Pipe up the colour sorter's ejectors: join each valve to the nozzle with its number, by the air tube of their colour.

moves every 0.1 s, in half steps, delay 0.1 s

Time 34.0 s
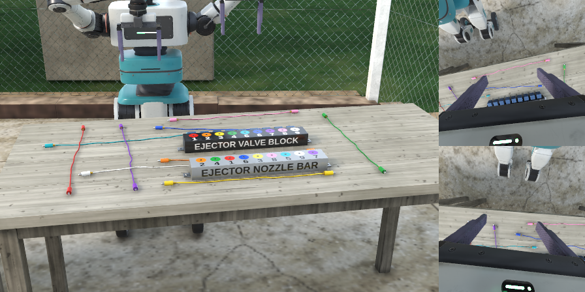C523 R420624750500600500599500511128e346567757 L516601764500600500599500511128e536553834

hold
B500500503
B500500509
B500500519
B500500528
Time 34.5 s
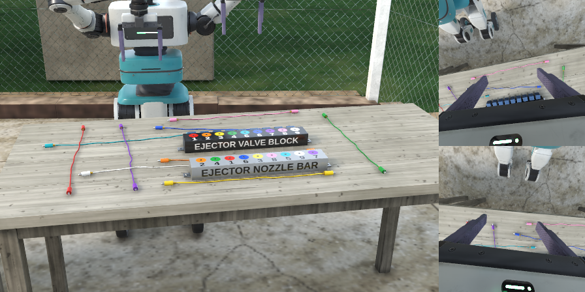C523 R422624750500600500599500512128e347567756 L517601766500600500599500513128e536553835

R502500501 L502500501 B500500537
B500500545
L501500503 B500500553
B500500560
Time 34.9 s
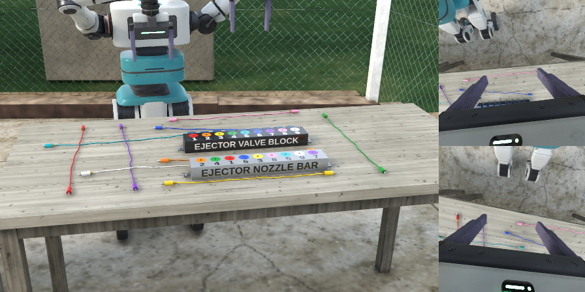C523 R436624751500600500596500527128e361567746 L528601782500600500596500527128e536553854

R502500501 B500500565
B500500570
B500500574
B500500577
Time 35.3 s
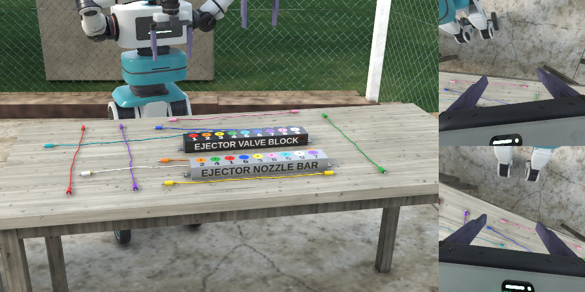C523 R455624758500600500588500547128e384567737 L538601807500600500588500547128e531553879

B500500578
B500500578
B500500578
B500500576
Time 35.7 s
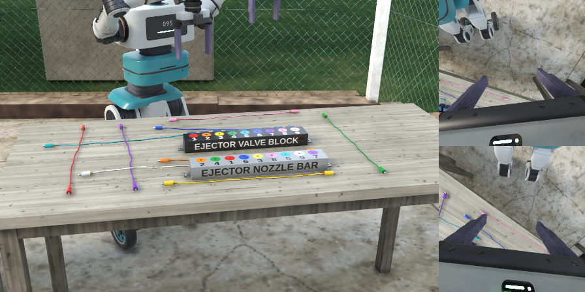C523 R474624769500600500574500567128e410567732 L543601838500600500574500567128e519553906

B500500573
B500500569
L500500500 B500500564
B500500558
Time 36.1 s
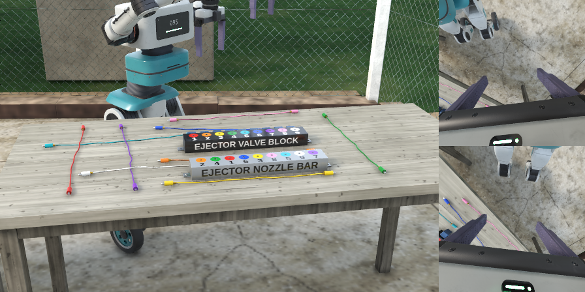C523 R489624784500600500558500581128e434567733 L541601865500600500558500581128e503553927

B500500552
B500500544
B500500535
R499500497 B500500527
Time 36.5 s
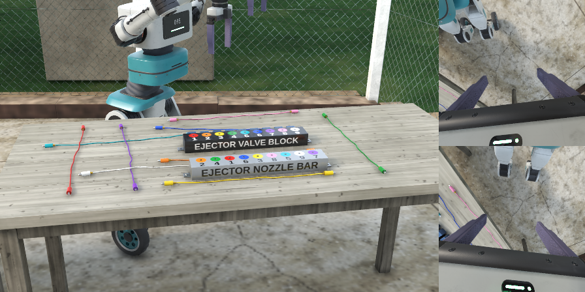C523 R496624794500600500546500589128e450567737 L537601882500600500546500589128e490554938

L501500498 B500500518
L502500496 B500500508
B504500501
B514500500
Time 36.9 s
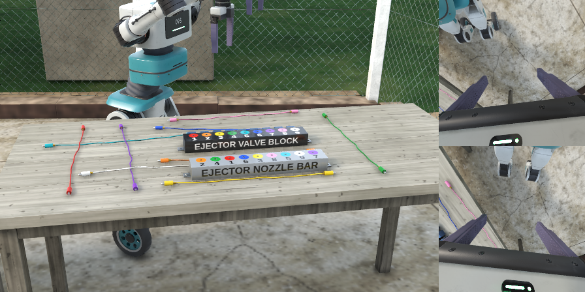C523 R498623797500600500543500590128e453567737 L536601886500600500543500590128e488553939

B526500500
B538500500
L503502499 B548500500
B556500501
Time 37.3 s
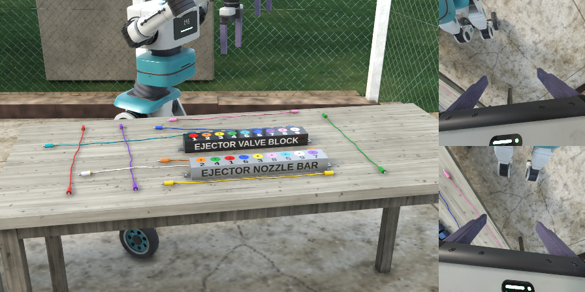C523 R510624791500600500543500590128e462567733 L548601880500600500543500590128e497553935

B560500501
B562500500
B561500500
B558500500
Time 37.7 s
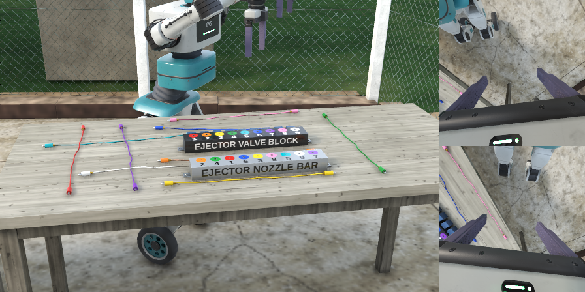C523 R537624778500600500543500590128e492567719 L575601867500600500543500590128e526553921

B553500500
B545500500
B536500500
B524500500
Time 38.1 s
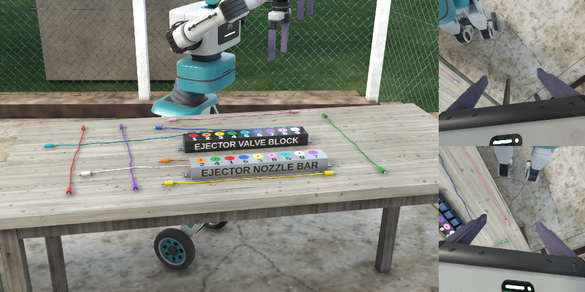C523 R556624769500600500543500590128e511567710 L594601858500600500543500590128e545553912

B512500500
B503500498
B501500490
B504500480
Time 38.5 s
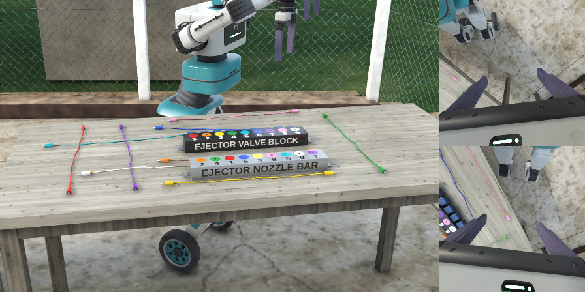C523 R558624767500600500544500590128e513567708 L597601856500600500544500590128e549553910

B508500470
R502502496 B510500461
R499500497 L501500498 B512499452
B514499445
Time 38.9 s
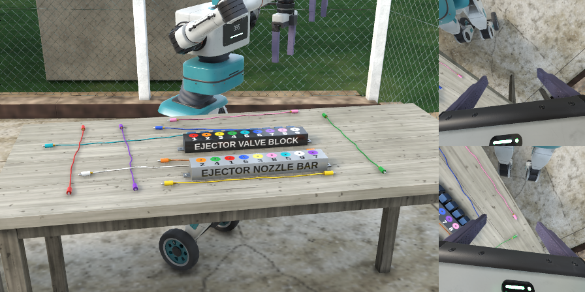C523 R556624756500600500554500584128e504567702 L605601839500600500554500584128e564553899

L500500496 B516499438
B517499432
B518499428
R498500499 B518499425
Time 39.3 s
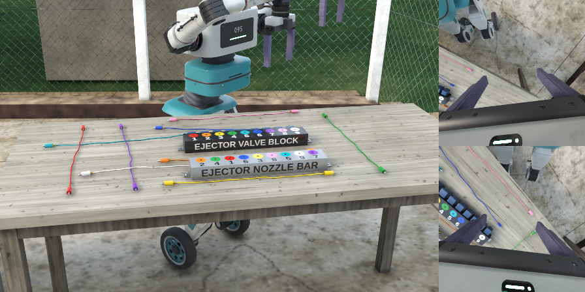C523 R549624737500600500570500571128e487567695 L614601808500600500570500571128e586553875

B519499423
B519499422
B519498423
B518498424
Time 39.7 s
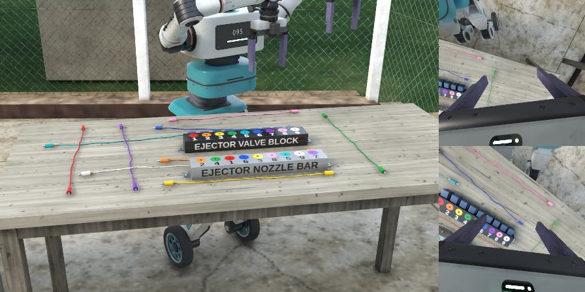C523 R535624717500600500585500552128e465567692 L616601771500600500585500552128e605553843

B517499427
B516499432
B515499438
B514499444
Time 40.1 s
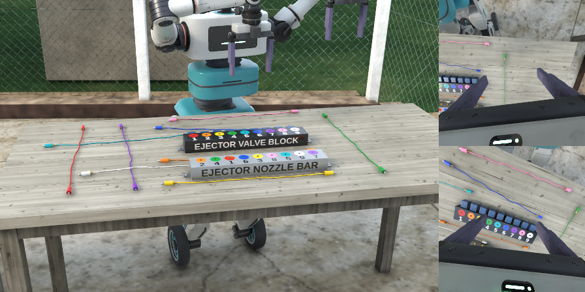C523 R520624703500600500595500533128e446567694 L610601739500600500595500533128e614553811

B512500452
B510500460
B508500469
R502500501 L501500503 B505500478
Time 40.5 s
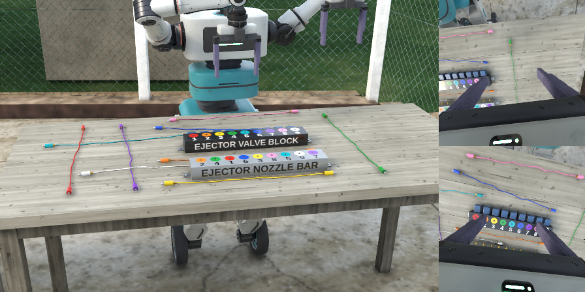C523 R510624697500600500598500521128e436567696 L604601722500600500598500521128e616553795

B503500488
L503500503
hold
L500500500
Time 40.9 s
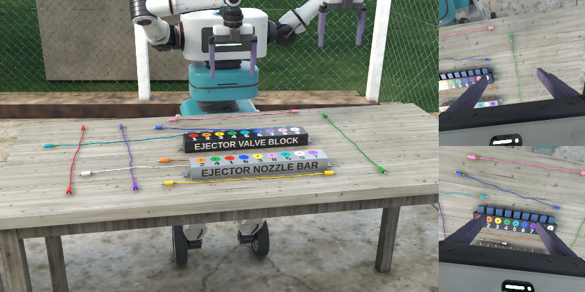C523 R507624696500600500598500518128e433567697 L602601718500600500598500518128e617553788

hold
hold
hold
R486510487494510504460
R471520472490522508460
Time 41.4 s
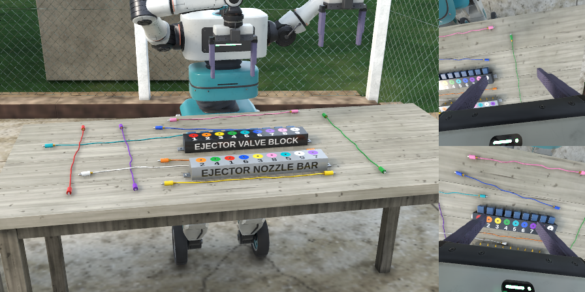C523 R506625695499600498599501515128e433567697 L602601718500600500598500518128e617553788

R454532455484536510460
R443544441478544514500
R436550436475548517500
R433552435475552517500
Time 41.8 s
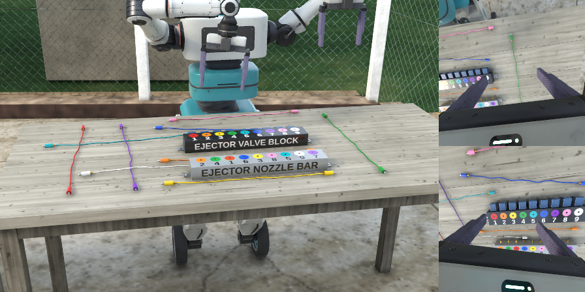C523 R494634683486598486598512482128e429567698 L602601717500600500598500518128e617553788

R434552433475552517500e501502498
R433554435477550518460e509506495
R433552435475550517460e515512491
R434552433475552517460
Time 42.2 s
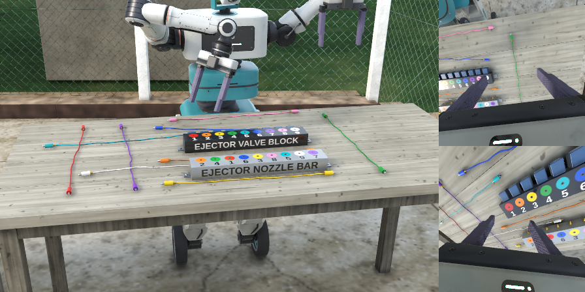C523 R479646668465591478580517443088e430569696 L602601717500600500598500518128e617553788

R434552433475552517460
R433554435474550519460
R433552435474550519460
R436552436475550517500
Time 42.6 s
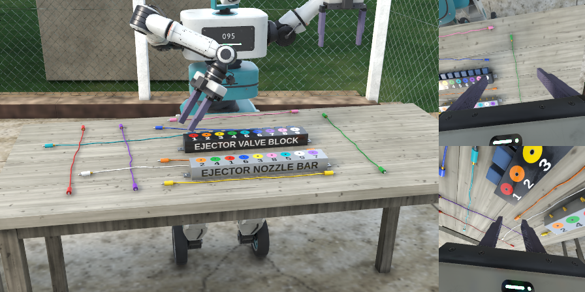C523 R464657653444580479549512413048e436577692 L602601717500600500598500518128e617553788

R441552441476546515500
R449550448479540513500
R464542464485526509500
R480532480493514506500
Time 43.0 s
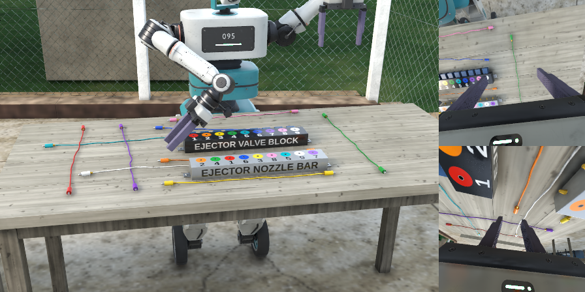C523 R453668642431571487520501402044e443588689 L602601717500600500598500518128e617553788

R493518492497506503500
hold
hold
hold
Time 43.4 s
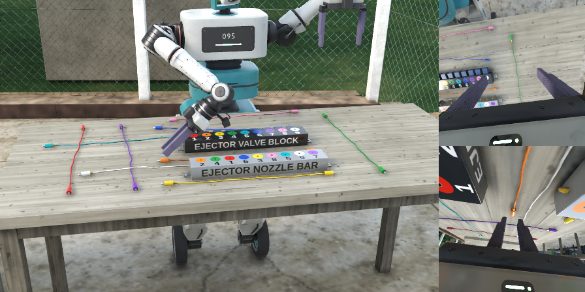C523 R452671641430570488517500401029e444591689 L602601717500600500598500518128e617553788

hold
hold
R500522500
R500542500501498498500
R501538498
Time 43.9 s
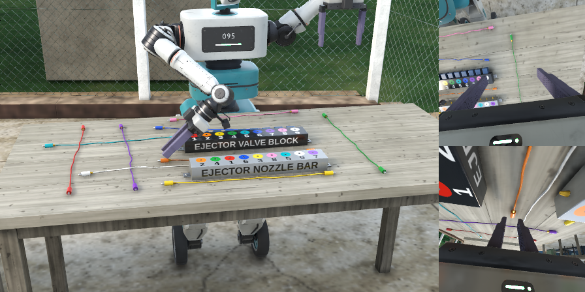C523 R452675641430571488518500402029e445593688 L602601717500600500598500518128e617553788

R500522500500500500471
R500510500
hold
R500502500
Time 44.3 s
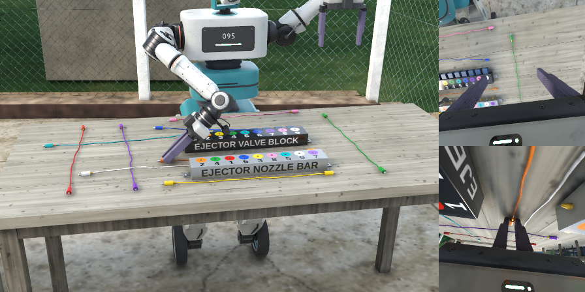C523 R452678641430571487518500402012e445595688 L602601718500600500598500518128e617553788

R500500500
R501486503501498498500
R505468504502496496500
R509450509509494489500
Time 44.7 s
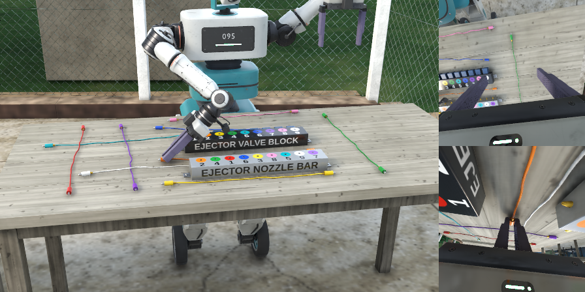C523 R452675641432572487519500402012e444592688 L602601717500600500598500518128e617553788

R514442513517490481500
R519442517524484471500
R521444522530478463500
R522446523532476457500
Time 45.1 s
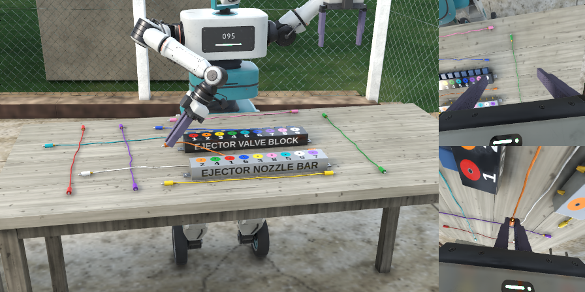C523 R456662645450586493533511406012e431583691 L602601717500600500598500518128e617553788

R526450525534476458500
R529458528534476458500
R532468532533476460500
R538482537533476460500e473512506
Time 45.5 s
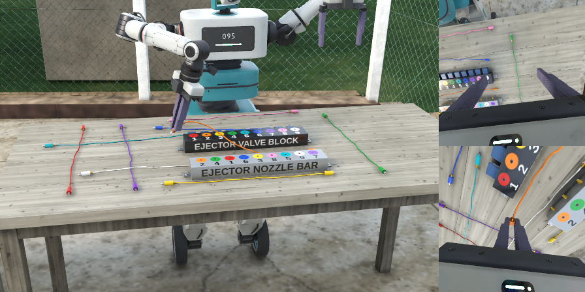C523 R462653650476597507552519417012e422581693 L602601717500600500598500518128e617553788

R543494541534476458500e479520502
R547500543532476457500
R547502543532476457500
R546502545534476458500
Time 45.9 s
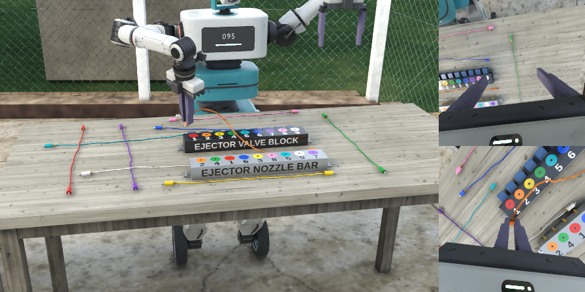C523 R473651661507594533575517436012e417588693 L602601717500600500598500518128e617553788

R546502545534476458500
R543508541531476461500
R538516537527478464500
R531526529524482471500
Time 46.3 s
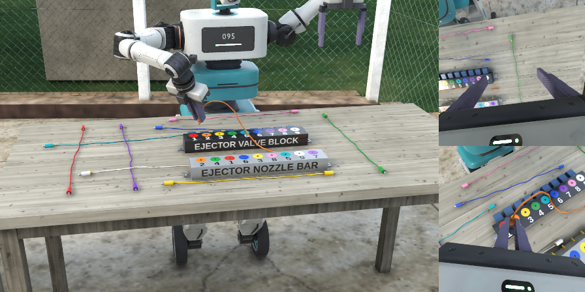C523 R482653670525578557589505454012e419598691 L602601717500600500598500518128e617553788

R520536520515488481500
R510536511507494490500
R503530503
R500518500
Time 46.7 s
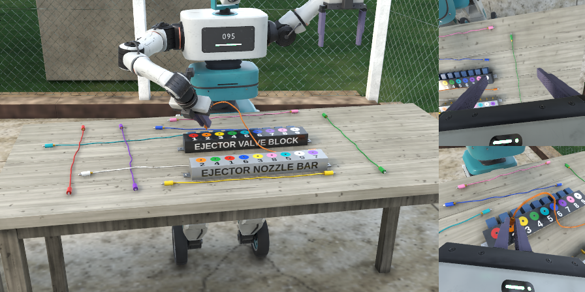C523 R485660673529571565592500460012e422605690 L602601717500600500598500518128e617553788

hold
hold
hold
hold
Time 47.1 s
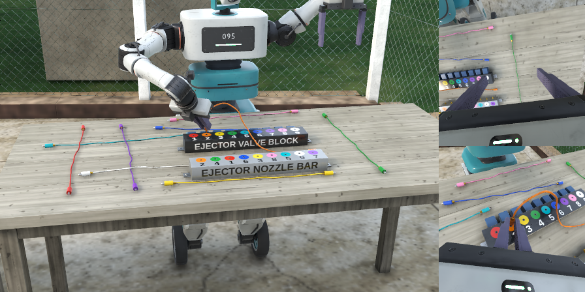C523 R485661673529571564591500460012e422606690 L602601717500600500598500518128e617553788

R501506498
R501512498503500499500
R500514500
R499516502500500500500
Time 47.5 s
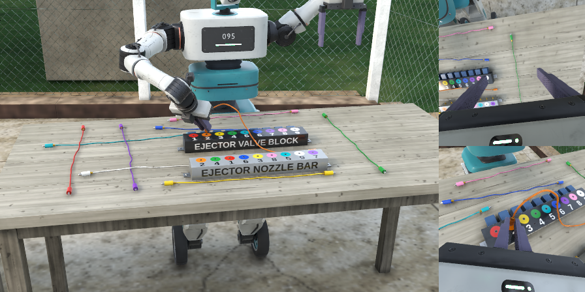C523 R485663672529570565591500460012e423607689 L602601717500600500598500518128e617553788

R498524499497500503500
R496534498496500505500
R494542499
R494550499
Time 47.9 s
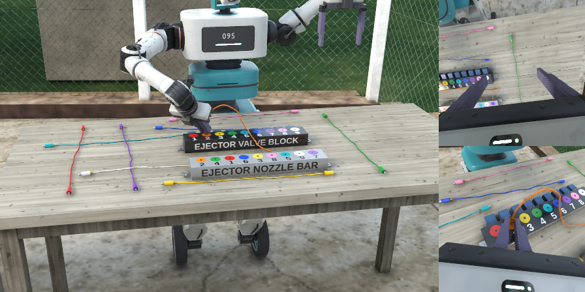C523 R485665673529570565592499460012e423608689 L602601718500600500598500518128e617553788

R494544499494502508500e496500500
R494540499e494498499
R496524498493500506500
R498510499498500504500
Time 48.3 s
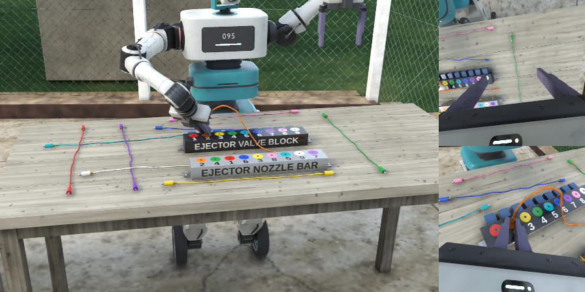C523 R485666673529571565591499459012e423608689 L602601718500600500598500518128e617554788

R500500500499500502500
R502492501500500500500
R503490499
hold
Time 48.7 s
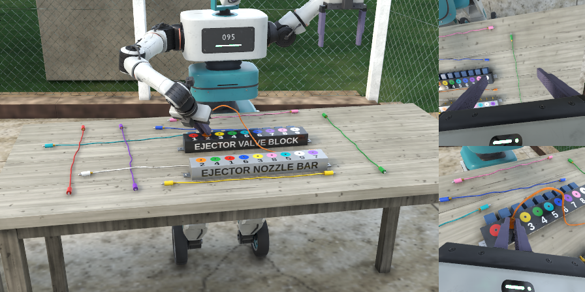C523 R485666673529571565591500460012e422608690 L602601717500600500598500518128e617554788

hold
hold
hold
hold
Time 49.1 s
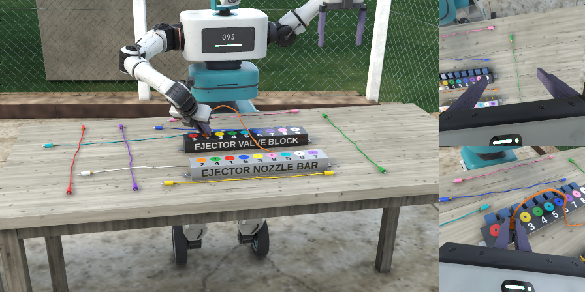C523 R485666673528571564591500460012e422608690 L602601717500600500598500518128e617553788

hold
hold
hold
hold
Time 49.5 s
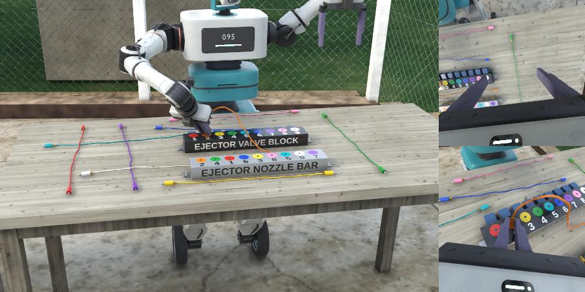C523 R485666673528571564592500460012e422608690 L602601717500600500598500518128e617553788

hold
hold
hold
hold
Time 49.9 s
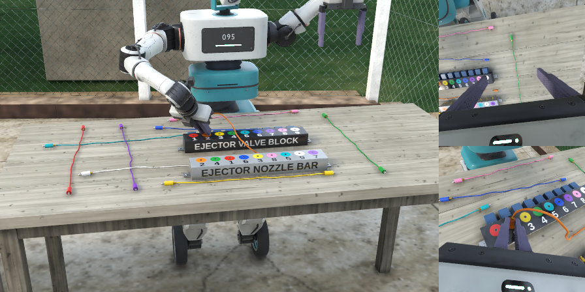C523 R485666673528571564592500460012e422607690 L602601717500600500598500518128e617553788

hold
hold
hold
R503492499502500496511
hold
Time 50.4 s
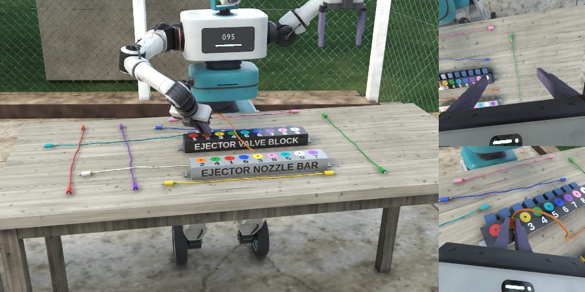C523 R485666673528571564592500460012e422608690 L602601717500600500598500518128e617553788

R503494499
hold
hold
R498500499
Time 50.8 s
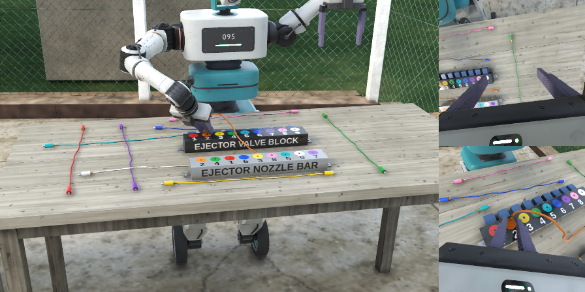C523 R485665672529570565592499460023e423608689 L602601717500600500598500518128e617553788

R493486490
R488472477
R485458465500502500500
R483444460500504500508
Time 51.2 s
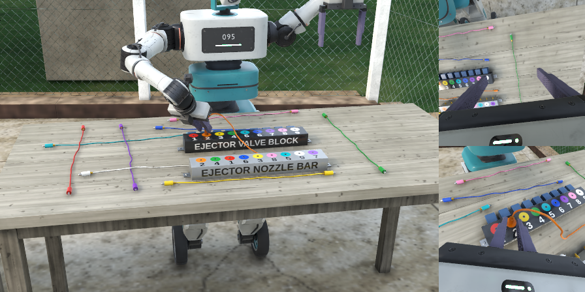C523 R484661669530570565591499459023e426605689 L602601717500600500598500518128e617554788

R487428466499508502500
R495416476499514502500
R519416487500522500500
R543428493502528501500
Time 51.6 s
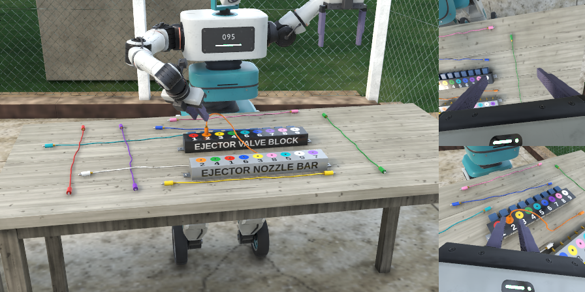C523 R482644662535570562587499451031e427598689 L602601717500600500598500518128e617554788

R574452496502530501500e495472506
R601476495500532500500
R616492495500532500500
R623498494500532500500
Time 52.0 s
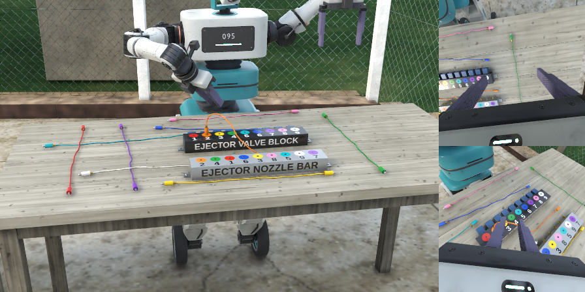C523 R500635661548571552574500432031e429594689 L602601718500600500598500518128e617553788

R626502493501532498500
R626502493499532497500
R623500494498532499500e545490498
R623500494498532499500e553486500
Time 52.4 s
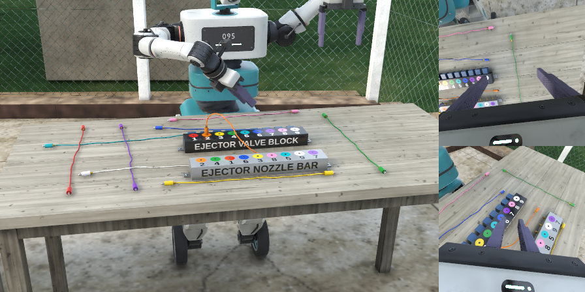C523 R524635660558570542558501419031e436594688 L602601717500600500598500518128e617553788

R621506493498532499500e556494501
R615518493498532499500e556498503
R602540493498532499500
R588562494498532499500
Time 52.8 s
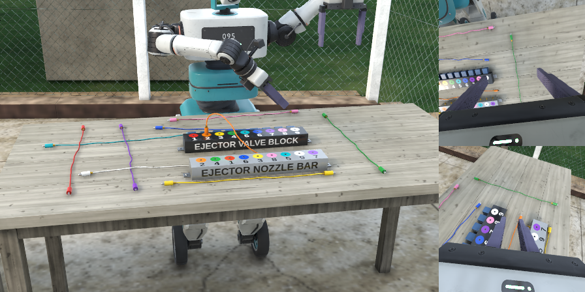C523 R554637659566571525534500406031e451593689 L602601717500600500598500518128e617553788

R575584494500532500500
R564598494500532500500
R556602497498528499500
R549594498498524499500
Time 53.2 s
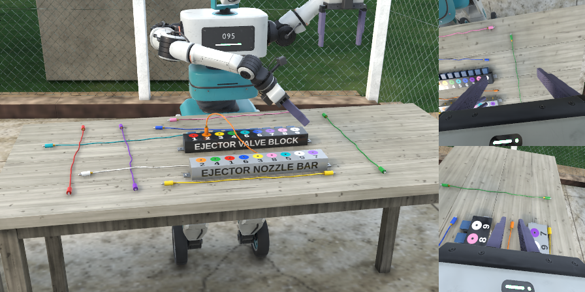C523 R568653658570571511514501401031e457598690 L602601717500600500598500518128e617553788

R534574498498518499500
R519550497498512499500
R507526499
hold
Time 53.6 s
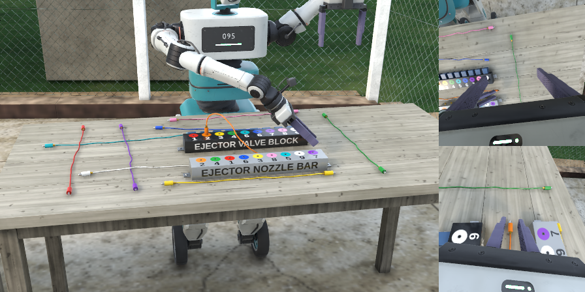C523 R576669658571570500500500400031e463604691 L602601717500600500598500518128e617553788

hold
hold
R496524498500506500500
R496546498500512500500
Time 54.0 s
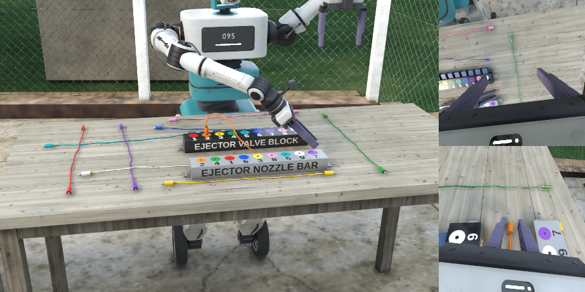C523 R576672658571571498498500400031e463605691 L602601718500600500598500518128e617553788

R498540499
R499522502500502500469
R500510500
hold
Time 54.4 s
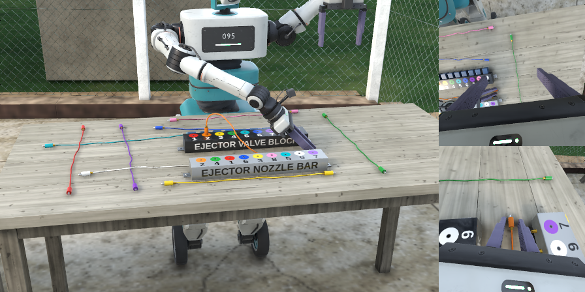C523 R576678658571570496494500400031e463607691 L602601717500600500598500518128e617553788

hold
hold
hold
R500502500
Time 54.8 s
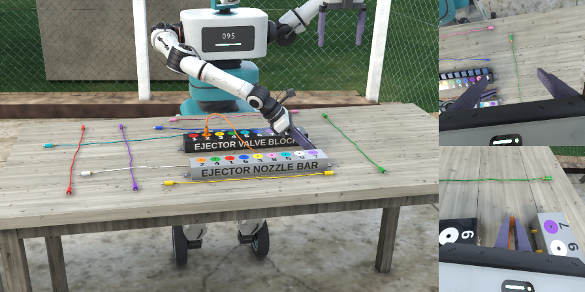C523 R576678658571570496494500400012e463607691 L602601718500600500598500518128e617553788

R497486501499500502500
R492466499500500504500e498460499 Le500502500
R481442494497496512500
R469430491495492522500
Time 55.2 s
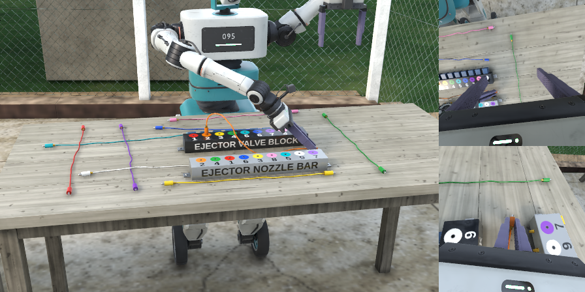C523 R575673657569572496494499400012e463603691 L602601717500600500598500518128e617553788

R449434482492488533500
R428446474487484543500
R408464465485482548500
R395480460486482551500
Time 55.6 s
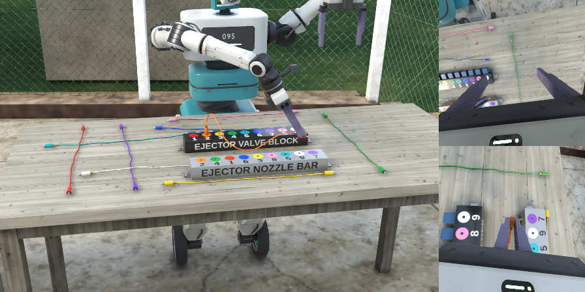C523 R559659651544590494508490401012e466587694 L602601718500600500598500518128e617553788

R388490456487482553500
R384494455484482554500
R384496456484482554500
R383494454484482554500
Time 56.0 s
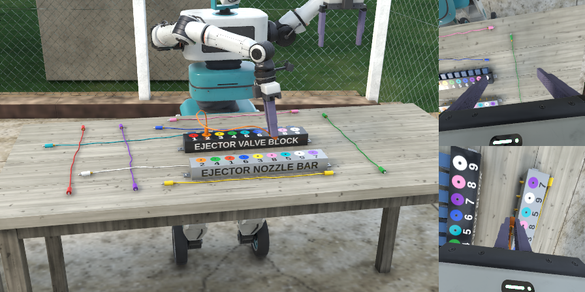C523 R534657642507599487527486405012e470583697 L602601717500600500598500518128e617553788

R383496454484482554500e508508501
R383496454485482553500e495510496
R382498456485482553500e488508492
R382498456485482553500e481510489
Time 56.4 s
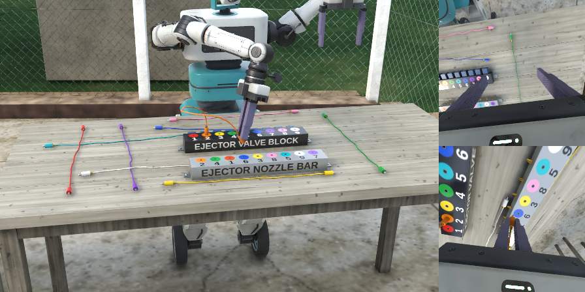C523 R508655631471592474545489411012e470584696 L602601717500600500598500518128e617553788

R390498457486482551500e481510489
R402500460486484546500e477512488
R425512471489488534500e479516488
R451524482494492524500e489522491
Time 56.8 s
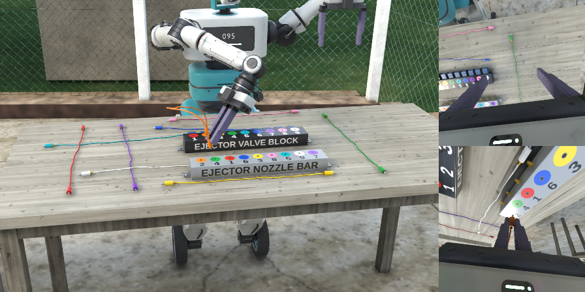C523 R486656623446575461557498418012e464587693 L602601717500600500598500518128e617553788

R475528491496496514500
R493526497
R500516500
hold
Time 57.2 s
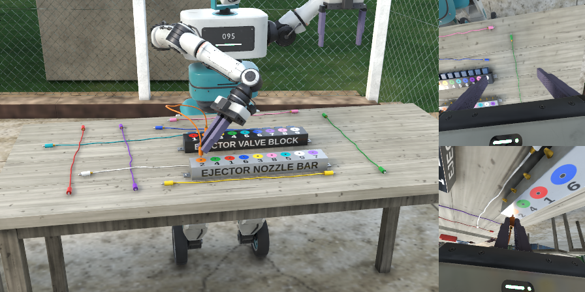C523 R483661622443570458559500419012e464590693 L602601717500600500598500518128e617553788

hold
hold
hold
hold
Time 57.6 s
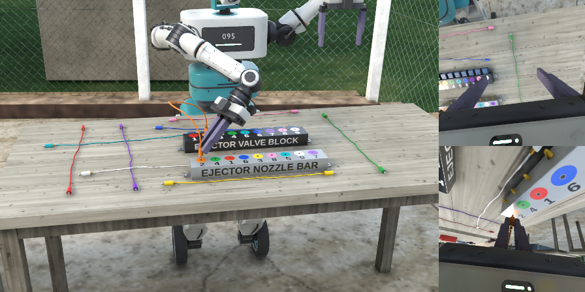C523 R483661622443571458559500419012e464590693 L602601717500600500598500518128e617553788

hold
hold
R500504500
R499508502502500501500
R499514502
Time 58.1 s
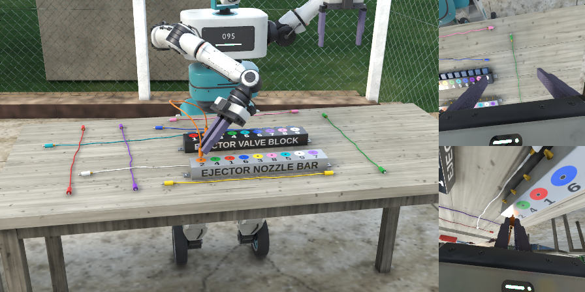C523 R483662622443571459559501419012e464591693 L602601717500600500598500518128e617553788

R500518500503500499500e495516498
R502526501503500497500e492526494
R501538503507500494500
R502550505508500493500
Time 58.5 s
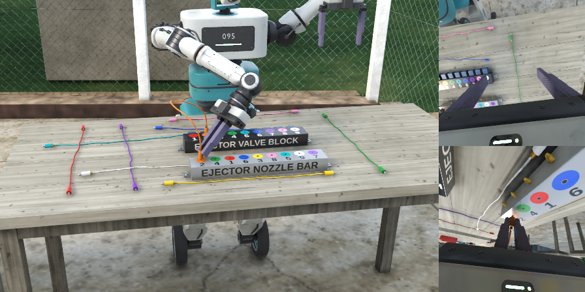C523 R483664622443571459558501419012e464594692 L602601718500600500598500518128e617553788

R502558505510498492500
R502560505511498494500
R502554505509498495500
R502530505506498496500
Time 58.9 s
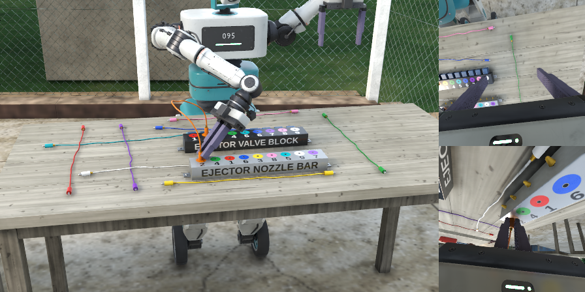C523 R483666622442570459559501419012e465596692 L602601718500600500598500518128e617553788

R501508503503500497500
R500496500501500498500
R500488500
R498484499500500500500
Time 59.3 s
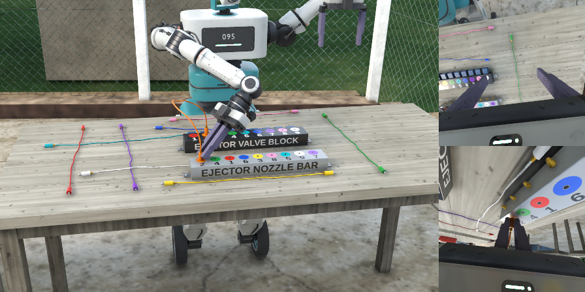C523 R483666622443571459559501419012e464595692 L602601717500600500598500518128e617553788

hold
hold
R500486500497500503511
R500488500
hold
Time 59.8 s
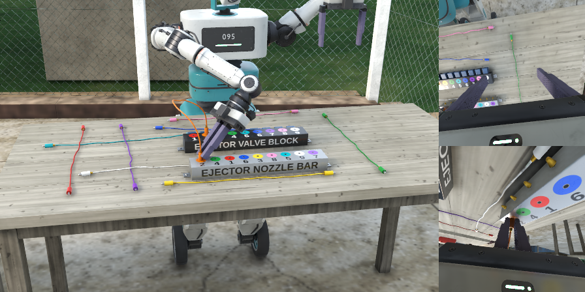C523 R483666622443571459559501419012e463594692 L602601717500600500598500518128e617553788

hold
hold
R504506502
R510492507
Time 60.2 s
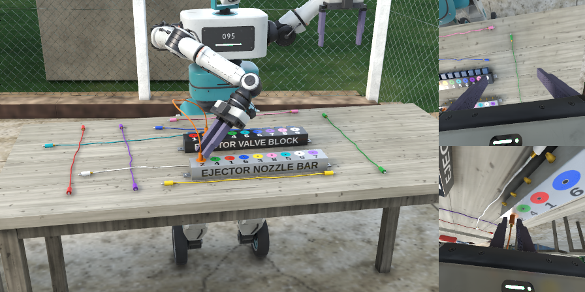C523 R483664622442570458559501419023e464594692 L602601717500600500598500518128e617553788

R519476515
R530460522
R534450526500500500505
R531434523500502500500
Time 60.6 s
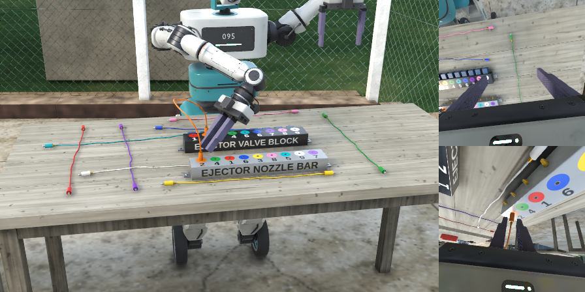C523 R488657625442570458559500419023e467589694 L602601717500600500598500518128e617553788

R519422517500504500500
R494420508501506498500
R468426499500508500500
R435450493500508500500
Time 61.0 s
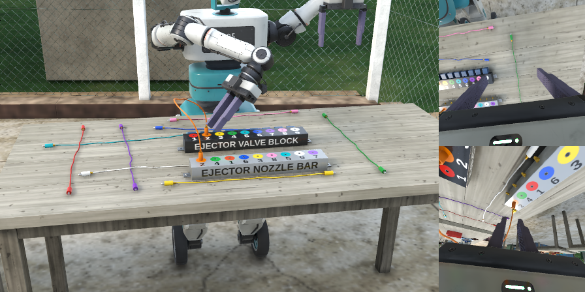C523 R489640628441570460556500417028e466580696 L602601718500600500598500518128e617553788

R413474489500508500500
R395490486500508500500
R388498485502508501500
R386500486502508501500
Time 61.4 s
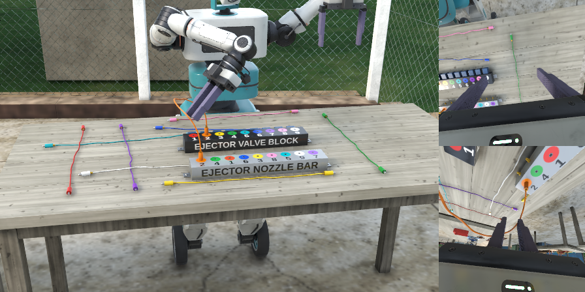C523 R469635626439570463551500414028e448575694 L602601717500600500598500518128e617553788

R386500486500508500500
R388500487500508500500
R388500487500508500500
R386500486500508500500
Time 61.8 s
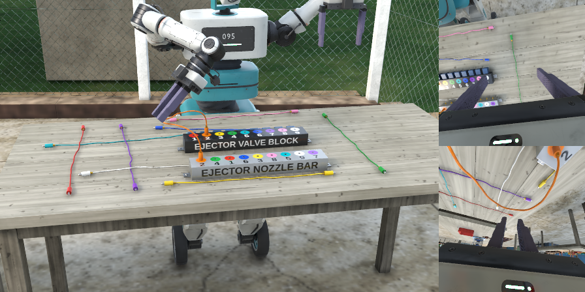C523 R444635622437571467546500411028e429574695 L602601717500600500598500518128e617553788

R388502487500508500500
R392508487500506500500
R400520488500506500500e443522510
R411544488500508500500e453536503
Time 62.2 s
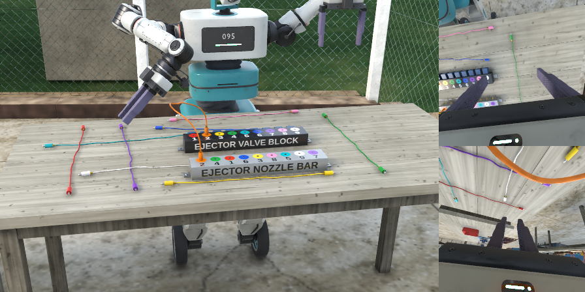C523 R419636619436571471542500409028e415576697 L602601717500600500598500518128e617553788

R423566490499508502500e467544496
R434582490499508502500e472556494
R442592493500506500500e480558491
R448592494500506500500e487552494
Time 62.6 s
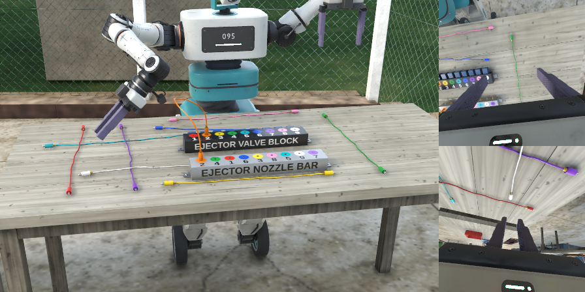C523 R404649617434571474536500407028e409585696 L602601717500600500598500518128e617553788

R456584496500506500500e496544494
R471564496
R484544497
R494522499498500499500
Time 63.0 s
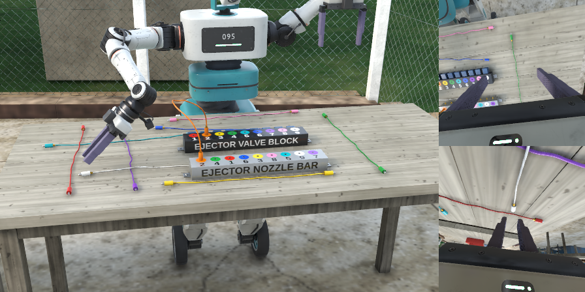C523 R394669616433571478533501405028e408596695 L602601717500600500598500518128e617553788

hold
hold
hold
R501522498500496500500e496518498
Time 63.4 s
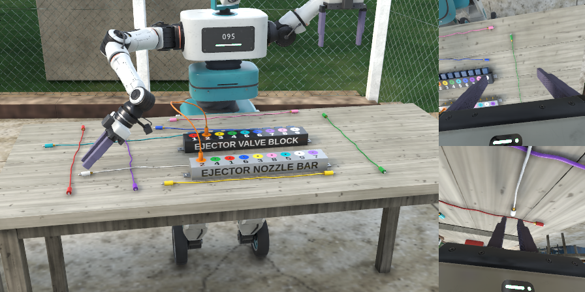C523 R393670616433571477532500405028e408596695 L602601717500600500598500518128e617553788

R501542498500494500500e490532502
R500538500500496500500
R500522500500498500472
R500510500
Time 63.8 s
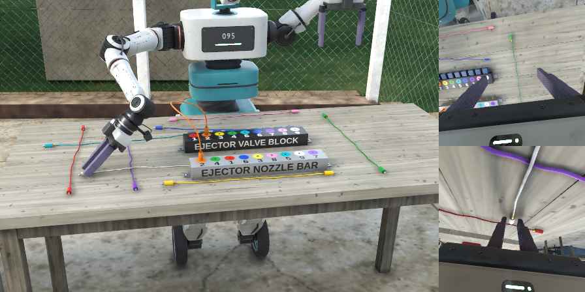C523 R393678616434571475535500406028e407601695 L602601717500600500598500518128e617553788

hold
hold
hold
hold
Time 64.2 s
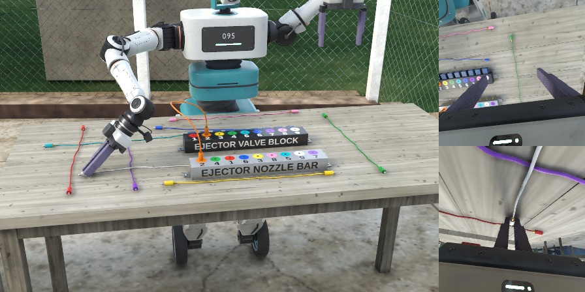C523 R394678616434571475535500406012e407601695 L602601718500600500598500518128e617553788

R500498500
R497484503
R493462506
R483436514498504495500
R473418521498508490500
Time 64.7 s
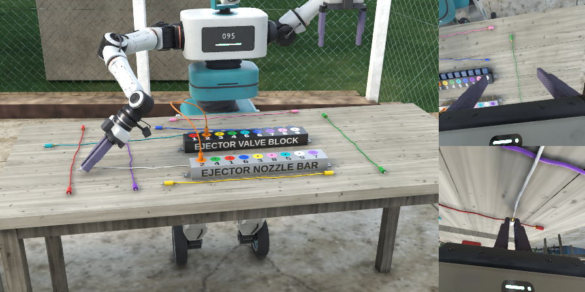C523 R392670617435572475535499406012e403597697 L602601717500600500598500518128e617553788

R463408529497510488500
R456402535496510485500
R453400536495512482500
R453400536495512482500
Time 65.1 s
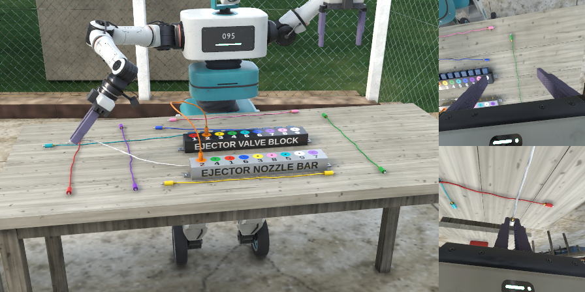C523 R382648625442578477527492404012e390588708 L602601718500600500598500518128e617553788

R453402536495512482500
R451402537495512482500
R450408539497512483500
R445418543496512485500
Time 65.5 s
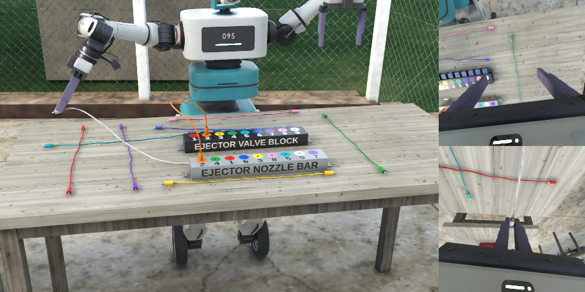C523 R372627633452585478517485403012e382584718 L602601718500600500598500518128e617553788

R436442550494512484500
R431466557495512482500
R449486554495512482500
R485498544497512483500
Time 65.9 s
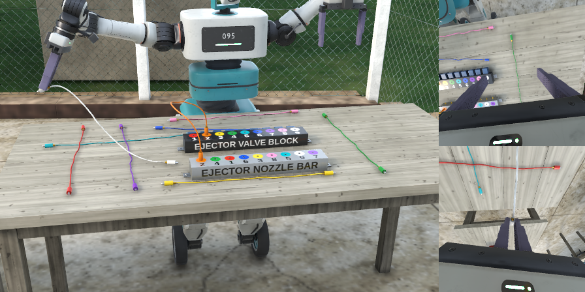C523 R359618643461590478507479402012e376585726 L602601718500600500598500518128e617553788

R541504527497512483500
R586506513495512482500e499494508
R612508504495512482500e505488498
R622508502496512480500
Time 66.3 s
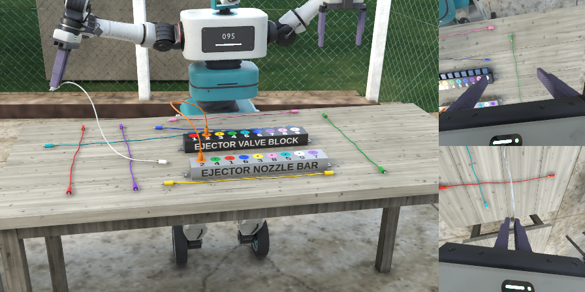C523 R371619649471593477495475403012e373586731 L602601717500600500598500518128e617553788

R625510499495512478500
R625510499495512478500
R625508499495512478500
R625508499494512480500
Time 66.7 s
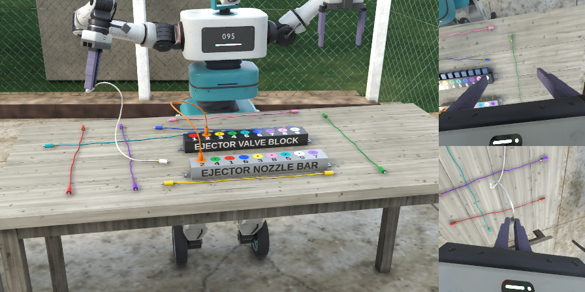C523 R401621649485596475480473406012e376584726 L602601717500600500598500518128e617553788

R625510499494512480500e522482475
R625510499496512480500
R625508499495512478500
R625508499495510478500
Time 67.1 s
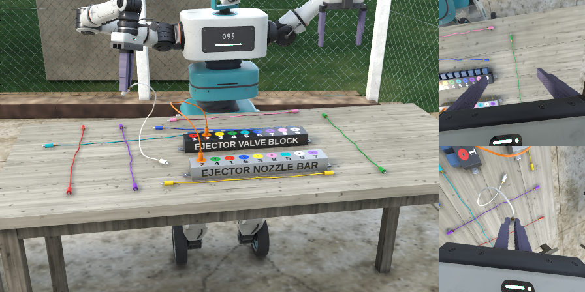C523 R426622649494596473469472409012e381581721 L602601717500600500598500518128e617553788

R625508499494510480500e534482469
R625510499494512480500e538480469
R622512498494512480500
R620518497494512480500
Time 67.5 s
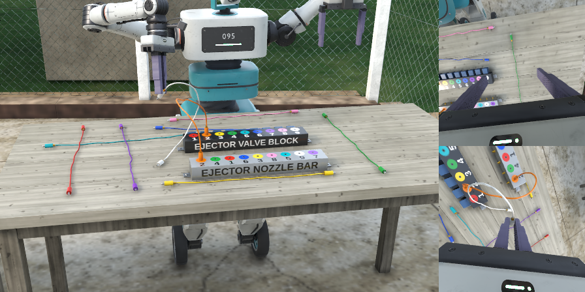C523 R457625649508594468455475414012e391577712 L602601718500600500598500518128e617553788

R618528492494512480500
R614536485494512480500
R611544482492512479500e551504464
R610550479492512479500e553506465
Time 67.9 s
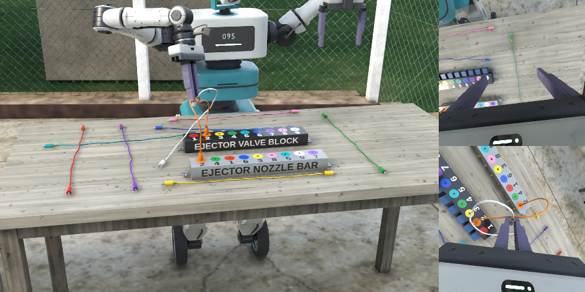C523 R480631647517592464445478419012e400577705 L602601717500600500598500518128e617553788

R609550481494510480500
R608550480494510480500
R608550478491512481500
R610548479491512481500
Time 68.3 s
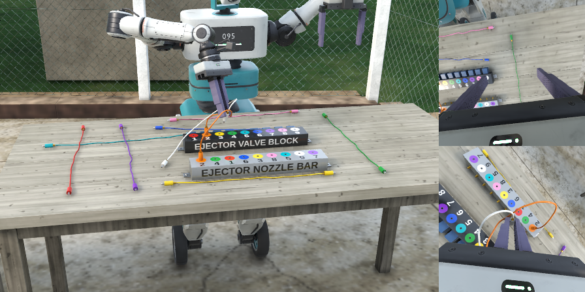C523 R507644643527586457434484426012e417581695 L602601717500600500598500518128e617553788

R612540480494512480500
R613530478494512480500e584522479
R617516478491512481500
R627504485492510479500
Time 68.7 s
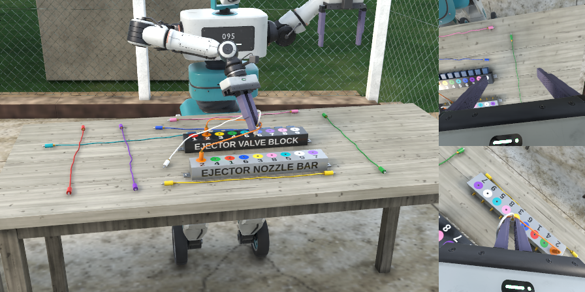C523 R529653637531581450424489436012e437586690 L601601717500600500598500518128e617553788

R649494495490502474500
R677486501488494468500 L511504505
R509498504501496498500 L515508500 B500500500
hold
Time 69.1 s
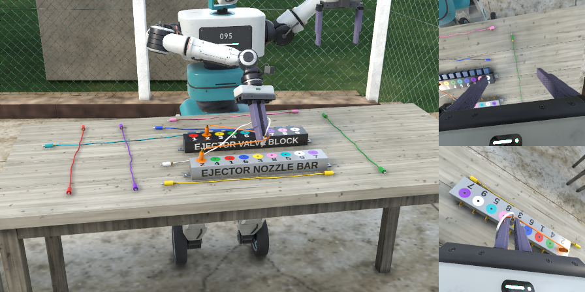C523 R529657635520581445417485447012e444589690 L601601717500600500598500518128e617553788

R520488500501490492500
hold
hold
R525490498 L503502499
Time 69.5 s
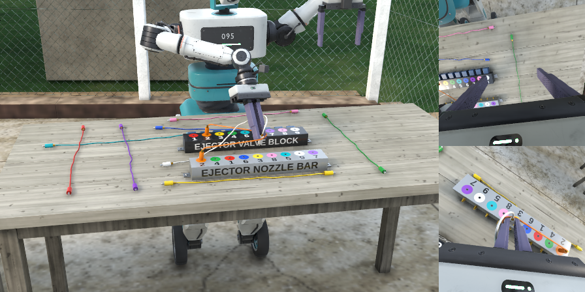C523 R529657636522582447418486445012e443589689 L601601717500600500598500518128e617553788

R524492500
L504502500
R522492499
R518492499
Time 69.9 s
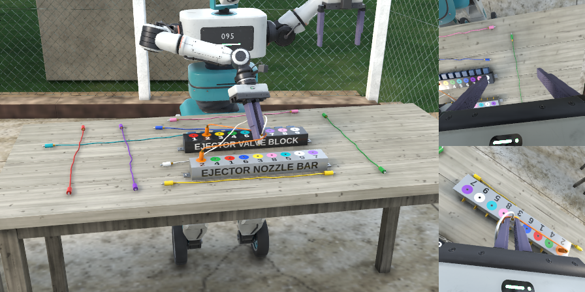C523 R529657636523582447418487445012e442589689 L601601717500600500598500518128e617553788

hold
R515492500
hold
R513494499
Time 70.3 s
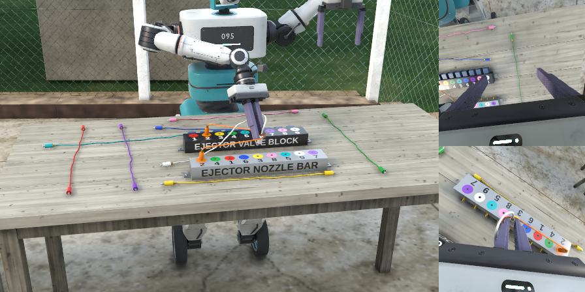C523 R528657636524581447418487444012e441589689 L601601717500600500598500518128e617553788

R512494499
R506492501
R498490504
R489488506e479486504
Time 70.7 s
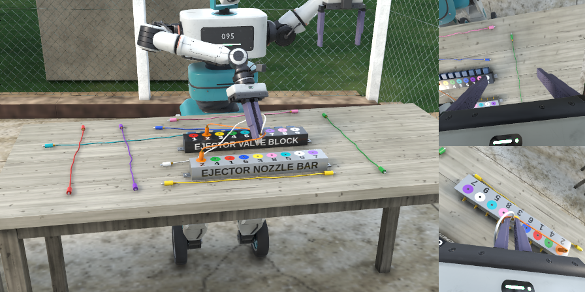C523 R528656637525581447418488444012e439588689 L601601717500600500598500518128e617553788

R479486508
R471482511
R466476513
R469466515
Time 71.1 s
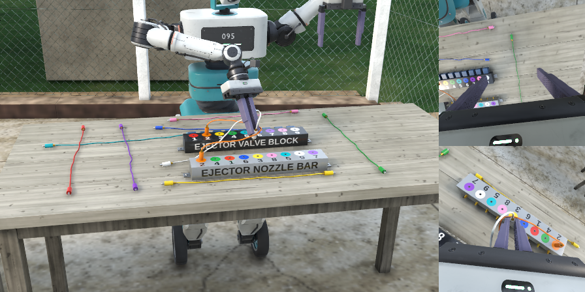C523 R522652639526580447419488443012e432585691 L601601717500600500598500518128e617553788

R476456520
R479454521
R480456520
R486462516
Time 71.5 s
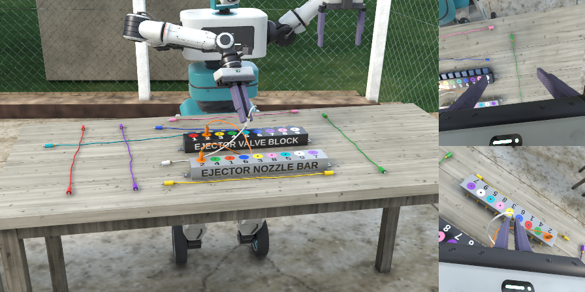C523 R518644643526580446419488443012e428581692 L601601717500600500598500518128e617553788

R490470513
R494482508
hold
hold
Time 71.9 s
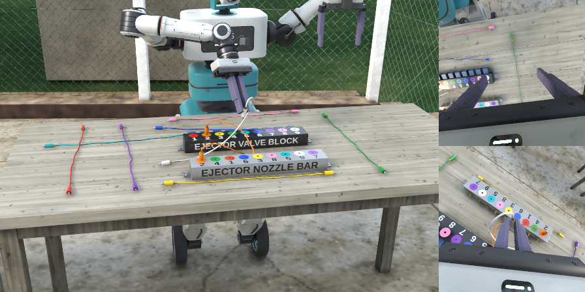C523 R516638646526581447419488443012e425578694 L601601717500600500598500518128e617553788

hold
hold
hold
hold
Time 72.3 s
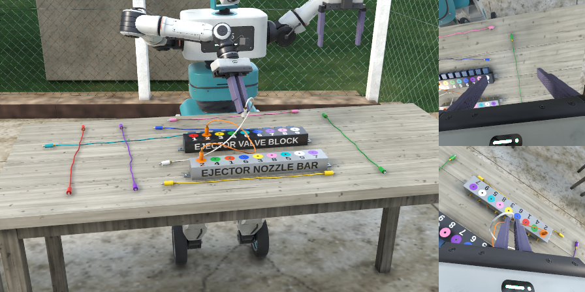C523 R516638646526581447419488443012e425578694 L601601717500600500598500518128e617553788

R525504494499500497500
R552508486499500493500
R579514481496498489500e558510489
R594518476495498487500
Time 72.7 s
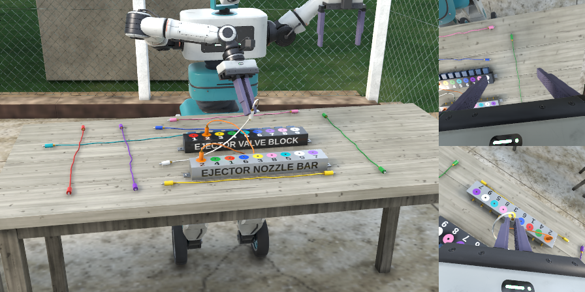C523 R526640643529579446419491443012e433579692 L601601717500600500598500518128e617553788

R601526475495498487500
R603534476493498486500
R598544478493498486500
R590550479495498487500
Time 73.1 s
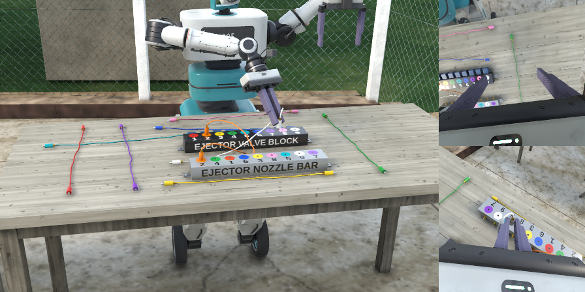C523 R548648638537574444419497442012e450588690 L601601717500600500598500518128e617553788

R571552484496498489500
R549552489496498494500
R525544494
R508534497
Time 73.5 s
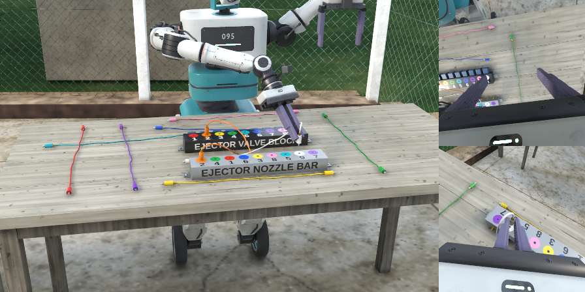C523 R560659635541571443419500441012e460597691 L601601717500600500598500518128e617553788

R500518500
hold
hold
hold
R500508500
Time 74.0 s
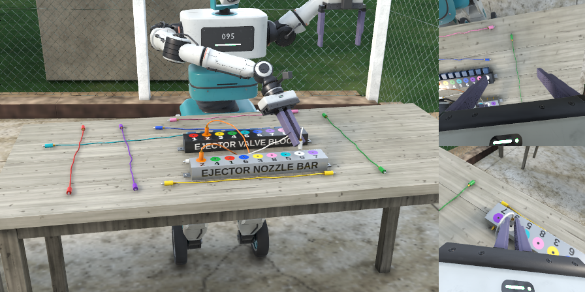C523 R560661635542571443419500441012e460598691 L601601717500600500598500518128e617553788

R498514499
R500518500
R500518500502500501500
R497528501505500502500e508506501
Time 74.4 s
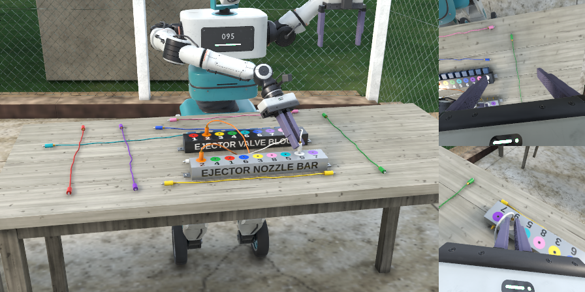C523 R560664635542571443419500441012e461600691 L601601717500600500598500518128e617553788

R497544503507500503500
R494556504508500506500
R494566504
R494562504511500509500
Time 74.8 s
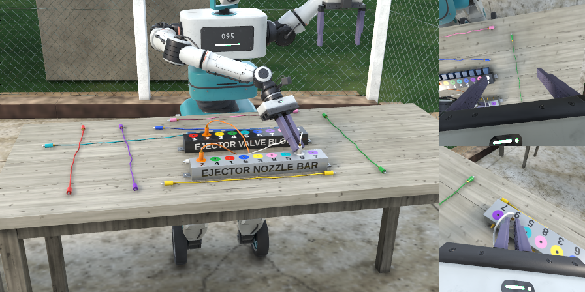C523 R560666635542570443419500441012e461601691 L601601718500600500598500518128e617553788

R494558504
R497536503510502507500
R497516501504502502500
R500502500500502500500
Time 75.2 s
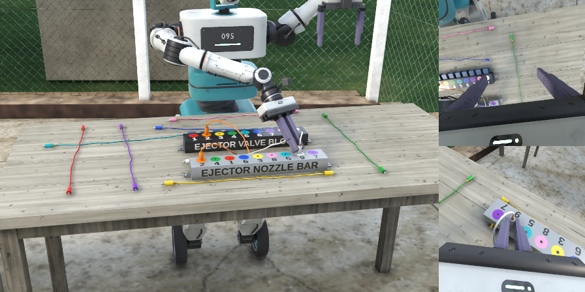C523 R560666635542571443419500441012e461601691 L601601717500600500598500518128e617554788

R501490498498500499500
R503488499
hold
hold
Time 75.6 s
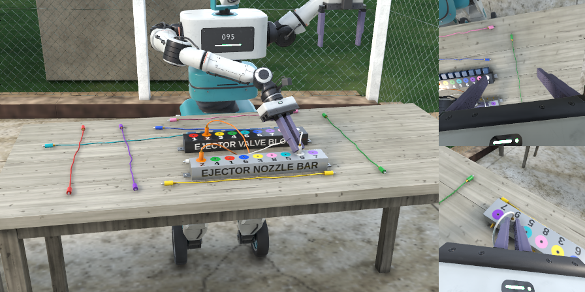C523 R560666635542571443419500441012e461601691 L601601717500600500598500518128e617553788

R501488498497500497511
R501490498
hold
hold
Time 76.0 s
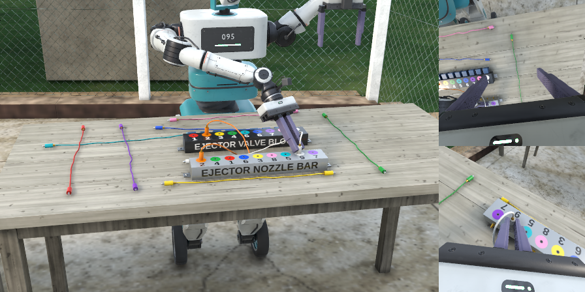C523 R560665635542570443419501441023e461600691 L601601717500600500598500518128e617553788

hold
R498504504
R492490512
R484474521
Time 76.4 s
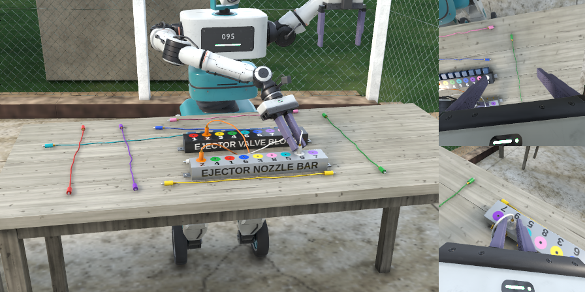C523 R560664636543570442419500441023e459599690 L601601717500600500598500518128e617553788

R477460531501500503500
R473448536503498503494e470452499
R476432529505492509500
R478422521508486517500
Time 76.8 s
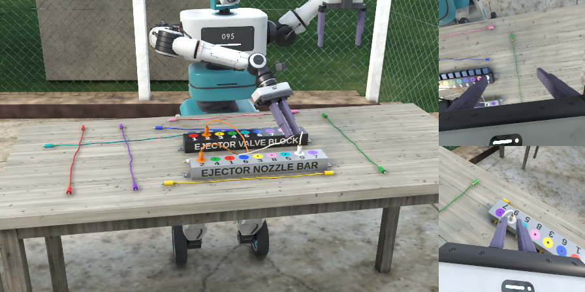C523 R554652643542572444421499439023e453589690 L601601717500600500598500518128e617553788

R471420511510482526500
R460426502512476532500
R435448497516472533500
R406472495517470536500
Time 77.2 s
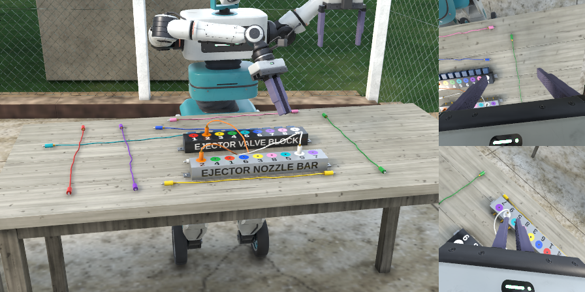C523 R547637644534583456432489427017e451581692 L601601717500600500598500518128e617553788

R387490493514470537500
R381498492514470537500
R376502493516470538500
R374504492516470538500
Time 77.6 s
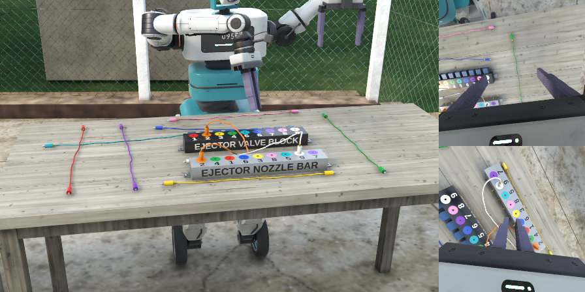C523 R518635643515595474458483411017e441579692 L601601717500600500598500518128e617553788

R377510491515470540500
R385520492515470540500
R400542494515470540500
R411568493513472539500
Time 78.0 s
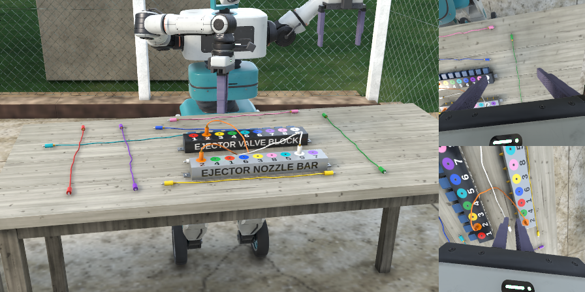C523 R493640641492599486485485402017e437580692 L601601717500600500598500518128e617553788

R426588493514472537500
R436598495514472537500
R444598497513474534500
R453588497511478529500
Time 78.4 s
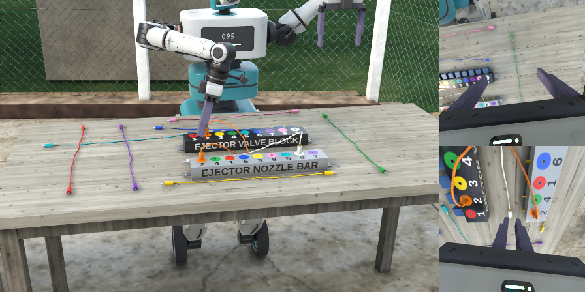C523 R478660640467594493509495400017e440589689 L601601717500600500598500518128e617553788

R466568498507484519500
R481546498504490511500
R492522499
hold
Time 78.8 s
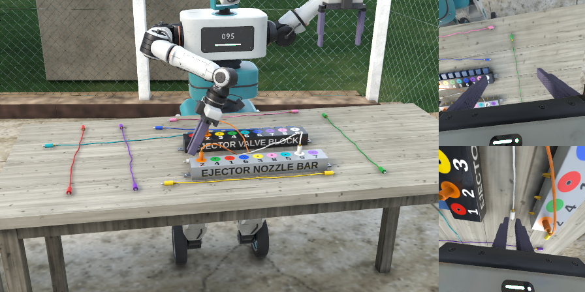C523 R473671639458591493517501401017e443595688 L601601717500600500598500518128e617553788

R500500500
hold
R500504500
R502522501500494500500
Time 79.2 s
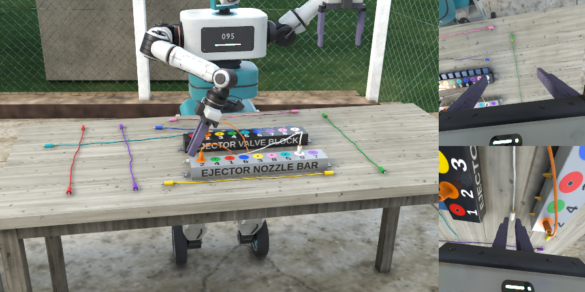C523 R473672639459591493517500401017e442595688 L601601717500600500598500518128e617553788

R504540502500488500500
R502536501
R500522500500498500483
R500510500
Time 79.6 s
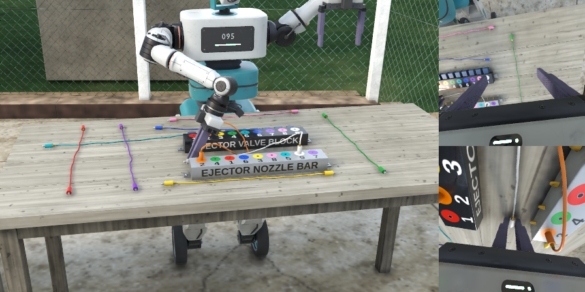C523 R473679640459591491522500402017e442598688 L601601717500600500598500518128e617553788

hold
hold
R500504500500500500500
hold
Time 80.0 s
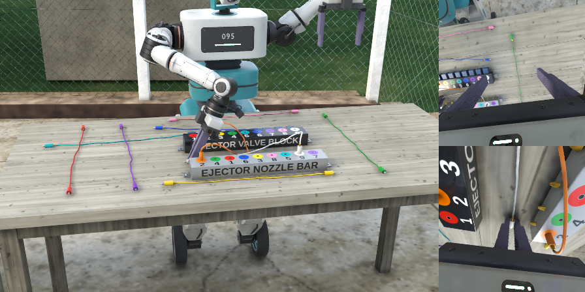C523 R474679639459591490522500403012e442598688 L601601717500600500598500518128e617553788

R500500500
R504484502501500498500
R510462502502500496500
R521434507503500488500
R533416515506498481500e481452507
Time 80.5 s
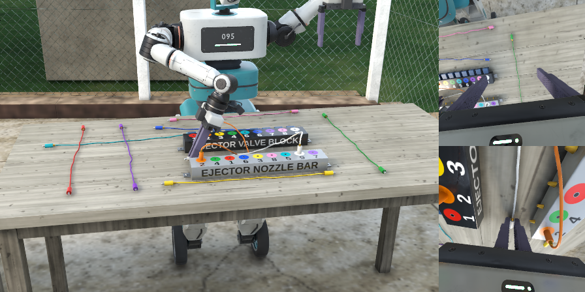C523 R475673640461592491522500403012e441594688 L601601717500600500598500518128e617553788

R543404521508498473500
R551398527511498466500
R555394529513498462500
R557394530513498462500
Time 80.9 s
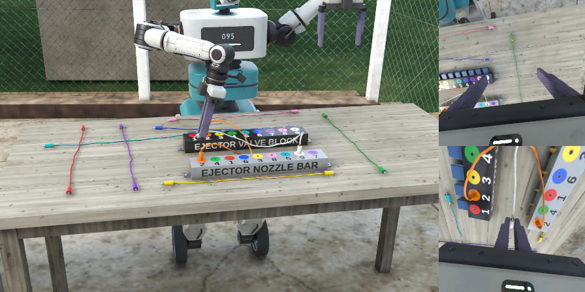C523 R485651645483599497524501403012e434584691 L601601717500600500598500518128e617553788

R561402534513496462500
R570416536514496460500
R584440542514498460500
R598466551512498459500
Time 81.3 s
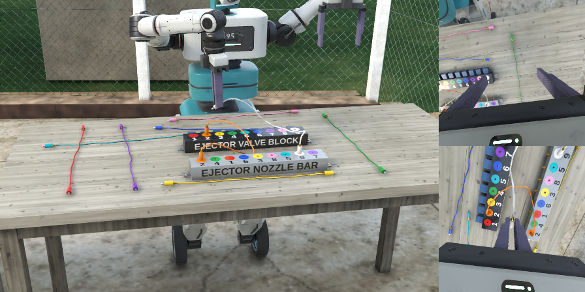C523 R500631653513599507527503404012e432581692 L601601717500600500598500518128e617553788

R608486557512496459500
R613496560513496457500e497530492
R617502561513498457500
R615502561514498458500
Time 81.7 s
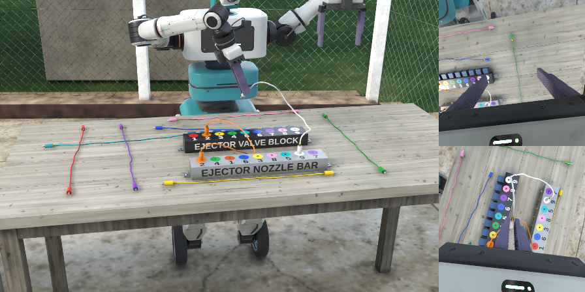C523 R524627666542589516531502405012e432587690 L601601717500600500598500518128e617553788

R610508558514496458500
R603520553512496459500
R591544547511498461500
R576568541511498461500
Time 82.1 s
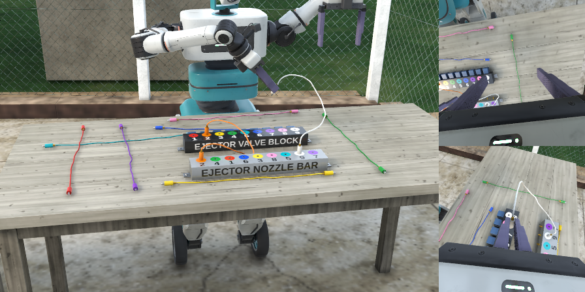C523 R548630678566570526534502406012e435601688 L601601717500600500598500518128e617553788

R560586532511498461500
R550594525509498465500
R537590519507498475500
R527580514506500483500
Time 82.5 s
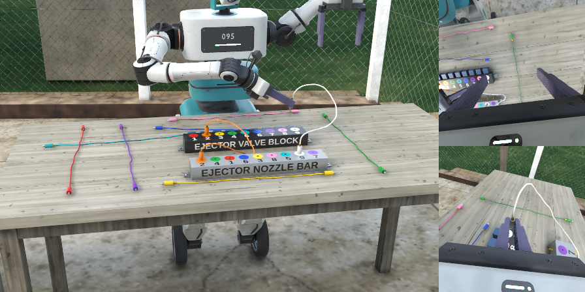C523 R560646684581550531536501407012e435620689 L601601717500600500598500518128e617553788

R514560508502500490500
R505540504
R500520500
hold
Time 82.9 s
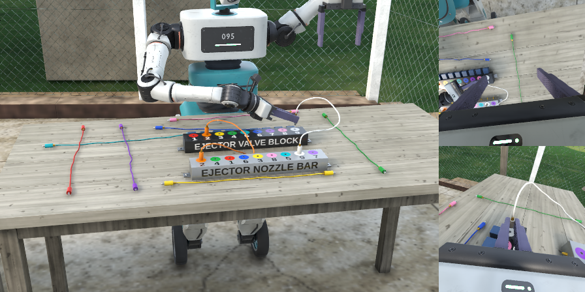C523 R563660687585542533536500407012e437633693 L601601717500600500598500518128e617553788

hold
hold
hold
R500506500
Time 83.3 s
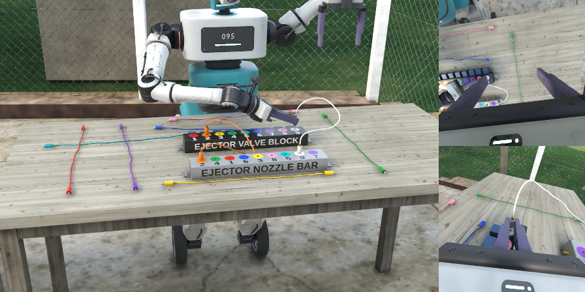C523 R563661687585542533536500407012e437633693 L601601717500600500598500518128e617553788

R500512500
R500514500
R498518499499500502500
R498528499499500506500e503496499
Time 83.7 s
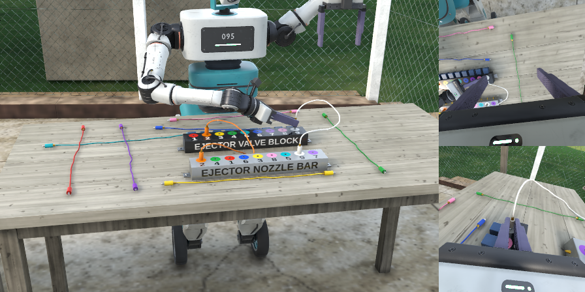C523 R563663687585542533536500407012e437635694 L601601717500600500598500518128e617553788

R496544500500500509500e504498500
R493556501500500511500
R493564501499500513500
R493560501497500516500
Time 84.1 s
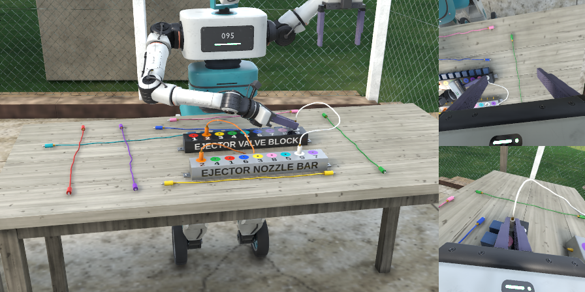C523 R563665687585542532536500407012e437635694 L601601717500600500598500518128e617553788

R493556501
R496536500497498512500
R498516499498498504500
R500500500500500500500
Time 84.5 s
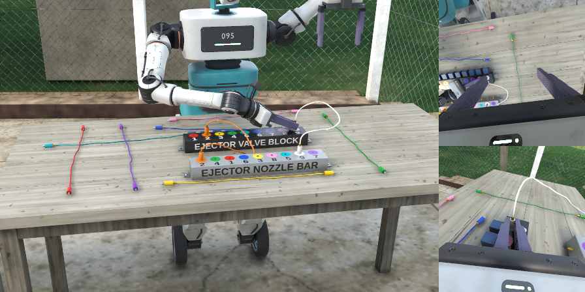C523 R563665687585542533536500407012e437635694 L601601717500600500598500518128e617553788

R501490498501500498500
R501486498
R501486498499500497500
hold
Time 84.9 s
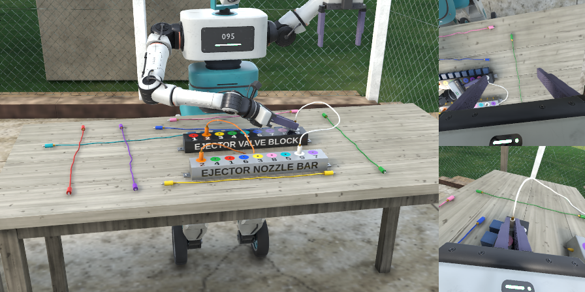C523 R563665687584543533536500407012e437635694 L601601717500600500598500518128e617553788

hold
R501488498500500496511
R501490498
hold
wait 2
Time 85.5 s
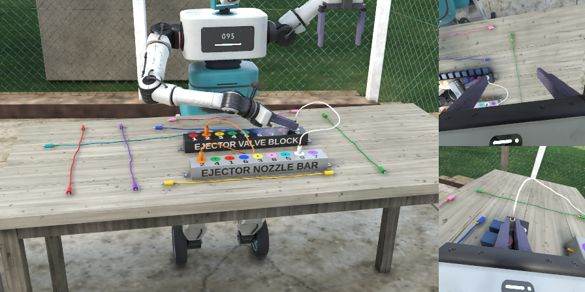C523 R564663686585542533536499407023e437634694 L601601717500600500598500518128e617553788

R495506502
R485496495
R467486490
R450478484502502501500
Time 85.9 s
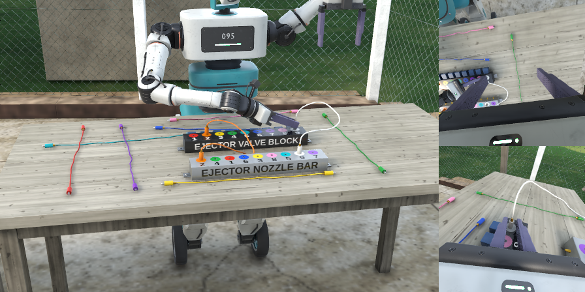C523 R561663685585541533536499407023e434634694 L601601717500600500598500518128e617553788

R436476482503504503508
R421482491506508511500
R407490502512514518500
R395500514516522527500
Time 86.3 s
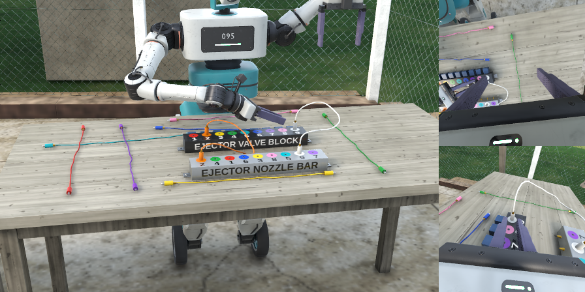C523 R546658683584545529531504405031e418628695 L601601717500600500598500518128e617553788

R386506524520528533500
R382510528521530536500
R379510529521532536500e411436541
R379510529523532537500e420442547
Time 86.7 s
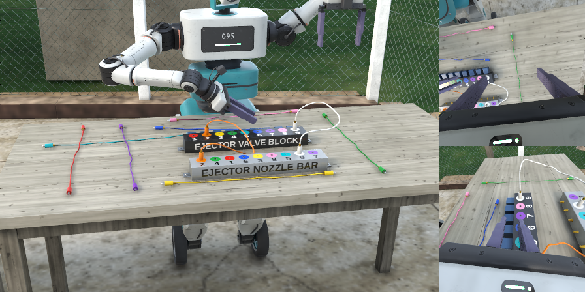C523 R520659688576562519506523403031e395615702 L601601717500600500598500518128e617553788

R379510529523532537500e434450549
R378512528522532538500
R376512528524532539500
R375510529524532539500
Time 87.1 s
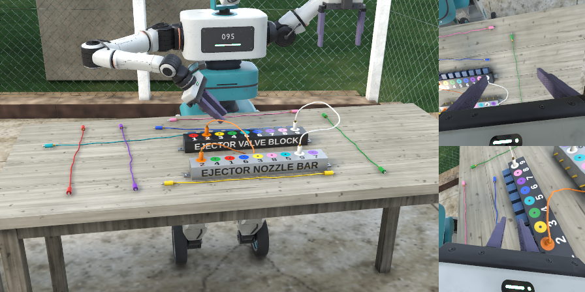C523 R493661694561578513473536411031e381606715 L601601717500600500598500518128e617553788

R375510529524532539500
R375512529524532539500
R373512529524532539500
R373510529523532541500
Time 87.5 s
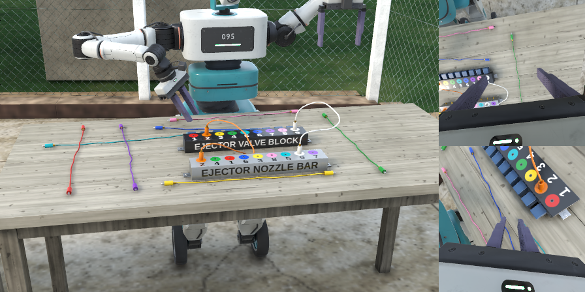C523 R465663700540590514441538428031e371604729 L601601717500600500598500518128e617553788

R373510529523532541500
R373510529524532539500
R373510529524532539500
R373510529524532539500
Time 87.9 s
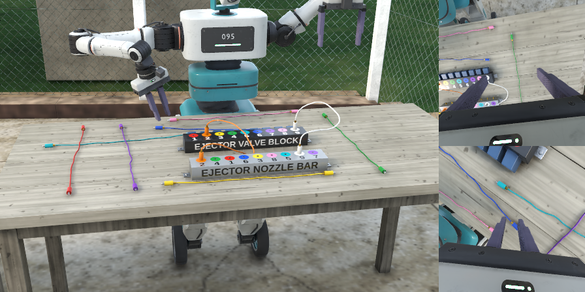C523 R441665706521595521419529449031e367604737 L601601717500600500598500518128e617553788

R373510529524532539500
R383514526523530537500
R400518523520526533500
R430520515514518524500
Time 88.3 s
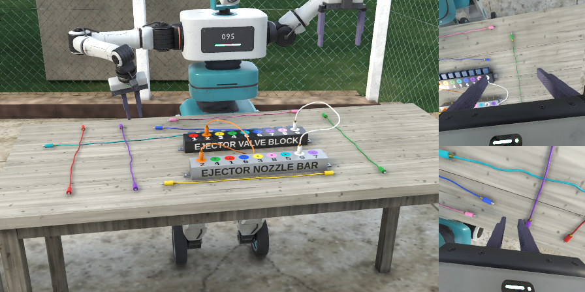C523 R412668713500593537403509478031e364605747 L601601717500600500598500518128e617553788

R457520509507510514500
R480512504503504508500
hold
hold
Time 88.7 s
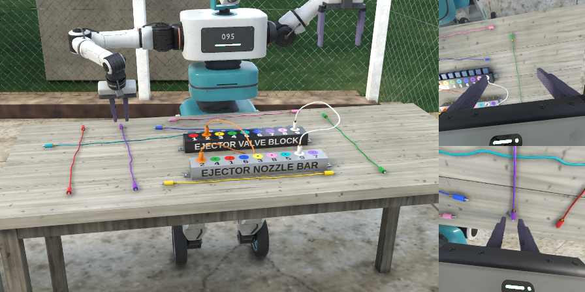C523 R404671715494591542401500485031e364605747 L601601717500600500598500518128e617553788

R498500499
hold
R500512500500502500500
R499536497500506500500
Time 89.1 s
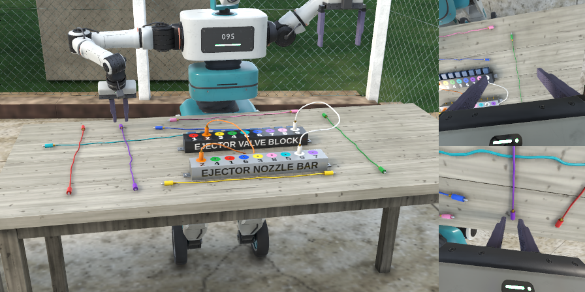C523 R404672714494591541401500485031e364605747 L601601717500600500598500518128e617553788

R499542497
R501530498500502500500
R501514498500502500469
hold
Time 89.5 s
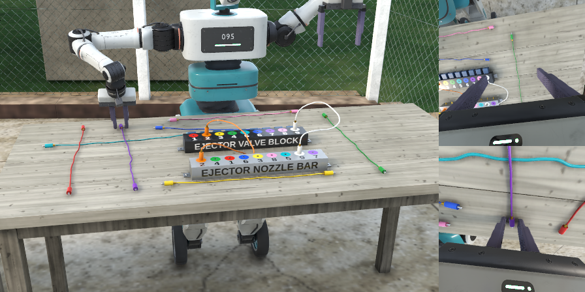C523 R403679714495591542401500488031e364606747 L601601717500600500598500518128e617553788

hold
R500504500
hold
hold
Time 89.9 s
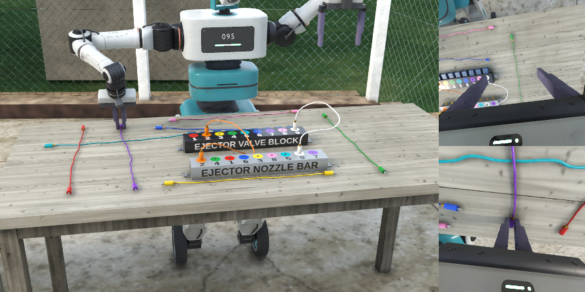C523 R404679714495591542401500488012e364606746 L601601717500600500598500518128e617553788

R502494501
R504474500499498497500
R513446495499496493500
R526422490497494488500
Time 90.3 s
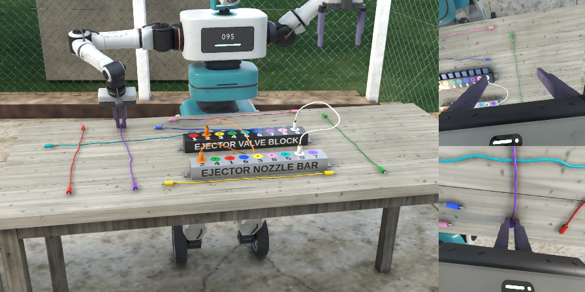C523 R404675714496591541401501487012e364605747 L601601717500600500598500518128e617553788

R539406487496488480500
R547396484494484473500
R552392482493484471500
R554390483492482468500
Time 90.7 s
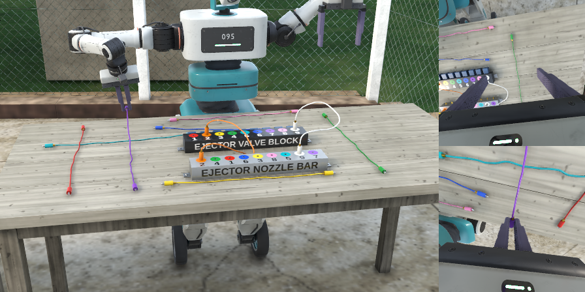C523 R413653710507593537404517478012e365603745 L601601717500600500598500518128e617553788

R557392482491482467500e510476474 Le502500501
R559394481488482468500e510470472
R571404473484482467500e513472466
R583434467485482469500e518474460
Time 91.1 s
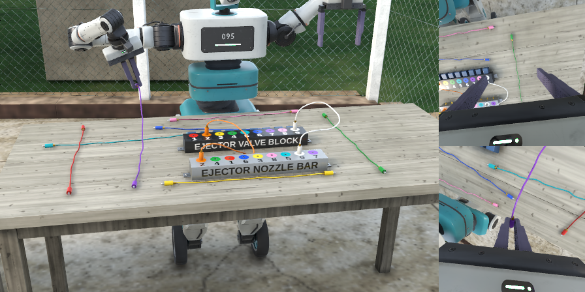C523 R426630706525592531414535462012e367598738 L601601717500600500598500518128e617553788

R594466457484482471500
R603488446481484469500
R607504436481484469500
R606510429478484470500
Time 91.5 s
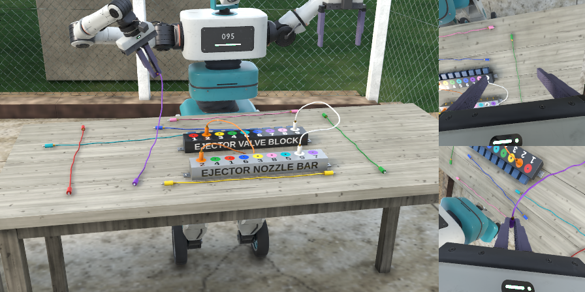C523 R444623698539589525428546448012e371595730 L601601717500600500598500518128e617553788

R606512425476486471500
R606512425476486471500
R605512427475486473500e537502451
R605512427473488472500e538506454
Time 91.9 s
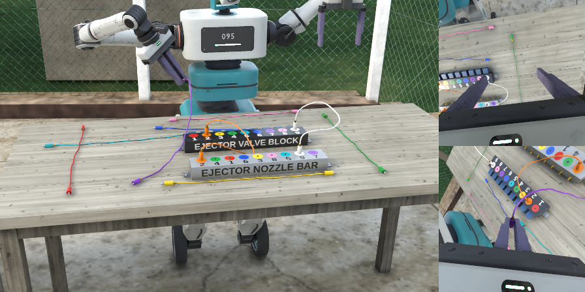C523 R468625682554582517446550432012e379594718 L601601717500600500598500518128e617553788

R605518437472488474500e536512459
R604528455471488476500
R605540477471490476500
R606550497469490475500
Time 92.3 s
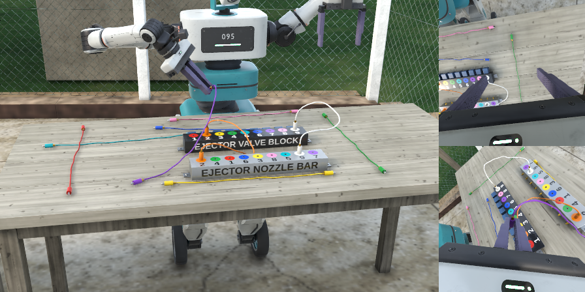C523 R494630669569572507464542417012e389598707 L601601717500600500598500518128e617553788

R607554511469492477500
R606554519470492478500
R606546528470492480500
R604536536470494480500e541512472
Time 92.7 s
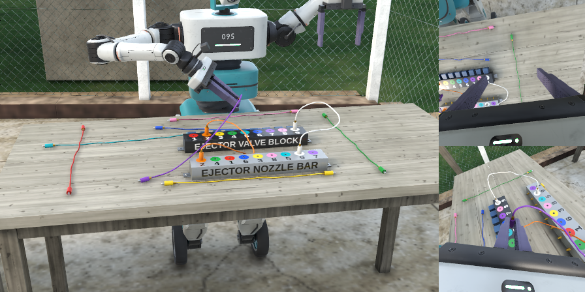C523 R518642671580560497477527407012e396606701 L601601717500600500598500518128e617553788

R596528541469494482500e543508473 Le500498500
R580528542471494482500e543528478
R562538539474496484500e532564488
R537554525481496489500e519588502
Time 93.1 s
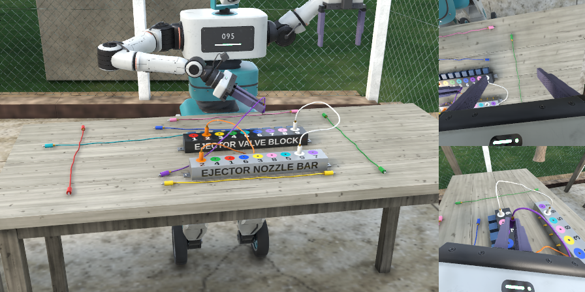C523 R537648680587548489483508402012e405612696 L601601717500600500598500518128e617553788

R517558512486498492500e508576510
R505548502e502546510
R501532503
R500514500
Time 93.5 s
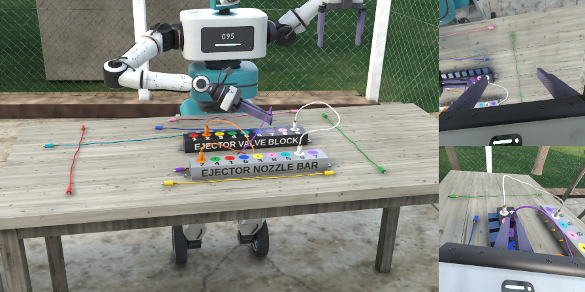C523 R541659682590542486485500401012e406624698 L601601717500600500598500518128e617553788

R500504500
hold
R500500500
hold
R500504500
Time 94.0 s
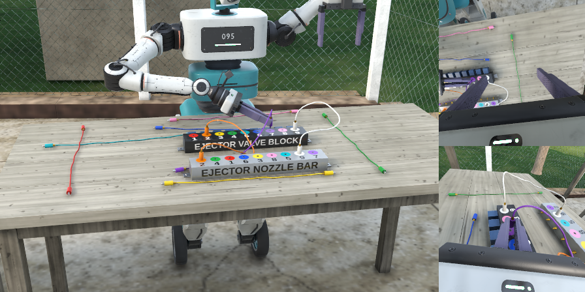C523 R541661683589542486485500401012e406625698 L601601717500600500598500518128e617553788

R500510500498500499500
R499514497
R498516499
R497524501500500504500
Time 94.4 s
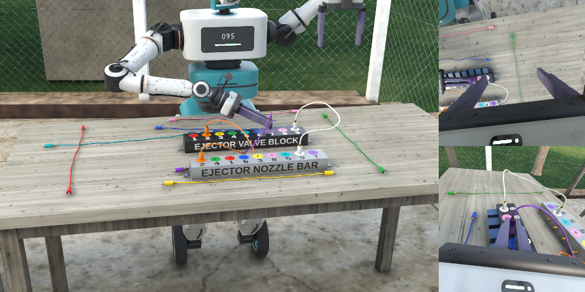C523 R541663682590542486485500401012e406627699 L601601717500600500598500518128e617553788

R497536501503500508500
R494550499506500511500
R493562501505502513500
R491566500506502516500
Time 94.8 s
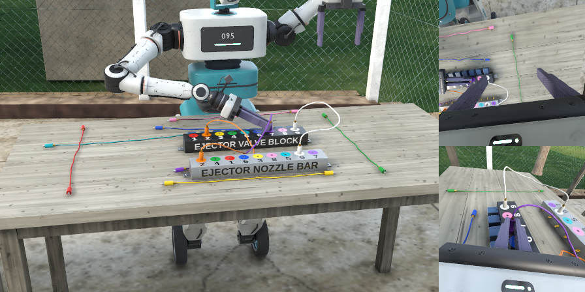C523 R541665682590542486485499401012e406628699 L601601717500600500598500518128e617553788

R491562500507502519500
R494552499505502518500
R496532500504502511500e507494494
R498514499502502505500e501498498
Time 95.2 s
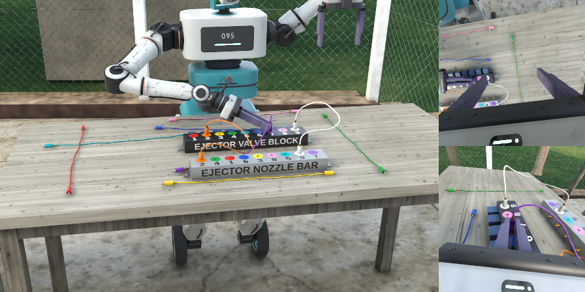C523 R541665682590542486485499401012e406628699 L601601717500600500598500518128e617553788

R501500498500500500500
R503492499498500499500
R503490499
R503490499499500497500
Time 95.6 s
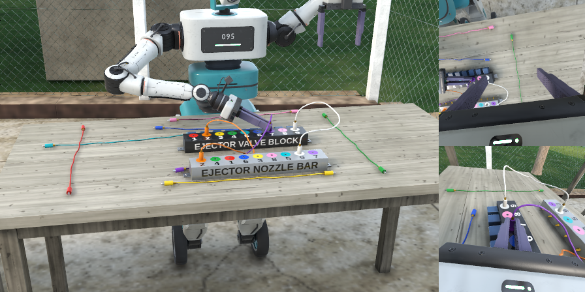C523 R541665682589542486485499401012e406628699 L601601717500600500598500518128e617553788

hold
hold
R503492499499500497511
hold
R503494499
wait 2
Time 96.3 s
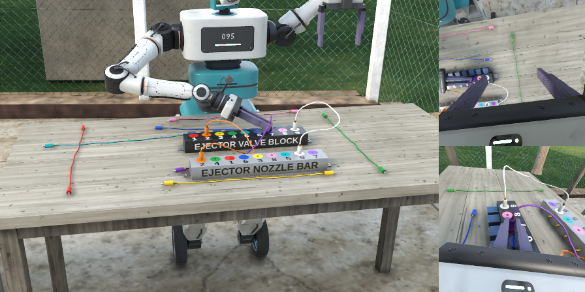C523 R542664682590541486485499401023e407628699 L601601717500600500598500518128e617553788

R496502500
R483494503
R469484506
R453474507
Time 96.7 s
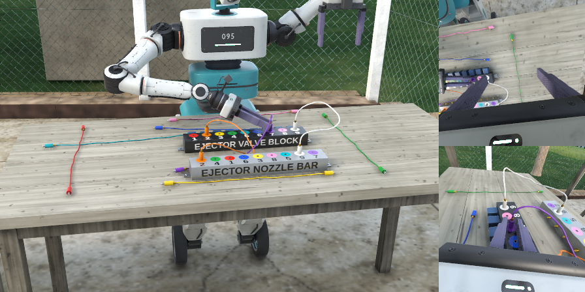C523 R539663683590541486485499401023e403626700 L601601717500600500598500518128e617553788

R444466508499500502513
R451450507500498509500e464424508
R463434503500496515500e479396497
R476420496500494524500e499392493 Le500500500
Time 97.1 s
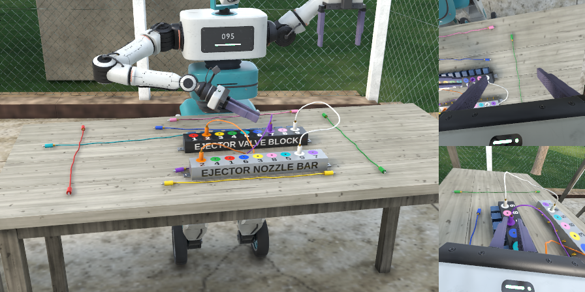C523 R528653684588545486485498401032e394610703 L601601717500600500598500518128e617553788

R480416487499492530500
R469430471500490533500
R452452455500492535500
R434474437500492535500
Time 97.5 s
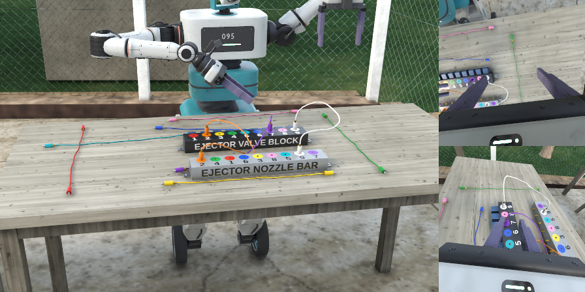C523 R521637679576564490492495400036e397594702 L601601717500600500598500518128e617553788

R422492425500490535500
R416500418500490535500
R413502415499492537500
R411502414499492537500
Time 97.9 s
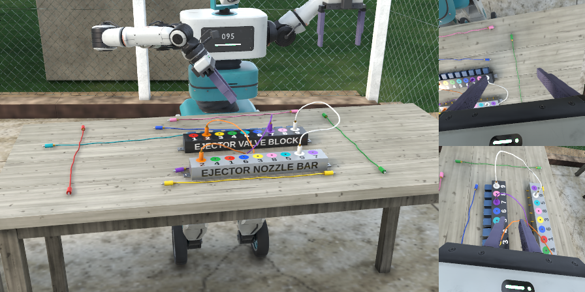C523 R504635662557582495501493400036e400590700 L601601717500600500598500518128e617553788

R413504415499492537500e543472482
R413508415498492539500e550474481
R417516417498492539500e557478480
R424536424498492539500
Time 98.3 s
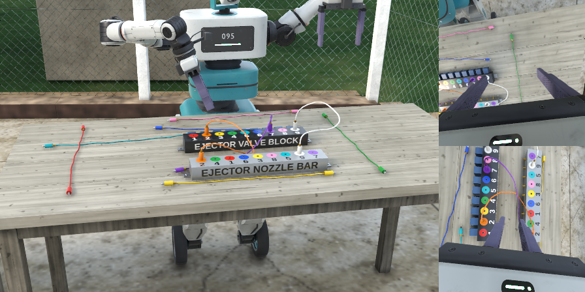C523 R485635644534594498510495401036e411585696 L601601717500600500598500518128e617553788

R434558433496492538500
R443584441496494538500
R450600449496494538500
R458602457497492536500
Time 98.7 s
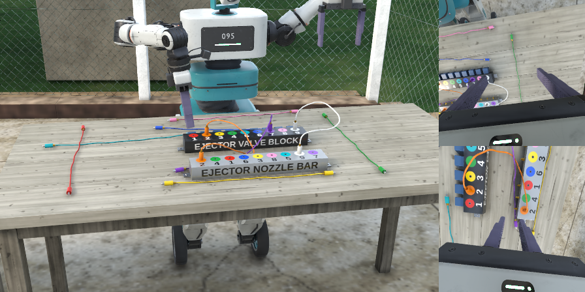C523 R471649630507600499517498401036e424588691 L601601717500600500598500518128e617553788

R464594464497492531500
R474574475497496521500
R485554485497498512500
R493550492
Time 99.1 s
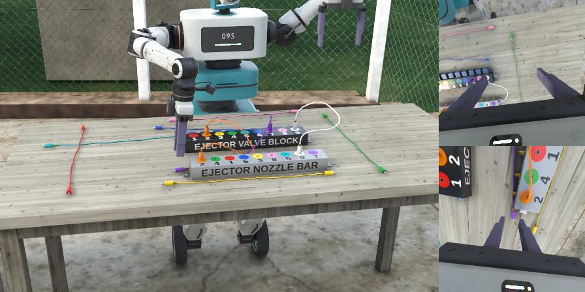C523 R464667624488599498522501402036e433596689 L601601717500600500598500518128e617553788

R499552497
R501546498499500502500
R499534502
R499520513498500504500
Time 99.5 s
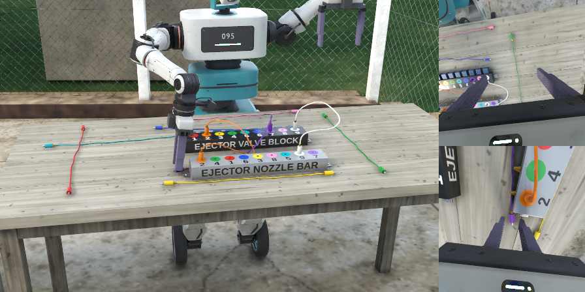C523 R464677623486599497522500402036e434601688 L601601717500600500598500518128e617553788

R497508525497500507500
R494500537497500512500
R493498545498500514500
R492498547498500514500
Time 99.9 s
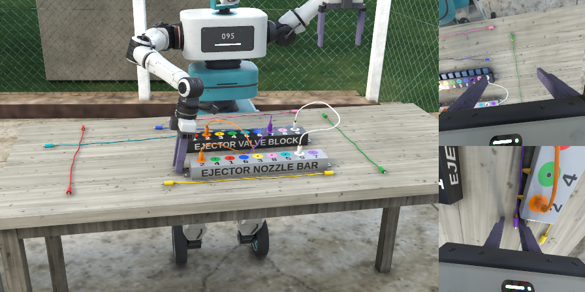C523 R463679629480598495522500402036e428598689 L601601717500600500598500518128e617553788

R494498548498500514500
R496494544498500514500e494480504
R495492540496500518500e508478501
R499480522495502526500
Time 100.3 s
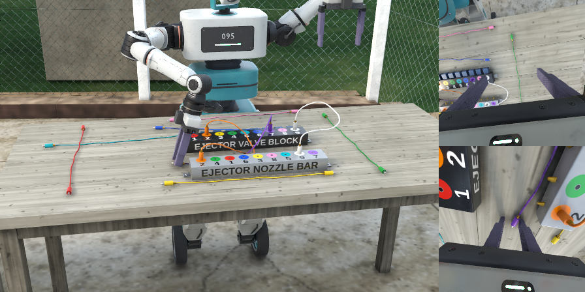C523 R462678639468595492522499403036e427593690 L601601717500600500598500518128e617553788

R503470503494502532500
R507470494494500532500
R508474493495500526500
R504484495497500516500
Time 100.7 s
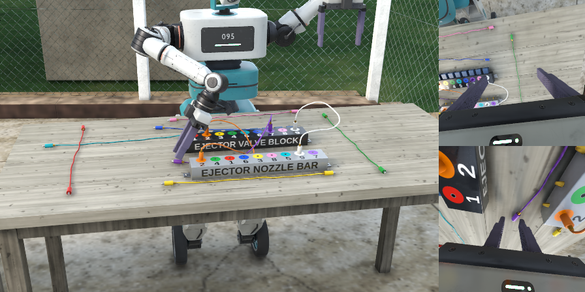C523 R463672640448584488522500402036e440592689 L601601717500600500598500518128e617553788

hold
hold
hold
R502508496500512489495
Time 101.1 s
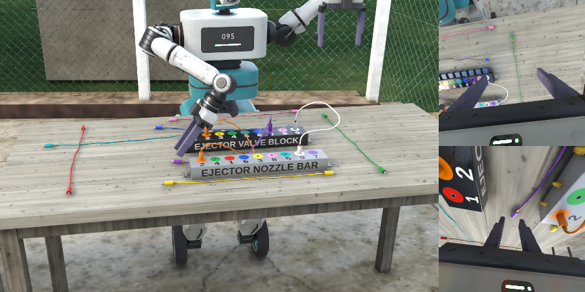C523 R463671640444582487522500402036e442592689 L601601717500600500598500518128e617553788

R501514494503524479500
R500516491504526477500
R503516493503524479500
R502520496501514487500
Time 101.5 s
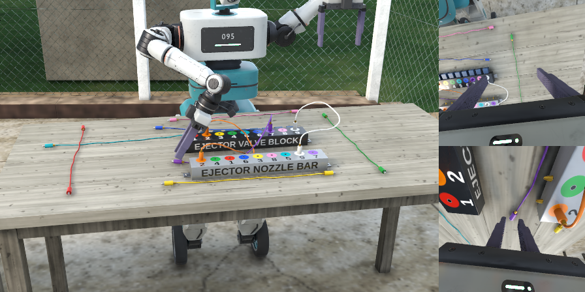C523 R463674639454589497506500400031e439595688 L601601717500600500598500518128e617553788

R501524498500504496500
R503522499
R500518500498500499469
hold
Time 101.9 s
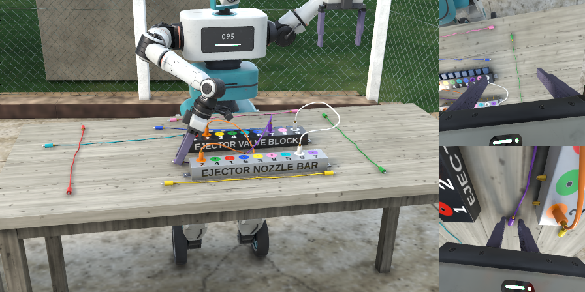C523 R463678638458591500501500400031e439598688 L601601717500600500598500518128e617553788

R498504499500500500500
hold
hold
R498504499
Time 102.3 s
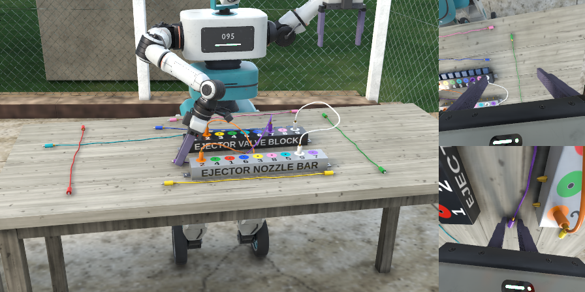C523 R463679638458591499501500400013e439598688 L601601717500600500598500518128e617553788

R500500500
R504484502
R510462502499500497500
R522438501496504494500
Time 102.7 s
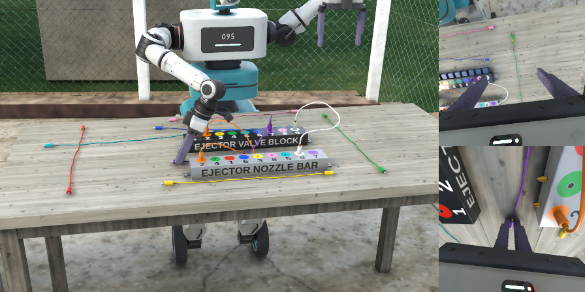C523 R464676638458591499501500400012e438595688 L601601717500600500598500518128e617553788

R533420500494508489500
R545408498492510483500
R554402496488512477500
R559400496487512475500
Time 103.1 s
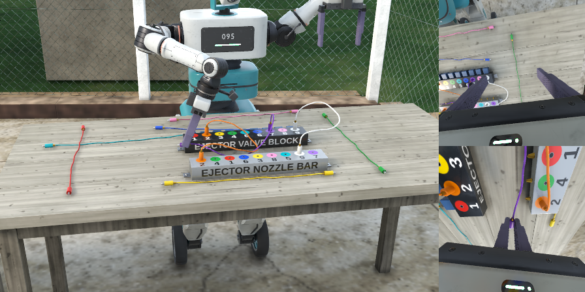C523 R471661638466594497496495400012e437588689 L601601717500600500598500518128e617553788

R561400497487512475500
R562398495487512475500
R562398495487512475500
R562398495487514475500
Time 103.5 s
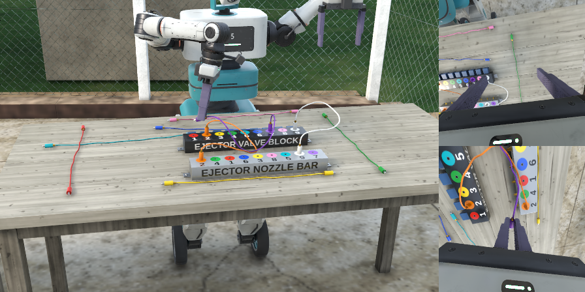C523 R486635637487598489484486402012e438576693 L601601717500600500598500518128e617553788

R564402494487514475500e520458518
R570414494487512475500
R580430492487512475500
R596456491486514472500
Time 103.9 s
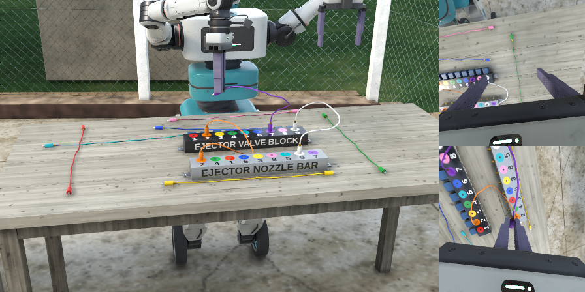C523 R501615636504598480470482406012e444569697 L601601717500600500598500518128e617553788

R610480490486514472500
R619492490485512474500
R621498489485512474500
R623500490485514474500
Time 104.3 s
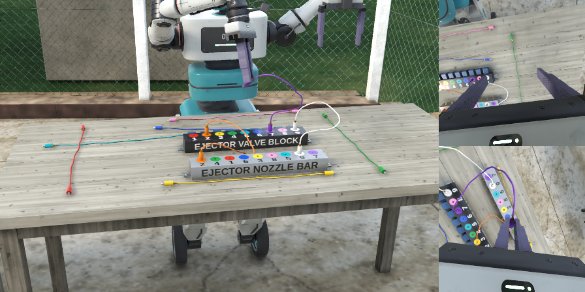C523 R526610634521593469457480412012e455570698 L601601717500600500598500518128e617553788

R621502489485514474500
R621500489486512472500
R619502488486512472500
R614508490485514474500
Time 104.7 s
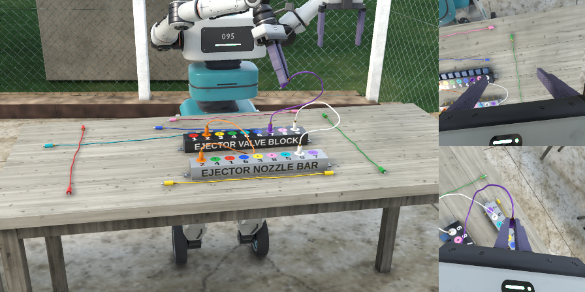C523 R553610632535583458444482419012e470574701 L601601717500600500598500518128e617553788

R603516489485514476500
R578540491485514474500
R552566492485514474500e480534476
R527590494485512474500
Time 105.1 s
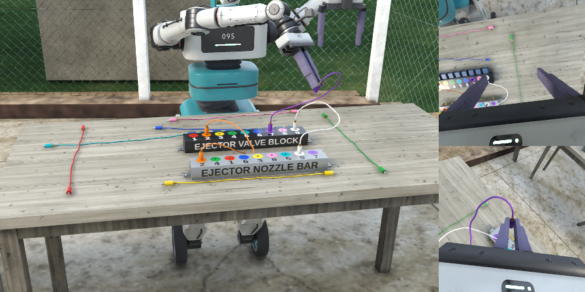C523 R573616631545570445433486428012e476580701 L601601717500600500598500518128e617553788

R512606497487510475500
R504614500488512477500
R503612499488512477500
R504604502490512478500
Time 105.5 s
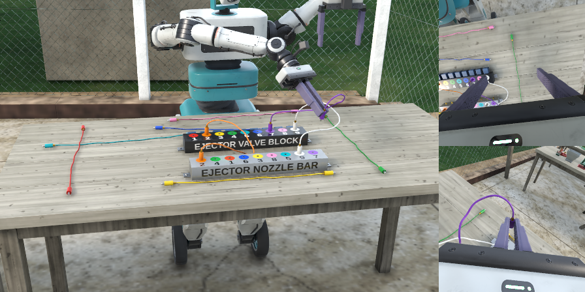C523 R576640630551555434425492435012e471590696 L601601717500600500598500518128e617553788

R501594503490510478500
R496570509492508483500
R491546516494506489500e495536496
R483522519e489508495
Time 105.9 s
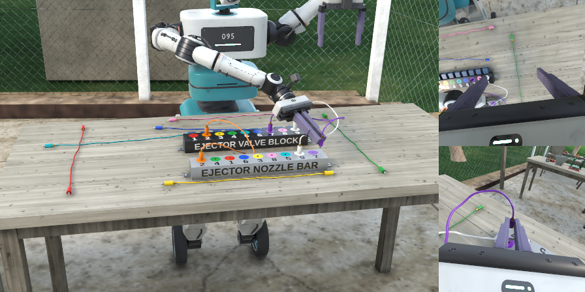C523 R576658632554544428420499440012e471603694 L601601717500600500598500518128e617553788

R480508520499502497500e481494494
R484500517e481494494
R489500515
R494502508
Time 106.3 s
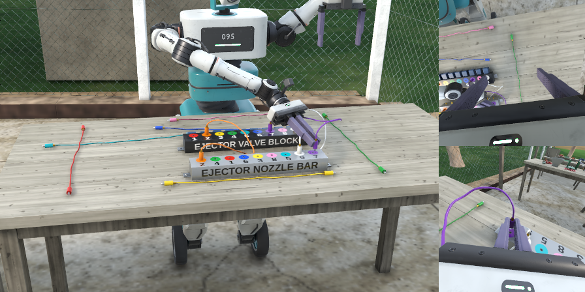C523 R572660636554542427419500441012e467602693 L601601717500600500598500518128e617553788

hold
R500500500
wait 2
R498504499
R498508499499500502500
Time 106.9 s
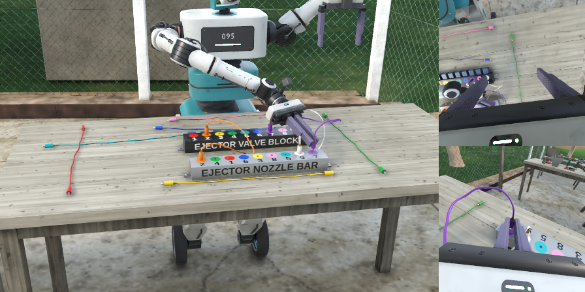C523 R572661637553542427419500441012e467602693 L601601717500600500598500518128e617553788

R498514499501500503500
R500518500
R499528502504500502500
R497544503506500505500
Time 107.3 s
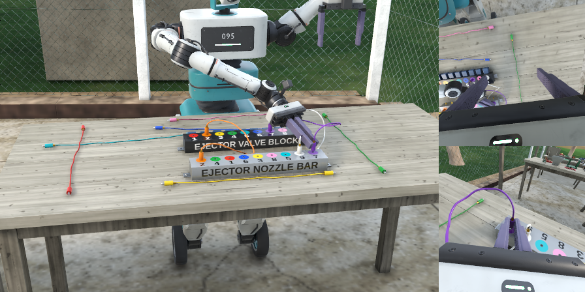C523 R572663637553542427419500441012e467604693 L601601717500600500598500518128e617553788

R497558503510500507500
R496568505512500508500e511516505
R496568505516500509500
R496560505
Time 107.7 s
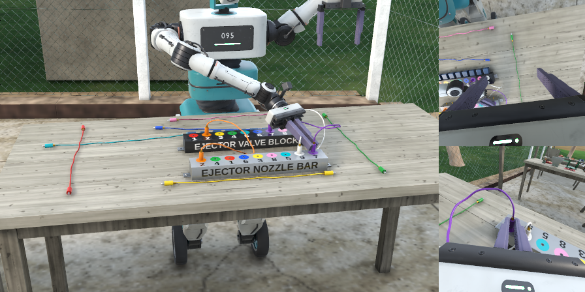C523 R572665637553542427419499441013e468605693 L601601718500600500598500518128e617553788

R497532503510500507500
R497512501504500502500
R497498501500500500500
R498486499498500499500
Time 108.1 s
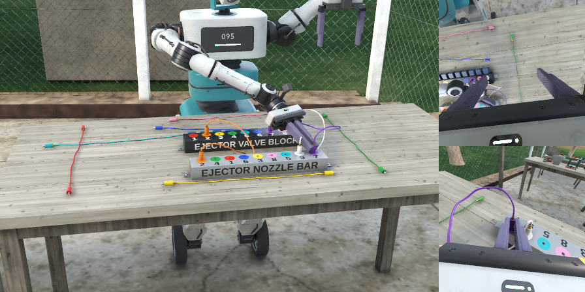C523 R572665637553542427419500441012e468605693 L601601717500600500598500518128e617554788

R500484500
hold
hold
R498486499496500498511
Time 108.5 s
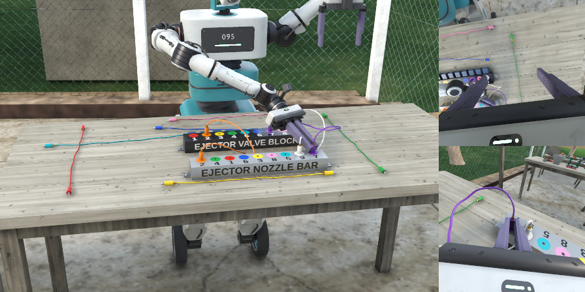C523 R572665637553543427419500441012e467605693 L601601717500600500598500518128e617553788

hold
hold
hold
hold
R500500500
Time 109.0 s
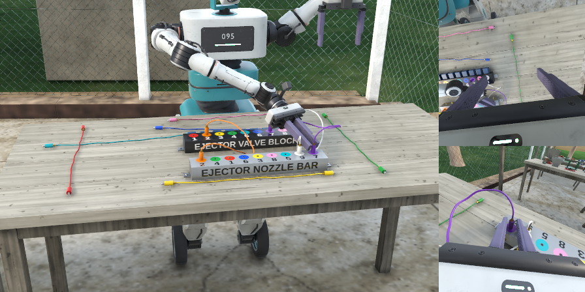C523 R571664637554541426419499441023e467605693 L601601717500600500598500518128e617553788

R492492514
R481482527
R470474537e473466492
R467464544499500502516
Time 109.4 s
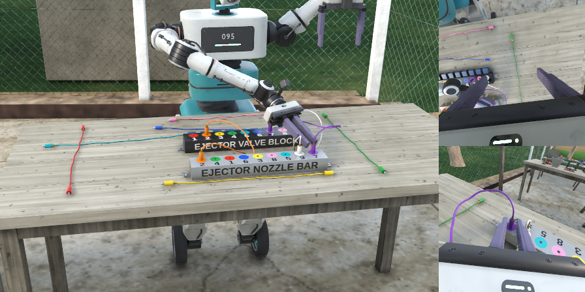C523 R569661641554541426419499441023e463600691 L601601717500600500598500518128e617553788

R470446537498500510500
R477428527496500518500
R485408513494500524500e502408521
R492392503491498529500e508400530
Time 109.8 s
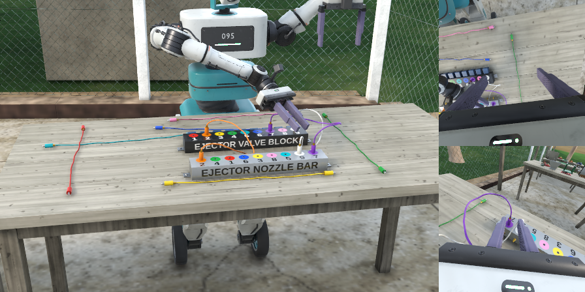C523 R562647648550544426420491441039e460585693 L601601717500600500598500518128e617553788

R496386500492496533500e510404537
R496384498493496534500
R495386498494496532500
R495388498494496532500
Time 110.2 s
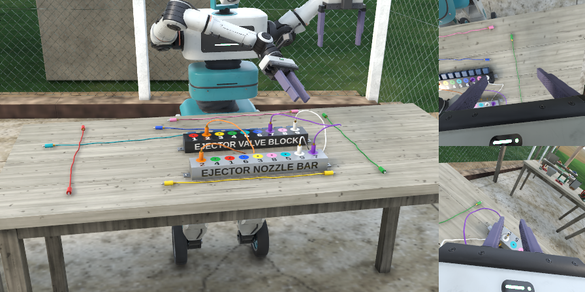C523 R561622648541550424427468440039e461566701 L601601717500600500598500518128e617553788

R493390497496496533500
R484396493496496533500
R464420484495494535500
R441446471495492535500
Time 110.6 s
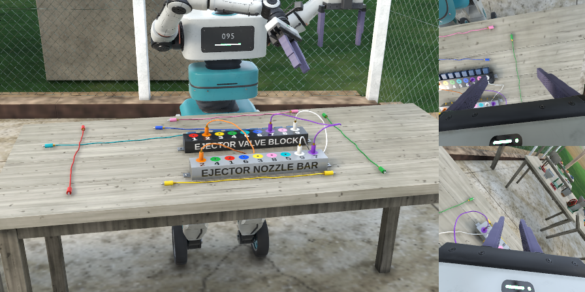C523 R558598646529557423440449439039e463557708 L601601717500600500598500518128e617553788

R415470460498492534500
R399488452500492535500
R391500449500492535500
R390502448500492535500
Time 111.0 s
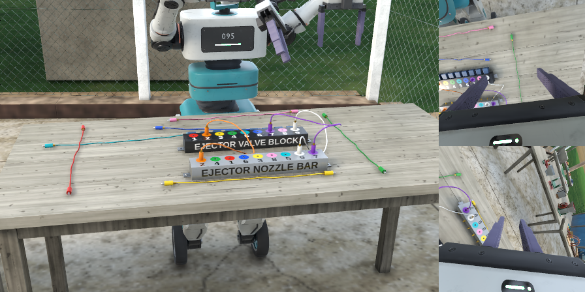C523 R539592637518562424460434437039e452555706 L601601717500600500598500518128e617553788

R390502448501492536500e445498495
R390500448502492534500e451498498
R390500448504492535500
R389500450504492535500
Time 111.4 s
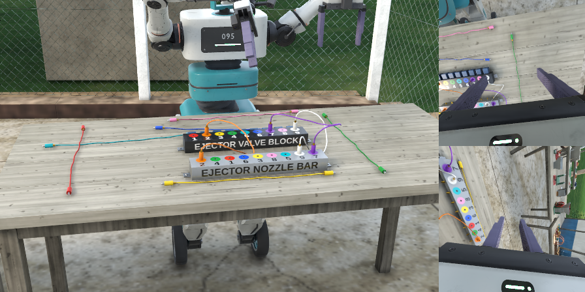C523 R517592627508565425480427435039e442555705 L601601717500600500598500518128e617553788

R391500449505492533500
R391500449507490534500
R390500448507490534500
R391502449507490534500
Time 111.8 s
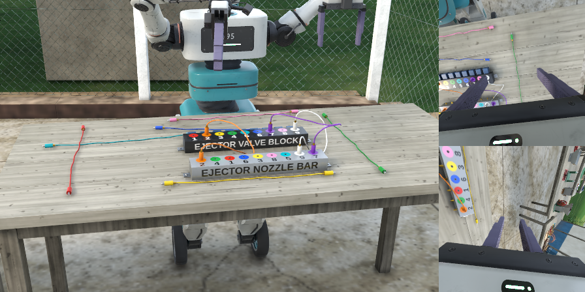C523 R489592614494569428507429430039e431558704 L601601717500600500598500518128e617553788

R394506452509490533500
R401512456509490533500
R424536464509490533500
R448562474512490532500
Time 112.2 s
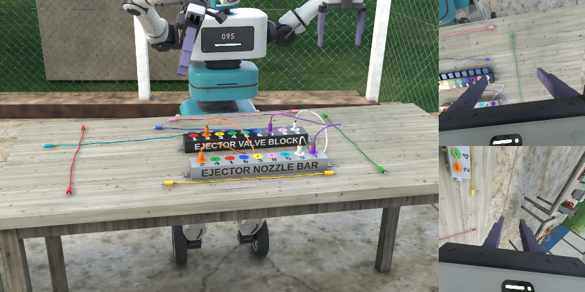C523 R467595604482571432529438427039e427562702 L601601717500600500598500518128e617553788

R472588485512490532500e509522484
R487608494513488530500
R495616498513488530500
R495618498516490529500
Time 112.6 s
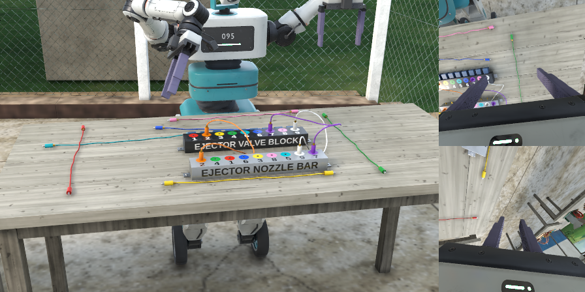C523 R461616601471572437549455425039e430569697 L601601717500600500598500518128e617553788

R496618498516490527500
R496616498516490527500
R496616498516490527500
R495616498516488527500e537574475
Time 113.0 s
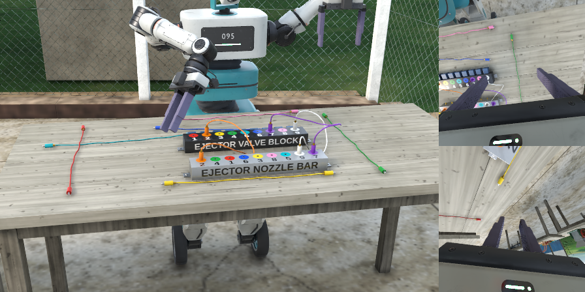C523 R460642600460572444562476425039e438581691 L601601717500600500598500518128e617553788

R495610498518490523500
R496600498515492520500
R498574499509494513500
R500550500506496507500
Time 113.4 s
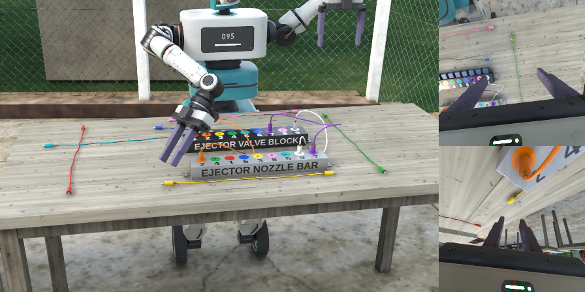C523 R459666600451571449570497428039e446596688 L601601717500600500598500518128e617553788

R500524500503498503500
R500508500
R500500500
hold
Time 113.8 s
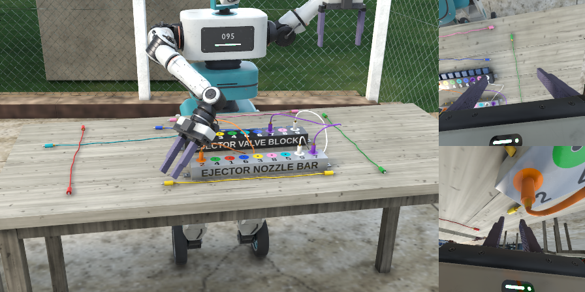C523 R459671600450571450571500429039e448598688 L601601717500600500598500518128e617553788

R500502500
R500522500
R499540502500502500500
R499536502
R500522500500500500461
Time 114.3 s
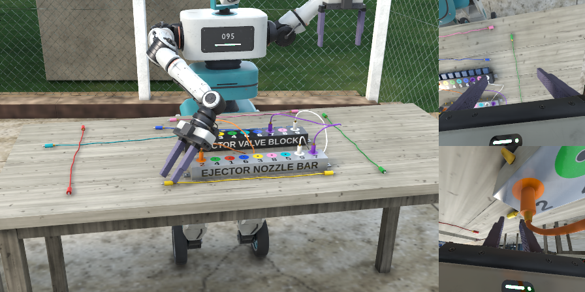C523 R459676600449571451570500428039e449602688 L601601717500600500598500518128e617553788

hold
R500504500
hold
hold
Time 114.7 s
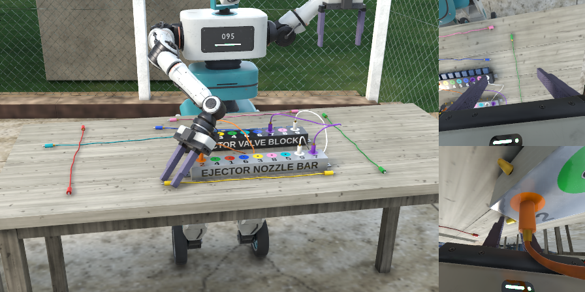C523 R459678600449571450570500429020e449603688 L601601717500600500598500518128e617553788

R500502500
R500498500
R498482499
R496460500499502497500
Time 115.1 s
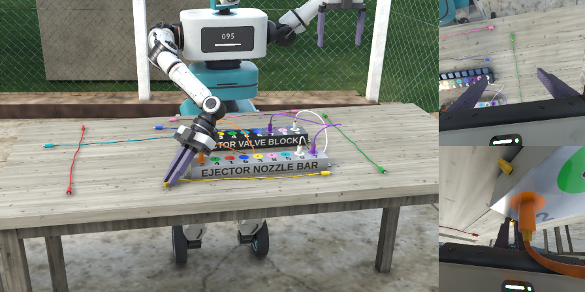C523 R459677600449571451570500429012e449602688 L601601717500600500598500518128e617553788

R494432499498506495500
R494410499495510491500
R489400500494514489500
R480400500491518485500
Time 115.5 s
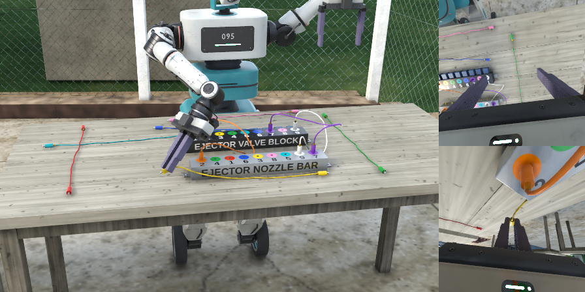C523 R457661600451572451566494425012e444591689 L601601717500600500598500518128e617553788

R459420499492520483500
R435446497492518483500
R409472497490518482500
R392492497490518482500
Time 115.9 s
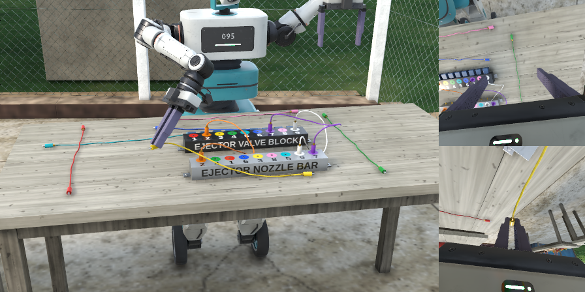C523 R449646599453575453555483418012e436584690 L601601717500600500598500518128e617553788

R383500496490518482500
R383500496490520482500
R385498497492520483500
R386494499492518483500
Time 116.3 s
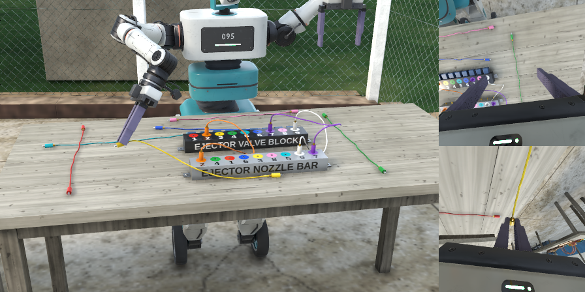C523 R424645599457577454539470413012e416583695 L601601717500600500598500518128e617553788

R389482507490518482500
R394470516490518482500
R400454523490518482500
R404444529492520483500
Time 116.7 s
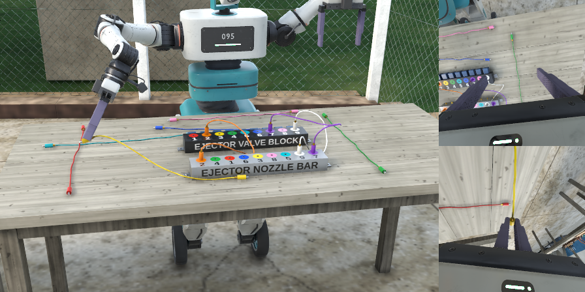C523 R396640601462580455519459411012e397583704 L601601717500600500598500518128e617553788

R406440533492520483500
R408440533491518485500
R407440535491518485500
R409442536490520482500
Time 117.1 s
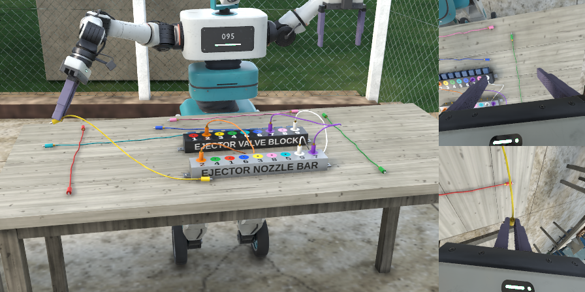C523 R375626608466582454501452413012e387582713 L601601717500600500598500518128e617553788

R431450541490520482500
R459460552492520483500
R501478566492520483500
R539494579490518482500
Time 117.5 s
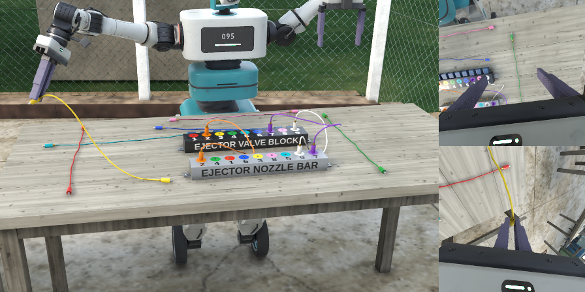C523 R362617616470583453483447417012e381582720 L601601717500600500598500518128e617553788

R561504589492518483500
R573510592493520481500
R577512592493520481500
R576512594493518481500
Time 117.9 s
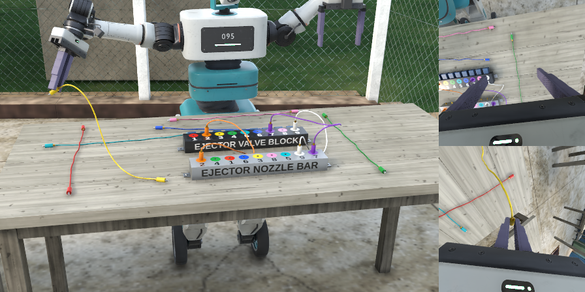C523 R376617638474583450462444426012e368592737 L601601717500600500598500518128e617553788

R576512594494518480500
R578512590494518480500
R584514577493518481500
R593514561493520481500
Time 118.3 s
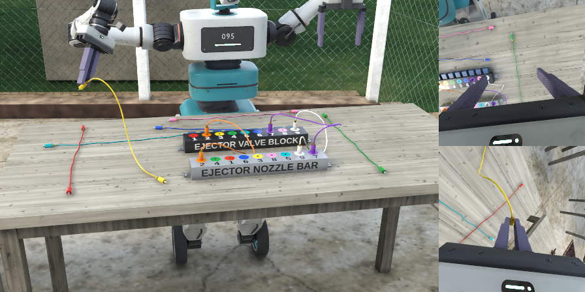C523 R393619658479582448445446437012e365599745 L601601717500600500598500518128e617553788

R606516541493520481500
R616520526493518481500e515454467
R620520517494518480500e521442457
R621518515492518479500e535434448
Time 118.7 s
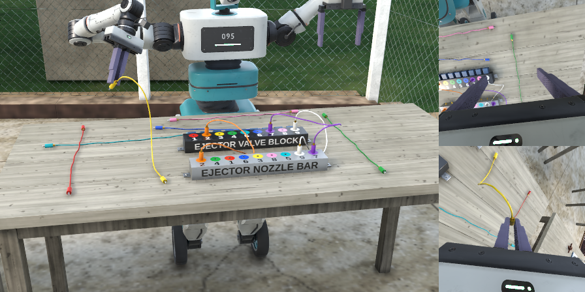C523 R413622666481582445431449449012e367594741 L601601717500600500598500518128e617553788

R621520515491518481500
R620520512491518481500
R620520506493518481500
R621518499491518481500e588432426
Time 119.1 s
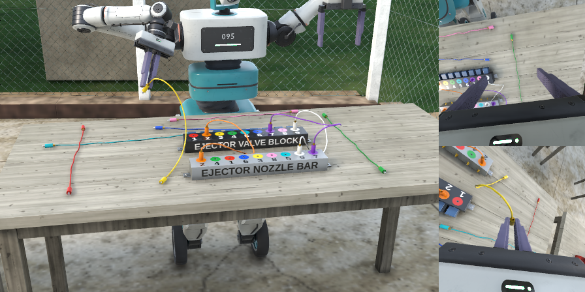C523 R442627669484580442416458465012e382575723 L601601717500600500598500518128e617553788

R620518491491516481500
R618518485491516481500
R617516489491518481500
R615514497489518480500e616476451
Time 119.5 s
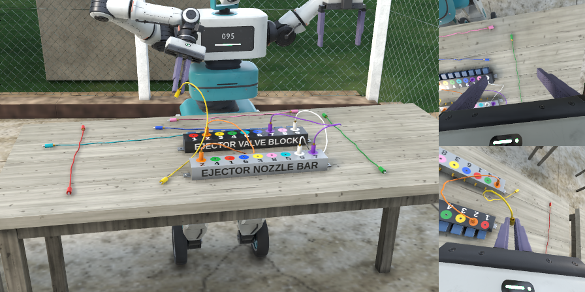C523 R468631667487578439407469480012e407565707 L601601717500600500598500518128e617553788

R607512515489518480500e611478467
R596514536491518481500e605484477
R574528544491518481500e594496481
R554550542490518482500e583510480
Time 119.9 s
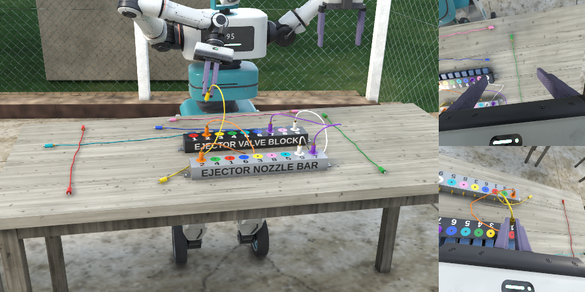C523 R491634673489575435402481496012e431562701 L601601717500600500598500518128e617553788

R532580527490518482500e571530475
R515598511491518481500e557546471
R504592500494514484500e540550474
R498576495495512487500e527546479
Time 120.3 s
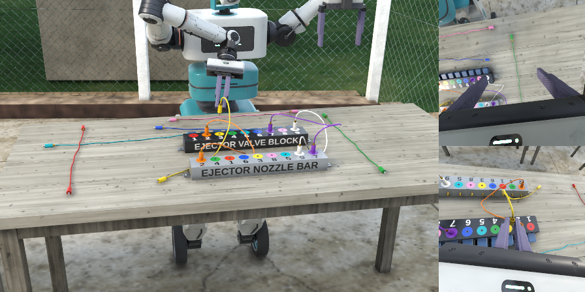C523 R497649677489572431401493509012e442568697 L601601717500600500598500518128e617553788

R496548489497508492500
R496522489
R497506492
hold
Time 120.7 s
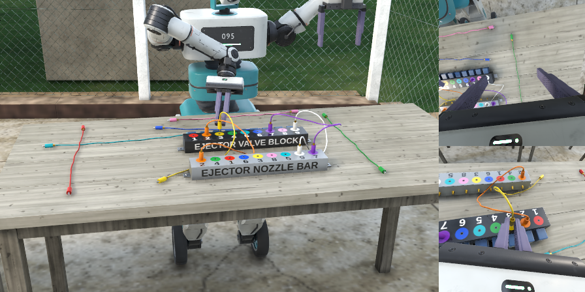C523 R496661675489571430401500515012e446575694 L601601717500600500598500518128e617553788

hold
hold
R500506500499500497500
R500512500
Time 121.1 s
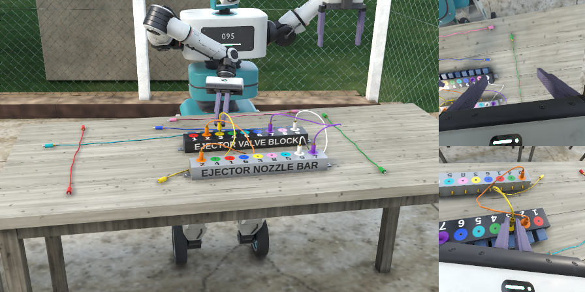C523 R496661675490571430401500515012e445575694 L601601717500600500598500518128e617553788

R499516502
R499518502
R497522501504502502500
R497532503508502501500
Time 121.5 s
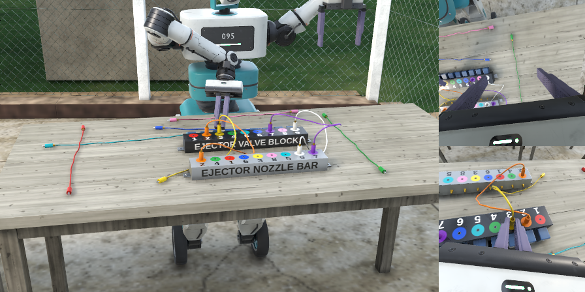C523 R496664675490570430401501516012e447577693 L601601717500600500598500518128e617553788

R496540505509500500500
R496546505511498500500
R496540505514500502500
R496538505
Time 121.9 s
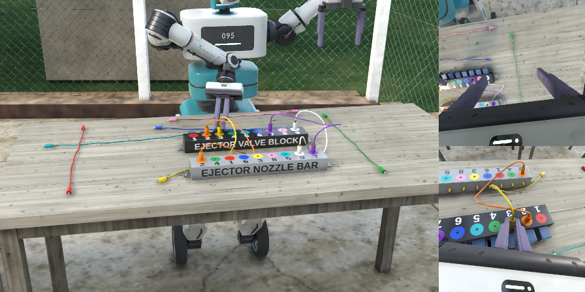C523 R496666675489570429401501516013e447579692 L601601718500600500598500518128e617553788

R497524503512500499500
R499510502504498500500
R500502500500498500500e503492503
R501494498498500499500
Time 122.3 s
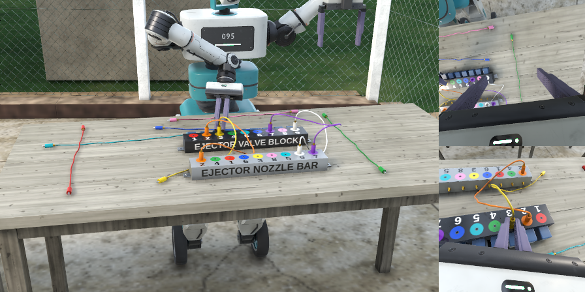C523 R496666675489570430401500515012e447578693 L601601717500600500598500518128e617553788

R501492498
hold
hold
hold
R501494498496500500511
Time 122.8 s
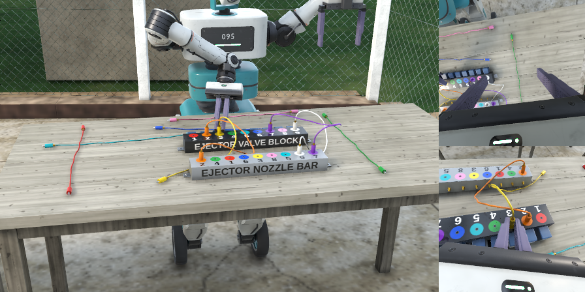C523 R496666675489571430401501516012e447578693 L601601717500600500598500518128e617553788

hold
hold
hold
hold
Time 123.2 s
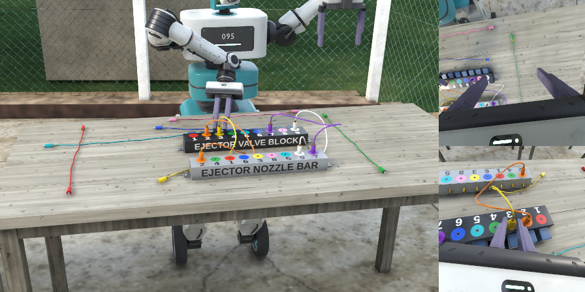C523 R496665675489570429401501516023e447578693 L601601717500600500598500518128e617553788

R500502504
R502490514
R504474526
R505458537
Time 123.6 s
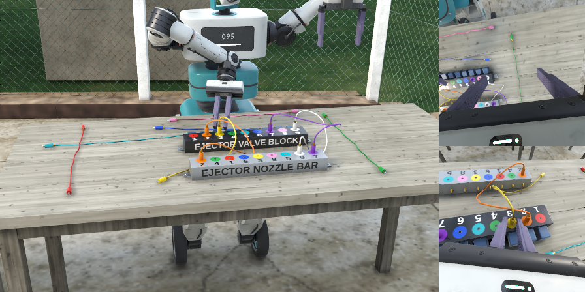C523 R497662678489570429401501515023e448576694 L601601717500600500598500518128e617553788

R506446544500500500511
R503430537500502500500
R499418522e483450523
R492416494502504501500
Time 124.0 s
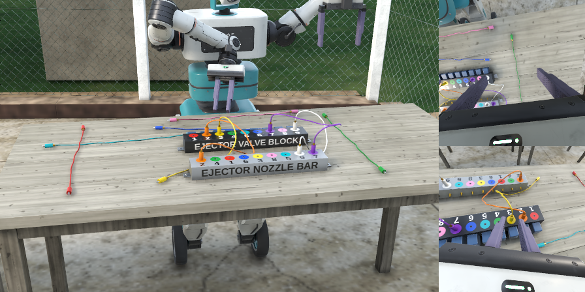C523 R498647685489570429401501516034e447567698 L601601717500600500598500518128e617553788

R482426468502506501500
R466452439500506500500
R454476416500506500500
R447490404500506500500
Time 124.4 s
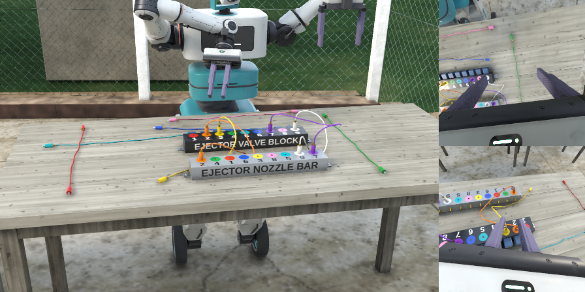C523 R492636676486570430402501520034e437564699 L601601717500600500598500518128e617553788

R443498398500506500500
R444500396500506500500e437520504
R444500396499506502500e449518506
R444500396497506501500e456520504
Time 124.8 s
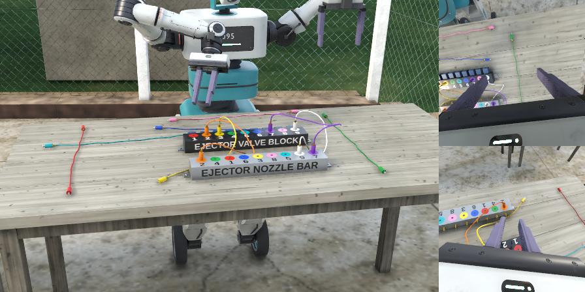C523 R478635650482571432403500525034e417569700 L601601717500600500598500518128e617553788

R444502396498506499500e463522503
R445506398498506499500e471524500
R447516404500504500500e483526494
R455538414500504500500
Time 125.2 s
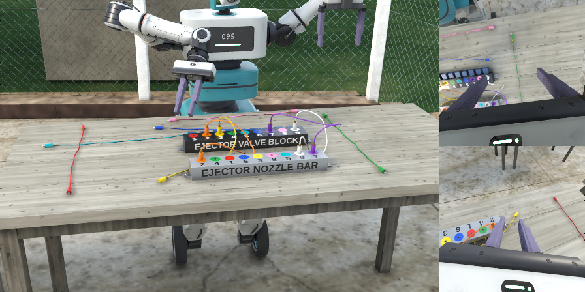C523 R466637628479571433404500530034e411574700 L601601717500600500598500518128e617553788

R463562426497506501500
R467584437497506501500
R473596444498504499500
R476598452498504499500e518548480
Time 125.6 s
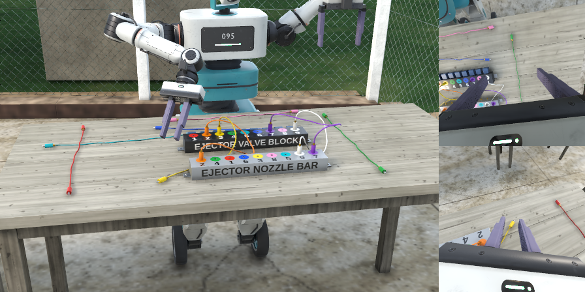C523 R457653613476571434406500534034e412585695 L601601717500600500598500518128e617553788

R481592459500504500500
R491572472500502500500
R496550485
R498526495
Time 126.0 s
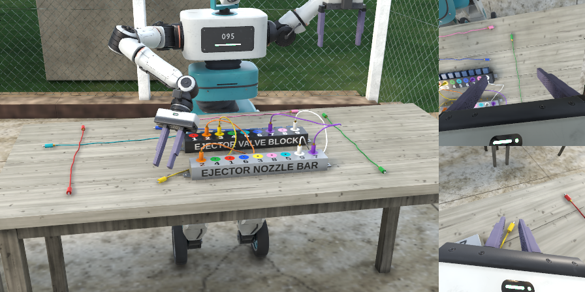C523 R454669606474571434407500536034e416593692 L601601717500600500598500518128e617553788

hold
hold
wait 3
R503500499
hold
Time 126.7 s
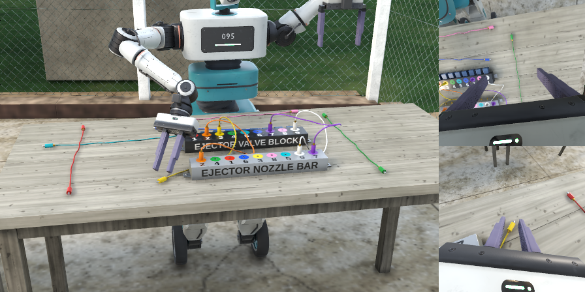C523 R454670606475571434407500536034e416594692 L601601717500600500598500518128e617553788

hold
hold
R500524500500504500500
R500544500500508500500
R500538500
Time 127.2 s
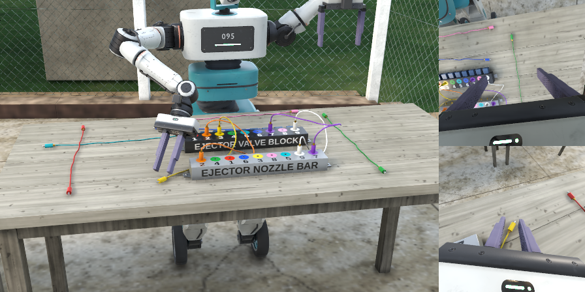C523 R454674606473571435407500538034e418597691 L601601717500600500598500518128e617553788

R500522500500502500466
hold
hold
hold
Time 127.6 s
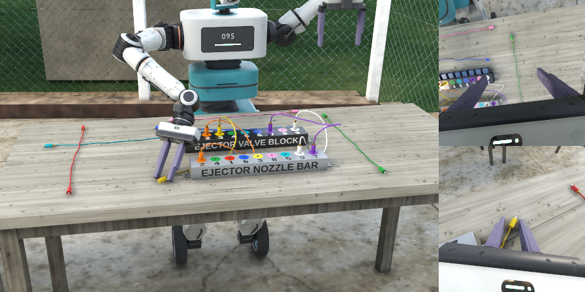C523 R454678606472571435408500539034e419598691 L601601717500600500598500518128e617553788

hold
hold
R497500501
R499486502
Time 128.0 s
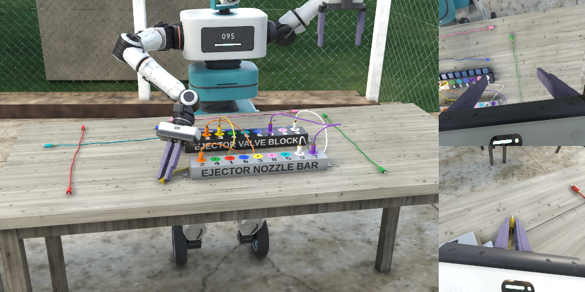C523 R454678606472571435408500539012e419598691 L601601717500600500598500518128e617553788

R504464506502502496500
R510440516504506491500e487460509
R515422524509510484500
R522412534512516477500
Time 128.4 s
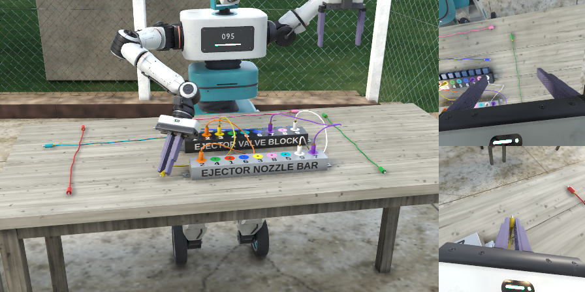C523 R456668608474574437409504542012e416591693 L601601717500600500598500518128e617553788

R525408542518522471500
R527404547519524467500
R531404549519524467500
R531406549519524467500
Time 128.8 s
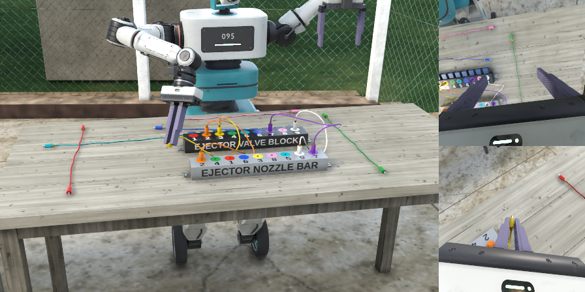C523 R462647618483586451420517557012e413582696 L601601717500600500598500518128e617553788

R532412552520524465500e495462515
R541430556520526465500e497472512
R556450556520526465500e502486505
R575474543521524463500
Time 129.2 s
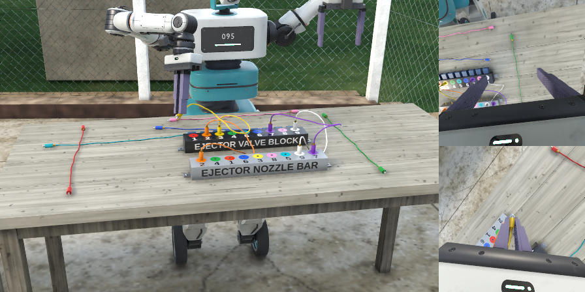C523 R470630630500594466439526574012e412576698 L601601717500600500598500518128e617553788

R594490525521524463500
R608500504521526463500
R616502491521526463500
R619502483519526463500
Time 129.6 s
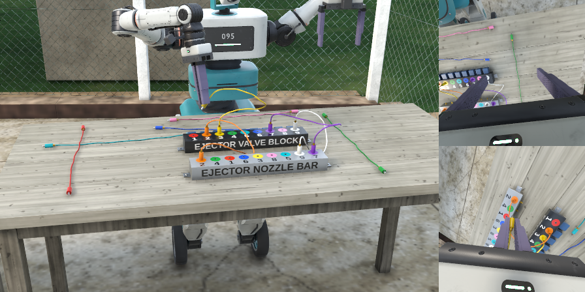C523 R492627634521596480462527589012e423579694 L601601717500600500598500518128e617553788

R617502483516526464500
R610508484516524464500
R599520485519524463500
R574544487518524464500
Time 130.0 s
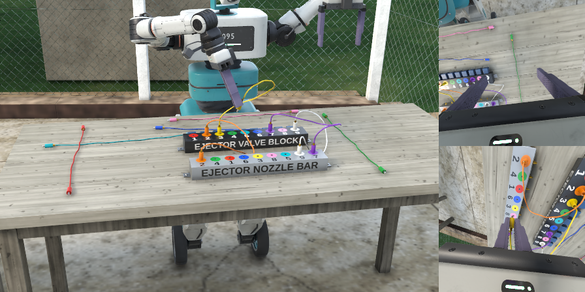C523 R517629631544589488487519597012e436586690 L601601717500600500598500518128e617553788

R546568490516524465500
R522586495515524467500
R507596499516520470500
R500590500512514477500
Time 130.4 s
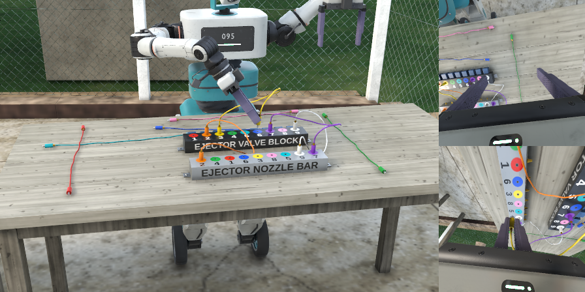C523 R527645629563577489509507599012e429602689 L601601717500600500598500518128e617553788

R500576500507510485500
R500554500503506493500
R500536500
R498518499
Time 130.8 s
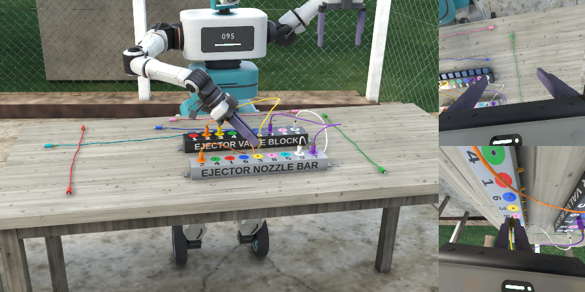C523 R527660629570570489516500599012e426611689 L601601717500600500598500518128e617553788

hold
R500500500
hold
hold
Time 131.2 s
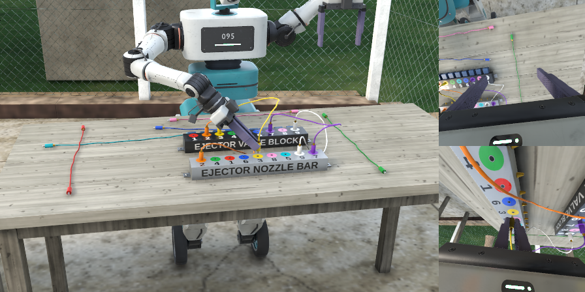C523 R527661629570571489516500599012e426611689 L601601717500600500598500518128e617553788

hold
R499508502
R499514502503500499500
R499518502
R500520500502500501500
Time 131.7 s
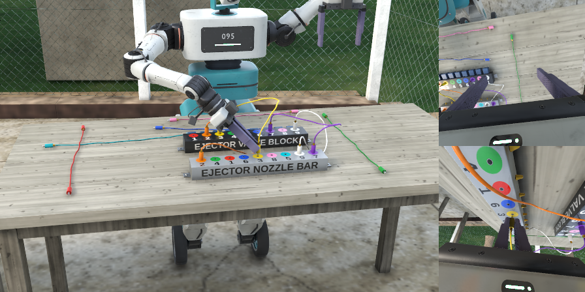C523 R527664630570571490516499599012e426612689 L601601717500600500598500518128e617553788

R497530501500500504500
R494548504503500508500
R493562506505500513500
R490574507506498516500
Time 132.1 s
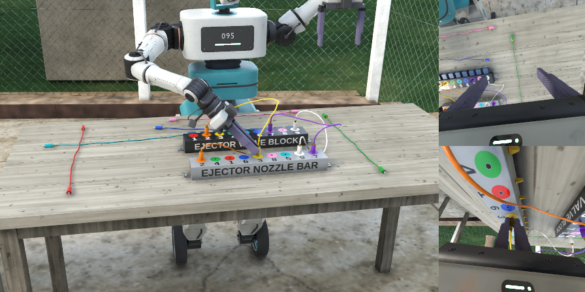C523 R527665629570571489516499599012e427613689 L601601718500600500598500518128e617553788

R490576507507498514500
R490570507506500511500
R493540506503500508500
R497516503503500503500
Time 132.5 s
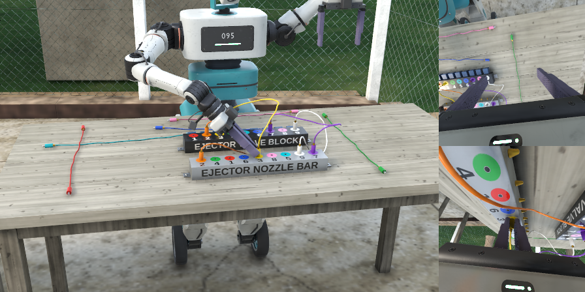C523 R527667629570570489516500599012e426614689 L601601718500600500598500518128e617553788

R499500502504498502500
R502488501501498498500
R502484501
hold
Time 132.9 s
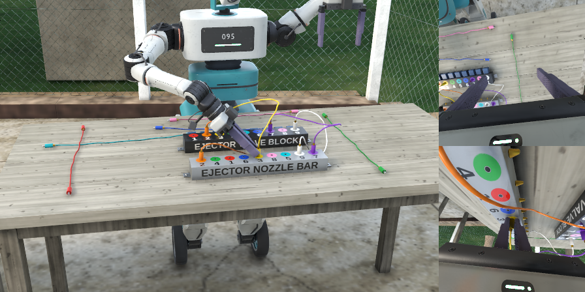C523 R527667629570571490515499599012e426614689 L601601717500600500598500518128e617553788

hold
R502486501499500497511
R502488501
hold
hold
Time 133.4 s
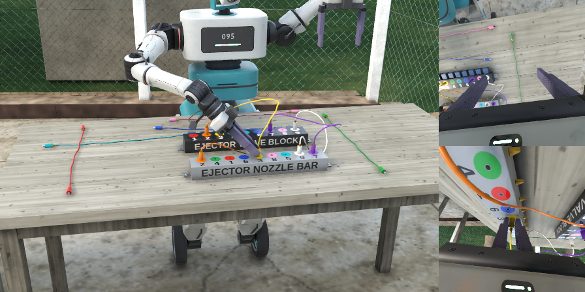C523 R527664629571570489515500599023e426613689 L601601717500600500598500518128e617553788

hold
R496506500
R486492502
R474476504
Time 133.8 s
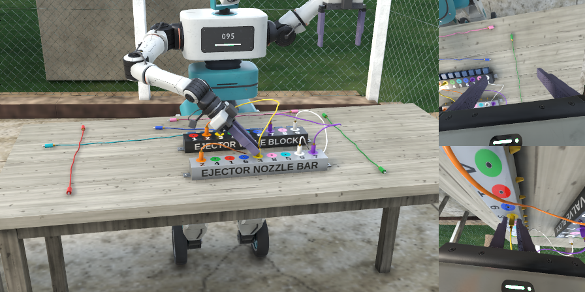C523 R526664630571570489515499599023e425613690 L601601717500600500598500518128e617553788

R462464507
R451460511499498502508
R436466521495490506500
R423478531491482511500
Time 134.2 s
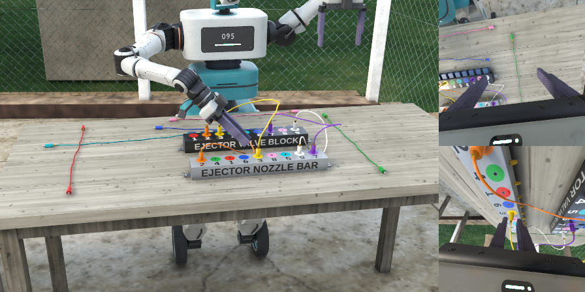C523 R515656632570571490513502599023e414608692 L601601717500600500598500518128e617553788

R411492541488474517500
R403504551487466520500
R398508555485462519500
R395510558485460519500e438486536
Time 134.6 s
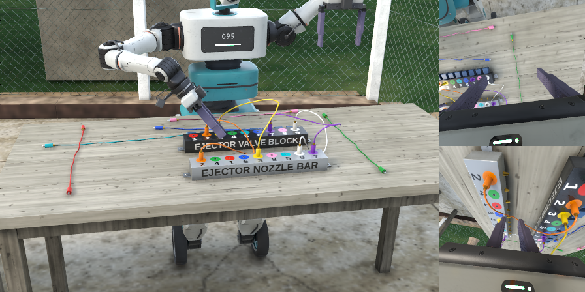C523 R494655643561579497488513598031e400606699 L601601717500600500598500518128e617553788

R395512558487458520500e445482539
R395512558488458521500e451490537
R395514558489456519500e451498541
R395512558490456517500
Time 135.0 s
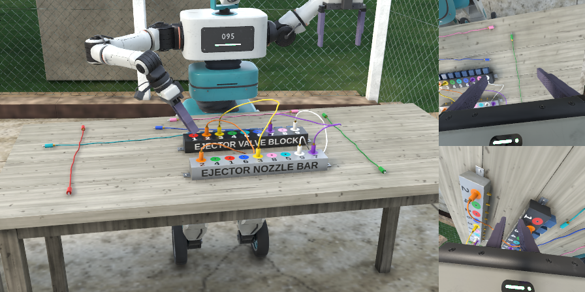C523 R470658655548587505456519588031e388603708 L601601717500600500598500518128e617553788

R395512558493456516500
R393512557494454517500
R393512557495454515500
R395510558496454514500
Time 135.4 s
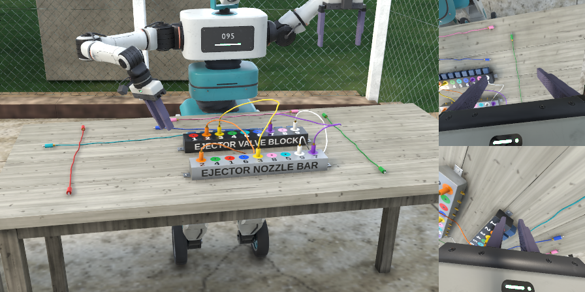C523 R447660668535593514427517567031e378603719 L601601717500600500598500518128e617553788

R395512558498452514500
R393512557501452513500
R393512557501454512500
R395512558503454512500
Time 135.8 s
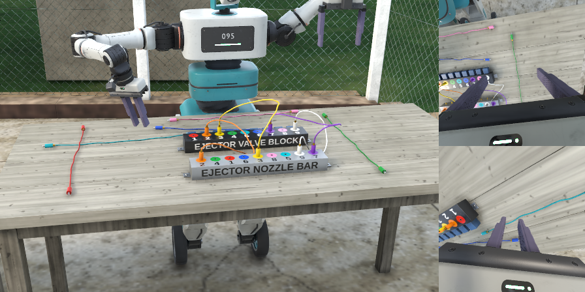C523 R423663681519596522407510536031e371604730 L601601717500600500598500518128e617553788

R395510558504454511500
R396510556507452510500
R395512558509452509500
R395512558509454509500
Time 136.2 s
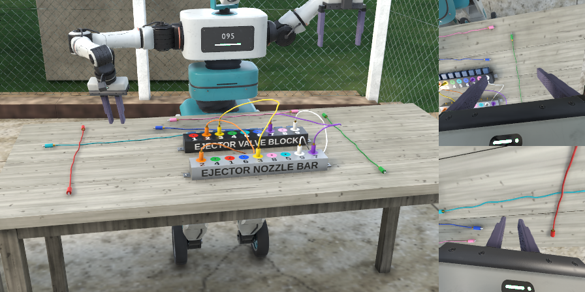C523 R400665694503595530400503501031e366604742 L601601717500600500598500518128e617553788

R396510556510454507500
R397510554510454507500
R405514550513460506500
R421518544511466505500e493504536
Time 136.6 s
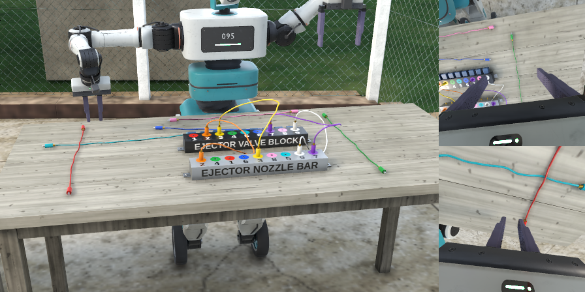C523 R379667705489593535404500472031e363604751 L601601717500600500598500518128e617553788

R445520530507476503500e495504526
R468518517505486502500e497502512
R486512507504492502500e497500501
Re497500501
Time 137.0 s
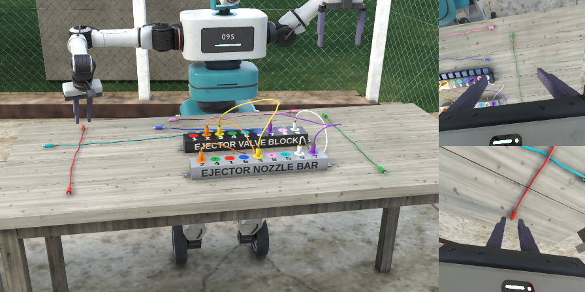C523 R369671711482591538410500456031e363604757 L601601717500600500598500518128e617554788

hold
hold
R499522497500504500500
R499542497
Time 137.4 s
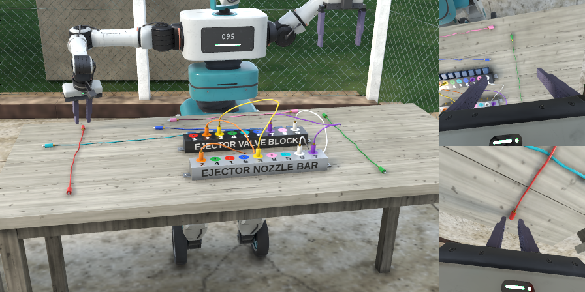C523 R368673710482591538410500457031e363604757 L601601717500600500598500518128e617553788

R499538497500502500500
R501522498498502499469
R500508500
R500502500500500500500
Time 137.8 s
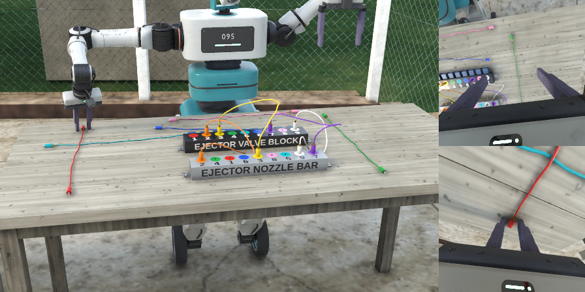C523 R368679710483591538409500459031e363604756 L601601717500600500598500518128e617553788

hold
hold
hold
R502500501
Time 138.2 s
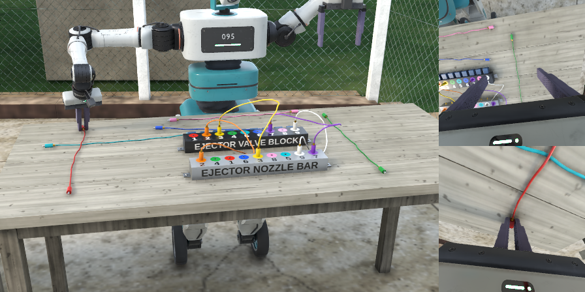C523 R368679710482591538409500459012e363605756 L601601717500600500598500518128e617553788

R504486500498498499500
R512466497497498497500
R534452489492496490500
R558450478482492481500
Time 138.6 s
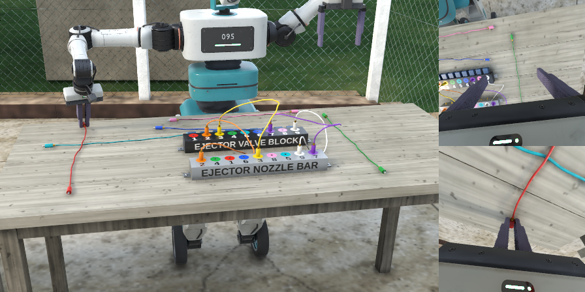C523 R371674709484592536410501457012e363604757 L601601717500600500598500518128e617553788

R584458470475486473500
R605468462468484468500e499510522 Le500498500
R616478456464482464500
R622482454463482461500
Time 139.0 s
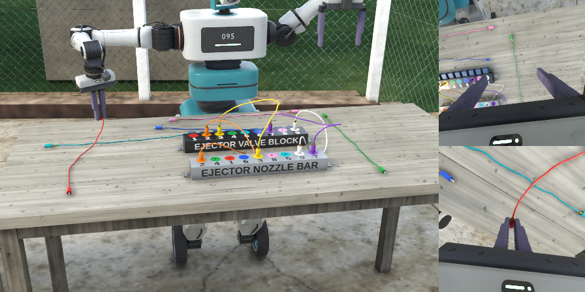C523 R394665701504599511417510444012e362605762 L601601717500600500598500518128e617553788

R622484454463482459500
R622482454463482459500
R624482453463482459500
R624482453461482460500e503512508
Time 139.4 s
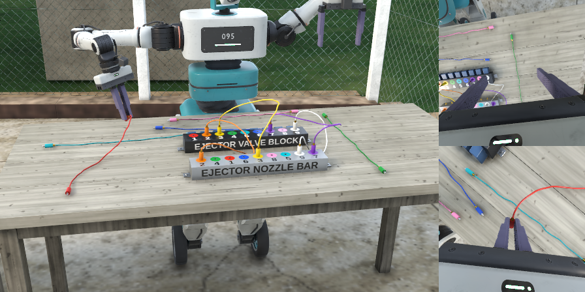C523 R421661691533594487430515430012e362606764 L601601717500600500598500518128e617553788

R622484452461480460500
R622482454461480460500
R622484454463482461500
R620484453463482461500
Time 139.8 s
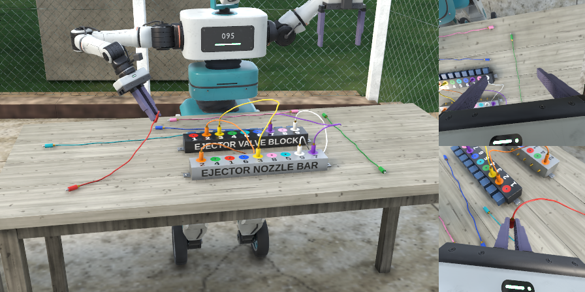C523 R448657681561574470445511417012e362607761 L601601717500600500598500518128e617553788

R615486455464482462500
R606490460465484465500
R582504469473488472500
R556520477482494481500
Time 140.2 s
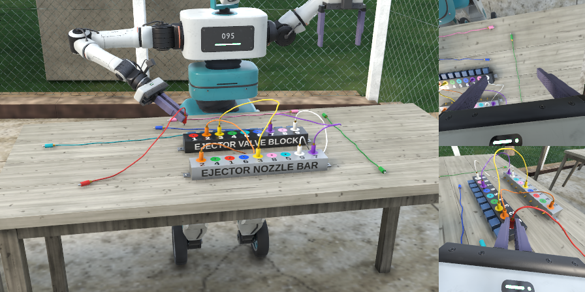C523 R471655673581547464458502409012e364606748 L601601717500600500598500518128e617553788

R528530486491498491500
R507532494496500498500
R499520497498500499500
hold
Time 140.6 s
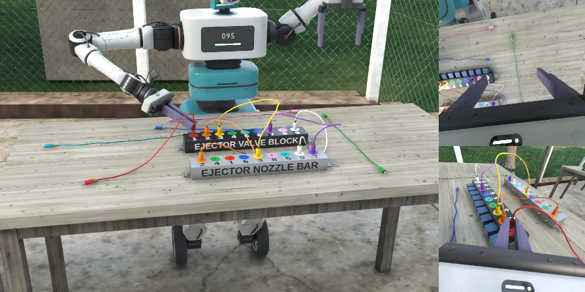C523 R475660671583542463459500409012e366606742 L601601717500600500598500518128e617553788

hold
hold
R499504502
R499510502
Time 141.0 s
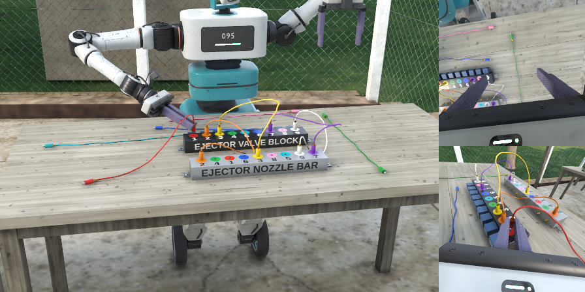C523 R475661671583542463459500409012e366606742 L601601717500600500598500518128e617553788

R500514500502500501500
R500516500
R499524502503500503500
R498536504506500507500
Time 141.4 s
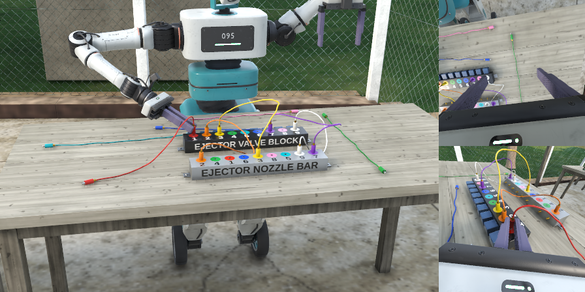C523 R475663671583543463459500409012e366607741 L601601717500600500598500518128e617553788

R496546505507500508500
R495554506510500507500
R494556508511498509500
R495550506
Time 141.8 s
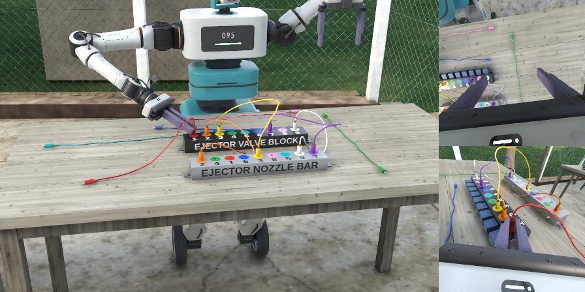C523 R475665671582543462459499409012e366607740 L601601717500600500598500518128e617553788

R496530505508498506500
R497514503502500501500
R497502501501498498500
R500494500499498497500
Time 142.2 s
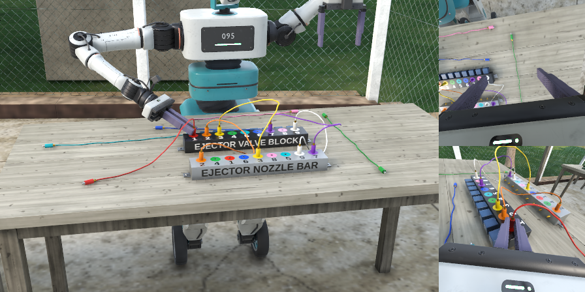C523 R475665671583543463459500409012e366607741 L601601717500600500598500518128e617553788

R500492500
hold
hold
R500492500498500499511
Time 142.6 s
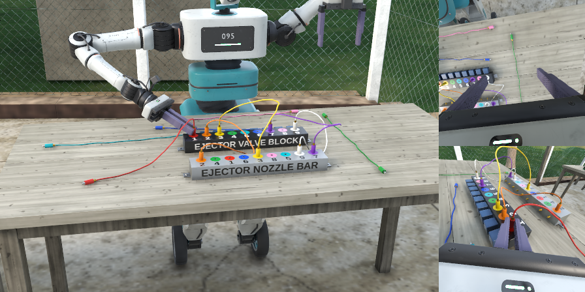C523 R475665671583542463459500409012e366607741 L601601717500600500598500518128e617553788

R500494500
hold
hold
hold
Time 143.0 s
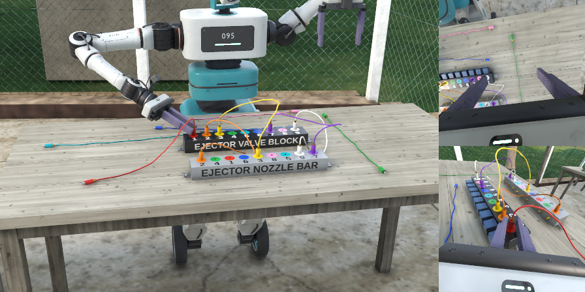C523 R475664671583542463459499409023e366607741 L601601717500600500598500518128e617553788

R497502501
R489494506
R475486513
R461480518
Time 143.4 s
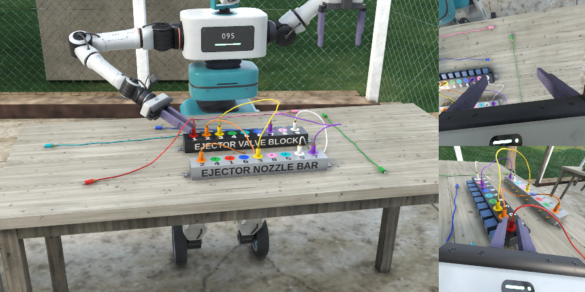C523 R472662672583542463459499409023e365607745 L601601717500600500598500518128e617553788

R456478524500498500505
R462484531501490503500e492498551
R475492537501480507500e497502531
R494506543502468510500e502502501
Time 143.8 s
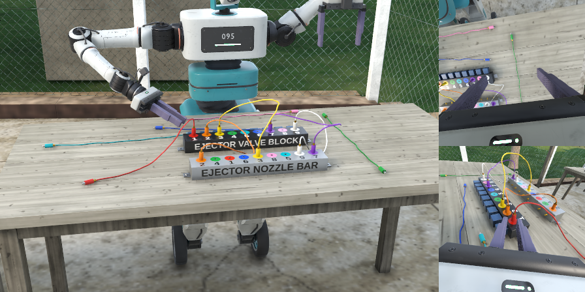C523 R464659679584544469466498406027e363606756 L601601717500600500598500518128e617553788

R511518549502458514500
R521526551502452516500
R525528553503452517500
R523530547502456516500
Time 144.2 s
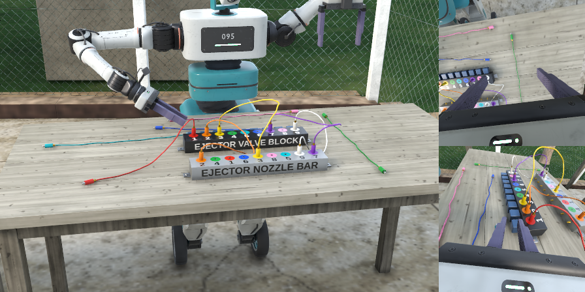C523 R467664690584554500501498400028e365606746 L601601717500600500598500518128e617553788

R518530539501462513500
R512528527502474510500
R506522516502486505500
R503512508
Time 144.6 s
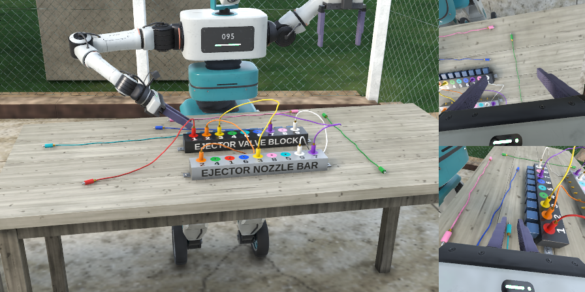C523 R470670696578560517522500402028e368607736 L601601717500600500598500518128e617553788

hold
hold
hold
hold
R498524499
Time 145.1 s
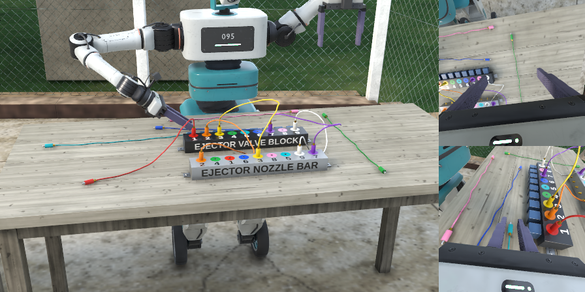C523 R470670697578560517522500402028e368607736 L601601717500600500598500518128e617553788

R496544498e505500485
R496538498
R498520499500500500472
R499510502
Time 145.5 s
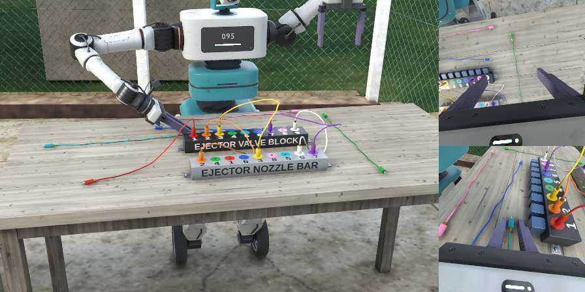C523 R470678696578560518522500402028e369608734 L601601717500600500598500518128e617553788

hold
hold
hold
hold
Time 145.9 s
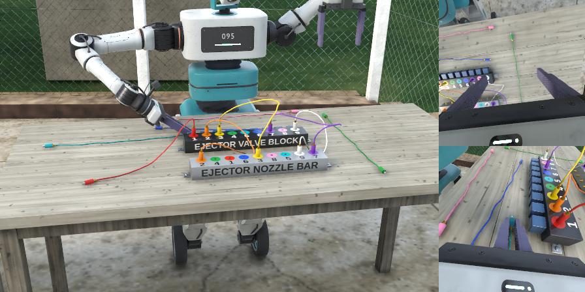C523 R470678696578560517522500402012e369607734 L601601717500600500598500518128e617553788

R501500503
R504486502499498502500
R509466500496496505500
R516448494489492510500
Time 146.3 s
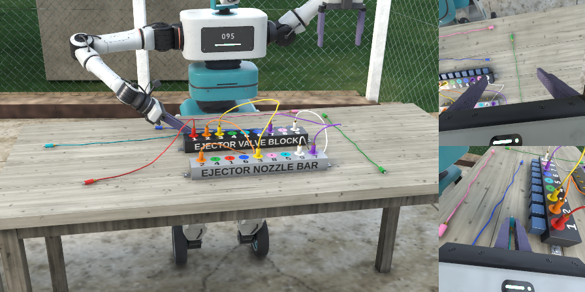C523 R471674696577562518523499403012e369607734 L601601717500600500598500518128e617553788

R521438492481486518500
R528436491471478526500
R532440488466472533500
R534444487462470536500
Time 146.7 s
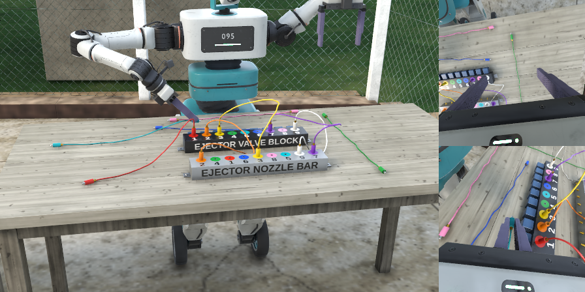C523 R476660694561578514540485409012e373601726 L601601717500600500598500518128e617553788

R539450487462470536500
R546462486462470536500e577430421
R553476480462470536500e594426422
R558488478460472535500e613430428
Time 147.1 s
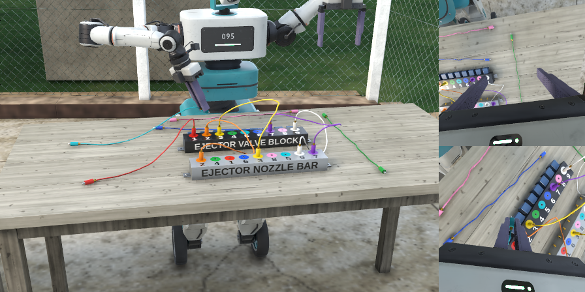C523 R486652691534594499565476428012e390586708 L601601717500600500598500518128e617553788

R564496479460472535500e626432438
R565500477460470535500
R566500475462470536500
R567500478462470536500
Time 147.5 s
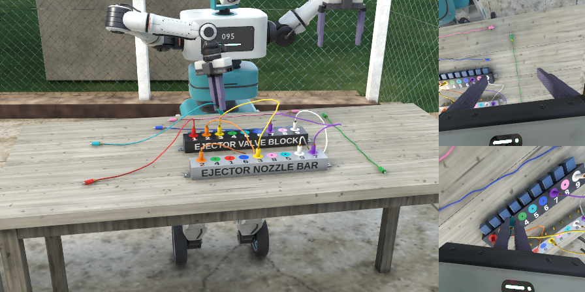C523 R501651685510596475585479452012e420573697 L601601717500600500598500518128e617553788

R566502479460470535500
R562506480461470533500
R557514480466472533500
R544526485473478525500
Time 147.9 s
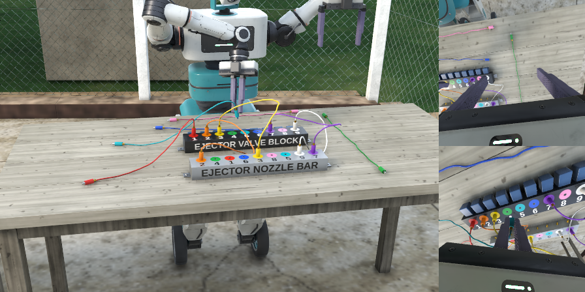C523 R513652681495587452596491474012e444568697 L601601717500600500598500518128e617553788

R530538492481484518500
R515538496490492508500
R505532498
R500518500500498500500
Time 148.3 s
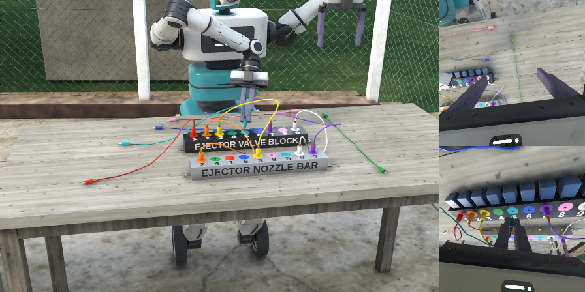C523 R519661679491580440599500484012e462571699 L601601717500600500598500518128e617553788

hold
hold
R500500500
R500502500
R500506500
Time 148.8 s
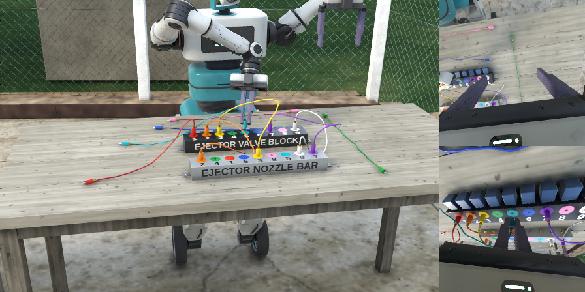C523 R519661679491580440599500485012e462571699 L601601717500600500598500518128e617553788

R499510502
R499514502
R499516502503500499500e504502500
R499522502504500500500
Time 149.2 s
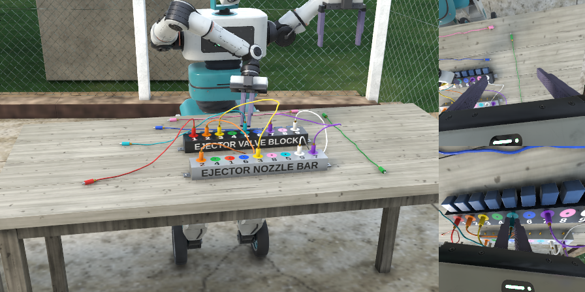C523 R518664679491580441599500485012e463572699 L601601717500600500598500518128e617553788

R497530503506500501500
R497538503509500500500
R496544505513500501500
R496540505511500500500
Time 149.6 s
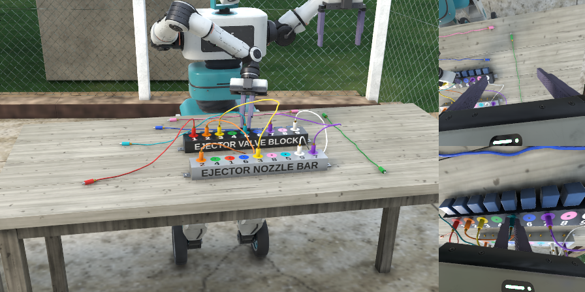C523 R518666679491580441599500484012e464573698 L601601718500600500598500518128e617553788

R496538505506500501500
R497524503504500500500
R499510502504500500500
R500500500503500499500
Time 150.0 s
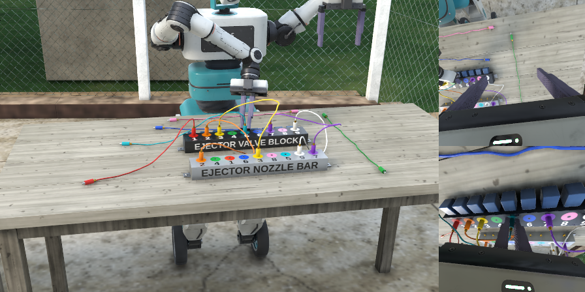C523 R518666679491579440599500484012e464573699 L601601717500600500598500518128e617553788

R501494498
R501492498500500500500
hold
hold
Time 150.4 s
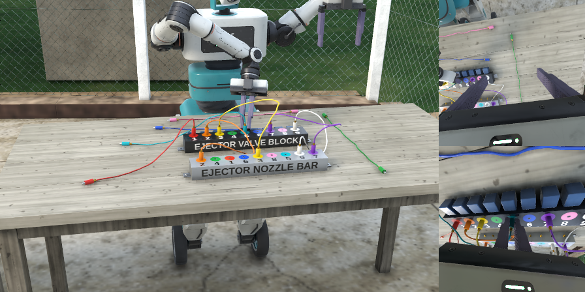C523 R518666679491580441599500484012e464573699 L601601717500600500598500518128e617553788

R501492498498500499511
R501494498
hold
hold
hold
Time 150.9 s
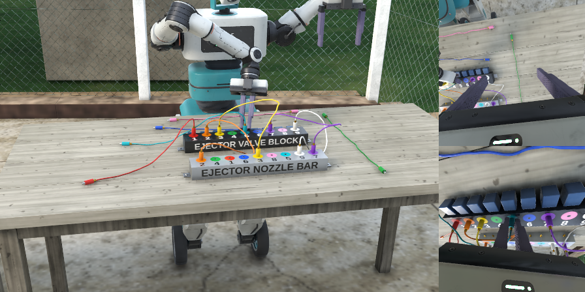C523 R519665679491580441599499484023e463573699 L601601717500600500598500518128e617553788

R500500504
R501488512
R502472521
R504456530
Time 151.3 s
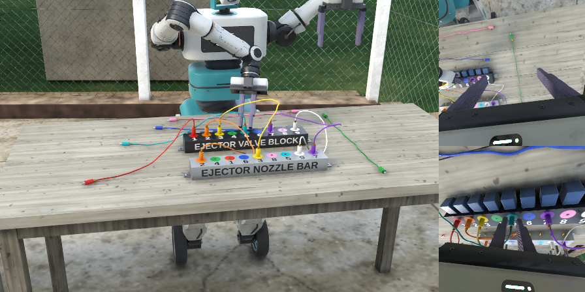C523 R519663681491580440599499484023e464571700 L601601717500600500598500518128e617553788

R501446536500502500508
R491434531500510500500
R476426520501518498500
R456424506503528497500
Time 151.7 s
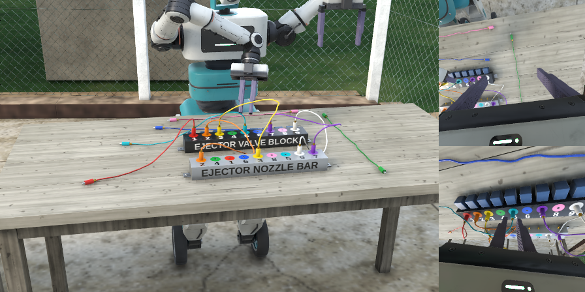C523 R518650687489580441598499479023e461563703 L601601717500600500598500518128e617553788

R435430497503534497500
R416448491504538495500
R403468487504540495500
R393486485503540497500e420490502
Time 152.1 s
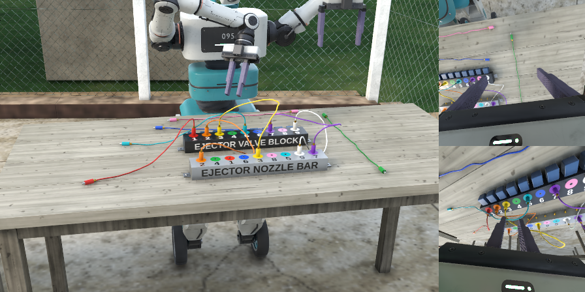C523 R505637687478582447591497458031e450558704 L601601717500600500598500518128e617553788

R387496484503540497500e415494504
R385500483503540497500e408504505
R384500485503540497500e406510508
R386500486503540497500e407514513
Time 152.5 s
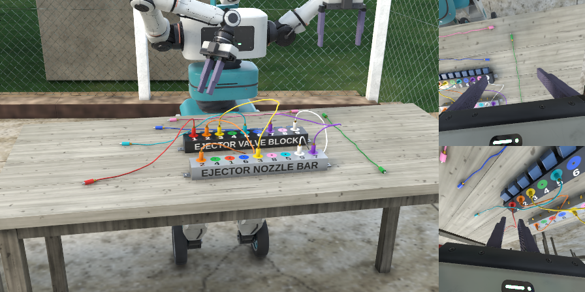C523 R477635683465584459571495430031e425558705 L601601717500600500598500518128e617553788

R388500487503538497500e407518517
R387500484503538497500e408522524
R388502485502538496500e413526529
R395512486502538496500e422532526
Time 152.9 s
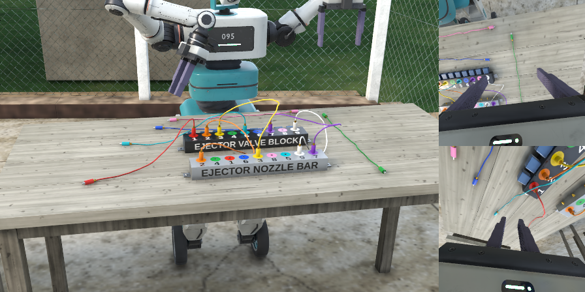C523 R451635679458587473547495412031e404564710 L601601717500600500598500518128e617553788

R403526487503538497500e436536521
R415548488503538497500e450540513
R428570490503538497500e463544505
R438586492503538497500e470548499
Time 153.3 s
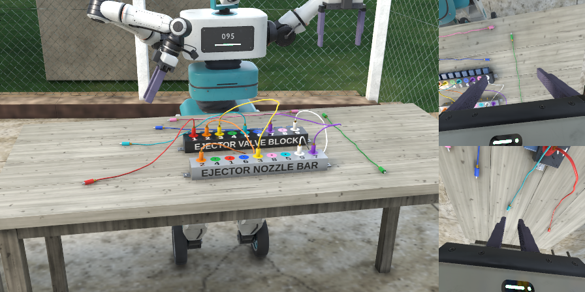C523 R431643677456589489519497402031e392573713 L601601717500600500598500518128e617553788

R444592492502538496500e475548497
R449590492502534496500e478542499
R457582494502528496500
R471562496501518498500e488538497
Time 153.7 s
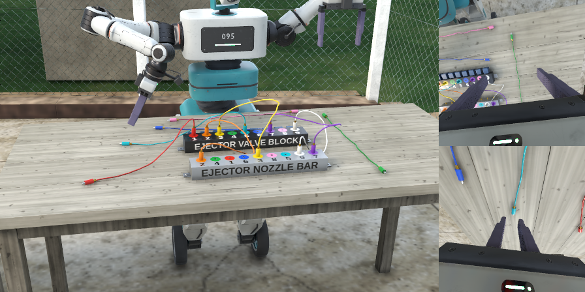C523 R418663675457590503491500400031e387583713 L601601717500600500598500518128e617553788

R484542497501510498500e491538496
R493520497
R498506499
R502500501498500499500
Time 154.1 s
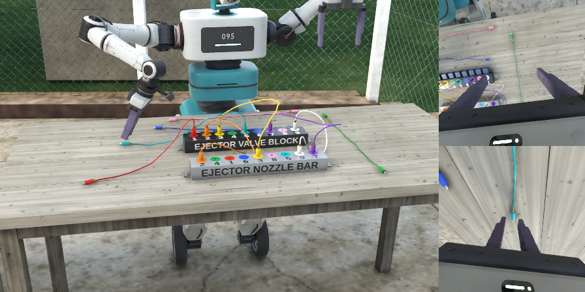C523 R415671674458591507484500401031e386587712 L601601717500600500598500518128e617553788

hold
hold
R498522499
R498544499500502500500
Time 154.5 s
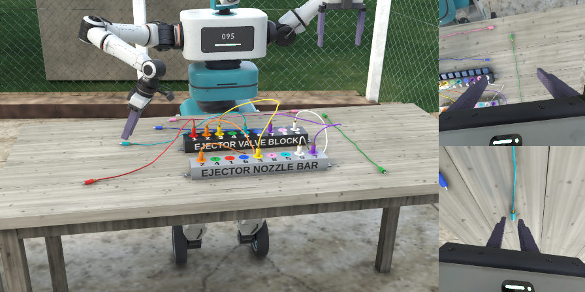C523 R415672675459591506484500401031e385588712 L601601717500600500598500518128e617553788

R499538497
R501520498500500500469
R502508501
R500504500
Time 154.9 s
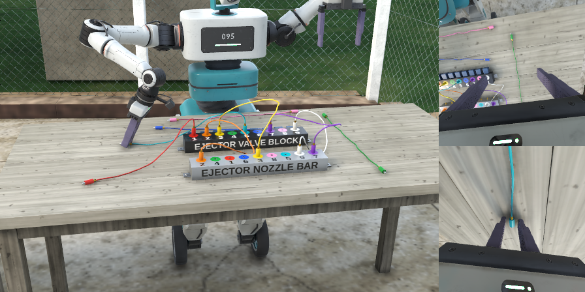C523 R415679674458591507483500401031e386590711 L601601717500600500598500518128e617553788

hold
hold
hold
R500500500
R504484502
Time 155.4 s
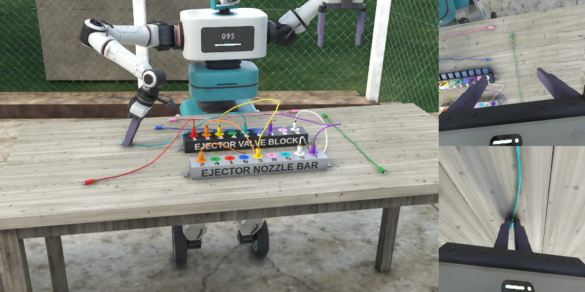C523 R415679674459591507483500401012e386590711 L601601717500600500598500518128e617553788

R509462504498502499500
R520438505495504496500
R532420508493506492500
R546408510489510491500
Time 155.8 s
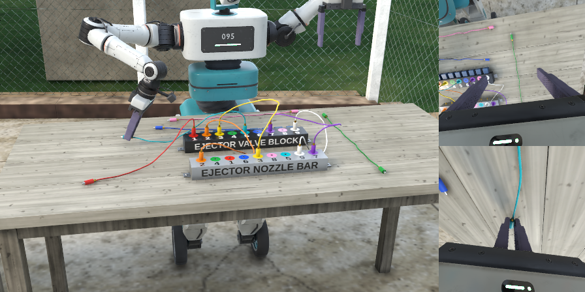C523 R418668675461592505481498402012e385586714 L601601717500600500598500518128e617553788

R554402511486512487500
R558400513485514485500
R560402514485514485500
R563408515485514485500
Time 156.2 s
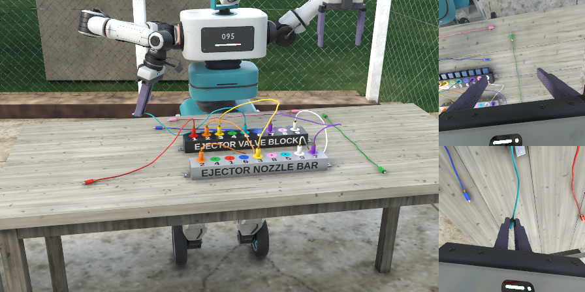C523 R431646678471596498471489405012e385579717 L601601717500600500598500518128e617553788

R571420517485514485500e518458504
R584444518483514484500e528456497
R598466520483514484500e539460487
R608486522483514484500e549464478
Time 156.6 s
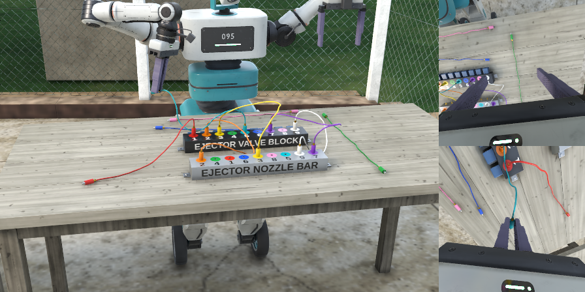C523 R448631682482598487459481411012e391570716 L601601717500600500598500518128e617553788

R614496525483514484500e557464475
R616500526484514482500e565462477
R618500525484514482500e573462478
R619500523484514482500e583462480
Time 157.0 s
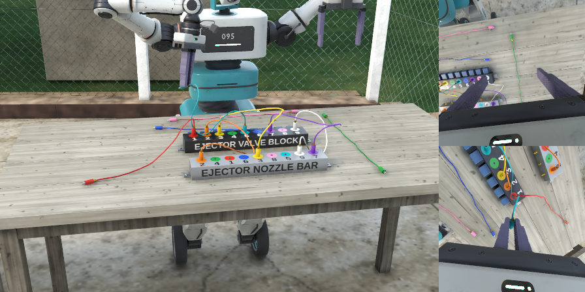C523 R470630687490597478449476418012e402563712 L601601717500600500598500518128e617553788

R617498518484512482500e589462487
R616490506482512481500e594468492
R617482493481514483500e594472496
R617478484482514481500e596476501
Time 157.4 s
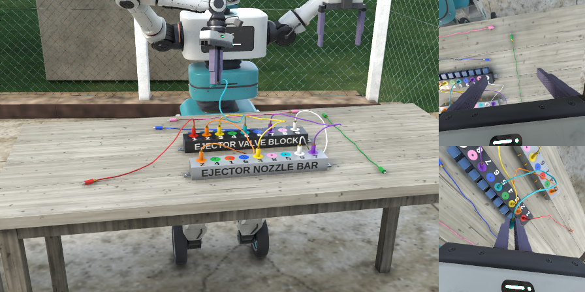C523 R499628691500593465436473428012e428553708 L601601717500600500598500518128e617553788

R617474478482514481500e593480507
R615472473481514483500e594486511
R611474467481512483500e592494515
R603478452481512483500
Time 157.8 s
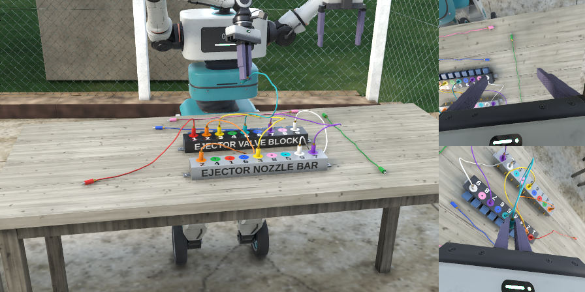C523 R525623686506588452425473440012e449550711 L601601717500600500598500518128e617553788

R591484434481514483500
R580492415481514483500
R569496400480514482500
R554498390480512482500
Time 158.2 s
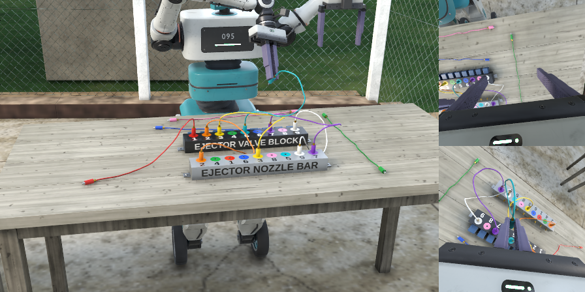C523 R544620671511580441416475452012e465555711 L601601717500600500598500518128e617553788

R536498385480512482500
R517498380480514482500
R502502378481514483500
R493514389481514485500
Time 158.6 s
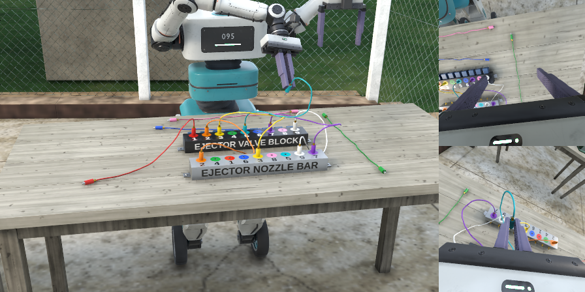C523 R552620647514569429409481464012e470562708 L601601717500600500598500518128e617553788

R488532405481514485500e511530485
R490560434481514485500e509542480
R491584461482514486500e505568465
R494604480482514486500e506588461
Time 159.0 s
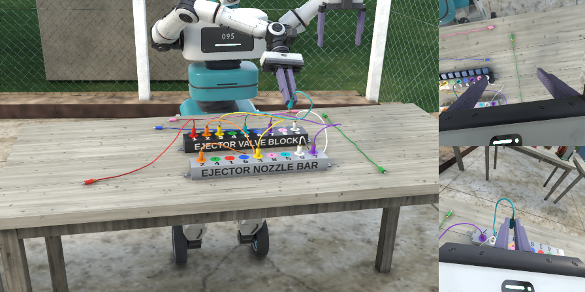C523 R551627631514559420404488475012e472568705 L601601717500600500598500518128e617553788

R495608487482514486500e514596469
R497602497484512486500e521586483
R497588503485510489500e516582490
R497562512491508491500e510564493
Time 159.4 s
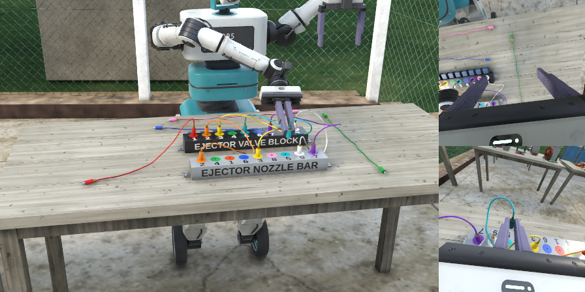C523 R550653628511546412401497486012e476593698 L601601717500600500598500518128e617553788

R496540518495504496500
R495518520498502499500
R496506518
hold
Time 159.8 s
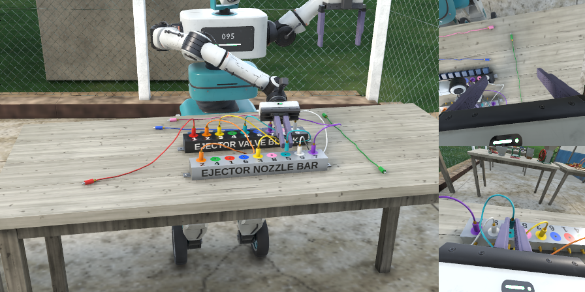C523 R549660632509542410401500489012e477597697 L601601717500600500598500518128e617553788

hold
hold
R498504499501500498500
R497508501
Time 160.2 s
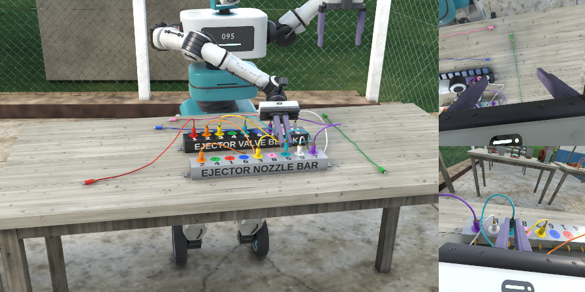C523 R549661633509542410401500490012e476597697 L601601717500600500598500518128e617553788

R499512502
R500516500
R499528502504500500500
R498540504510500502500
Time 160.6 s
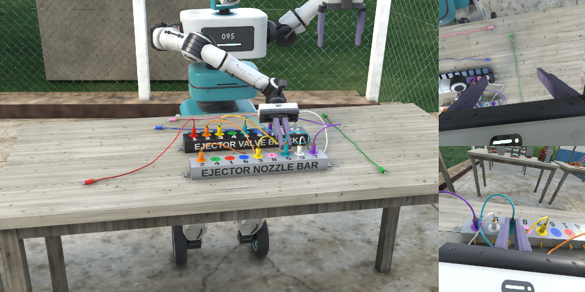C523 R549663633510542410401501490012e477599697 L601601717500600500598500518128e617553788

R499552506512500503500
R499562508
R499558506516498503500
R499550506
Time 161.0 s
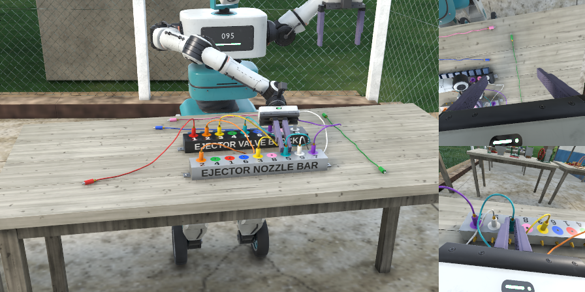C523 R549665633509541409401500490012e477601697 L601601718500600500598500518128e617553788

R498534504513500501500
R499514502504500500500
R500500500501500498500
R499490497498500499500
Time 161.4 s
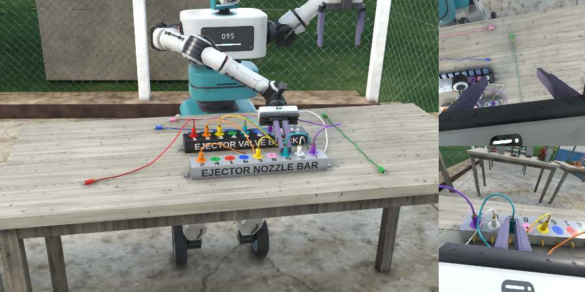C523 R549665633509542410401500490012e477600697 L601601717500600500598500518128e617553788

R499488497
hold
R499488497496500498500
hold
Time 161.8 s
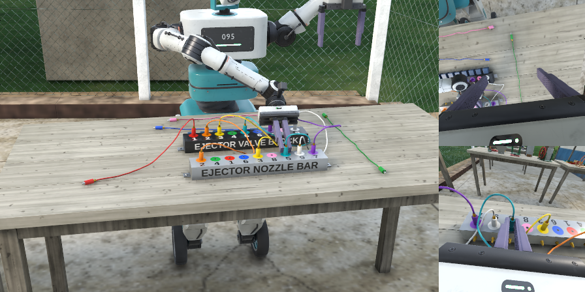C523 R549665633510543410401501489012e476600697 L601601717500600500598500518128e617553788

hold
hold
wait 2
L500502500
L499504497498502499500
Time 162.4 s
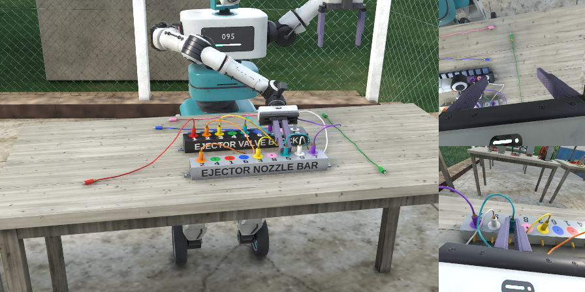C523 R549665633510543410401501489012e476600697 L601601717500600500598500518128e617553788

L499508493495504498500
L500510489492508499500e502502505
L501514483492510499500e501500507
L501518478488510497500e502502505
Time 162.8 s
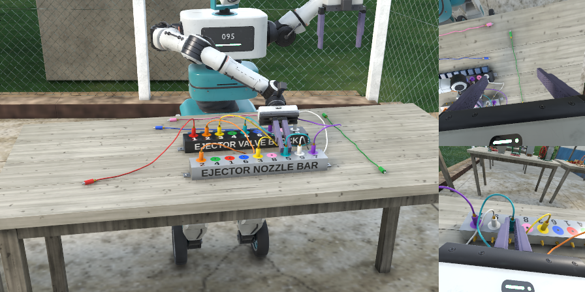C523 R549665633510543410401501489012e476600697 L602603714501600496599500513128e617554788

L500520476486512496500e503504508
L499520473485516495500e503504508
L496524470483520494500e504506511
L495526467482522496500e504506511
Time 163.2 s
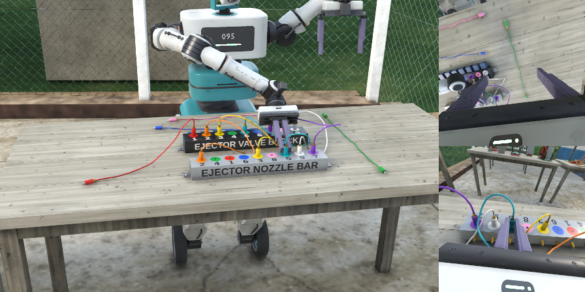C523 R549665633510543410401501489012e476600697 L602608708503599485600497503128e618554790

L494526464480524495500e506506511
L489526462476526494500e505508513
L484526462475530493500e505508513
L480524461475534493500e505510513
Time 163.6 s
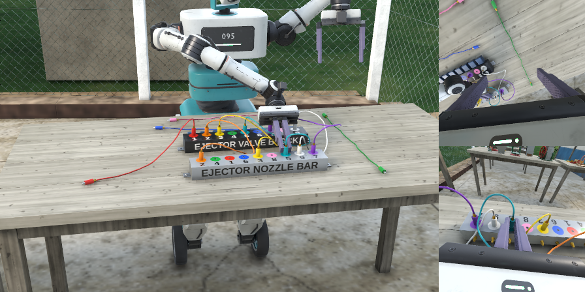C523 R549665633510543410401501489012e476600697 L600613701503596472599493486128e618555792

L472522461473536492500e507510514
L464522464471538491500e507512514
L456516465469540491500e508512517
L451510467467542492500e508514517
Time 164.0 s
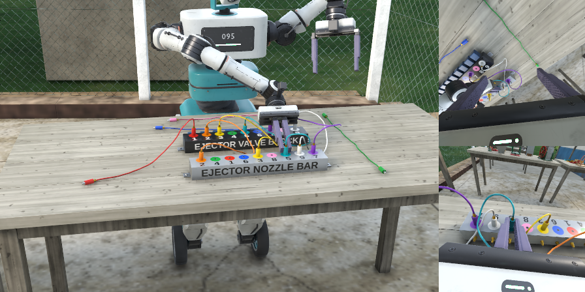C523 R549665633510543410401501489012e476600697 L594619692498588453591481462128e620557795

L451500467461540494500e510518522
L459482464455536493500e512524527
L476454456446530493500e515532531
L498426451438522496500e519542535
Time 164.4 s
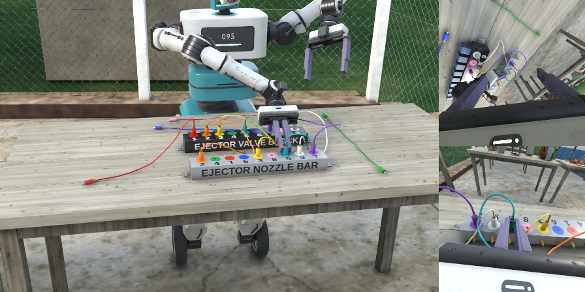C523 R549665633510543410401501489012e476600697 L584618682485568428572458445128e622563801

L516406455435516499500e523552537
L519398467435516499500e522558534
L508400482438518496500e520558524
L489408500439522494500e521560516
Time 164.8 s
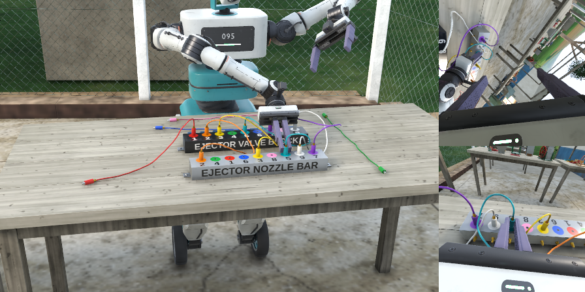C523 R549665633510543410401501489012e476600697 L586598673474527407564433463128e627575808

L468420517442530493500e521564512
L447434535445536491500e521568503
L429452551448542488500e519566493
L411474565454548486500e517560486
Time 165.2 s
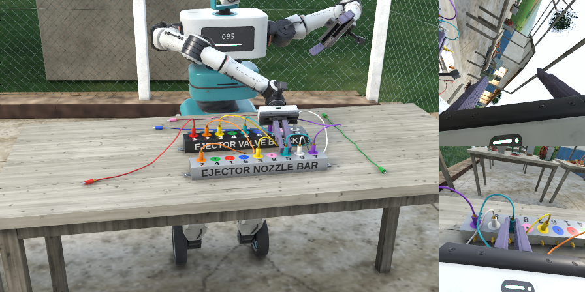C523 R549665633510543410401501489012e476600697 L578581678452489413553417481128e631589809

L399496579458554481500e516554474
L391520596462558478500e514548469
L392542609466562474500e514544465
L394556619466566467500e512538455
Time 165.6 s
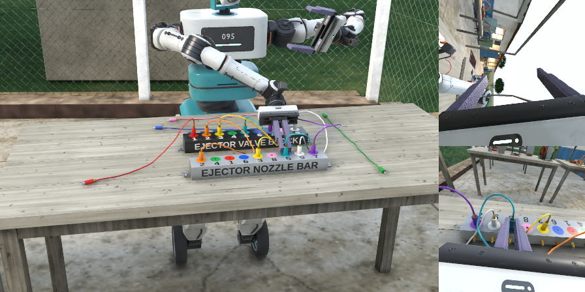C523 R549665633510543410401501489012e476600697 L555583697419476447533406491128e634600803

L404562621465564465500e510532449
L421556613464558464500e509528447
L437548601463552461500
L452546588461548460500
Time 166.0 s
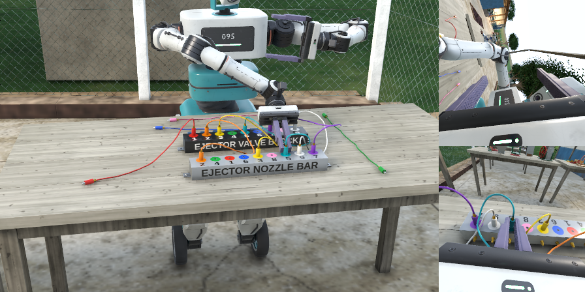C523 R549665633510543410401501489012e476600697 L535595722400494494506401508128e636606792

L466552575461544460500
L480560563462540459500
L494564552464536458500e497482444
L506566540465534456500
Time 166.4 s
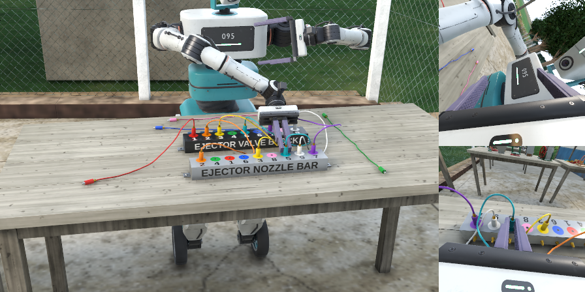C523 R549665633510543410401501489012e476600697 L529607737407527523483409538128e636608779

L518568528465532451500
L528564515467528452500
L538556504470524454500
L545552498473522453500e490386498
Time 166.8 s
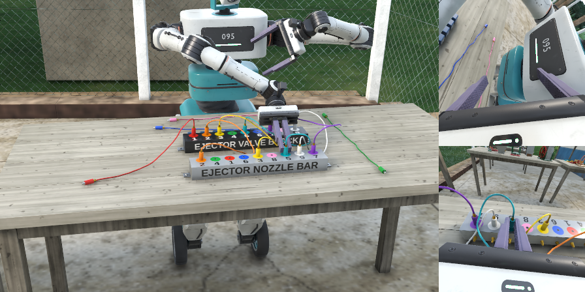C523 R549665633510543410401501489012e476600697 L534622742430564531466432565128e634604767

L552548497478518451500e488374508
L572554495478518442500e486388507
L588554495482516437500e483414499
L581540501489510447500e485446495
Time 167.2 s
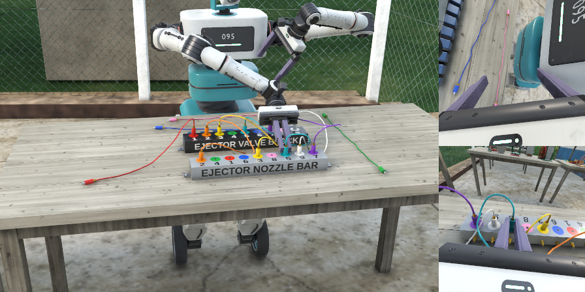C523 R549665633510543410401501489012e476600697 L546632741461588527456457578128e631585767

L573528504493506453500e485460493
L570518505496504456500e485462493
L566512504497502459500e486466496
L560506503495500463500e487468499
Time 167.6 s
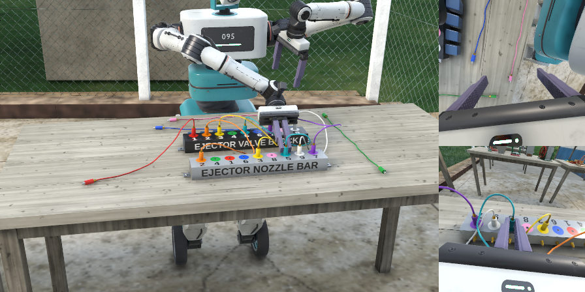C523 R549665633510543410401501489012e476600697 L562638742496597524447477582128e628577766

L554500502495500467500e491474500
L548498502497500472500e491476500
L541496501497500477500e490480502
L534494502497500481500e492484503
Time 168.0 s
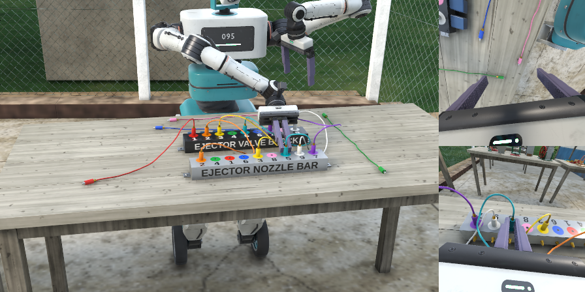C523 R549665633510543410401501489012e476600697 L574639742518596521444492582128e626572766

L526494501498500486500e495488502
L517496501499500488500
L510496502499500493500
hold
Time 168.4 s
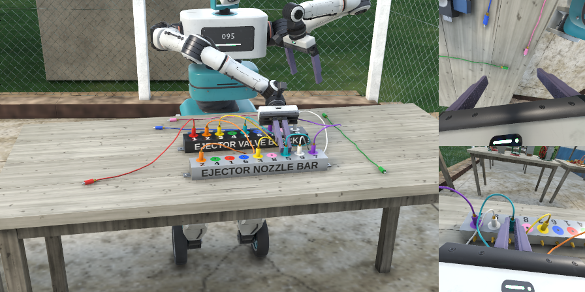C523 R549665633510543410401501489012e476600697 L579638742528594520443499582128e625570767

hold
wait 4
L498500504
hold
hold
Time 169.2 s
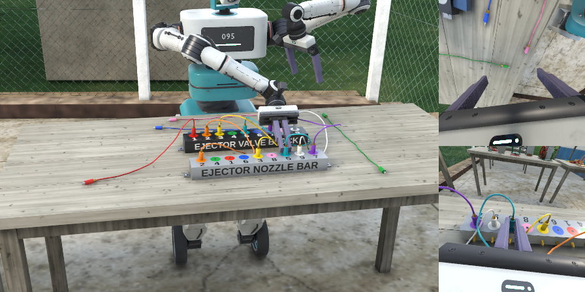C523 R549665633510543410401501489012e476600697 L579638742528594520443500582128e625570767

hold
R501490498494500499511 L499498502500500500460
L499498502500500500460
R499492497496500500500 L500500500500500500460
L500500500500500500460
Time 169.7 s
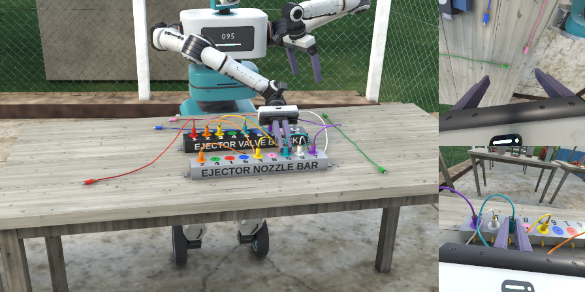C523 R549663632510541409401501490023e476600697 L579637742528594520443500582106e625570767

L500500500500500500460
R501504507 L500500500500500500460
R499490517
R497472527
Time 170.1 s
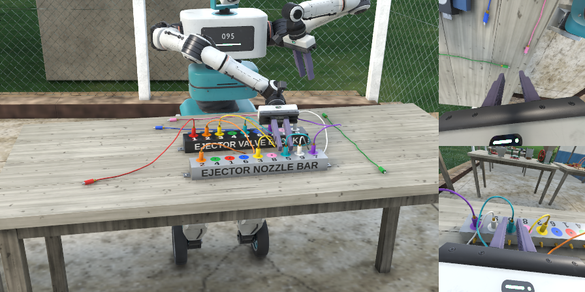C523 R549663634510541409401501489023e476599697 L579638742528594520443500582037e625570767

R491452531e489456500
R487434529500500500513e482442501
R477414516
R465404504502500501500
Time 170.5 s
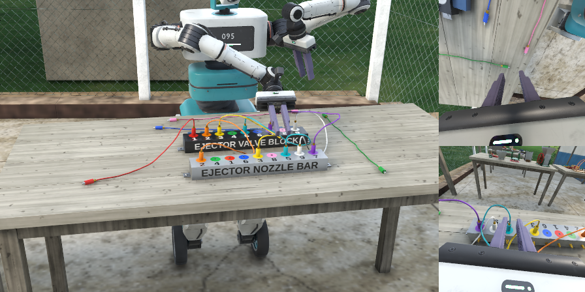C523 R546648639510541409401501489035e471587697 L579638743528594520443500582037e625570767

R449404501504500502500
R434410505503498503500
R422416509505498504500e411434504
R414422512506498505500e403436511
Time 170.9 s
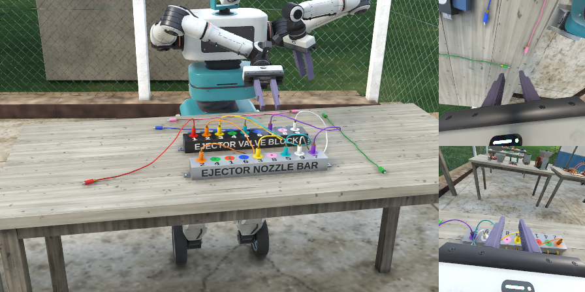C523 R532628641511543411401499487036e454572696 L579638742528594520443500582037e625570767

R410428514508496506500e398444518
R409434518509494509500e393454524
R409450527518490514500e392466530
R412468539527484523500e394476536
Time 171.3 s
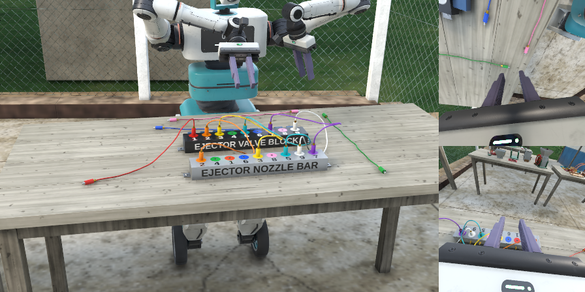C523 R512613645513552415402494481036e430562701 L579638742528594520443500582037e625570767

R414484549535478529500e400486536
R414498556541474531500e413496533
R415502558544472535500
R417502559545472536500 L499502502501500498500
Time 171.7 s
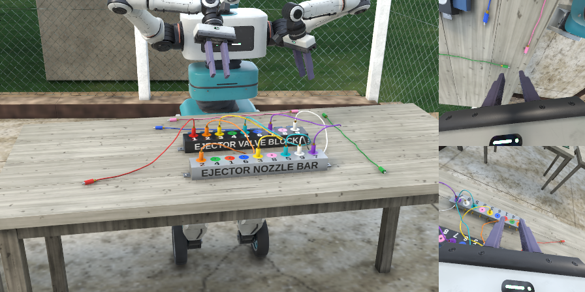C523 R492611657512576436411480459036e410560709 L579638742528594520443500582037e625570767

R416502561545472536500 L498514510506500492500
R416504561544472535500 L494530519513500482500
R416504561544472535500 L490550528519500471500
R416508561545472536500 L485566537525500463500e410478374
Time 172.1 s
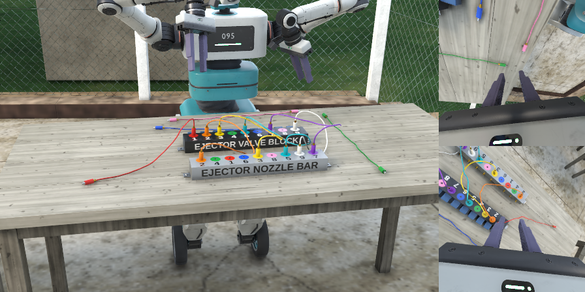C523 R474611671500594465429476434036e402562712 L578644746541587528443500582037e618566754

R421520568542474534500 L485574544528500458500
R426532576537478530500e485498513 L484578545528500458500
R434546584532480526500e480496520 L486576542525500463500
R440558589529482524500e479508513 L488568536523500469500
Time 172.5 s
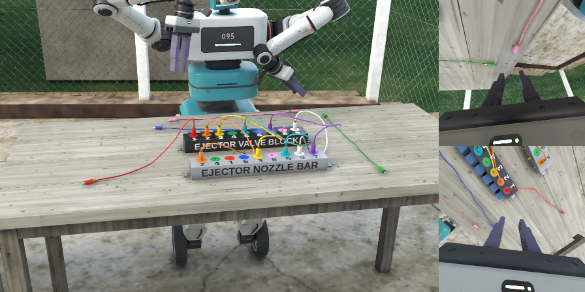C523 R458618687483598490448482417036e398563715 L575661756565561545443500582037e590574723

R443564593527484523500e480516504 L489552524513500480500
R446564592528484521500e482506510 L494536513507500490500
R447562593528484521500e488504508 L498520505
R450558587524484520500e491512500 L499506502500500500500
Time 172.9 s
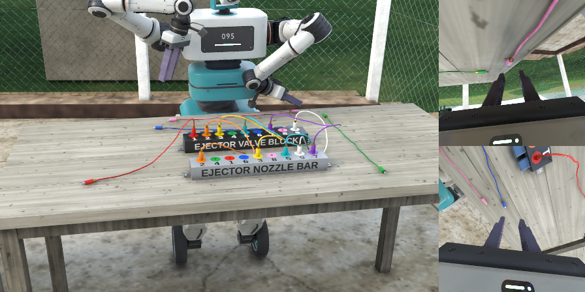C523 R445632708467594506462492408036e394565717 L573670760571550549443501582037e580586714

R458548569519488515500e494516495
R471536550515492511500e497512492
R485518528510496507500
R496504509
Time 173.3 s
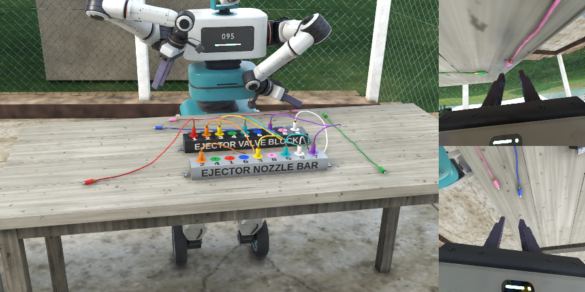C523 R438640719457590513469499405036e393567716 L573670760571550549443501582037e580586714

R500500500
hold
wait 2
L501500498
L502500496
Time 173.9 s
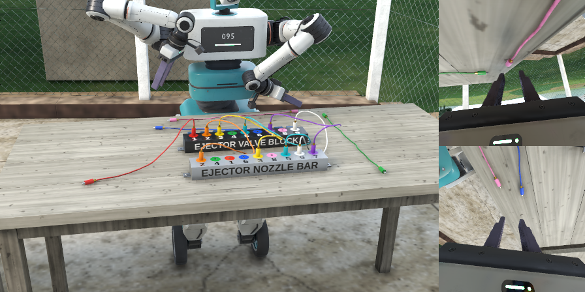C523 R438640720457589514469500405036e393567716 L573670760571550549443501582037e580586714

hold
hold
hold
L497524501500490500500
L493546501500480500500
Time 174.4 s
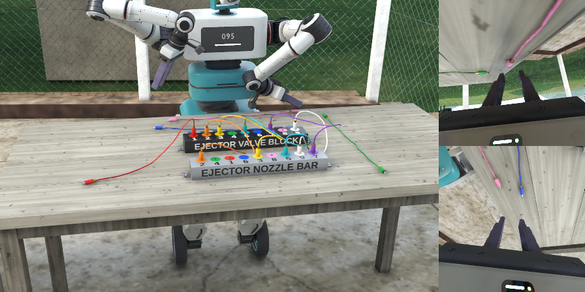C523 R438640720457589514469500405036e393567716 L573670759571550550442501582037e581587714

L496540500500486500500
L497522501500496500463
L499508502
L500504500499500502500
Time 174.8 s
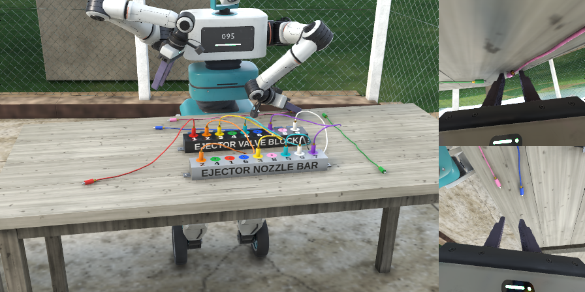C523 R438640719458589514469500405036e393567716 L573677760567549556435501576037e581592713

R500500500
hold
hold
L501500498
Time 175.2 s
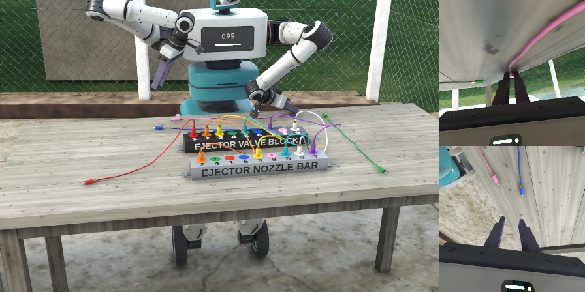C523 R438640719457589514469500405036e393567716 L572677760566549556435500576012e581592713

L500486496497500501500
L498464490495498502500
L495444482485492504500
L493434473475484506500
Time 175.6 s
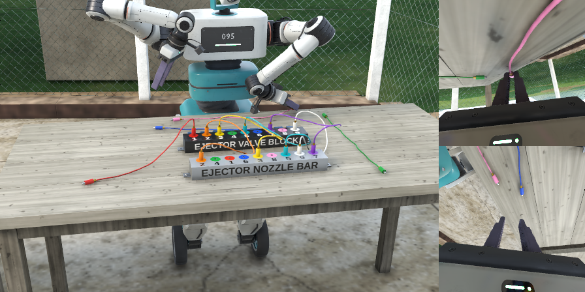C523 R438640719457589514469500405036e393567716 L572672758565553555434502575012e583588715

L489438460465478509500
L484450447458474510500
L479470434453470512500
L477486424451470511500e534454552
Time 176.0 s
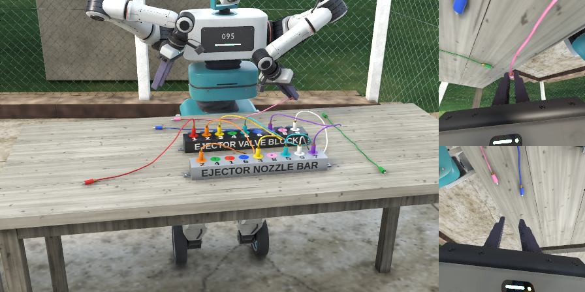C523 R438640720457589514469500405036e393567716 L568659746548575545419518556012e597568730

L476494417451470511500e522464543
L474500416450470513500
L475502414448472514500
L475500414449472512500
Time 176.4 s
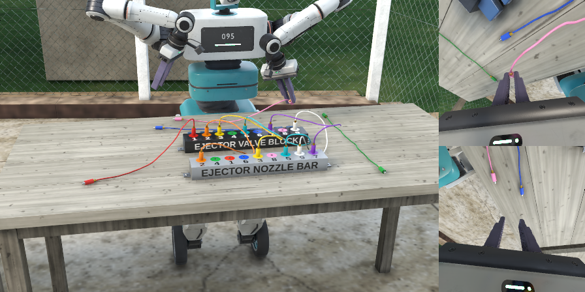C523 R438640719457589514469500405036e393567716 L564659730534591526408526530012e601562737

L472500415450470513500
L473500413450470513500
L475500414448472514500e498484514
L476500417448472514500e490482508
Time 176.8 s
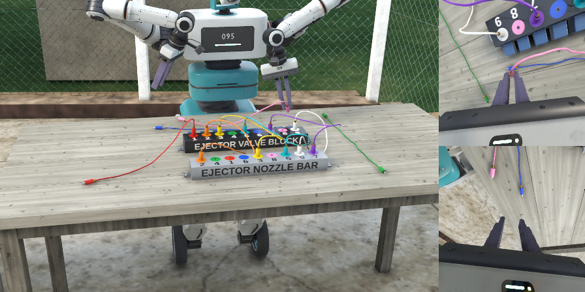C523 R438640719457589514469500405036e393567716 L557659708521597491402521495012e603559743

L475502419450470513500
L476504421452470514500
L482510433458476510500e485514474
L489512447468482508500e496528470
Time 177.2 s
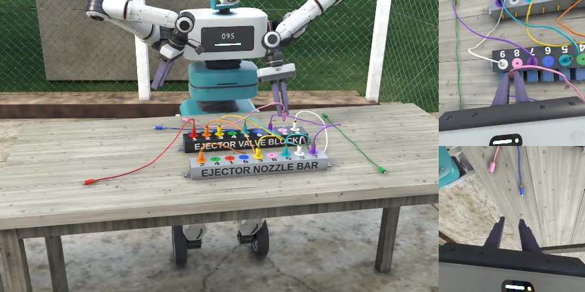C523 R438640720457589514469500405036e393567716 L552660691518590461405506469012e599558739

L493510462480488506500e499524478
L497508477489494504500
L500504489
hold
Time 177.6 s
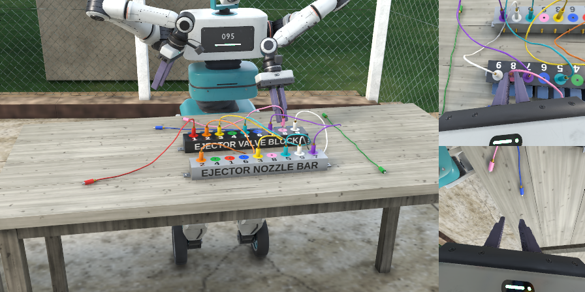C523 R438640719457589514469500405036e393567716 L551662685518587453407500464012e599562736

hold
hold
L500502500
L499508502499500497500
L499514502
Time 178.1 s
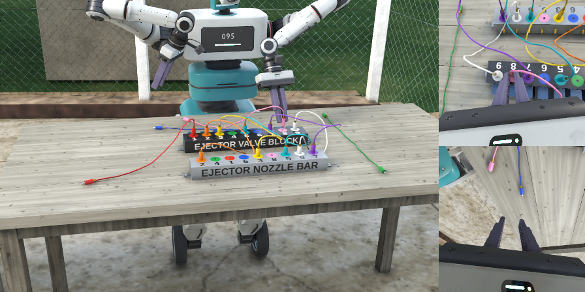C523 R438640719457589514469500405036e393567716 L552662685518587453407500464012e598562735

L499516502
L501518503502500501500
L503524503504500500500e509524489
L504534506506500501500e515540485
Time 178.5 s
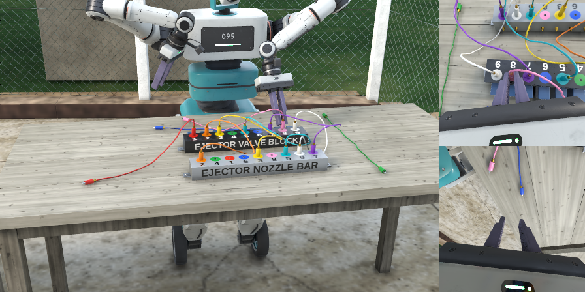C523 R438640720458589514469500405036e393567716 L551665685519586453407500464012e599565733

L505542509508500501500e514538484
L507548510510500502500e507528485
L507544510513500501500
L507540510514500502500
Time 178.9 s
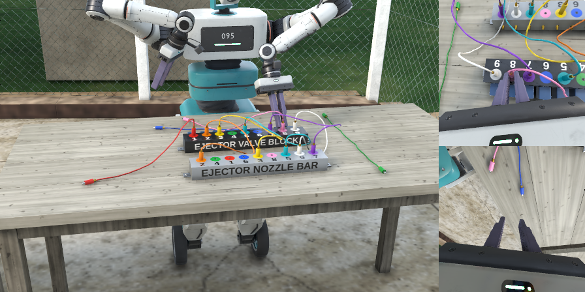C523 R438640720458590514469500405036e393567716 L551667685519586452407500464012e600568732

L504526506510500502500
L503510503504498500500
L502500501503498499500
L500494500500500500500
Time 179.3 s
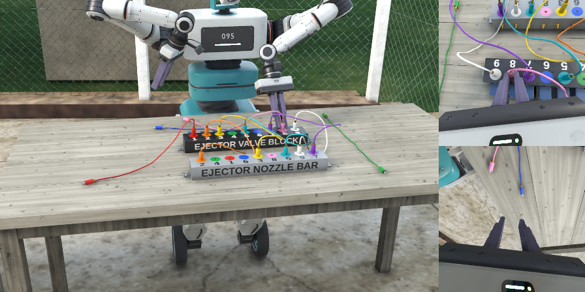C523 R438640719457589514469500405036e393567716 L551667685518586453407500464012e600568732

L501492498498500499500
hold
hold
L501494498498500499511
R502504501500500500492
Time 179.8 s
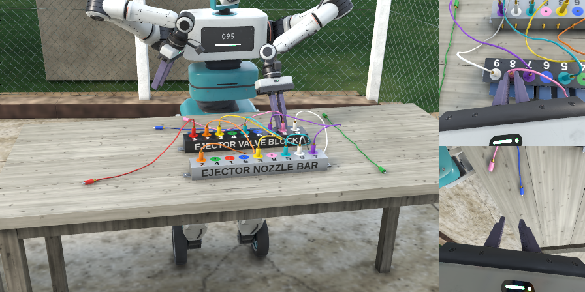C523 R438640719457589514469500405036e393567716 L551667685518587453407500464012e600568732

R514514508503506503500
R528528517505512509500
R545548522507518514500
R558562528510522518500 L499500502
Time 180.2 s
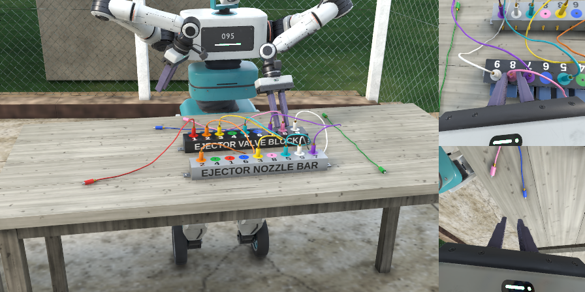C523 R444646723453586521461501408028e404566708 L551666685519586453407500464023e600568733

R566570534512524518500e620520433 L496486509
R567572537511526520500 L494468519
R561570534510524518500 L494452528
R551566527509522513500 L500444529503502499500e511466538
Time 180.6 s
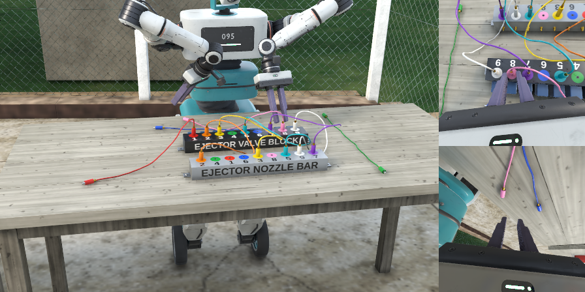C523 R458662730445575537444500417028e431574694 L550659689518586452407500464023e601564736

R536554518507516510500 L523448526507506499500e538476557
R521538512502508505500 L553458519513510501500e568498574
R511518505500504500500 L583468511518514504500
L601476504521518503500
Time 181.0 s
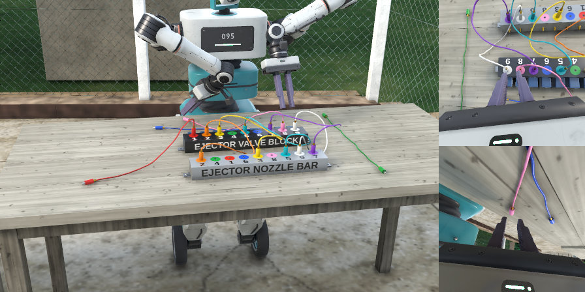C523 R463670733444570544438500422028e439582691 L561649693514590459404502471023e615563752

R500500500 L611478502523520502500e584574586
L615478503523522502500
L617480504523522502500
L616478501522522499500
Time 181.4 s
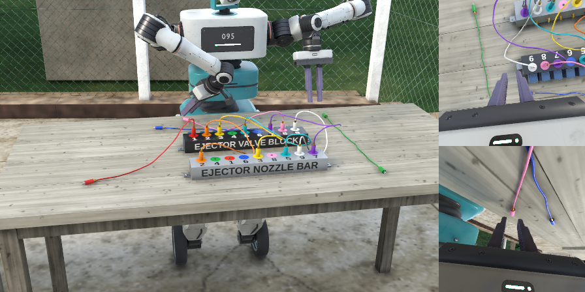C523 R463670733445571544438500422028e439582691 L586644694506596474401502488023e630578770

L615478499522522499500
L616478500524520500500e503504508
L613480502522520499500e498496495
L605480501520520500500e494492484
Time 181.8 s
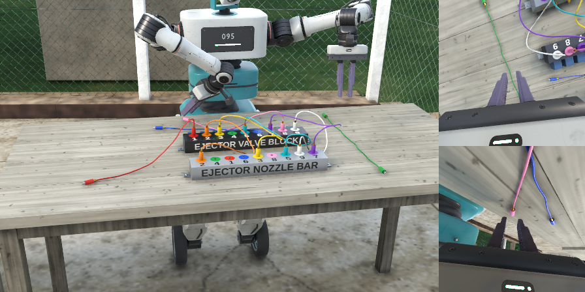C523 R463670733445571544438500422028e439581691 L612640694501600490400501504023e631581773

L585486501518516499500
L562492499512512497500
L531496499506506496500
hold
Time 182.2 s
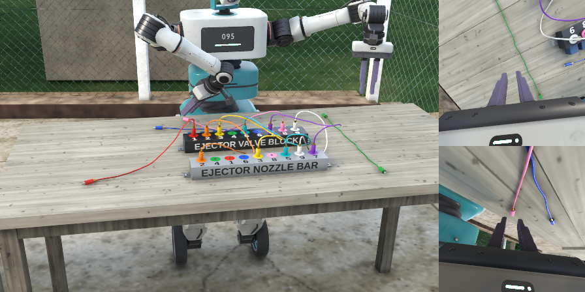C523 R463670733445571544438500422028e439582691 L625638695499600500401499513023e630580769

L501498498
hold
R500504500 L501500498500500500500
R499524502500496500500
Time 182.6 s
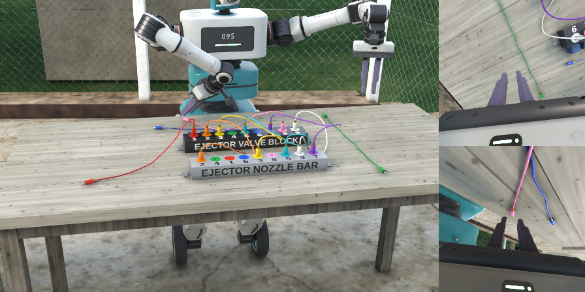C523 R463671733445571544438500422028e439582691 L626637694500600500401500513023e630580769

R501542503500492500500
R501536503
R500522500500498500472
R500510500500500500500
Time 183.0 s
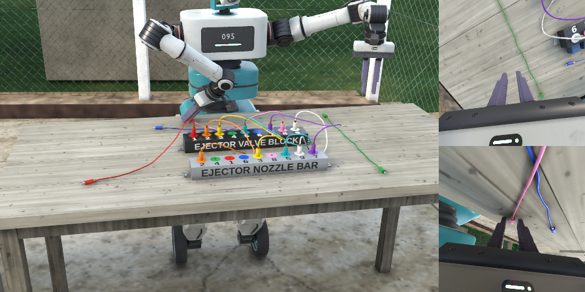C523 R463677734443571542440500420028e442586690 L626637694500600500401500513023e630580769

hold
hold
hold
hold
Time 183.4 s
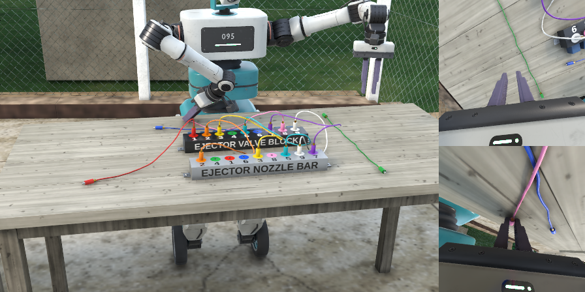C523 R464678734443570542440500420012e443587690 L626637694500600500401500513023e630580769

R500500500
R503484499
R507462494497502497500
R514438484494502495500
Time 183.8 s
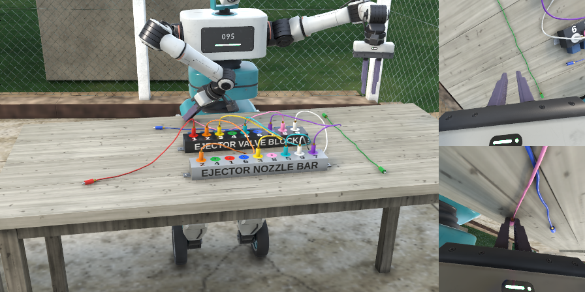C523 R464674733444572542440500420012e441584691 L626638694500600500401500513023e630580769

R519420473488504492500
R526408461483506488500e467428529
R531402455482508486500e464424536
R533400451481508485500
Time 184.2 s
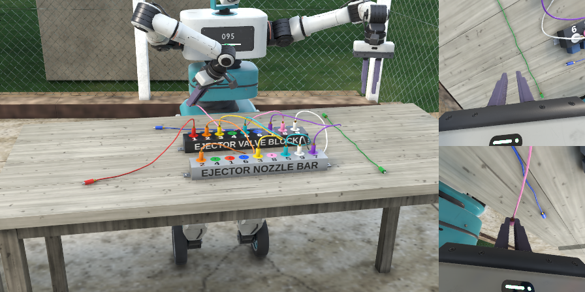C523 R470654725453581535436496423012e433568697 L626637694500600500401500513023e630580769

R534400449478508486500
R535406448476508485500
R539414443477508483500
R547436429477508483500
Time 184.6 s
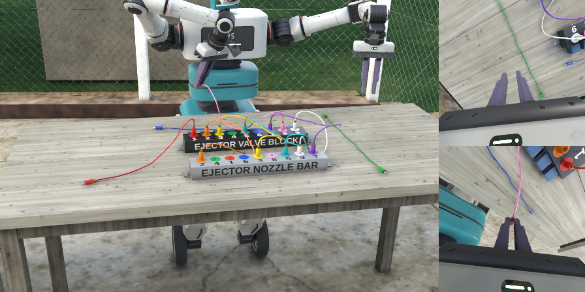C523 R478633713466591522431492428012e427557705 L626637694500600500401500513023e630580769

R556460415477508483500 L500500500
R565482404475508482500e525492503
R570496398473508481500e534496498
R572502394473508481500e536504492
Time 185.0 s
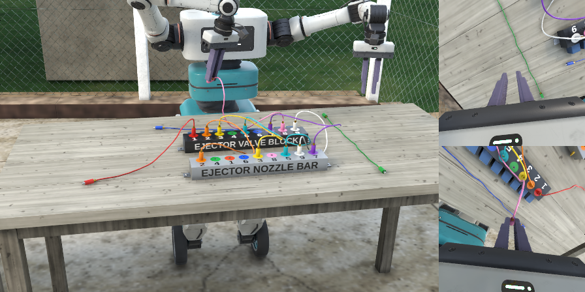C523 R492627693480598507425489435012e433556705 L626637694500600500401500513023e630580769

R572504394474508480500e535510490
R573504392474508480500e537512490
R573502392473508481500
R573502392473508481500
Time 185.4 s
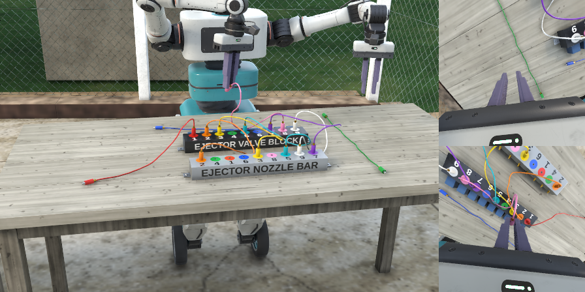C523 R508627670493599489419488442012e442558703 L626637694500600500401500513023e630580769

R573504392472508479500
R573504392472508479500
R573504392473508481500
R574504393473508481500
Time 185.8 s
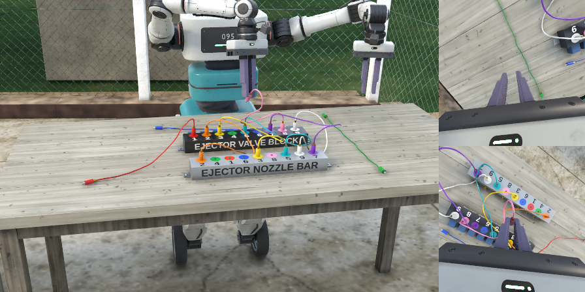C523 R523627646506595471414490450012e453564700 L626637694500600500401500513023e630580769

R570508398473508481500
R560522411473508481500
R547544429473508481500
R532572453473508481500e495516491
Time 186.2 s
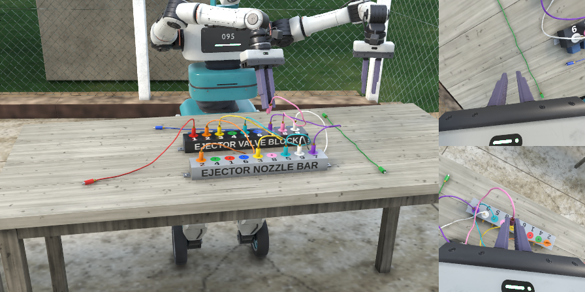C523 R537632627516587453410493457012e462572698 L626637694500600500401500513023e630580769

R517596477475508482500
R508606493477506483500
R504606502481504485500e488532484
R500582511486504487500e485540480
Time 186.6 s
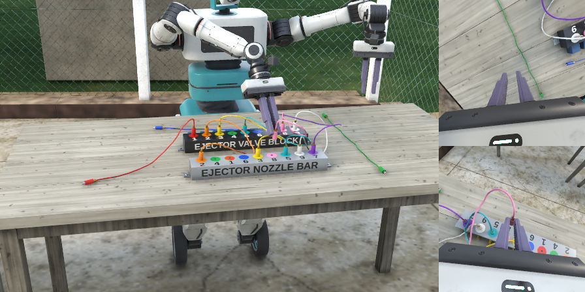C523 R539653624523574437407498462012e460576696 L626637694500600500401500513023e630580769

R498554519491504491500e485532485
R497526527495502496500
R494510528
R496502524
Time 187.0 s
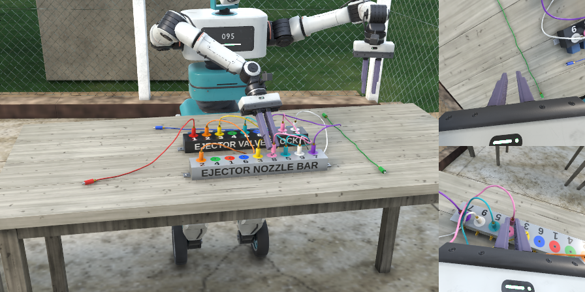C523 R538661629526570434407500464012e457580694 L626637694500600500401500513023e630580769

R497502521
hold
hold
hold
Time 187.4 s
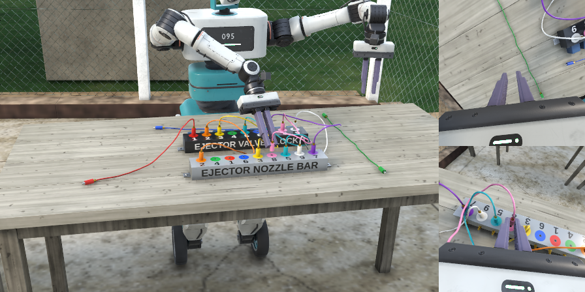C523 R538661631525571434407500464012e457579694 L626637694500600500401500513023e630580769

R501506503
R501512503
R499516502
R499518502502500501500
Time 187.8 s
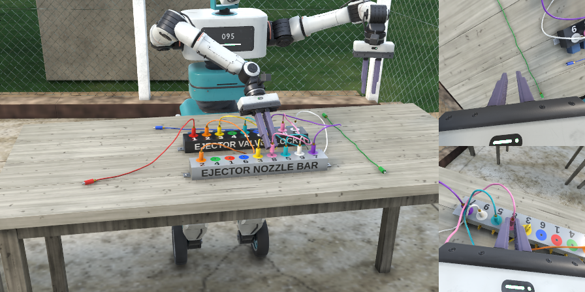C523 R538663632525571434407500464012e457580694 L626637694500600500401500513023e630580769

R498528504505500502500
R496544505507500503500
R495554506509500504500
R494564508511500505500
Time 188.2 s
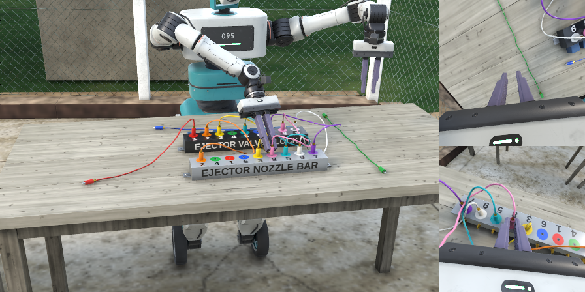C523 R538666632525571434407500464012e457582693 L625637695500600499401500513023e630580769

R494558508513500506500e500534491
R495554506e496538489
R496538505511500505500e496522494
R498518504504500502500e498504499
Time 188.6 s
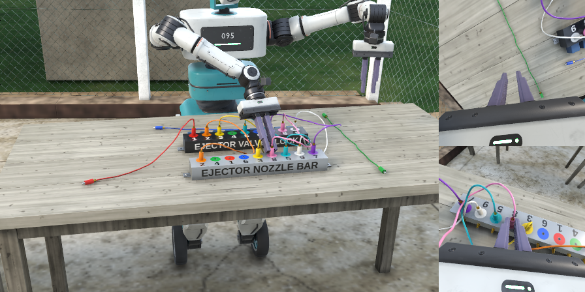C523 R538666632525571434407500464012e456584692 L625637695500600500401500513023e630580769

R500504500502500501500
R500492500500500500500
R503490499
hold
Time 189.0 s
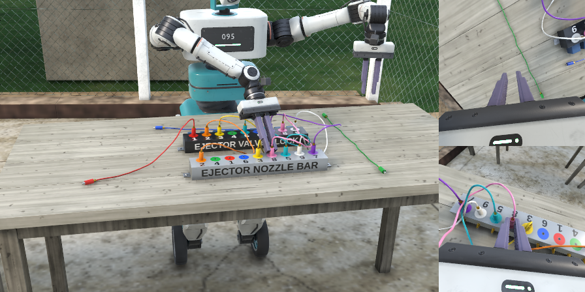C523 R538666632525571434407500464012e456584692 L626638694500600500401500513023e630580769

hold
hold
R500492500496500498511
hold
R501494498
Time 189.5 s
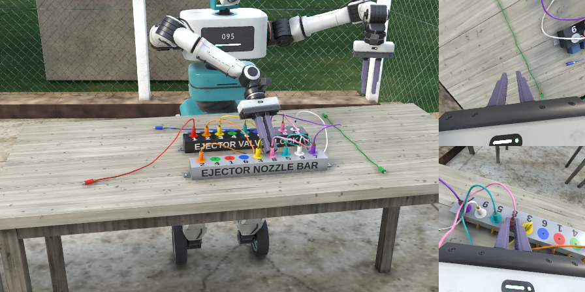C523 R538666632525571434407500464014e456583692 L626637694500600500401500513023e630580769

hold
hold
R498502504
R493488515
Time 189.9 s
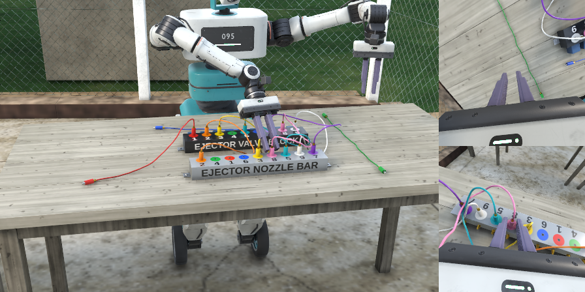C523 R538665631525570433407500464023e456583692 L626637694500600500401500513023e630580769

R491472525
R487458538500498500500
R485446548500496500505e470452513
R492430551502488501500e465442519
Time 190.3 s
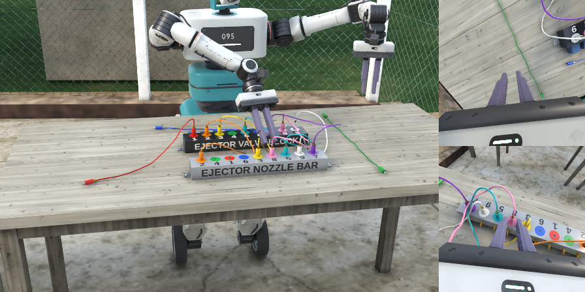C523 R536657638526570433407500463023e450575694 L626637694500600500401500513023e630580769

R504420554502480501500e460444521
R516408558502472501500e454446523
R522402558502466501500e453450527
R527406562500462500500e455458526
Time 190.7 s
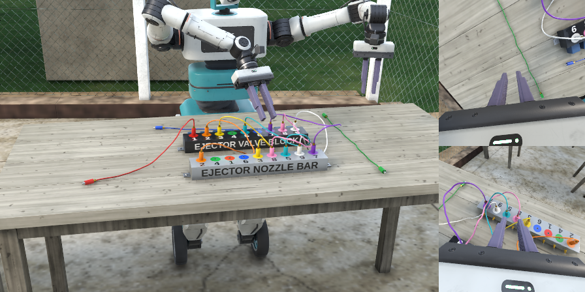C523 R537638650537570439415500448028e441563699 L626637694500600500401500513023e630580769

R532418571500460500500
R537440584502460501500
R542468596502460501500
R547492605500460500500e503496503
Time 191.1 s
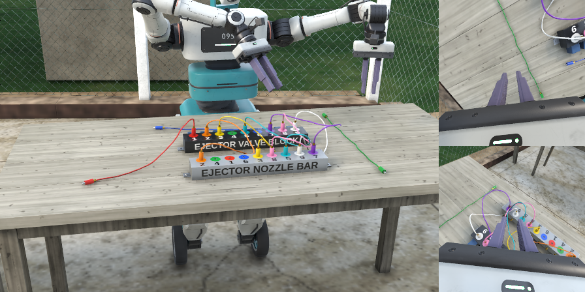C523 R543623665552570451432500427028e435559702 L626637694500600500401500513023e630580769

R546514606500460500500e512502499
R541540595500460500500e515520485
R534566581502460501500e518536475
R529588568502460501500e520548470
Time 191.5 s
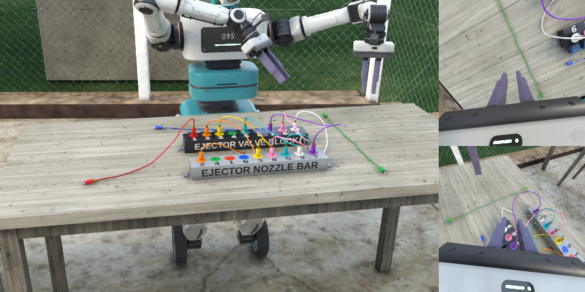C523 R554628690565570471460499408028e439562700 L626637695500600500401500513023e630580769

R526602560500460500500e526560466
R527608558501460498500e528564467
R525606557503462499500
R521602551500464500500
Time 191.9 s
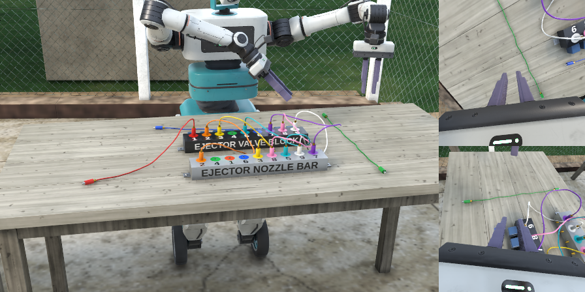C523 R560650704571571493490500400028e445576693 L626637694500600500401500513023e630580769

R517592545500470500500e537554486
R512572532500478500500
R507548519500488500500
R503524508
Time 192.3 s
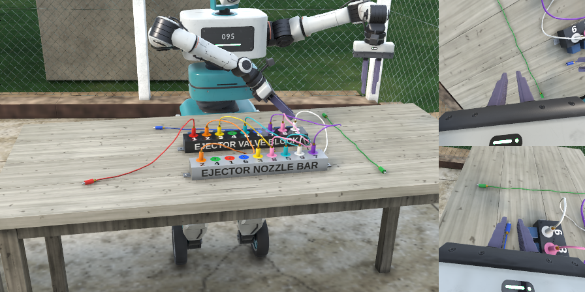C523 R564669712570571507511500401028e452586691 L626637694500600500401500513023e630580769

R500506500500498500500
R500500500
hold
R500504500500500500503
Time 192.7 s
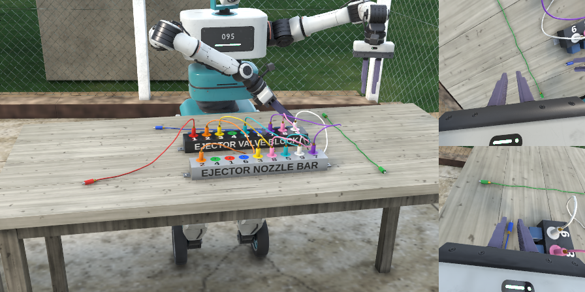C523 R564670713570571509512500401028e452587691 L626637694500600500401500513023e630580769

R497524501500494500500
R497542503500490500500
R499536502500492500500
R500520500500496500472
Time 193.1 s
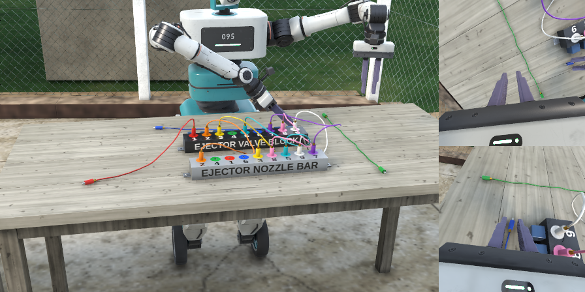C523 R563677714570571512517500401031e454590691 L626637694500600500401500513023e630580769

R498510499
hold
hold
hold
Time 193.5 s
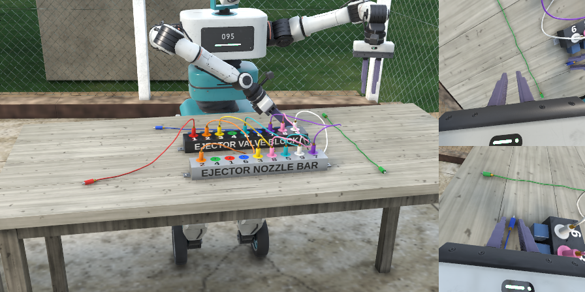C523 R563678714570570513518500402013e454590690 L626637694500600500401500513023e630580769

R501504498499502502500
hold
Re495520496
Re478542490
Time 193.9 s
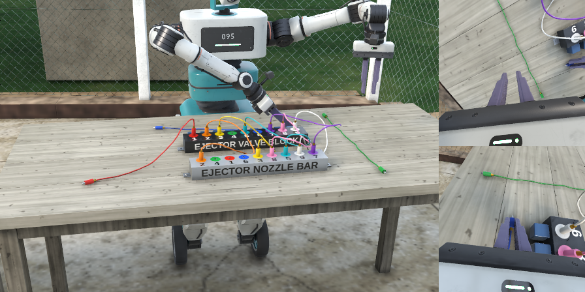C523 R563678714570570512518500402012e453592690 L626637694500600500401500513023e630580769

Re470564489
Re469576491
Re471580496
Re473580501
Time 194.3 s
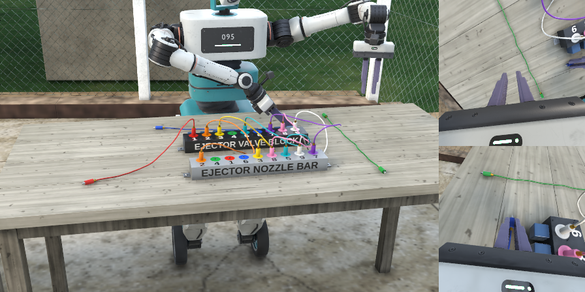C523 R563678714570571512518500402012e448603688 L626637694500600500401500513023e630580769

Re480580506
Re486580511
Re486580516
R499500497e490568517
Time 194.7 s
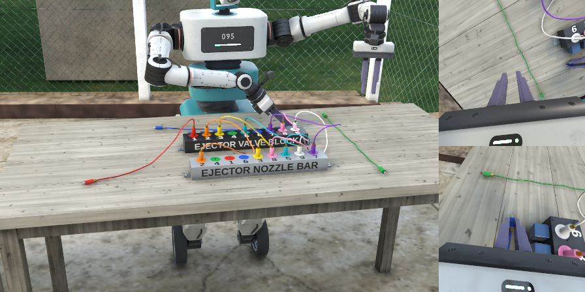C523 R563678714570571512518500402012e444620689 L626638695500600500401500513023e630580769

R497486497499500502500e496530509
R494466493497496503500
R490450489490490508500
R484444486483484514500
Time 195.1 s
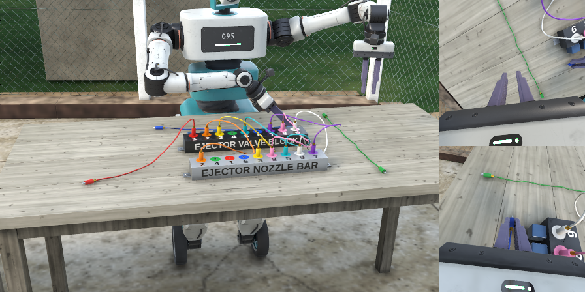C523 R562673713568572512520498402012e443623690 L626637694500600500401500513023e630580769

R482442486473478521500
R480446482466472526500
R477446479463468529500
R475450478463466529500
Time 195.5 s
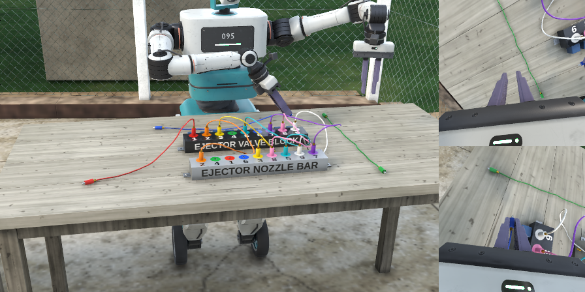C523 R558660709553585506539482410012e450605688 L626637694500600500401500513023e630580769

R469458475463468529500
R467468472461468528500
R460482467461468528500
R456492461463468529500
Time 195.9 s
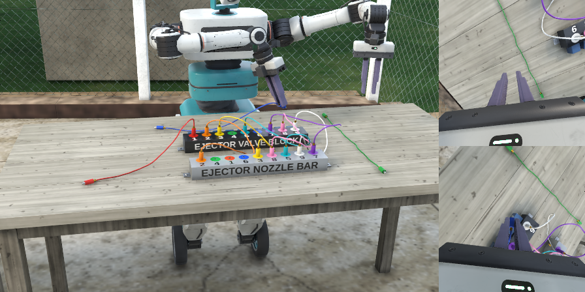C523 R551652703533594490566469431012e456590691 L626637694500600500401500513023e630579769

R454498460463468529500
R454500460461468528500
R452500461461468528500
R452500461463468529500
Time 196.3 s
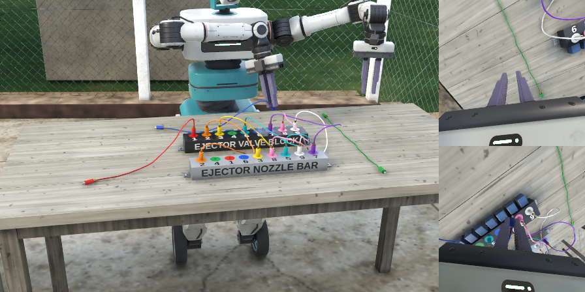C523 R541651694518593468586470460012e457582693 L626637694500600500401500513023e630580769

R454504462463468529500
R459510464463468529500
R468520473463470529500
R480532480464470527500
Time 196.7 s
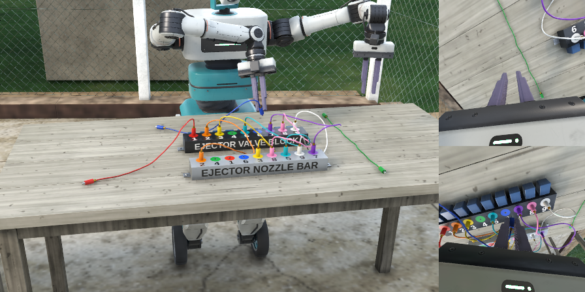C523 R531653686509583446598483490012e459577695 L626637694500600500401500513023e630580769

R491536485470474524500
R497534488477482516500
R501522487487490509500
R503512488496496505500
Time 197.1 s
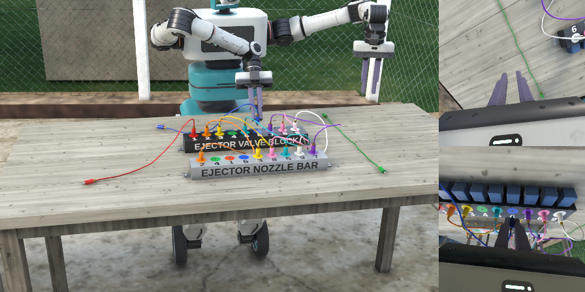C523 R529660682507571430600499509012e466578697 L626637694500600500401500513023e630580769

hold
hold
hold
hold
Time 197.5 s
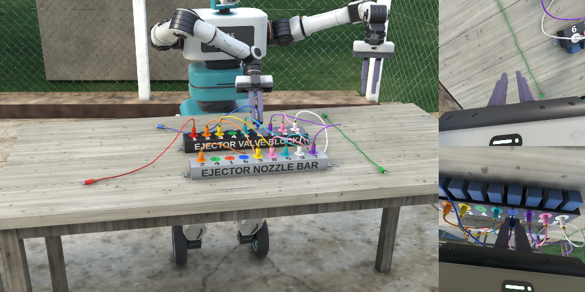C523 R530661681507571430599500510012e466578697 L626637694500600500401500513023e630580769

R498506499
R498514499499500497500
R500516500
R500516500
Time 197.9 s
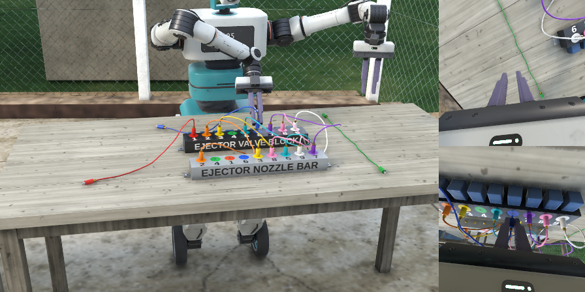C523 R529663681508571430599500510012e466579697 L626637694500600500401500513023e630580769

R497524501504500502500
R497532501508500501500
R497540503512500503500
R496548505514498504500
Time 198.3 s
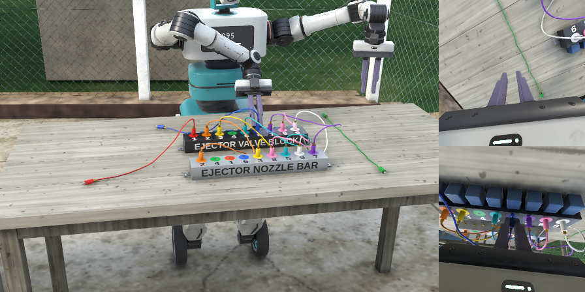C523 R529665681508570429599499510012e467581696 L626637695500600500401500513023e630579769

R496546505
R496538505507500503500
R497526503505500502500
R497512501506500501500
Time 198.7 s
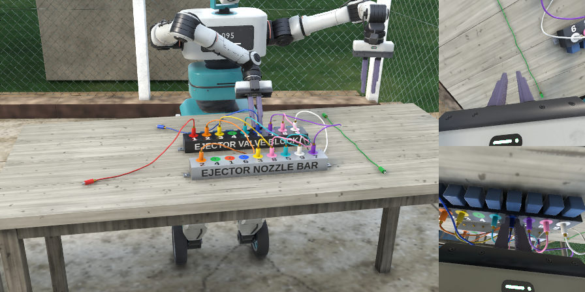C523 R529666681507570429599500510012e468582696 L625637695500600500401500513023e630579769

R500502500504500500500
R501494498501500498500
R501492498
hold
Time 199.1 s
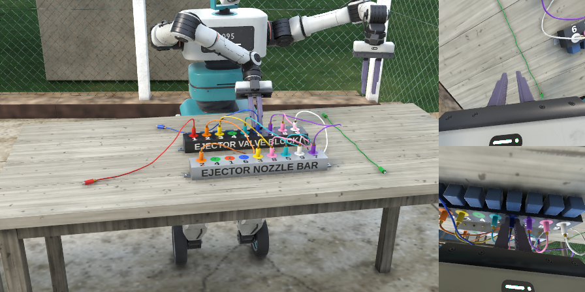C523 R529666681508570429599500510012e467581697 L626638694500600500401500513023e630580769

hold
R501492498496500498511
R501494498
hold
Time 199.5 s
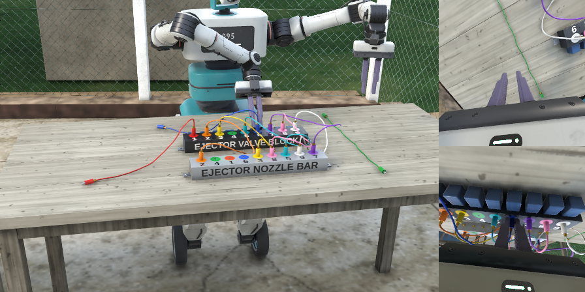C523 R529666681508571430599499510012e467581696 L626637694500600500401500513023e630580769

hold
hold
R500502504
R498490514
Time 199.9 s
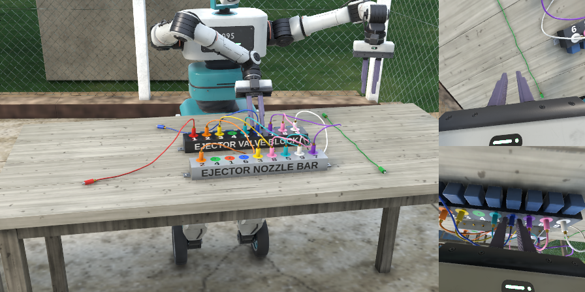C523 R530665680508570429599499510023e467581697 L626637694500600500401500513023e630579769

R497474527
R494462539502500501500
R486458546504504500508
R467468544509516495500
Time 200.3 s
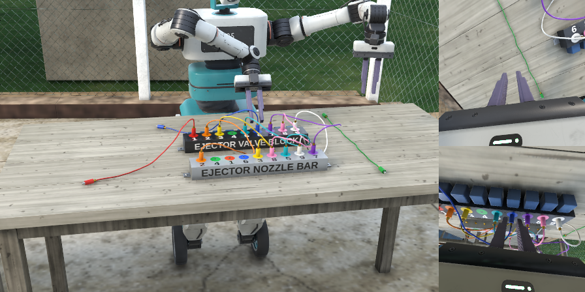C523 R528659687508570429599499510023e467576698 L626637694500600500401500513023e630580769

R450482539513528491500
R431498531518540488500
R417510524524548486500
R411514522524554486500
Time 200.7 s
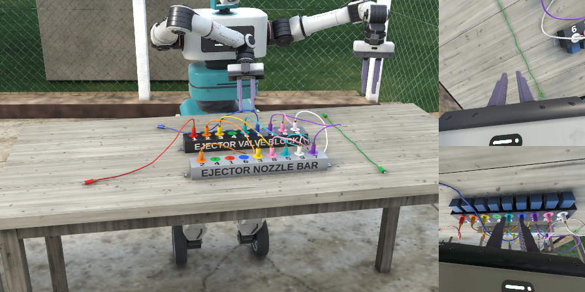C523 R516656695498578438599491485031e459577695 L626637694500600500401500513023e630580769

R411516523522556490500
R411516523519558493500
R411516522518558495500
R410516521516558498500e439492499
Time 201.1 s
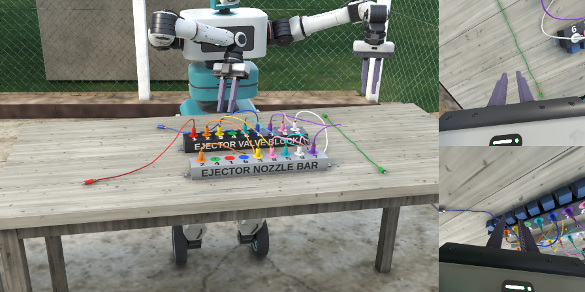C523 R496659700481588456582489444031e445581692 L626637694500600500401500513023e630580769

R409514523513560499500e442480507
R411512523510560502500e441492504
R411514523509560504500e439508503
R411516522507560508500e437514503
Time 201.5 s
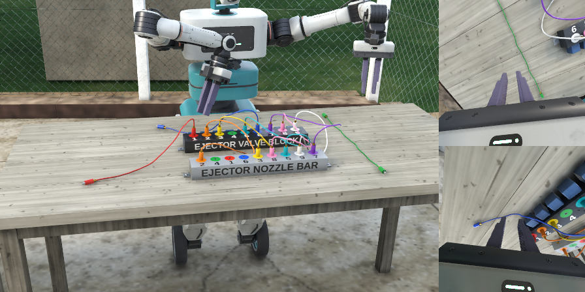C523 R475662705466591477548496412031e431579693 L626637694500600500401500513023e630580769

R411514523506560511500e436512506
R411514523504560515500
R411514522502558516500
R418518520502552516500
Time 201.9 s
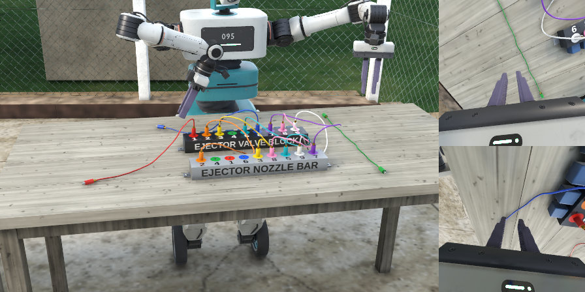C523 R455666710452588500503501400031e417582695 L626637694500600500401500513023e630580769

R430520519502544516500
R451520511501530513500
R472518505499518508500
R488510503
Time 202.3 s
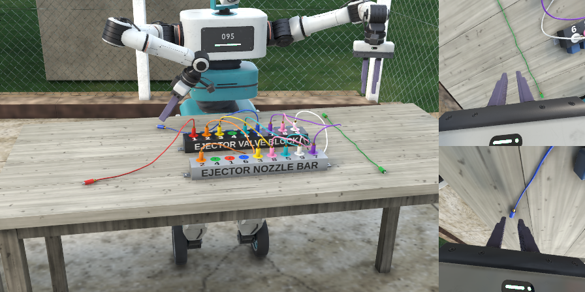C523 R442670714446583516474501403031e409587696 L626637694500600500401500513023e630580769

R497504501499500502500
hold
hold
R502522501500508500497
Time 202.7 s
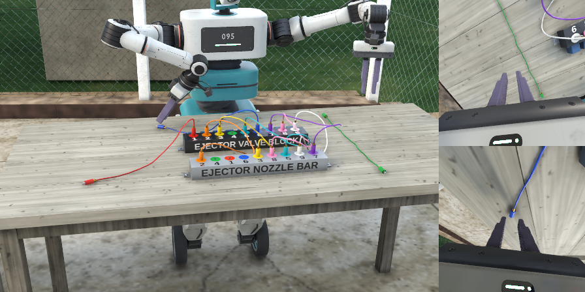C523 R441671714445582516472500404031e409587696 L626637694500600500401500513023e630580769

R504544502500516500500
R502538501
R501522498498502499472
hold
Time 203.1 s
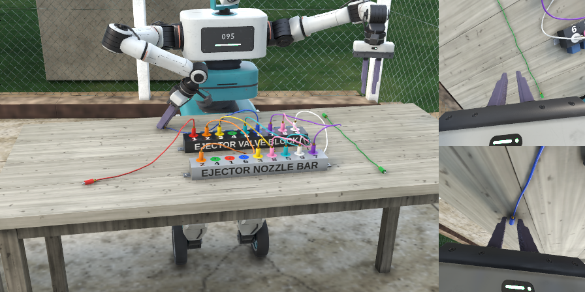C523 R441678714446582520465500406018e410591695 L626637694500600500401500513023e630580769

R500504500
R500504500501500498500
R500500500
R503484497e498484504
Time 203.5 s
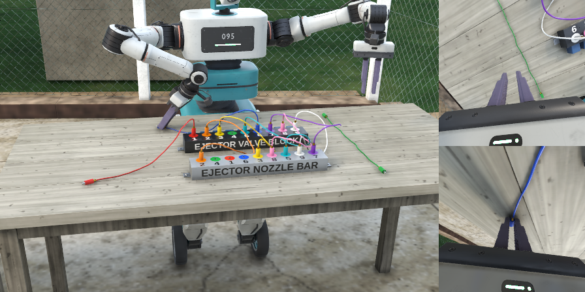C523 R441678714446582520465500406012e410591695 L626637694500600500401500513023e630580769

R507462494497500497500
R515438487495502491500
R521420477493504486500
R531408466489504480500
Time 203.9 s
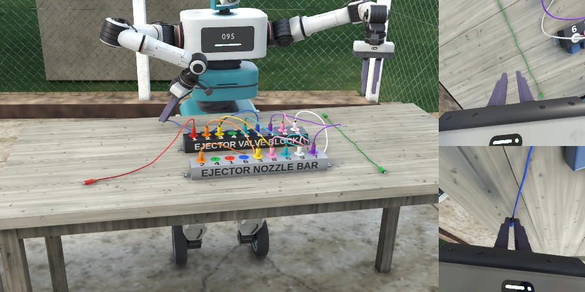C523 R445665711452586517464499407012e405584699 L626637694500600500401500513023e630580769

R537402457486504476500
R538400454485506474500e470456537
R538400454484506473500e473460536
R542404451482506472500e480468530
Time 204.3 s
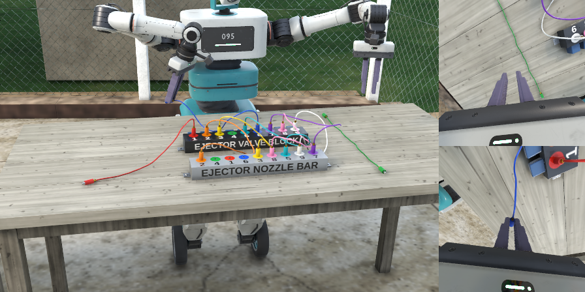C523 R452646702469594510460497408012e400576705 L626637694500600500401500513023e630580769

R546414446483506470500e488476523
R556436433483504470500
R566458422483504470500
R575480411483506470500
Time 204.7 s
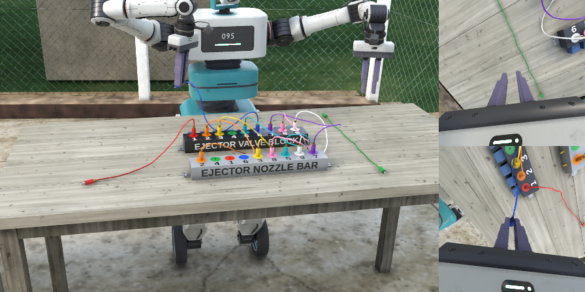C523 R465628687494600497455494411012e398571709 L626637694500600500401500513023e630580769

R580496404481506469500
R581502403480506467500e520512480
R584502402480506467500e519512482
R584502402482506468500
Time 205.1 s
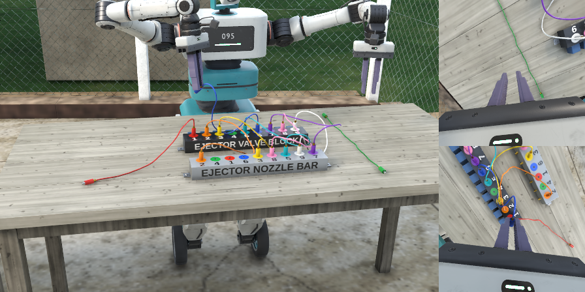C523 R483627666517597483449494414012e403573704 L626637694500600500401500513023e630580769

R584504402481506469500
R582502401479506469500
R581502403480506467500
R579508406480506467500
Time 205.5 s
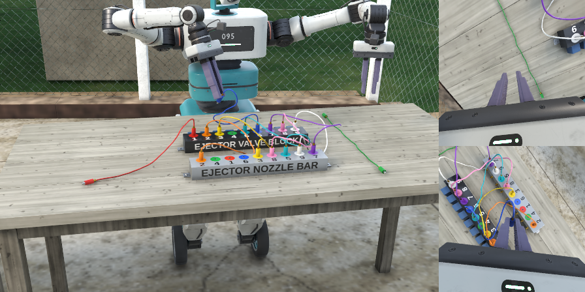C523 R502627644538587469444495417012e410579698 L626637694500600500401500513023e630580769

R574516413479506469500e522532479
R558538434481506469500
R540564454483506470500
R520588474483504470500
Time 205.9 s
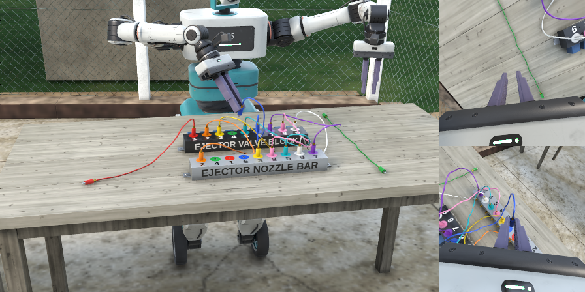C523 R514635629554572456439497421012e412588695 L626637694500600500401500513023e630580769

R509602491485504474500
R504598500489504480500
R503584503493502486500
R501562503496500494500
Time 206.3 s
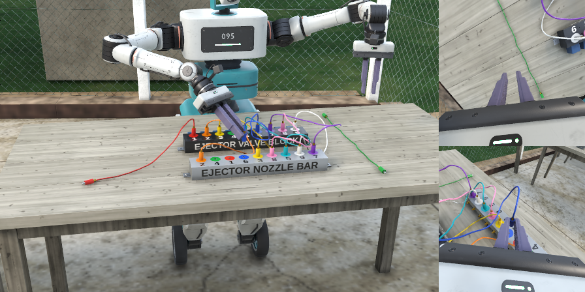C523 R516655627563558449437500422012e407603695 L626637694500600500401500513023e630580769

R499540502e500522500
R499520502500500500500e503508499
Re500502500
R500500500
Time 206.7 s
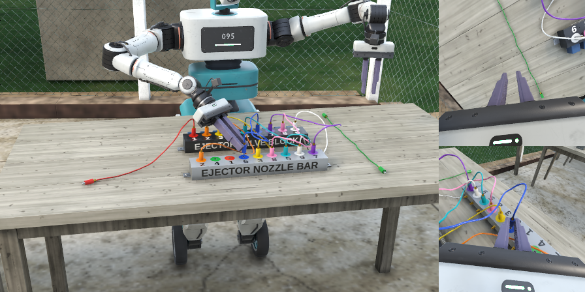C523 R516661627564557449437500422012e407606695 L626637694500600500401500513023e630579769

hold
hold
R501506498
R501512498
R500516500
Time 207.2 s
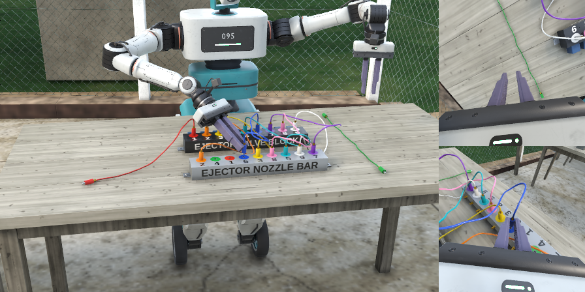C523 R516662627564558449437500422012e407607695 L626637694500600500401500513023e630580769

R499520502
R495534502502500505500
R492554503507500508500
R489568504511502509500e513510495
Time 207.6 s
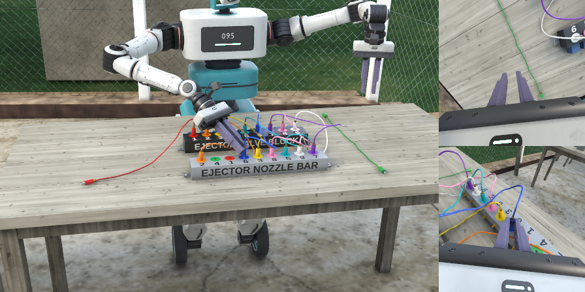C523 R516664627564557449438499422012e408609695 L626637695500600500401500513023e630579769

R487580505512502512500e513510495
R487580505513502515500e519502491
R489568506515502515500e519498491
R492544503510502511500e511502496
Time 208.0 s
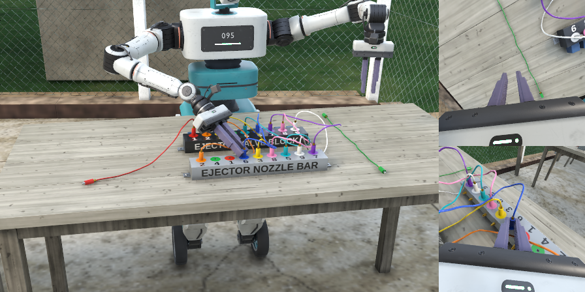C523 R516666627564557449438500421012e408609695 L626637695500600499401500513023e630580769

R497518501503502503500e503504499
R500500500500502500500
R503488497498502499500
R503484497
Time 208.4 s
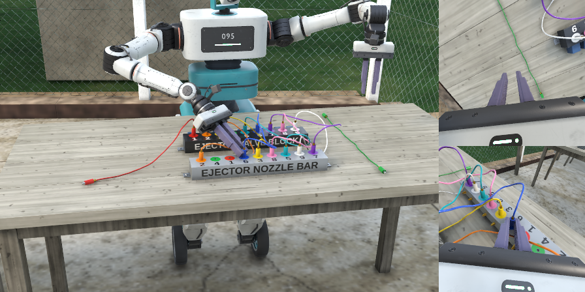C523 R516666627564557449437500422012e407609695 L626638694500600500401500513023e630580769

hold
hold
R503486497497500497511
hold
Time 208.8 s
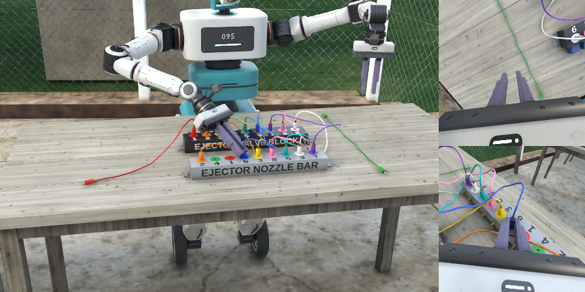C523 R516666627563558449437500422012e408609695 L626637694500600500401500513023e630580769

hold
R501490498
hold
R497504503
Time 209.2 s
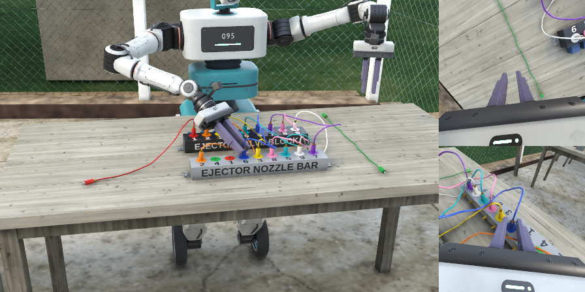C523 R516664627564557448437500422023e408609695 L626637694500600500401500513023e630580769

R489492510
R476478520
R464466527500502500500
R454456530500504500505
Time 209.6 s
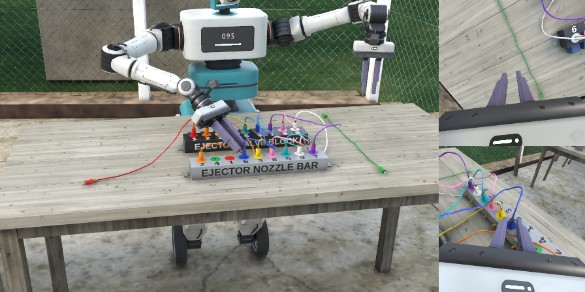C523 R513661630564556448437500422023e402607698 L626637694500600500401500513023e630580769

R448440523502512501500e454468530 Le500502500
R445426510503522499500e462464527
R443412496504532500500e476460520
R439404486506540501500e488458512
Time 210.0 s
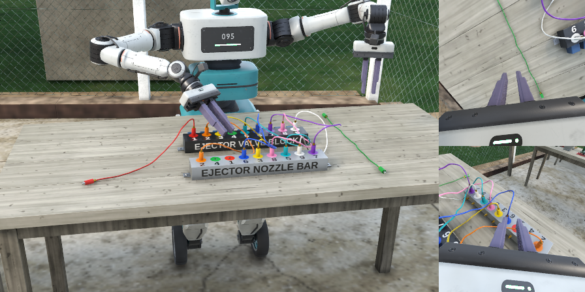C523 R501646634557557440427501431028e393600704 L626637694500600500401500513023e630580769

R430414480506544501500e493460510
R417434474504546500500e492466512
R400460468504546500500e486480516
R387480463506546501500e481488518
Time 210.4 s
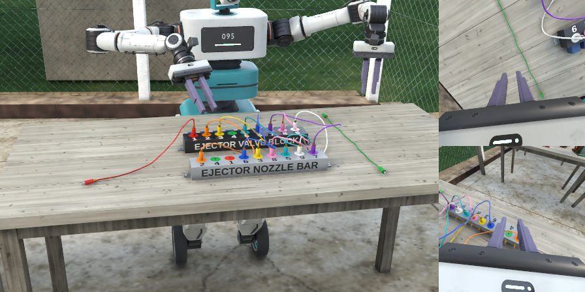C523 R484629629535559427409503459028e390593707 L626638694500600500401500513023e630580769

R379494461506548501500
R379500463504548500500
R378500460504546500500
R377502462506546501500e495494506
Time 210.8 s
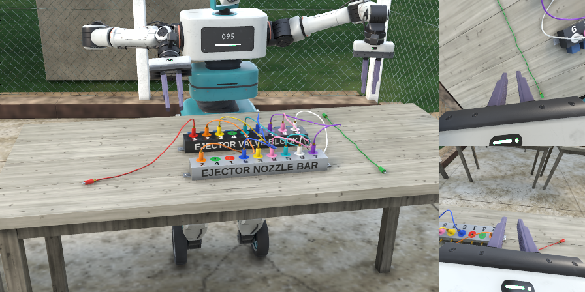C523 R460627621511562422401505490028e387593709 L626637694500600500401500513023e630580769

R377502462506546501500
R381504462504546500500
R392522467504546500500
R404542470504546502500
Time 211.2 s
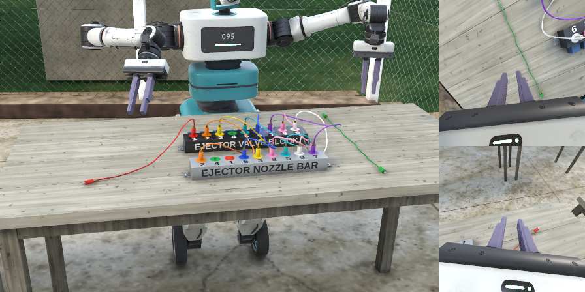C523 R430629612481566428405505530028e387593710 L626637694500600500401500513023e630580769

R419568475505546502500
R433588479504544500500e534518467
R438600481504544500500
R440602482504542500500
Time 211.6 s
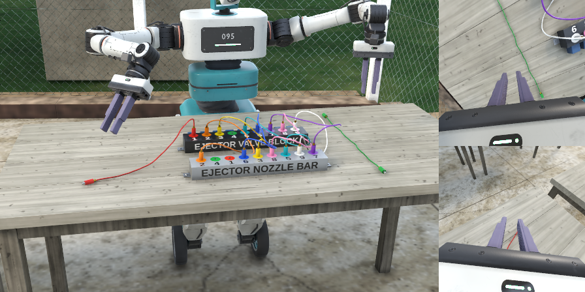C523 R412645606458569441421503561028e394597703 L626637694500600500401500513023e630580769

R446600483504540502500
R456590485504534502500
R471570491502522501500
R483548494500512500500
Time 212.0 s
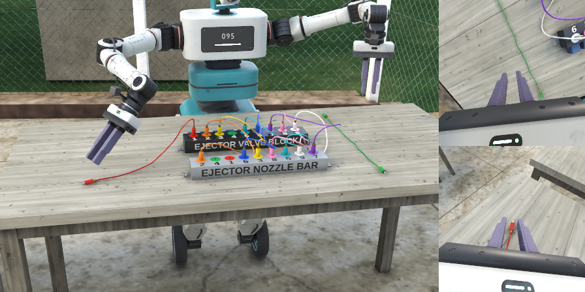C523 R401666603443570458441500581028e405606696 L626637694500600500401500513023e630580769

R493524497500506500500
R500508500
hold
hold
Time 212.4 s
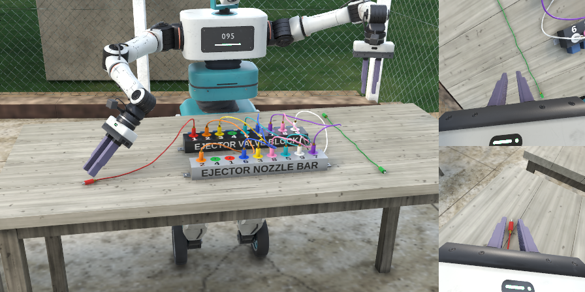C523 R400670603441570461445500583028e407608695 L626637694500600500401500513023e630580769

hold
hold
R501524498
R499544497501502498500
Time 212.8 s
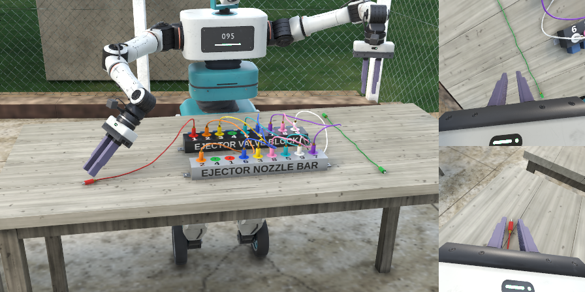C523 R400672602441570461444500583028e407609695 L626637695500600500401500513023e630580769

R498540499
R502520501500500500472
R502508501
hold
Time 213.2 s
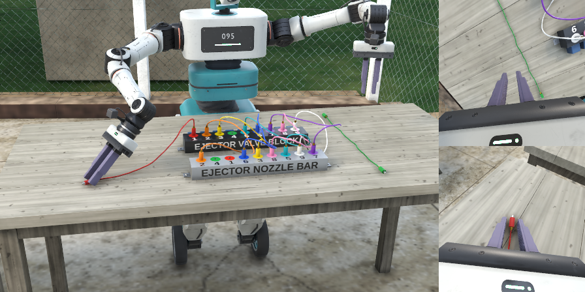C523 R400678602441571461445500584015e409612695 L626637694500600500401500513023e630580769

hold
R499500502
R501484503
R506462505500502496500
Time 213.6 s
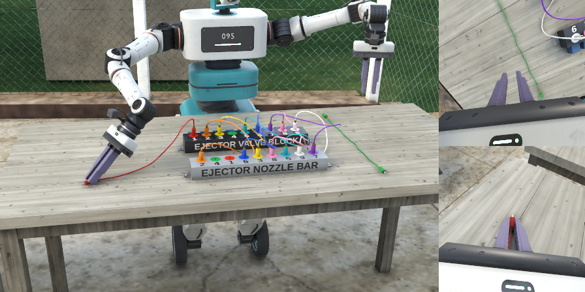C523 R400677602441571461445500583012e408611695 L626637694500600500401500513023e630580769

R519438506502504490500
R532422508503506484500
R542410508505508478500
R552404510506510472500
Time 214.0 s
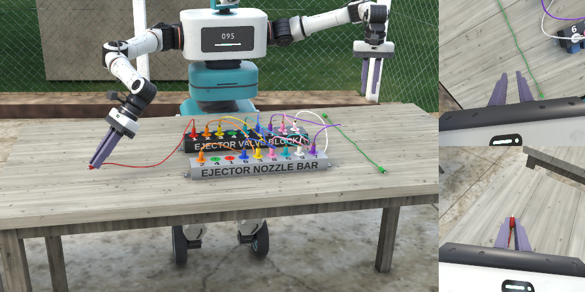C523 R406660604448578465449504586012e407603695 L626637694500600500401500513023e630580769

R559402511507512470500
R559404511508512468500
R561406510508512468500
R565412512508512468500
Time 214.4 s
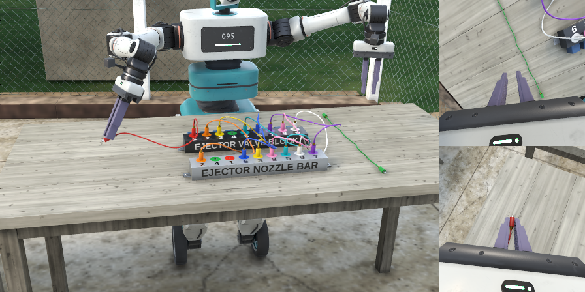C523 R419639607466590474459511590012e415592693 L626637694500600500401500513023e630580769

R579432514508512468500
R594456516506512468500
R607478520507514466500
R617492522507514466500
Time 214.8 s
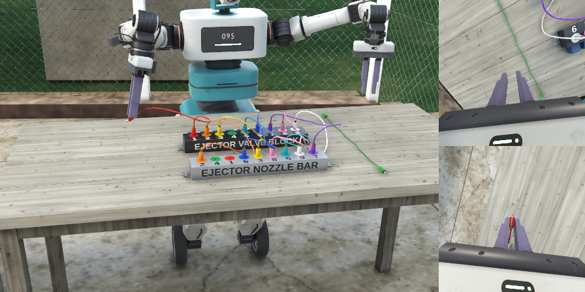C523 R437628610485597480469515594012e424586691 L626637694500600500401500513023e630580769

R622500522507512466500
R622502522507512464500
R624500523507512464500
R624500523509512465500
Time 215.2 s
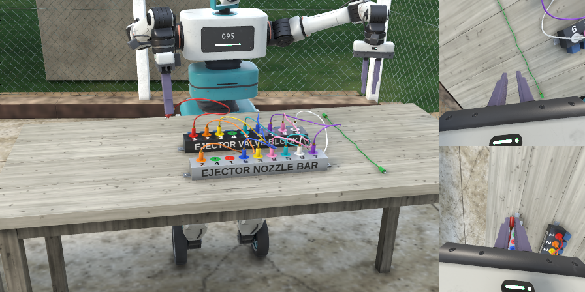C523 R467627616513598487485515598012e432587690 L626637694500600500401500513023e630580769

R624500523509512465500
R620502521507512464500
R610512519507512466500
R593526518507512466500
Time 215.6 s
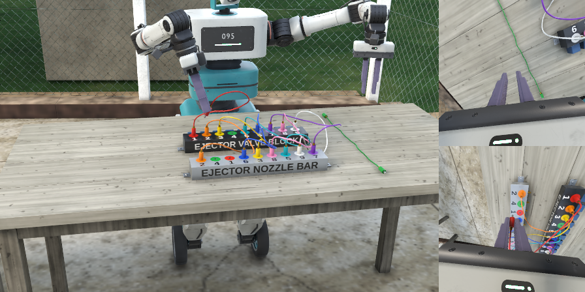C523 R494628620537592490498511599012e435593689 L626637694500600500401500513023e630580769

R565552512507512466500
R539578506507512466500
R519596502507512466500
R508604501505510469500
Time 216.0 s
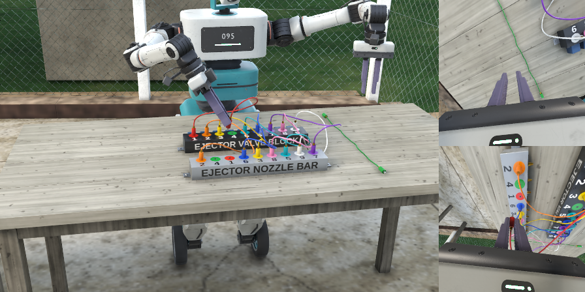C523 R504641622556582490508506599012e428605689 L626637694500600500401500513023e630580769

R501590507504508476500e453574523
R500570511505508480500e462556520
R499544513503504488500e473534516
R499520513
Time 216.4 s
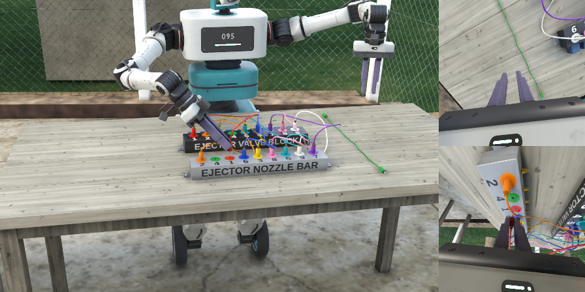C523 R505660624569571489515500599012e418622693 L626637694500600500401500513023e630580769

R498506510500500500500
R500502504
hold
hold
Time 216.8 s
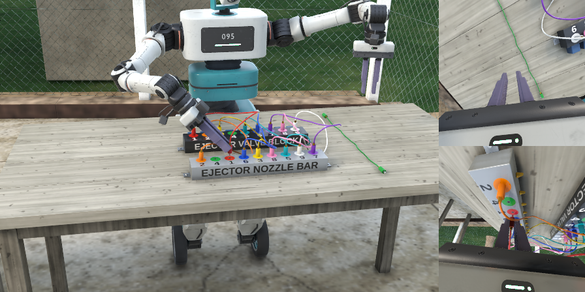C523 R504661626570571489515500599012e415624694 L626637694500600500401500513023e630580769

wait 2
R500506500
R501512498
R500516500
R498518499502500501500
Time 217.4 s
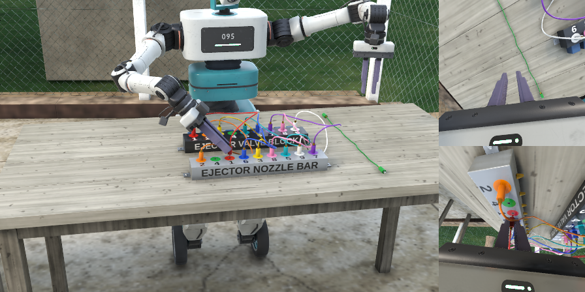C523 R505663625570571489515500599012e416625695 L626637694500600500401500513023e630580769

R496530500503500503500
R494548504503500508500
R492560503505500513500
R489572504506500516500
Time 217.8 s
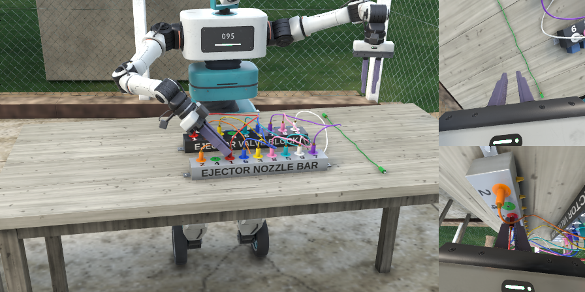C523 R505665626570571489515500599012e417626694 L626637695500600500401500513023e630580769

R489568504508500512500
R489564504507500510500
R492544503505500509500
R497520501501500507500
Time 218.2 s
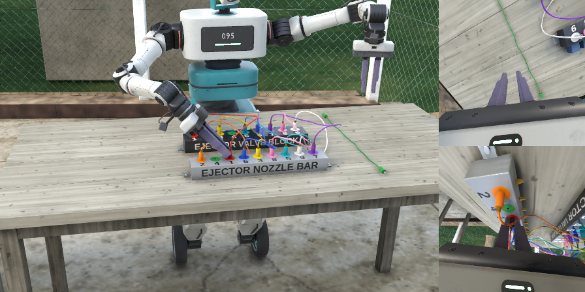C523 R504665626571569489515500599012e416627695 L626637695500600499401500513023e630580769

R500504500500500504500
R501492498499500502500
R501490498500500500500
hold
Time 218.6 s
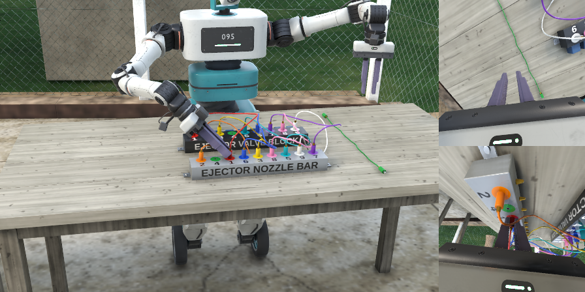C523 R505665626570570489515500599012e416627695 L626638694500600500401500513023e630580769

hold
R501490498498502499511 L500508476491498500508
R501492498 L499520449480496500500
R501492498499500497500 L498534420469494501500
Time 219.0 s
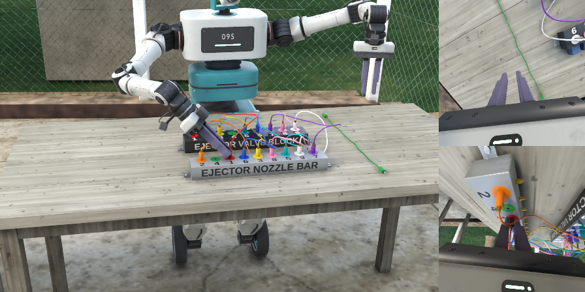C523 R505665625570570489516500599014e416626695 L626639690500600495401501512023e630581768

L499544399460494502500
L498548387457492503500
R497502501 L498550383455492502500
R486488502 L498550383453492501500
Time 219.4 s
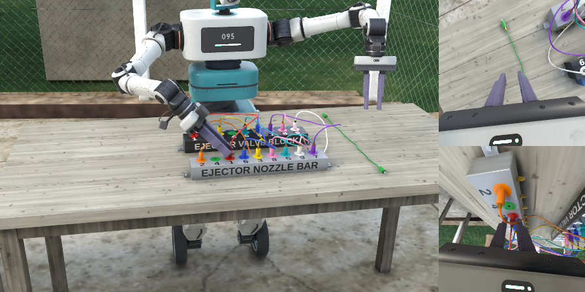C523 R505664625571570489515500599023e415626695 L625648668500594467400502506031e631586765

R473474506 L498548383453492503500
R457460507 L498546383453492503500
R443450510 L498548387453492501500
R429446512 L498548396458492501500
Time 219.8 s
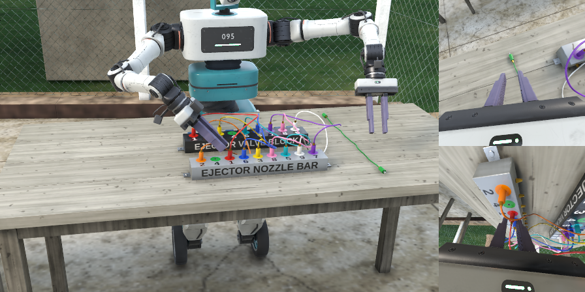C523 R497657626571570489516500599023e408623697 L625659642502578438400502499031e629594757

R418444511 L499546410462494501500
R407442513 L499540438473496501500
R398442513 L499530464485498500500
R395442514 L501514483
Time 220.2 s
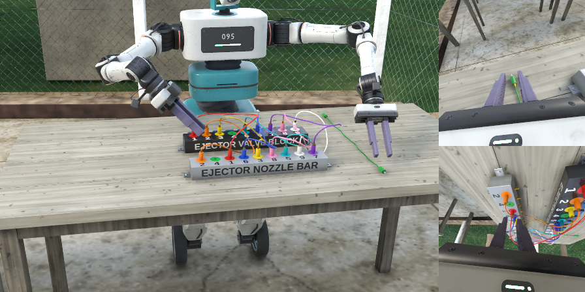C523 R478644629571570488516500599023e396617702 L625669626504562422400500495031e626601748

R396442512 L500504496497500501500
R396442512
R395442514 L502500501
R398446513
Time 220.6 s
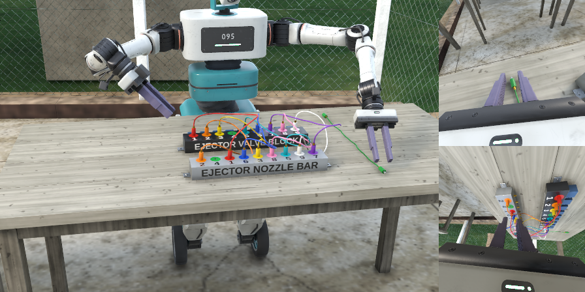C523 R457633631571570489516500599023e390613706 L624670624504560420400500495031e626601748

R405450512
R423462509
R447474507
R472488503
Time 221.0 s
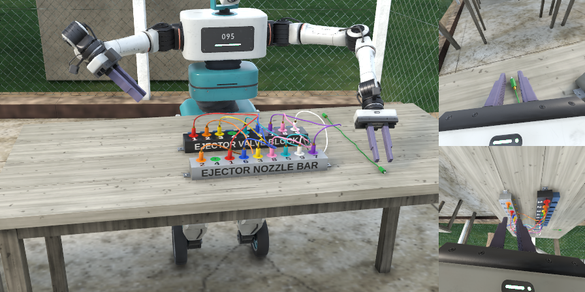C523 R435621634571569489515500599023e386606710 L624670624504560420400500495031e626601748

hold
hold
hold
hold
hold
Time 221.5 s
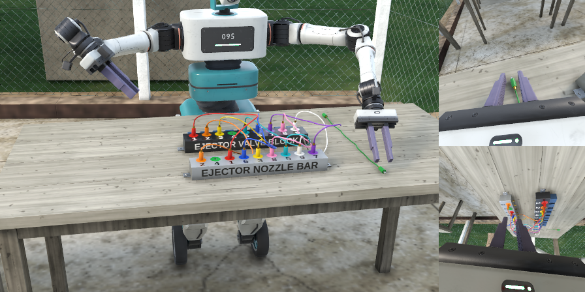C523 R433620635571570489515500599023e386606710 L625670624504560420400500495031e626601748

L497524501500502500500e496504494
L497546503500504500500e495514491
L499542502e495516491
L500522500498502499469
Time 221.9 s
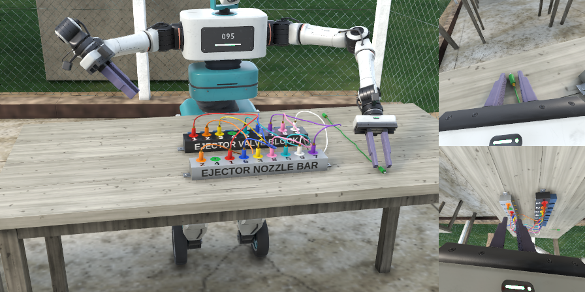C523 R433620634571570489515500599023e386605710 L624677625502560420400500497031e625604746

L500510500
R500498500
hold
hold
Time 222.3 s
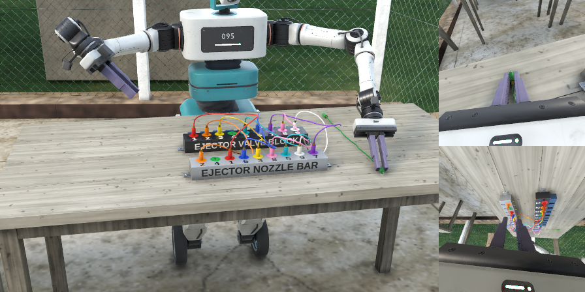C523 R433620635571570489515500599023e386605710 L624677625502559420400500498012e625604746

hold
L502500501
L500482504503500499500
L497460507502502496500
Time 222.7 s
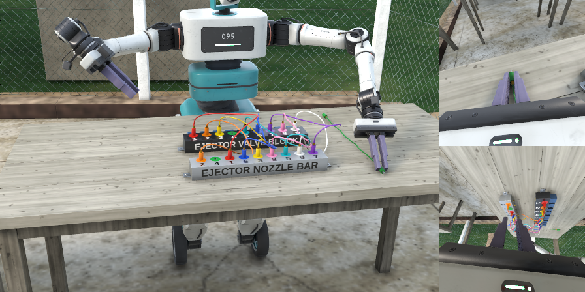C523 R433620634571570489515500599023e386605710 L624677625502560420400500497012e625604746

L489432515501508487500
L484414526503514479500
L478402534507520470500
L473398541507526464500
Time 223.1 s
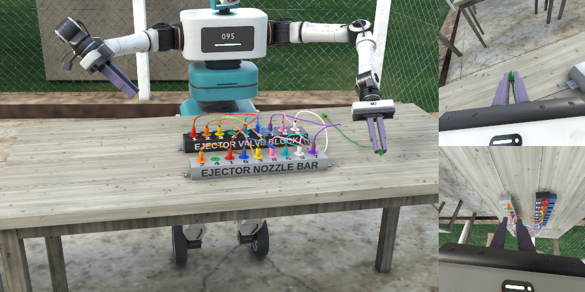C523 R433620635571570489515500599023e386605710 L621658630504561421402516507012e629595755

L472394542507528459500
L474394543507528459500
L473394545509530460500
L471398546511530461500
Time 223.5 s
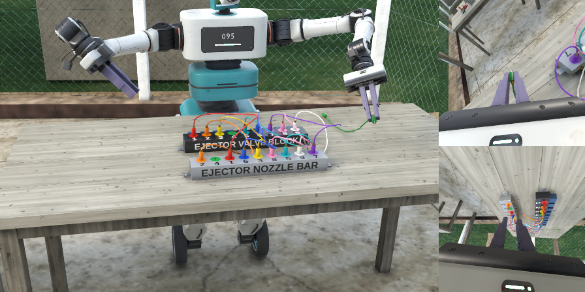C523 R433620635571570489515500599023e386605710 L615635640507564424415544529012e631587764

L462416555511530461500
L452436564509530460500
L439458571509532460500
L425472574511532461500e497478521
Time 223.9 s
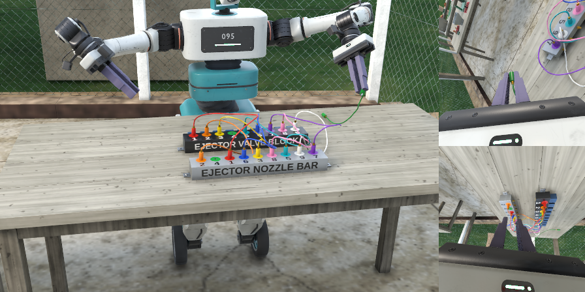C523 R433620635571570489515500599023e386605710 L605619654509567426441563550012e631583771

L414480573513532462500e491468509
L405480569513532462500e486462496
L402478568512532464500e479454488
L402480568514532465500e472446483
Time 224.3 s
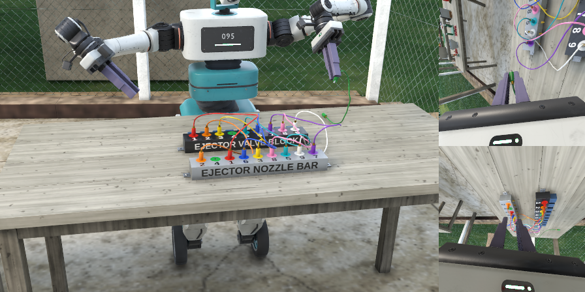C523 R433620635571570489515500599023e386606710 L585614670512570429475571566012e628575771

L402484566514534465500e464440477
L400492561514534465500e456434471
L398510551514534465500
L398528542514534465500
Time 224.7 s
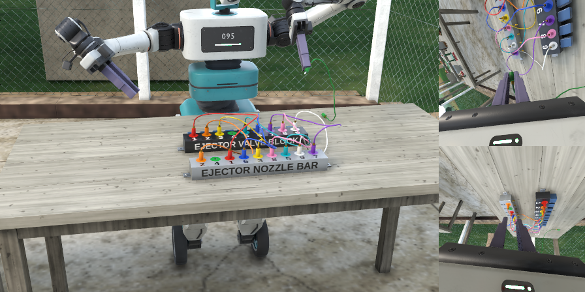C523 R433620635571570489515500599023e386605710 L563613683515573433512566574012e619561765

L397542535513534466500
L396550528513536466500e404446431
L395554523515536467500e392454432
L397552519515536467500
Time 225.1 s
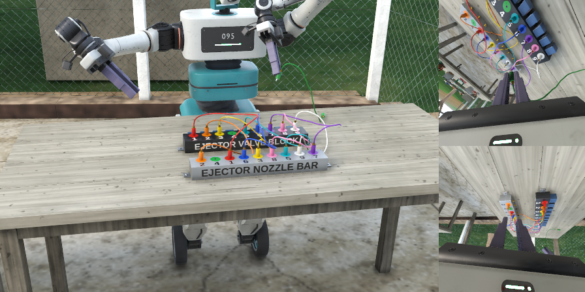C523 R433620635571570489515500599023e386605710 L540623689517575436548550572012e597549749

L402546504514536469500
L408540485516536470500
L418548468516536470500
L429562457513536471500e413528445
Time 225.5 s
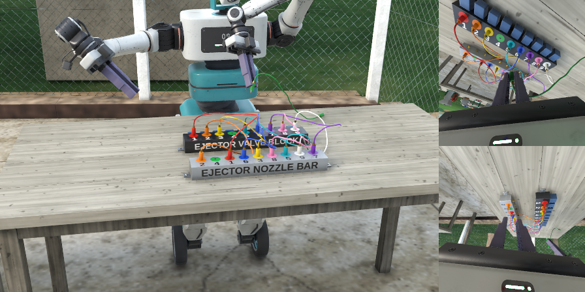C523 R433620635571570489515500599023e386605710 L519634687520578441576526560012e574549734

L443578457513536471500e420538449
L454590462514534473500e430548451
L467588470509528480500
L479576479506520487500
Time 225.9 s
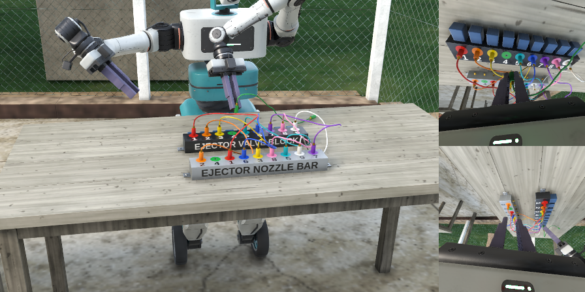C523 R433620634571570489515500599023e386605710 L509652679522579443591504540012e557559724

L490556489503510493500
L497538497
L501520498
hold
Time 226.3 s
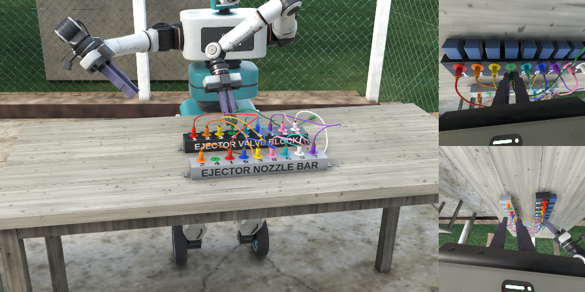C523 R433620634571570489515500599023e386605710 L507662677522580444593500536012e553564721

hold
hold
L500502500
L499506502502500501500
L499512502
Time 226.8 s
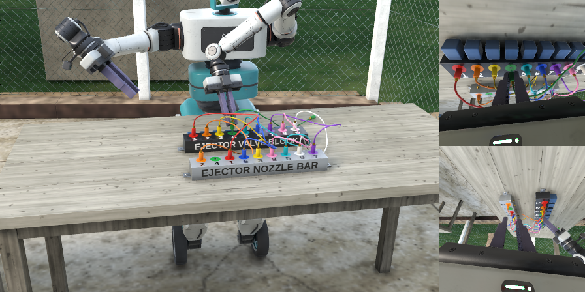C523 R433620635571570489515500599023e386605710 L507662677522580444593500536012e553564720

L500516500502500501500
L501522503504500502500
L503530503506500501500
L502538505508500501500
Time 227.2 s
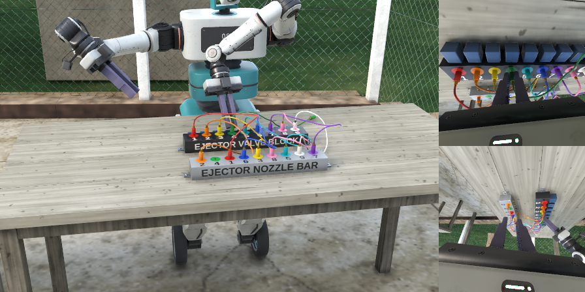C523 R433620635571570489515500599023e386605710 L507664677521580444593501536012e553566719

L504544506513500501500
L504546506511502500500
L504536506506500501500
L503522503504500500500
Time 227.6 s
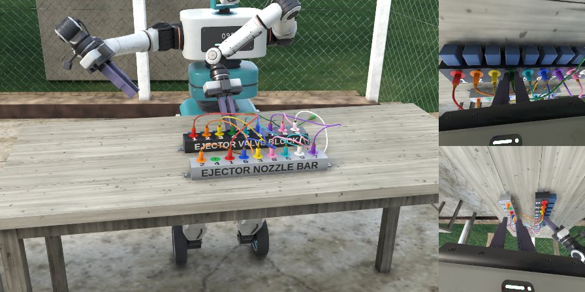C523 R433620635571570489515500599023e386605710 L507666677521580444593500536012e552567719

L502508501504500500500
L502498501502500501500
L501490498500500500500
L501490498498500499500
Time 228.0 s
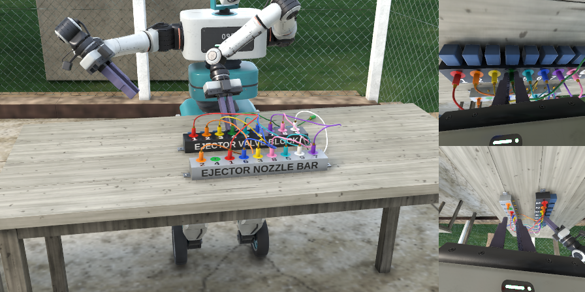C523 R433620634571570489515500599023e386606710 L507666677521580444593501536012e553567719

hold
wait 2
L501490498496500498511
L501492498
hold
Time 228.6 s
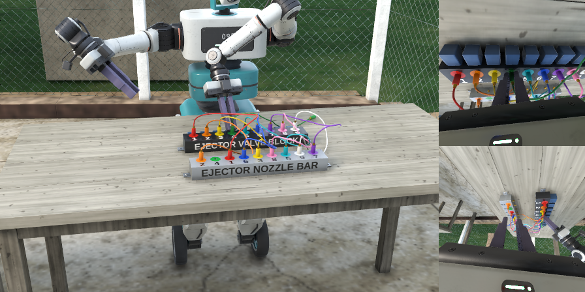C523 R433620634571570489515500599023e386605710 L507666677521580444593500536012e553566719

hold
hold
L498502504
L497486512
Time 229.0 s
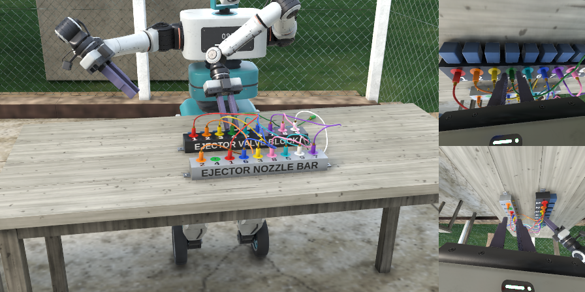C523 R433620634571570489515500599023e386605710 L507665677522579443593500536023e552566719

L492470523
L490454533502498501500
L492440538502494501508
L504428539500482500500
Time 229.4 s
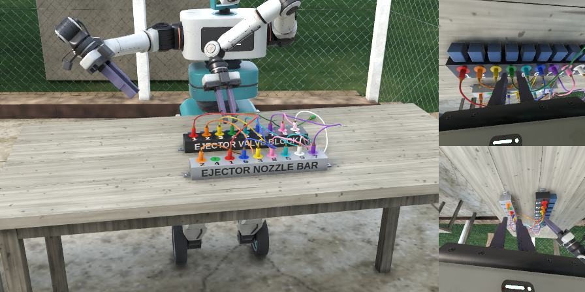C523 R433620634571570489515500599023e386605710 L505657683522580444593501537023e553560723

L521420540500470500500e502456534
L545422542500458500500
L565432547502448501500
L584456553502442501500
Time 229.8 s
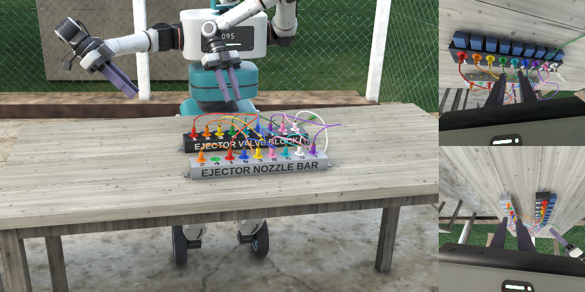C523 R433620635571570489515500599023e386605710 L510642691532580449583501555031e555553729

L597478561500440500500
L606492567500440500500e544480524
L609498569502440501500e554482526
L609500569502440501500e564488524
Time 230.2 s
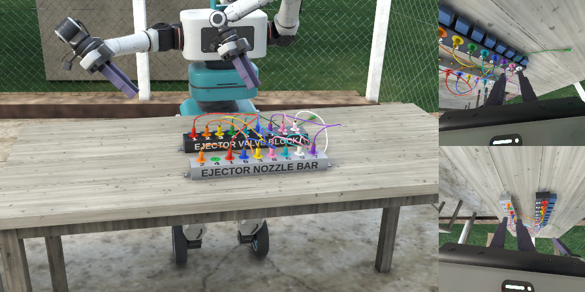C523 R433620635571570489515500599023e386606710 L534635706551581471547502588031e567546736

L609502569502440501500e569492527
L608502568502440501500e575496534
L608502568501440498500
L604506566501442498500
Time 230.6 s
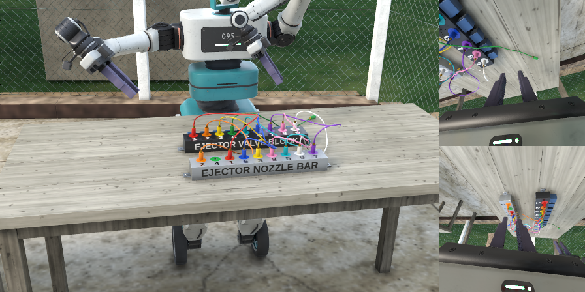C523 R433620635571570489515500599023e386605710 L557635721558581496504502600031e585545743

R500500500 L598516564502442501500
L588536557502444501500e577524534
L575558547502446501500e564536518
L558576537500450500500e568562495
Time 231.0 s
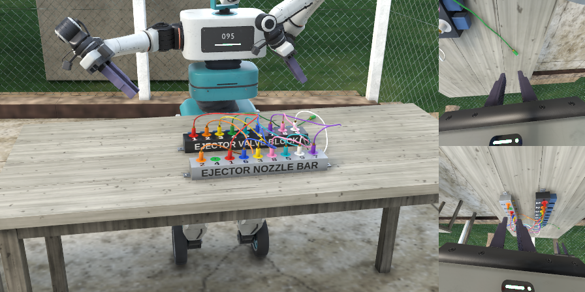C523 R433620635571570489515500599023e386605710 L578640734553582522462501592031e602551751

L544584529500456500500e566580484
L531570518500470500500e550572485
L517548510500482500500e535554491
L506524505e517530497
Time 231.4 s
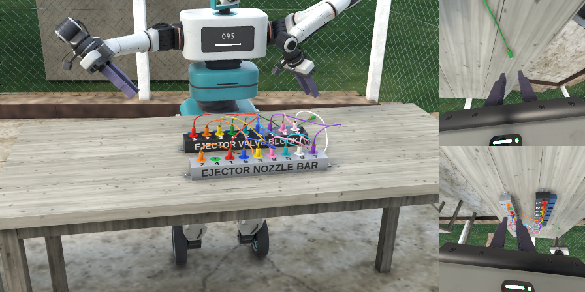C523 R433620634571570489515500599023e386605710 L586656740544582536437500577031e614566748

L502508501e504508500
Le499502497
hold
hold
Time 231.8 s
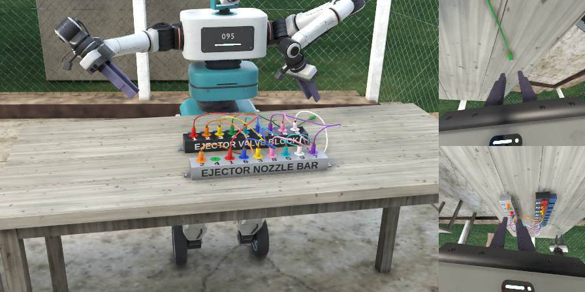C523 R433620635571570489515500599023e386605710 L587658740544582537435500576031e615568748

L500530500500494500497e511530490
L501558503500490500500e516556479
L503568503500488500500e518564480
L501566503498488499500e516558483
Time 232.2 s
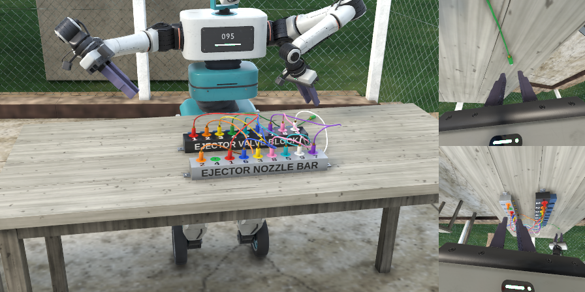C523 R433620634571570489515500599023e386606710 L587667741542582540432500573029e618577744

L501552503e512550488
L500534500e511540494
L500522500e506528496
L500516500499500502472e501514498
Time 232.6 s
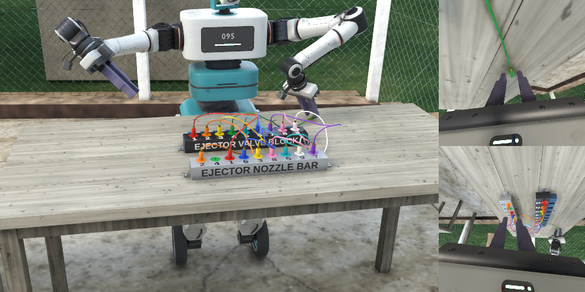C523 R433620635571570489515500599023e386605710 L587677741541582541429500570028e619587742

L500510500
hold
hold
hold
Le504512502
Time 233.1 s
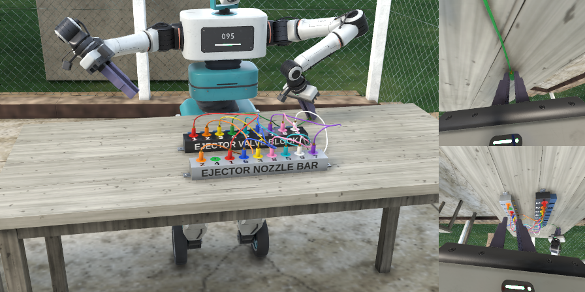C523 R433620635571570489515500599023e386606710 L587678741540582541428500570012e620587742

Le512528508
Le512534508
L499492497
L496472494
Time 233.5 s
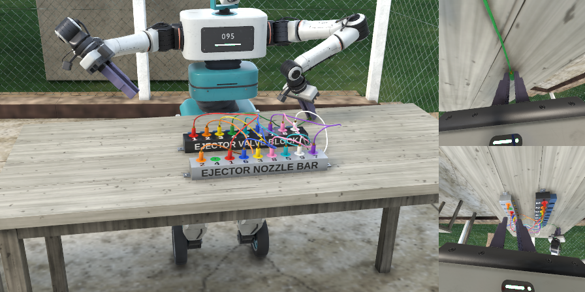C523 R433620635571570489515500599023e386605710 L587678741540582541428500570012e621591743

L485444489495498502500
L472422483490496502500
L464408477485492504500
L454402471481490507500
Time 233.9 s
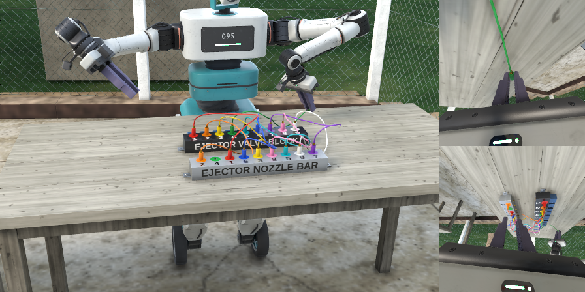C523 R433620635571570489515500599023e386605710 L583664738538585537427503568012e621584746

L451400467479490508500
L449398466479490508500
L444404464479490508500
L437416459479490508500
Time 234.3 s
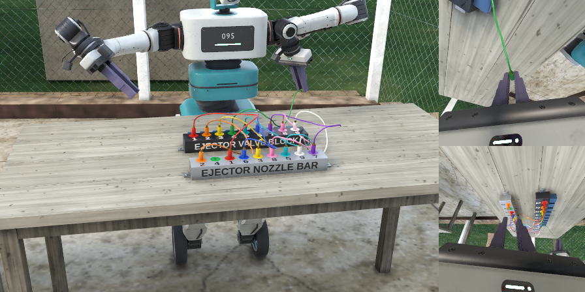C523 R433620635571570489515500599023e386605710 L572642731530592524422509561012e618572748

L427440452479488508500
L414464444477488507500
L404484435476490509500
L400496431476490509500
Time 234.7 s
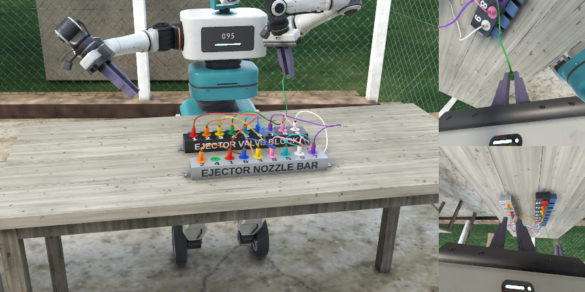C523 R433620635571570489515500599023e386605710 L555630719523597510416515552012e606564740

L399498428475490511500e429476462
L399494426474490510500
L404486422474490510500
L408480417474490510500
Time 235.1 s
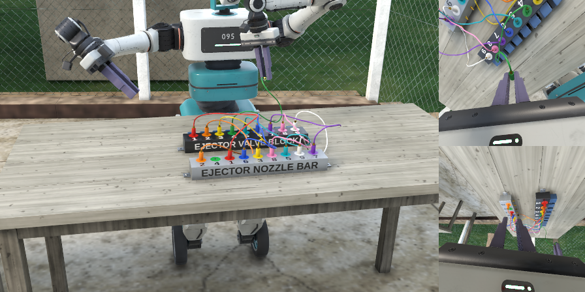C523 R433620635571570489515500599023e386606710 L532629703517598494411518542012e590559732

L411476416474490510500
L411474414474490510500
L416476410474490508500
L424480406474490508500
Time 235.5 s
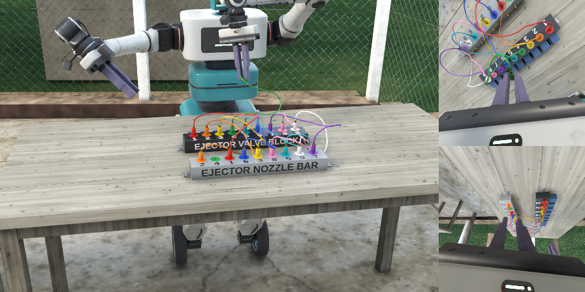C523 R433620635571570489515500599023e386606710 L513623685512597477407519532012e572557727

L440486399474490510500e441502489
L459490387474488510500
L473494378474490510500
L485500373474490510500
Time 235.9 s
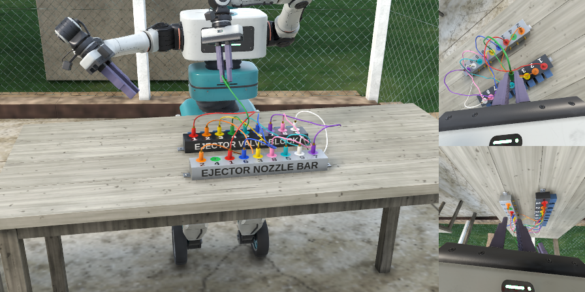C523 R433620635571570489515500599023e386606710 L500620662508592461404517520012e560560723

L490500371474490508500
L488500372473490507500
L488506376473490507500
L490514386473490507500
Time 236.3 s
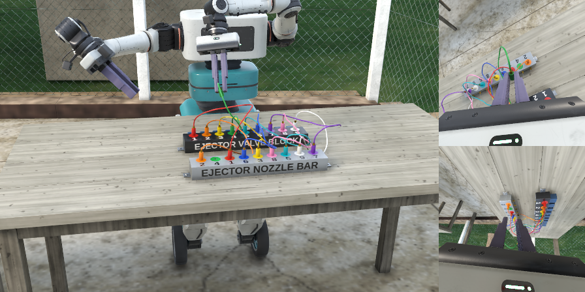C523 R433620635571570489515500599023e386606710 L497620634506584446401513509012e549569718

L494536410473490507500
L497562437473490507500
L499588462474490508500
L502608481477490507500
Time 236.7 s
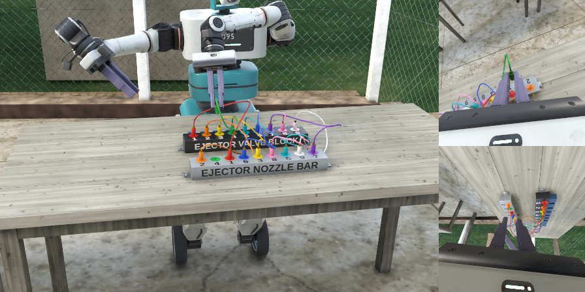C523 R433620635571570489515500599023e386606710 L495630617507572431400508499012e546578715

L503614493480490506500e513554482
L501608498481492507500e516572479
L499586506483492508500e516570483
L498560514487494505500e507550490
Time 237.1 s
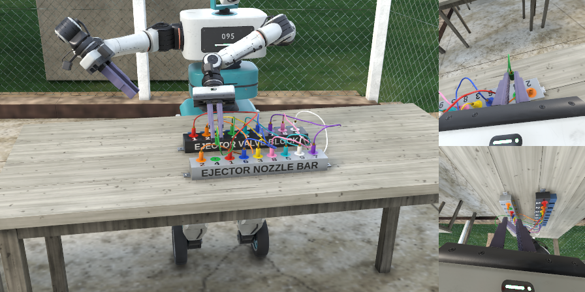C523 R433620634571570489515500599023e386606710 L495654616508561421400502492012e548592711

L495532522
L494514528
L497504527500498500500
L499502522
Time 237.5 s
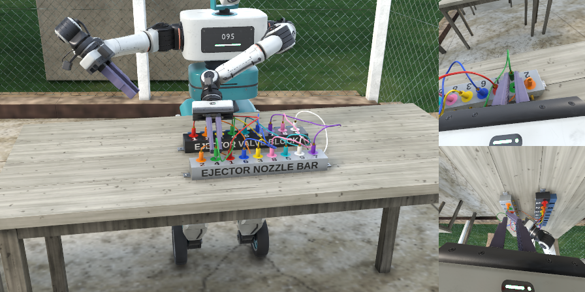C523 R433620635571570489515500599023e386606710 L494661621509557419401500490012e549594710

L499500513500500500500
hold
hold
hold
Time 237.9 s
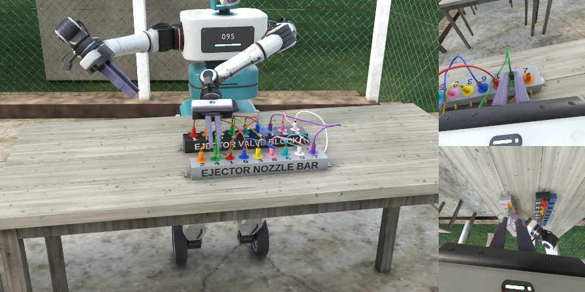C523 R433620635571570489515500599023e386606710 L494661623509557419401500489012e549593710

hold
hold
L498506504
L498512505
L498516504
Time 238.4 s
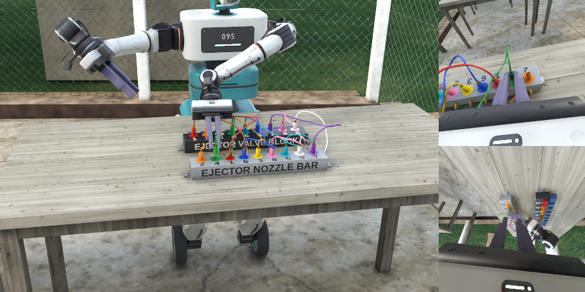C523 R433620635571570489515500599023e386606710 L494662624509557419401500489012e549594710

L499518502502500501500
L499528502506500501500
L500540504509500500500
L499552506511500500500
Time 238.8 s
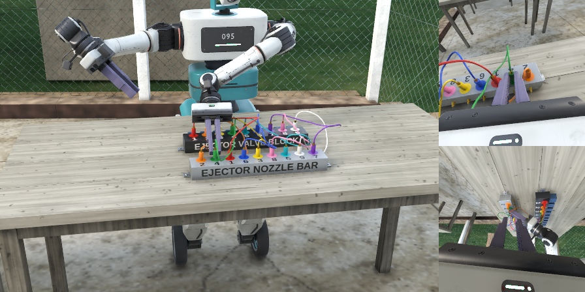C523 R433620635571570489515500599023e386606710 L494664624509558419401500489012e549596710

L500560509
L500554509515500500500
L499552508
L499534506513502501500
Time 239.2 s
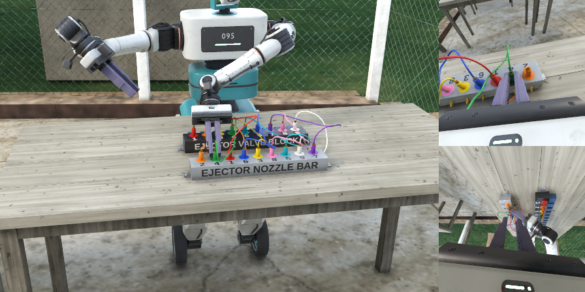C523 R433620635571570489515500599023e386606710 L494666624509558419401500489012e548597710

L501516503504502502500
L500502500500500500500
L500492500498500499500
L500488500
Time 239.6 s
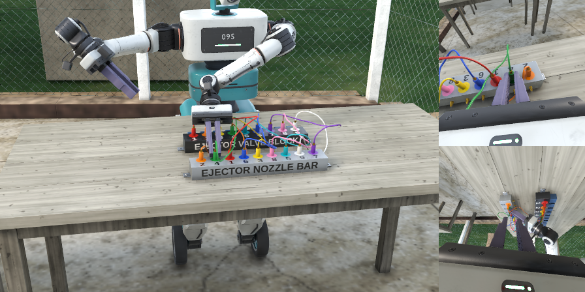C523 R433620634571570489515500599023e386606710 L494666624509557418401500489012e549596710

hold
hold
hold
L500490500497500501511
hold
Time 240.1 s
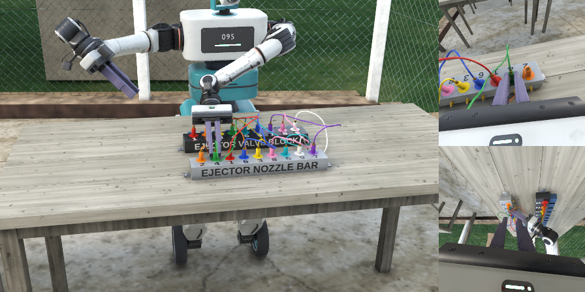C523 R433620634571570489515500599023e386606710 L494666624509558419401500489012e549596710

L500492500
hold
hold
L501500503
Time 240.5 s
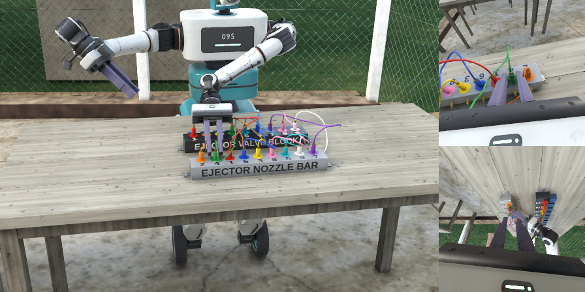C523 R433620635571570489515500599023e386606710 L494664624508557418401500490023e549596710

L499490513
L496478529e501472503
L496466544
L499452552501500498527
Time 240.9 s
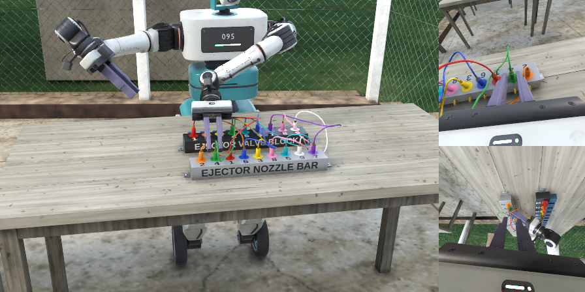C523 R433620634571570489515500599023e386605710 L493661628508557418401500490023e551590711

L503434547503500499500
L506418540506498501500
L511404534508498501500
L517398530509500500500
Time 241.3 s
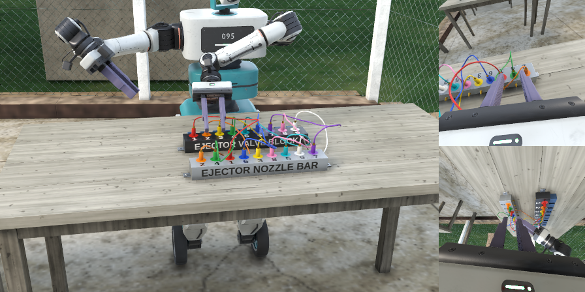C523 R433620635571570489515500599023e386605710 L494645638508559420401500489050e557578714

L531406538511500500500e545438527
L543422550514500502500e557444530
L559440564519500502500e571454532
L571456576522500501500
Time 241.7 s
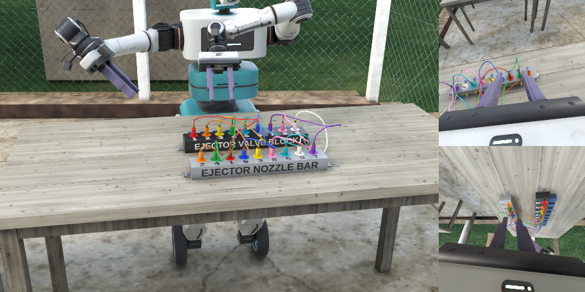C523 R433620635571570489515500599023e386605710 L502625648507566425401500490050e570566720

L577466583523498502500
L578474585523498502500
L580486586523500502500
L584494586525500503500
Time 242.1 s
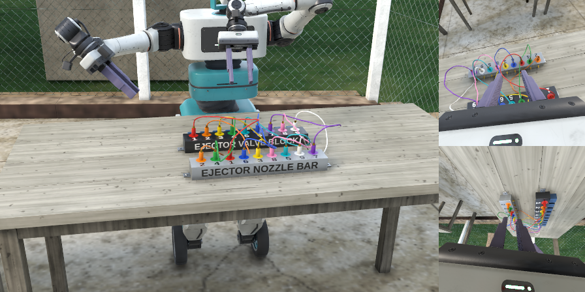C523 R433620635571570489515500599023e386605710 L516618664507576435401500489050e584562727

L586498587525498503500
L585500589526498501500e578508557
L585502589526498501500e575512562
L585502589525500503500e574522564
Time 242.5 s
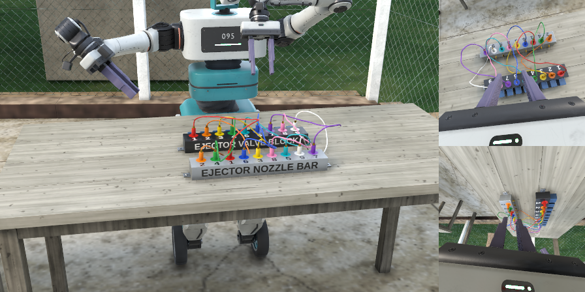C523 R433620635571570489515500599023e386606710 L535617684505586449401500490050e603563739

L584502586523500502500e567526565
L579504582524498500500
L566504569522498501500
L548500550515500500500
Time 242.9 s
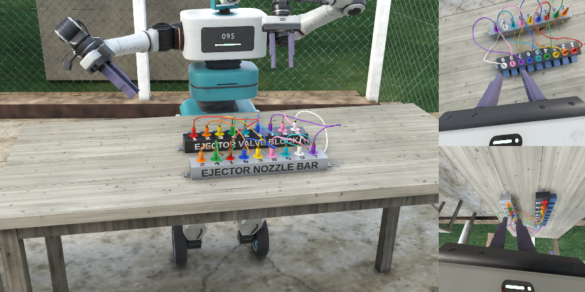C523 R433620635571570489515500599023e386606710 L554617705503594466401500489050e621571756

L525500527509500500500
L507502508
hold
hold
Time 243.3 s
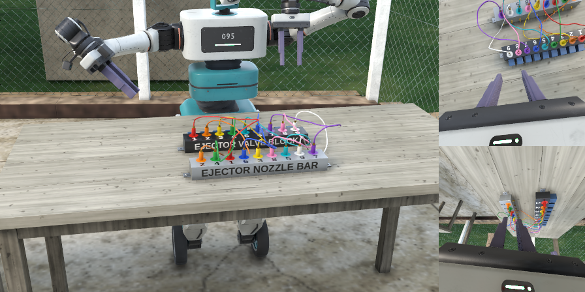C523 R433620635571570489515500599023e386606710 L559617710503596471401500490050e623572759

hold
L500500500
hold
hold
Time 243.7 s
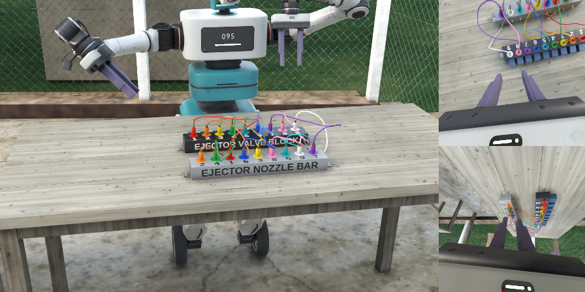C523 R433620635571570489515500599023e386605710 L559617710503596471401500489050e623572759

hold
hold
hold
hold
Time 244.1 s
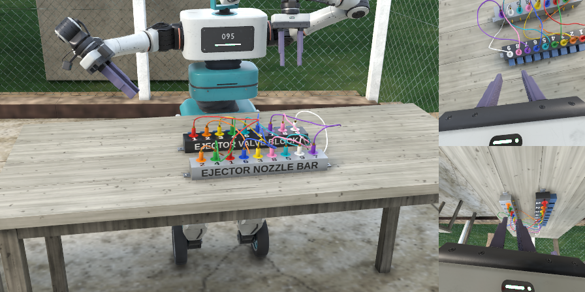C523 R433620635571570489515500599023e386605710 L559617710503596471401500489050e623572759

done
